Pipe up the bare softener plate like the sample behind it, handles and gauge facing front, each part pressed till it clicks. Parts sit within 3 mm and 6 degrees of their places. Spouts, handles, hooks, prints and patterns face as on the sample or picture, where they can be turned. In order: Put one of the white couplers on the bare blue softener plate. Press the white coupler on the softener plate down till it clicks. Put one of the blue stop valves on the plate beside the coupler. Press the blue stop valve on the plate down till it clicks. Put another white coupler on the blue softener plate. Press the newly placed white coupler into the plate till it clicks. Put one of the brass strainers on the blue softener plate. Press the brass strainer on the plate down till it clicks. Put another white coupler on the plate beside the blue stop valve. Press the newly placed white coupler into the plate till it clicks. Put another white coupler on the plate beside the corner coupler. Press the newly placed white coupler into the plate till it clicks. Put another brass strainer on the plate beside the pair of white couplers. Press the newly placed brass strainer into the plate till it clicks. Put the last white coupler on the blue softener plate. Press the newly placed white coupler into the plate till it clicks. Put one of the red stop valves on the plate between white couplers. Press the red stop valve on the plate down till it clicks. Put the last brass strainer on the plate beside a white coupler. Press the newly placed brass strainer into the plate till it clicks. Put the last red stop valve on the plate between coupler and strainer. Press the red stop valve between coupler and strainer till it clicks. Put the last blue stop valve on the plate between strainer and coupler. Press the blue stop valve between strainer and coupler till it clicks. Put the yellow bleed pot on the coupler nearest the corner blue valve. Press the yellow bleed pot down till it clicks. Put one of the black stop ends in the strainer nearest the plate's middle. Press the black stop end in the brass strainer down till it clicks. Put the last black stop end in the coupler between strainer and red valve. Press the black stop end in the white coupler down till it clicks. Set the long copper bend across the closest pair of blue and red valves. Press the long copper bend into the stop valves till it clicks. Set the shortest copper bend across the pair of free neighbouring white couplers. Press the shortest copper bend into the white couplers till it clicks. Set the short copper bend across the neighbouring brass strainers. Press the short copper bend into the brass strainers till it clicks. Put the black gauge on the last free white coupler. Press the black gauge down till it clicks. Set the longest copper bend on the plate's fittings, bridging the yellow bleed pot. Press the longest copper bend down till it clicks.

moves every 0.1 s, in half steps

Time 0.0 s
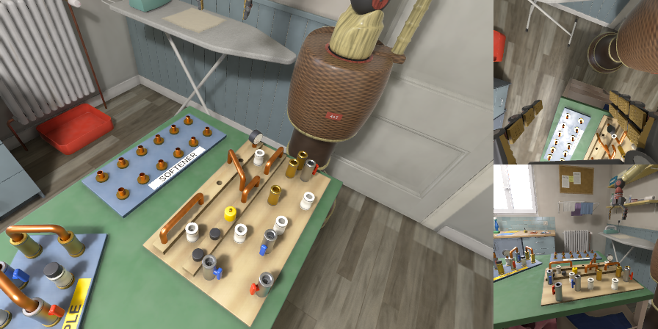C547 R488572478501600500598499481132e577448495

R503496502
B503497500
B510489500
R500498500 B521478500
B531467500
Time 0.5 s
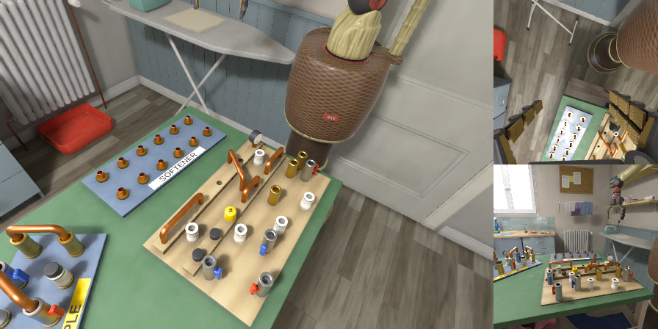C547 R483571474500600500598500481132e572448492

B538459500
B542455500
B542455500
B540458500
B534464500
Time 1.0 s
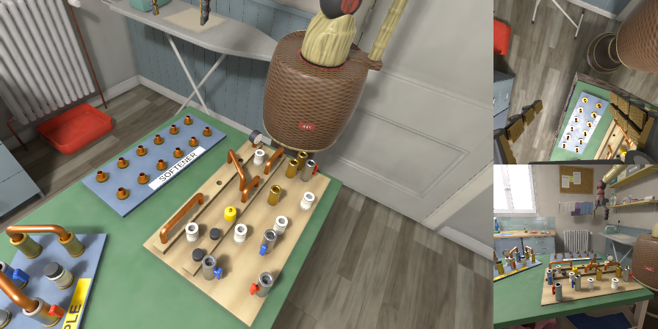C547 R456572457501600500598499481132e547448477

B525473500
B514485500
hold
hold
hold
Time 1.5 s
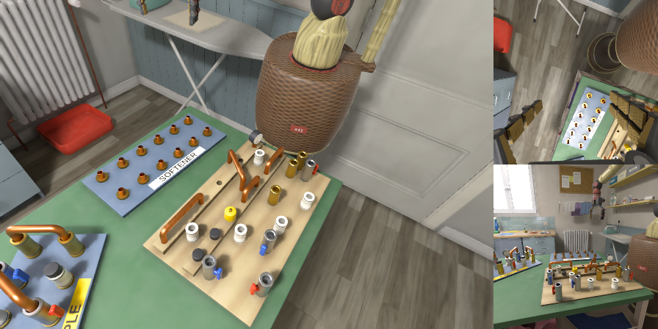C547 R452571454501600500598499481132e540448472

hold
hold
hold
hold
hold
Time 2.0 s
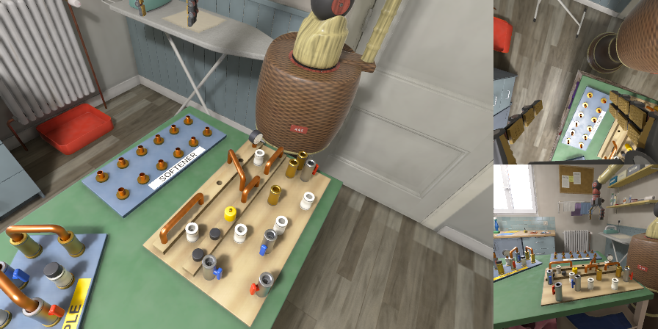C547 R451572454501600500598499481132e539448471

R505496503
hold
hold
hold
hold
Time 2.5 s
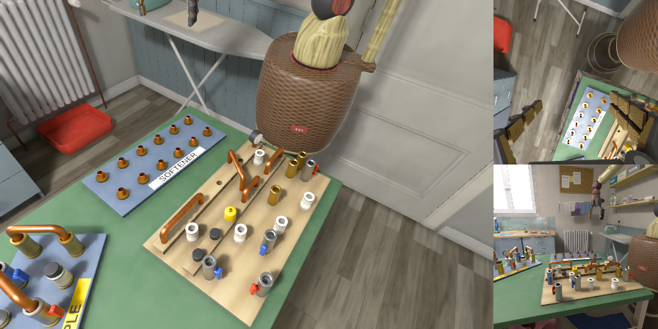C547 R451572454501600500598499481132e539448471

R509498489500506500460
R515498474500514500460
R527502451500524500460
R535504433500532500500
R541506422500538500500
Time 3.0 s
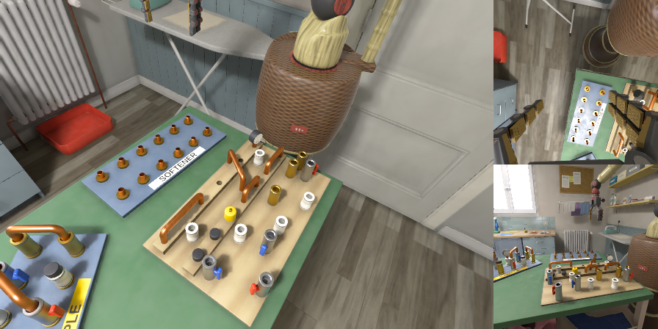C547 R456573443501600501593500463126e541448469

R540504421497540501460
R540504421497540501460
R540504421497540501460
R540506421498540499460
R540506421498540499460
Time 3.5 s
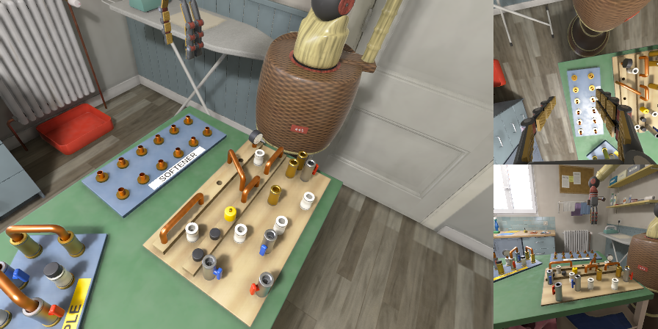C547 R466575423500600501575500433082e543448464

R541504419498540499460
R541504419496540500466
R541504419496540500500
R540506421498540499500
R538504420498540499500
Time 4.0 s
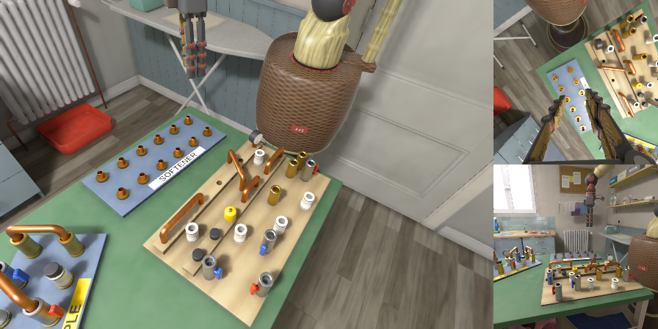C547 R474577404500600501550500414043e543449457

R539504418497540501500
R541504419497540501500
R542506420498540499500
R540504421498540499500
R540504421498540499500
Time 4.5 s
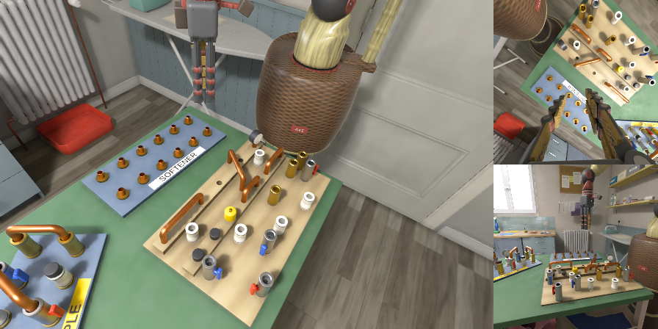C547 R485579382500600501514501401043e543452448

R538504420497542501500
R540506421497542501500
R541504419497540501500
R541504419498540499500
R540504421498540499500
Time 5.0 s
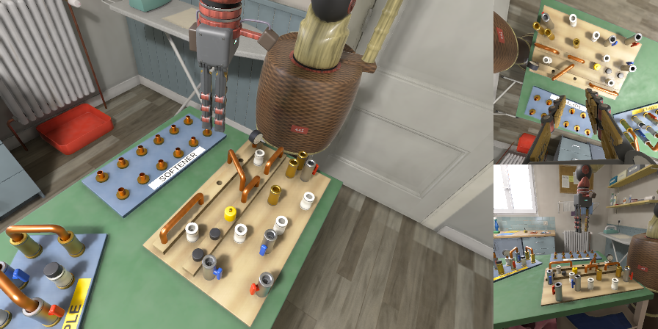C547 R494581361500600501478501402043e543455437

R539506423498540499500
R536504431497536501500
R530502441497530501500
R522500459498522499500
R514498476498514499500
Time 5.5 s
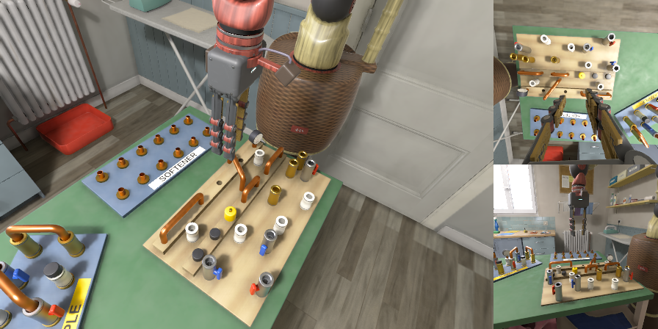C547 R502583346500600501454501411043e544460427

R508498491
hold
R502498501498500499500
hold
hold
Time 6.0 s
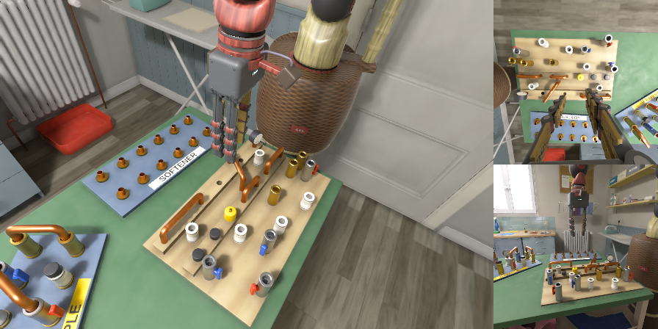C547 R502583345500600500452500412043e544460426

R502494497
R506496490
R515520474
R521552461
R524578451
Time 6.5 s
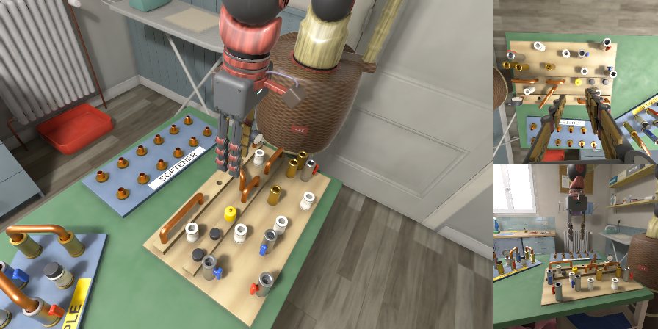C547 R505589339500600501452501412043e543463421

R523588449
R524590451
R522584459
R518572469
R513560478
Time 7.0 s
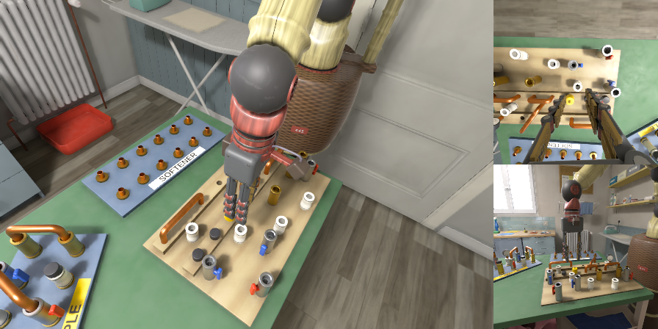C547 R510611328500600501452501412043e541476407

R508540486
R505524496
R500508500
hold
hold
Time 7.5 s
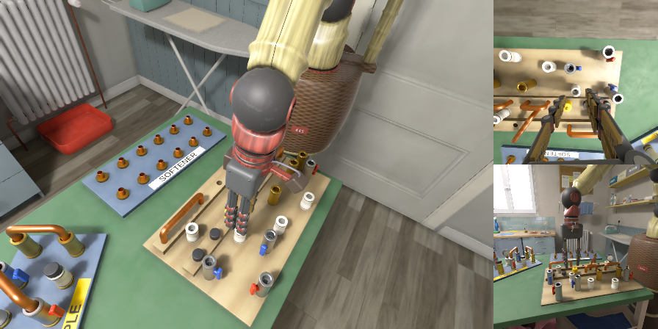C547 R511616326500600500452500412043e541480403

hold
hold
hold
R502494504
hold
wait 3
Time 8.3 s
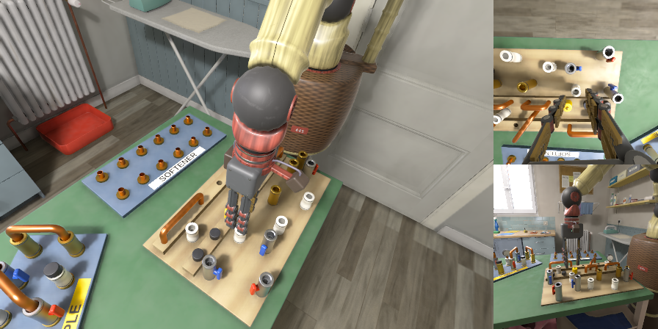C547 R511616326500600500452500412043e541480403

R499502502
R499508502
R501522503
R499532502
R499544502
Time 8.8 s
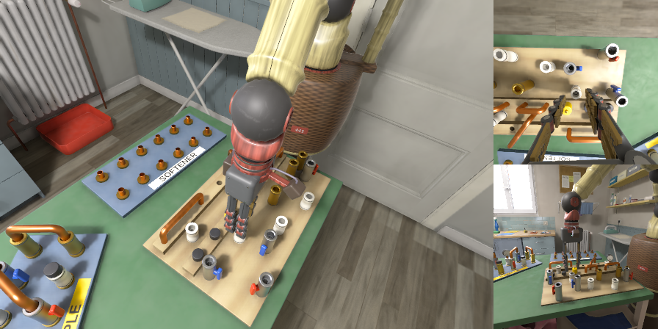C547 R511621326500600500452500412043e540482402

R500546500
R501546503
R501538503
R501528503
R501516503
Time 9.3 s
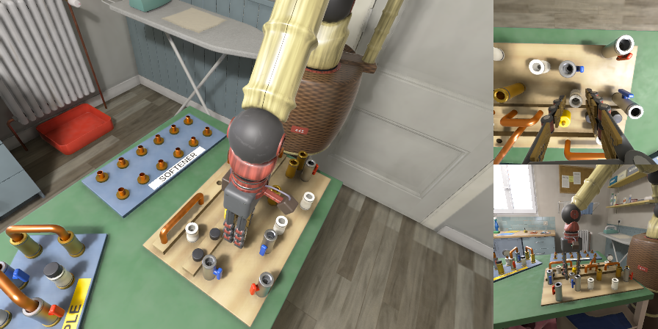C547 R510632326500600500452500412043e538489398

hold
R501500503
hold
hold
R502496501500500500474
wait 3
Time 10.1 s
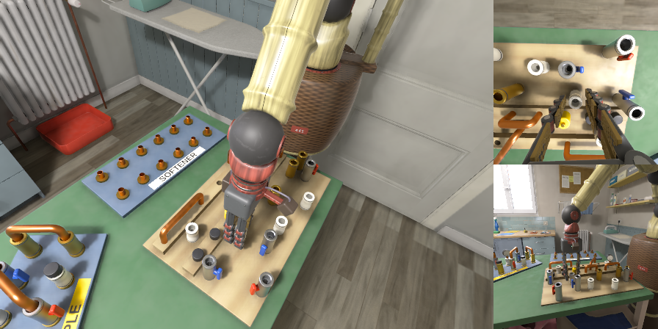C547 R511632326500600500452500412040e538489397

hold
hold
hold
hold
hold
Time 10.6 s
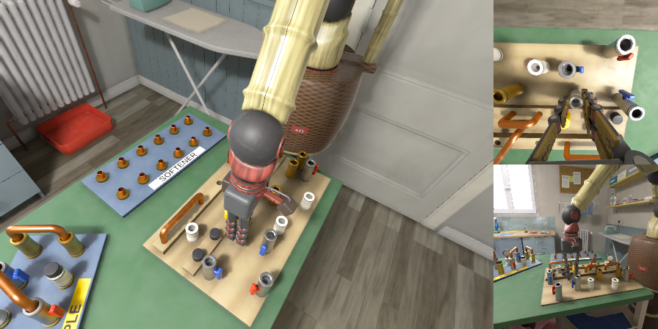C547 R511632326500600500452500412025e538489397

hold
R501490503
R501476503
R498452503
R494430506
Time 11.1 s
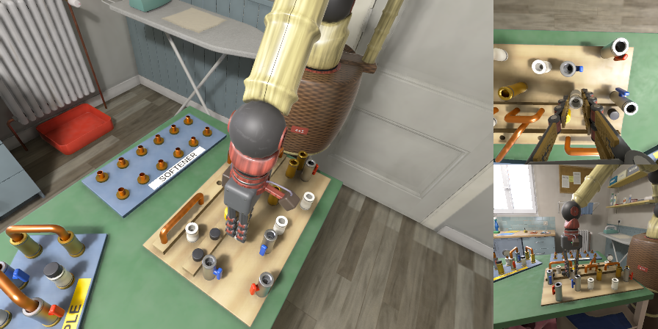C547 R510627326500600500452500412025e539487399

R481420517
R459424529
R433438542
R413454553
R405470562
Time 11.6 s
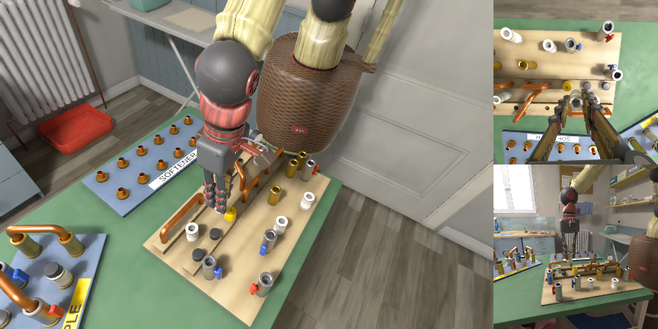C547 R496611335501600500452500412025e535477409

R402480563
R402488563
R402492563501500503500
R402496563
R404500564
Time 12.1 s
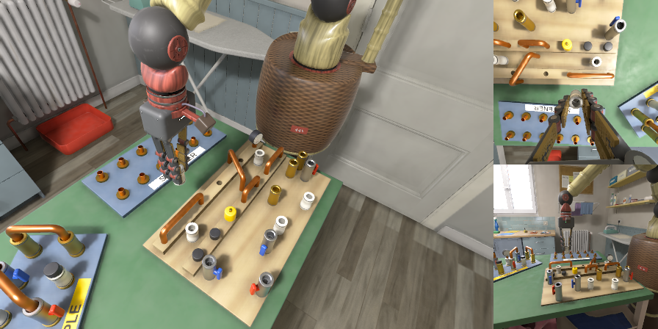C547 R471610350501600500452500412025e524476417

R404506564
R404508564
R405510562
R404512560
R408516562
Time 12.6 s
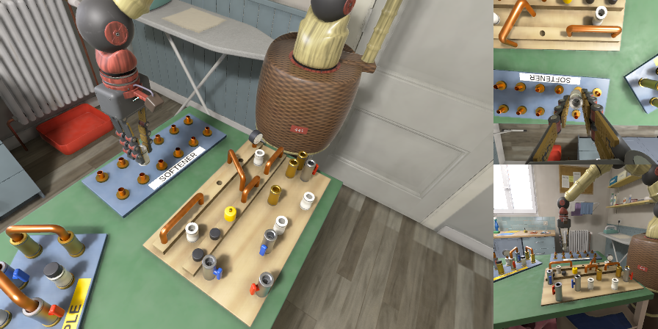C547 R446613366501600500452500412025e511481423

R409518560
R419520554
R434522545
R454520531
R475516518
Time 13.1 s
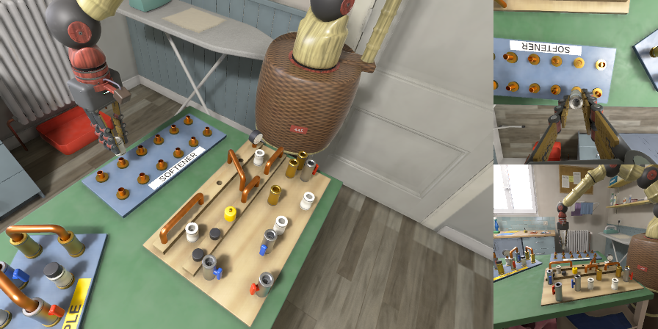C547 R428619376501600500452500412025e499488427

R490512508
R500508504
R503504502
hold
hold
R502496501
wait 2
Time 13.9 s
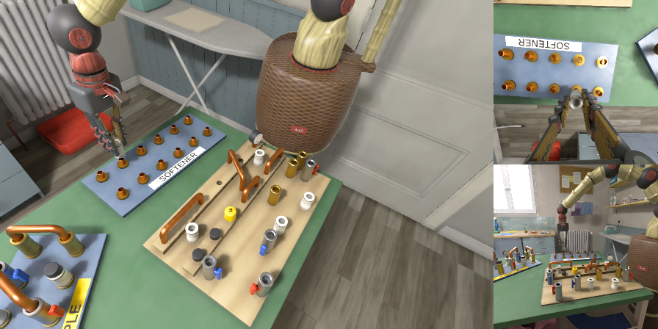C547 R428622377500600500452500412025e498490427

hold
hold
R503494502
hold
R503496502
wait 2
R503500499
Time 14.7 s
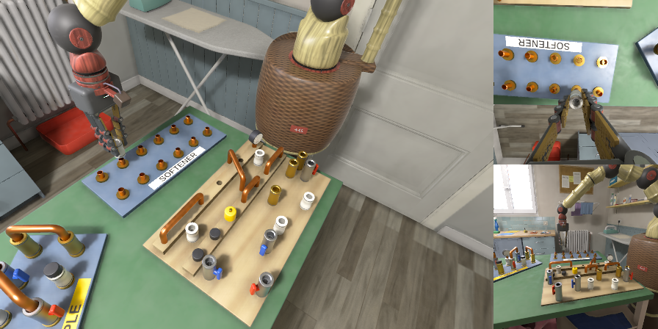C547 R428622377500600500452500412025e498490427

R504504498
R503508499
R502508501
R503510502
R503510502
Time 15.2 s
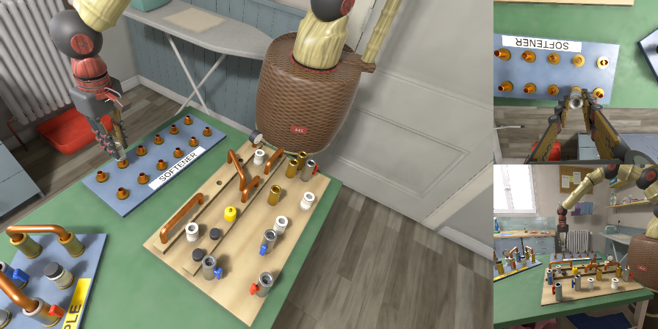C547 R428624376500600500452500412025e497491426

R503514502
R502516501
R502514501
R503510502
hold
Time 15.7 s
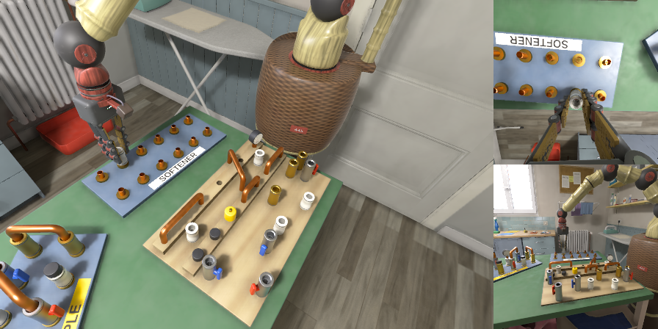C547 R428629376500600500452500412025e496494425

hold
hold
R503496502500500500510
R503496502500500500508
hold
hold
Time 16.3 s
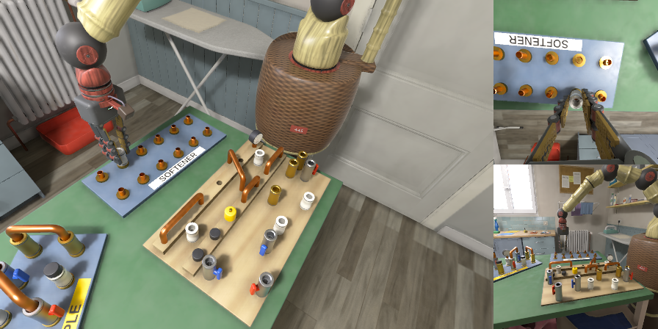C547 R428629377500600500452500412029e496494425

hold
hold
R502492501
R502478501
R502462501
R502458501
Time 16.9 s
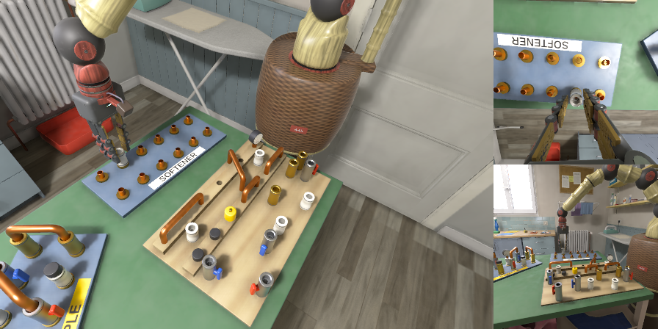C547 R428626376500600500452500412033e497492426

R502466504
R502482504
hold
R502496501
hold
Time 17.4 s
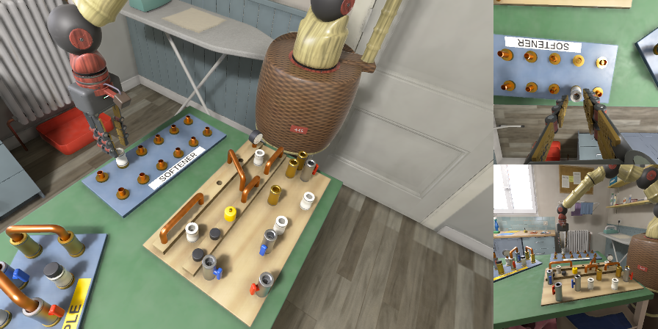C547 R428622376500600500452500412033e498490427

hold
R503496502500500500467
hold
hold
hold
hold
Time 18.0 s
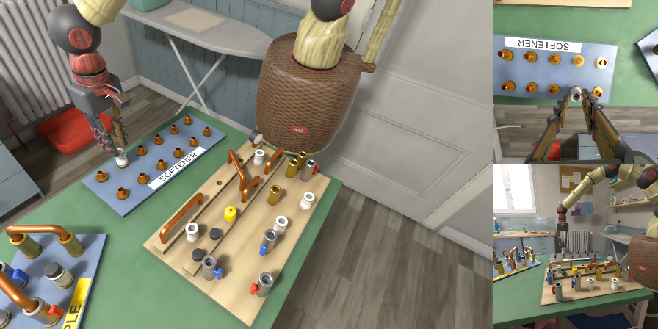C547 R428622376500600500452500412025e498490427

hold
hold
hold
hold
hold
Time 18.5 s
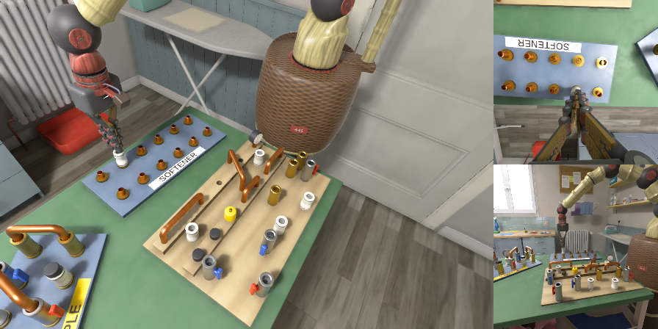C547 R428622376500600500452500412000e498490427

R502502501
R502516501
R503524502
R505524503
R505514503
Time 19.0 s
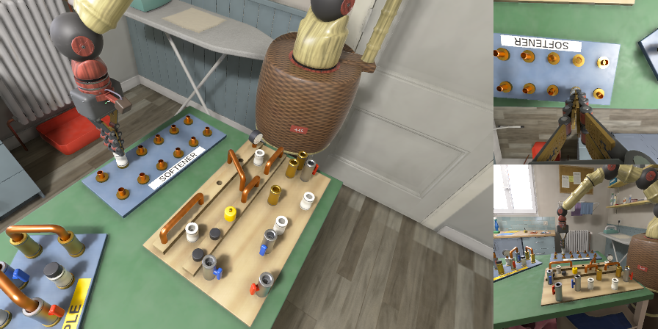C547 R428625376500600500452500412000e497492426

R507514504
hold
hold
R509524505
R511536509
R513544510
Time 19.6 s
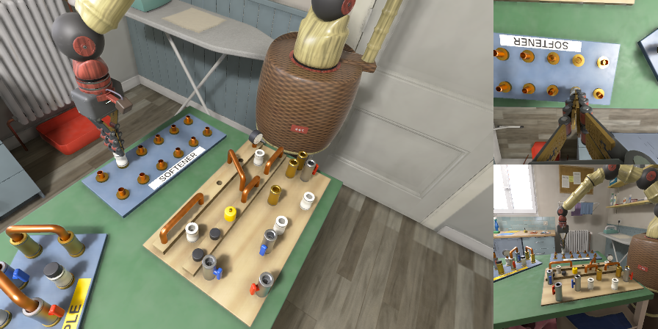C547 R428625376499600499452499412000e497492426

R514550511
R514552511
R514550511
R512536507
R509520505
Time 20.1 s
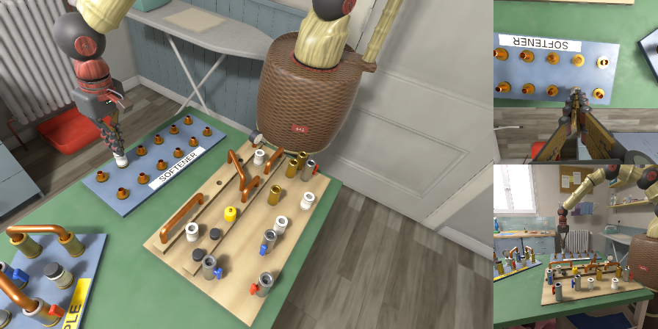C547 R428625376499600499452499412000e496493425

R507510504
R505502503
R505500503
hold
hold
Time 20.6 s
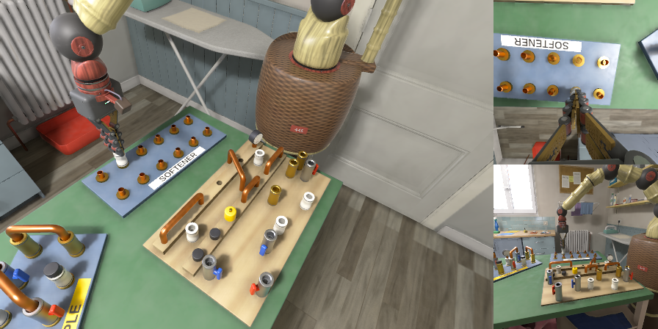C547 R428625376500600500452500412000e497492426

R505486503499500502540
R507472500500500500540
R522460483500500500540
R541462462500500500540
R563470437500500500540
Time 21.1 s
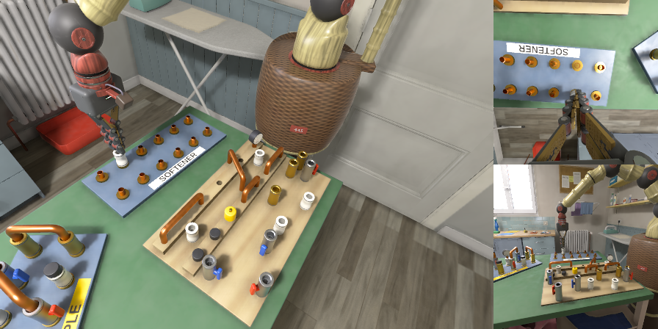C547 R432619373500600500452500412001e500488425

R575478424500498500540
R580482415500498500535
R580482415
R582484416
R582488416
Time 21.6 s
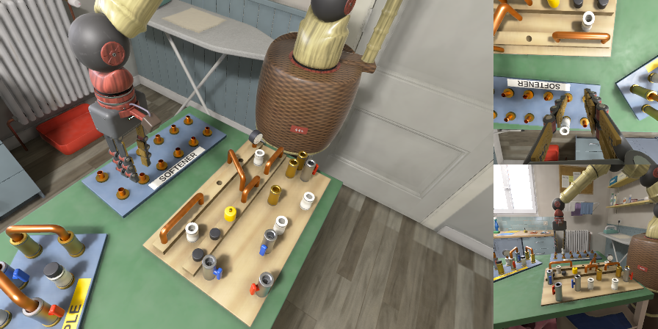C547 R451616352500600501453500412042e511486416

R582490416498498499500
R582492416
R582490416
R583492414
R583494414
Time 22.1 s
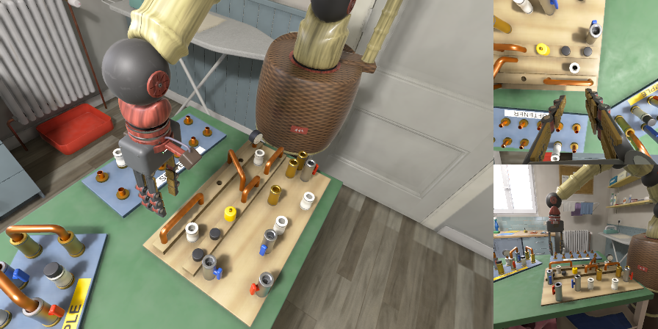C547 R471614330500600500454500411043e521488405

R582498416498498499500
R579498417
R577502420
R567504433
R555508446
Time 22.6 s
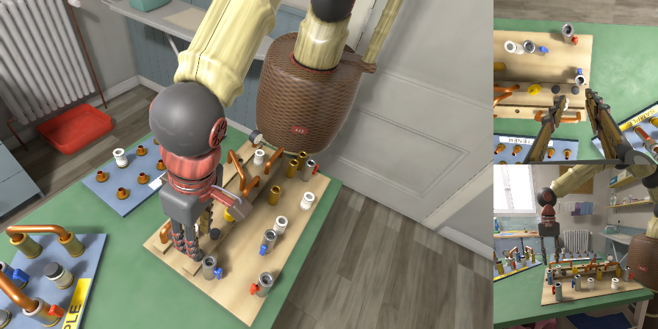C547 R489615312500600500454500411043e530494394

R534508466
R519510483
R506506497
hold
hold
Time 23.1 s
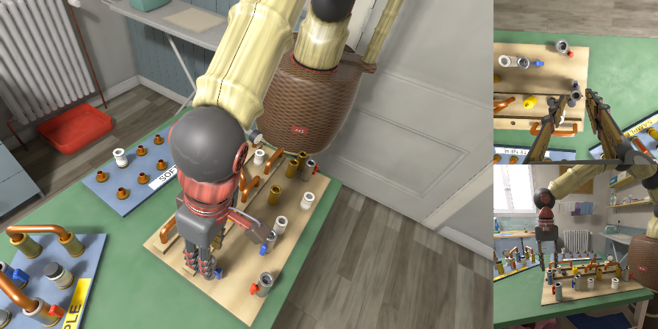C547 R495618305500600500454500411043e532497391

hold
hold
hold
R499498502
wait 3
R502500504500498500500
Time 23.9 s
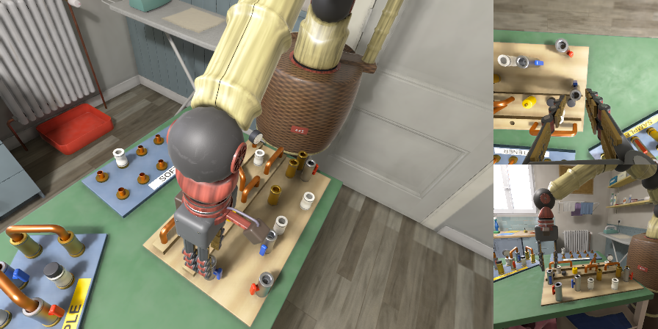C547 R495618305500600500454500411043e532497391

R503506502
R503518502
R503528499
R502534501
R502530501
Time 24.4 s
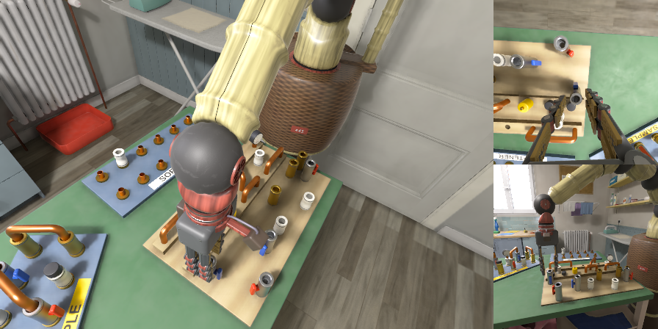C547 R495624305500600500455500411043e531501389

R501520503
R501512503
R501504503
hold
hold
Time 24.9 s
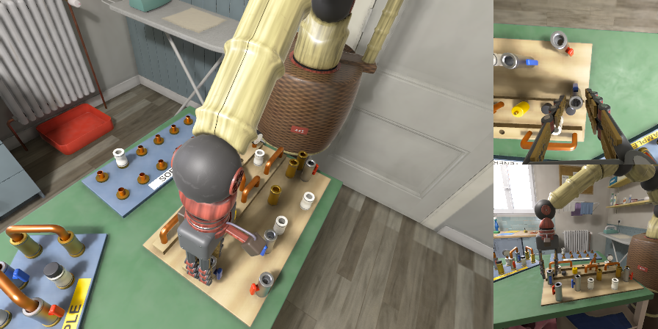C547 R495627305500600500455500411043e531503388

hold
R502496501500500500474
hold
hold
hold
hold
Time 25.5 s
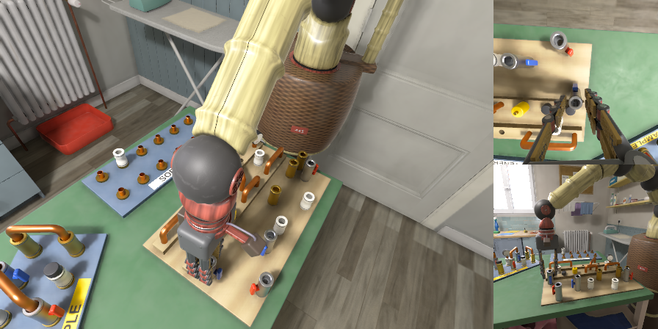C547 R495627305500600500455500411037e531503388

hold
hold
hold
hold
hold
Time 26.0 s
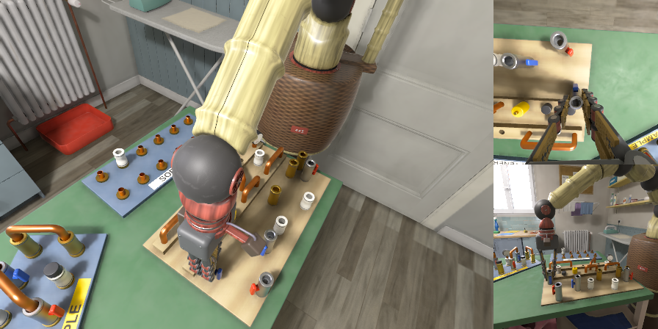C547 R495627305500600500455500411026e531503388

hold
hold
R501488503
R501474503
R501452503
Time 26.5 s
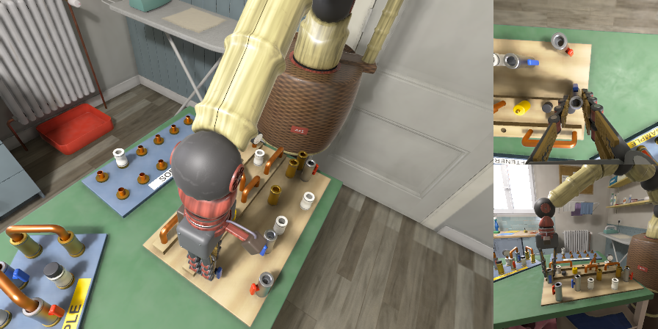C547 R495625305500600500455500411025e531502389

R501432503
R490424513
R469430528500502500500
R445448549500504500500
R424462562500506500500
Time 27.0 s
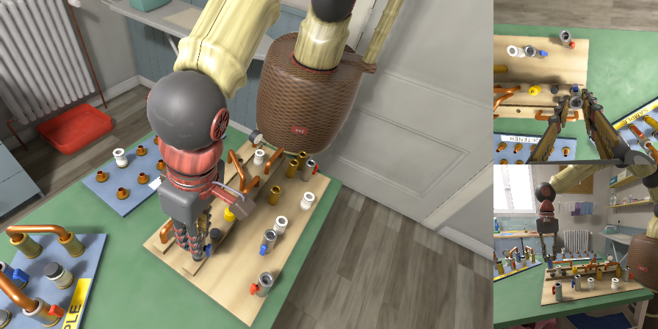C547 R489611309500600499454499411025e530492395

R413472569500506500500
R408482573502506501500
R408488573502504501500
R410494574502504501500
R411496573500504500500
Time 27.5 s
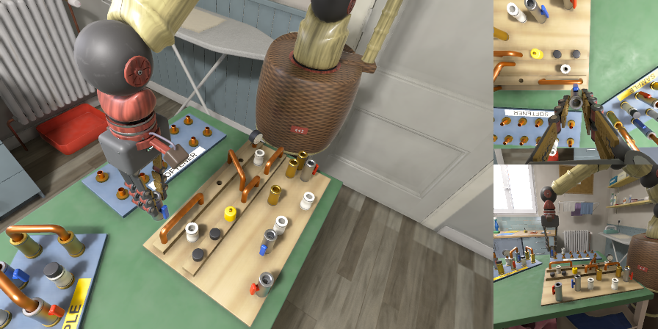C547 R464607329500600500450500414025e519488405

R410498574500506500500
R410500574502506501500
R410502574501506503500
R411506573501504503500
R411510573499504502500
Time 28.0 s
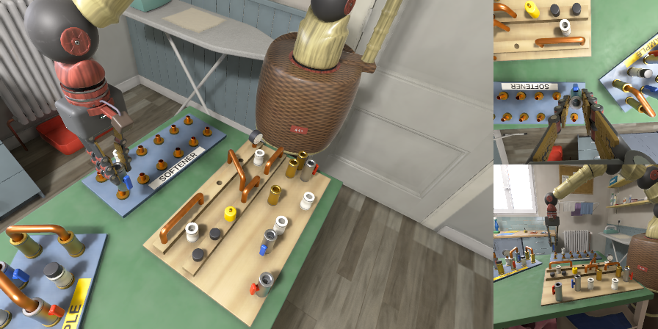C547 R440609347500600500446500416025e508490413

R413512572502504501500
R414514570502506501500
R424516562
R438518554499504502500
R457516537
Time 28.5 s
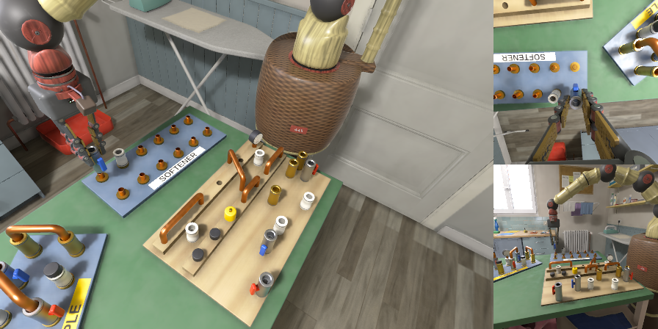C547 R421614362501600500443500418025e496496420

R477514523
R492510509
R500510504
R502504501500502500500
hold
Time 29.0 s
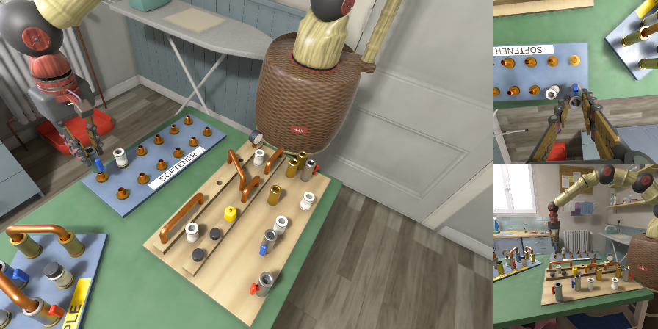C547 R418618363500600500442500419025e493499420

hold
R502494504
hold
R503496502
hold
R504496500
hold
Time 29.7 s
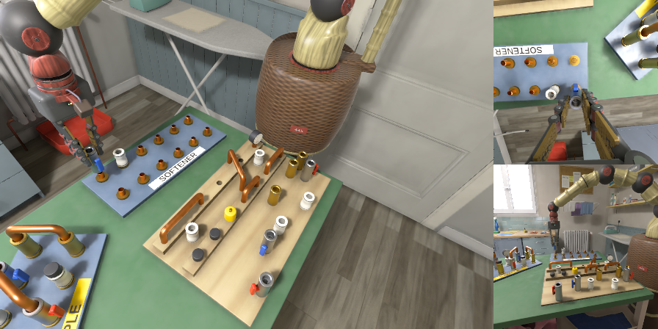C547 R418618363500600500442500419025e493499420

hold
hold
R503502502500496500500
R503508502
R505512503500496500500
R503510502
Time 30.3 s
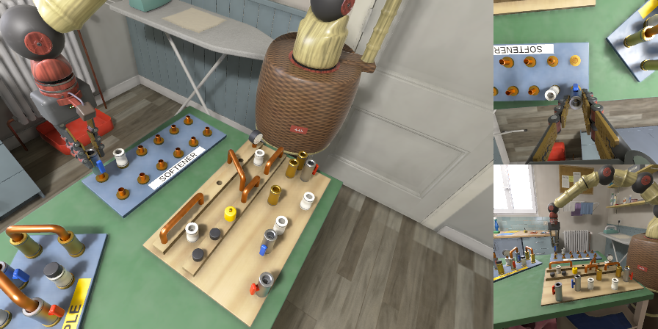C547 R419620363500600500444500417025e493500420

R503512502
R503514502
R503514502
R503510502
hold
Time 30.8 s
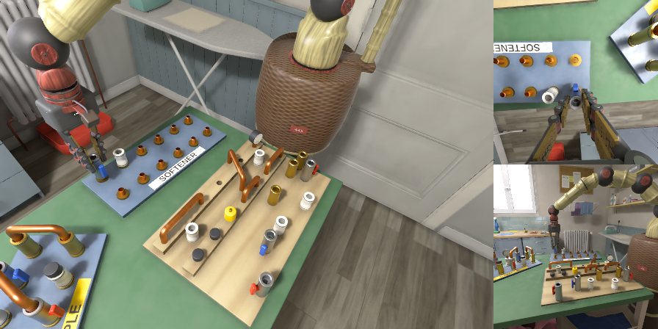C547 R419623364500600500444500417025e492502419

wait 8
R502494504500500500510
R502494504500500500508
hold
R503496502
hold
hold
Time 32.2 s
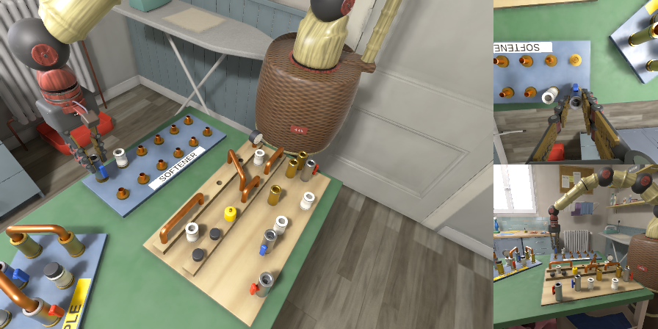C547 R419624364500600500444500417026e492502420

hold
hold
R502488501
R502470501
R502460501
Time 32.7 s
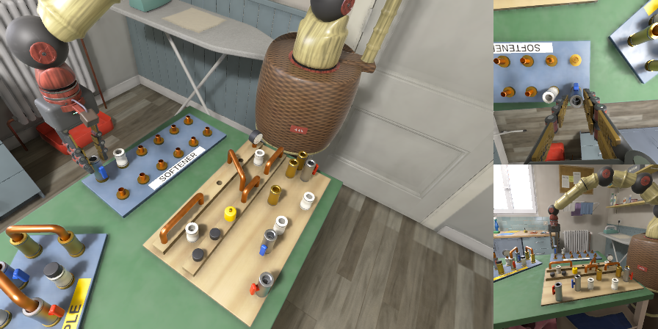C547 R419622363500600500444500417033e493501420

R503462502
R505476503
hold
hold
hold
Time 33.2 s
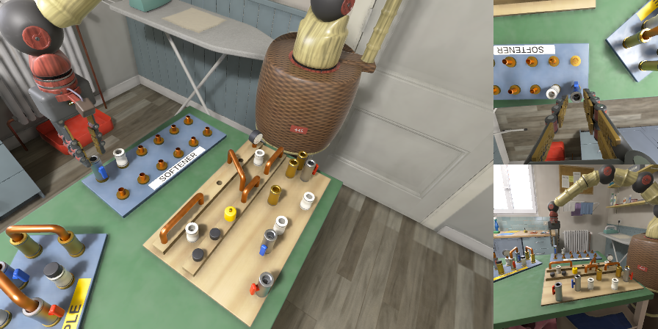C547 R419617363500600500444500417033e494499420

hold
R503494502500500500467
hold
hold
hold
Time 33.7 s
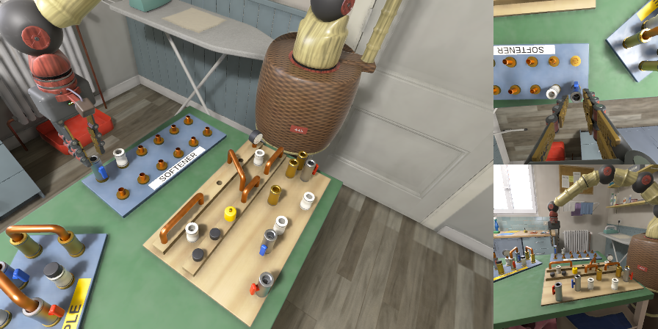C547 R419617363500600500444500417028e494499420

hold
hold
hold
hold
R503498502
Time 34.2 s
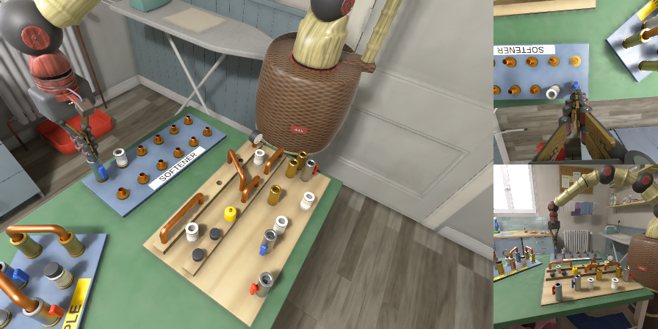C547 R419617363500600500444500417000e494499420

R502506501
R503514502
R505524503
R509528505
R511542509
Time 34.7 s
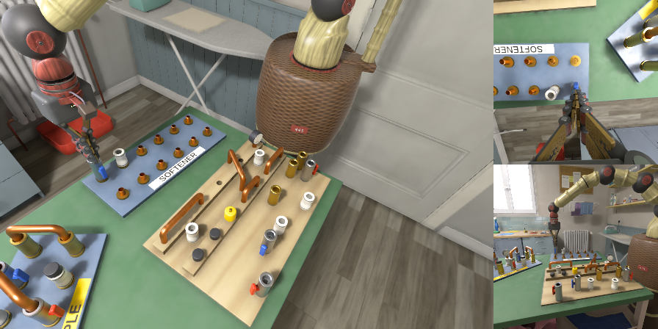C547 R419619364499600499444499417000e493500420

R511552509
R511556509
R512554507
R510538506
R507522504
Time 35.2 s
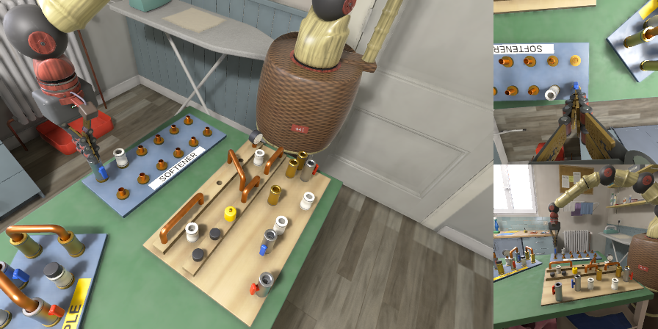C547 R419619364500600500444499417000e493501419

R505510503501500498500
R505502503
R505500503
hold
hold
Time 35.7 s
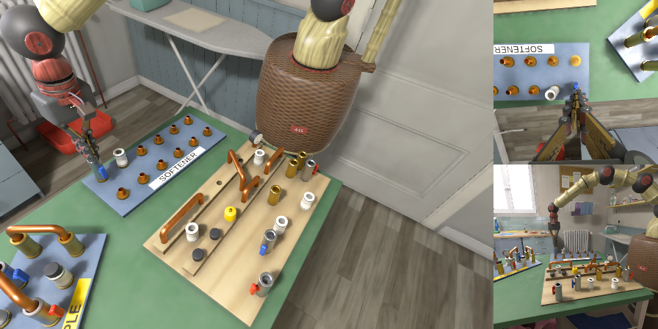C547 R419619363500600500444500417000e493500420

R503486502500500500540
R507472500500500500540
R526462487499500502540
R552464475499500502540
R580476459500500500540
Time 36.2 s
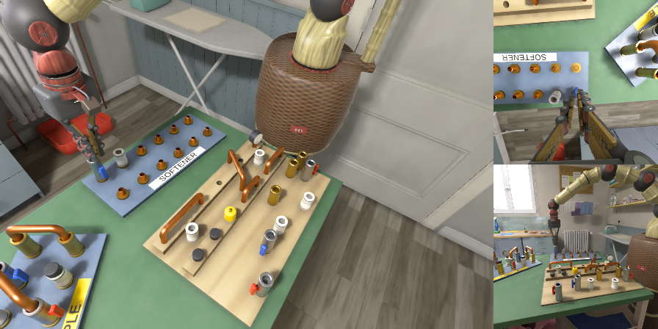C547 R425613360500600500444500417011e497495420

R595486445500500500536
R604496438
R606500439
R605502441
R604502443
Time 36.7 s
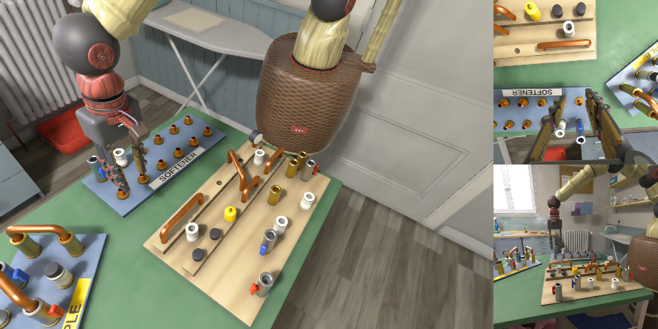C547 R450613345499600500444500417043e510489413

R605506441
R605510441
R603512440
R598514444
R584516452
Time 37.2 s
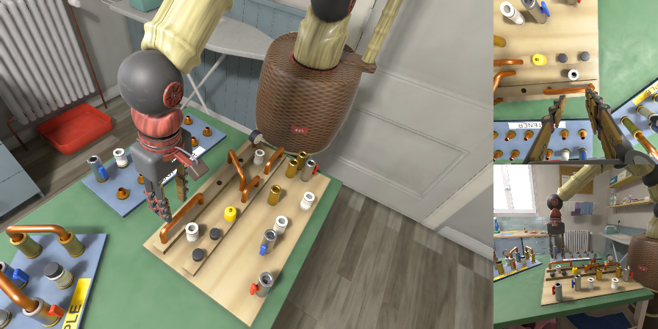C547 R475617330499600500444500417043e522488405

R567518465
R543518479
R522516490
R508508498
hold
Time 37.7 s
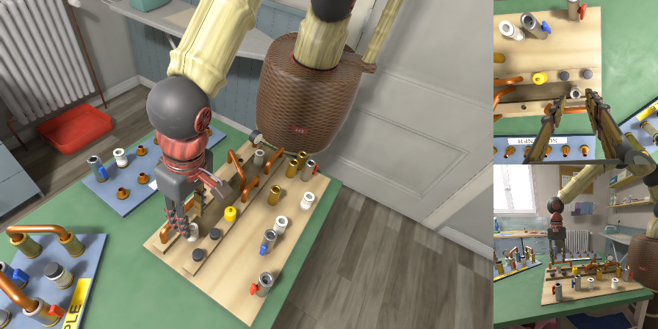C547 R483622325500600500444500417043e526490401

hold
hold
hold
R504502500
R504508500
R504522500
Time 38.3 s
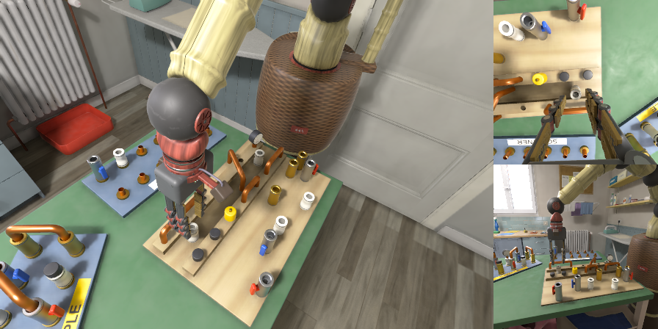C547 R483622325500600500444500417043e526491400

R503530499
R503538502
R502536501
R502526501
R503516502
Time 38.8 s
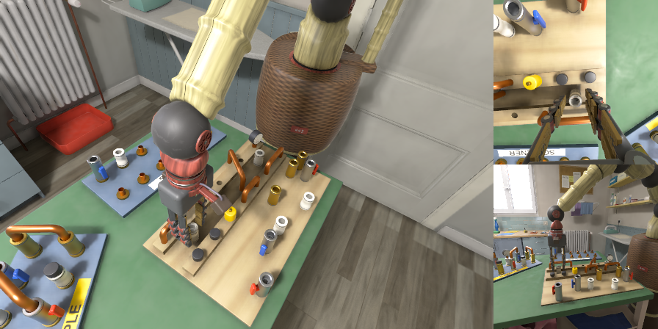C547 R483631325500600500444500417043e524496398

hold
hold
hold
R501496503
hold
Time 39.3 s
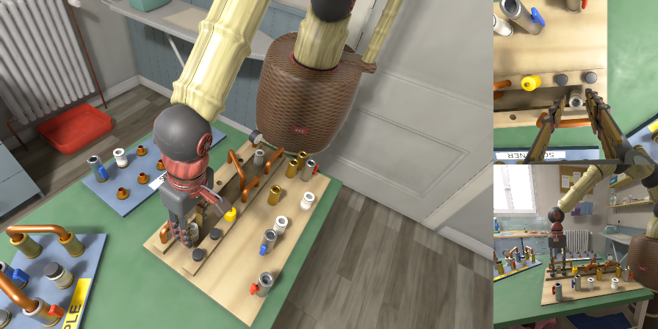C547 R483632325500600500444500417043e524497398

hold
R502496501500500500474
hold
hold
R503496502
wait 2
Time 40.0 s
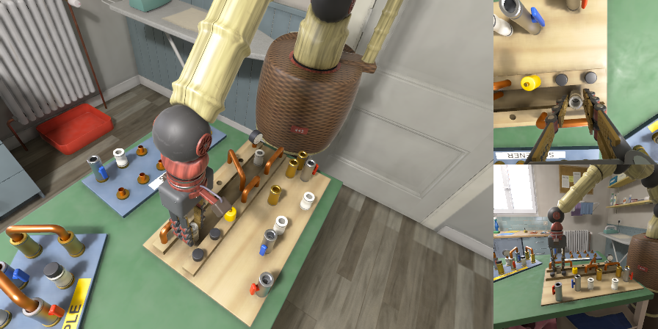C547 R483632325500600500444500417029e524497398

hold
hold
hold
hold
R502494501
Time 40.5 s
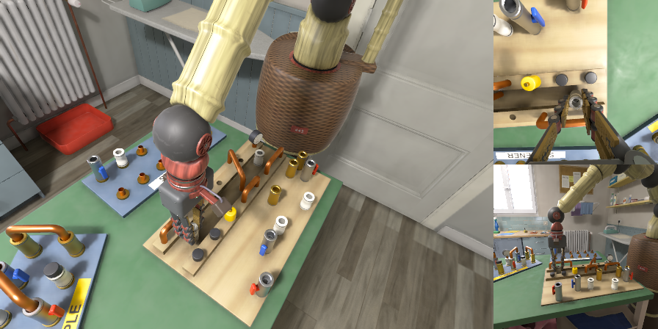C547 R483632325500600500444500417025e524497398

R502482501
R502466501
R502440504
R502422504
R500420507
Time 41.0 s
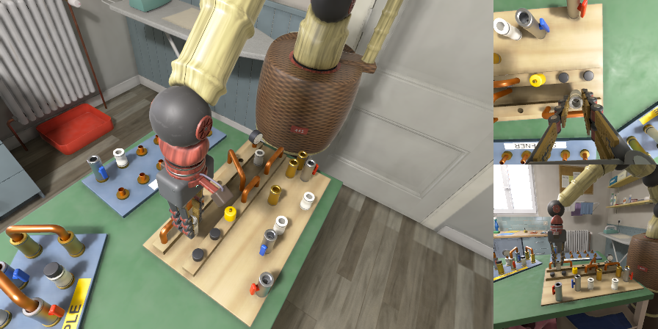C547 R483623325500600500444500417025e526491401

R496434514
R485456542
R470468566
R459482592
R453486600
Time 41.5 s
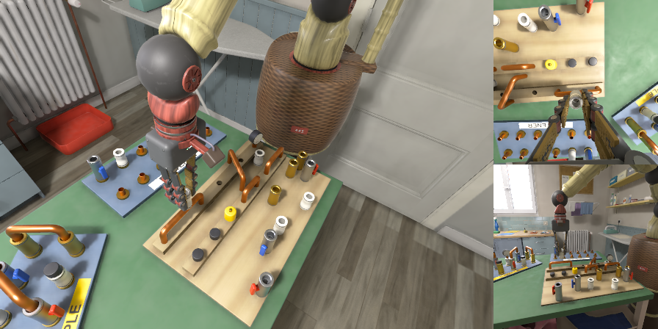C547 R478612337500600500444500417025e525481410

R452494604
R452498604
R455502604
R455504604
R454506605
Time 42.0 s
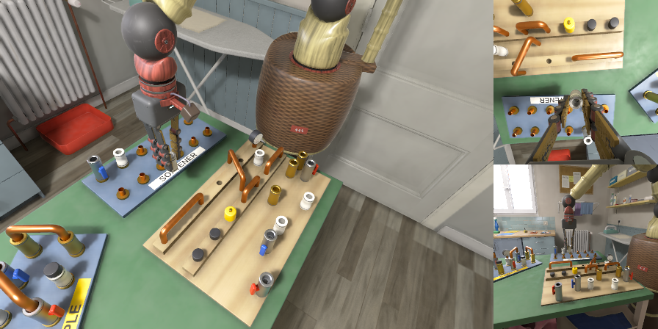C547 R465613363500600499444500417025e520475423

R452506604
R454510605
R453512603
R455514599
R457516593
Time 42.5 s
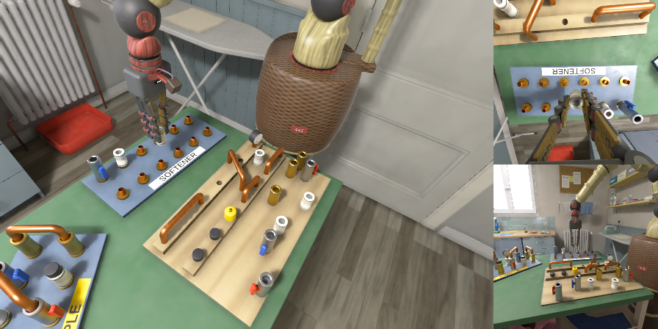C547 R453616388500600499444500417025e513474435

R464518581
R473518565
R484516539
R493514519
R499510506
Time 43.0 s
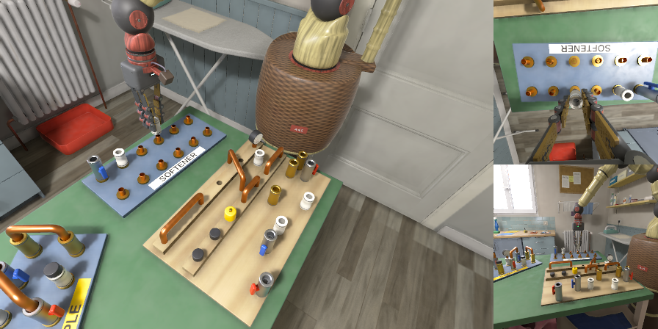C547 R446621402500600500444500417025e508475440

R502506504
R503502502
hold
hold
hold
R501504503
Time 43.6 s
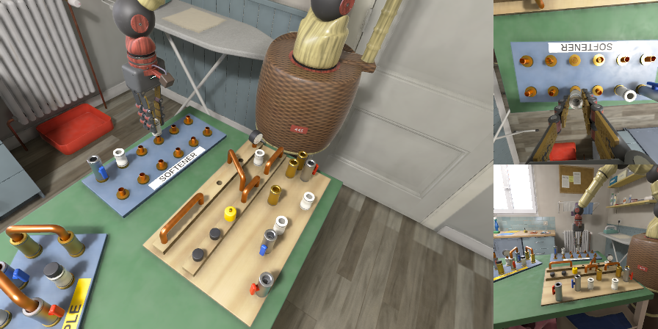C547 R446623402500600500444500417025e508476440

R502512504
R502516504
R503514502
R502514501
R503514502
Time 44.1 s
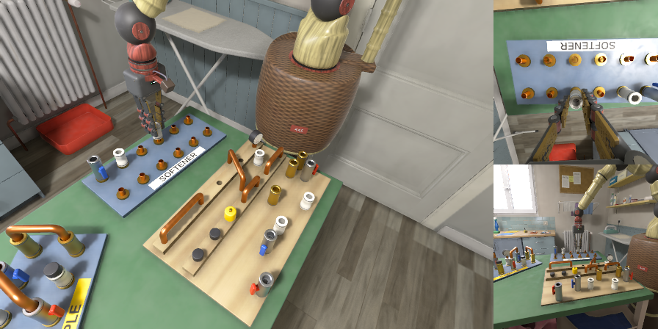C547 R446627402500600500444500417025e506478439

R502512501
R502508501
R502504501
hold
hold
hold
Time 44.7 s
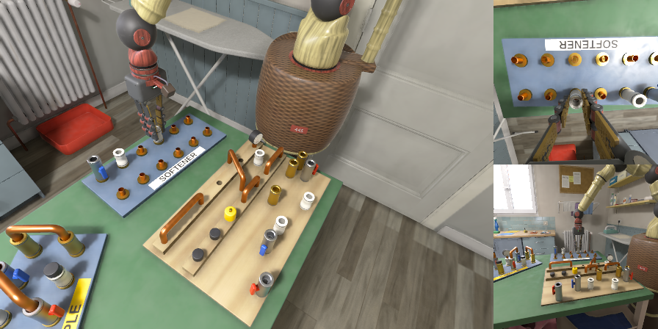C547 R446629402500600500444500417025e505480438

hold
hold
R501498503
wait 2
R502498501500500500510
R502498501500500500508e493498491
Re494502494
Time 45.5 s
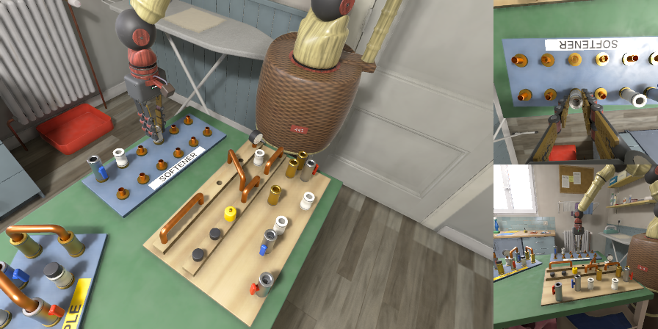C547 R446629402501600500444500417025e505480438

hold
hold
hold
R503486502
R503474502
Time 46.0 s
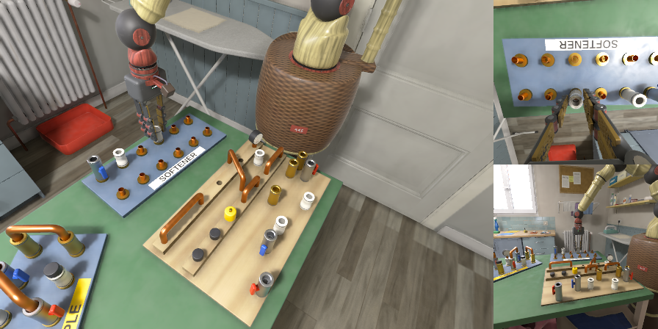C547 R446629402500600500444500417033e505480438

R502464501
R502468501
R502478501
hold
hold
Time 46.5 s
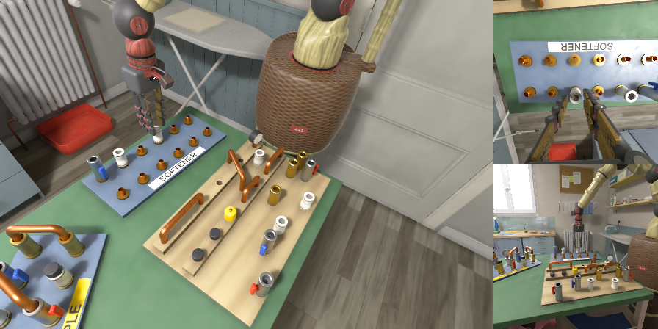C547 R446624402500600500444500417033e507476440

hold
hold
R503496502499500502467
hold
hold
hold
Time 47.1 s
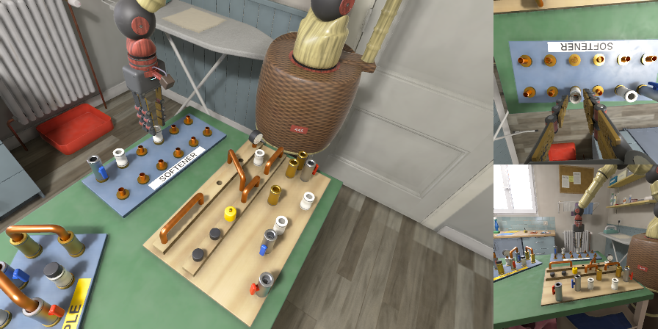C547 R446624402500600499444499417033e507476440

hold
hold
hold
R500498500500500500500
hold
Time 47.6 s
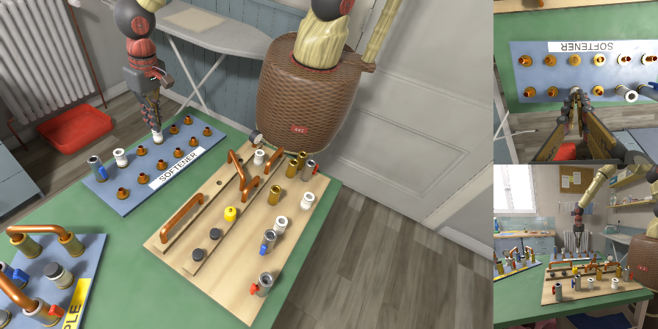C547 R446624402500600500444500417000e507476440

hold
hold
R504502505
R505514503
R509524505
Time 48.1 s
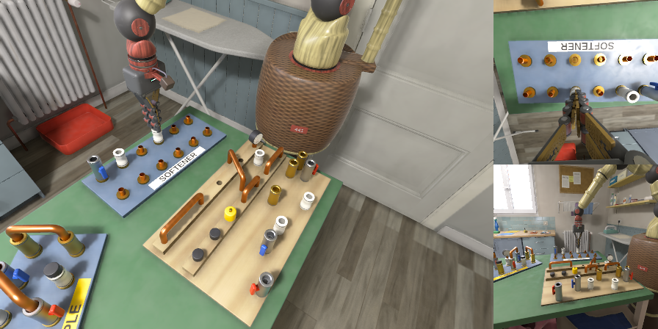C547 R446625402500600500444500417000e507477439

R510530506
R514540508
R515548509
R517552510
hold
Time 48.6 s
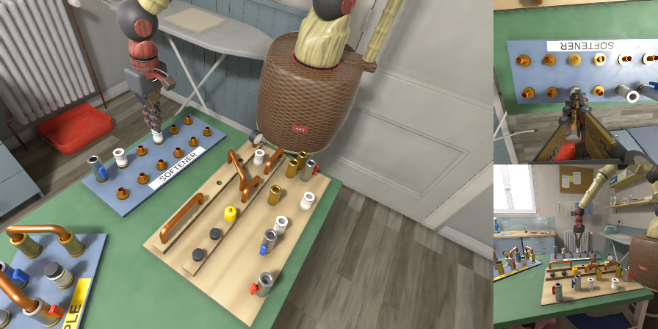C547 R446625402499600499444498417000e506478439

R514540508
R510524506
R507516504
R505508503
R505506503
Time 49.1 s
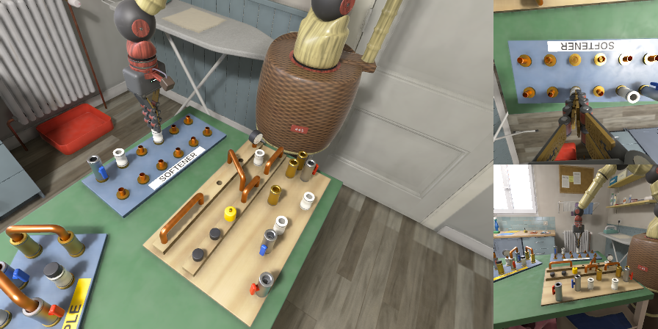C547 R446625402500600500444500417000e506477439

hold
hold
R505492503500500500537
R509478501
R525466489
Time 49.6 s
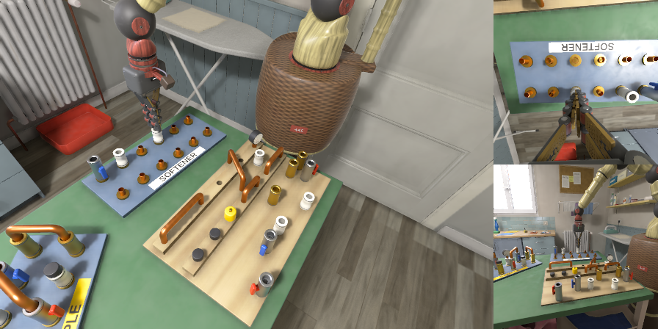C547 R447623402500600500444500417000e507476440

R548462477
R576470461
R593478448
R603486440
R605488441
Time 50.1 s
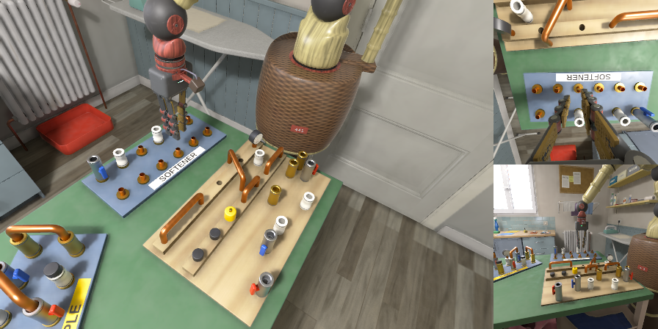C547 R467617391499600500444500417029e519469437

R604492443
R604492443
R606494442
R607494440
R606496439
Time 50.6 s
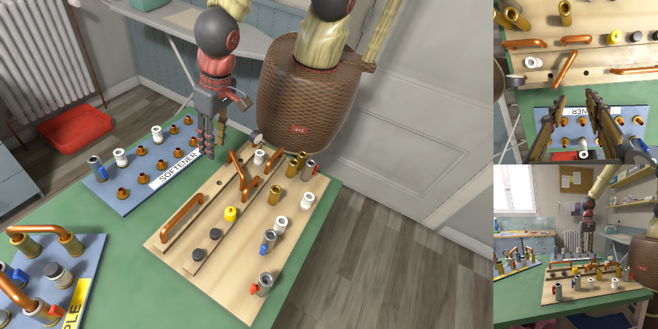C547 R493616376499600501444500417043e533466430

R605496441
R605500441
R606502442
R604504443
R598506444
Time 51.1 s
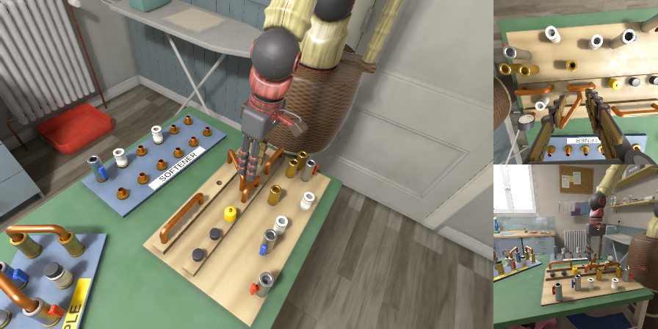C547 R519617361499600501444500417043e545466423

R584508452
R569510462
R544512477
R523514488
R506508497
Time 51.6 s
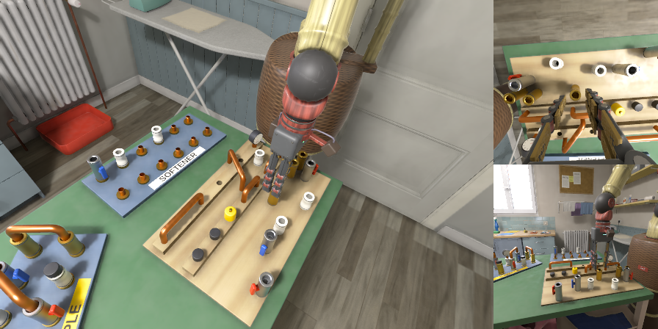C547 R532621354499600501444500417043e551469417

hold
hold
R498498503
hold
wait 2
R497498501
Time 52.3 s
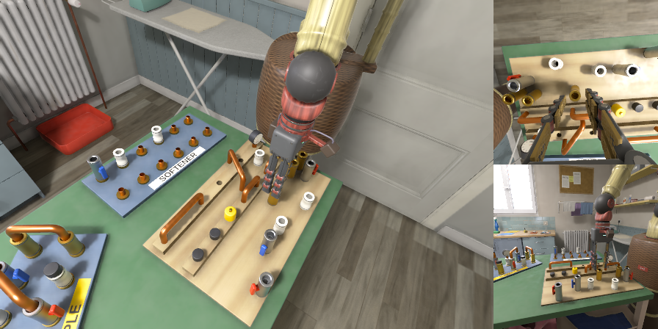C547 R532621354500600500444500417043e551469417

hold
hold
hold
R501500505
R501506505498500499500
R502516504
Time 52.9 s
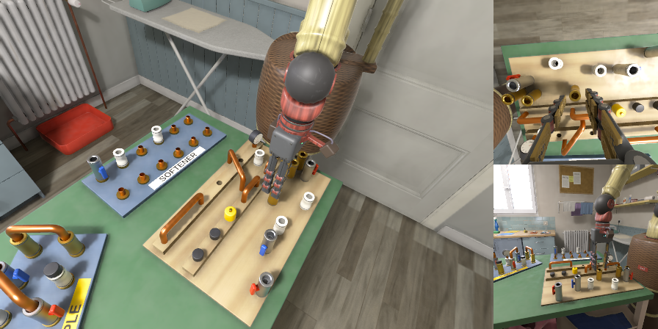C547 R532622354500600500444500417043e551470417

R501526503
R501530503
R499530502
R499520502
R501512503
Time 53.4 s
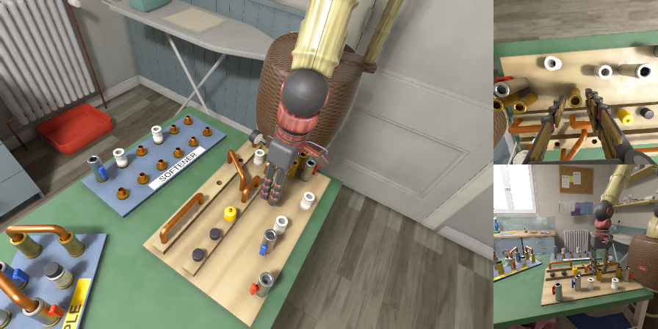C547 R532629354500600500444500417043e550474413

R501504503
hold
hold
hold
R499496502500500500474
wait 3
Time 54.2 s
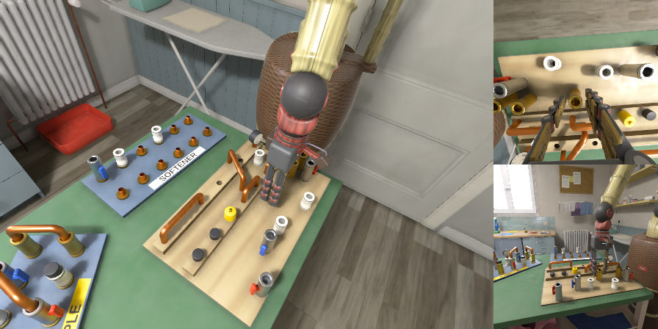C547 R532630354500600500444500417041e550474412

hold
hold
hold
hold
hold
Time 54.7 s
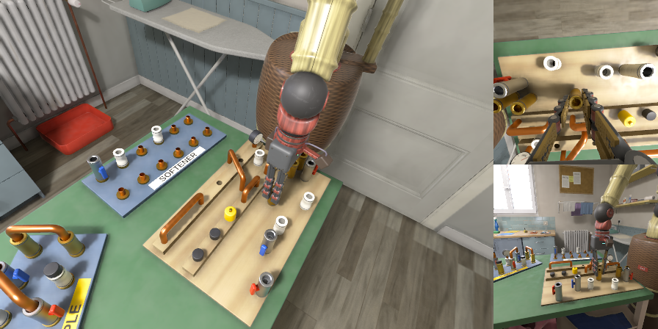C547 R532630354500600500444500417026e550474412

hold
hold
hold
R499488502
R499474502
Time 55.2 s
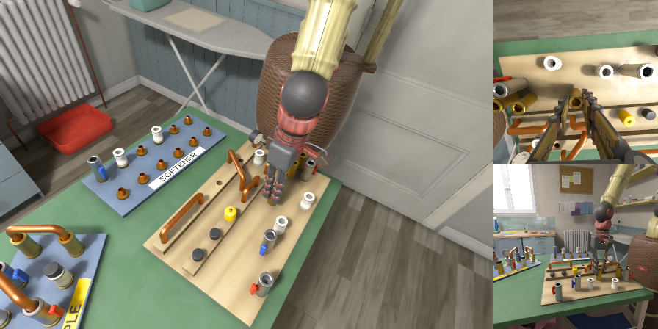C547 R532629354500600500444500417025e550474413

R498450503
R495430509
R482418522
R462422545
R442438566
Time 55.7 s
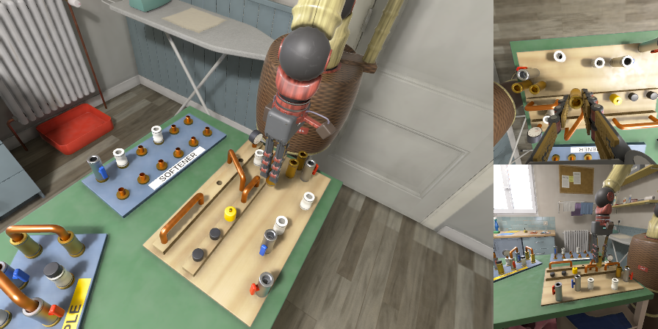C547 R527612360500600499444499417025e551464424

R429454581
R422470589
R419480589
R418488591
R418494591
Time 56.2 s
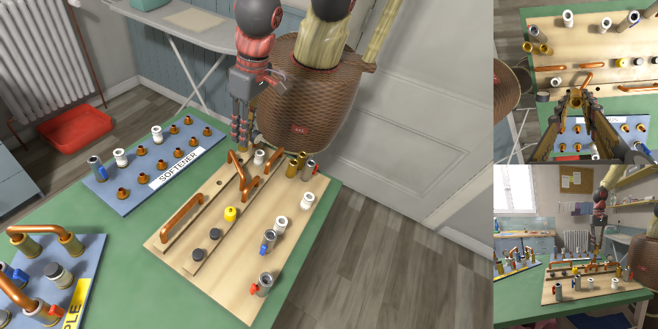C547 R507606381501600499444500417025e545458439

R420498592
R420502592
R420506592
R420510592
R421514590
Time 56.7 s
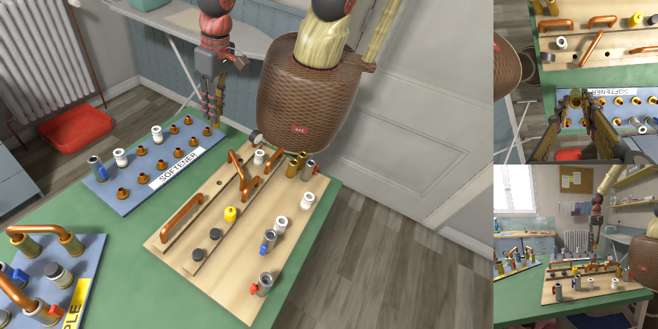C547 R487608403501600499444500417025e538457448

R421516590
R422520589
R425524588
R433528579
R445530565
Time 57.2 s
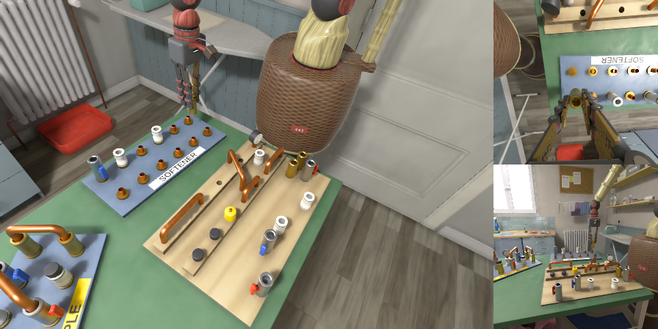C547 R468614424501600499444500417025e526461454

R462530545503500502500
R480526526
R494520510
R501512503
R502506501
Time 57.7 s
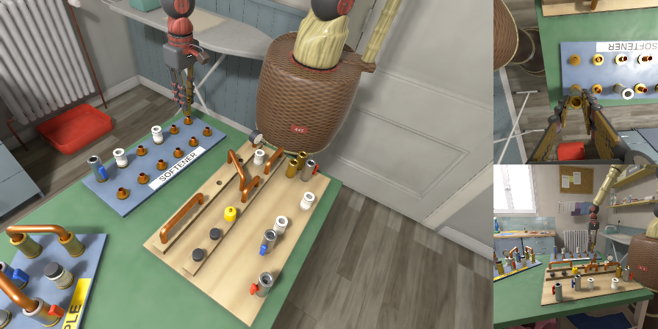C547 R464620428501600500444500417025e519465454

R501500503499500502500
R501498503
hold
hold
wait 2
R504496500
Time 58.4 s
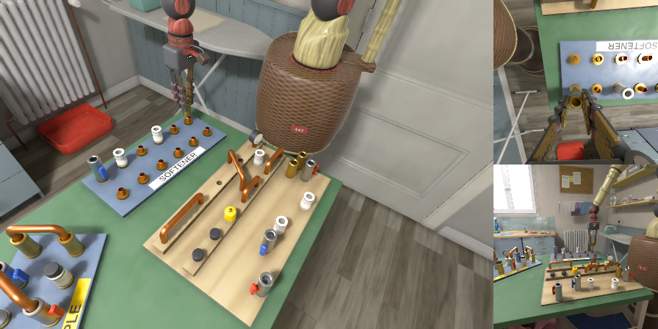C547 R464620428500600500444500417025e519465454

hold
hold
R503496502
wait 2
R503500502
R505506503
R503510502
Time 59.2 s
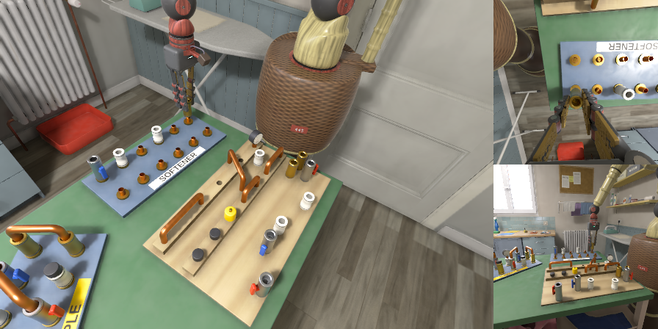C547 R465621428500600500444500417025e519465454

R503512502
R502514501
R503516502
R502512501
R502508501
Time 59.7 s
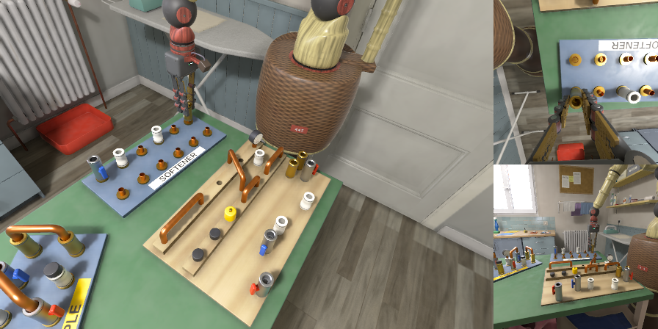C547 R465625428500600500444500417025e517468453

R502502501
hold
hold
R502496501500500500510
R502498501500500500508
hold
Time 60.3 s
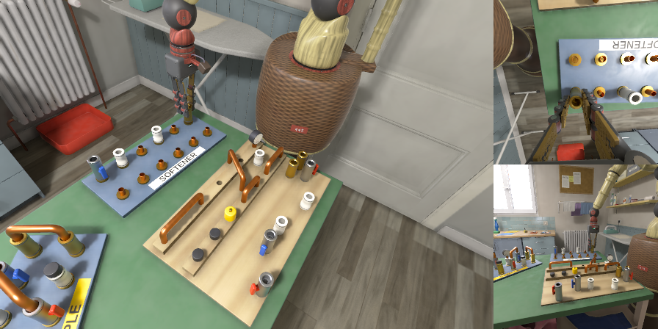C547 R465626428500600500444500417026e516468452

hold
hold
hold
R503494502
R502480504
R503466502
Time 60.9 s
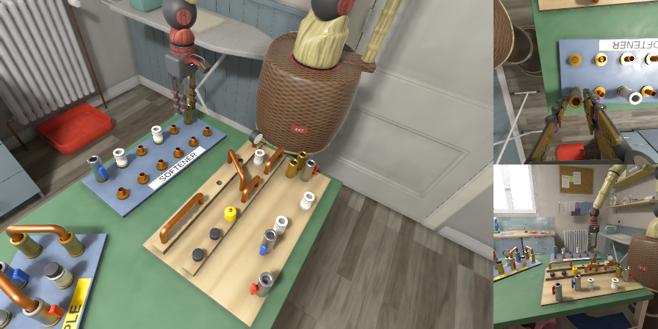C547 R465625428500600500444500417034e516468453

R502462501
R504472500
R503484499
hold
hold
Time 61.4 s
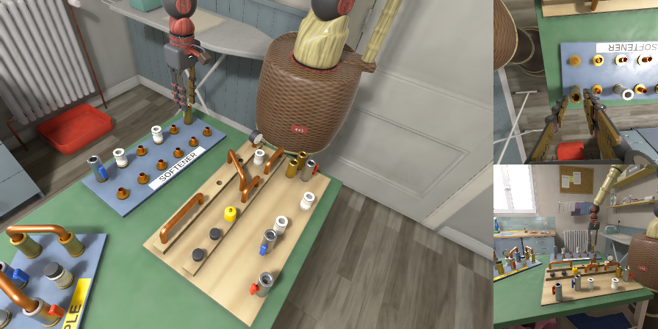C547 R465620428500600500444500417034e520465454

hold
hold
R503496502500500500466
hold
hold
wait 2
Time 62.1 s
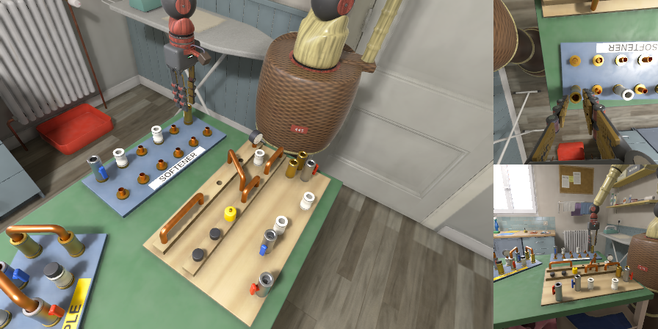C547 R465620428500600500444500417027e520465454

hold
hold
hold
hold
hold
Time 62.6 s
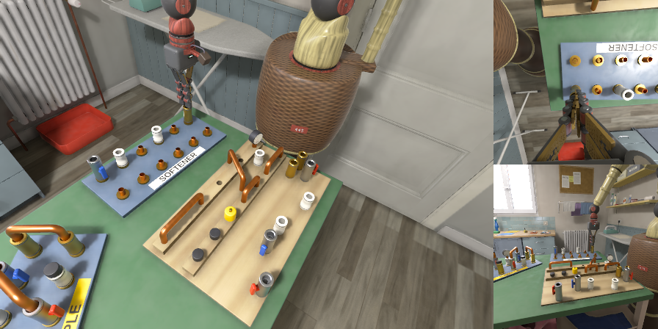C547 R465620428500600500444500417000e520465454

R502502504
R502510504e486506492
R507518504e483510490
R510522503e485512491
R515532506e485518491
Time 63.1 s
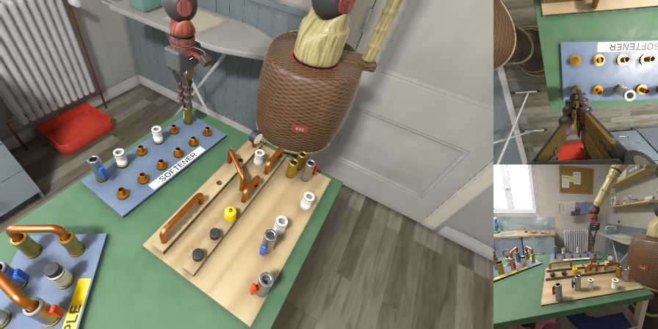C547 R465621428500600500444500417000e518465454

R517540507e480522491
R518546508e478524490
R520546509e477524489
R518540508e480520491
R513526505e485514494
R510514503
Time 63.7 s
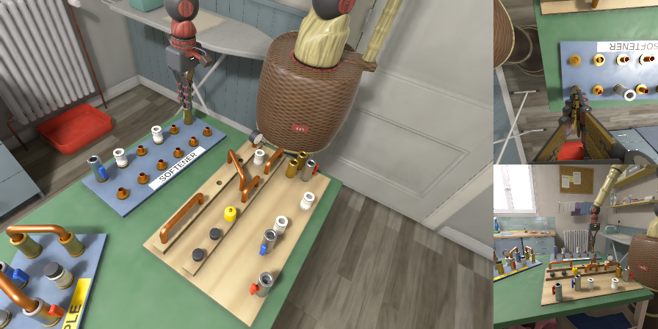C547 R465622428499600499444499417000e518465453

R505506503
R505502503
hold
hold
R505490503500500500537
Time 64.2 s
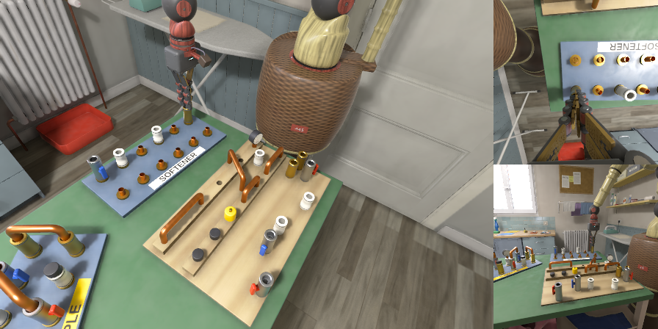C547 R465622428500600500444500417000e518465454

R509476501
R522464487
R541464473
R568472456
R585478443
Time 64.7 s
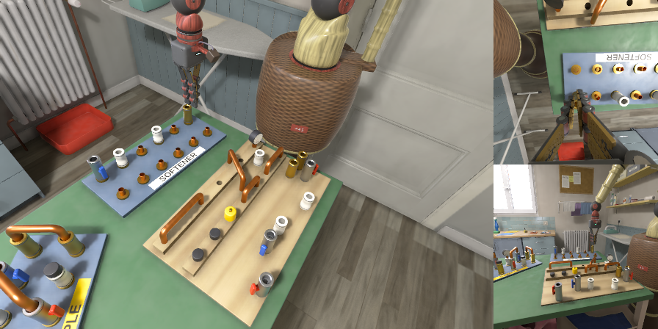C547 R473615424500600500444500417008e526461453

R593484437
R594488435
R596494436
R594496435
R596498436
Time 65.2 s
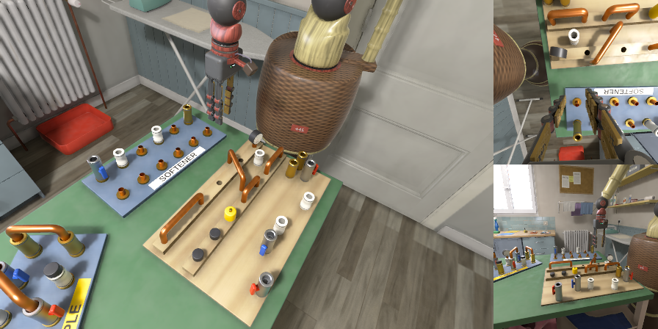C547 R496613407499600501444500417043e539457448

R594498435
R593502437
R589506439
R577510448
R559514458
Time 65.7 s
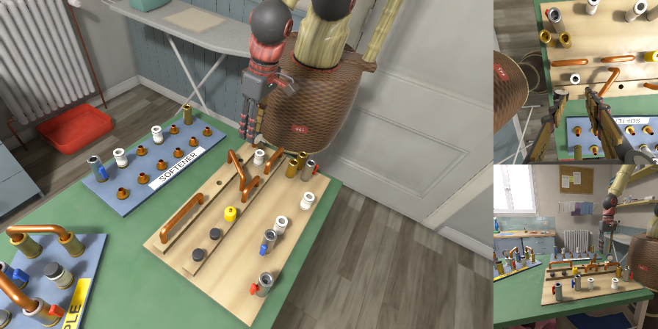C547 R518615392499600501444500417043e548458441

R536516475
R518514490
R505508499
hold
hold
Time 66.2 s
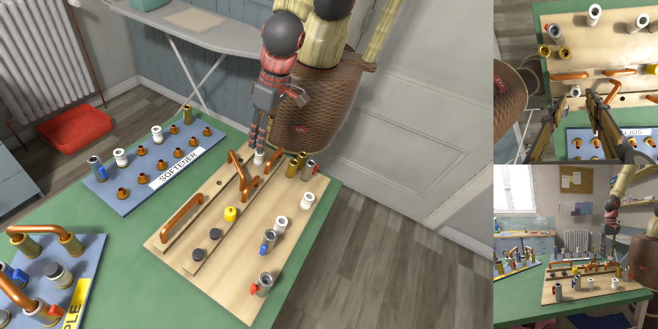C547 R523618388500600501444500417043e549459437

R502498501498500499500
R502498501
hold
hold
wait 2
R498496503
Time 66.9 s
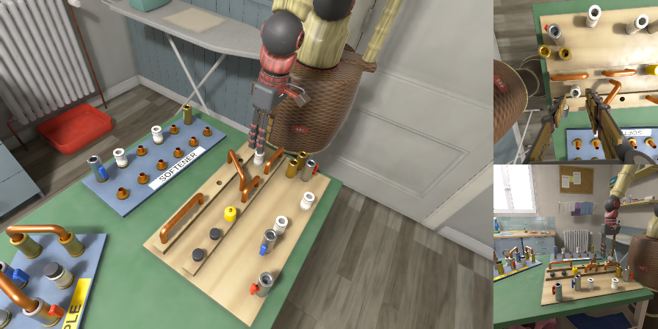C547 R523618388500600500444500417043e548459437

hold
hold
R499498502
hold
hold
R502504501
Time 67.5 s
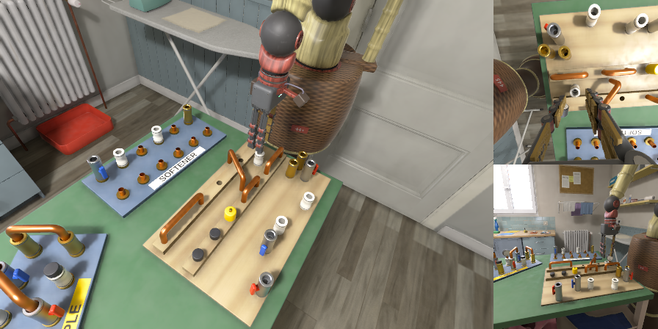C547 R522618388500600500444500417043e548459437

R503514502
R503530502
R503542502
R502550501
R501548503
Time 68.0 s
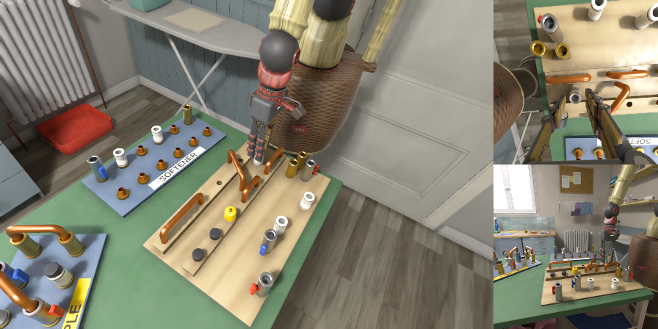C547 R523628388500600500444500417043e545464431

R501536503
R501522503
hold
R501500503
hold
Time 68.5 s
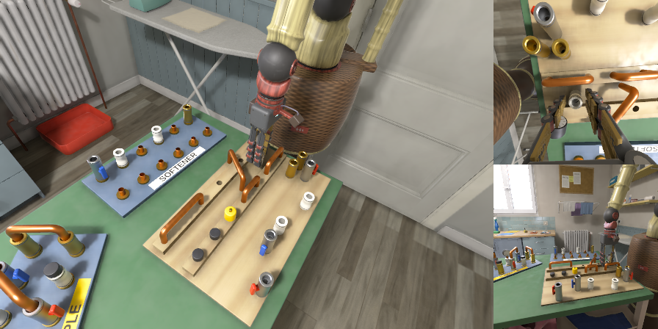C547 R523632388500600500444500417043e543468428

hold
hold
R500496500500500500475
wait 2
R501498503
hold
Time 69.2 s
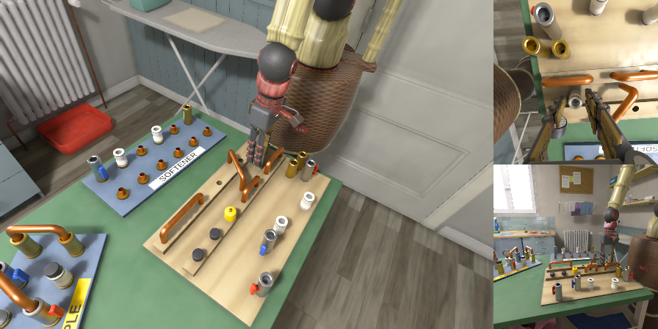C547 R523632388500600500444500417039e543468428

hold
hold
hold
hold
hold
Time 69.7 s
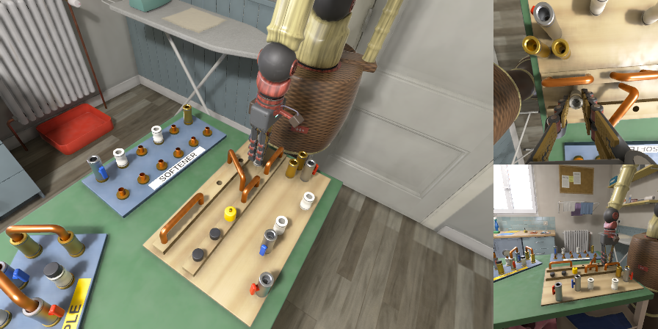C547 R523632388500600500444500417025e543468428

R501490503
R501476503
R499454502
R499434502
R486428496
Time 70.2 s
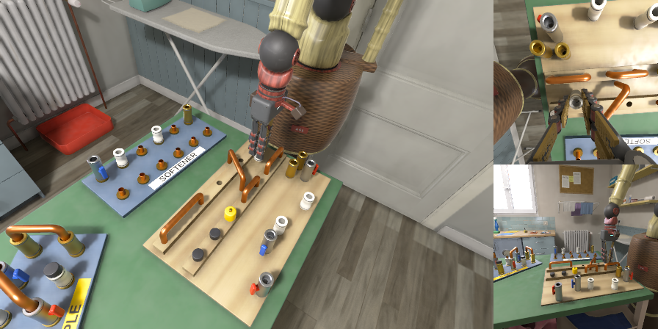C547 R523625388500600500444500417025e546463433

R466434487
R436448474
R413462463
R397474458
R391482457
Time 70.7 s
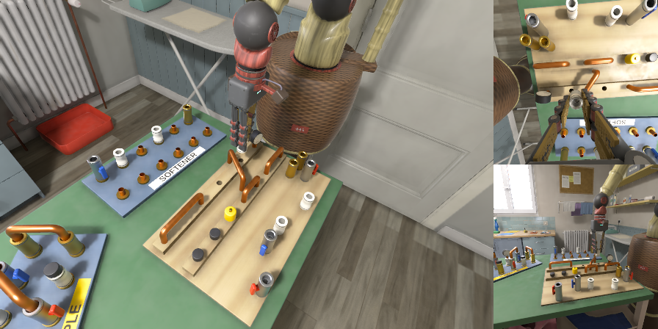C547 R507613381501600500444501417025e541461435

R393488458
R394492459
R395496457
R395500457
R395504457
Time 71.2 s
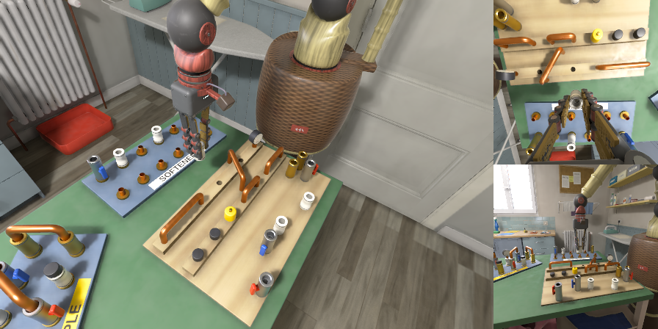C547 R479612370501600500444501417025e527469427

R395504457
R395506457
R395508457
R398512456498500503500
R402516458
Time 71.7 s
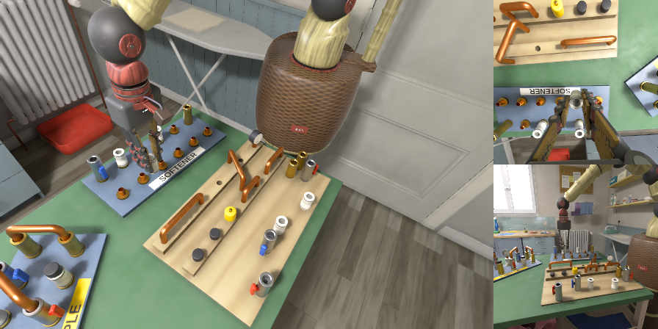C547 R453615358501600500444501417025e512483419

R413516463
R428518469
R449516479
R474516489
R491510495
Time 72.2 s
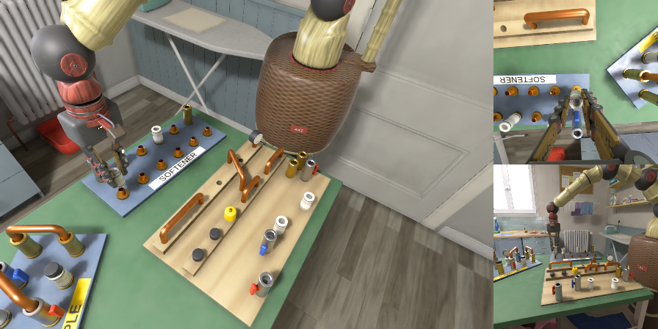C547 R436621351501600500444500417025e502496414

R501508498
R502504501
R502502501
hold
hold
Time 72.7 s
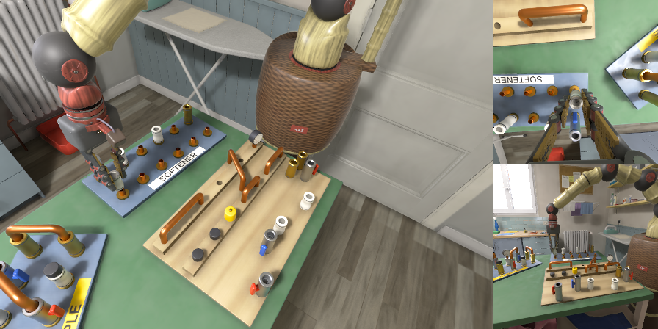C547 R435623351500600500444500417025e501498413

hold
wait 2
R505494503
R506494501
hold
hold
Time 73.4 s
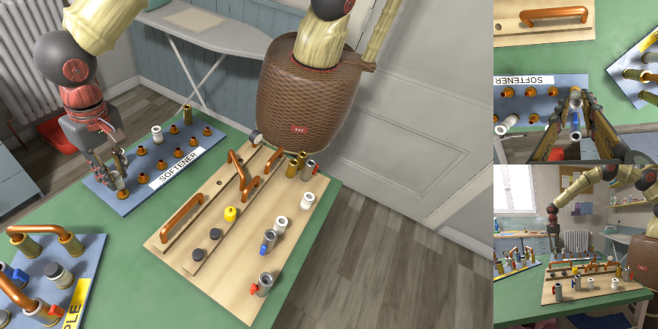C547 R436622350500600500444500417025e501497413

hold
R502500504
R503504506
R503508506
R504508505
R503510502
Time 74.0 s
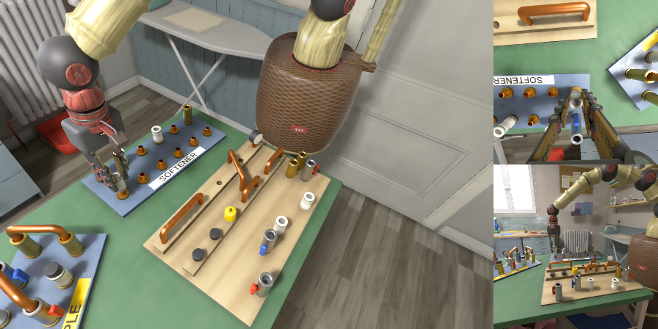C547 R436625351500600500444500417025e501498413

R503510502
R502514501
R502514501
R503514502
R503508502
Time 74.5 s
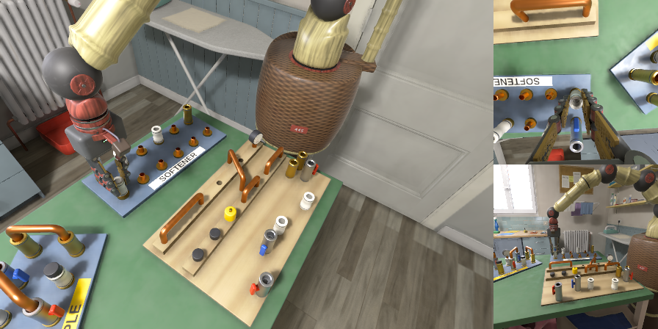C547 R436629351500600500444500417025e500500412

R503504502
hold
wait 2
R501496503500500500510
R501496503500500500509
hold
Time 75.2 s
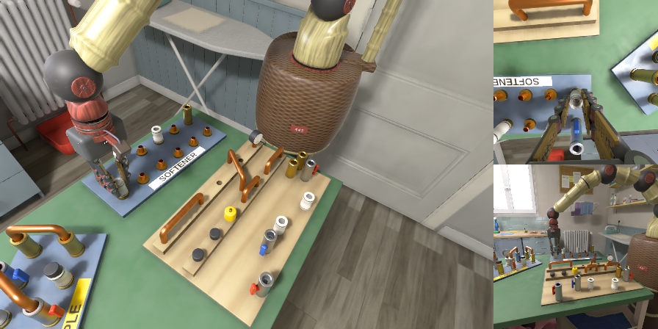C547 R436630351500600500444500417025e500501412

R503494502
hold
hold
R503494502
R502482501
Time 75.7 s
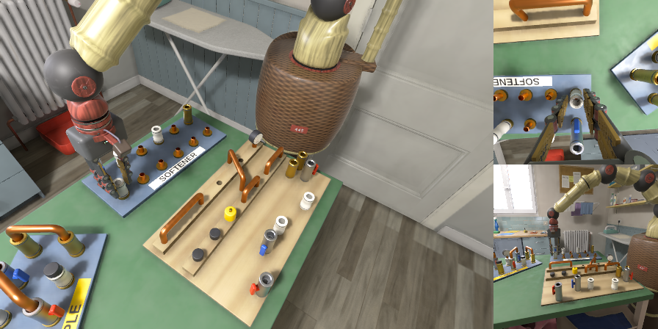C547 R436629351500600500444500417034e500501412

R502468501
R502464501
R502472501
R502482501
hold
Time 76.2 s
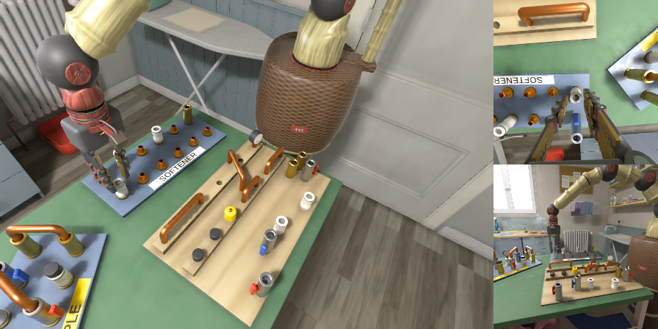C547 R436624351500600500444500417034e501498413

hold
hold
R503496502500500500466
hold
hold
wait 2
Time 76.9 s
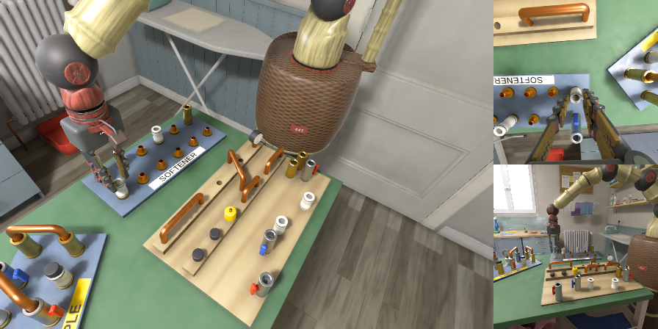C547 R436624351500600500444500417027e501498413

hold
hold
hold
hold
hold
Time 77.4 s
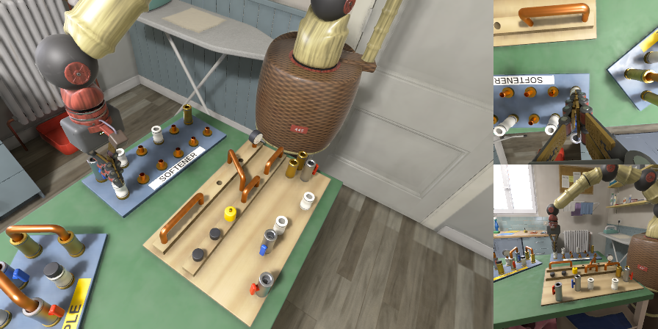C547 R436624351500600500444500417000e501498413

R501500503
R501510503
R504520505
R508526507
R511536509
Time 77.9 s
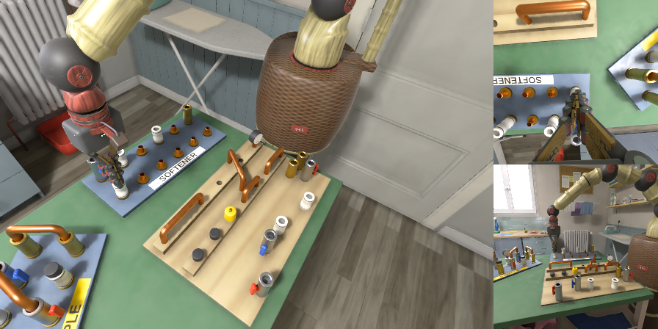C547 R436625351500600499444499417000e501499413

R513548510
R514554511
R513556513
R513548510
R509532508
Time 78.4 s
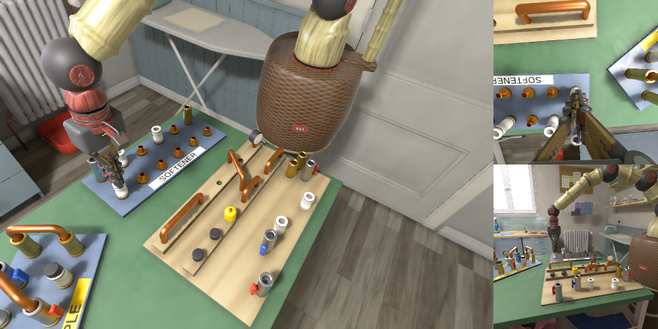C547 R436625351499600499444499417000e500500412

R508518507
R507508504
R505504503
hold
hold
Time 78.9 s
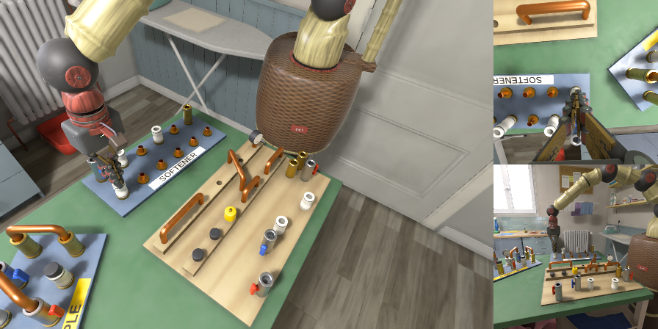C547 R436625351500600500444500417000e500499413

R505490503499500502533
R508478502
R523464500
R544460496500500500500
R573466490
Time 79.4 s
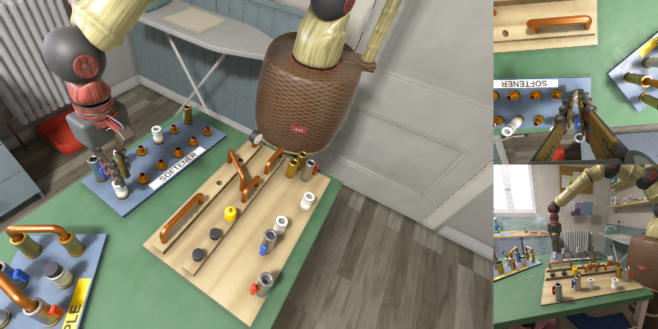C547 R441619350500600500444500417014e504494414

R594476483
R607484480
R610486479
R611488482
R611488482
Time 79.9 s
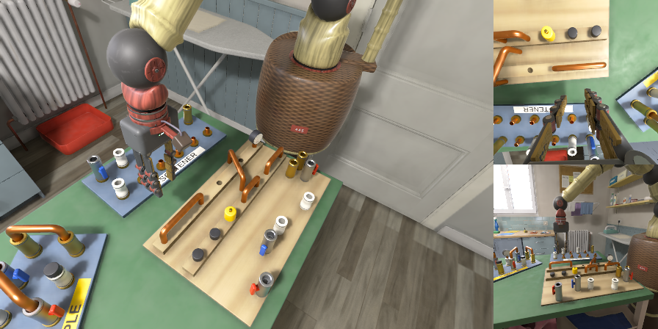C547 R467616345499600500444500417039e518484413

R611492482
R610492479
R610494479
R612494480
R611496482
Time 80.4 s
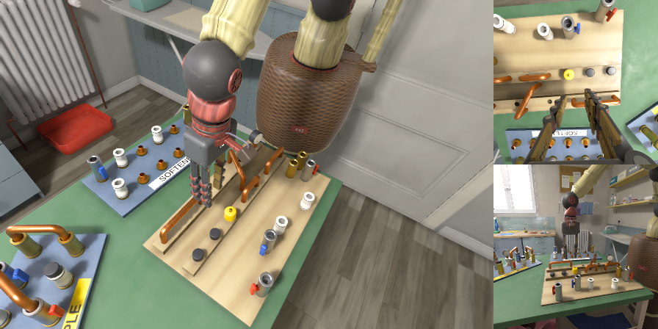C547 R495615340499600500444500417039e532477411

R612494480
R611498482499500497500
R610498479
R606502481
R599504482
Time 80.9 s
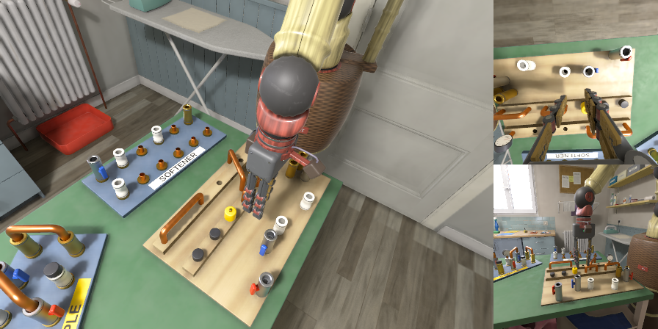C547 R522616335499600500444500417039e546474409

R584506487
R566510490
R541510494
R520512498
R506506501
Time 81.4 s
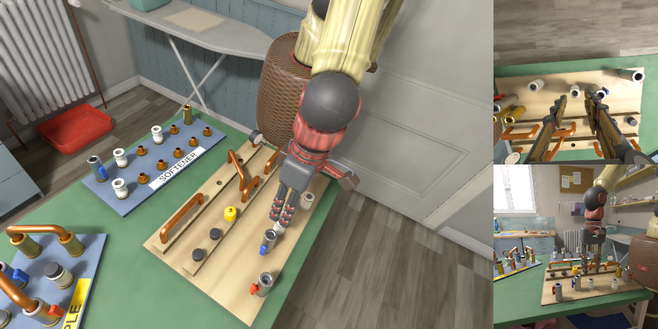C547 R535619333500600500444500417039e552475406

hold
hold
hold
R499498502
R497498501
R495500501
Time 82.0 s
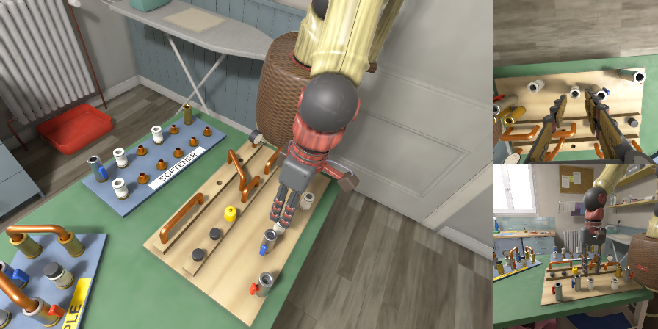C547 R534619333500600500444500417039e552476406

hold
hold
hold
R501502503
R501512505
R501526505
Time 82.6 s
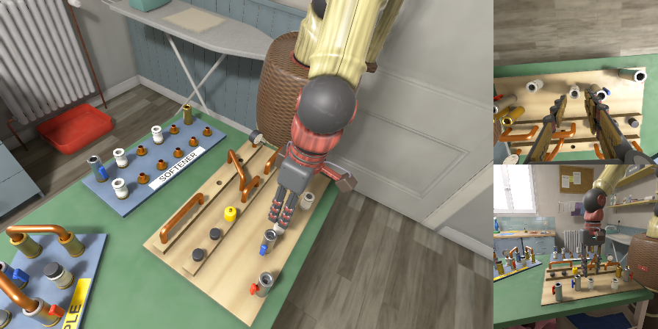C547 R534621333500600500444500417039e552476406

R501538505
R501544503
R500544504
R499532502
R498520503
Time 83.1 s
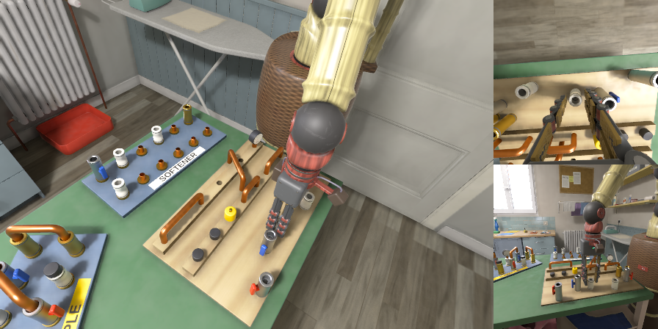C547 R534631333500600500444500417039e551482401

R499506502
hold
hold
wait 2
R499498502500500500479
hold
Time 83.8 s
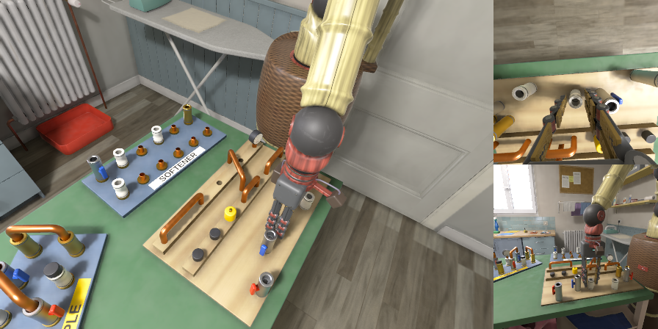C547 R534632333500600500444500417039e551483401

hold
hold
hold
hold
R499496502
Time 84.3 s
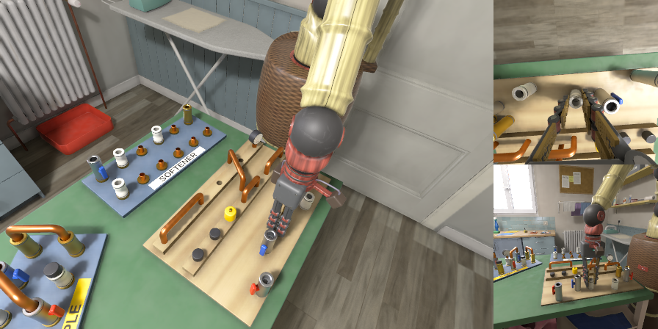C547 R534633333500600500444500417026e551483401

hold
hold
hold
R501488503
R501476503
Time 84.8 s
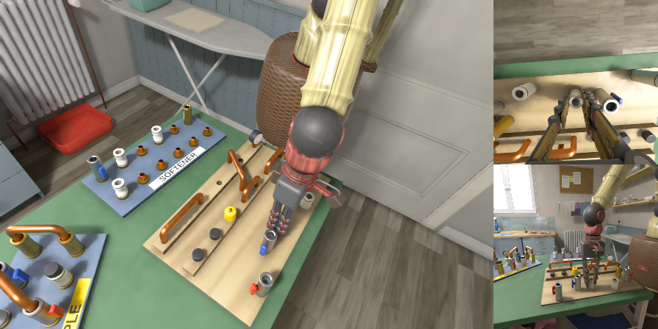C547 R534632333500600500444500417025e551483401

R499454502
R496436502
R483428509
R461436519
R433448528
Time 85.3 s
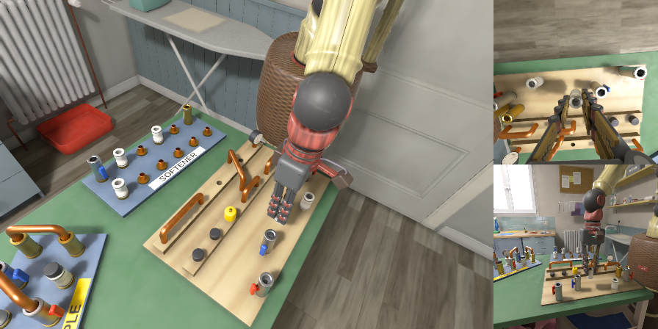C547 R531618334500600500444500417025e551475408

R409462532
R394474537
R391484540
R390490542
R390494542
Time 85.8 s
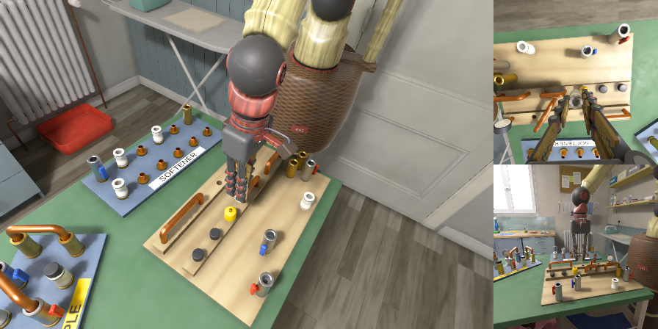C547 R506613343501600500444500417025e539472414

R391498540
R391500540
R392504541
R392504541
R393506539
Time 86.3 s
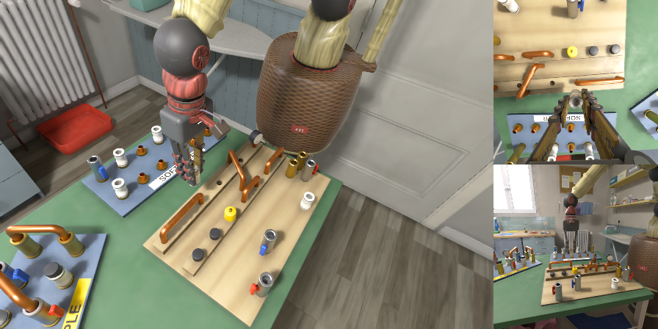C547 R478614352501600500444501417025e525476418

R393510539
R396514538
R400516539
R410516535
R427518529
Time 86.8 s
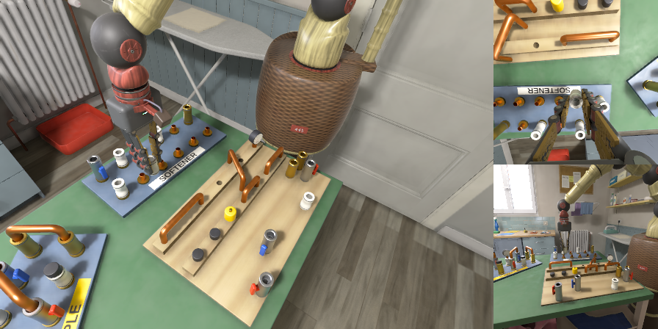C547 R452618362501600500444501417025e511483420

R448518521
R472516512
R490512506
R501508503
R503504502
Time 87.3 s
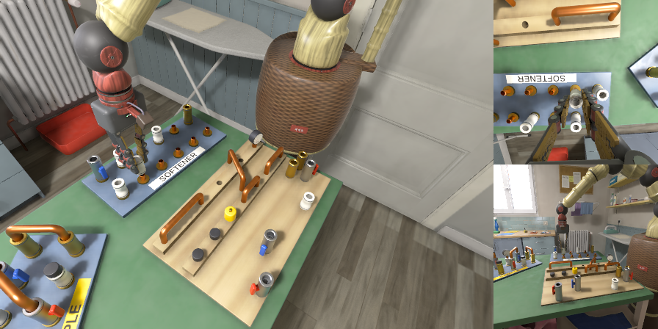C547 R444623364500600500444500417025e506488420

hold
hold
R502496501
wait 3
R503494502
R506494501
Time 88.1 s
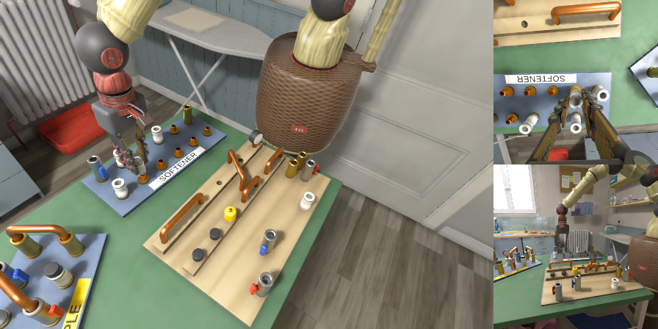C547 R444623364500600500444500417025e506488420

hold
hold
hold
R503502502
R502508504
R503512502
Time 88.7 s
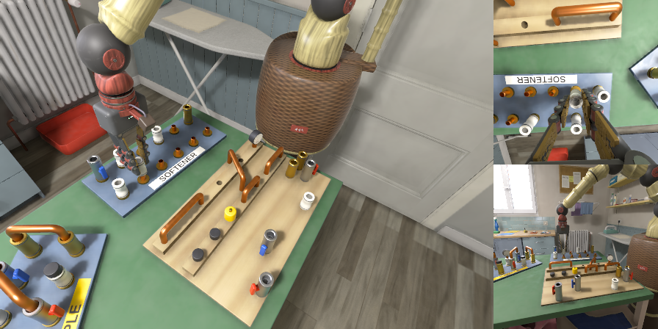C547 R445624364500600500444500417025e506488420

R503512502
R503514502
R502516504
R503514502
R502508501
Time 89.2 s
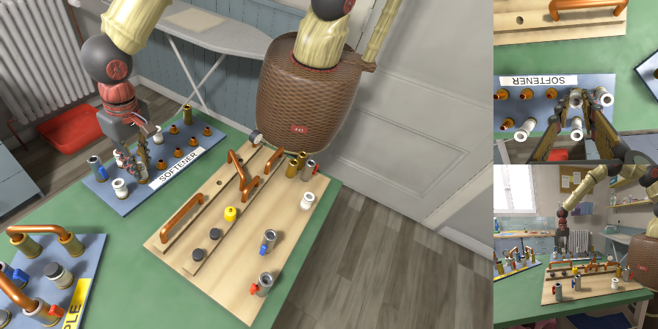C547 R445628364501600500444500417025e505491419

R502502501
hold
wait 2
R503496502500500500510
R503496502500500500509
hold
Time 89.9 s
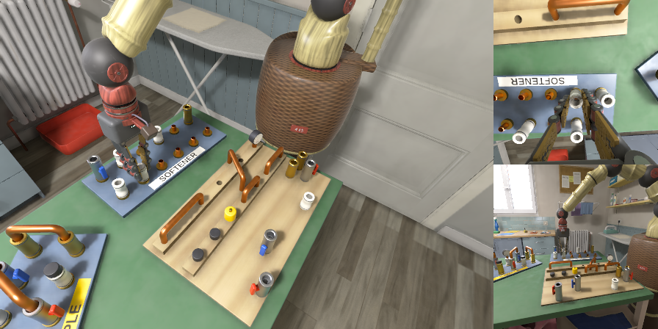C547 R445629364501600500444500417026e504491419

hold
hold
hold
R502488501
R502474501
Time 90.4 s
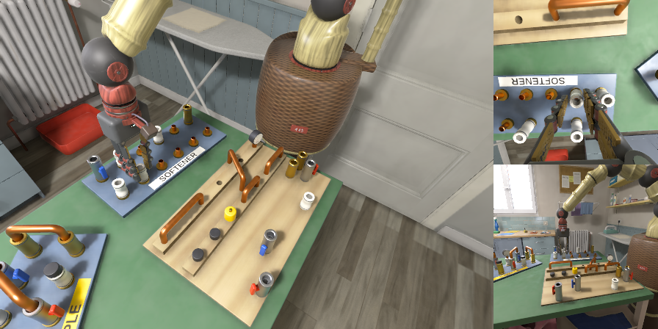C547 R445628364501600500444500417035e505491419

R502464501
R503466502
R506478501
R504490500
hold
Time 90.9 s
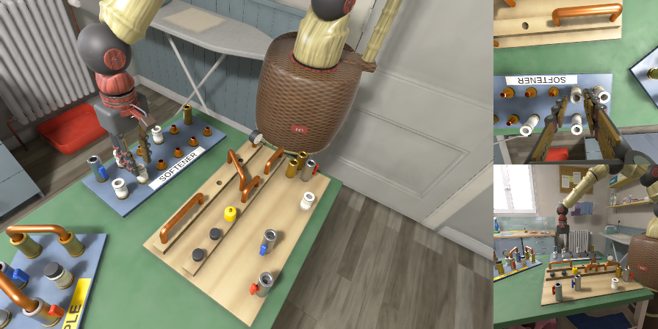C547 R445623364500600500444500417035e506488420

hold
hold
R502496504499500502465
hold
hold
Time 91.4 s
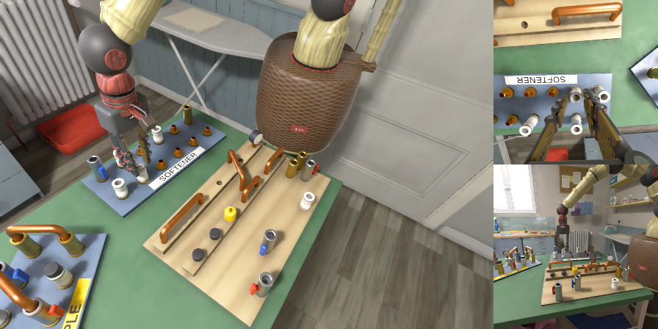C547 R445623364500600500444500417034e506488420

hold
hold
hold
hold
hold
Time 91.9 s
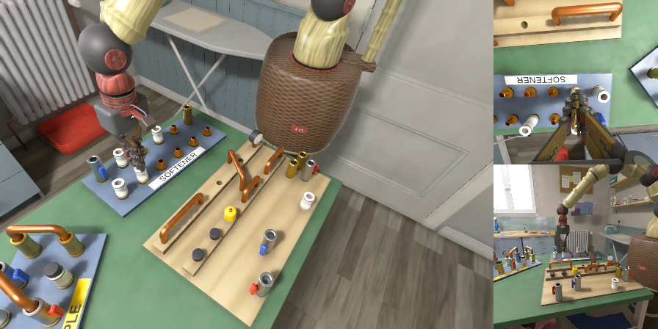C547 R445623364500600500444500417000e506488420

hold
R502504501
R503514502
R507524504
R508530507
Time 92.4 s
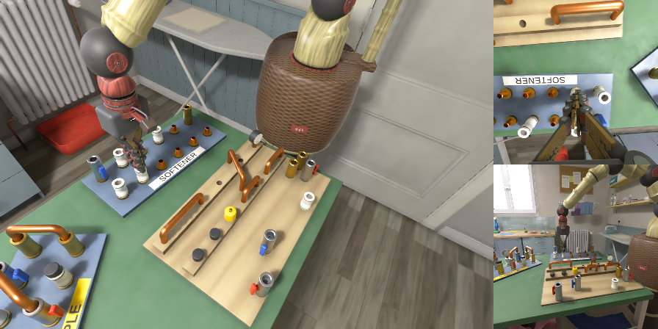C547 R445625364499600499444499417000e506488420

R511540509
R512548512
R513552513
hold
R511538509
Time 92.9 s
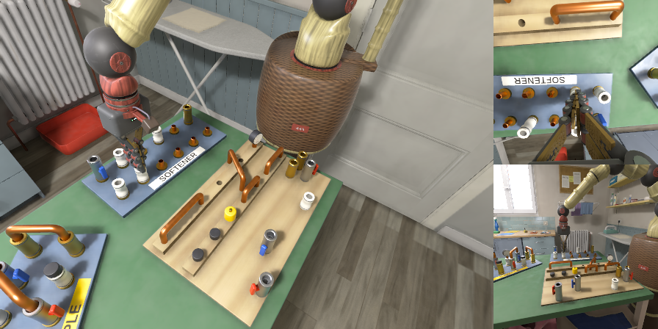C547 R445625364498600499444498417000e506489419

R508524507
R504512505
R502504504501500498500
hold
hold
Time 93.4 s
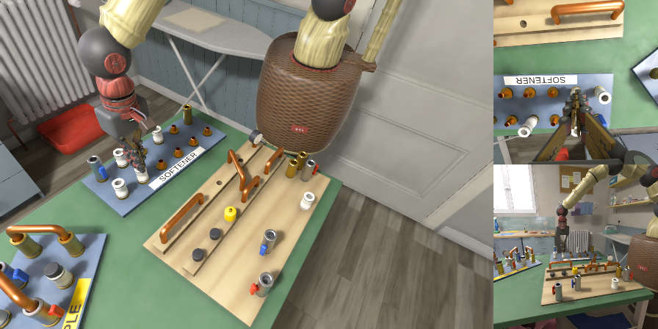C547 R445625364500600500444500417000e505489419

R505490503499500502537
R507476504
R525464505499494502500
R548462510500488500500
R579468512500484500500
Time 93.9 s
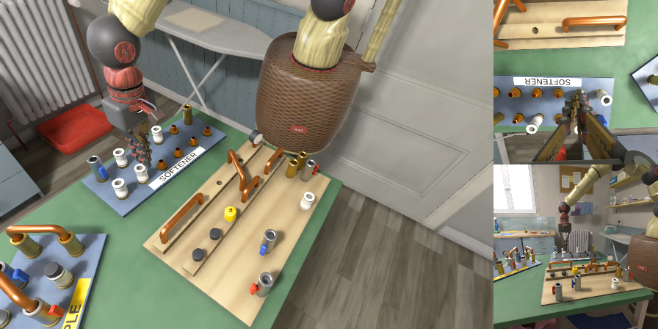C547 R451619365500600500448500414003e510484421

R599476514500480500500
R610482514500478500500
R612486515501480498500
R612488515501480498500
R613490518501480498500
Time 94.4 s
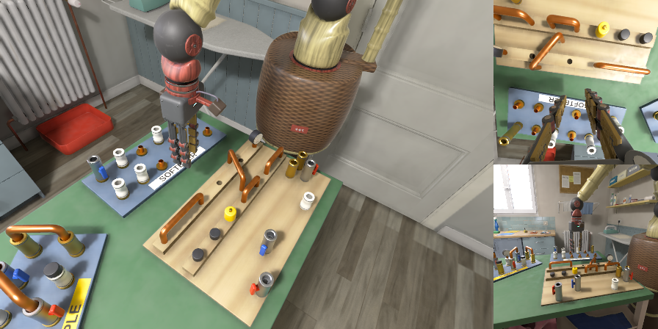C547 R478616369499600500464500407043e524472425

R614490516500480500500
R614492516501480498500
R614492516501480498500
R614494516499482497500
R612496515499482497500
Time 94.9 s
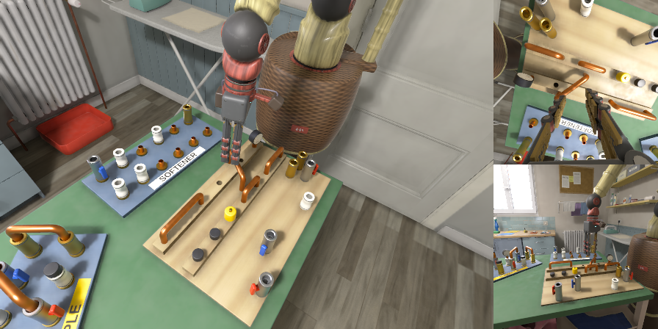C547 R506615373499600500480500402043e540464430

R612498515501480498500
R614498516501480498500
R612498515499480497500
R609502516499480497500
R602506516501480498500
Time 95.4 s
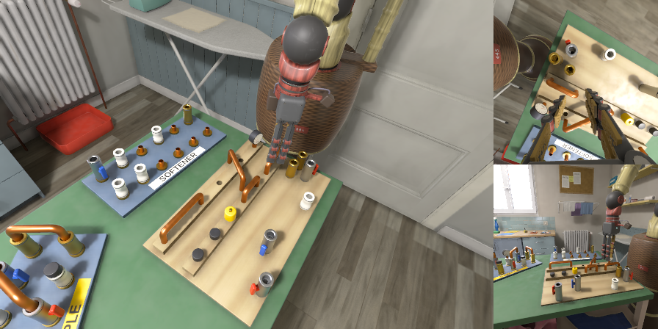C547 R534615376499600500498500400043e553460433

R588508512501484498500
R569510508499486497500
R543514507499492497500
R519514504
R503510502
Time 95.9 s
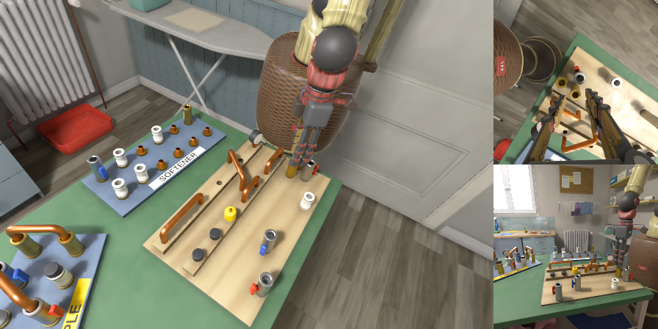C547 R547619378499600500506500400043e559460433

hold
hold
hold
hold
hold
R496498502
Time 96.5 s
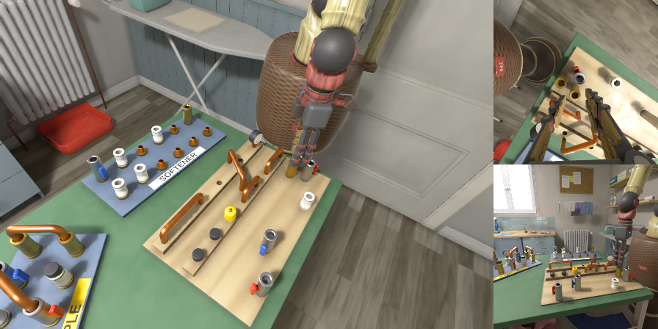C547 R547619378500600500506500400043e559461432

R495498501
hold
hold
hold
R500502504
R500508504
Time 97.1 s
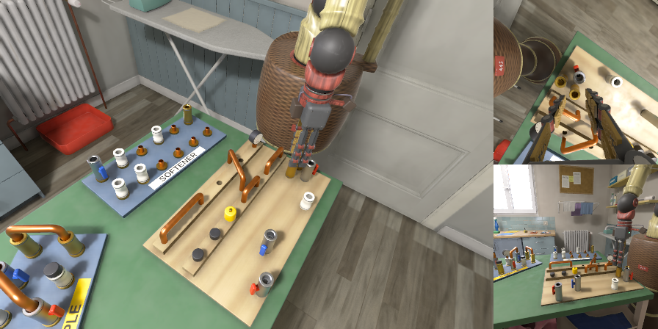C547 R546619378500600500506500400043e559461432

R500520507
R500530504
R500536504
R499534502
R499524502
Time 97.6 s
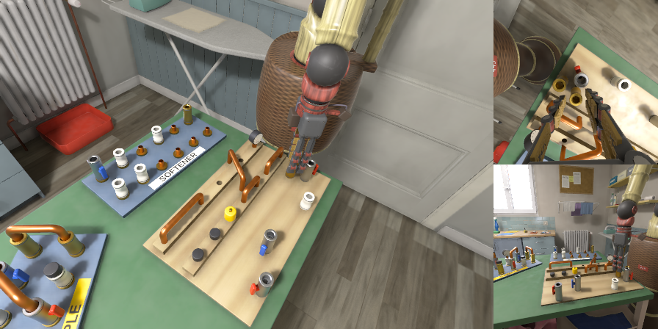C547 R546627379500600500506500400043e558465427

R499516502
hold
hold
hold
hold
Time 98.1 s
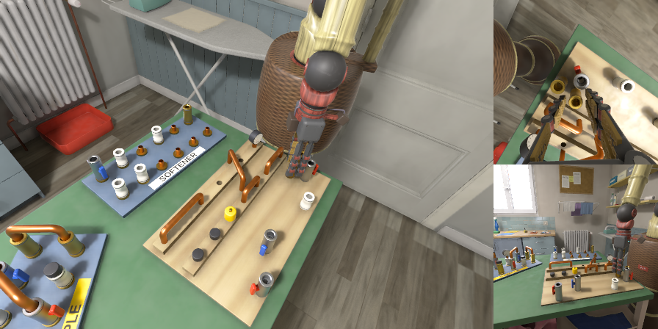C547 R546630379500600500506500400043e557467425

R499498502500500500475
hold
hold
hold
hold
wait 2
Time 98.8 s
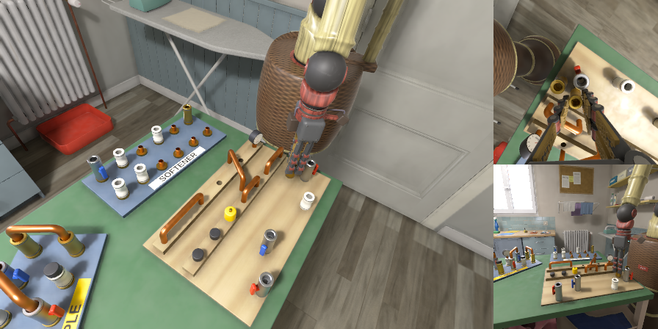C547 R546630378500600500506500400026e557467425

hold
hold
hold
R499494502
R499482502
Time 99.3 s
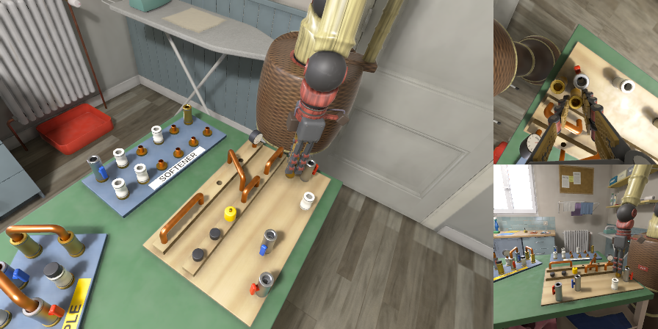C547 R546629378500600500506500400025e557467425

R500462504
R500436504
R498416503
R491416499
R480434502
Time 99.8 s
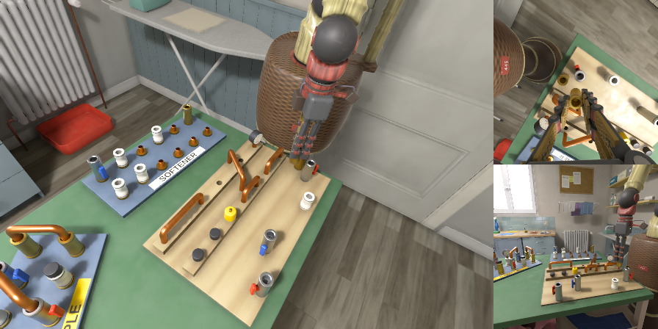C547 R545613379500600500506500400025e560458436

R448460502
R415478499
R389490499
R381496502
R378498502
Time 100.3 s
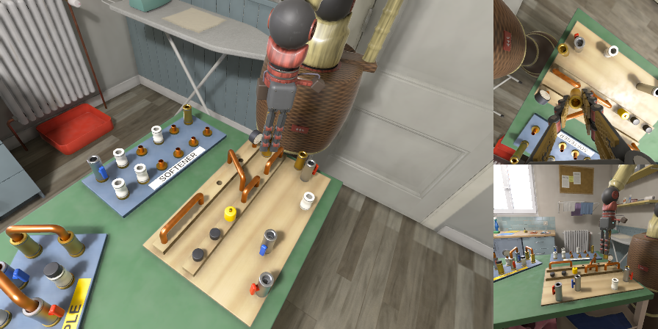C547 R522609378501600500506500400025e552458438

R378500502
R379502501
R381504502
R381506502
R379508501
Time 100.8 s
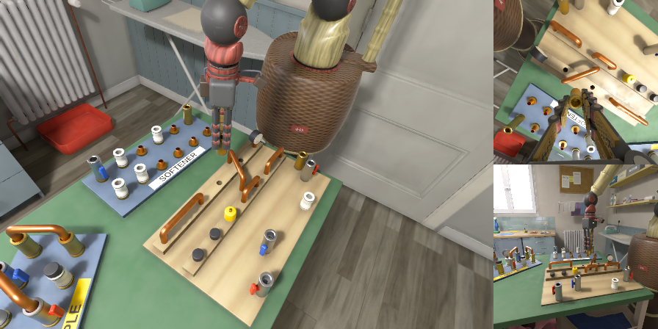C547 R492611378501600500506500400025e537463434

R379510501
R381512502
R383512501
R389514499
R407516501
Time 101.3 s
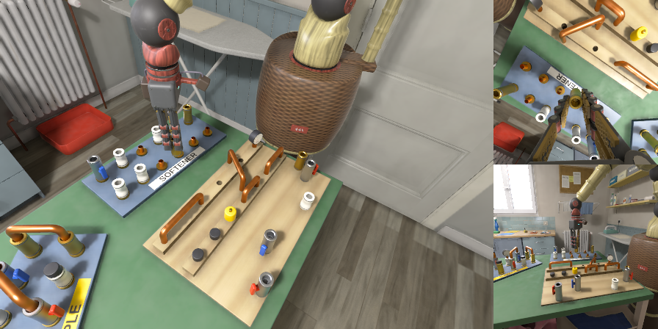C547 R463615377502600500506500400025e520472430

R426518500
R453516500
R477514500
R495512501
R502506501
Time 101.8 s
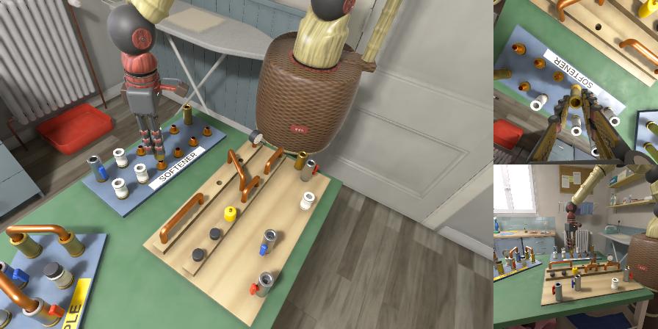C547 R454620377501600500506500400025e512478428

R503502502
R502498501
hold
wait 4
R506496501
hold
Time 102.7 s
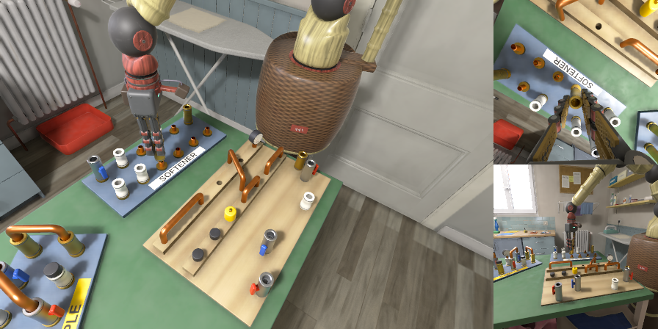C547 R454620377500600500506500400025e512478428

hold
R503494502
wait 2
R500500500
R497502501
R499504502
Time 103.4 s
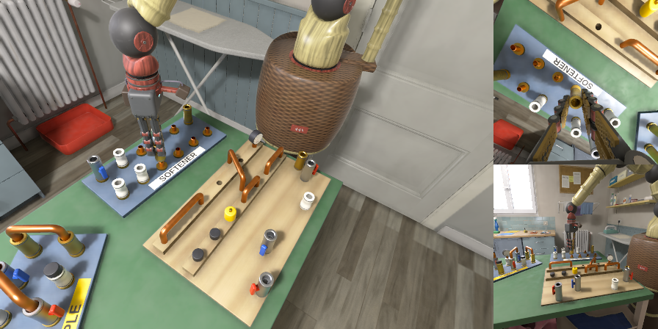C547 R454621377500600500506500400025e512479428

R502504501
R503508502
R503510502
R502514501
R502516501
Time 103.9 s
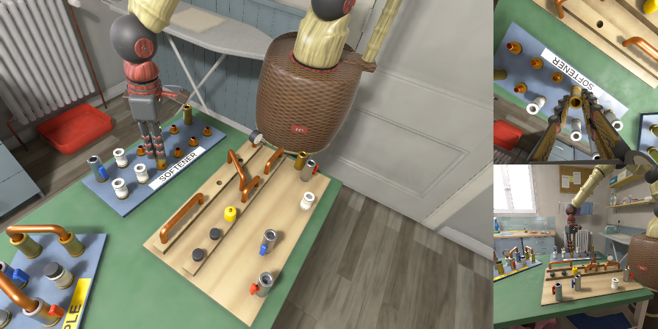C547 R454624377500600500506500400025e511481427

R502514501
R502508501
hold
R502498501499500502500
hold
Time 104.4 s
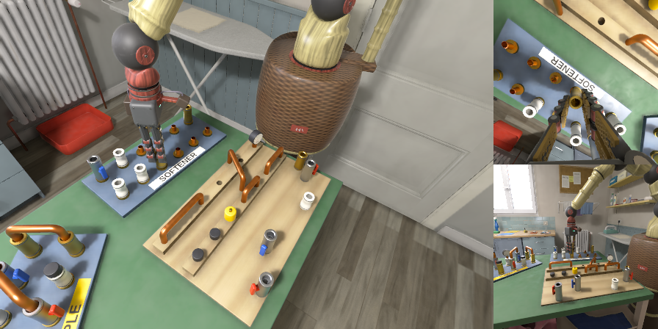C547 R454627377500600500506500400025e510482426

hold
hold
R502496501500500500510
R501496503500500500509
hold
hold
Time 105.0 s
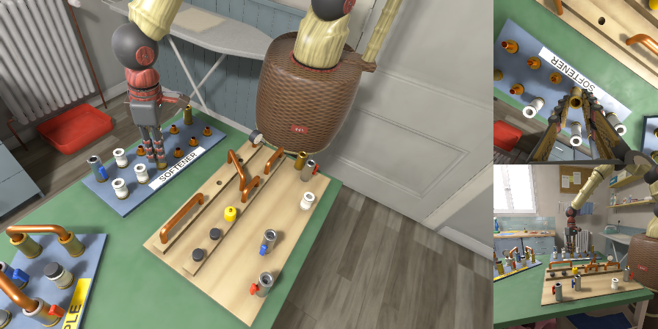C547 R454627377501600500506500400025e510482426

hold
R503496502
hold
hold
R503488502
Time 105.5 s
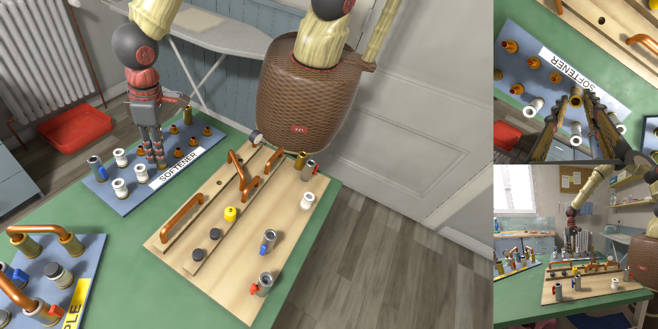C547 R454627377500600500506500400035e510482426

R503472502
R503462502
R503464502
R506476501
hold
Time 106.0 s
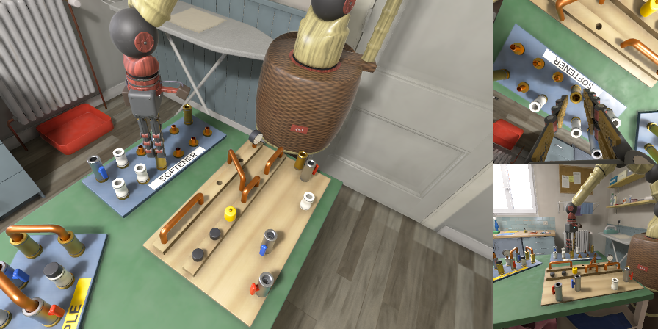C547 R454620377500600500506500400035e512478428

hold
hold
hold
R502496504499500502465
hold
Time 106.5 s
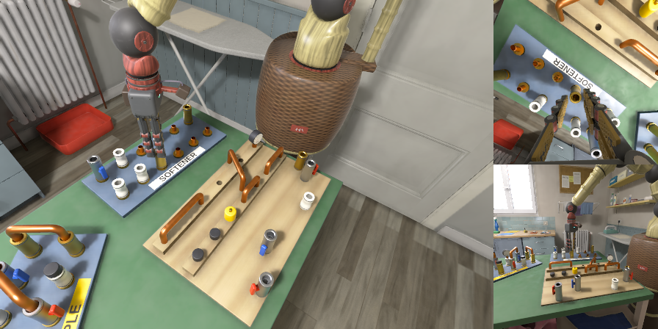C547 R454620377500600500506500400035e512478428

hold
hold
hold
R502496501
hold
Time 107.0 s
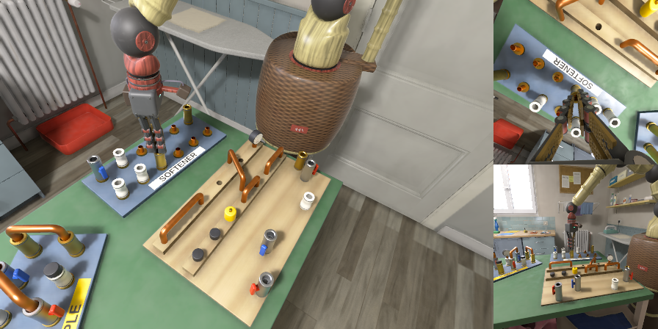C547 R454620377500600500506500400004e512478428

hold
hold
R502504501
R503514502
R507524504
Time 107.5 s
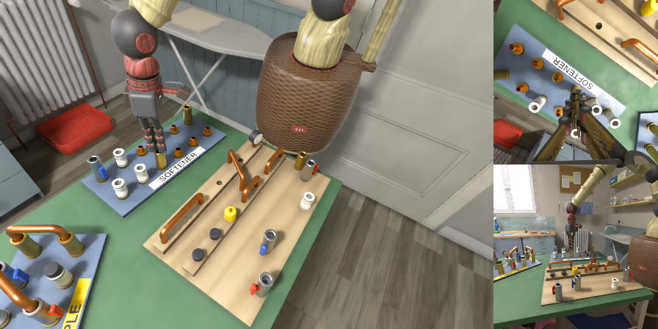C547 R454622377500600500506500400000e512479427

R509528508
R511540509
R513548510
R513552510
hold
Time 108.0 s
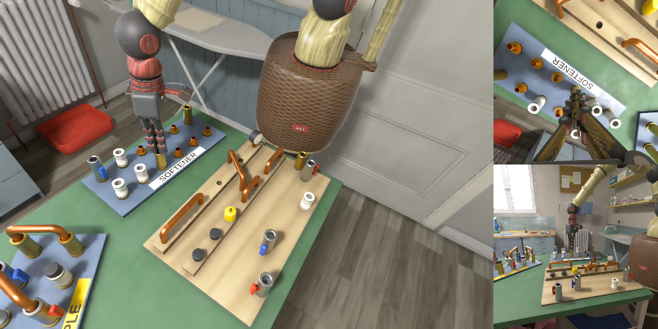C547 R454622377499600499506499400000e511480427

R511536509
R508522507
R505512503
R503504502
R505502503
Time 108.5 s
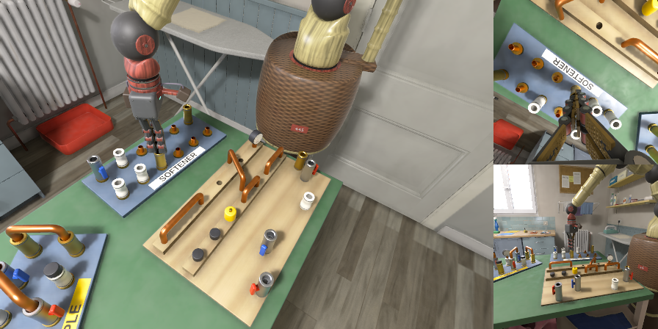C547 R454622377500600500506500400000e511480427

hold
hold
R505490503500500500537
R508476502
R525466496
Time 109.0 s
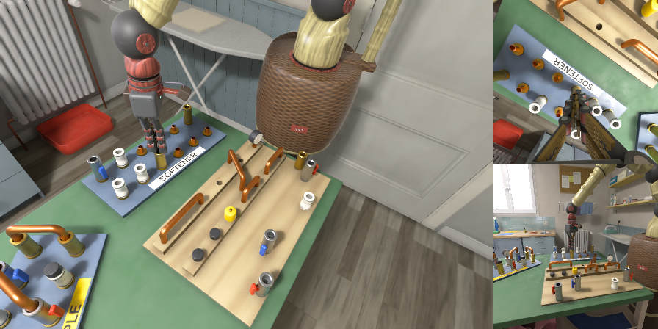C547 R455621377500600500506500400000e513478428

R547466491
R577476483
R597484478
R609492474
R611496473
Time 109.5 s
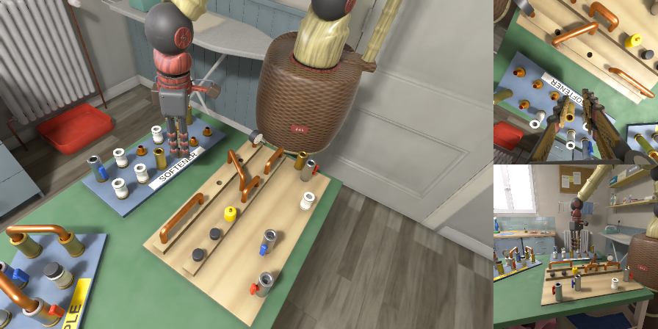C547 R473616372499600500506500400034e524471428

R611498473
R610498475
R610500475
R611502473
R611502473
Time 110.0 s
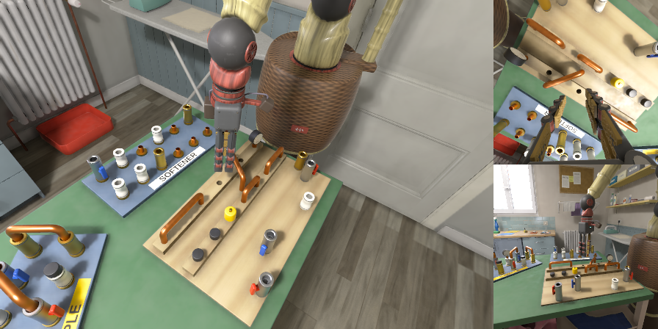C547 R501616366499600500506500400043e538468425

R611502473
R611504473
R611504473
R610508475
R609508474
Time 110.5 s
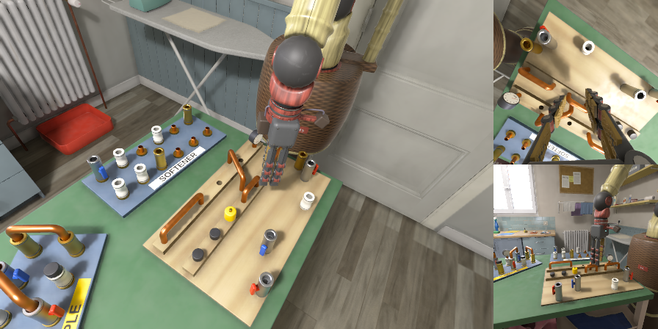C547 R528618359498600501506501400043e551467421

R606510474
R600512473
R585514478
R566514483
R540514491498500496500
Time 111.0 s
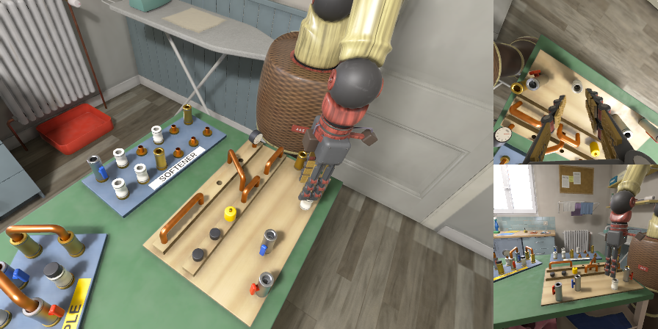C547 R551622353498600501506501400043e561469416

R519512495
R504508500
hold
hold
hold
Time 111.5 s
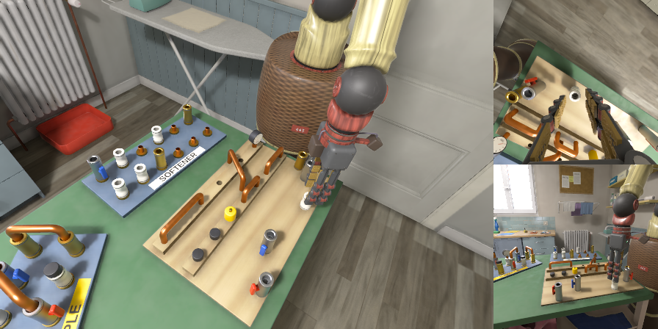C547 R554624352500600500506500400043e562470415

hold
R499496502
R496496502
R495496501
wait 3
R500504504
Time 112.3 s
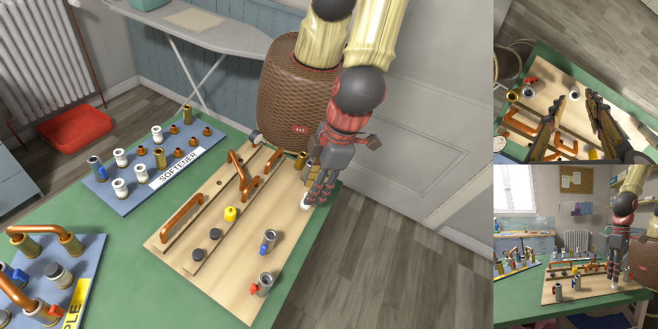C547 R554624352500600500506500400043e562470415

R499514506
R499528506
R499536502
R499532502500500500500
R499522502
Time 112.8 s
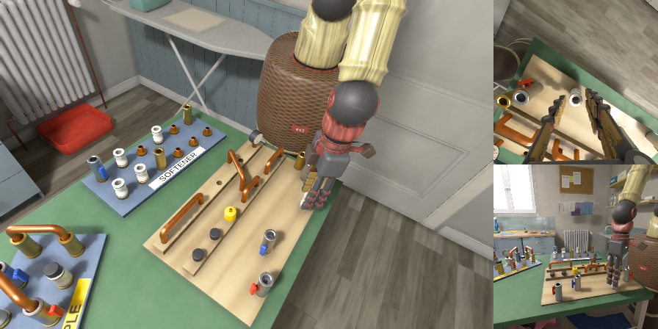C547 R554631352500600500506500400043e561474411

R499508502
hold
hold
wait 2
R499498502500500500475
hold
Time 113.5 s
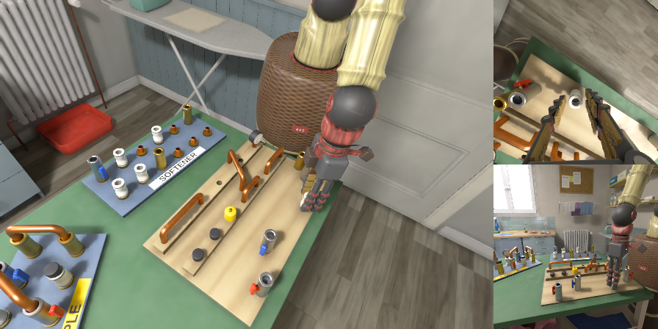C547 R554632352500600500506500400043e561475410

hold
hold
hold
hold
hold
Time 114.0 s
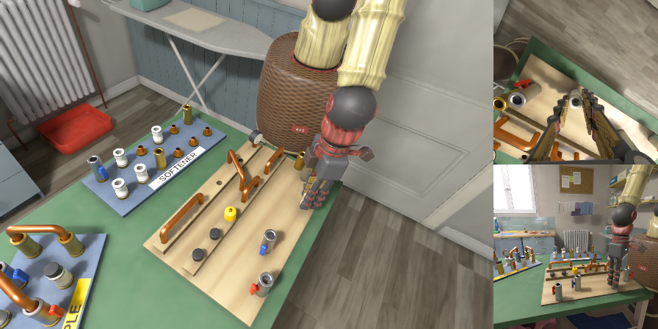C547 R554632352500600500506500400027e561475410

hold
hold
hold
hold
hold
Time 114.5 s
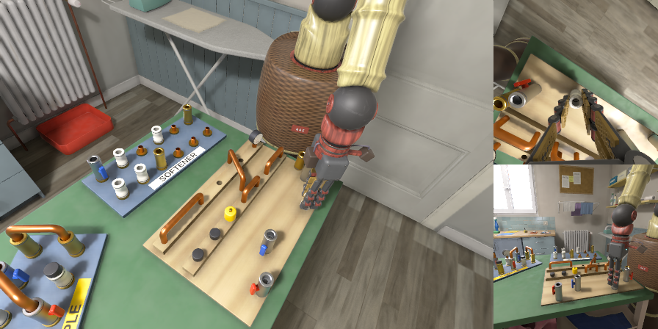C547 R554632352500600500506500400025e561475410

R498490503
R498476503
R495458504
R489442507
R473438519
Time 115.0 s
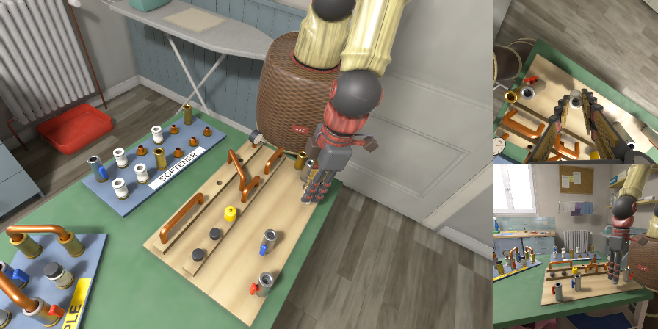C547 R553624353500600500506500400025e561471414

R446440536
R424452550
R410462558
R404474560
R403480561
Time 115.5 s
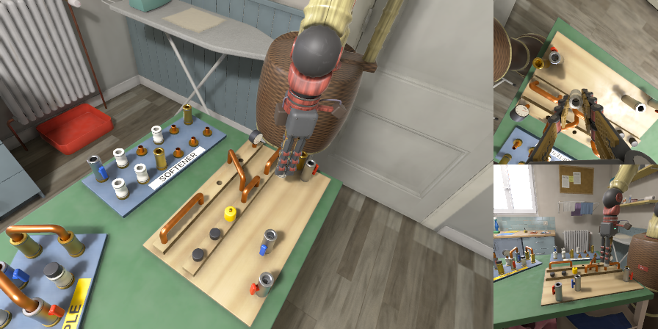C547 R533614365501600499506499400025e554463427

R403486561
R403490561
R402494563
R402496563
R404500564
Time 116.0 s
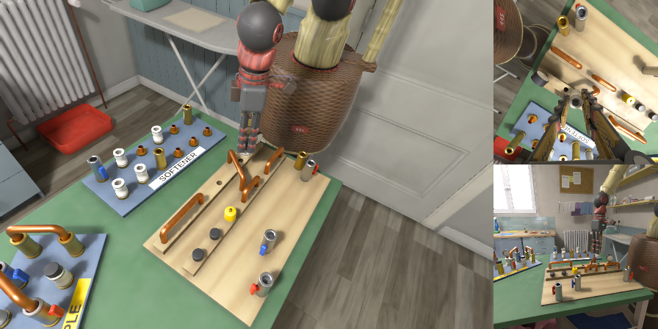C547 R509613380501600499506499400025e544461435

R405502562
R404504564
R403508561
R406512561
R410516558
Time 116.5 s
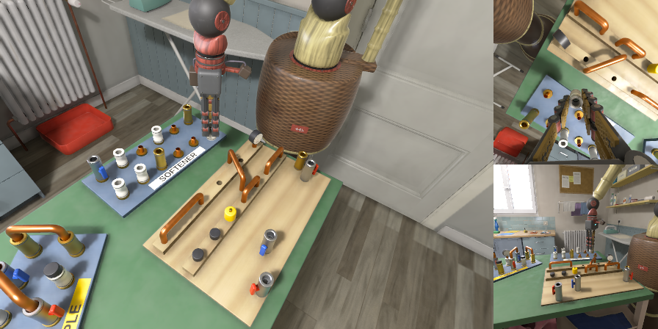C547 R485615395501600499506499400025e532463440

R420518553
R435522543
R457522530
R478522517
R491516507
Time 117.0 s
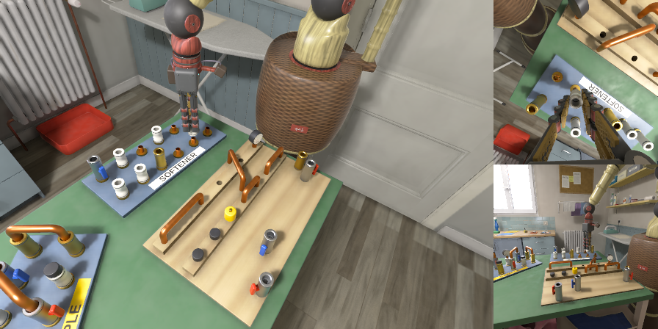C547 R472621403501600500506500400025e523467442

R501512503
R502506501
hold
hold
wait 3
R506496501
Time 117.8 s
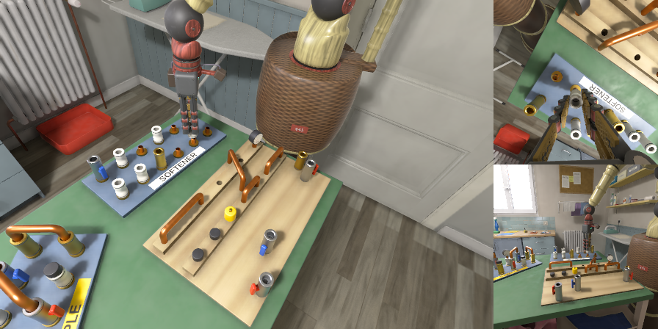C547 R472623403500600500506500400025e521468441

hold
hold
hold
R503504502
R502510504
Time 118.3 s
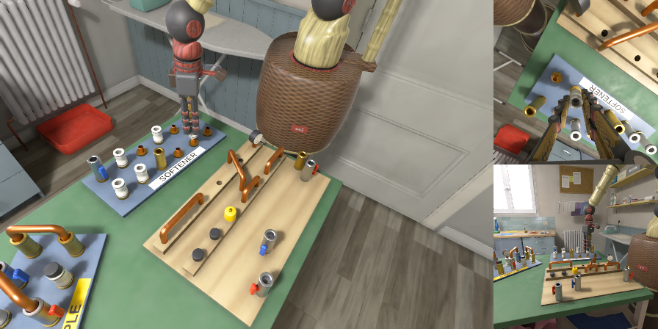C547 R473623403500600500506500400025e522468441

R502514504
R502512501
R503514502
R503516502
R503514502
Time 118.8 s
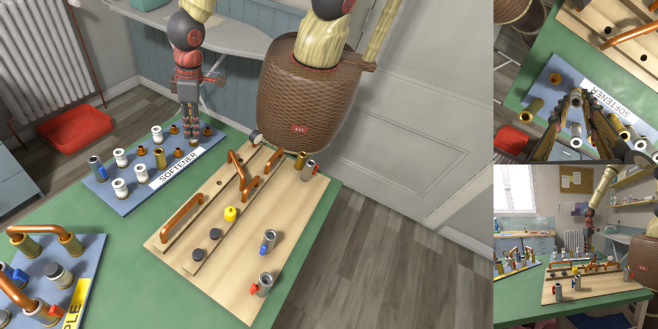C547 R473628403500600500506500400025e520471439

R502510501
R502504501
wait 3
R503496502500500500510
R503496502500500500509
hold
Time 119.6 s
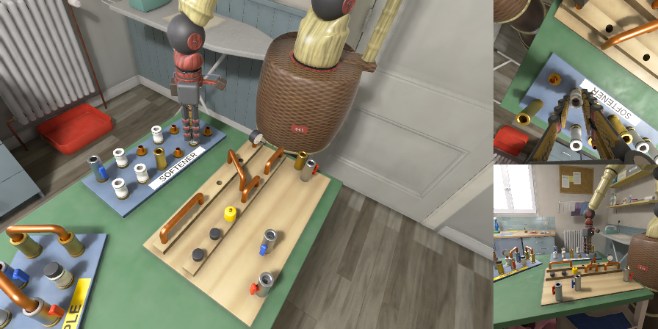C547 R473629403500600500506500400025e519472439

hold
hold
hold
hold
hold
R502488501
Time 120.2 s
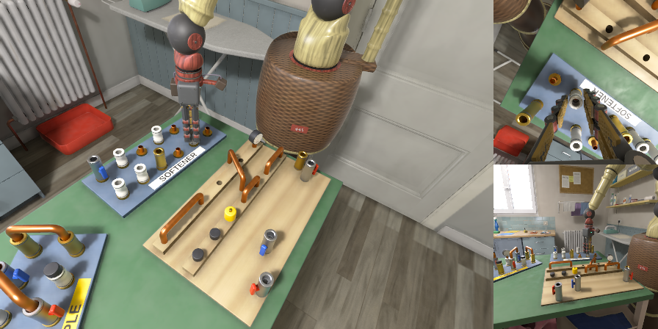C547 R473629403500600500506500400035e519472439

R502474501
R502466501
R503468502
R503478502
hold
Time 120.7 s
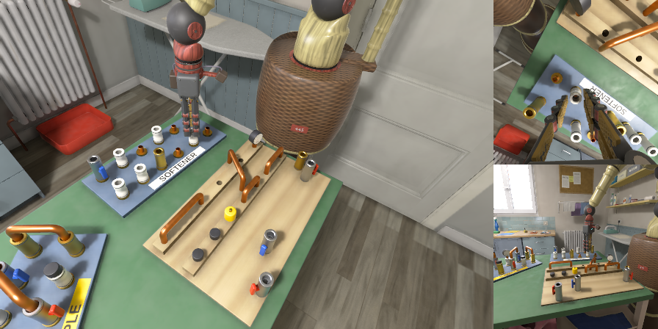C547 R473623403500600500506500400035e522469441

hold
Re494496490
hold
R503496502
R503496502500500500465
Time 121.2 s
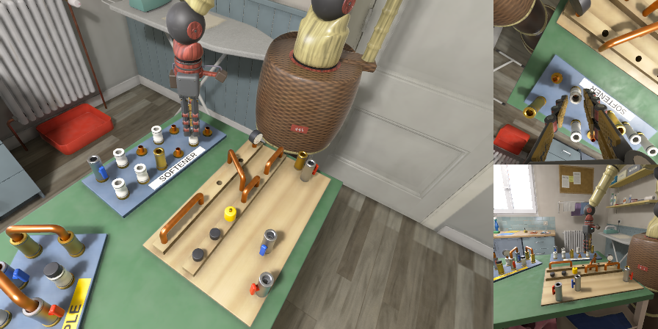C547 R473623403500600500506500400035e521468440

hold
R502496501
hold
hold
hold
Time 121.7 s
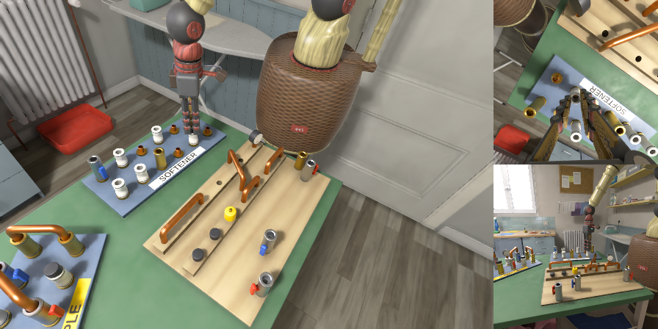C547 R473623403501600500506500400016e521468440

hold
hold
hold
hold
R502498501
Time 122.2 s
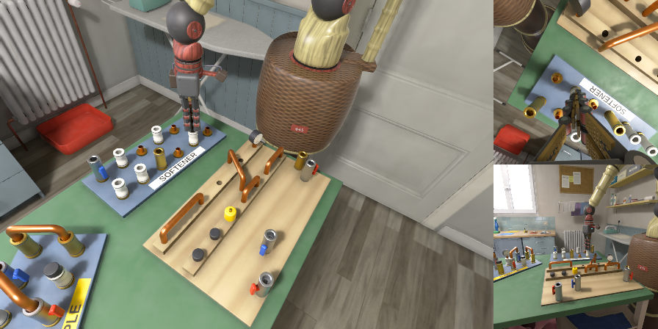C547 R473623403501600500506500400000e521468440

R503506502
R502514504
R508522507
R509528508
R512536512
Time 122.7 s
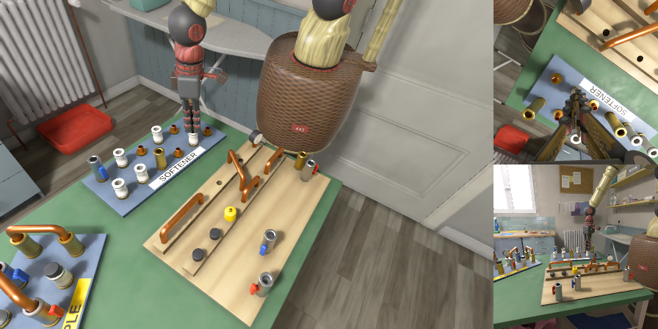C547 R473625403500600499506499400000e520469440

R515544514
R517548515503500499500
hold
R513536513
R509522508
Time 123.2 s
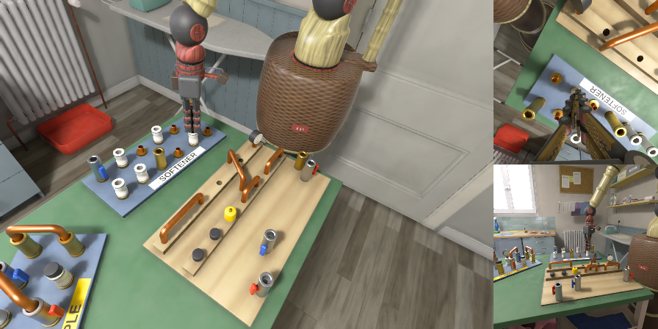C547 R473625403499600499506499400000e520469440

R506512506
R504506505
R504504505
hold
hold
R504490505500500500537
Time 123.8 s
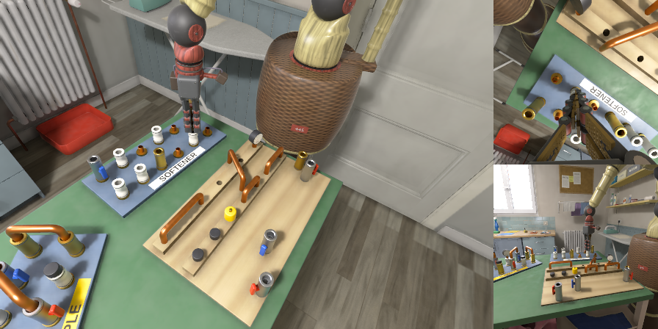C547 R473625403500600500506500400000e521469440

R506478501
R514466480500498500500
R525464457500494500500
R537470426500490500500
R545478408500490500500
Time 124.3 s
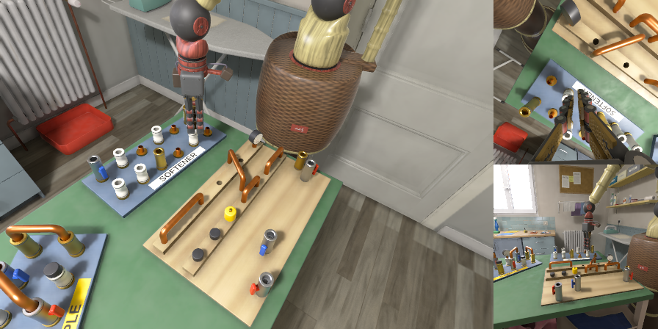C547 R477619395500600500510500400013e526466438

R548484398500490500500
R551486398500490500500
R548486398498490499500
R550488399498490499500
R548490398498490499500
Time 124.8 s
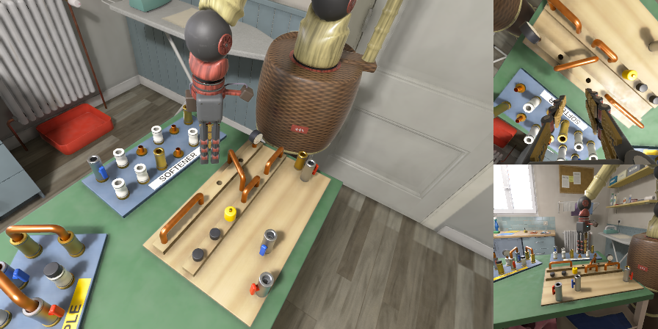C547 R489616370500600501518501402043e532469426

R549490397498490499500
R549492397498490499500
R549492397497490501500
R549492397497490501500
R551492398498490499500
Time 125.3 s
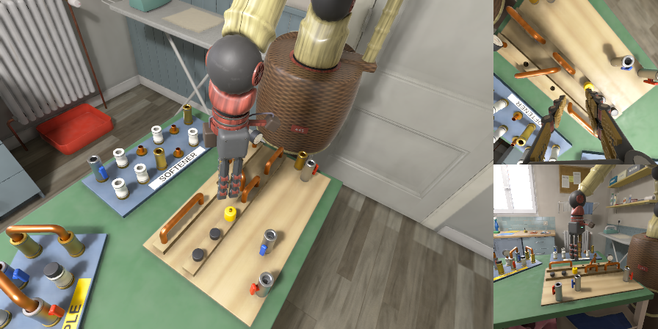C547 R501614343499600501527501404043e537474413

R549494397498490499500
R548496398498490499500
R548498398498490499500
R548498398497492498500
R547500400496492500500
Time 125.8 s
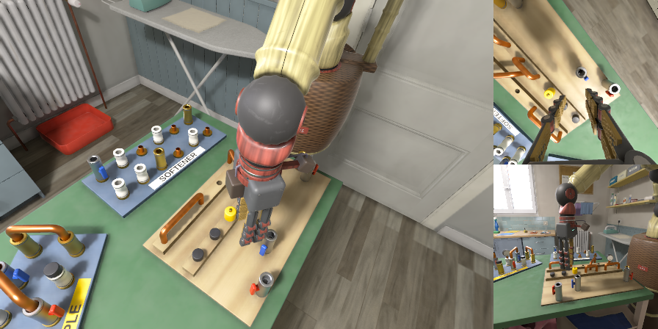C547 R513614317500600501535501406043e542484398

R546502406497490501500
R538504420498490499500
R530508437498492499500
R518510462
R509510480
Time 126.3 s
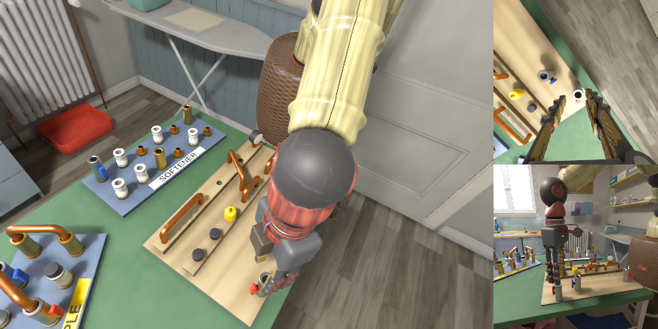C547 R523617298500600501541501409043e546495387

hold
hold
hold
hold
hold
hold
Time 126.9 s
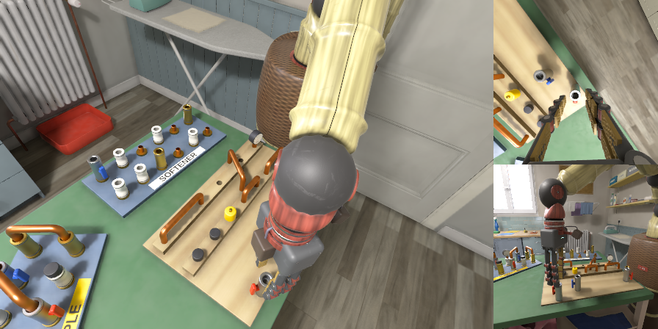C547 R523618297500600500541500409043e546496387

hold
R498498503
hold
hold
R498496503
hold
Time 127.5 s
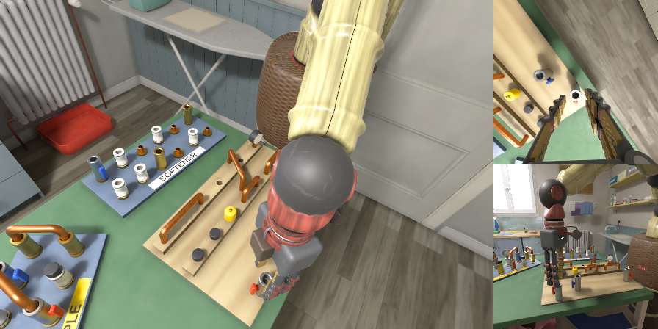C547 R523618297500600500541500409043e546496387

hold
R501500503500504500500
R501504503500508500500
R501516503500508500500
R501526503500506500500
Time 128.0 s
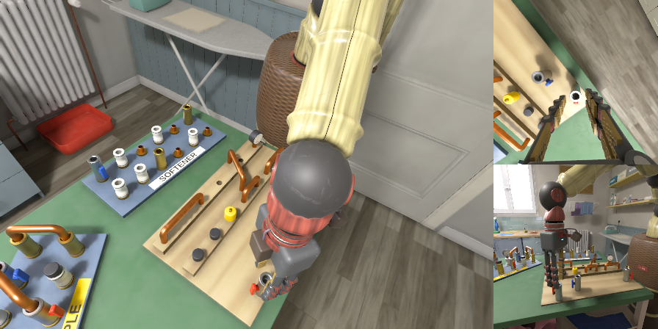C547 R523620297500600500537500407043e546497386

R501532503
R501530503
R500522504
R500514504
R499502502
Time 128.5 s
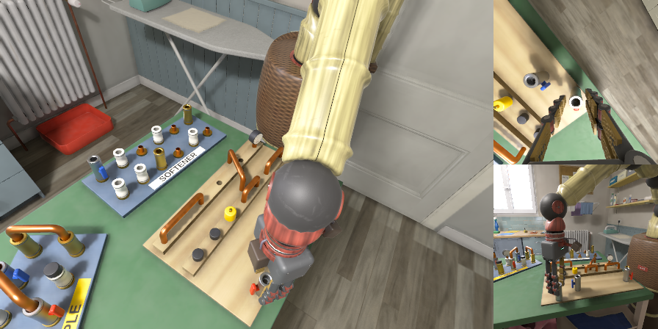C547 R523627297500600500536500407043e545501385

hold
R499496502
hold
hold
R499496502500500500475
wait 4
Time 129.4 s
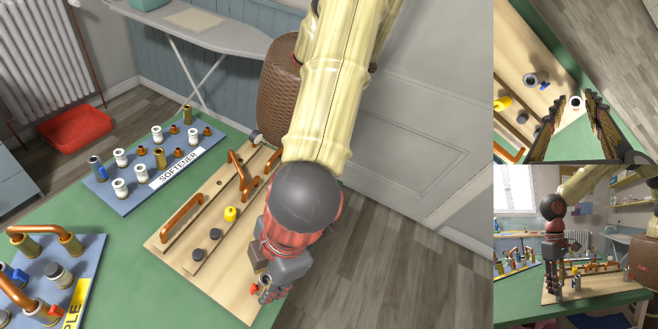C547 R522627297500600501536501407039e545501384

hold
hold
hold
hold
hold
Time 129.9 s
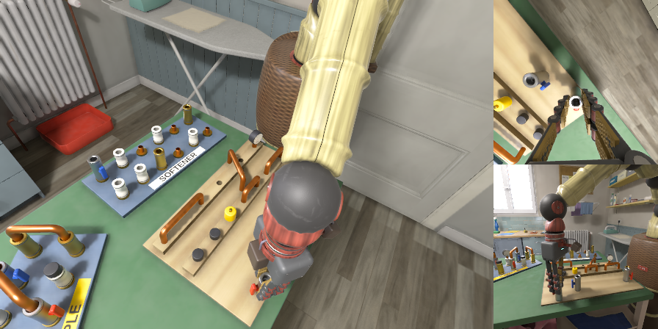C547 R522627297500600500536501407026e545501384

hold
hold
R501488503
R501476503
R496460507498496499500
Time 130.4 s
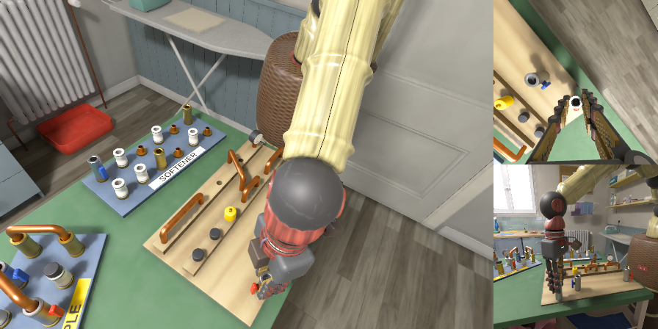C547 R523625297500600500536500407026e546500385

R487452518500486500500
R470452536500472500500
R451458555500458500500
R435464571500448500500
R428468578502444501500
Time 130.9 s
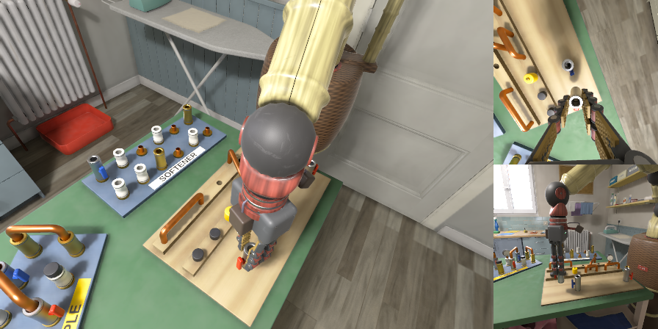C547 R514616307500600499560500420026e542490393

R426470582502446501500
R427472580502448501500
R428474583502448501500
R428474583502448501500
R428476583502450501500
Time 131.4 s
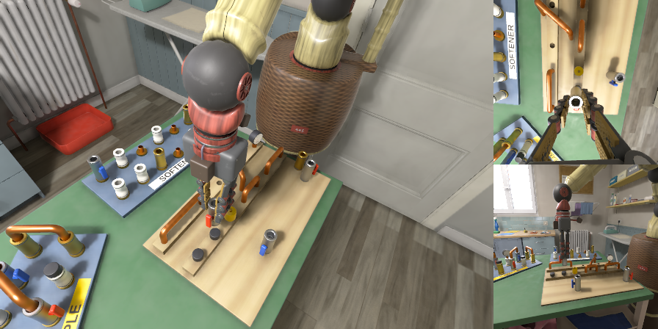C547 R494609328500600499591499459026e534480406

R426478582502450501500
R426482582502450501500
R428482583502450501500
R428484583502450501500
R428482583501450503500
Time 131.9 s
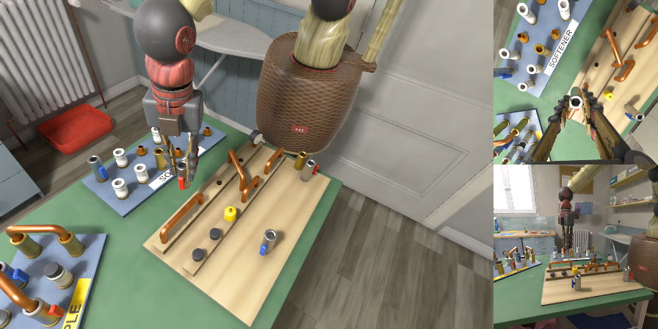C547 R475606349501600500600499501026e526475417

R428486583501450503500
R429488581501448503500
R428492583502448501500
R428494583502448501500
R428498583502448501500
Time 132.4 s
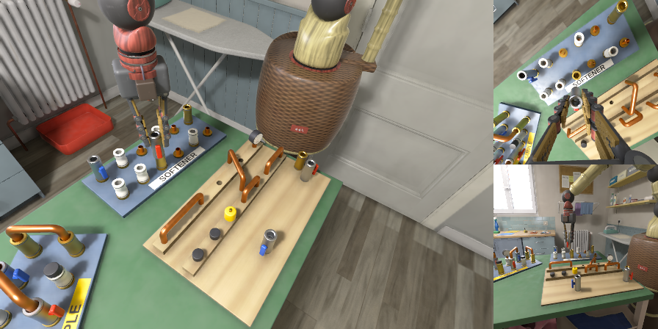C547 R458604367501600500591500540026e518472427

R429504581501448503500
R431510578501448503500
R435520575501448503500
R445530565502454501500
R459540550502466501500
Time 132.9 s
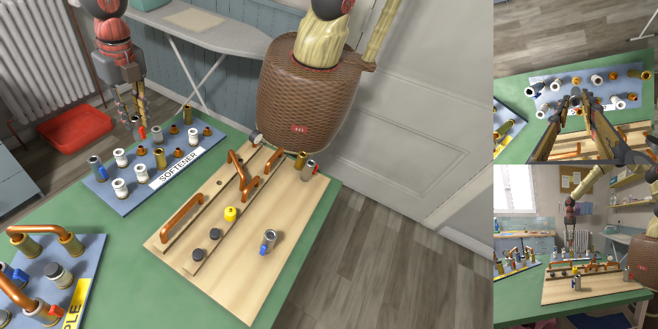C547 R439610387501600500563500578026e509475435

R477540531502480501500
R492532514501490503500
R501518503
R504508500
R503504502
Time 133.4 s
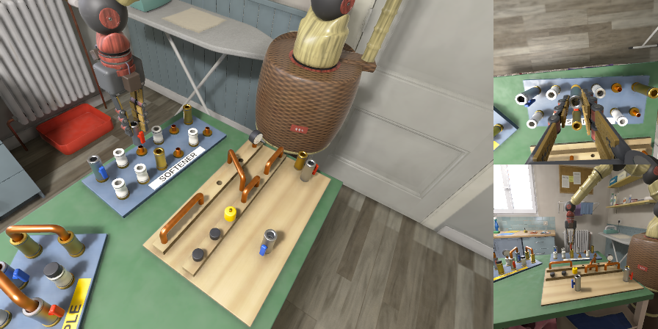C547 R437617389500600500558500582026e505479435

hold
hold
hold
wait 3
R504494500
hold
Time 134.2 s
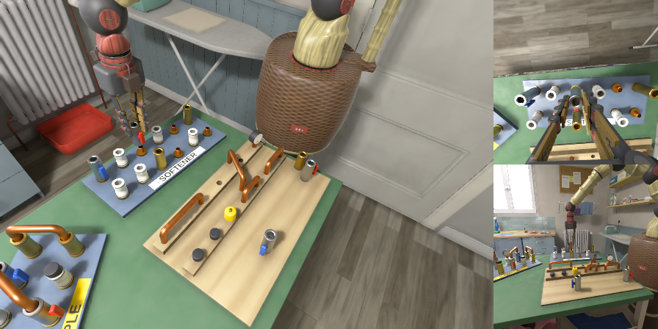C547 R437617389500600500558500582026e505479434

hold
R503496502
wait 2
R505498499
R508502498
R507506500
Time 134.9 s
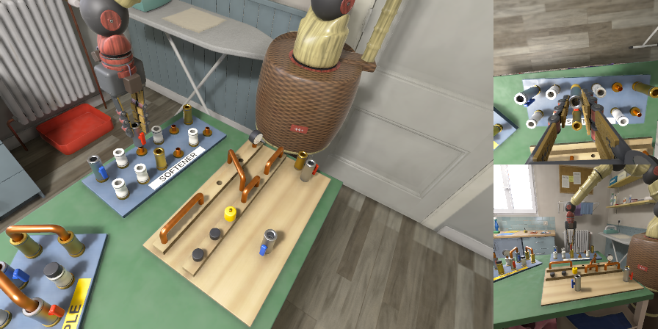C547 R438618389500600500558500582026e505480434

R504506500
R502506501
R502508501
R503512502
R503516502
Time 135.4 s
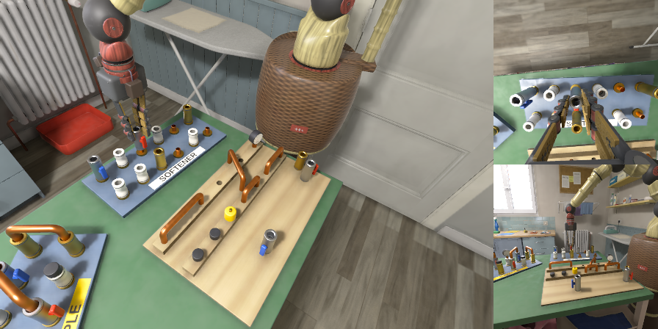C547 R438621389500600500558500582026e504481433

R502512501
R502508501
hold
R503498502
hold
hold
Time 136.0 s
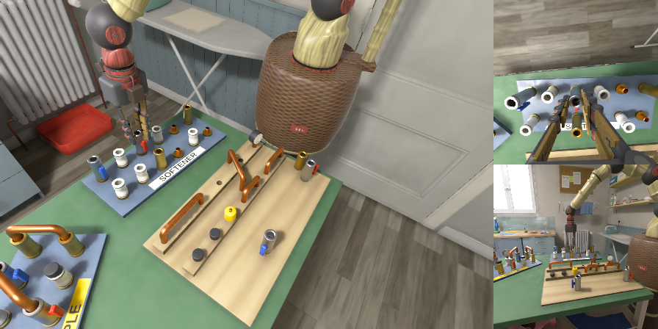C547 R438624389500600500558500582026e503483433

R502496501500500500510
R502496501500500500508
hold
hold
hold
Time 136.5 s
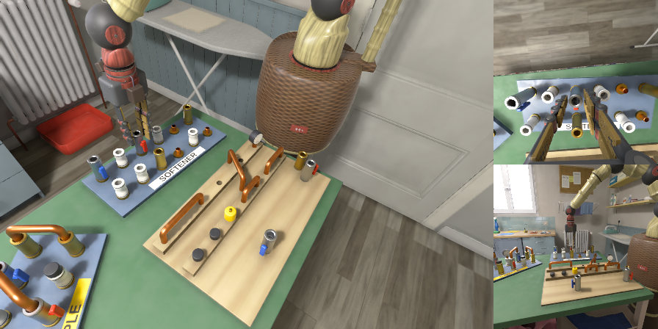C547 R438624389500600500558500582034e503483433

hold
R503488502
R503472502
R501460503
R498462503
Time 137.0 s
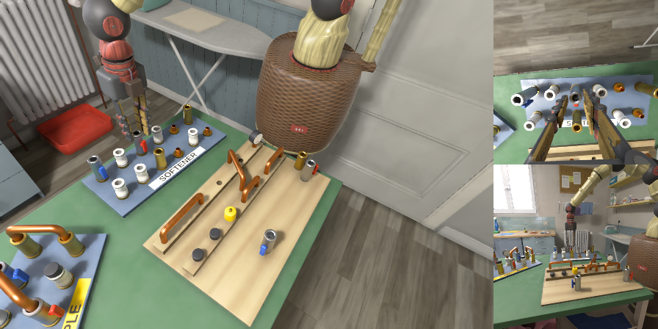C547 R438619389499600500558500582034e504481434

R500476504
R500490504
R501496503
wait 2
R503496502500500500466
hold
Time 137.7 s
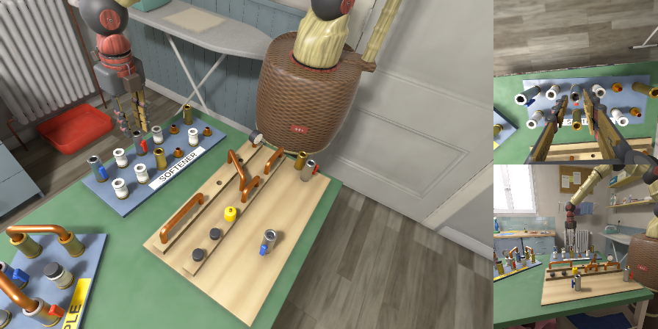C547 R437617389500600500558500582034e505479434

hold
R502496501
hold
hold
hold
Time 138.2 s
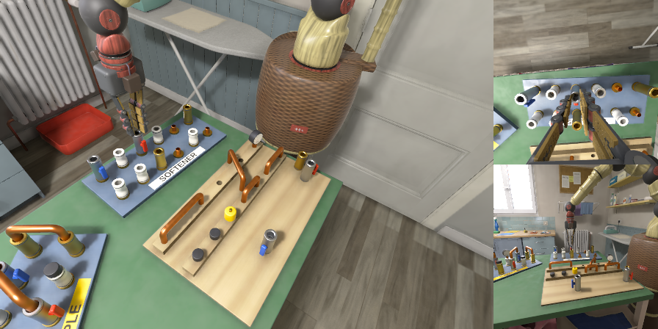C547 R437617389500600500558500582015e505480434

hold
hold
hold
R503498502
R503504502
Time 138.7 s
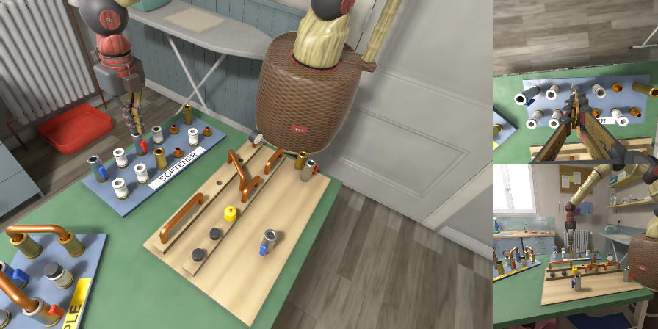C547 R437617389500600500558500582000e505480434

R503514502
R504524505
R508528507
R511538509
R511548509
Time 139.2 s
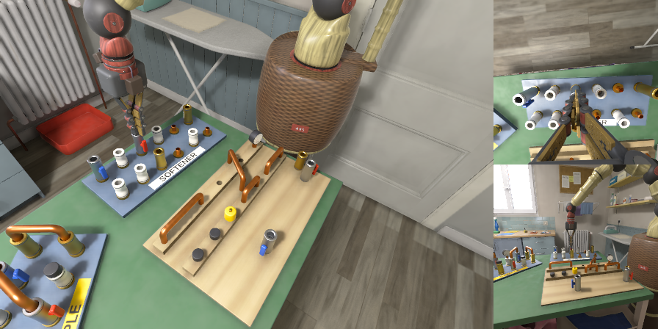C547 R438619389499600499558501582000e504481434

R511552509
hold
R509536508
R506520506
R504510505
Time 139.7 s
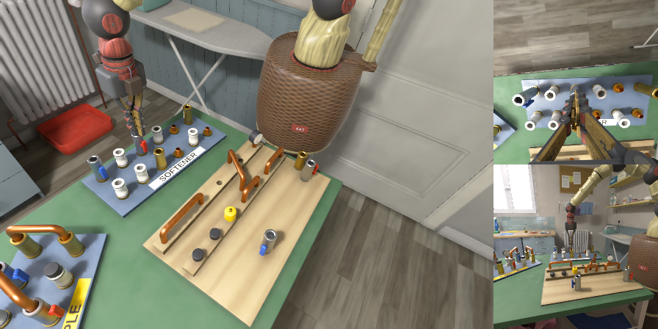C547 R437619389500600500558500582000e504481433

R502504504
R502502504
hold
hold
R502488504499500502537
R507474504
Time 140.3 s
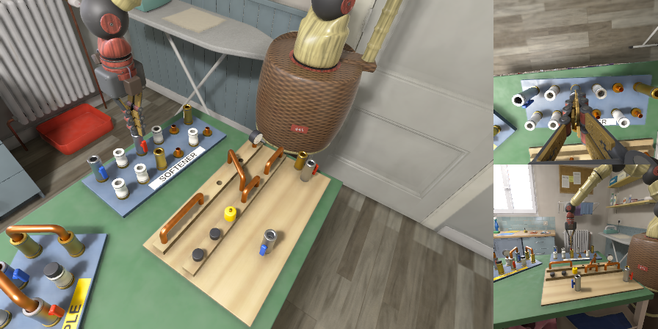C547 R437619389500600500558500582000e504481434

R527464502
R555466502500500500500
R586476500
R606482498
R615490498
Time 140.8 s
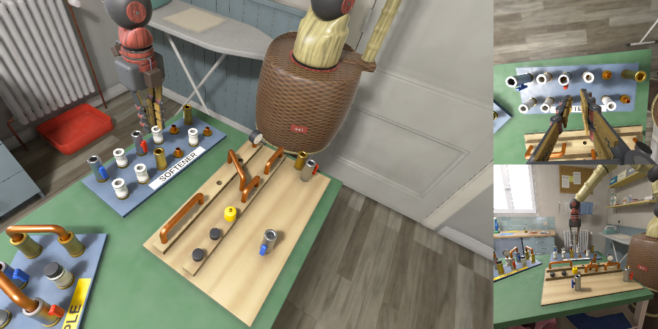C547 R452613389499600500558501582025e515472436

R615492498
R615496498
R615496498
R617498499
R617498499
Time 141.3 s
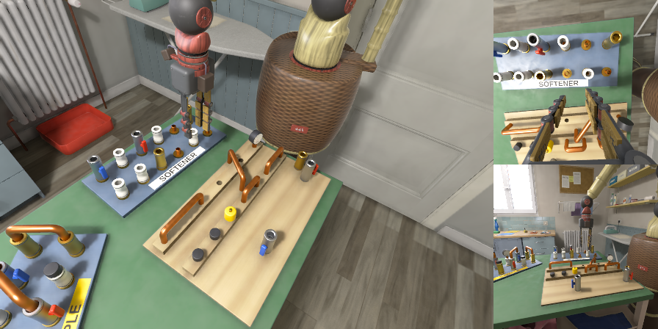C547 R481612388499600500558501582043e530464438

R616500496
R616500496
R617502499
R617502499
R617502499
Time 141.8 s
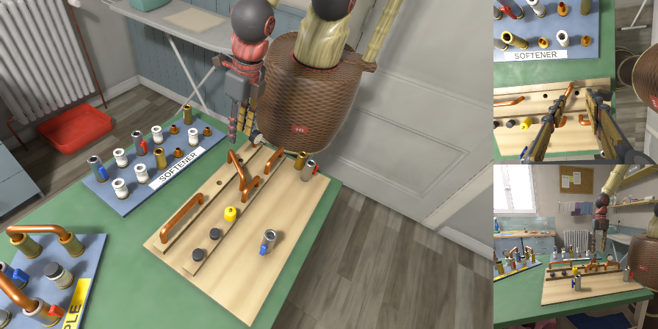C547 R506613388499600500558501581043e545459440

R616504496499500497500
R616504496
R615506498
R610508498
R606512498
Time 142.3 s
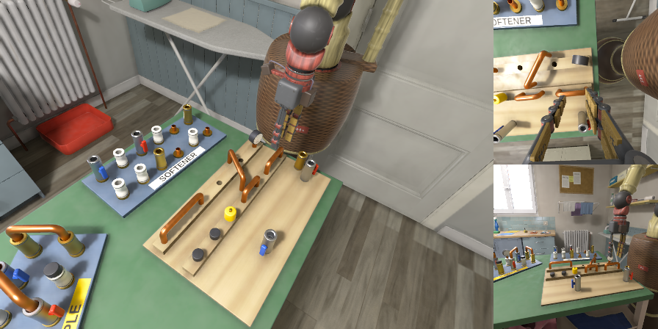C547 R538615387498600500558501581043e557457441

R592512498
R571512498
R545512499
R523514500
R507508500
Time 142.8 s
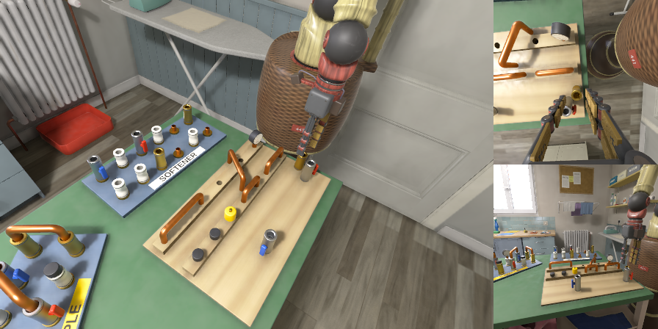C547 R554618387499600500558501581043e563458438

hold
hold
hold
hold
hold
R496498502
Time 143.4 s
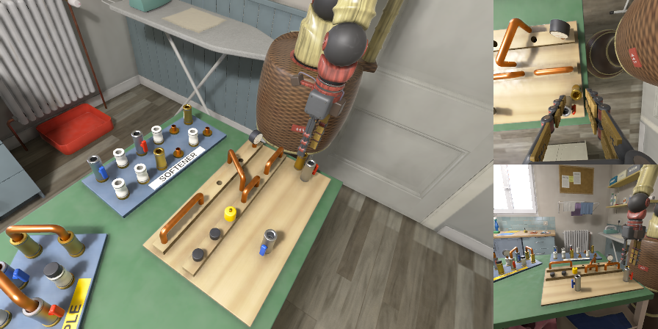C547 R554619387499600500558500581043e563458438

R495498501
hold
hold
R498498503
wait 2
R501500503
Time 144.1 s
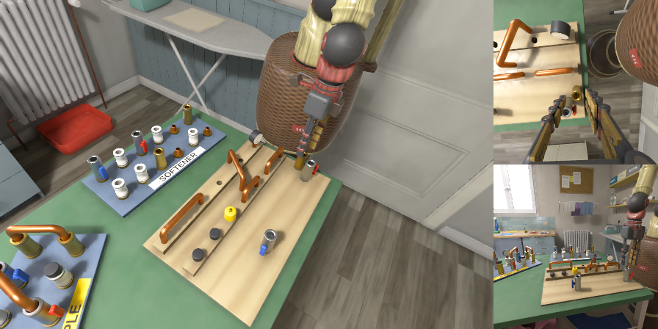C547 R553619387500600500558500581043e563459438

R502506504
R501518505
R500528504
R499536502
R499536502
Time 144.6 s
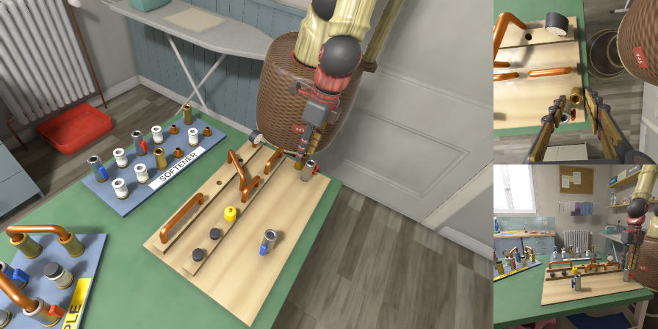C547 R554626387500600500558500581043e562462433

R499528502
R498516503
R498506503
hold
hold
hold
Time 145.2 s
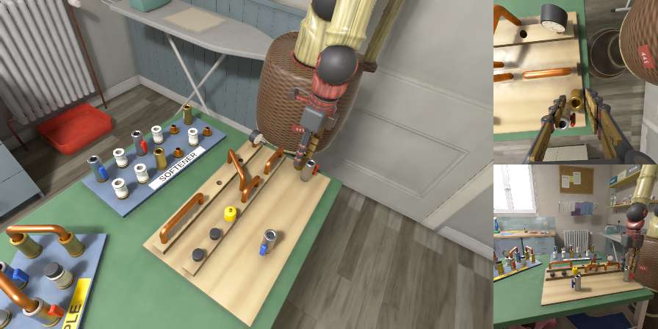C547 R554630387500600500558500581043e561464429

R499498502498500499475
hold
hold
R499496502
hold
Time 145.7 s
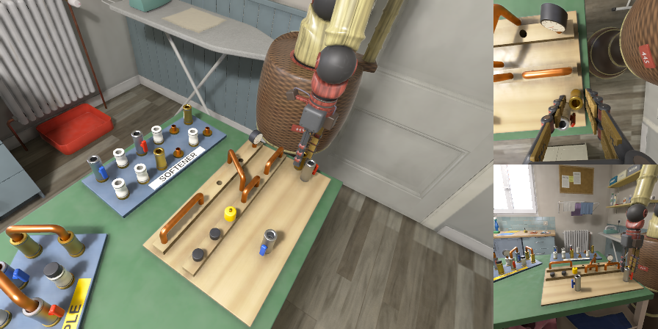C547 R554630387500600500558500581041e561464430

hold
hold
hold
hold
hold
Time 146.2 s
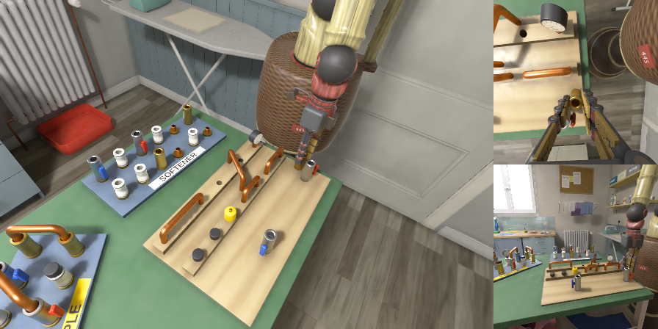C547 R554630387500600500558500581026e561464430

hold
hold
R499492502
R499480502
R496462502
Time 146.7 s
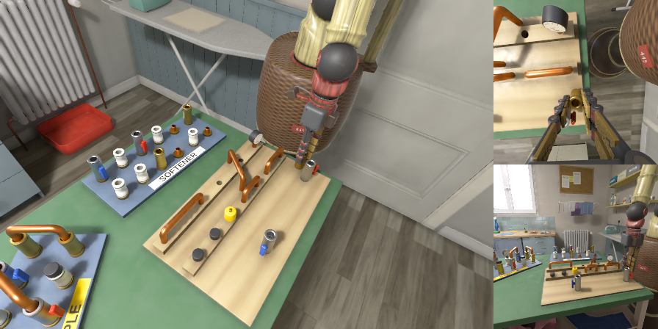C547 R554627387500600499558501581025e562464431

R491440507
R479424511
R458420520
R434430529
R414446535
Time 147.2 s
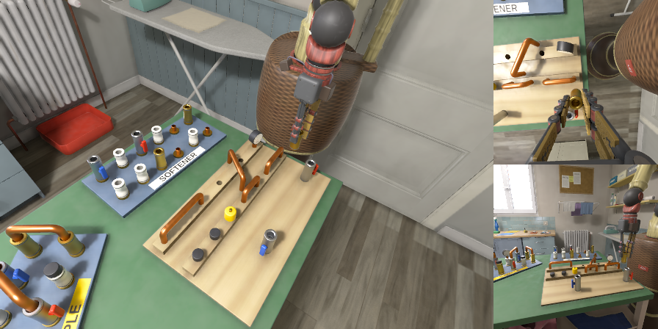C547 R545611391501600499558501581025e561455446

R402462540
R398474542
R396482543
R396490543502500504500
R395498545
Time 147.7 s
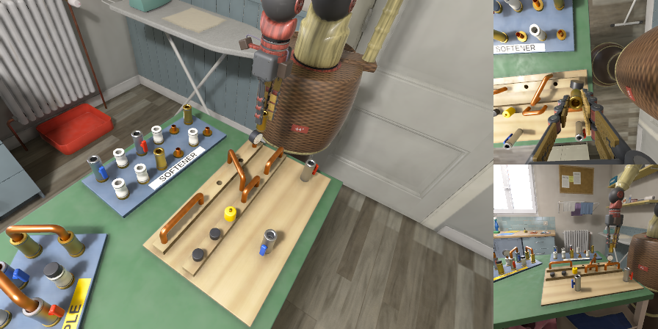C547 R520606401501600499558500582025e555452453

R395504545
R396508546
R397514544
R400520543
R404528541
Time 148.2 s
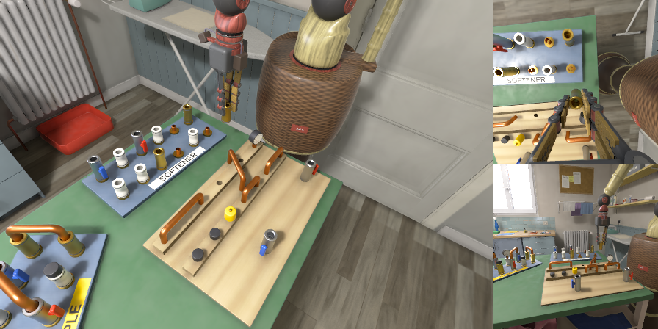C547 R494610411501600499558500582025e542455453

R416532536
R436538530
R458536520
R479530511
R492520505
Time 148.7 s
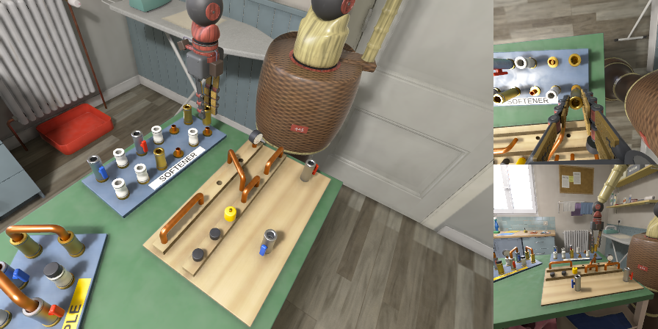C547 R482618416501600500558500581025e530461450

R501512503
R503506502
R503502502
hold
hold
hold
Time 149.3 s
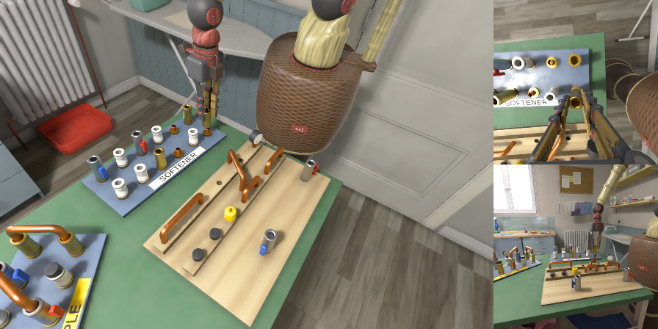C547 R482620416500600500558500581025e528463449

hold
hold
R504496500
R506496501
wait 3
R502502501
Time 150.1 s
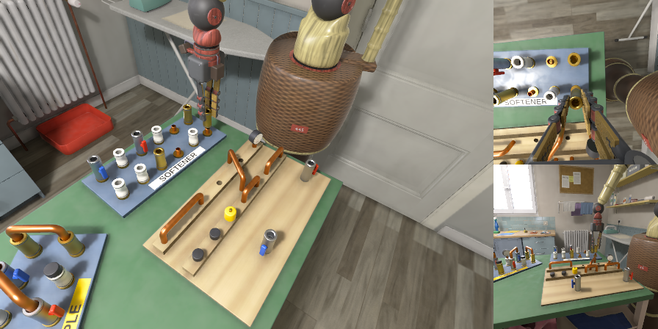C547 R482620416500600500558500582025e529462449

R503506502
R503510502
R503510502
R502514501
R502516501
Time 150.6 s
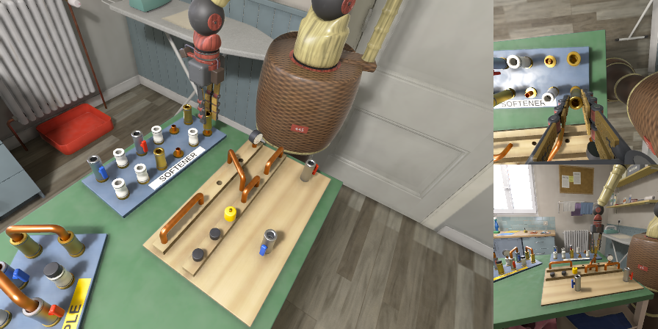C547 R482623416500600500558500581025e527464448

R503514502
R503510502
hold
hold
hold
R502498501500500500510
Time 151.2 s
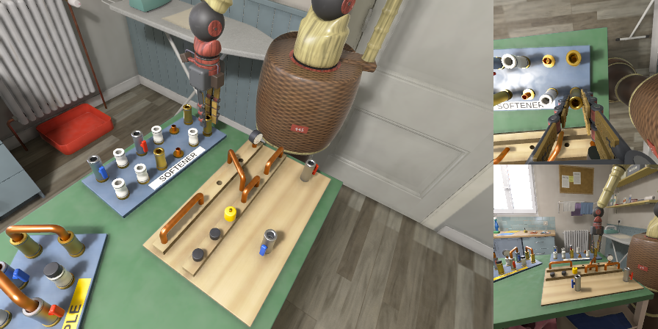C547 R482626416500600500558500581025e525466447

R502498501500500500509
hold
hold
hold
hold
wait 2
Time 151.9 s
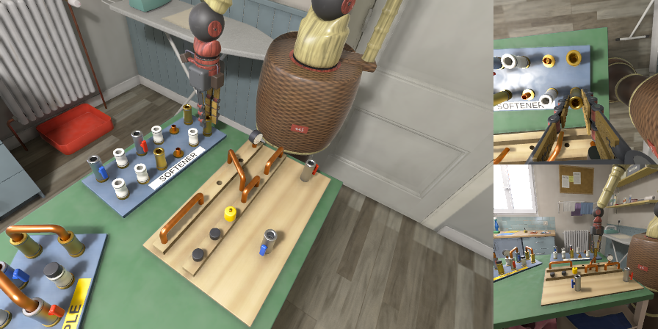C547 R482626416500600500558500582028e525466446

hold
hold
R503494502
R503480502
R502466501
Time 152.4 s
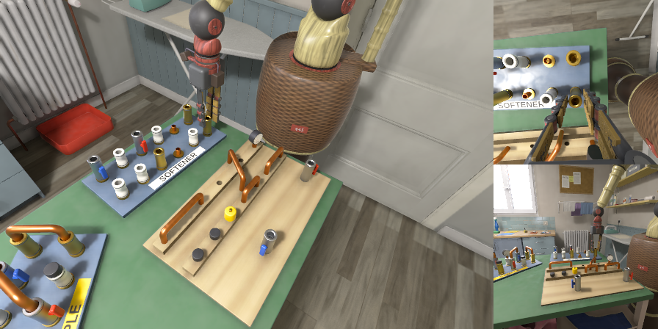C547 R482624416500600500558500581035e526465447

R502462501
R503470502
hold
R501492498
hold
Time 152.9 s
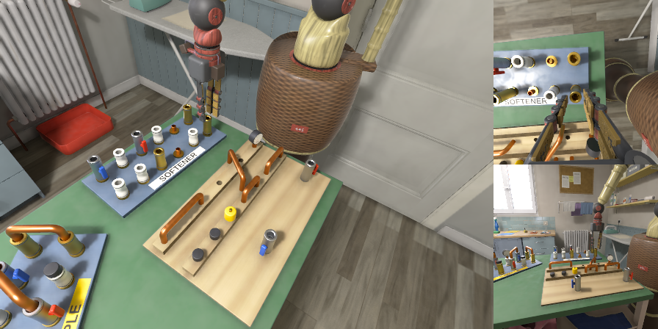C547 R482620416500600500558500581035e529462449

R502496501
hold
hold
R502496501500500500465
hold
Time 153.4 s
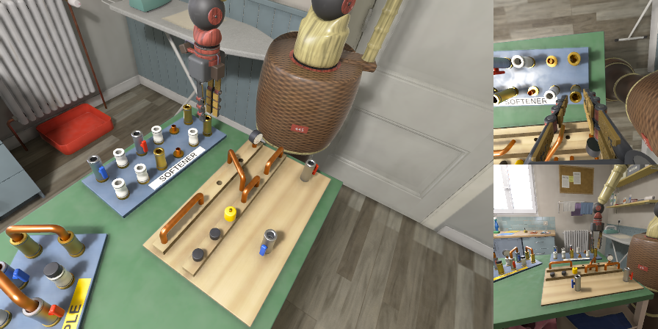C547 R482620416500600500558500582035e529462449

R502498501
hold
hold
hold
hold
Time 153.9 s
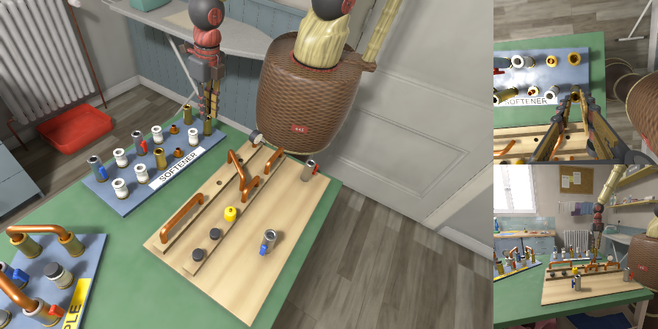C547 R482620416500600500558500582015e529462449

hold
hold
hold
hold
R503504502
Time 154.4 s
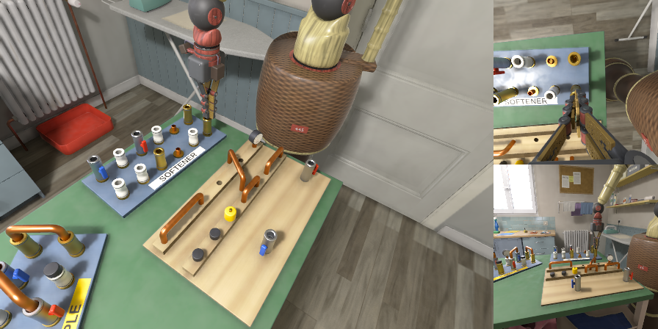C547 R482620416500600500558500582000e529462449

R505514503
R509522505
R509524508
R513534510
R514542511
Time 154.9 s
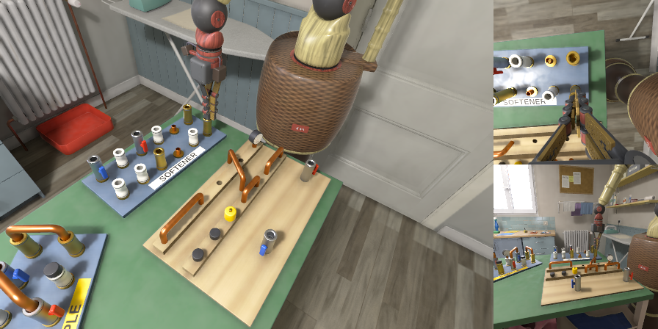C547 R483622416499600499558501582000e528463448

R514546511
R516544512
R511532509
R509518505
R505510503
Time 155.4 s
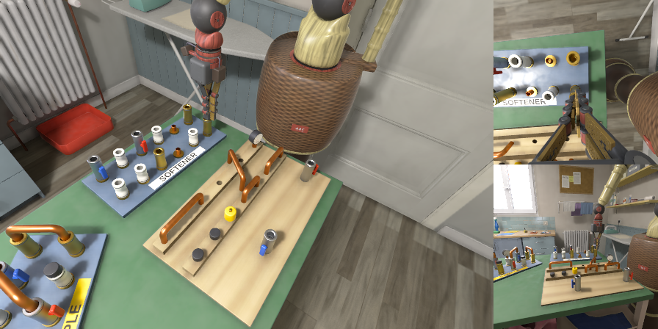C547 R483622416499600500558501582000e528463448

R502504501
R503502502
R503502502
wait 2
R503488502500500500540
R507474500500500500540
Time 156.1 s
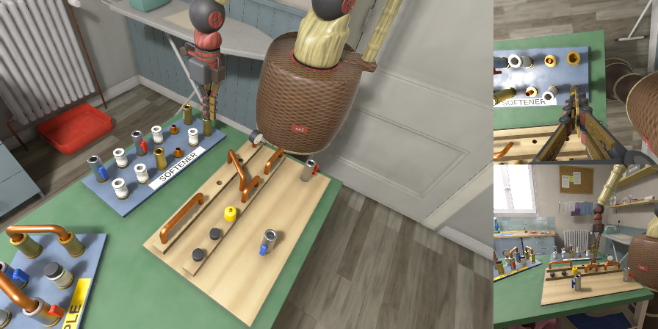C547 R483621416500600500558500581000e528463448

R525464489499490502540
R551466477500478500540
R578474462500468500540
R594480451500464500540
R601486446500462500536
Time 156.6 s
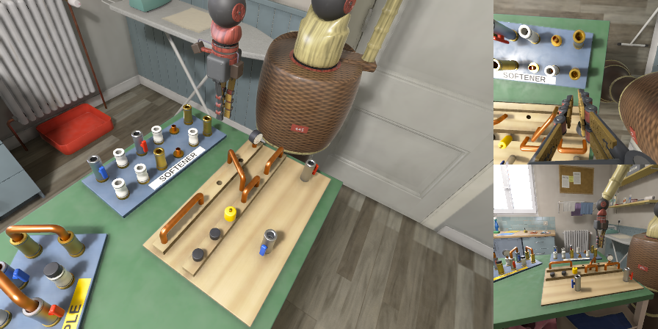C547 R496615409499600500542500591015e539458449

R603488444498464499500
R604492445499464497500
R604494445499464497500
R604496445499464497500
R605496444499466497500
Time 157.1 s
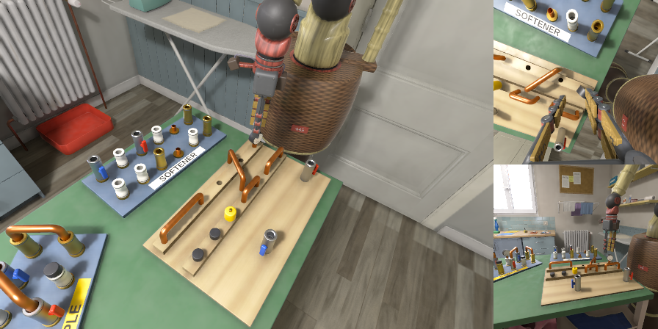C547 R522613395499600501512499599043e551456445

R605498444499464497500
R605500444498464496500
R601504446498464496500
R596506448498466496500
R582510456498468499500
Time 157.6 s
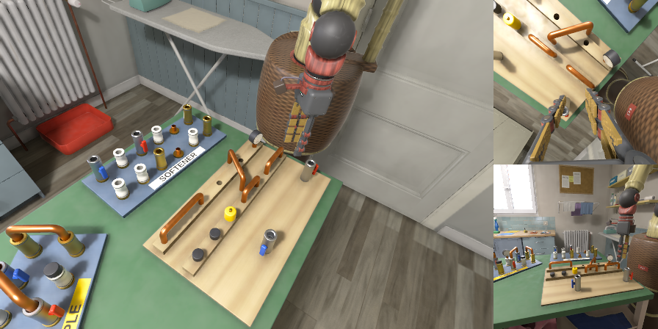C547 R547614381499600501481499598043e561457438

R568512464498472499500
R543514479499482497500
R522512487
R505508499
hold
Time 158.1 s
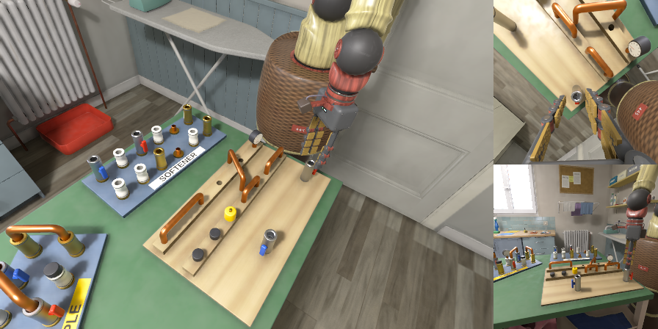C547 R557617376499600501468499595043e564460432

hold
hold
hold
hold
R497498501
R495498501
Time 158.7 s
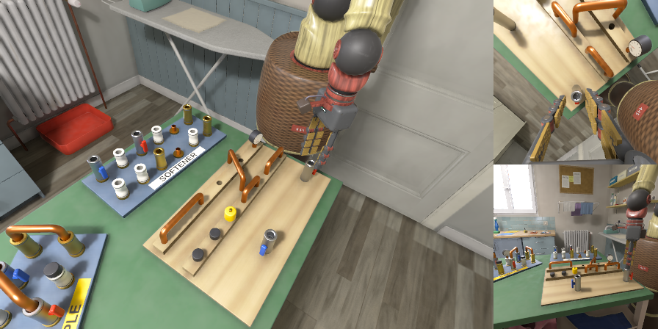C547 R557618376500600500468500595043e564460432

hold
hold
hold
R500500504500498500500
R501506505
R501518505
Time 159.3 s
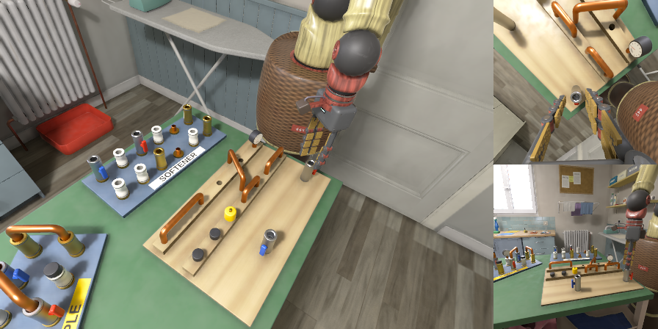C547 R557618376500600501468499595043e564460432

R498526503
R497530501
R497530501
R499522502
R500512504
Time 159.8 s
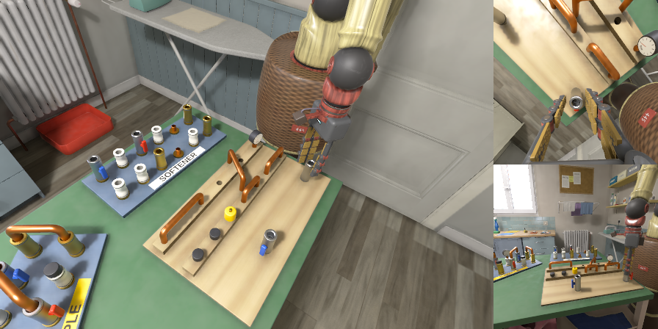C547 R557626376500600501468499595043e563465426

R500502504
R500500504
hold
hold
R497498501498498499475
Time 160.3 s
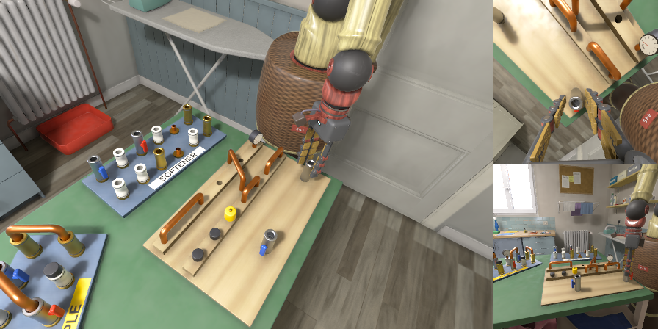C547 R557627376500600501468499595043e563465426

hold
hold
hold
hold
hold
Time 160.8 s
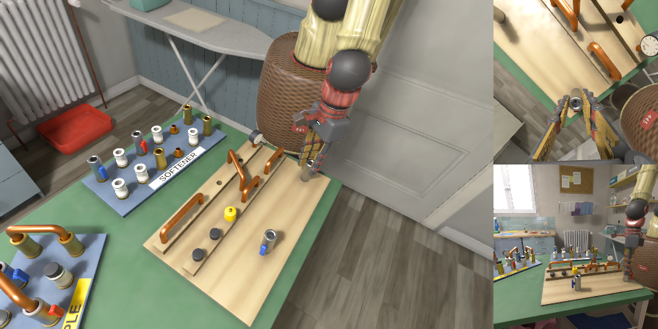C547 R557627376500600500467500594026e563465426

hold
hold
hold
hold
R498490503
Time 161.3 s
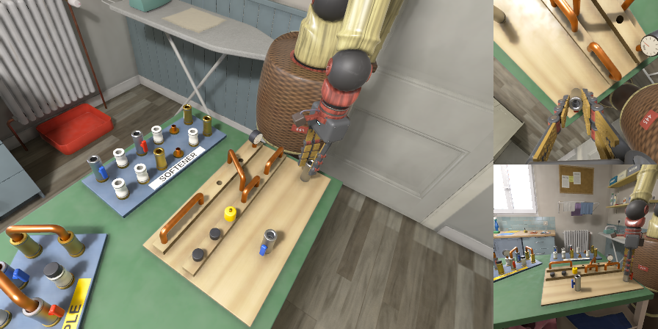C547 R557627376500600500467500594026e563465426

R498476503
R496454502500502500500
R489434503500504500500
R468424507500512500500
R442428512500522500500
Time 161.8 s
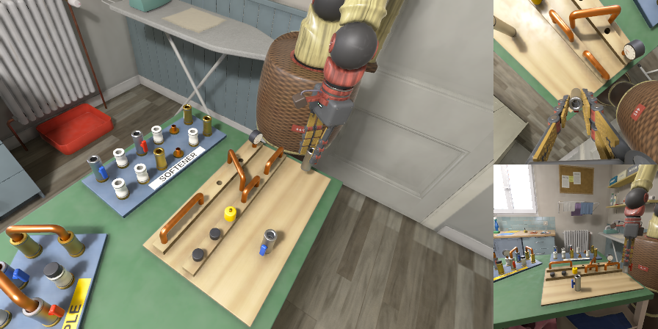C547 R553614377500600499472501596026e563459435

R416442516500528500500
R398458516502530501500
R390472517502532501500
R388482517502532501500
R388490517501532503500
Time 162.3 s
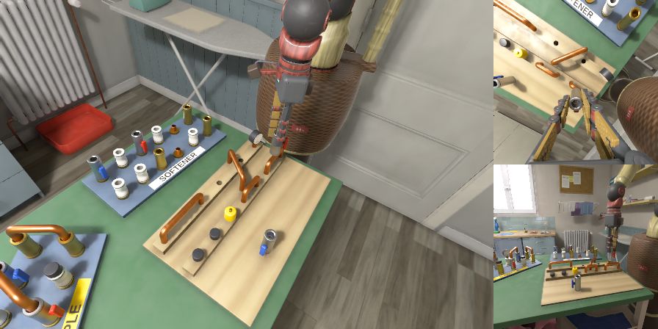C547 R528606380501600500498500600026e555455442

R387494519501532503500
R387498519501532503500
R388502520501530503500
R387506519501530503500
R388508520501530503500
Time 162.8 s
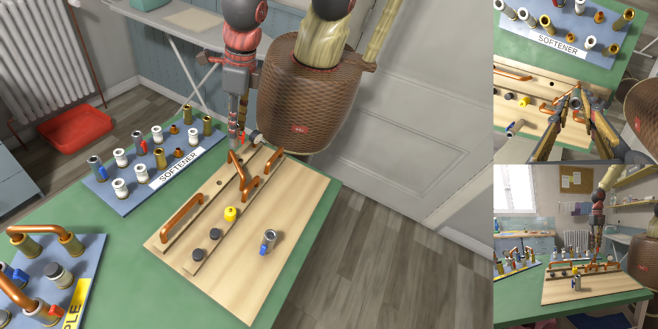C547 R500606384501600500525500597026e543458441

R388510520501530503500
R389514518501530503500
R392518518499532502500
R395520517499532502500
R407520515501528503500
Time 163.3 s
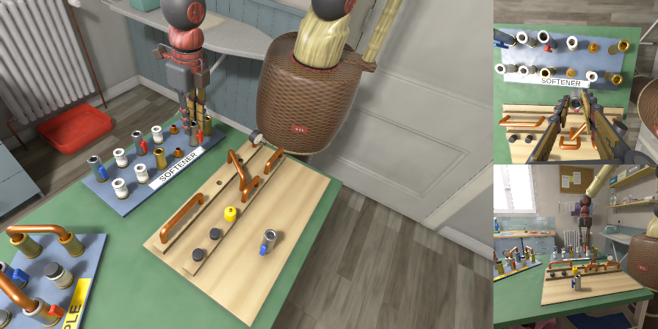C547 R473611388501600500549500587026e528464438

R425520514501524503500
R448520509501518503500
R471518506
R489514503
R499510502500502500500
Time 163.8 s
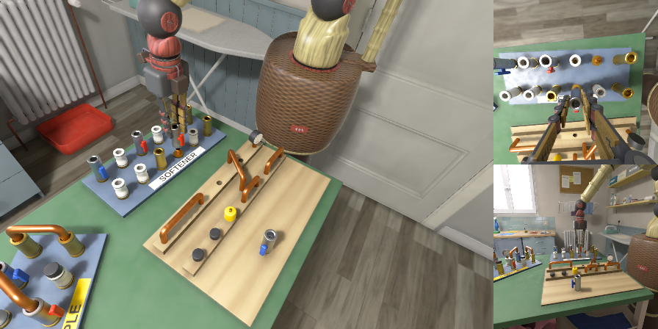C547 R463616390500600500558500582026e519470436

R502504501
hold
R501498503
hold
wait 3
R504496500
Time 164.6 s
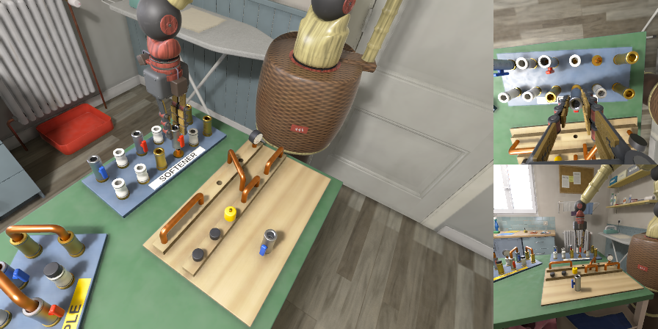C547 R463617390500600500559500581026e518470436

R506494501
R506494501
hold
hold
hold
R502500504500496500500
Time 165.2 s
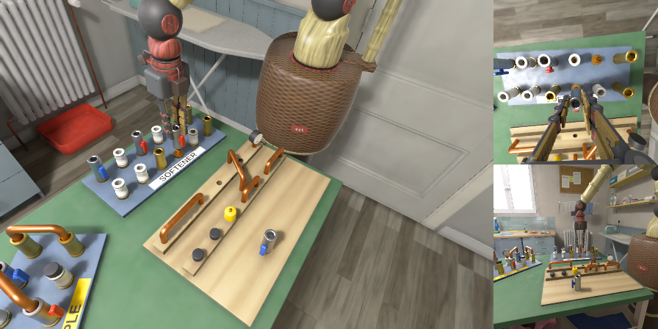C547 R464617390500600500559500581026e519470436

R501504505499492502500
R502506504
R501506503
R503508502
R503512502
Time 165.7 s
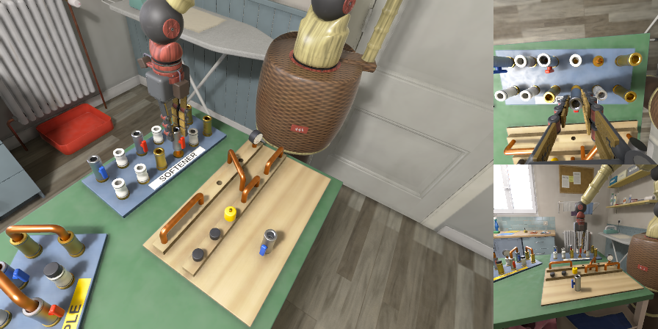C547 R463619390500600500556500583026e518471435

R503514502
R502514501500500500500
R502512501
R502508501
hold
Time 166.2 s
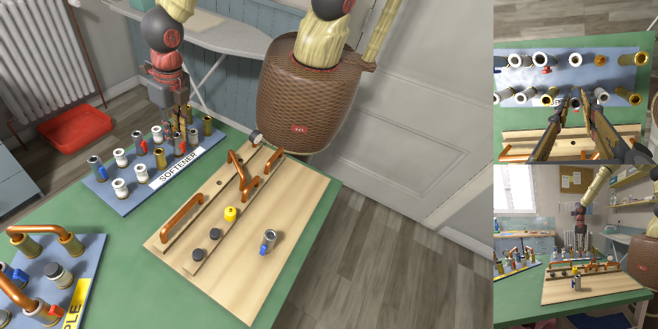C547 R463623390500600500556500583026e516474434

R503498502
hold
hold
R502496501500500500510
R502496501500500500508
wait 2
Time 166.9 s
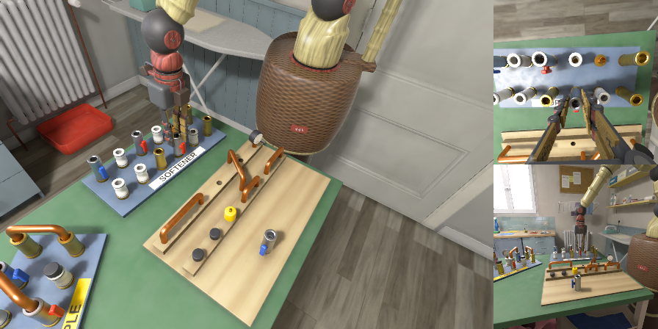C547 R463624390500600500556500583029e516474434

hold
hold
R503488502
R503472502
R503462502
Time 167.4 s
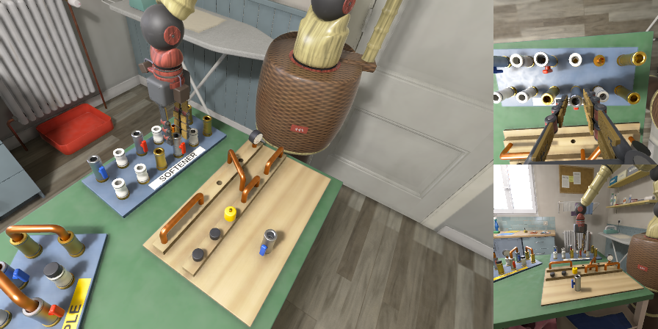C547 R464622390500600500556500583034e517473434

R504464500
R504476500
hold
hold
hold
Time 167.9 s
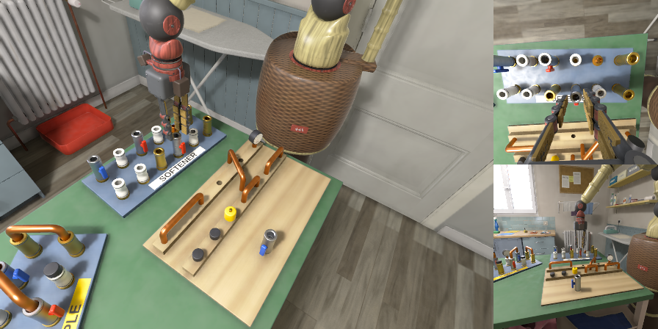C547 R464617390500600500556500583034e519470436

R503496502
hold
hold
R502496501500500500466
hold
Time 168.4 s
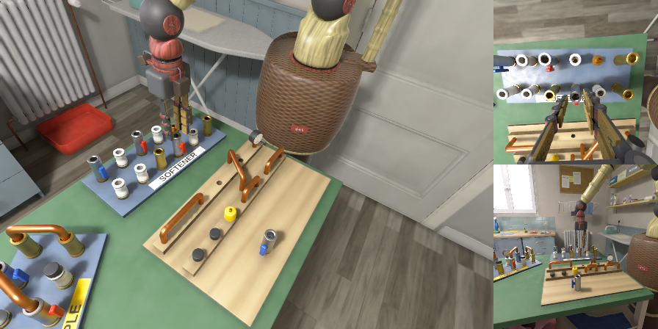C547 R464617390500600500556500583034e519470436

hold
hold
hold
hold
hold
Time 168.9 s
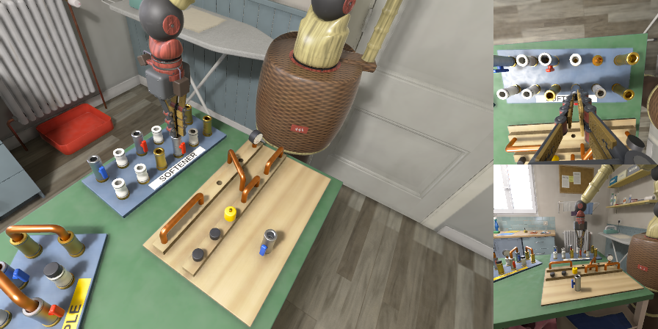C547 R464617390500600500556500583004e519470436

hold
hold
hold
R503502502
R503510502
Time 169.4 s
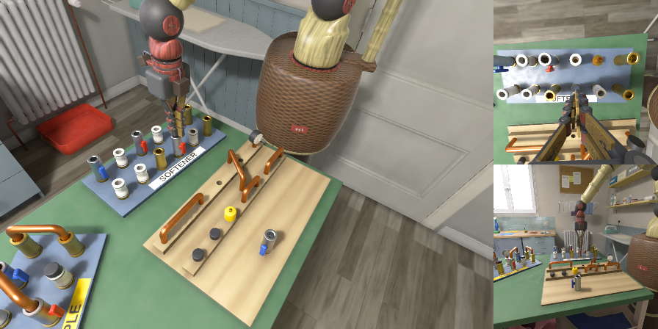C547 R464618390500600500556500583000e519470436

R505520503
R508524507
R513532510
R513542510
R513548513
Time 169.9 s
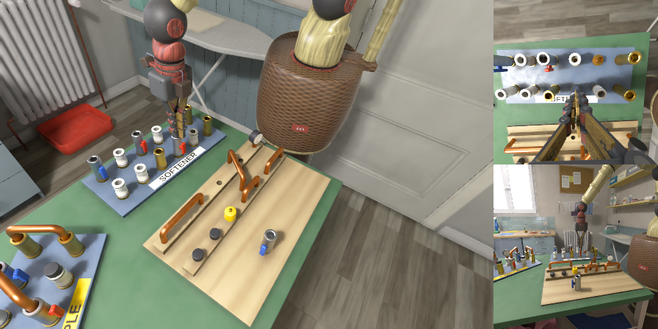C547 R464619390498600499556502583000e518471435

R512550512
R512542512
R509528508
R506516506
R504506505
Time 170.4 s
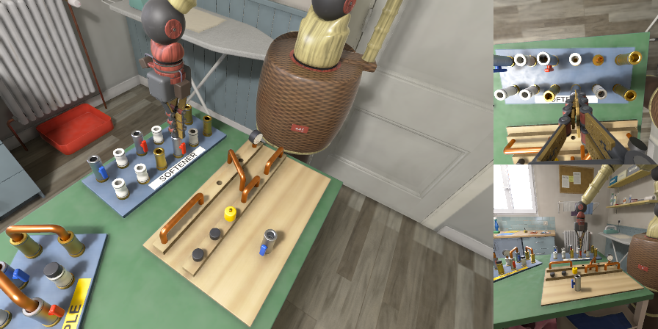C547 R464619390500600500556500583000e518471435

R504502505
hold
hold
R504488505500500500540
R506474501500502500540
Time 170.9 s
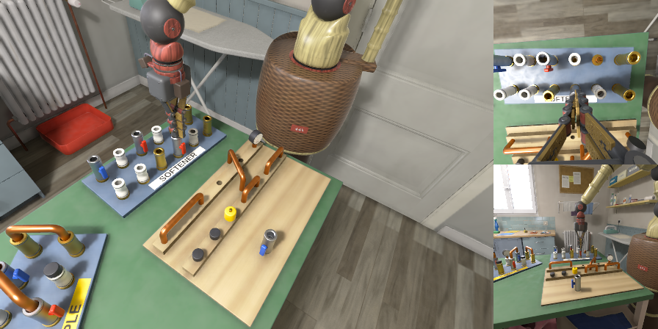C547 R464618390500600500556500583000e518471435

R518466485500510500540
R536466466500518500540
R556474440500528500538
R568482424500534500500
R575490416500536500500
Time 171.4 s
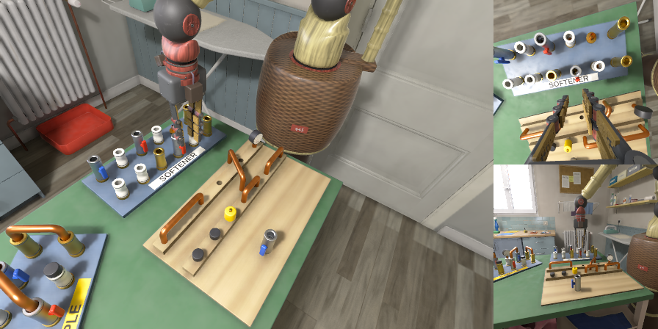C547 R476612377500600501572500570034e526468432

R576492415498536499500
R577494417498534499500
R577494417498534499500
R578496416498534499500
R578498416498534499500
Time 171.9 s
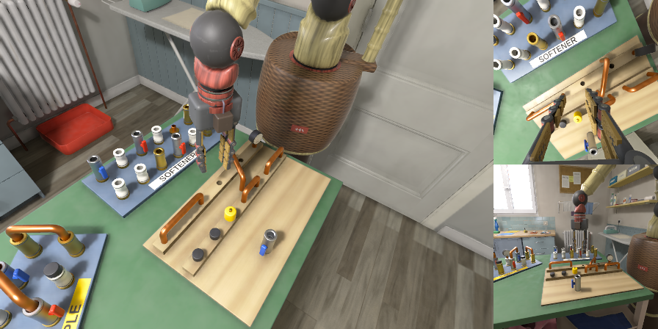C547 R494612356500600501589500545043e534469422

R578500416498532499500
R578500416498532499500
R578502416498534499500
R576504415498534499500
R574506418497534498500
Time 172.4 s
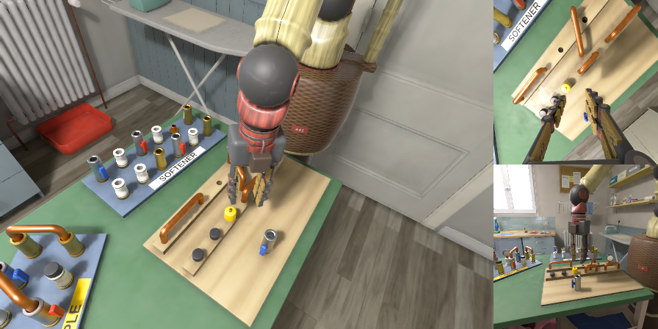C547 R514613334499600501598500517043e542474410

R569508422497532498500
R559510435498530499500
R547512449498526499500
R530514469498516499500
R515512483
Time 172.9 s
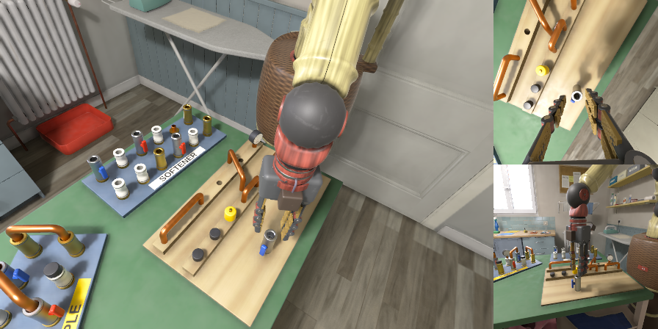C547 R526617321500600501600500497043e548481401

R505506496
R500500500498500499500
R498498503
hold
hold
hold
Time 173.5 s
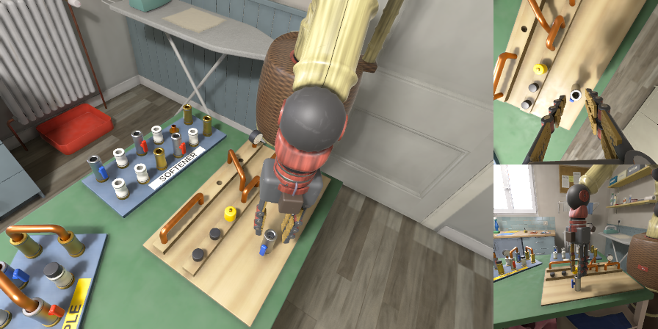C547 R526618320500600500600500496043e548482400

hold
R498498503
hold
hold
R498496503
hold
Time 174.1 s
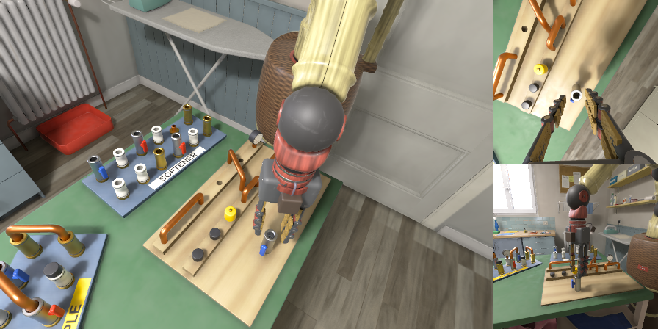C547 R526618320500600500600500496043e548482400

hold
R501502503500498500500
R502506504
R502518504500498500500
R501526503500498500500
R500534504
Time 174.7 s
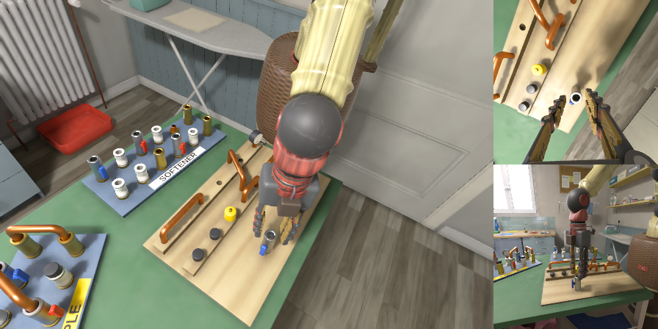C547 R526621321500600500600500498043e548484399

R499530502
R500522504
R501512503
R499504502
hold
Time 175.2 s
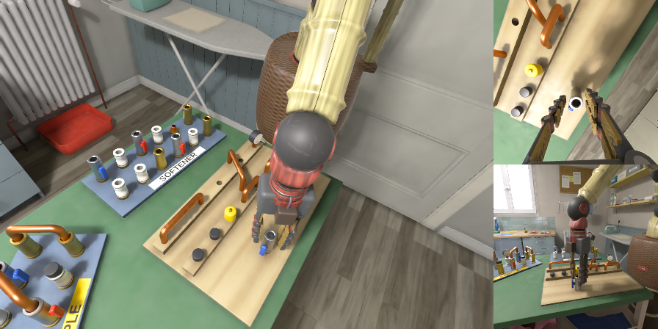C547 R526627321500600500600500498043e547487397

hold
hold
R501496503500500500475
hold
hold
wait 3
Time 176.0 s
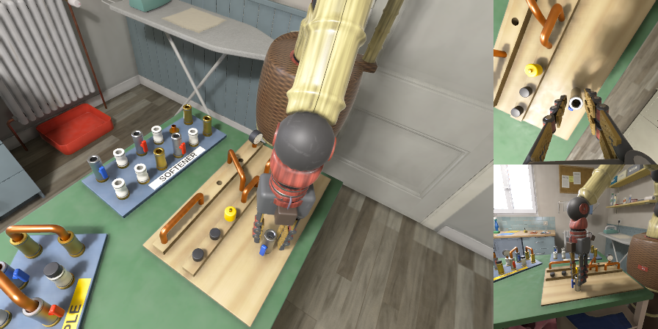C547 R526627321500600500600500498039e547487397

hold
hold
hold
hold
hold
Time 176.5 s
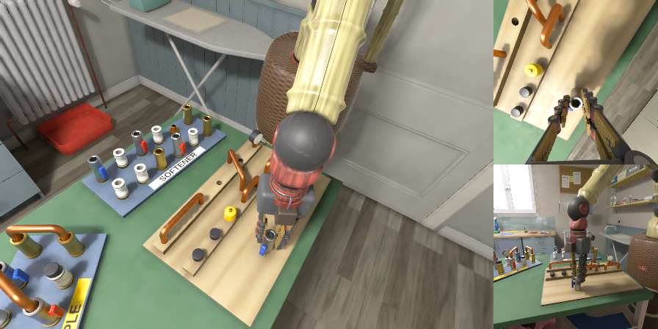C547 R526627321500600500600500498026e547487397

hold
R499488502
R499474502
R496456507497498501500
R490444517500492500500
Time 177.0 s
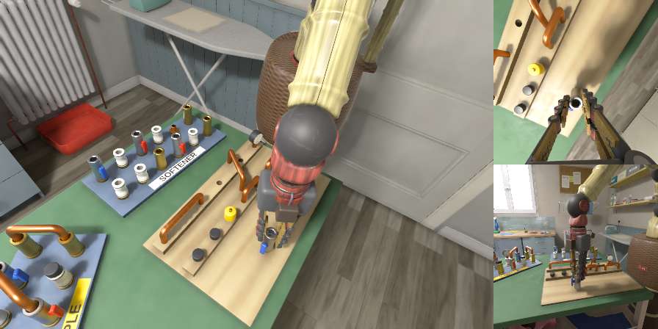C547 R526623320500600500600500499025e548484398

R477442535500482500500
R461444554500470500500
R448454572500464500500
R440460583502460501500
R435466590502460501500
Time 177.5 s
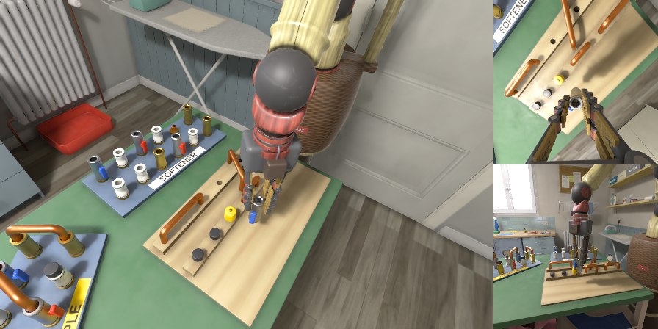C547 R518612332500600499598500520025e544473411

R433468590502460501500
R433472593502460501500
R433474593502460501500
R432478595502460501500
R431480594502460501500
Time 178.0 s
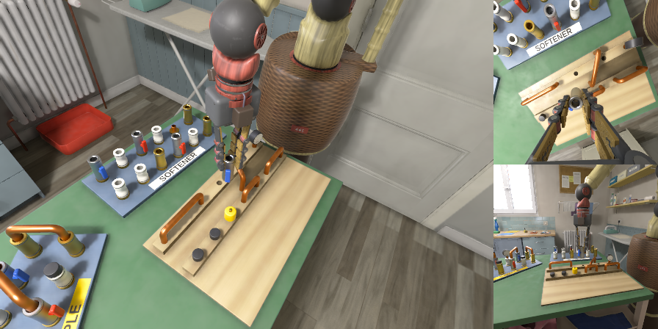C547 R501606354500600499585500552025e539465425

R430484596503460502500
R432486595503462502500
R432488595502462501500
R431490597501462503500
R431494597501460503500
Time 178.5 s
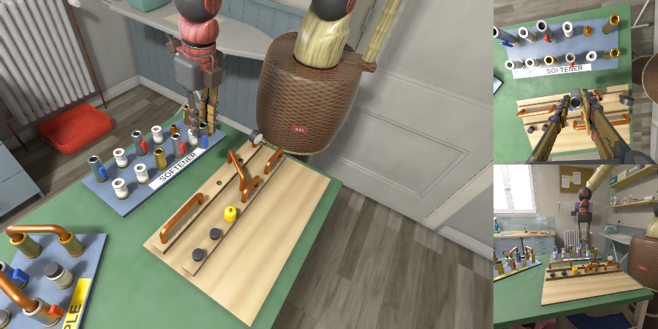C547 R482602380501600499560500580025e533461438

R432498595502460501500
R432502595503460502500
R433508593503460502500
R436516592501460503500
R439526587501460503500
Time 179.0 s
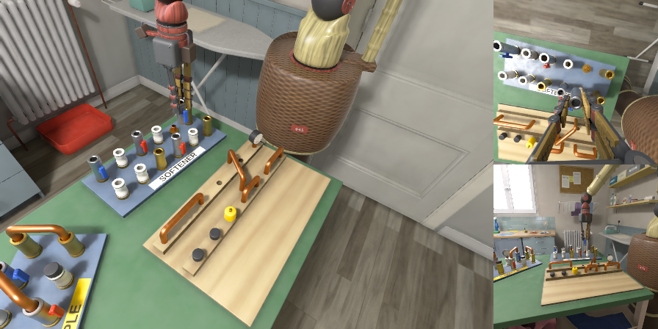C547 R464604403501600499529501596025e526461447

R449536574502464501500
R460546556502474501500
R476546532502484501500
R491536515
R500520504501498503500
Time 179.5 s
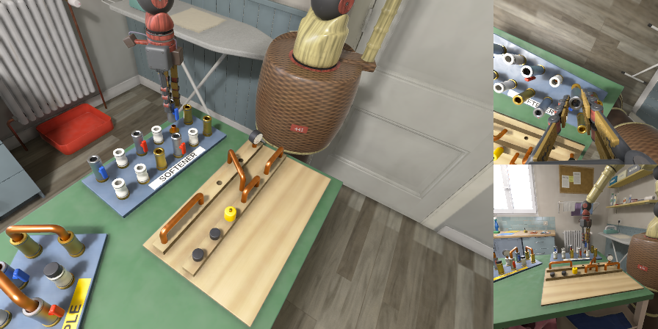C547 R455614415501600500510500600025e517467449

R503510502
R503504502
hold
hold
hold
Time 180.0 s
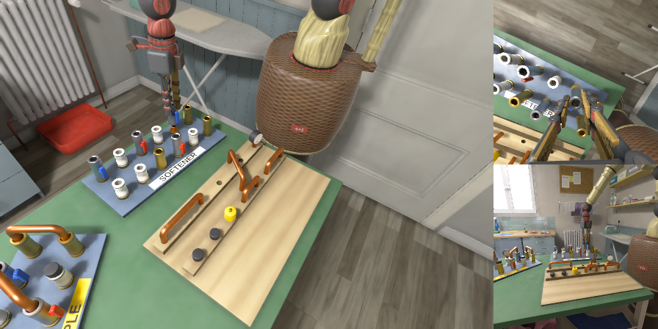C547 R455617415500600500510500600025e516468448

R502496501
hold
hold
R503496502
R504496500
hold
hold
R503496502
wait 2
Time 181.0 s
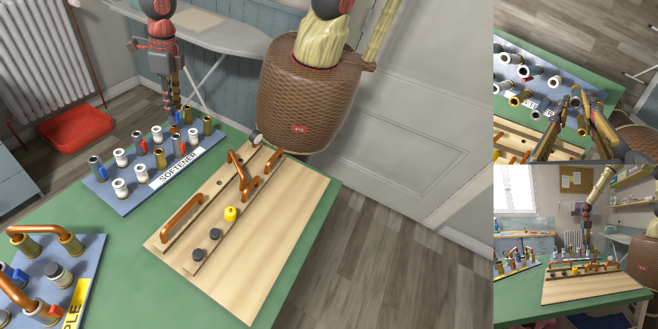C547 R456617415500600500510500600025e516468448

R503502502
R503508502
R503512502
R502512501
R503514502
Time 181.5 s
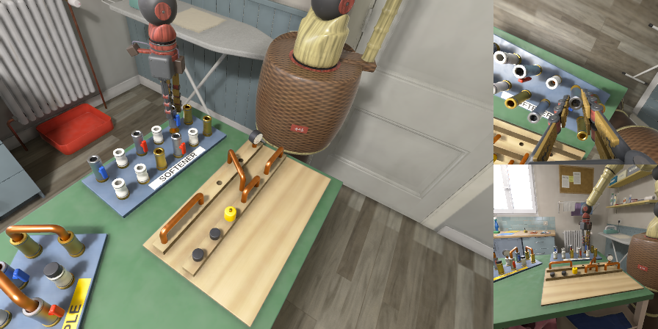C547 R456620415500600500510500600025e514469448

R503516502
R502512501
R502508501
R502502501
hold
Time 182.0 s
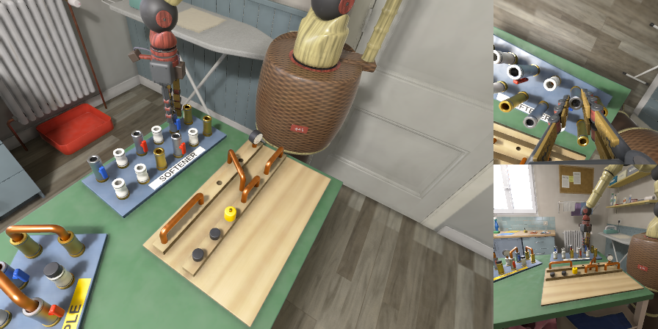C547 R456624415500600500510500600025e513471447

hold
R503496502500498500510
R502496501500498500509
hold
hold
hold
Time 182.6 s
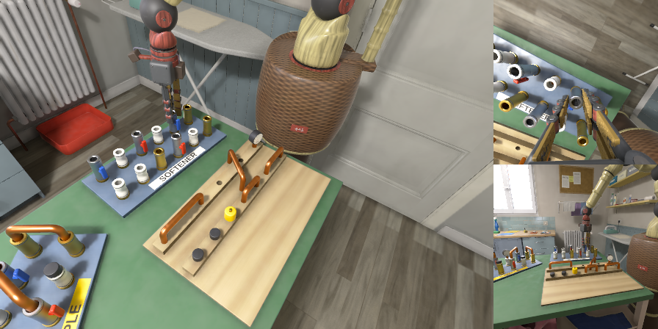C547 R456624415500600500509500600033e513471446

hold
R503494502
R503480502
R503466502
R502462501
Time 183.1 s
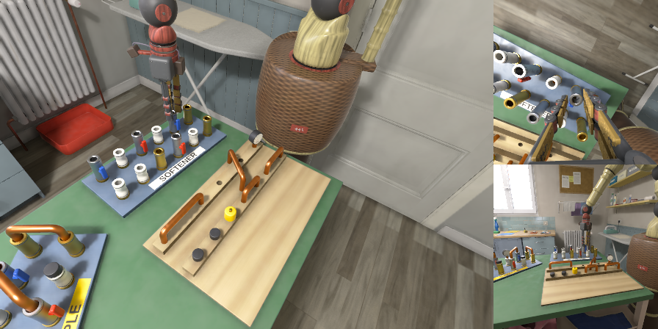C547 R456620415500600500509500600034e514469447

R503470502
R502482501
hold
hold
hold
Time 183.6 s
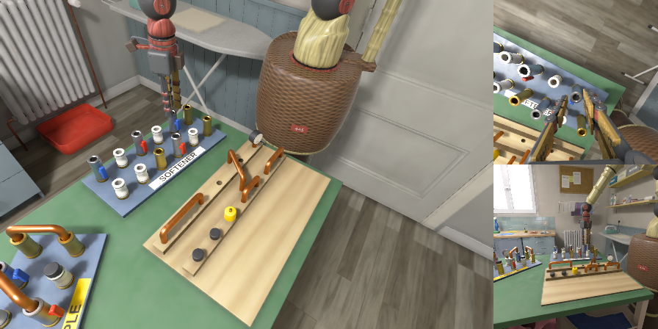C547 R456617415500600500509500600035e516468448

hold
R503496502500500500466
hold
hold
hold
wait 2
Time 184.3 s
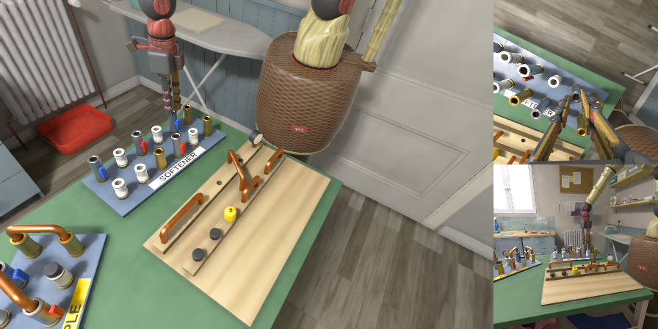C547 R456617415500600500509500600019e516468448

hold
hold
hold
hold
R503502502
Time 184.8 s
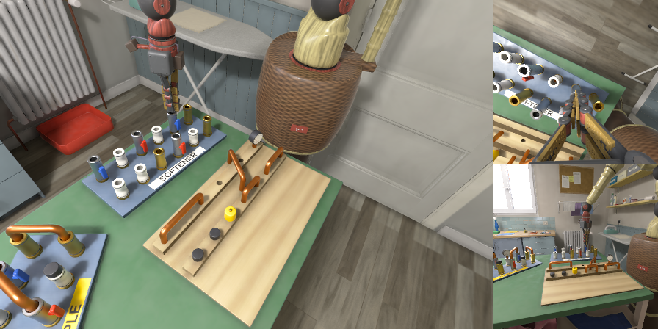C547 R456617415500600500509500600000e516468448

R503510502
R505518503
R509524505
R512532507
R515542509
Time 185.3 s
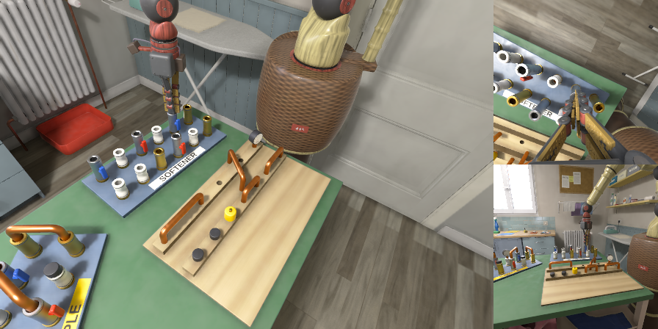C547 R456619415499600499509501600000e515469448

R515546509
R515548509
R514540511
R509526508
R507514504
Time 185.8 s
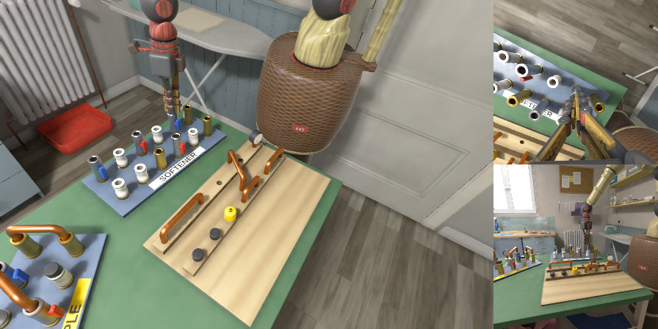C547 R456619415500600500509500600000e515469448

R505506503
R504502505
hold
hold
R505488503499500502537
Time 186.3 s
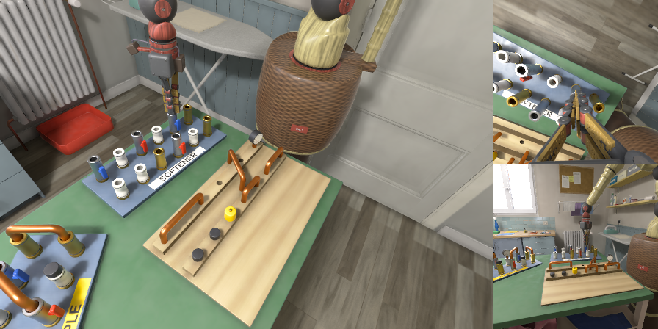C547 R456619415500600500509500600000e515469448

R506476501
R515468483
R527468462
R541478434
R553486415
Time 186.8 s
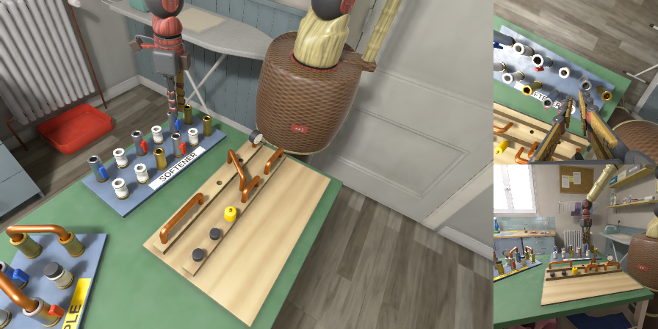C547 R461613408500600500509500600014e520465446

R559494405
R560496403
R560498406
R560500406
R560502406
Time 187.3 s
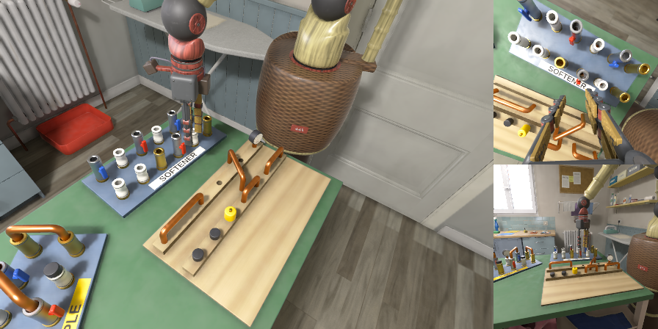C547 R477613382499600500509500600043e527467435

R559502405
R560504406
R561506404
R560508406
R559508405
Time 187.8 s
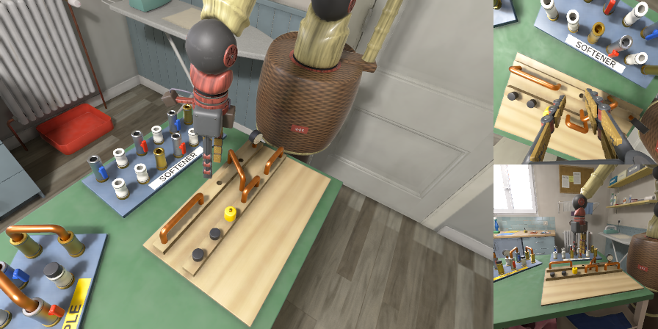C547 R491616357499600501509499600043e532471422

R557510408
R555514414
R545516427
R536516442498500499500
R523514465
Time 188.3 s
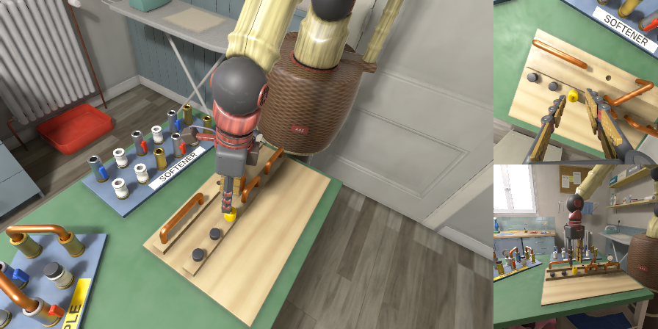C547 R503620338499600501509499600043e537478409

R512512484
R504506498
hold
hold
hold
hold
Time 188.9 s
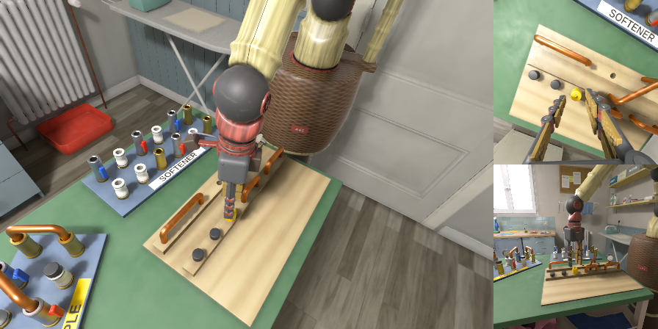C547 R504622337500600500509500600043e537480407

R503502502
R503508502
R505518503
R502526501
R502530501
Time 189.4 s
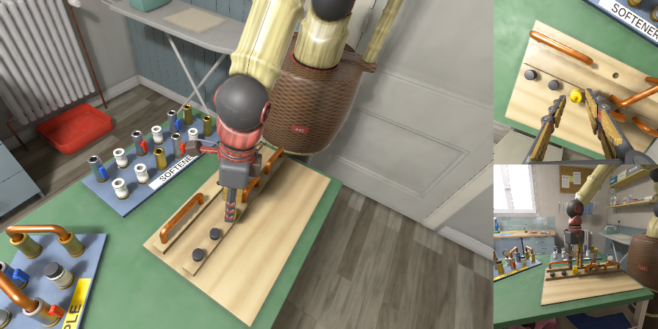C547 R504626337500600500509500600043e536482406

R501530503
R501524503
R501514503
hold
hold
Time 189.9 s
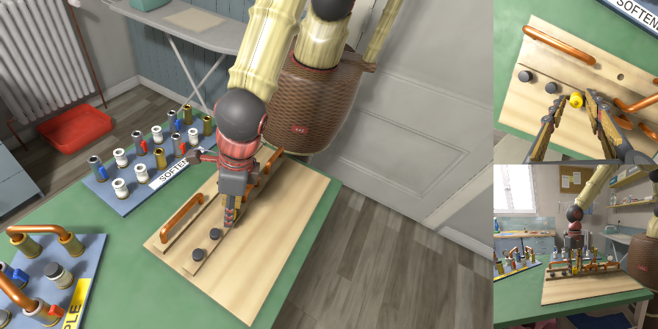C547 R504631337500600500509500600043e535485404

hold
hold
R502498501500500500475
hold
hold
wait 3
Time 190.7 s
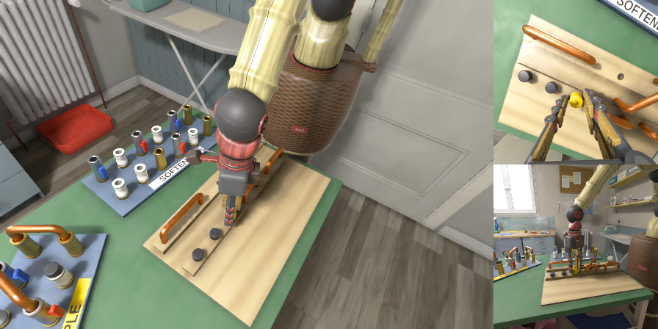C547 R504631337500600500509500600030e535485404

hold
hold
hold
hold
R501490503
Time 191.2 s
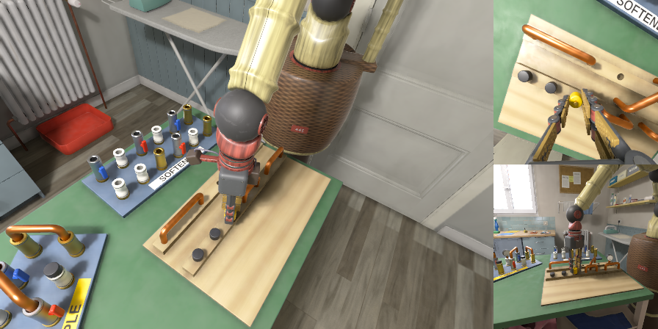C547 R504631337500600500509500600025e535485404

R501476503
R500454504
R497436505
R479428511
R455430525
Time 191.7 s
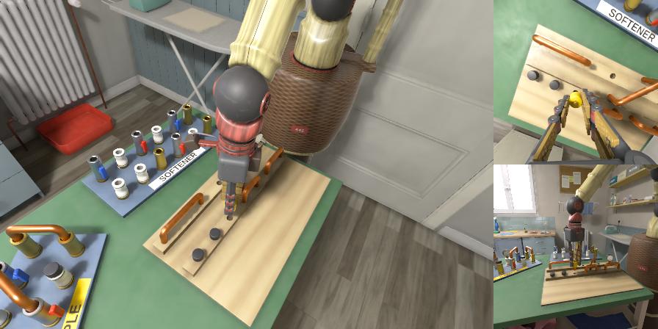C547 R503620338499600500509500600025e537479409

R428442539
R410456549
R401468553
R399474554
R399480554
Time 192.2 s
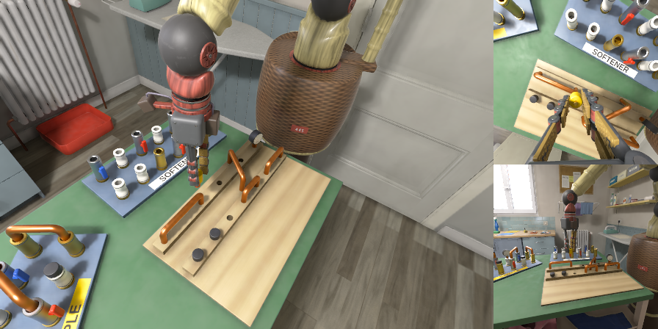C547 R481610349501600500509500600025e528475417

R400486555
R399488554
R400492555
R399494554
R400498555
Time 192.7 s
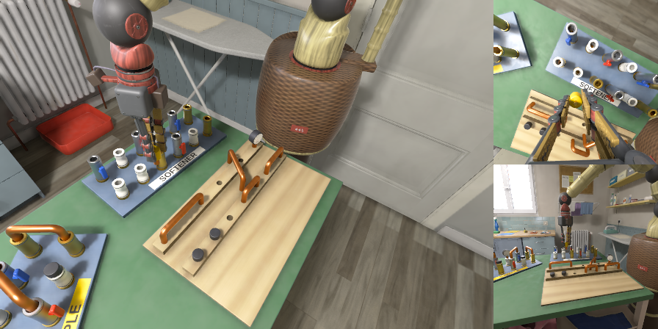C547 R455608362501600500509500600025e515477423

R401500553
R404504552
R414506547
R430510540
R450512529
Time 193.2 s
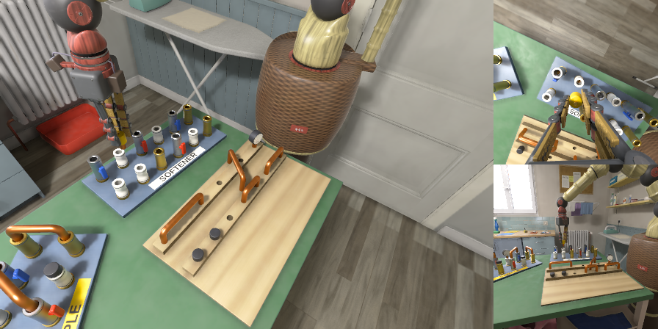C547 R433610373501600500509500600025e503484428

R472512516
R490512508
R501508503
R503506502
hold
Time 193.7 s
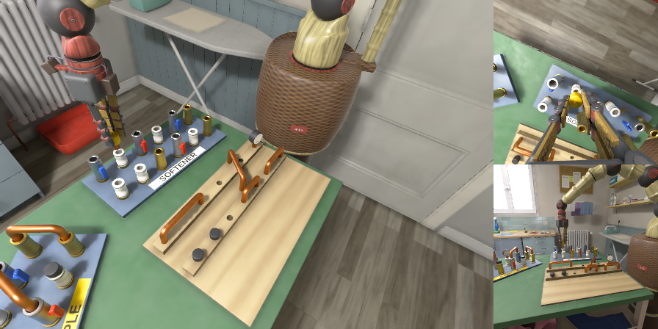C547 R428614376500600500509500600025e500486428

hold
hold
R501502503
R502510504
R502514504
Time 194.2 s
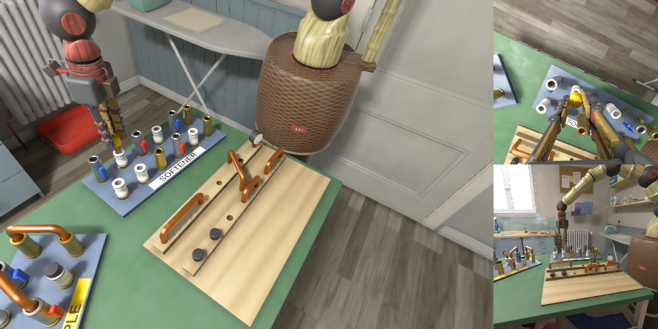C547 R428616376500600500509500600025e499487428

R503512502
R502512501
R503516502
R502514501
R502510501
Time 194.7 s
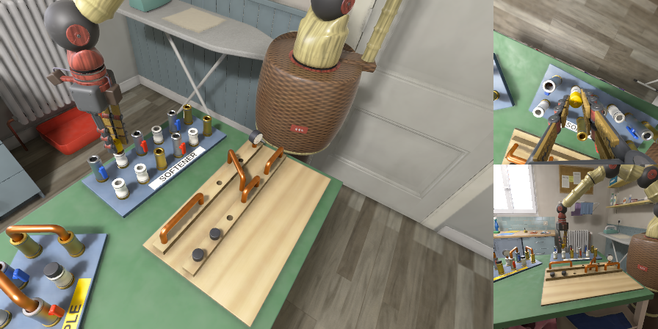C547 R428620376500600500509500600025e498490427

R502502501
hold
hold
R501496503500500500510
R501496503500500500509
hold
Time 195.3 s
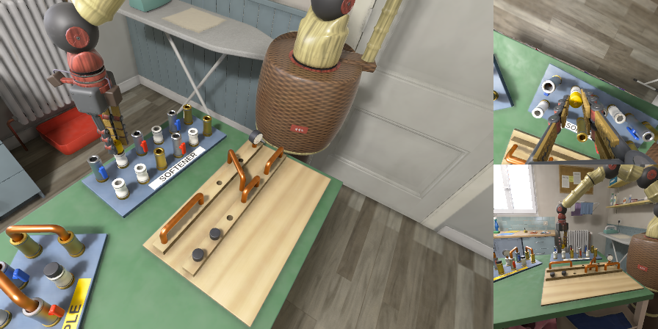C547 R428621376501600500509500600025e498490427

hold
hold
hold
hold
hold
R504494500
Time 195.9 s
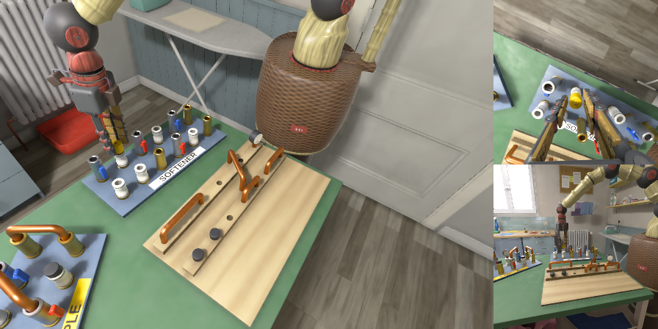C547 R427621376500600500509500600035e498490427

R504480500
R503464502
R507460504
R510468506
hold
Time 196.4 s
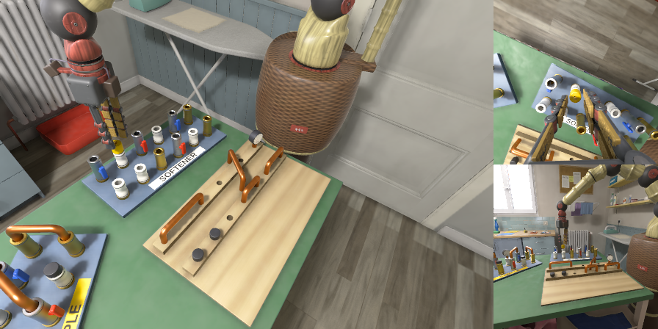C547 R428615377500600500509500600035e500487428

hold
R503498502500500500500
R502496501
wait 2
R503496502500500500465
hold
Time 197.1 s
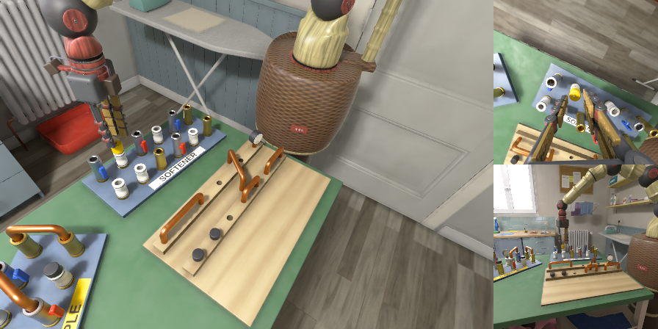C547 R429614377500600500509500600035e500486428

hold
hold
hold
hold
hold
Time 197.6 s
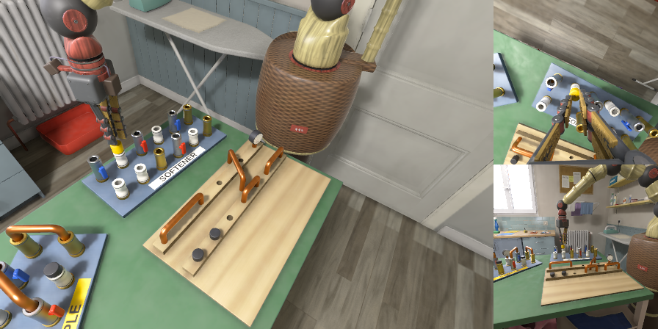C547 R429614377500600500509500600012e500486428

hold
hold
hold
hold
R503500502
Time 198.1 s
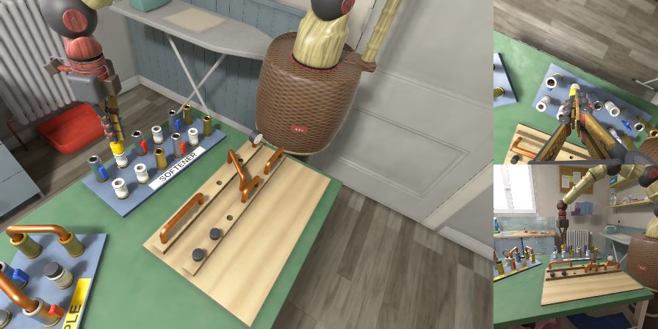C547 R429614377500600500509500600000e500486428

R505504503
R507508504
R507510504
R508518507
R509530508
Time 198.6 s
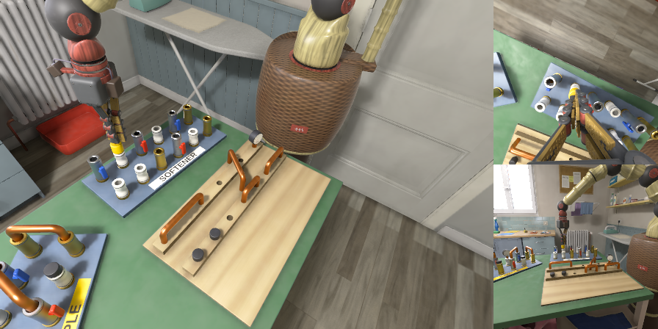C547 R429616377499600499509501600000e500487428

R513542510
R514548511
R514552511
hold
R513538510
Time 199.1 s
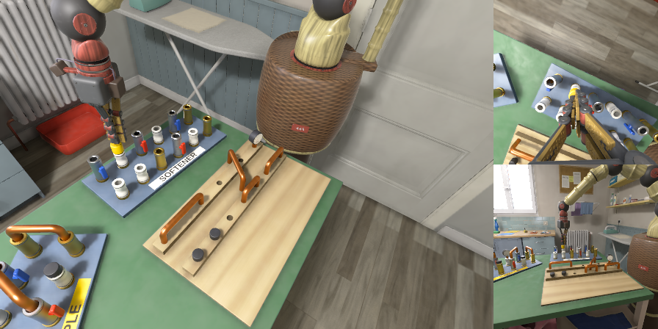C547 R429616377497600498509502600000e500487428

R509522508
R509512505
R507504504
R507502504
hold
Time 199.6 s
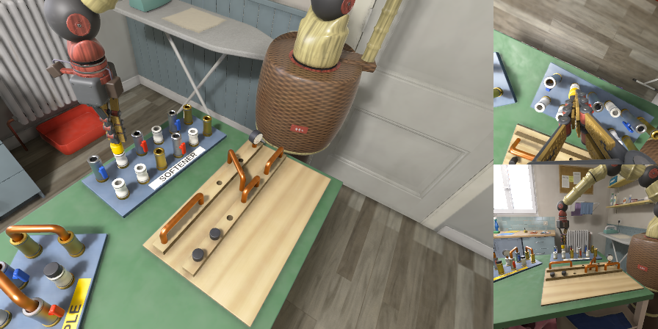C547 R429616377500600500509500600000e500487428

hold
R507488504500500500540
R511474502
R524464486
R543468470
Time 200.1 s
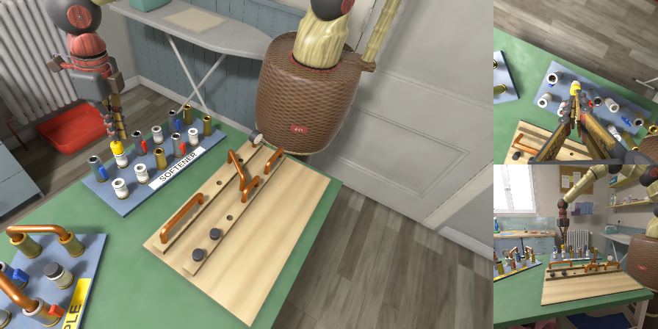C547 R432612375500600500509500600002e502484428

R570482448
R585494434
R593500425
R595506426
R595506426
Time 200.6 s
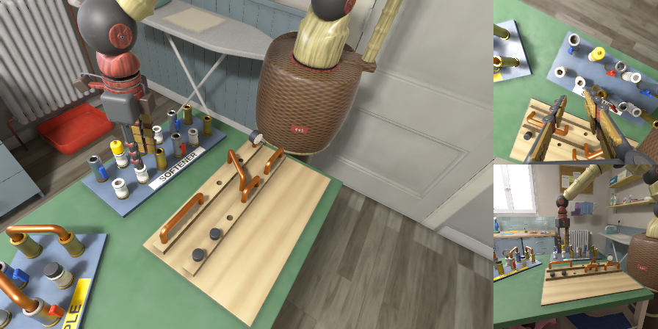C547 R453612358499600500509500600040e513481421

R596508429
R596512429
R596516429
R594520428
R592520427
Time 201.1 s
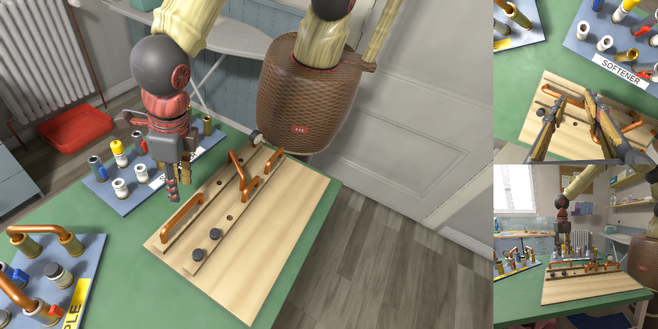C547 R474616342499600501509499600040e523483411

R591522428
R586526433
R574530446
R557530459
R535526476
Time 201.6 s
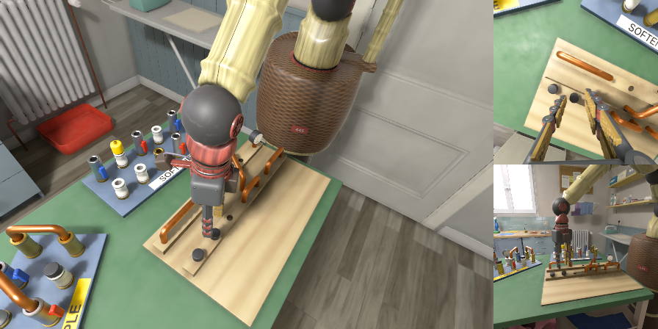C547 R495624325499600501509499600040e531489401

R518520490
R505512499
hold
hold
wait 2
R502500504
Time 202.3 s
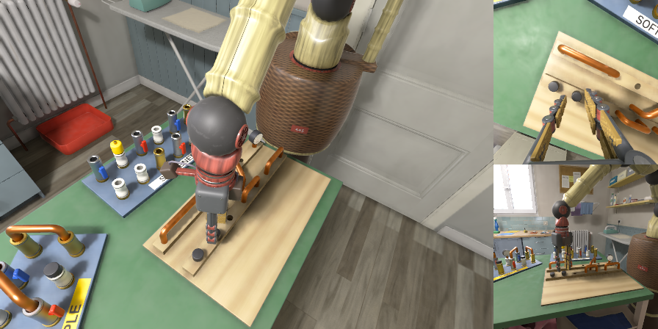C547 R496627324500600500509500600040e532491399

R504508505
R506518506
R505526503500498500500
R502524501
R502516501
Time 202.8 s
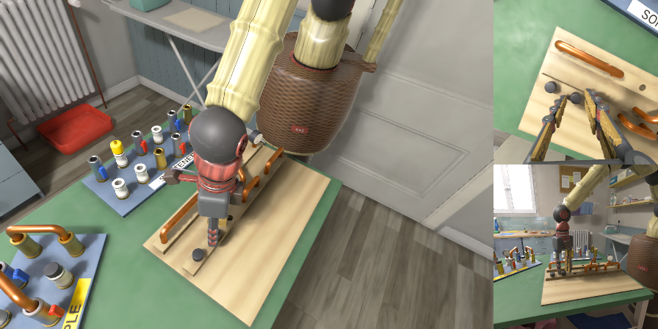C547 R496632325500600500508500600040e531493397

R501506503
hold
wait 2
R502496501
R502496501500500500475
hold
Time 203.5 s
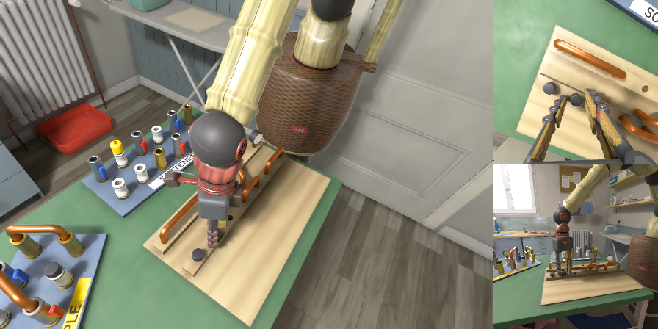C547 R496633325500600500508500600040e531494397

hold
hold
hold
hold
hold
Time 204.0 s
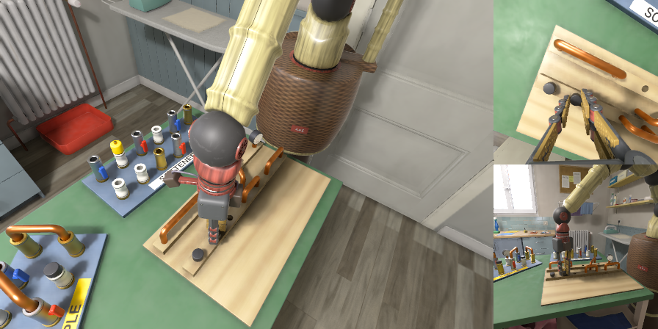C547 R496633325500600500508500600023e531494397

hold
hold
hold
R502488501
R502474501
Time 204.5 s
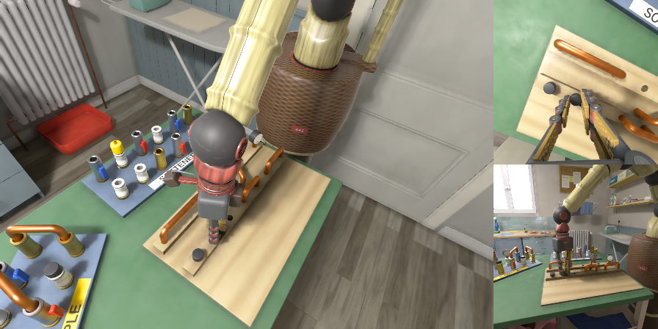C547 R496632325500600500508500600022e531494397

R499452506
R494434515
R479426532
R459428554
R442440575
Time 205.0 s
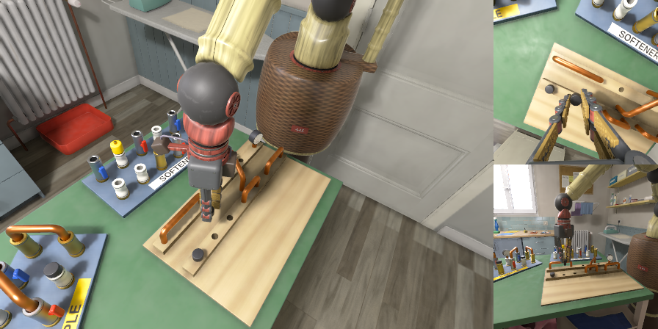C547 R491617332500600500508500600022e531484405

R433452586
R430464591
R429472593
R429480593
R428486594
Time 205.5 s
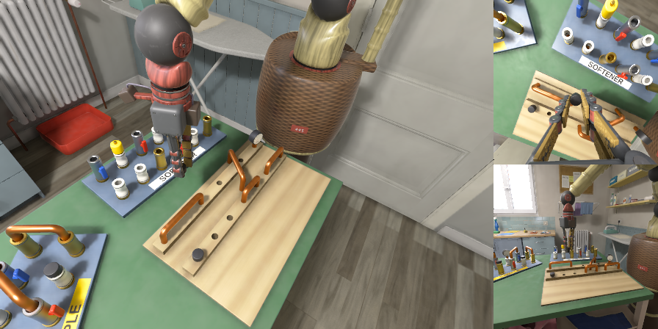C547 R472610354500600499508501600022e525475419

R428490594
R429494593
R437500583
R449506570
R464510549
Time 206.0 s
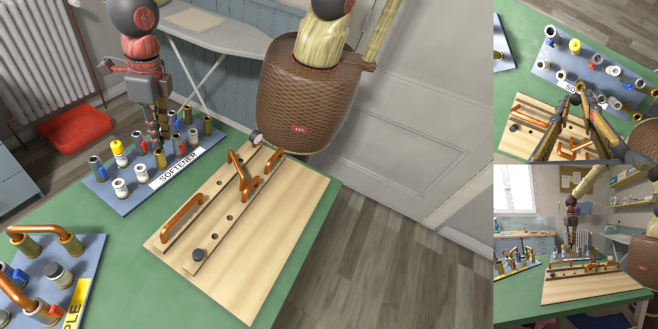C547 R457610373501600499508500600022e517473429

R481514528
R493514512
R500510504
R501504503
hold
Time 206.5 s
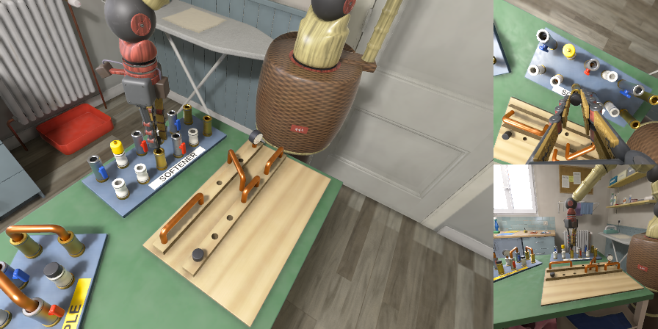C547 R454613377500600500508500600022e515475430

hold
R503496502
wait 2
R504500500
R506502501
R506504501
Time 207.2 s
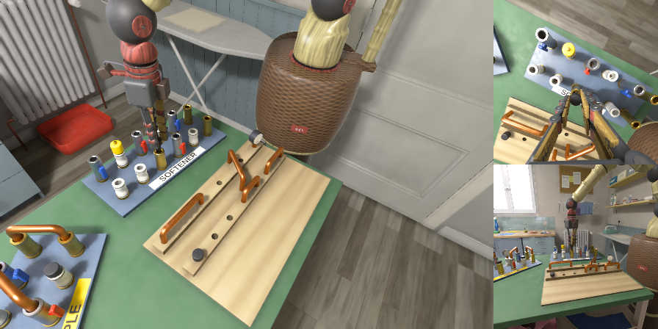C547 R455614377500600500508500600022e515475430

R503504502
R503506502
R503510502
R502514501
R502516501
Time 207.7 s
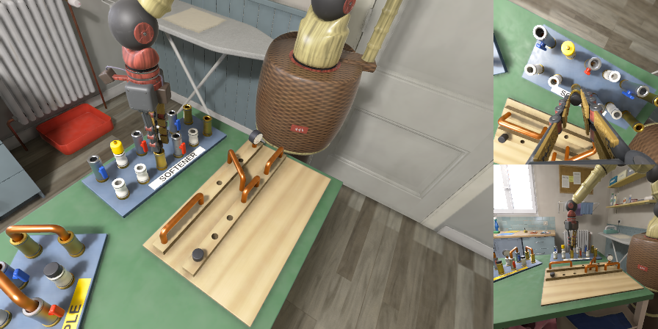C547 R455617377500600500508500600022e514477429

R503516502
R502510501
hold
R503498502
hold
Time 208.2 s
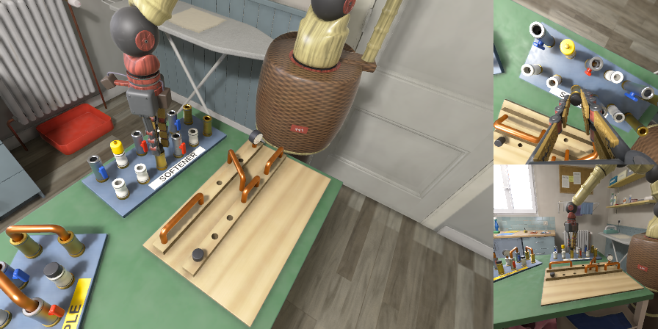C547 R455620377500600500508500600022e513478428

hold
R503496502500500500510
R503496502500500500509
hold
hold
R502496501
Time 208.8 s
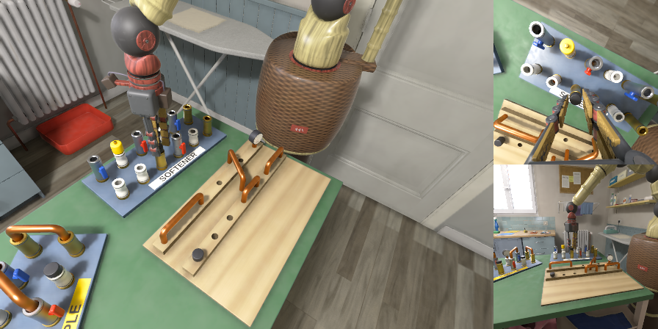C547 R455620377500600500508500600032e513478428

hold
R502492501
R502482501
R502476501
R503478502
R503486502
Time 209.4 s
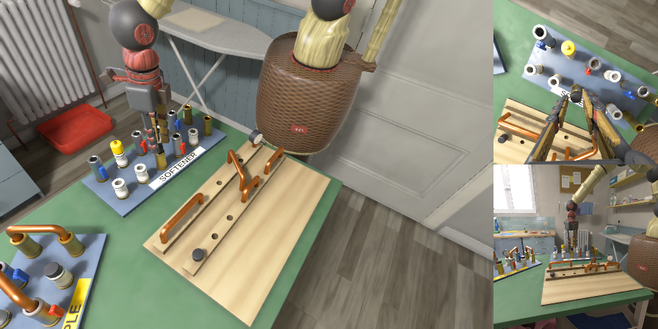C547 R455617377500600500508500600032e514477429

R502490501
hold
hold
hold
R502496504500500500468
hold
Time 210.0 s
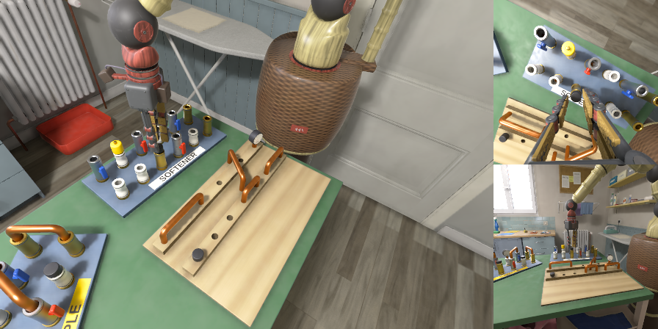C547 R455616377500600500508500600032e514476429

hold
hold
hold
hold
hold
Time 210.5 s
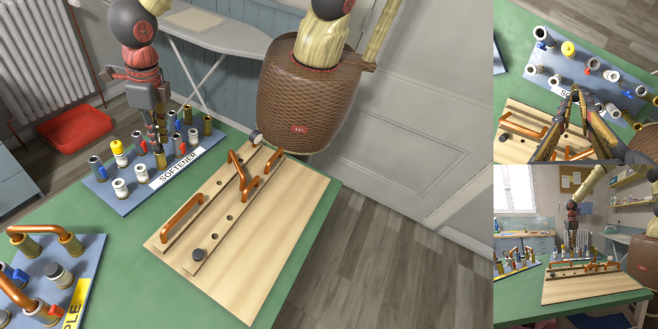C547 R455616377500600500508500600011e514476429

hold
hold
hold
R502498501
R502506501
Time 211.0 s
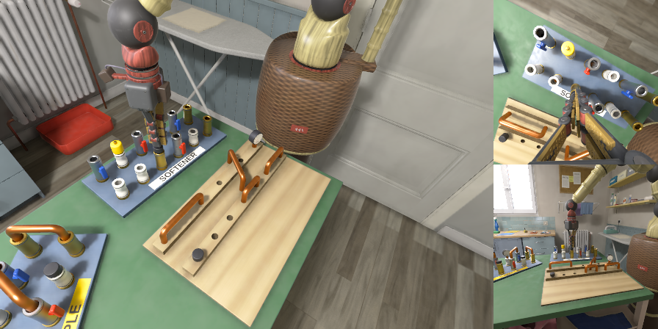C547 R455616377500600500508500600000e514476429

R503514502
R507524504
R509528508
R511538509
R513548510
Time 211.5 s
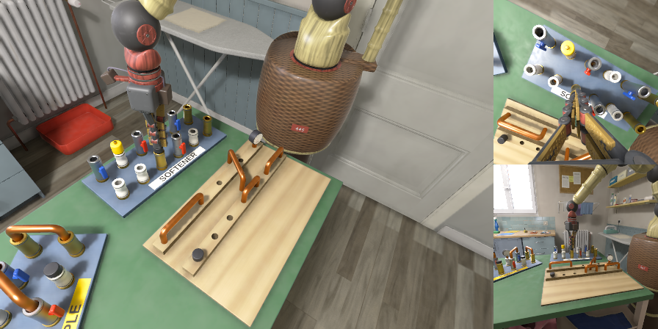C547 R455618377499600499508501600000e513477428

R514550511
R513550510
R509536508
R506520506
R505510503
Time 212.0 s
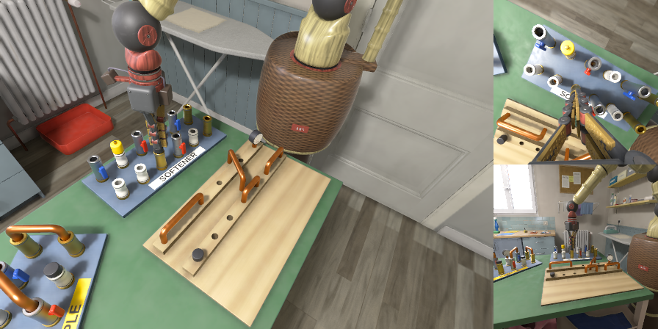C547 R455618377499600500508500600000e513478428

R505504503
R505502503
hold
hold
R505488503500500500534
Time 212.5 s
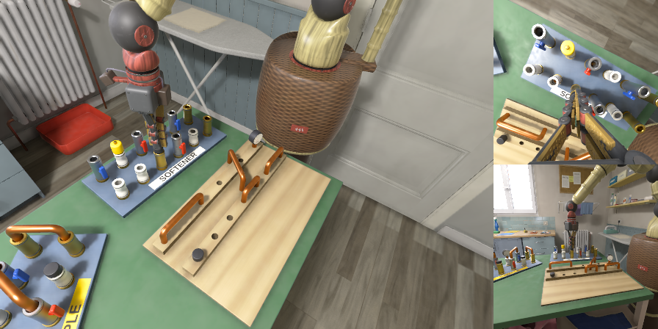C547 R455618377500600500508500600000e513477428

R507474500
R515464479
R528468452
R543482423
R551494402
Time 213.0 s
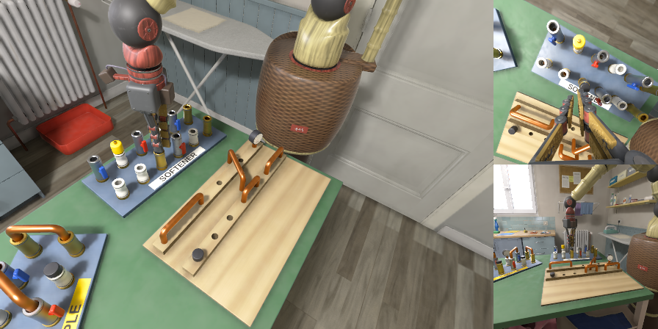C547 R459612368500600500508500600012e517476425

R556502394498500499500
R556504394
R556508398
R554510397
R555514395
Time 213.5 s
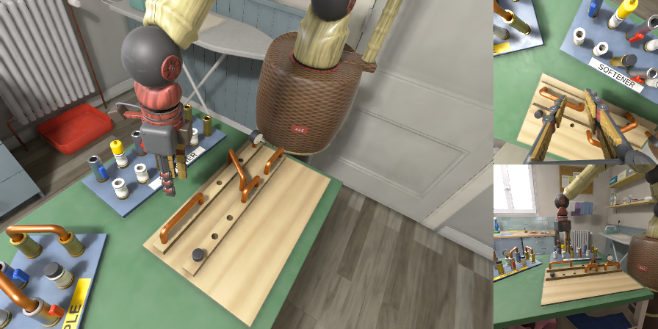C547 R473615342500600501508499600040e522483411

R555518395
R554524397
R550526404
R544530421
R534530439
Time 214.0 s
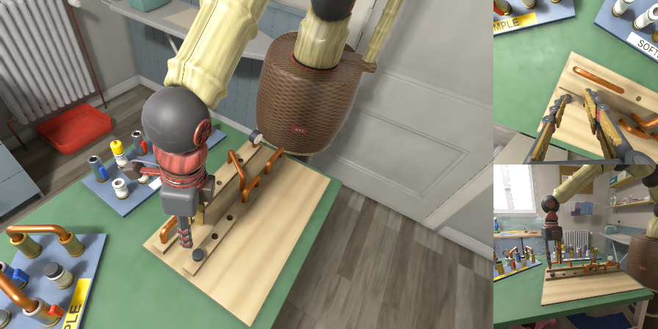C547 R485621317500600501508499600040e527495396

R520528466
R509520485
R504508498
R502500501
hold
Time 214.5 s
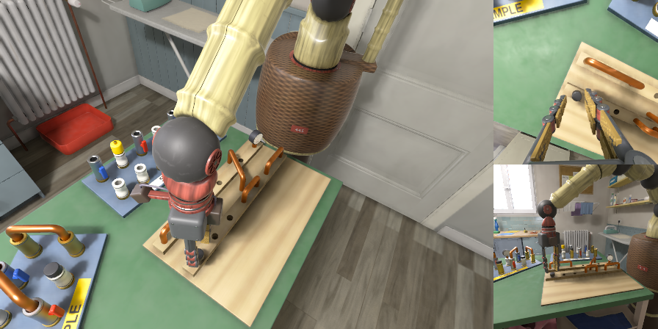C547 R488626311500600500508500600040e528500392

hold
hold
R502502504
R506510506
R506522506
R505528503
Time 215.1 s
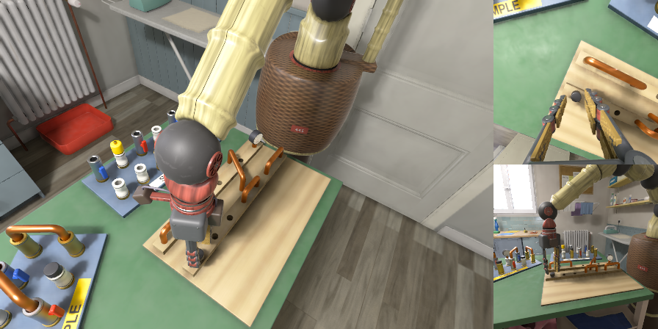C547 R488629312500600500508500600040e527501392

R501526503
R501516503
R501504503
R503498502
hold
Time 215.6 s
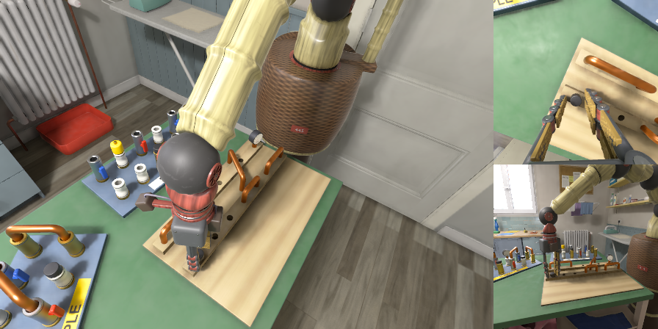C547 R488633312500600500508500600040e527504391

hold
hold
R501496503500500500475
R501496503
hold
hold
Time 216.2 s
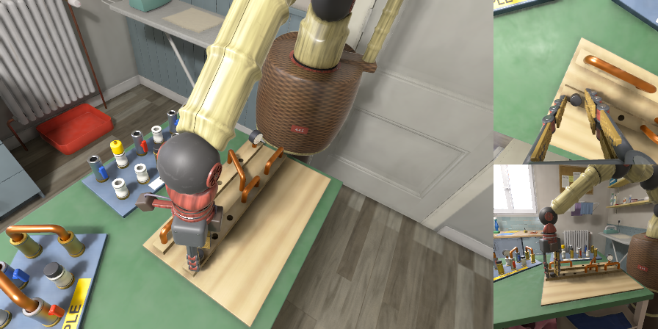C547 R488633312500600500508500600038e527504391

hold
hold
hold
hold
hold
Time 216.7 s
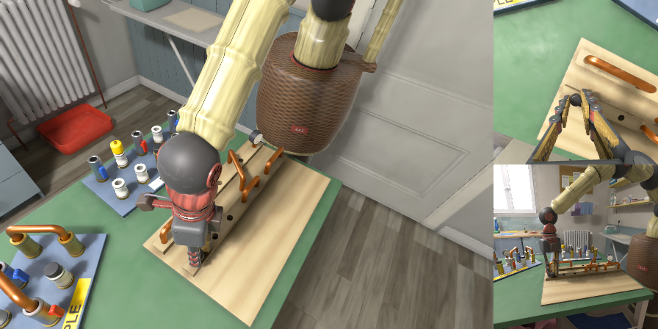C547 R488633312500600500508500600023e527504391

hold
R502488501
R502474501
R502452508
R500436519
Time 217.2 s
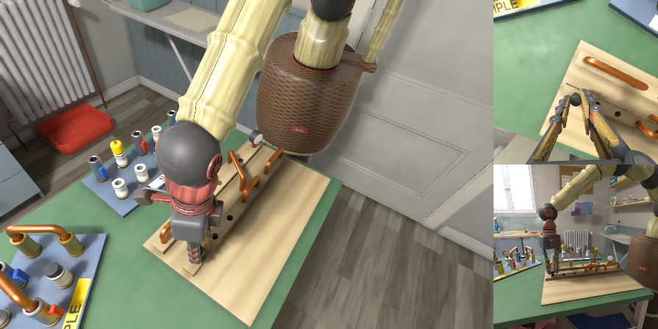C547 R488628312500600500508500600022e527501392

R496430542
R490434573
R486444599
R484454614
R484466618
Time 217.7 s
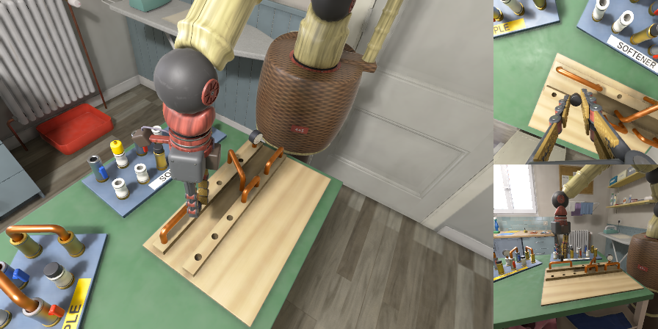C547 R485614333500600499508501600022e528484406

R482474617
R482478617
R483482620
R483486623502500501500
R483488620
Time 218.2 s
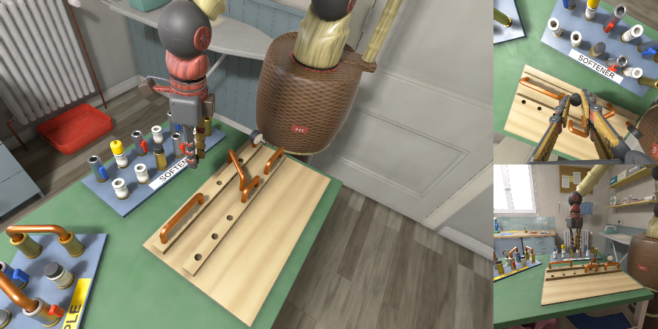C547 R480610363500600499508501600022e528471424

R483492620
R483496620
R483500620
R482504617
R484512606
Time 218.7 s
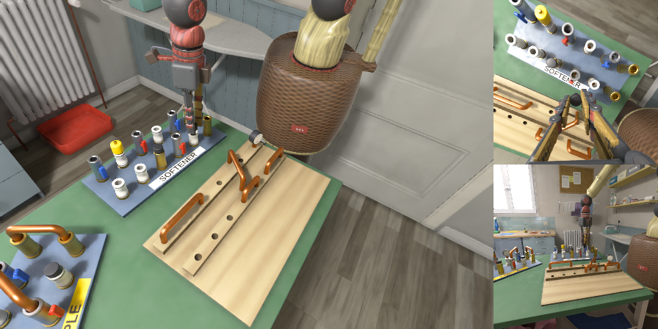C547 R475610392500600499508501600022e528464439

R488516588
R493520563
R496520535
R499518513
R501512503
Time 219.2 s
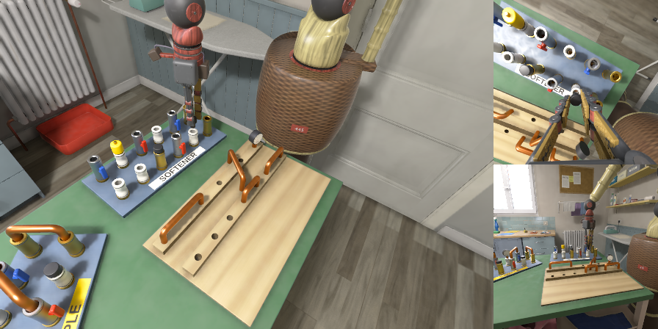C547 R473616403500600500508500600022e526464444

R503506502
hold
hold
hold
hold
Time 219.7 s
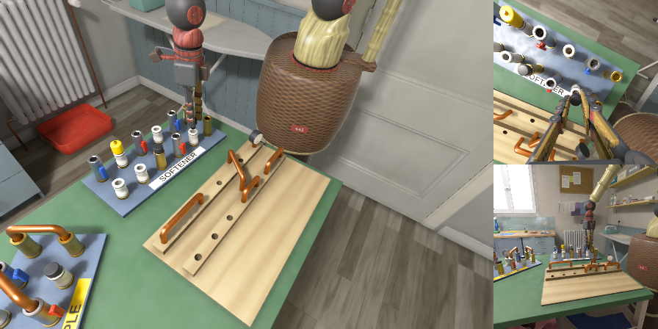C547 R473616403500600500508500600022e525465444

R500502500
R499508502
R501512503
R502512501
R503514502
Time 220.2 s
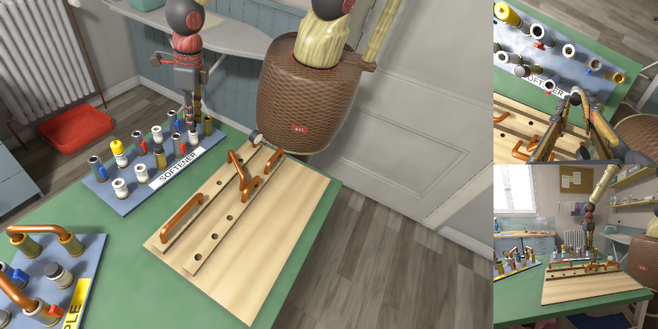C547 R473619403500600500508500600022e524466443

R503516502
R502514501
R502510501
hold
hold
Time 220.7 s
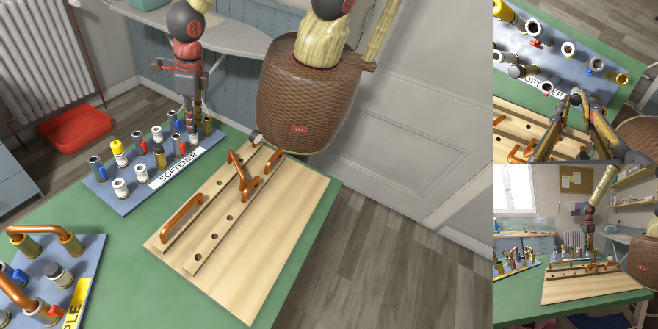C547 R473623403500600500508500600022e522468441

hold
hold
hold
R502498501500500500510
R502498501500500500509
hold
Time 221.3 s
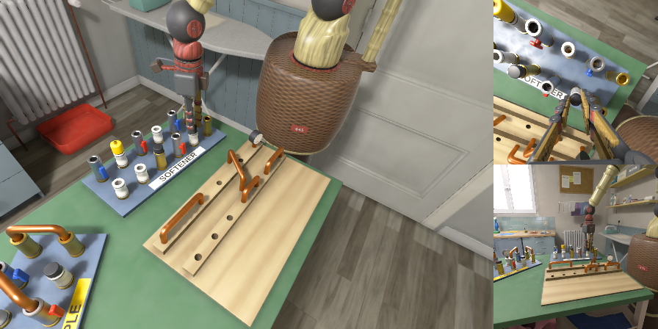C547 R473623403500600500508500600024e522469441

hold
hold
hold
R502490501
R502482501
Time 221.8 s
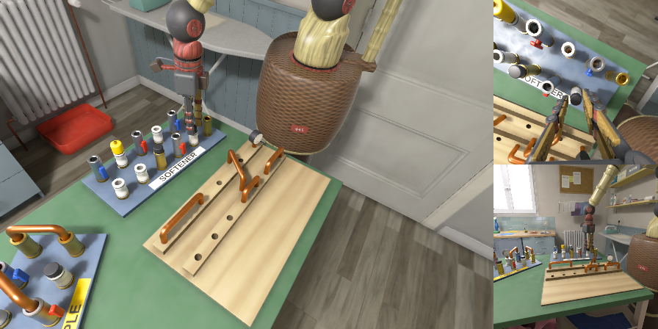C547 R473622403500600500508500600032e522468441

R502476501
R503480502
R503486502
hold
hold
R502496501
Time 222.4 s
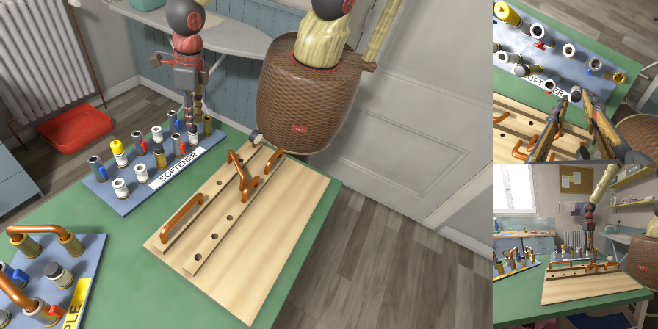C547 R473619403500600500508500600032e524466443

hold
R502496501500500500468
Re491494492
hold
hold
hold
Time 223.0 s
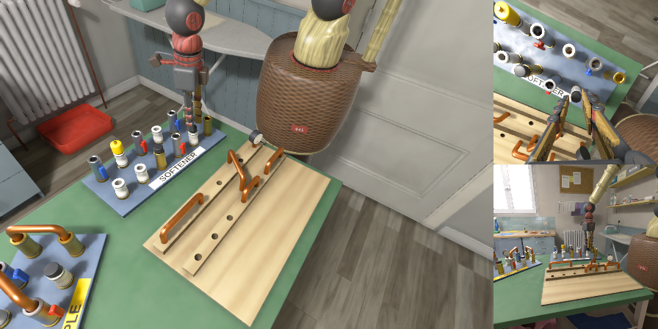C547 R473619403501600500508500600024e523466442

hold
hold
hold
R503498502
R503506502
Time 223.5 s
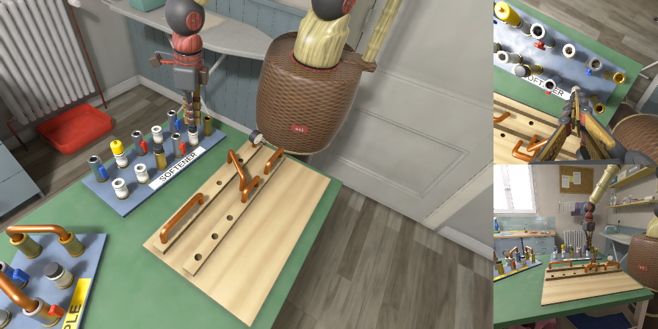C547 R473619403500600500508500600000e523466442

R503514502
R506522506
R509526508
R513536510
R514544511
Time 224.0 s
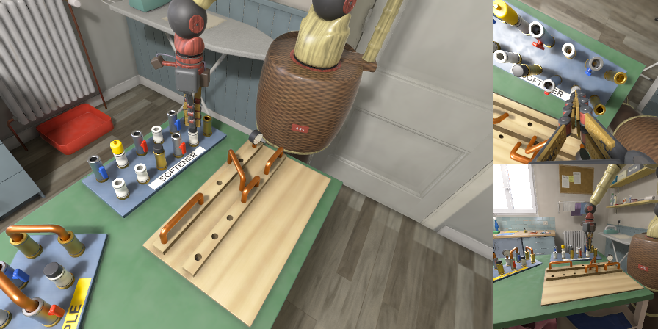C547 R473620403499600499508501600000e523467441

R514548511
hold
R511532509
R506520506
R504510505
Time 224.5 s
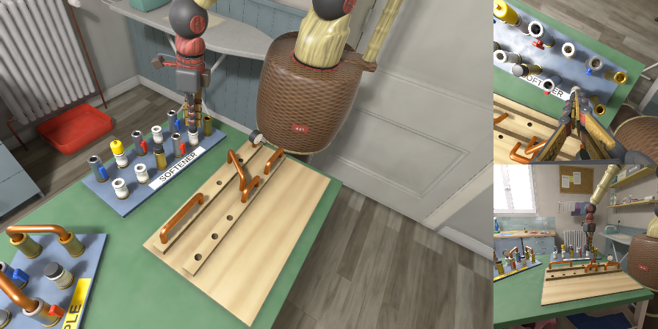C547 R473621403499600499508501600000e523467441

R502504504
R502502504
hold
hold
R502490504499500502520
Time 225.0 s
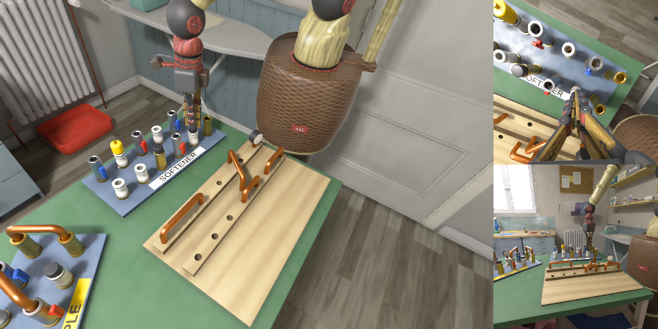C547 R473621403500600500508500600000e523467441

R506476501502502501500
R515466490500520500500
R529468475500542500500
R543478458500564500500
R552484447500574500500
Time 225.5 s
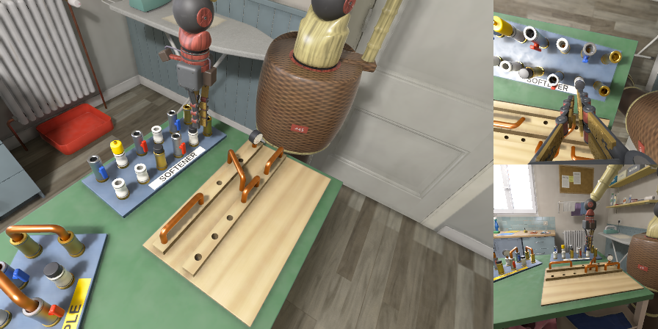C547 R479615397500600500539500592010e528464441

R559488440498578499500
R562492439498580499500
R563494437498580499500
R563496437498580499500
R564498435498580499500
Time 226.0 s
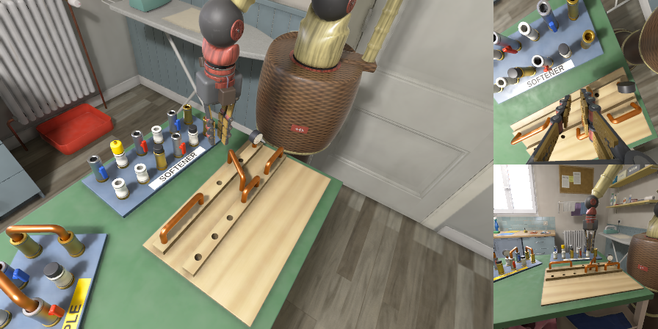C547 R492614383499600500585500552020e535463435

R565500434498580499500
R565502434498580499500
R562504434498580499500
R560506438497580498500
R558508441497578498500
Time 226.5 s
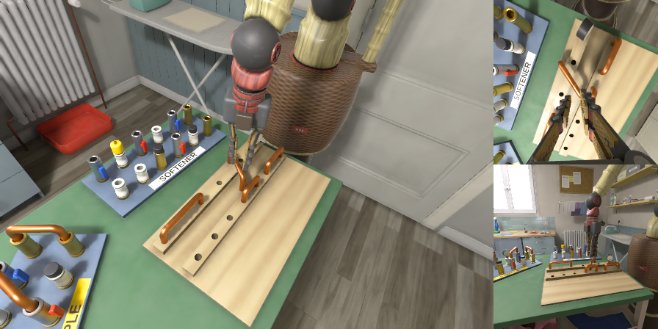C547 R509615364499600500598501479020e541466426

R548510450497568498500
R538514462499556497500
R523514477498536499500
R511514490498518499500
R503508499
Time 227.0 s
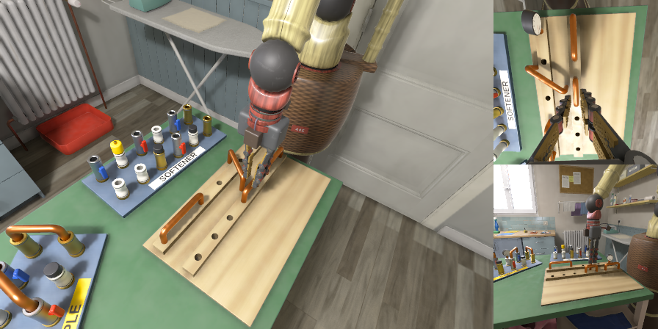C547 R517620357500600500585500447020e544469419

hold
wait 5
R499498502
hold
hold
hold
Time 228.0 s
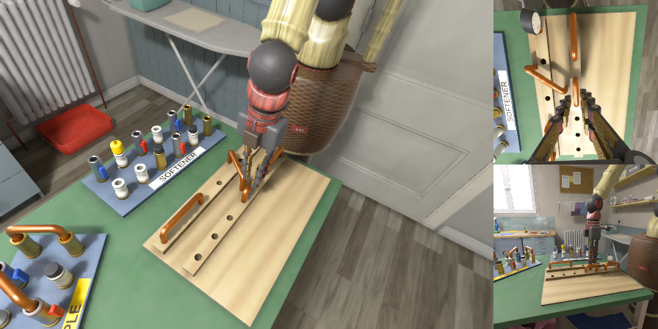C547 R516620357500600500585500447020e544469419

R500488504500496500511
R498478508500488500500
R488472521500468500500
R481476535500448500500
R475484546500434500500
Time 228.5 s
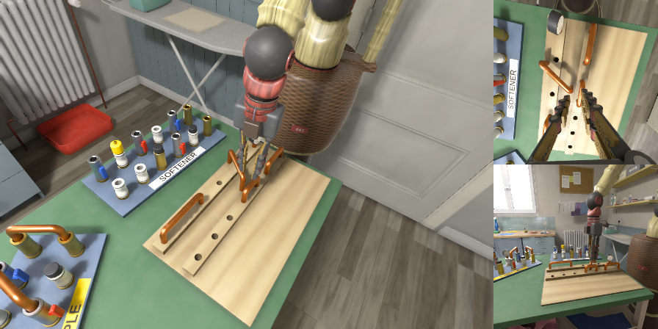C547 R514616362500600500596500470028e544467423

R472492548502430501500
R471500550502430501500
R473506546502430501500
R478510541500438500500
R482516534499450502500
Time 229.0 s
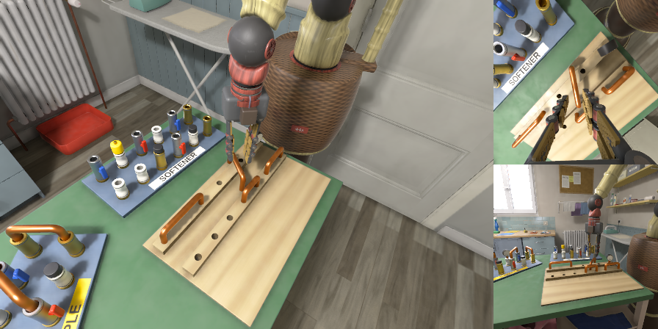C547 R507617372501600500596499527031e541465428

R490516522499470502500
R496514511502486501500
hold
hold
R502496501
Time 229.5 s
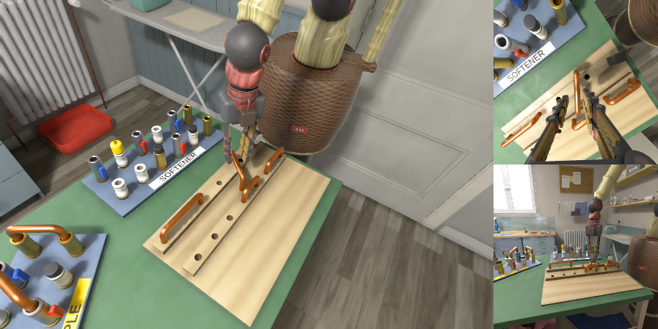C547 R506620374500600500593500537031e539466428

hold
hold
R505504503
R507510504
R507524504
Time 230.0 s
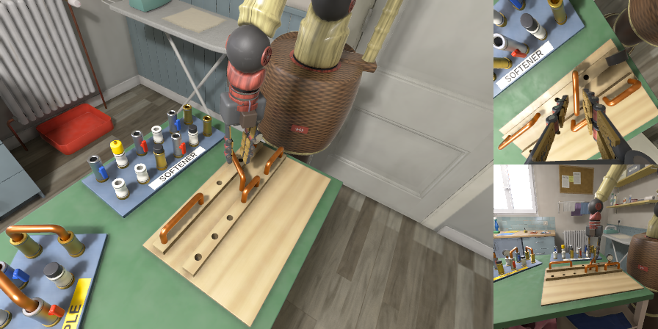C547 R506621374500600500593500536031e539467427

R503532502
R502530501
R500518500
R499506502
hold
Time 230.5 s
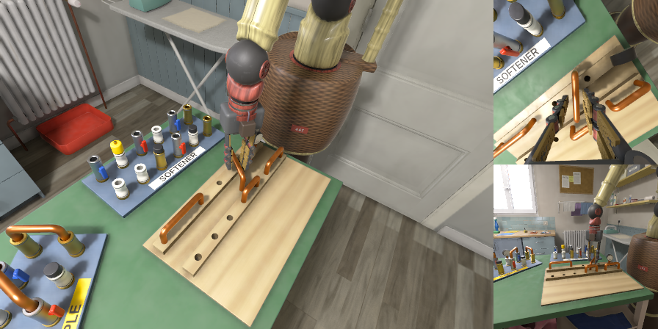C547 R506627374500600500593500536031e537470424

hold
hold
hold
R502498501499500502477
hold
hold
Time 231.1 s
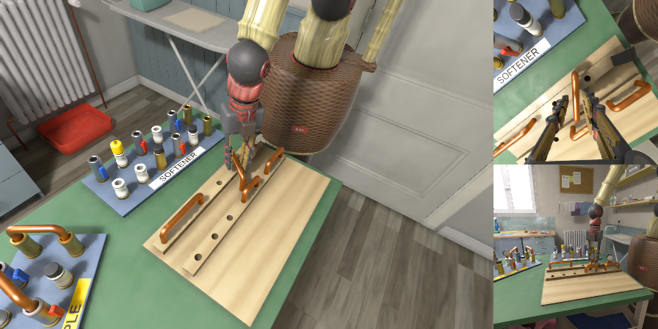C547 R507628374500600500593500536031e537470424

hold
hold
hold
hold
hold
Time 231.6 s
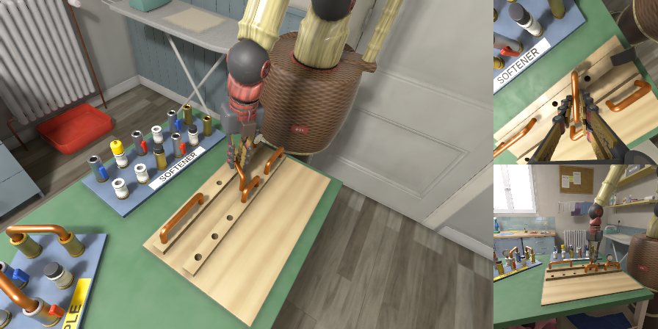C547 R507627374500600500593500536014e537470424

hold
hold
hold
hold
R502488501
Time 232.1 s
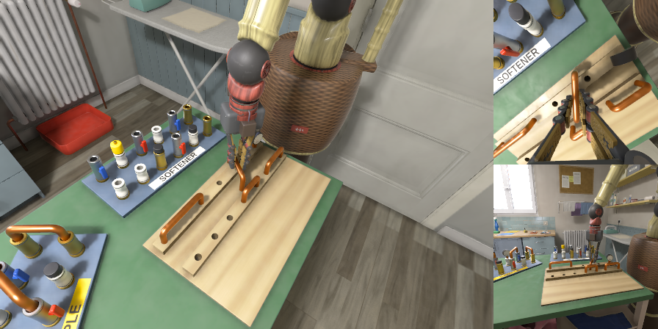C547 R507627374500600500593500536014e537470424

R502472501
R502448501
R501424503
R500414504
R495422509
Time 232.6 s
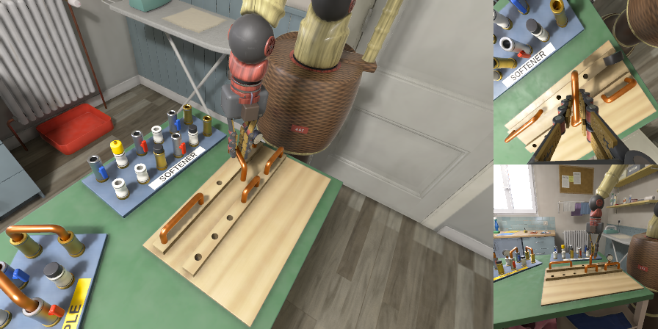C547 R506614375499600500593501536013e542463432

R476438516
R446454533501502498500
R419464547501504498500
R404470560500504500500
R400474564501504503500
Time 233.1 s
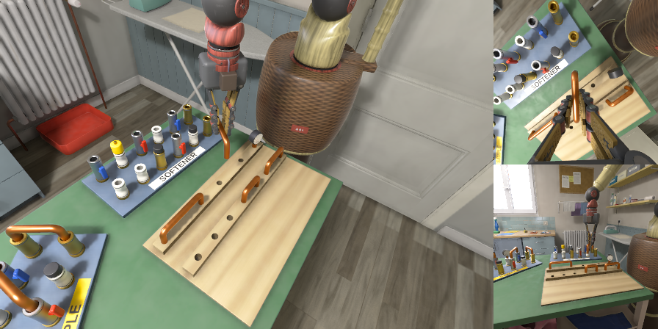C547 R492603383501600499594499534013e539459440

R400478564501504503500
R401484562502504501500
R402490560502504501500
R409498556
R425502549501504503500
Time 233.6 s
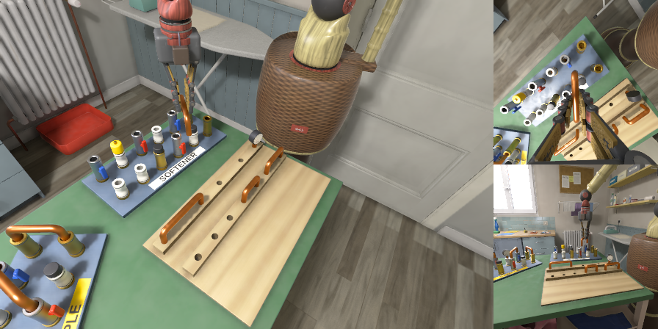C547 R467601398501600499595499531013e528460446

R449508535
R470510519
R490514508
R499510502
R502504501
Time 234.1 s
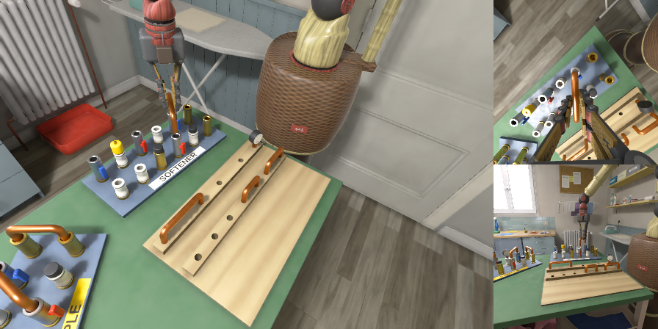C547 R459604402500600500595500530013e523463446

hold
R502498504
hold
hold
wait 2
R504496500
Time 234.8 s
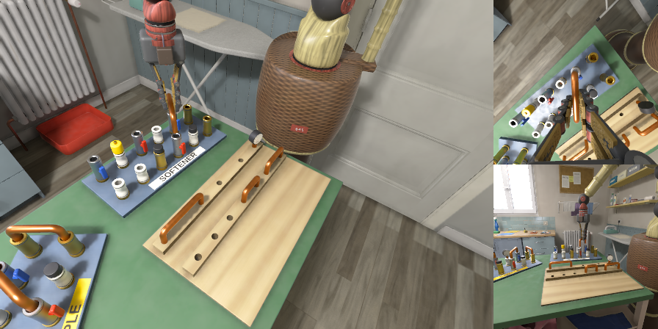C547 R459605402500600500595500530013e523463446

hold
hold
hold
R503502502
R503508502
R505512503
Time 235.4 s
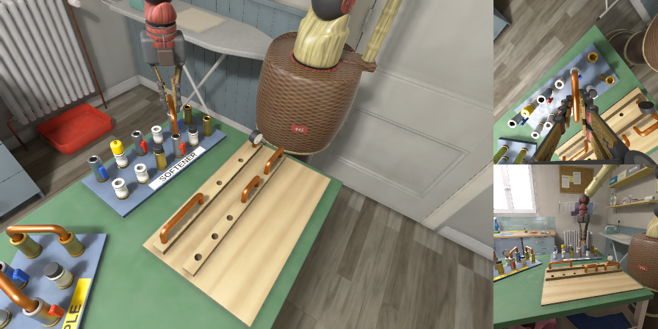C547 R460605402500600500595500530013e522463446

R503512502
R503514502
R503516502
R502514501
R502508501
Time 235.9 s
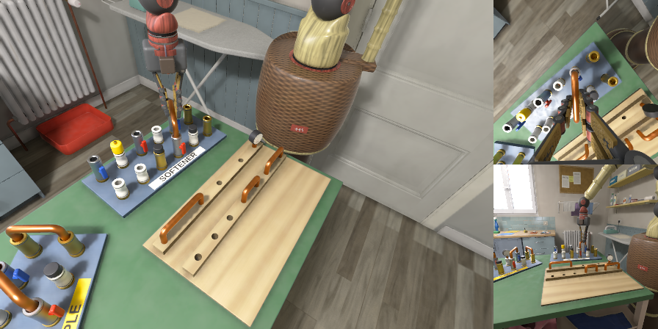C547 R460610402500600500595500530013e521465444

R502502501
hold
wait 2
R503496502500500500510
R503496502500500500508
hold
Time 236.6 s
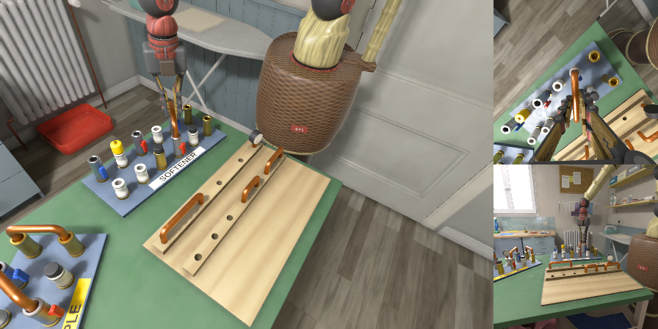C547 R460611402500600500595500530013e520466444

hold
hold
R502496501
R502490501
R502476501
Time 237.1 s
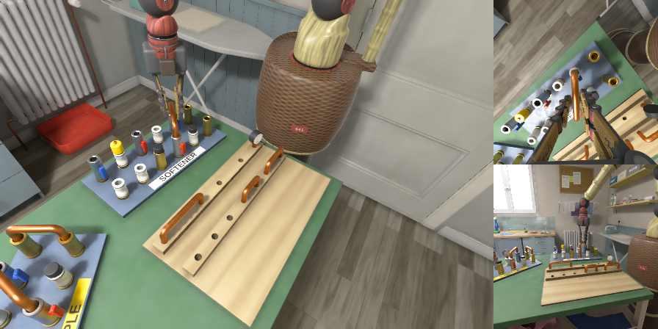C547 R460611402500600500595500530022e520466444

R502468501
R502470501
R503482502
hold
hold
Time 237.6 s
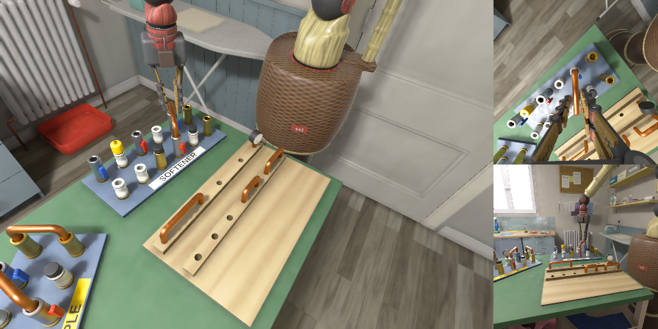C547 R460606402500600500595500530022e522463445

hold
hold
R502496504500500500478
hold
R502496501
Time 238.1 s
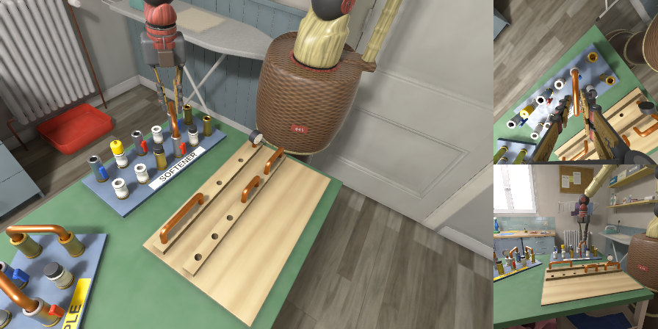C547 R460606402500600500595500530022e522463445

hold
hold
hold
hold
hold
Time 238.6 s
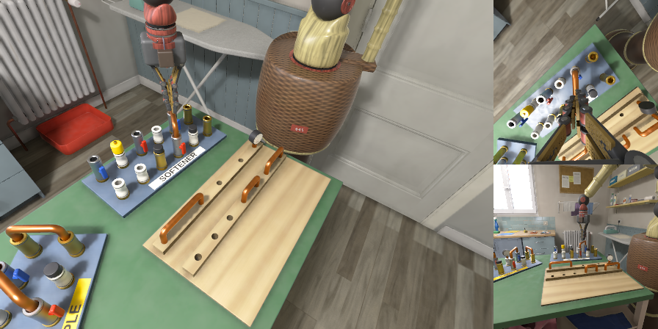C547 R460606402500600500595500530000e522463445

R503498502
R502510504
R502520504
R504528505
R507526504
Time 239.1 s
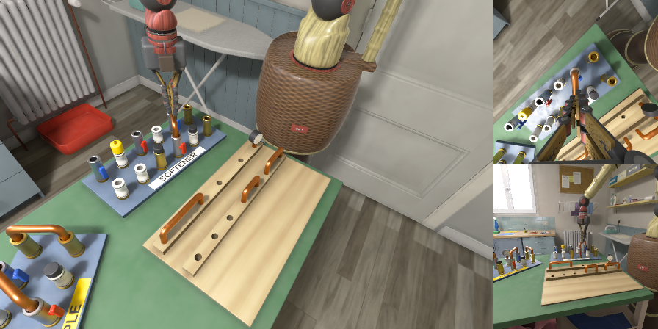C547 R460608402500600500595500530000e521465445

R512536507
R514544508
R514546508
hold
R510532506
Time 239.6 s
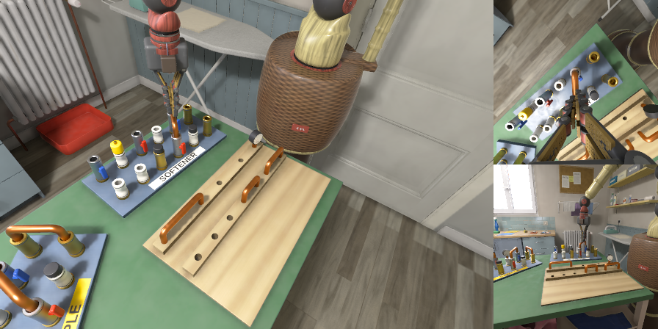C547 R460609402498600500595502530000e521465444

R507518504
R505508503
R503502502499500497500
R503500502
hold
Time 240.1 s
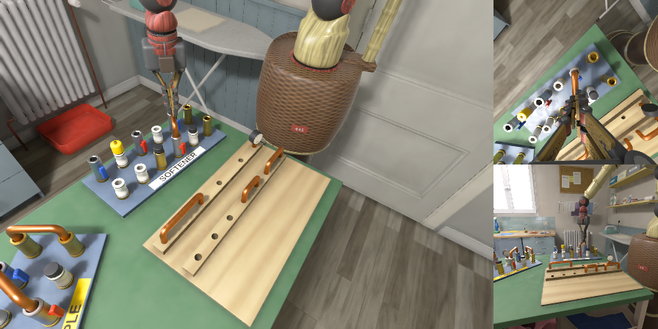C547 R460609402500600501595500530000e521465444

hold
R503488502497500501525
R506474501
R517466491500508500500
R533468480500516500500
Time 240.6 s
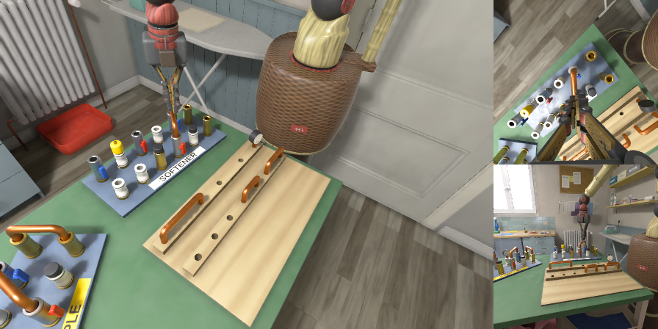C547 R462605401500600500596500527000e523463445

R554482460500526500500
R569494446500532500500
R582506437500536500500
R583510435498536499500
R584514436498536499500
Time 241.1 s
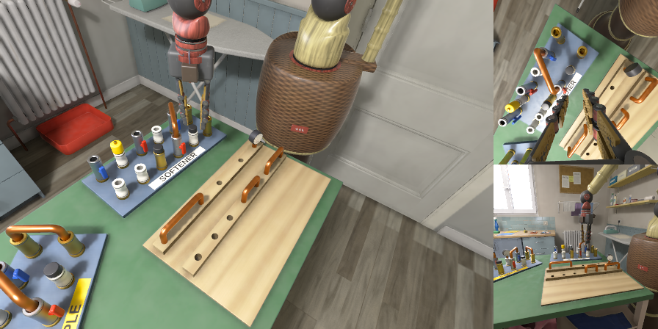C547 R479605387499600501600501499031e531461440

R584514436498534499500
R585516434498534499500
R584518433498534499500
R583522435497534498500
R583524435497532498500
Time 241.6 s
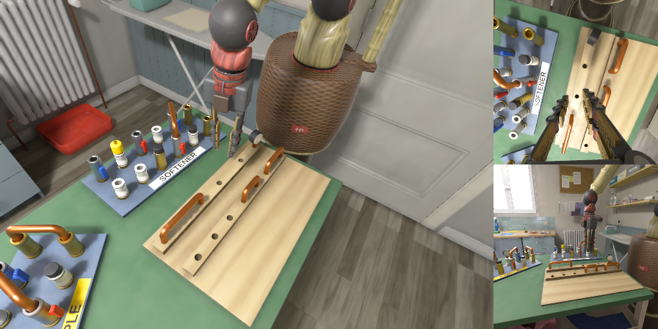C547 R500611370499600500595501470031e538463431

R581526438498532499500
R576526443498532499500
R562526453498528499500
R547524463498522499500
R527520479498514499500
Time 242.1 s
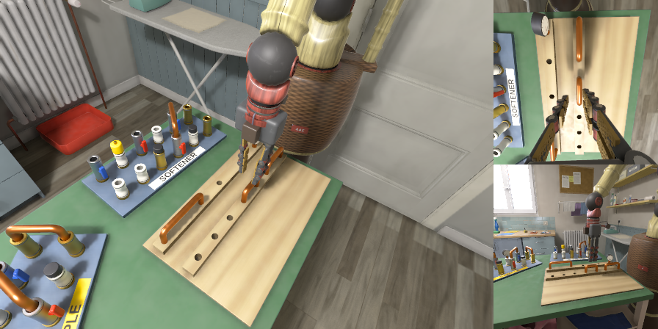C547 R515617358499600501586501449031e544468421

R513516489
R503508499
hold
R501496503498500499500
hold
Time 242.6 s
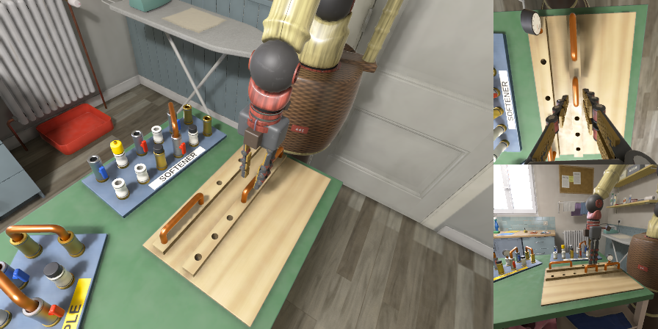C547 R517619357499600500585501447031e544469419

hold
R501504503
R500514504
R500526504
R499534502
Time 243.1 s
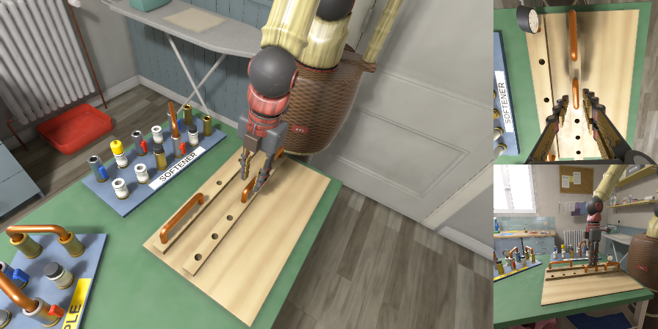C547 R517623357500600500585500447031e543471418

R501530503
R501520503
R501506503
hold
hold
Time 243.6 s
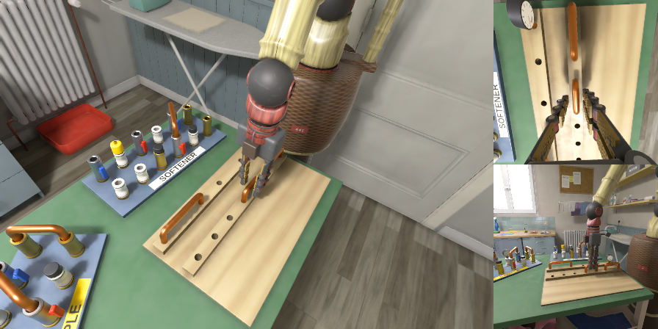C547 R517627357500600500585500447031e542474416

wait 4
R499498502
hold
hold
hold
R501496503500500500477
hold
hold
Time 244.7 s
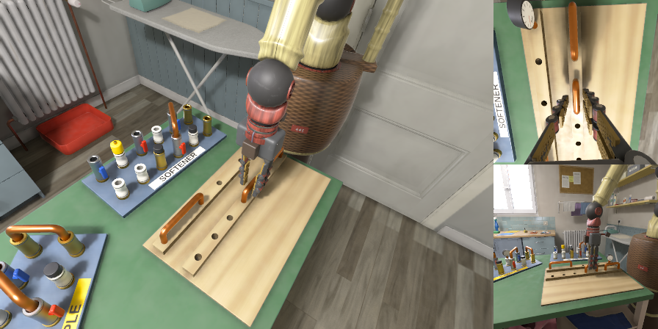C547 R516627357500600500585500447031e542474415

hold
hold
hold
hold
hold
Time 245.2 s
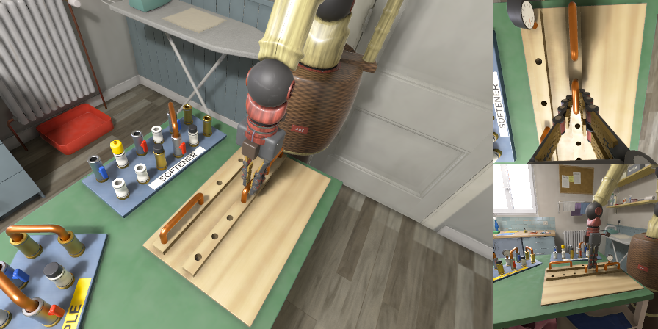C547 R516627357500600500585500447014e542474415

hold
hold
R499490502
R499476502
R496458502
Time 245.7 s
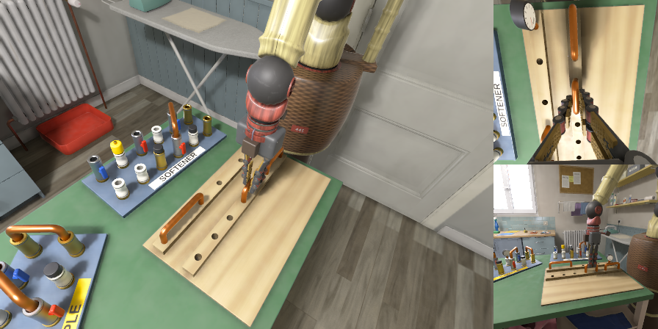C547 R516625357500600500585500447013e542473416

R489442503
R464436502500502500500
R433440503
R407448501
R392456501500502500500
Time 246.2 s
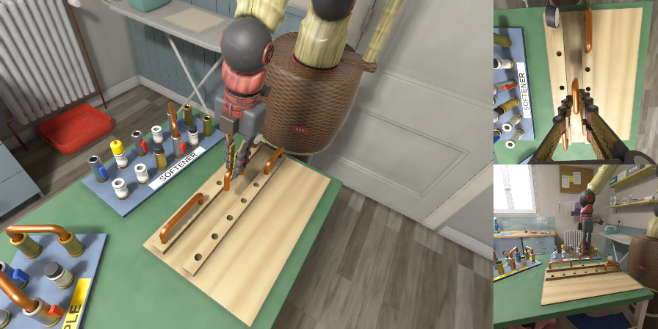C547 R502612357500600500584499446013e540468422

R387464503
R387470503502502501500
R387474503501502503500
R388478501501504503500
R387484503
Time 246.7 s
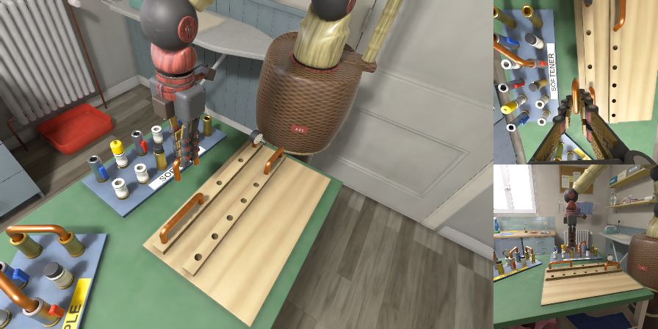C547 R473606357501600500583500444013e527471423

R388486501
R388492501499502502500
R391496500
R403504503499502502500
R419510503501502503500
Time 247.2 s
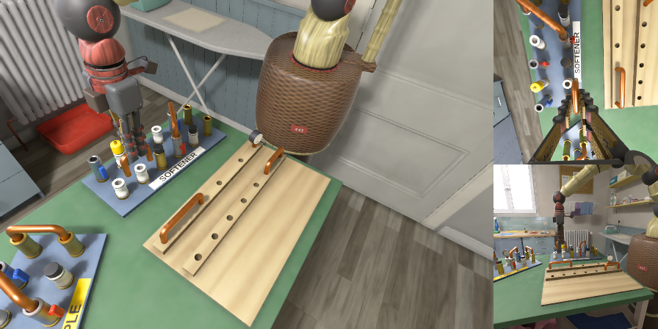C547 R446606357501600500582499443013e512481421

R445514502
R474516501
R493514500
R502508501
R503502502
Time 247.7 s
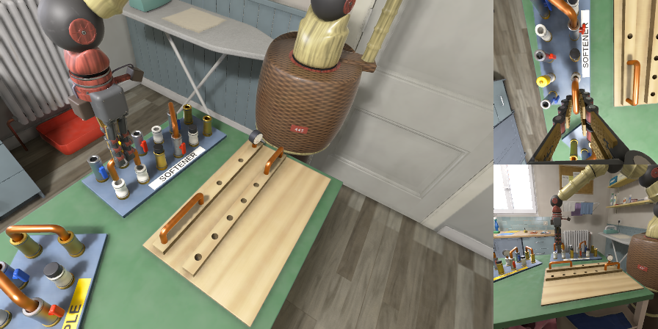C547 R440610357500600500582500442013e507486419

hold
R503498502
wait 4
R503494502
hold
hold
hold
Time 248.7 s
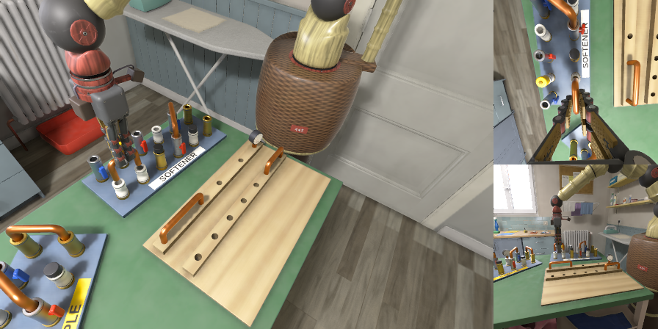C547 R440610357500600500582500442013e507486419

R505504503500502500500
R505510503
R505514503
R503512502
R503514502
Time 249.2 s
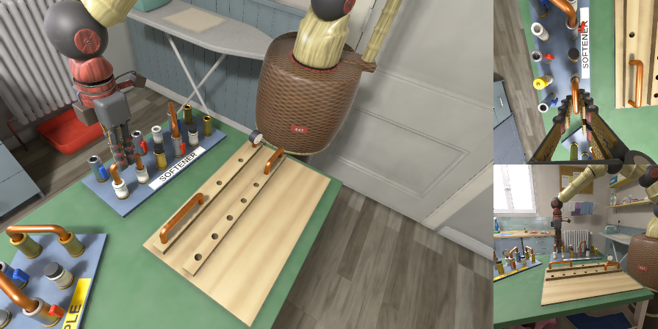C547 R440614357500600501581500442013e506488418

R503516502
R503514502
R503512502
hold
hold
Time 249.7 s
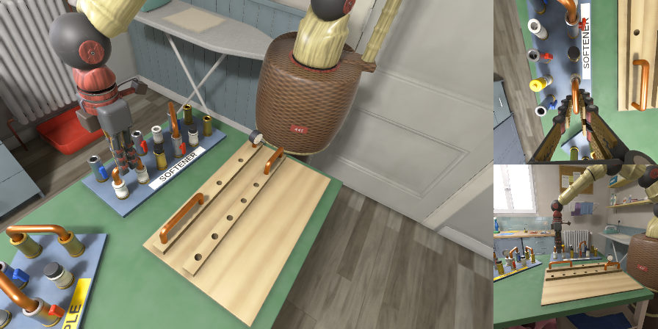C547 R440617357500600501581501442013e505490418

hold
R503496502498500499510
R503496502498500499508
hold
hold
R502496501
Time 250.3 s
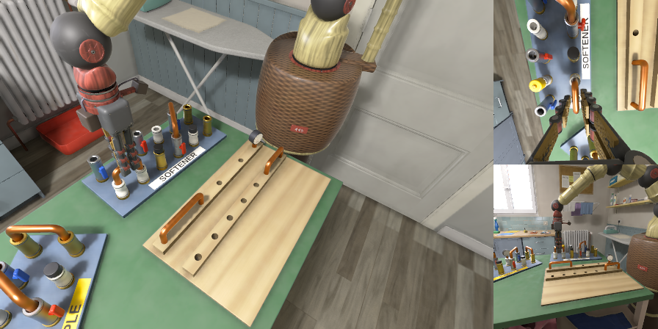C547 R441617357500600500581500442024e505489418

hold
R502494501
R502482501
R503470502
R502468504
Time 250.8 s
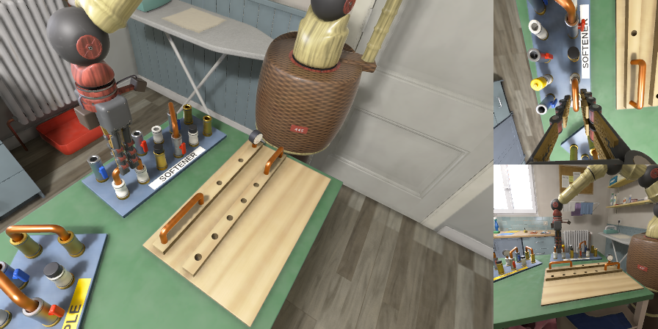C547 R440615357500600500581500442022e506488418

R504476505
hold
R502492501
R502496501
hold
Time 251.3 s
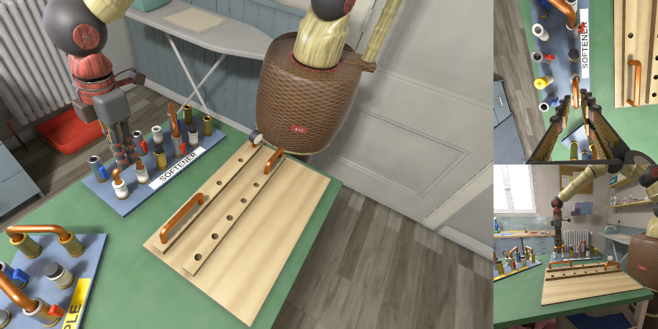C547 R440612357500600500581500442022e506487419

hold
R503496502500500500478
hold
hold
hold
hold
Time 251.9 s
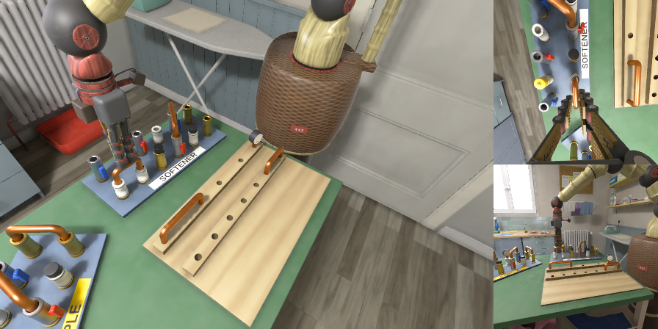C547 R440612357501600500581500442010e506487419

hold
hold
hold
R503502502
R503514502
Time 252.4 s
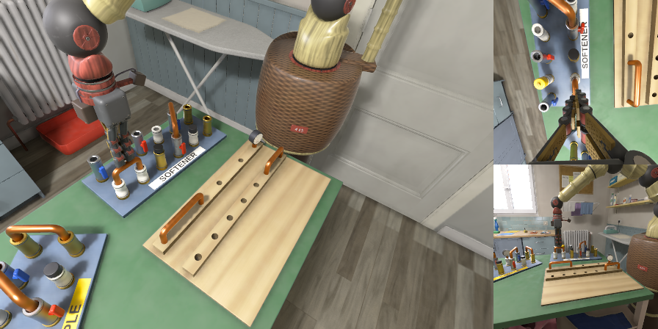C547 R440613357500600500581500442000e506487419

R504526505
R506532506
R509536508
R510546511
R511552509
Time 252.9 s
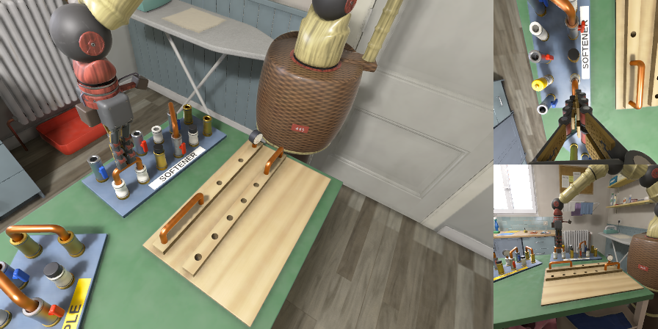C547 R441615358500600499581500442000e505489418

R511554509
R510546511
R509528508
R506516506
R504506505
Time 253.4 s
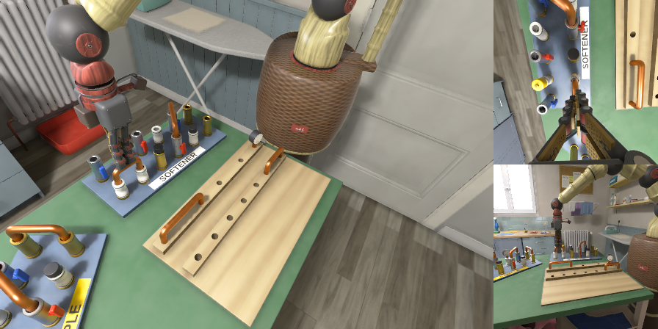C547 R440615357501600501581500442000e505489418

R504502505
R504500505
hold
R504500505499500502500
hold
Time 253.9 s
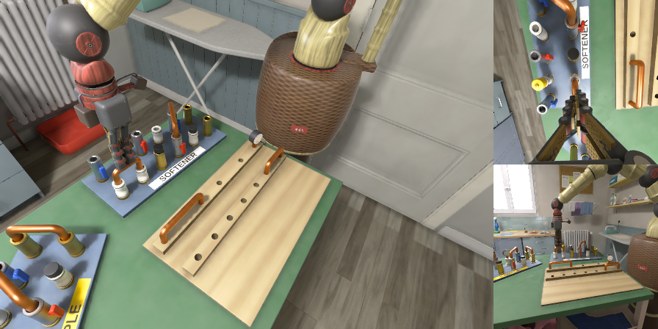C547 R440615357500600500581500442000e506488418

R504498505500500500525
R504486505500500500500
R507472504
R524464510
R547464514
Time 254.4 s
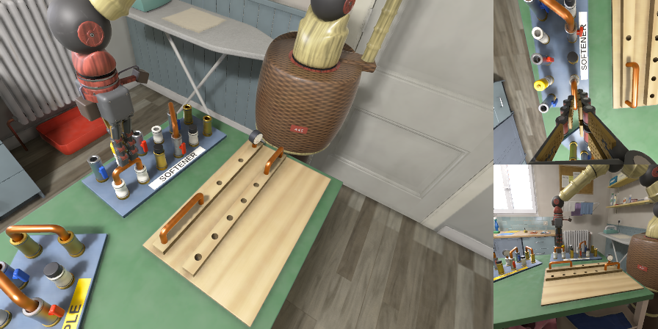C547 R443611358500600500581500442010e508485420

R579476523500498500500
R602486528
R617496534500496500500
R618500532
R615502533
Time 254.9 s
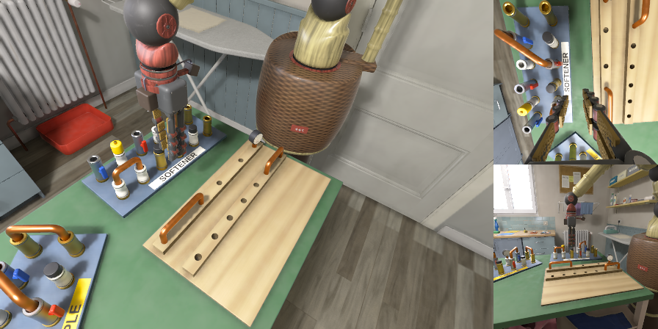C547 R469609366499600499582500443031e522472426

R615506533501498498500
R615506533
R617506534501498498500
R617508534501498498500
R617508534501496498500
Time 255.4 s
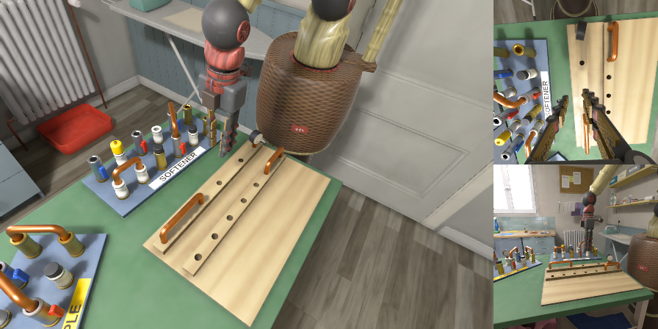C547 R497611374499600500583501445031e537464432

R615512533
R615512533499498497500
R613516532499498497500
R607516531
R593518527501498498500
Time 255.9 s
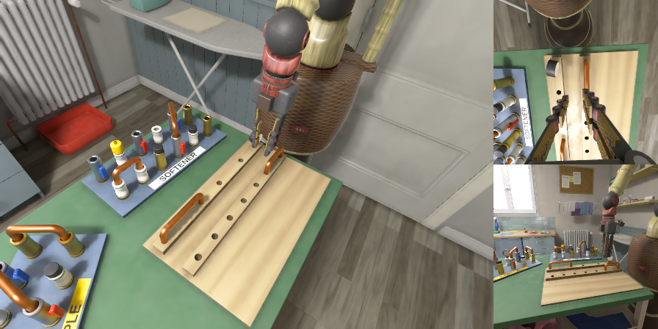C547 R525615382499600500584501446031e550460436

R573518522
R546518516499498497500
R524514507
R508508502
R501502503
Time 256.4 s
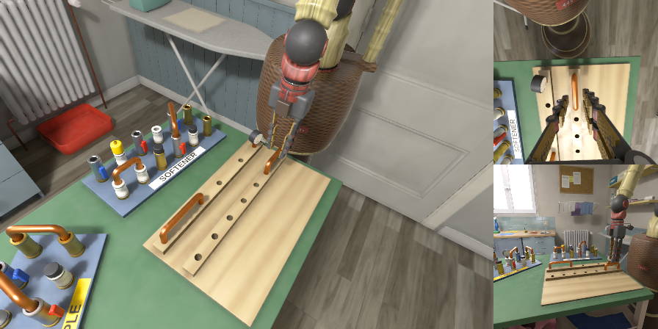C547 R534619384500600500585500447031e554460436

hold
hold
hold
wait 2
R497500501
hold
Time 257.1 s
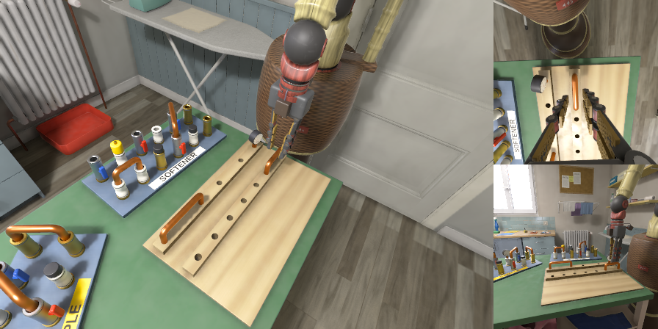C547 R534619384500600500585500447031e553460436

hold
hold
R500502504
R500510507
R499524506500502500500
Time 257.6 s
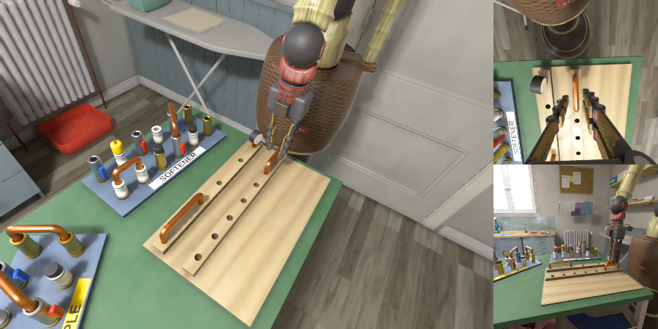C547 R534621385500600500585500447031e553461435

R499532502
R499530502
R501520503
R501508503
hold
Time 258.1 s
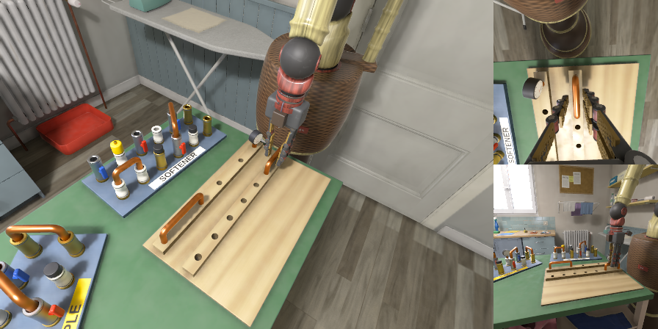C547 R534627385500600500584500446031e551465430

hold
R499496502500500500477
hold
hold
hold
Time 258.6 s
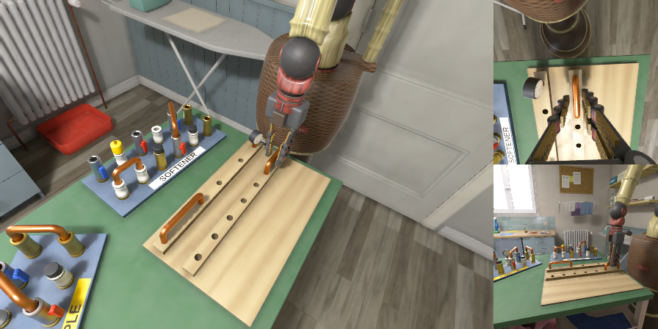C547 R534627385500600500584500446024e551465430

hold
hold
hold
hold
hold
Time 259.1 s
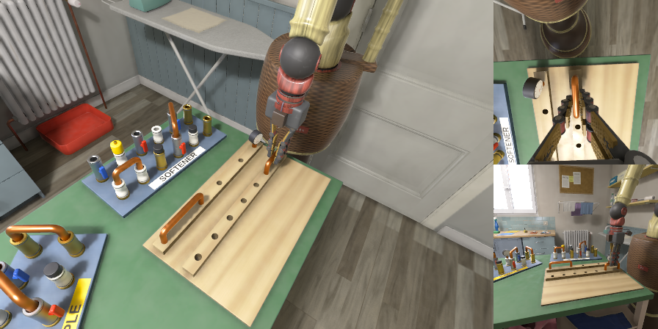C547 R534627385500600500584500446014e551465430

hold
R501494503
R501482503
R499464502500498500500
R495436504500496500500
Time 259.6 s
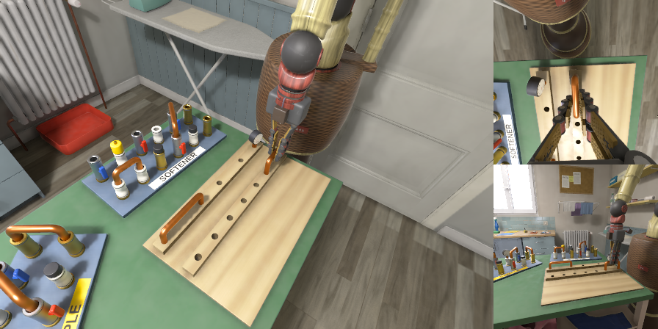C547 R534624385500600500585500447013e552463432

R489414510500490500500
R468410523500472500500
R445420537502454501500
R425438549502442501500
R413452553502438501500
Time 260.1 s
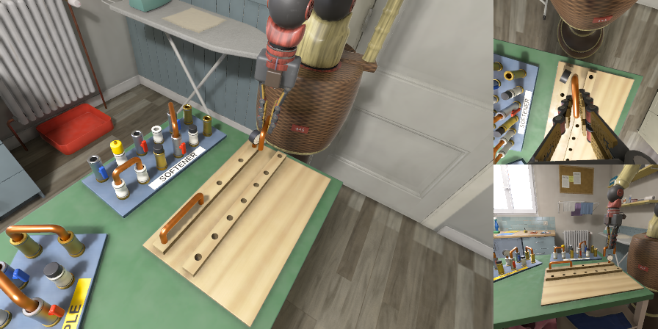C547 R522604392500600499597499477013e554454449

R408468557502436501500
R404478560502434504500
R405486562502434504500
R405492562502436504500
R405498562502436501500
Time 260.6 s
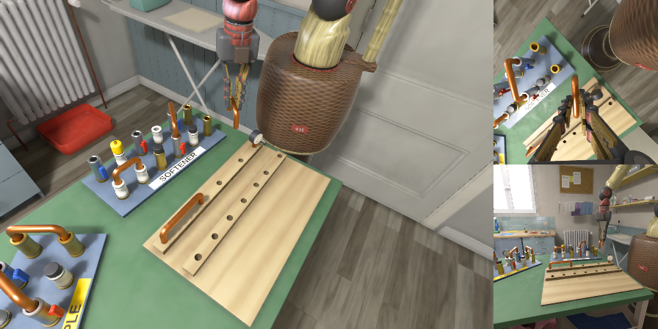C547 R499600406501600499595500532013e548452455

R403502561501436503500
R406508561501436503500
R413512558502438504500
R427516550502444504500
R442518540502452504500
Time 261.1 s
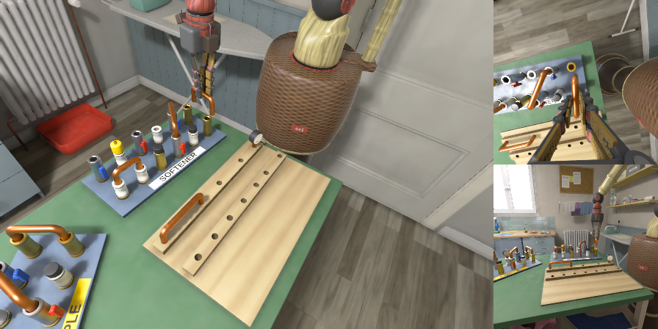C547 R477604419501600499567500575013e537455456

R463518527501468503500
R482516515
R496512507
R501508503502498501500
hold
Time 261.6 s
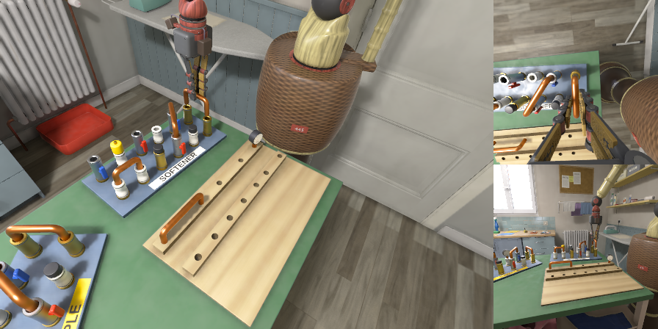C547 R474608422500600500558500581013e532458456

R502500501
hold
hold
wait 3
R503494502
hold
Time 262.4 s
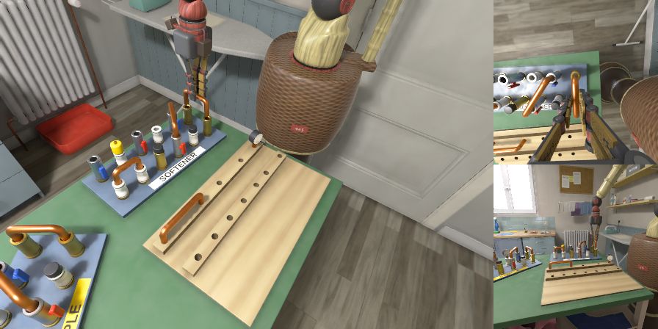C547 R474608422500600500558500581013e532458455

hold
hold
R504500500
R506502501
R506504501
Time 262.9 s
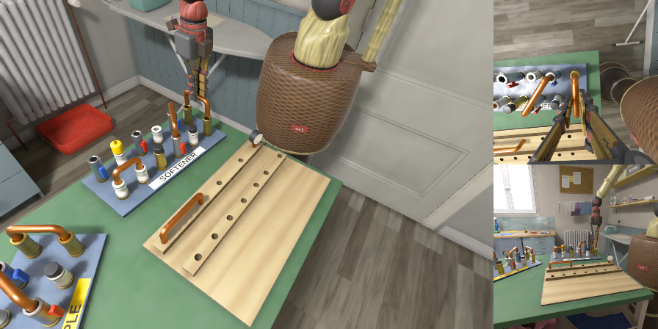C547 R474609422500600500558500581013e532458455

R503502502
R502506501
R502510501
R502514501
R502514501
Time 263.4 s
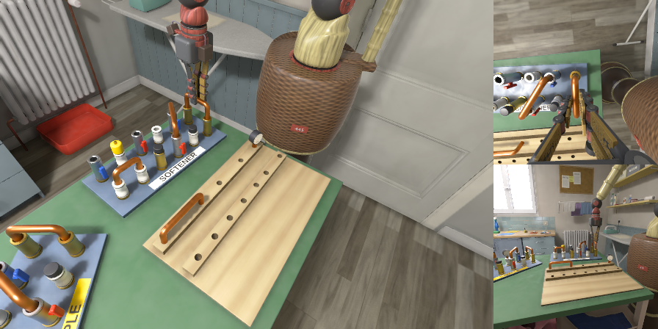C547 R474612422500600500558500581013e530459454

R503514502
R503510502
R503504502
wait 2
R502496504500500500510
R502496504500500500508
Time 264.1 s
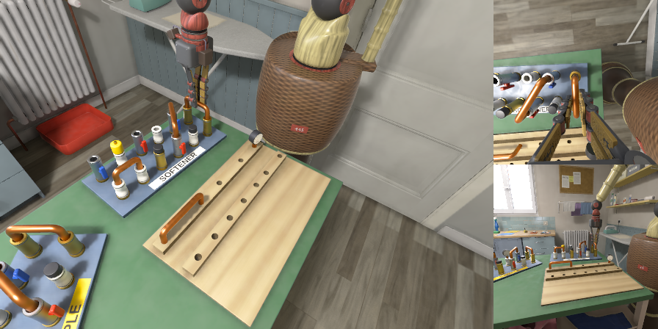C547 R474614422500600500558500581013e528460454

hold
hold
hold
hold
hold
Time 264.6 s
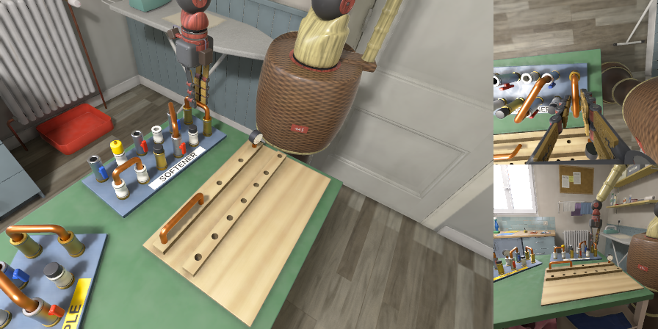C547 R474614422500600500558500581022e528460454

R503484499
R502472501
R502468501
R501478503
R501486503
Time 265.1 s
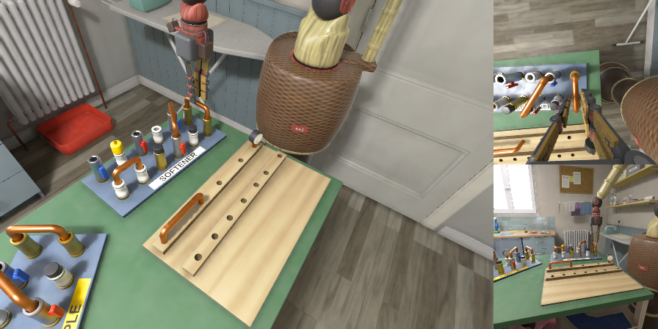C547 R474609422500600500558500581022e531458455

hold
hold
hold
R502496501500500500478
hold
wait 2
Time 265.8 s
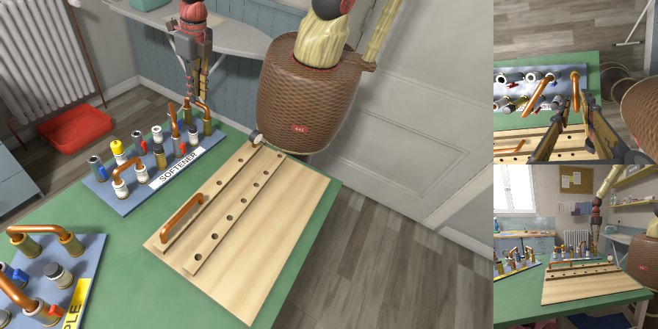C547 R474609422500600500558500581018e531458455

hold
hold
hold
hold
R503504502
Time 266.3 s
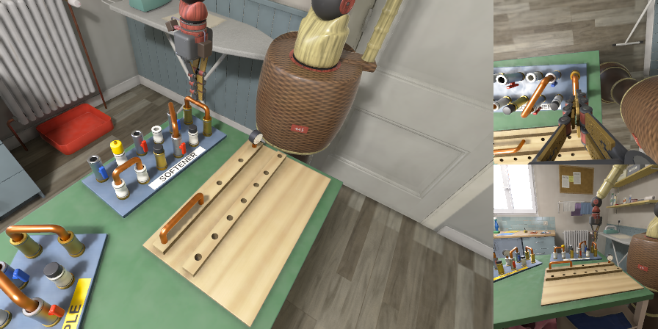C547 R474609422500600500558500581000e531458455

R503516502
R505526503
R506526506
R513530510
R514538511
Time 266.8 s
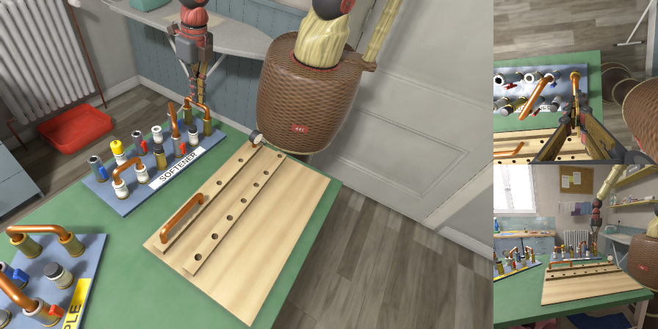C547 R474612422499600500558501581000e529459454

R515544509
R517544510
R513538510
R509524508
R506512506
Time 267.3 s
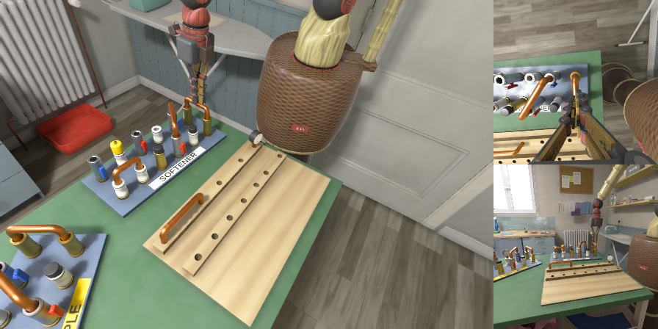C547 R474612422498600499558502581000e530459454

R504506505
R502502504
hold
Re491496495
hold
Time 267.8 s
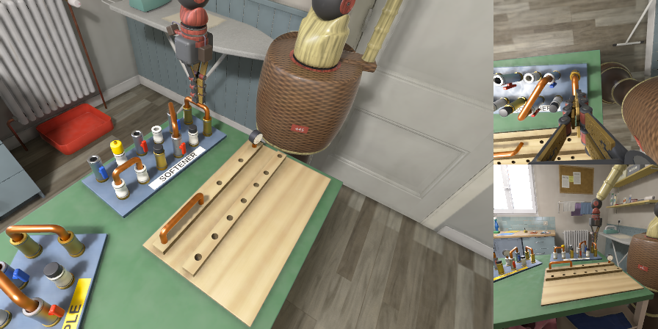C547 R474612422500600500558500581000e529459454

hold
R505488503500500500530
R506474501498504499500
R515466497498520499500
R531468491500538500500
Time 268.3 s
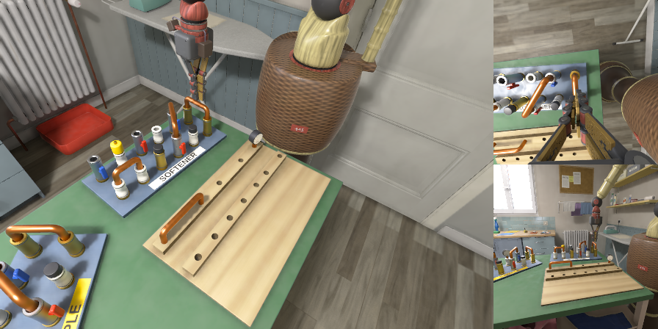C547 R475608422500600500562500578000e532457456

R551478481500558500500
R565488473500572500500
R574500469498580499500
R575504468498582499500
R577508469498582499500
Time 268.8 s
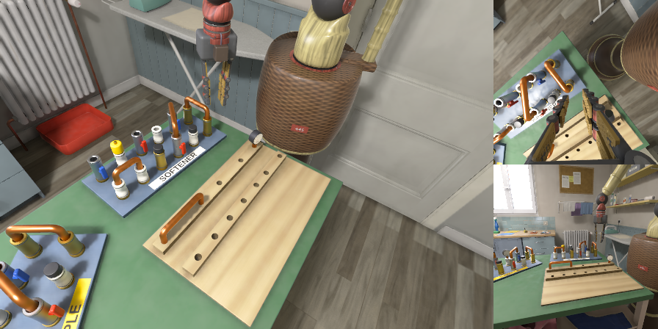C547 R488606416499600500593501536030e541454455

R579510468499580497500
R579512468498580499500
R579514468498582499500
R578518467497582498500
R574520469498578496500
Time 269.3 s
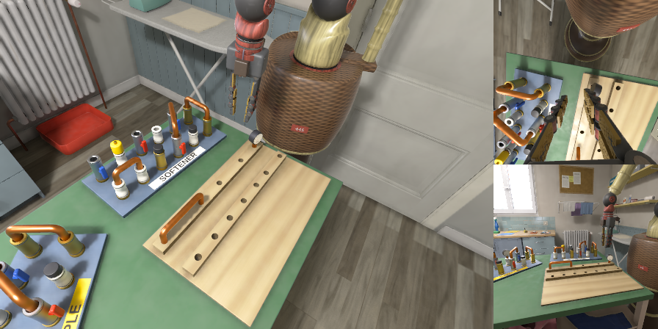C547 R509610407499600500592501461036e548454452

R564522475498570496500
R549522480498558499500
R530522488498536499500
R515518495498518499500
R504510500
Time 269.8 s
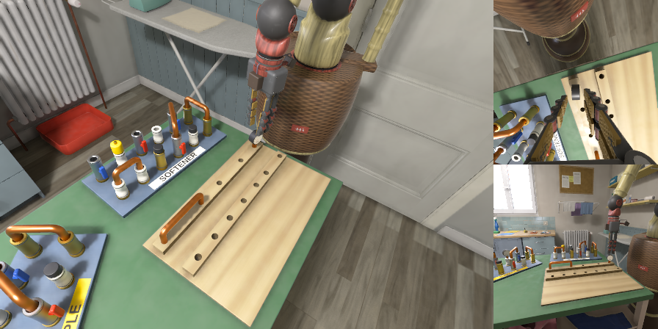C547 R520616402499600500568501426036e550456447

hold
hold
R501496503
hold
R501500503
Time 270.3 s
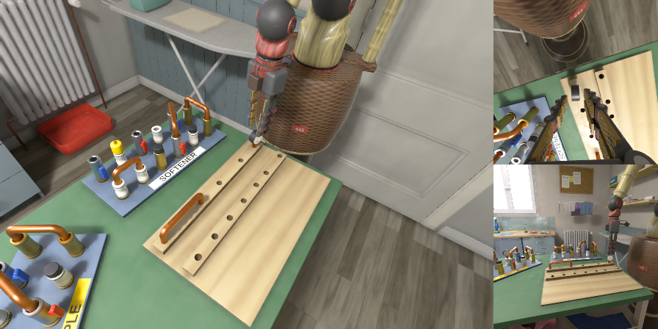C547 R520616402500600500567500426036e549457446

R501504503500498500500
R502514504
R501524503500498500500
R501532503
R499534502
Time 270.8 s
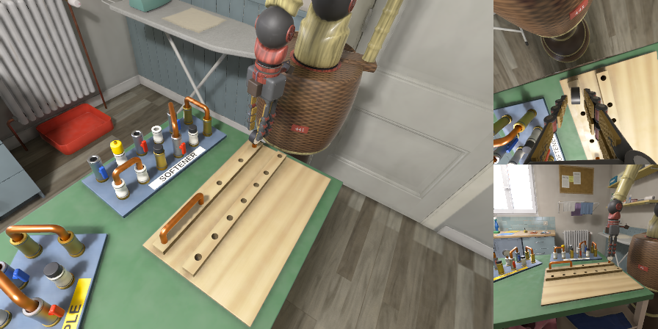C547 R520621402500600500568500427036e547459443

R501530503
R501520503
R502510504
hold
hold
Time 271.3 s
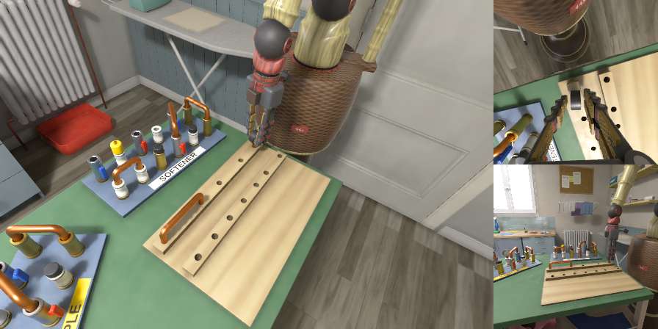C547 R520626402500600500568500427036e545462439

hold
hold
hold
R499498502
hold
R499498502
hold
hold
R501496503500500500474
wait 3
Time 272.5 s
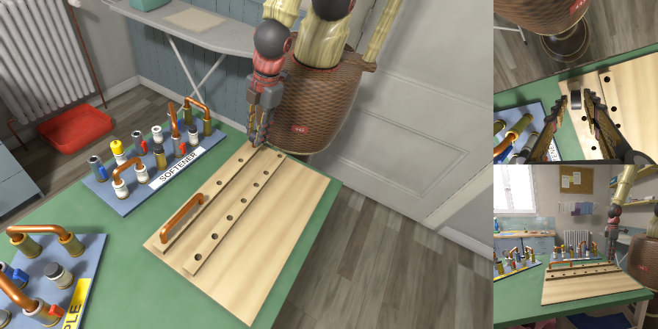C547 R520626402500600500568500427036e544462439

hold
hold
hold
hold
hold
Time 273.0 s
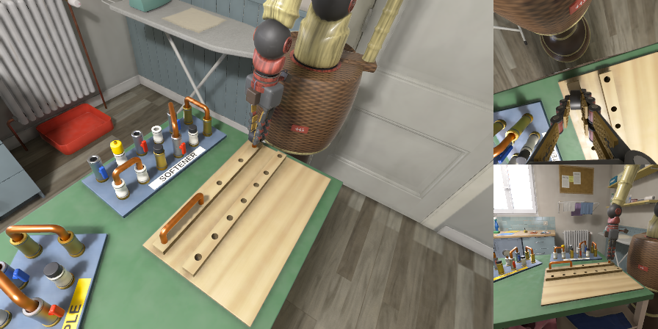C547 R520626402500600500568500427019e544462439

hold
hold
hold
R500496500
R500484500
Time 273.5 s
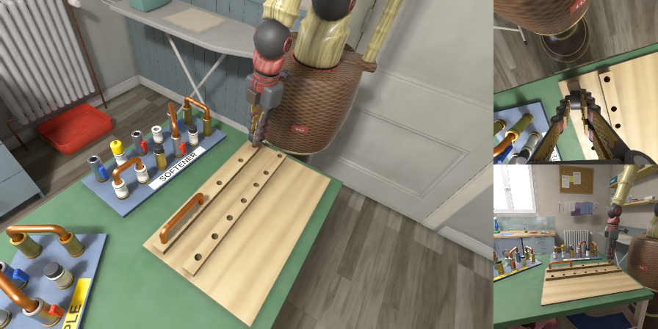C547 R520626402500600500568500427019e544462439

R499470502
R494454503
R482448503498498499500
R455440501500494500500
R429438502500494500500
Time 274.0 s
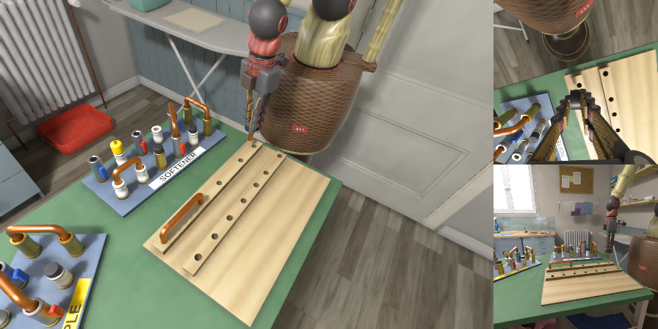C547 R514615402500600500570500429019e547457446

R409438500500492500500
R404440501502492501500
R401442502502492501500
R401446502501494503500
R400450504501494503500
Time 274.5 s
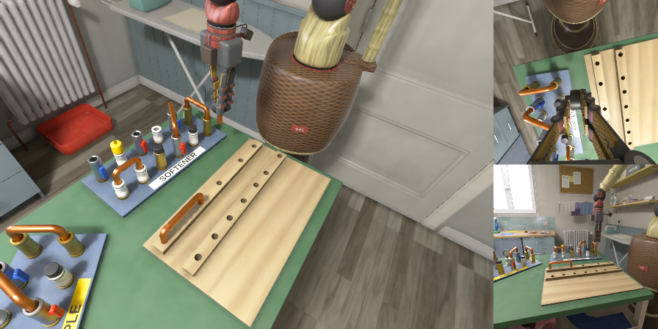C547 R490601402501600499574499433019e542454451

R398452503501492503500
R397456502502492501500
R395462501502492501500
R393468500501492503500
R395478501501492503500
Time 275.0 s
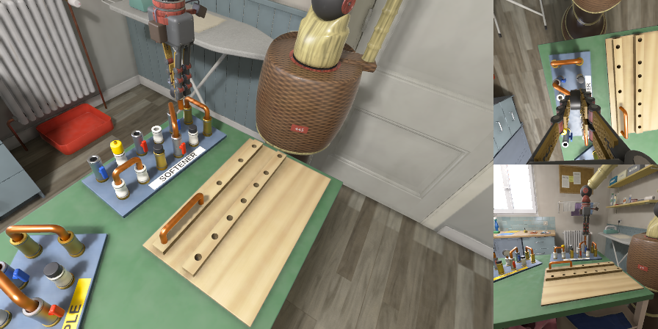C547 R466593402501600500578499438019e531457450

R406492502499492502500
R419512503499494502500
R441536502501496503500
R464554502501498503500
R487562502
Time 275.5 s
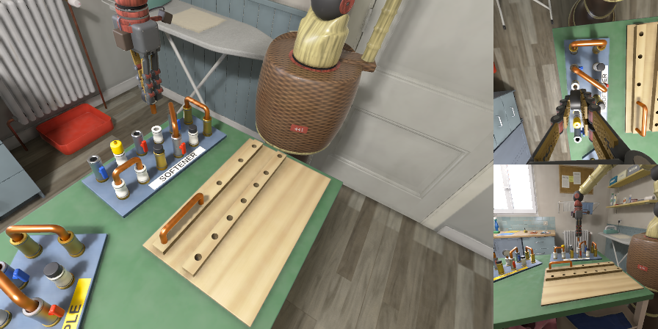C547 R446600402501600500581500442019e517464446

R499558502
R504544500
R506528501
R502512501
R503508502
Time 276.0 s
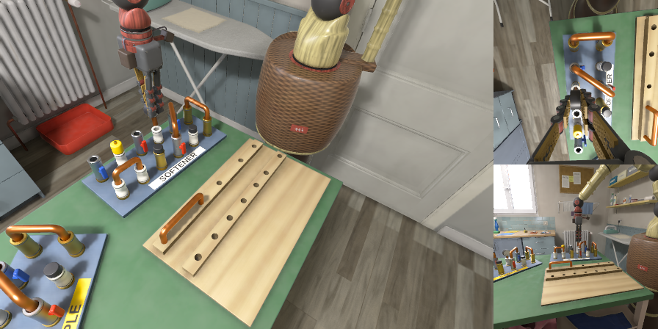C547 R446609402500600500581500442019e513469443

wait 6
R503496502
hold
hold
R503502502500498500500
R502508504
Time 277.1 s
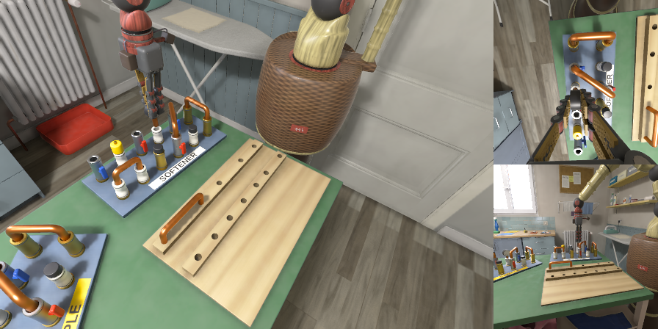C547 R446610402500600500581500442019e513469443

R502512504
R501512503
R503514502
R503516502
R503514502
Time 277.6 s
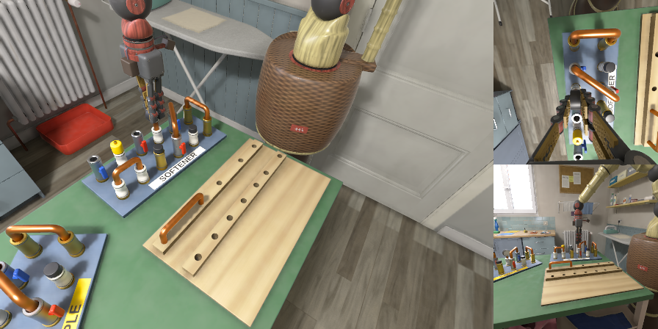C547 R446614402500600500582500442019e511471442

R503510502
hold
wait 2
R503496502500500500510
R503496502500500500508
hold
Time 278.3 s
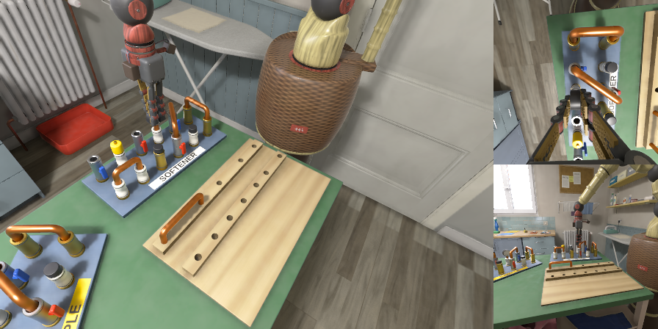C547 R446616402500600500582500442019e510472441

hold
hold
R502496501
R500494500
R502478501
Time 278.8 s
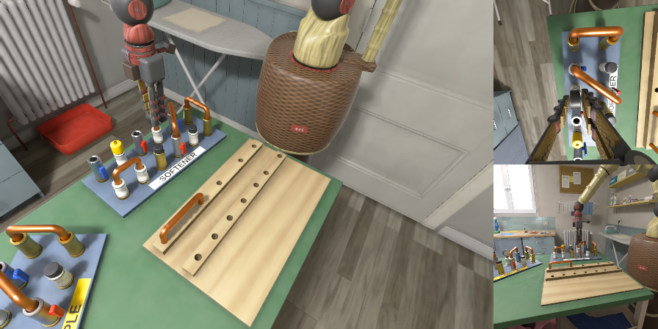C547 R447616402500600500582500442027e510472441

R503462502
R503456502
R503464502
R502480501
hold
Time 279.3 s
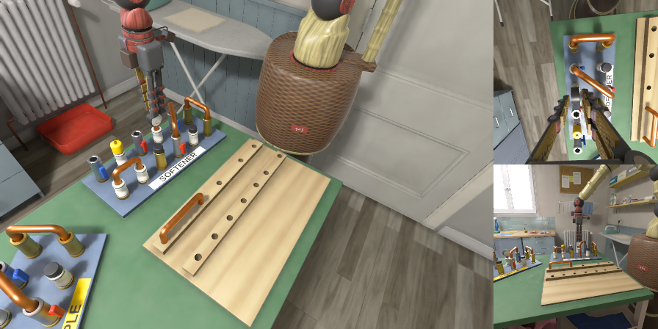C547 R447609402500600500582500442027e513469443

hold
hold
hold
R502496504500500500473
hold
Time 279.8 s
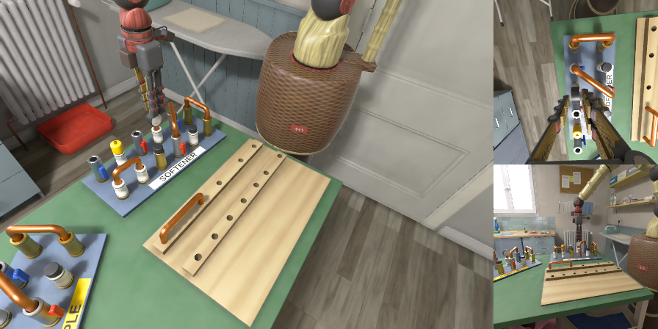C547 R446609402500600500582500442027e513469443

hold
hold
hold
hold
hold
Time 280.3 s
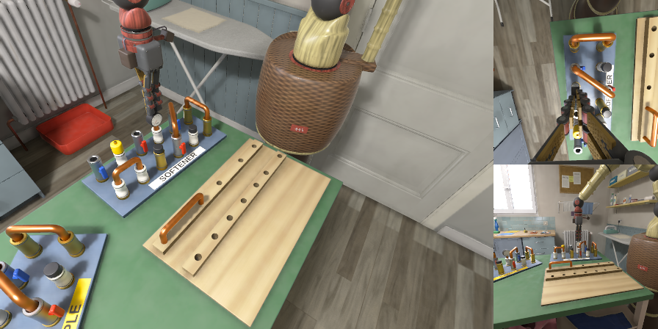C547 R446609402500600500582500442000e513469443

hold
R503500502
R503508502
R505518503
R507526504
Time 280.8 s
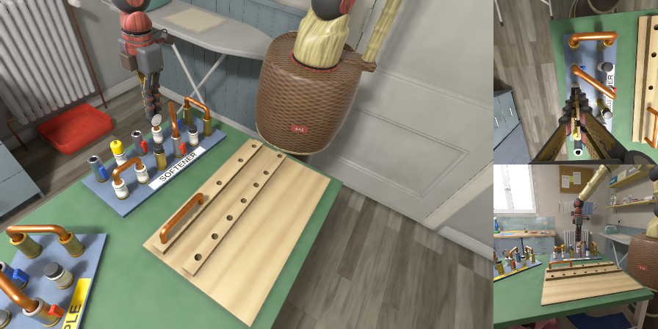C547 R446610402500600500582500442000e513470443

R510532506
R514542508
R514546508
R517548507
R512540507
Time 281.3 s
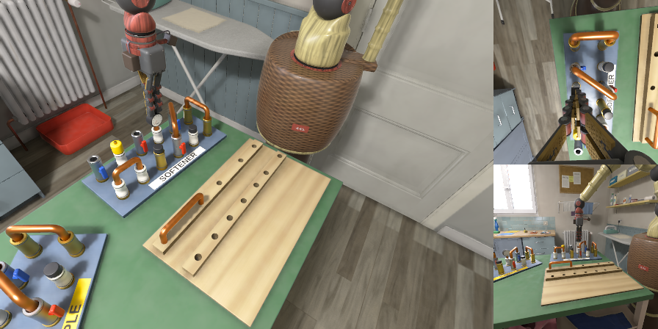C547 R447611402497600499582502442000e512470442

R509524505
R505512503
R503504502
R503500502
hold
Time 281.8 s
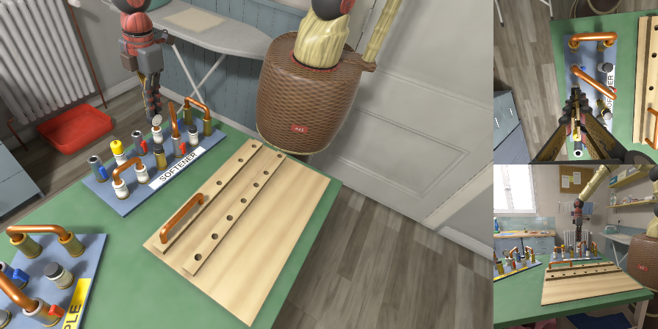C547 R446611402500600501582500442000e512470442

hold
R503488502497500501531
R504474500
R507460492
R515456479500498500500
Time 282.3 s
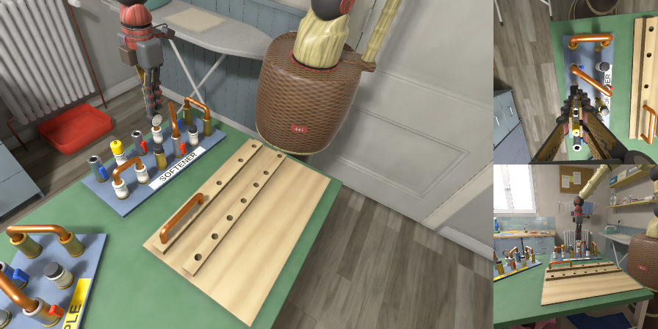C547 R447606401500600499582500442008e514468444

R525470450
R537488422
R544504403500498500500
R547510397
R547512400500496500500
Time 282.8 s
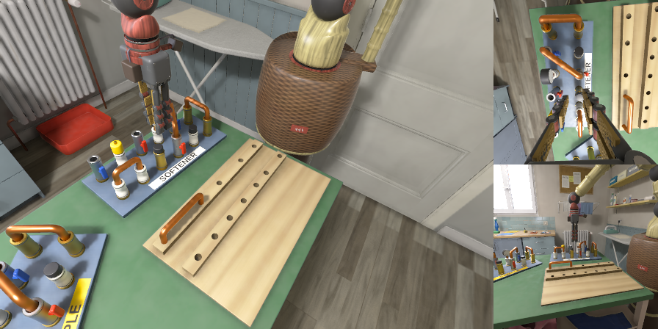C547 R456605380500600500583501444031e518469435

R549514401
R547514400
R546518399498498499500
R546520399
R545522401
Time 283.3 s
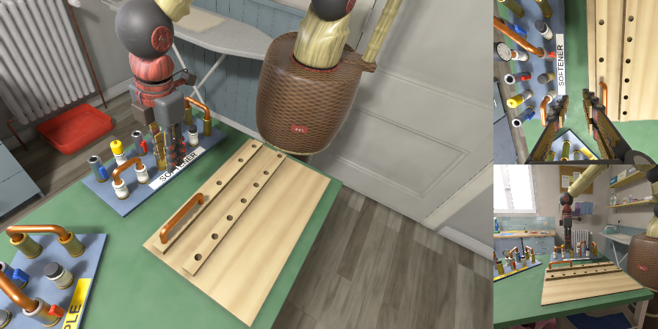C547 R466610357500600501584501445031e521476420

R544524405497498501500
R541524411496496500500
R536524424
R527524442
R518522466
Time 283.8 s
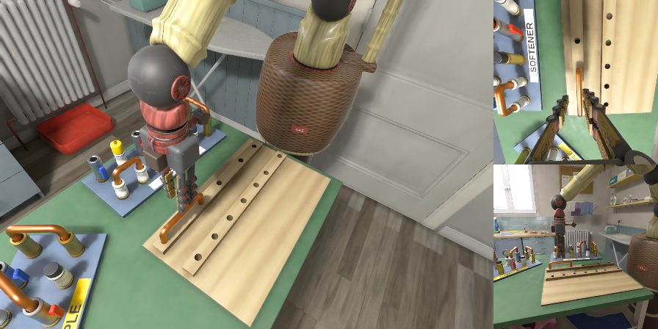C547 R476618335500600500585500447031e523485407

R511516486
R505506496
hold
hold
R503504502
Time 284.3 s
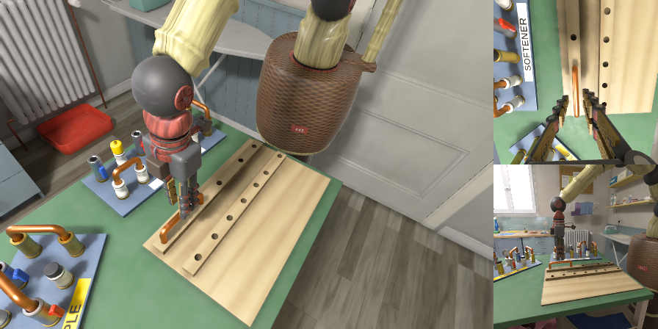C547 R477619333500600500585500447031e523487406

R505512503
R505526503
R503534502
R501532503
R502520501
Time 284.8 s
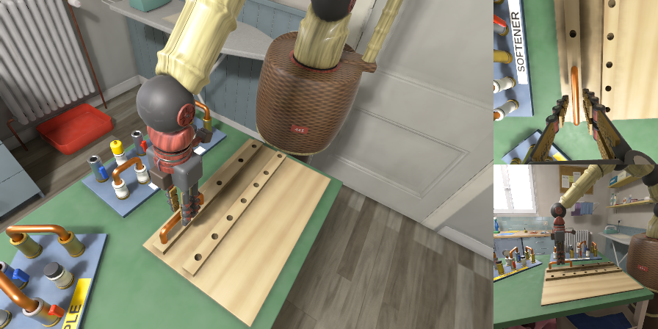C547 R477627334500600500585500447031e522491404

R502506501
R503500502
hold
hold
R502496501502500501477
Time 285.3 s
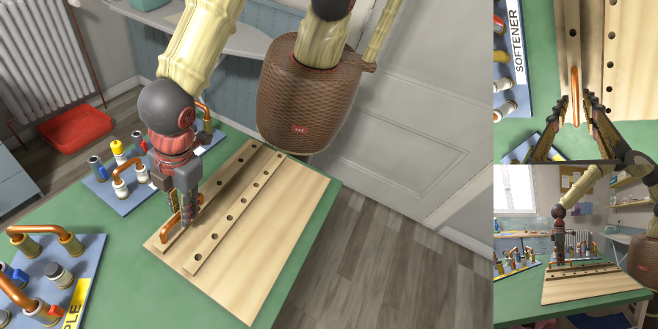C547 R477628334500600500585500447031e521492403

hold
R503496502
hold
hold
hold
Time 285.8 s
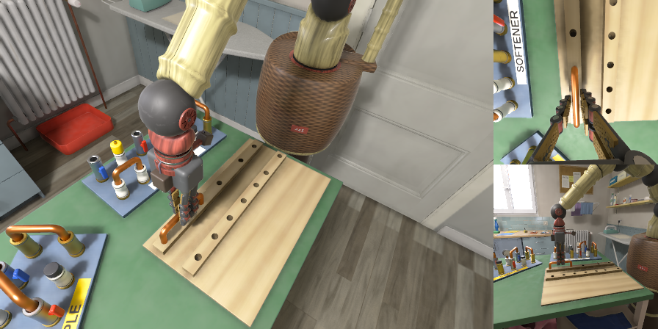C547 R477628334500600500585500447016e522492403

hold
hold
hold
hold
R502488501
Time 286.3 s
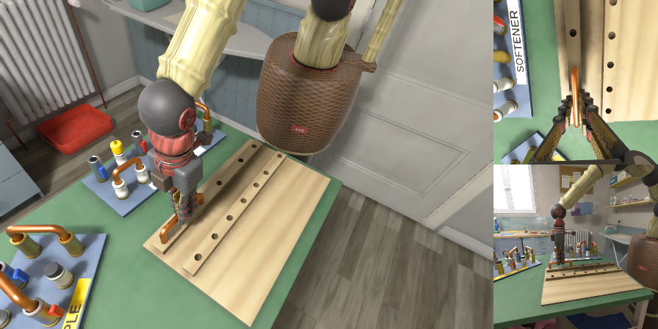C547 R477628334500600500585500447013e522492403

R502476501
R500460504
R495446509
R481438521
R462432538
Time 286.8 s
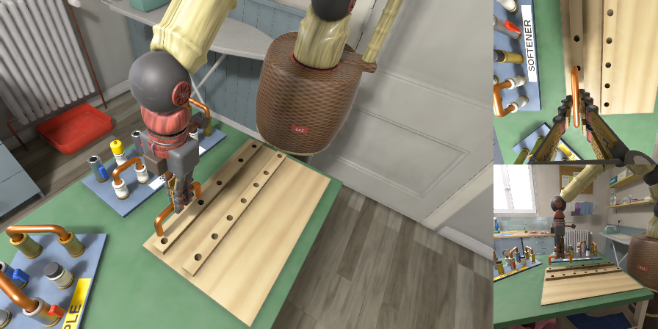C547 R474617336500600500585500447013e523486407

R442436554500502500500
R433440563
R428446567500504500500
R426450566
R425452567
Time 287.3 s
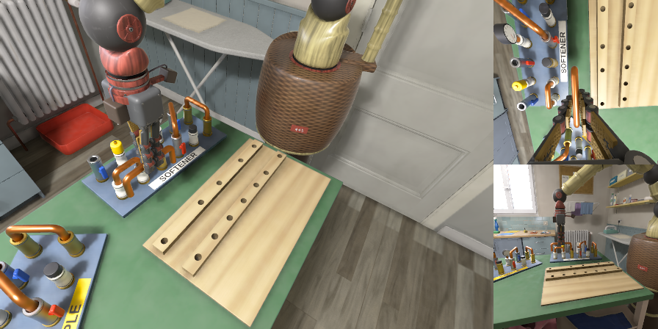C547 R456604351500600499584499445013e517479418

R424456569502502501500
R423462571502504501500
R422470573
R423480571502502501500
R428490567502502501500
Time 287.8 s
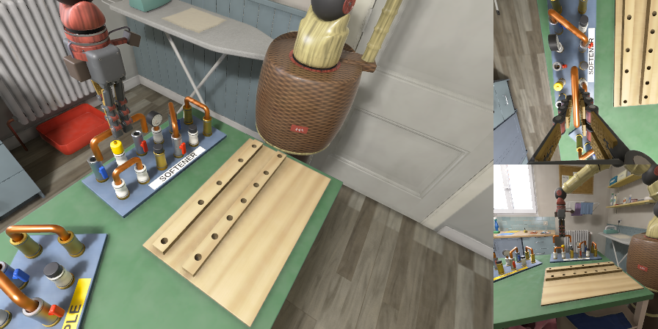C547 R436597368501600500582499443013e509477427

R439506557
R457522542499502502500
R476530525499502502500
R491524511
R500514504
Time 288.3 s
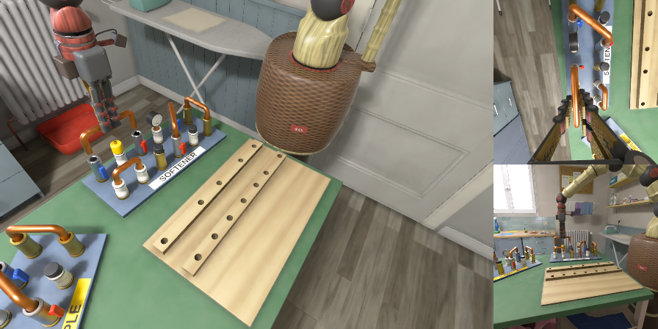C547 R428603376500600500582500442013e503481430

R503510502
hold
R503500502
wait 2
R502500504
R504504505
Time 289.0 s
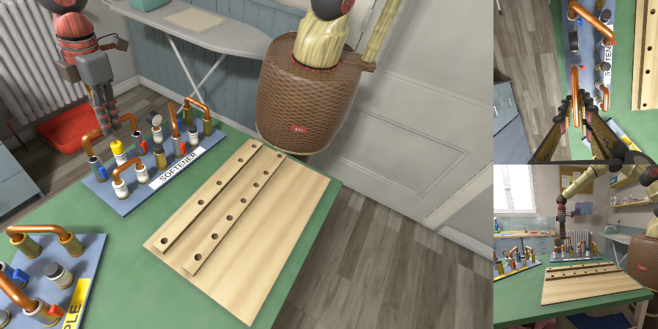C547 R428605376500600500582500442013e502482430

R504508505
R502506504
R502508501
R502510501
R503514502
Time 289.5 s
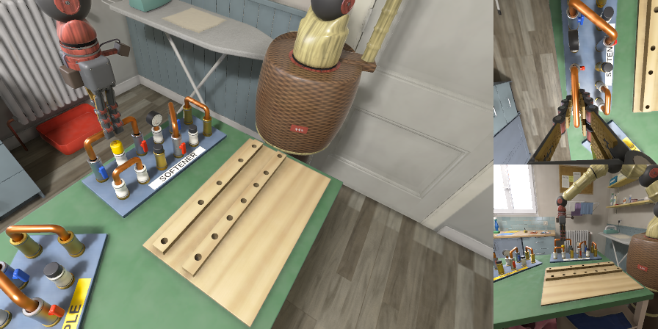C547 R428608376500600500582500442013e501483429

R503514502
R503512502
R503508502
hold
hold
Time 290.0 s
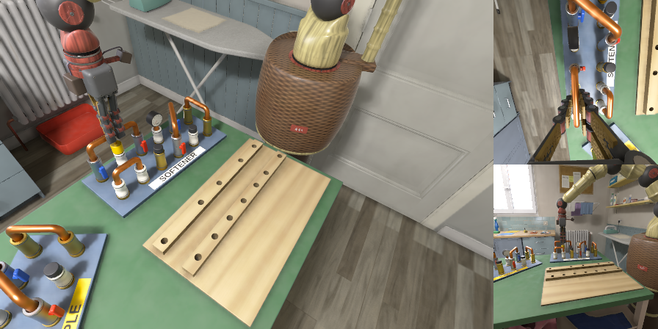C547 R428612376500600500582500442013e501485429

hold
R502496501500502500510
R502498501500502500508
hold
R503496502
hold
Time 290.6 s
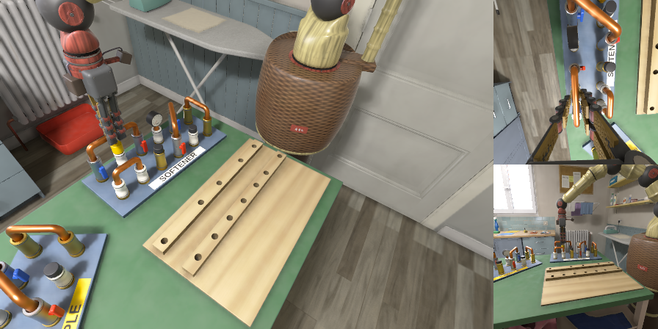C547 R428612376500600500581500442022e501485428

hold
R502494504
R501484503
R502472501
R502468501
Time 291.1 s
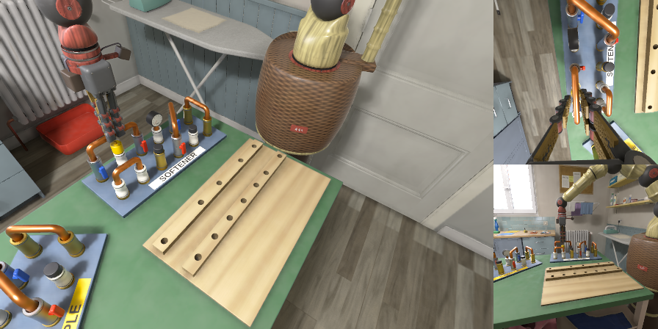C547 R428609376500600500581500442022e501484429

R503474502
R501484503
hold
hold
hold
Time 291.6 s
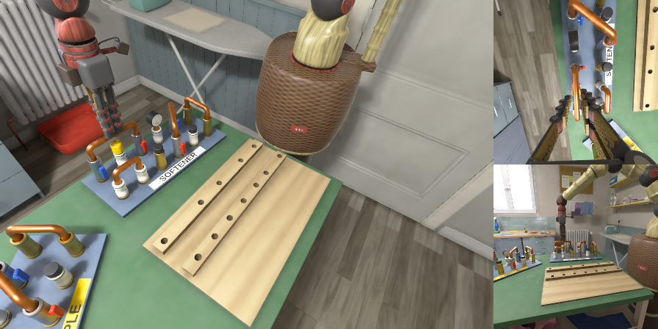C547 R428607376500600500581500442022e502483429

hold
R503494502500500500478
hold
hold
hold
hold
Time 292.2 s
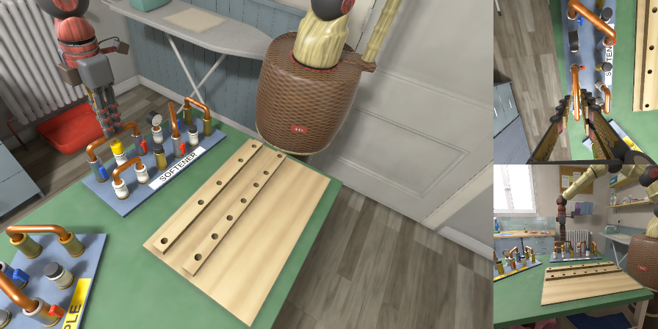C547 R428607376500600500581500442019e502483429

hold
hold
hold
hold
hold
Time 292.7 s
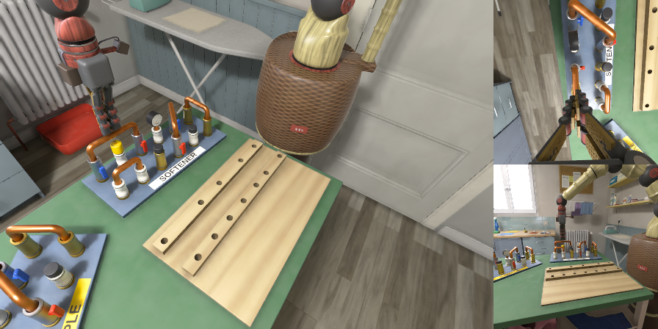C547 R428606376500600500581500442000e502483429

R503504502
R503516502
R505526503
R505530503
R508538507
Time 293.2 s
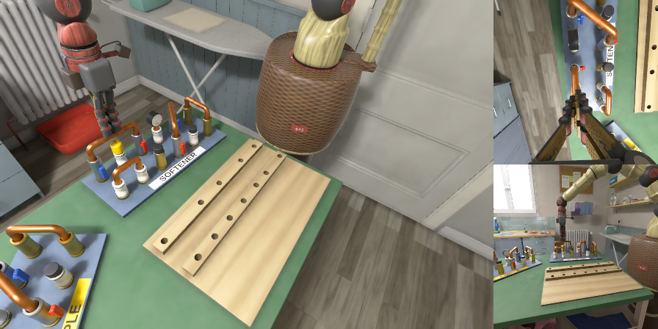C547 R428609376500600500581500442000e501484429

R509548508
R511554509
R512556507
R509548508
R509532505
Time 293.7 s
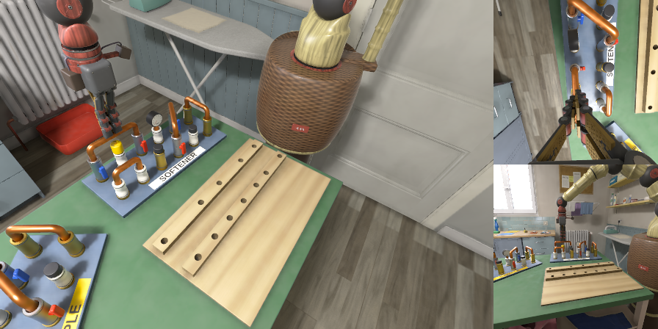C547 R428609376500600500581501441000e500485428

R505518503
R503508502
R503504502
hold
hold
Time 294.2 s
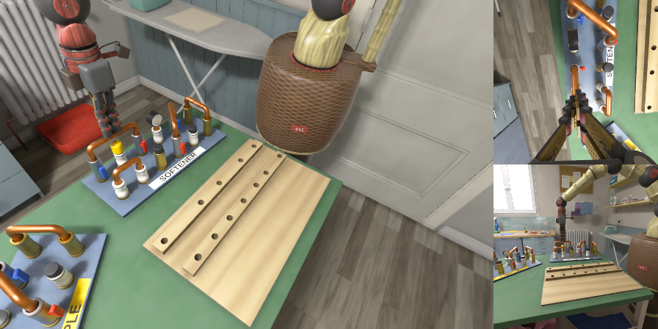C547 R428609376501600501581500441000e501485428

R503492502499500502540
R503478502499500502540
R508458507499500502540
R516442512499500502540
R532442524499500502540
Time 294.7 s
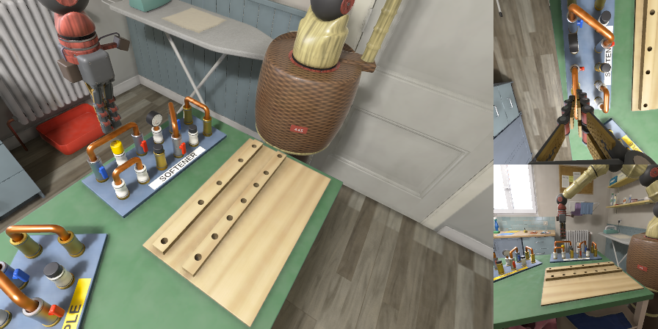C547 R429603377500600500581500442005e504480431

R547454535500500500540
R549466538501500498540
R543472533501500498540
R532480524500500500539
R521486515
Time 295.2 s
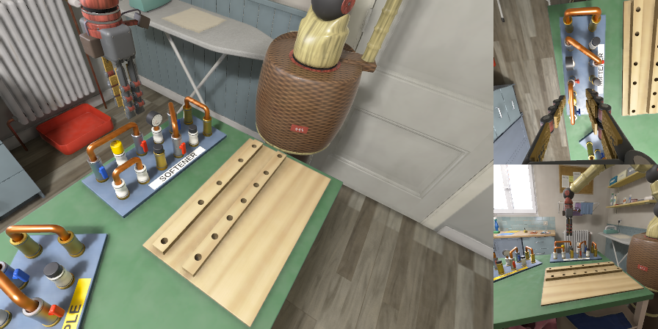C547 R439595385499600500581500442049e513470437

R511492509
hold
hold
hold
hold
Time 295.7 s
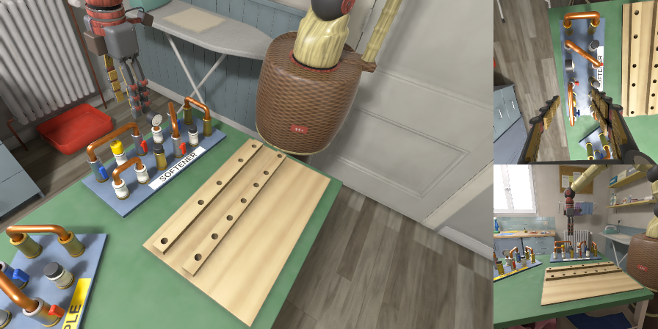C547 R440594385500600500581500442070e513469438

hold
hold
hold
hold
hold
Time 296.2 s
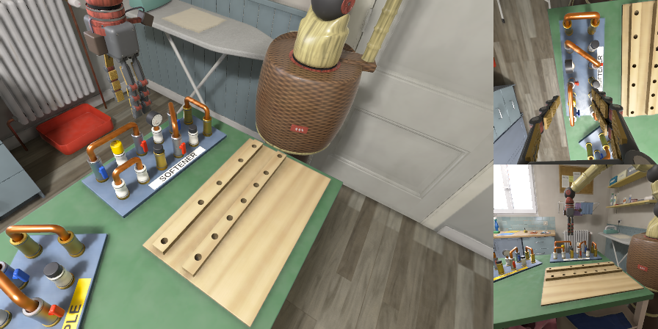C547 R440594386500600500581500442070e513469438

R503496502
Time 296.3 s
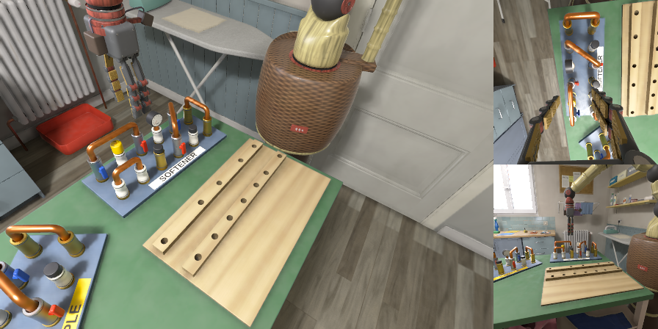C547 R440594386500600500581500442070e513469438

done
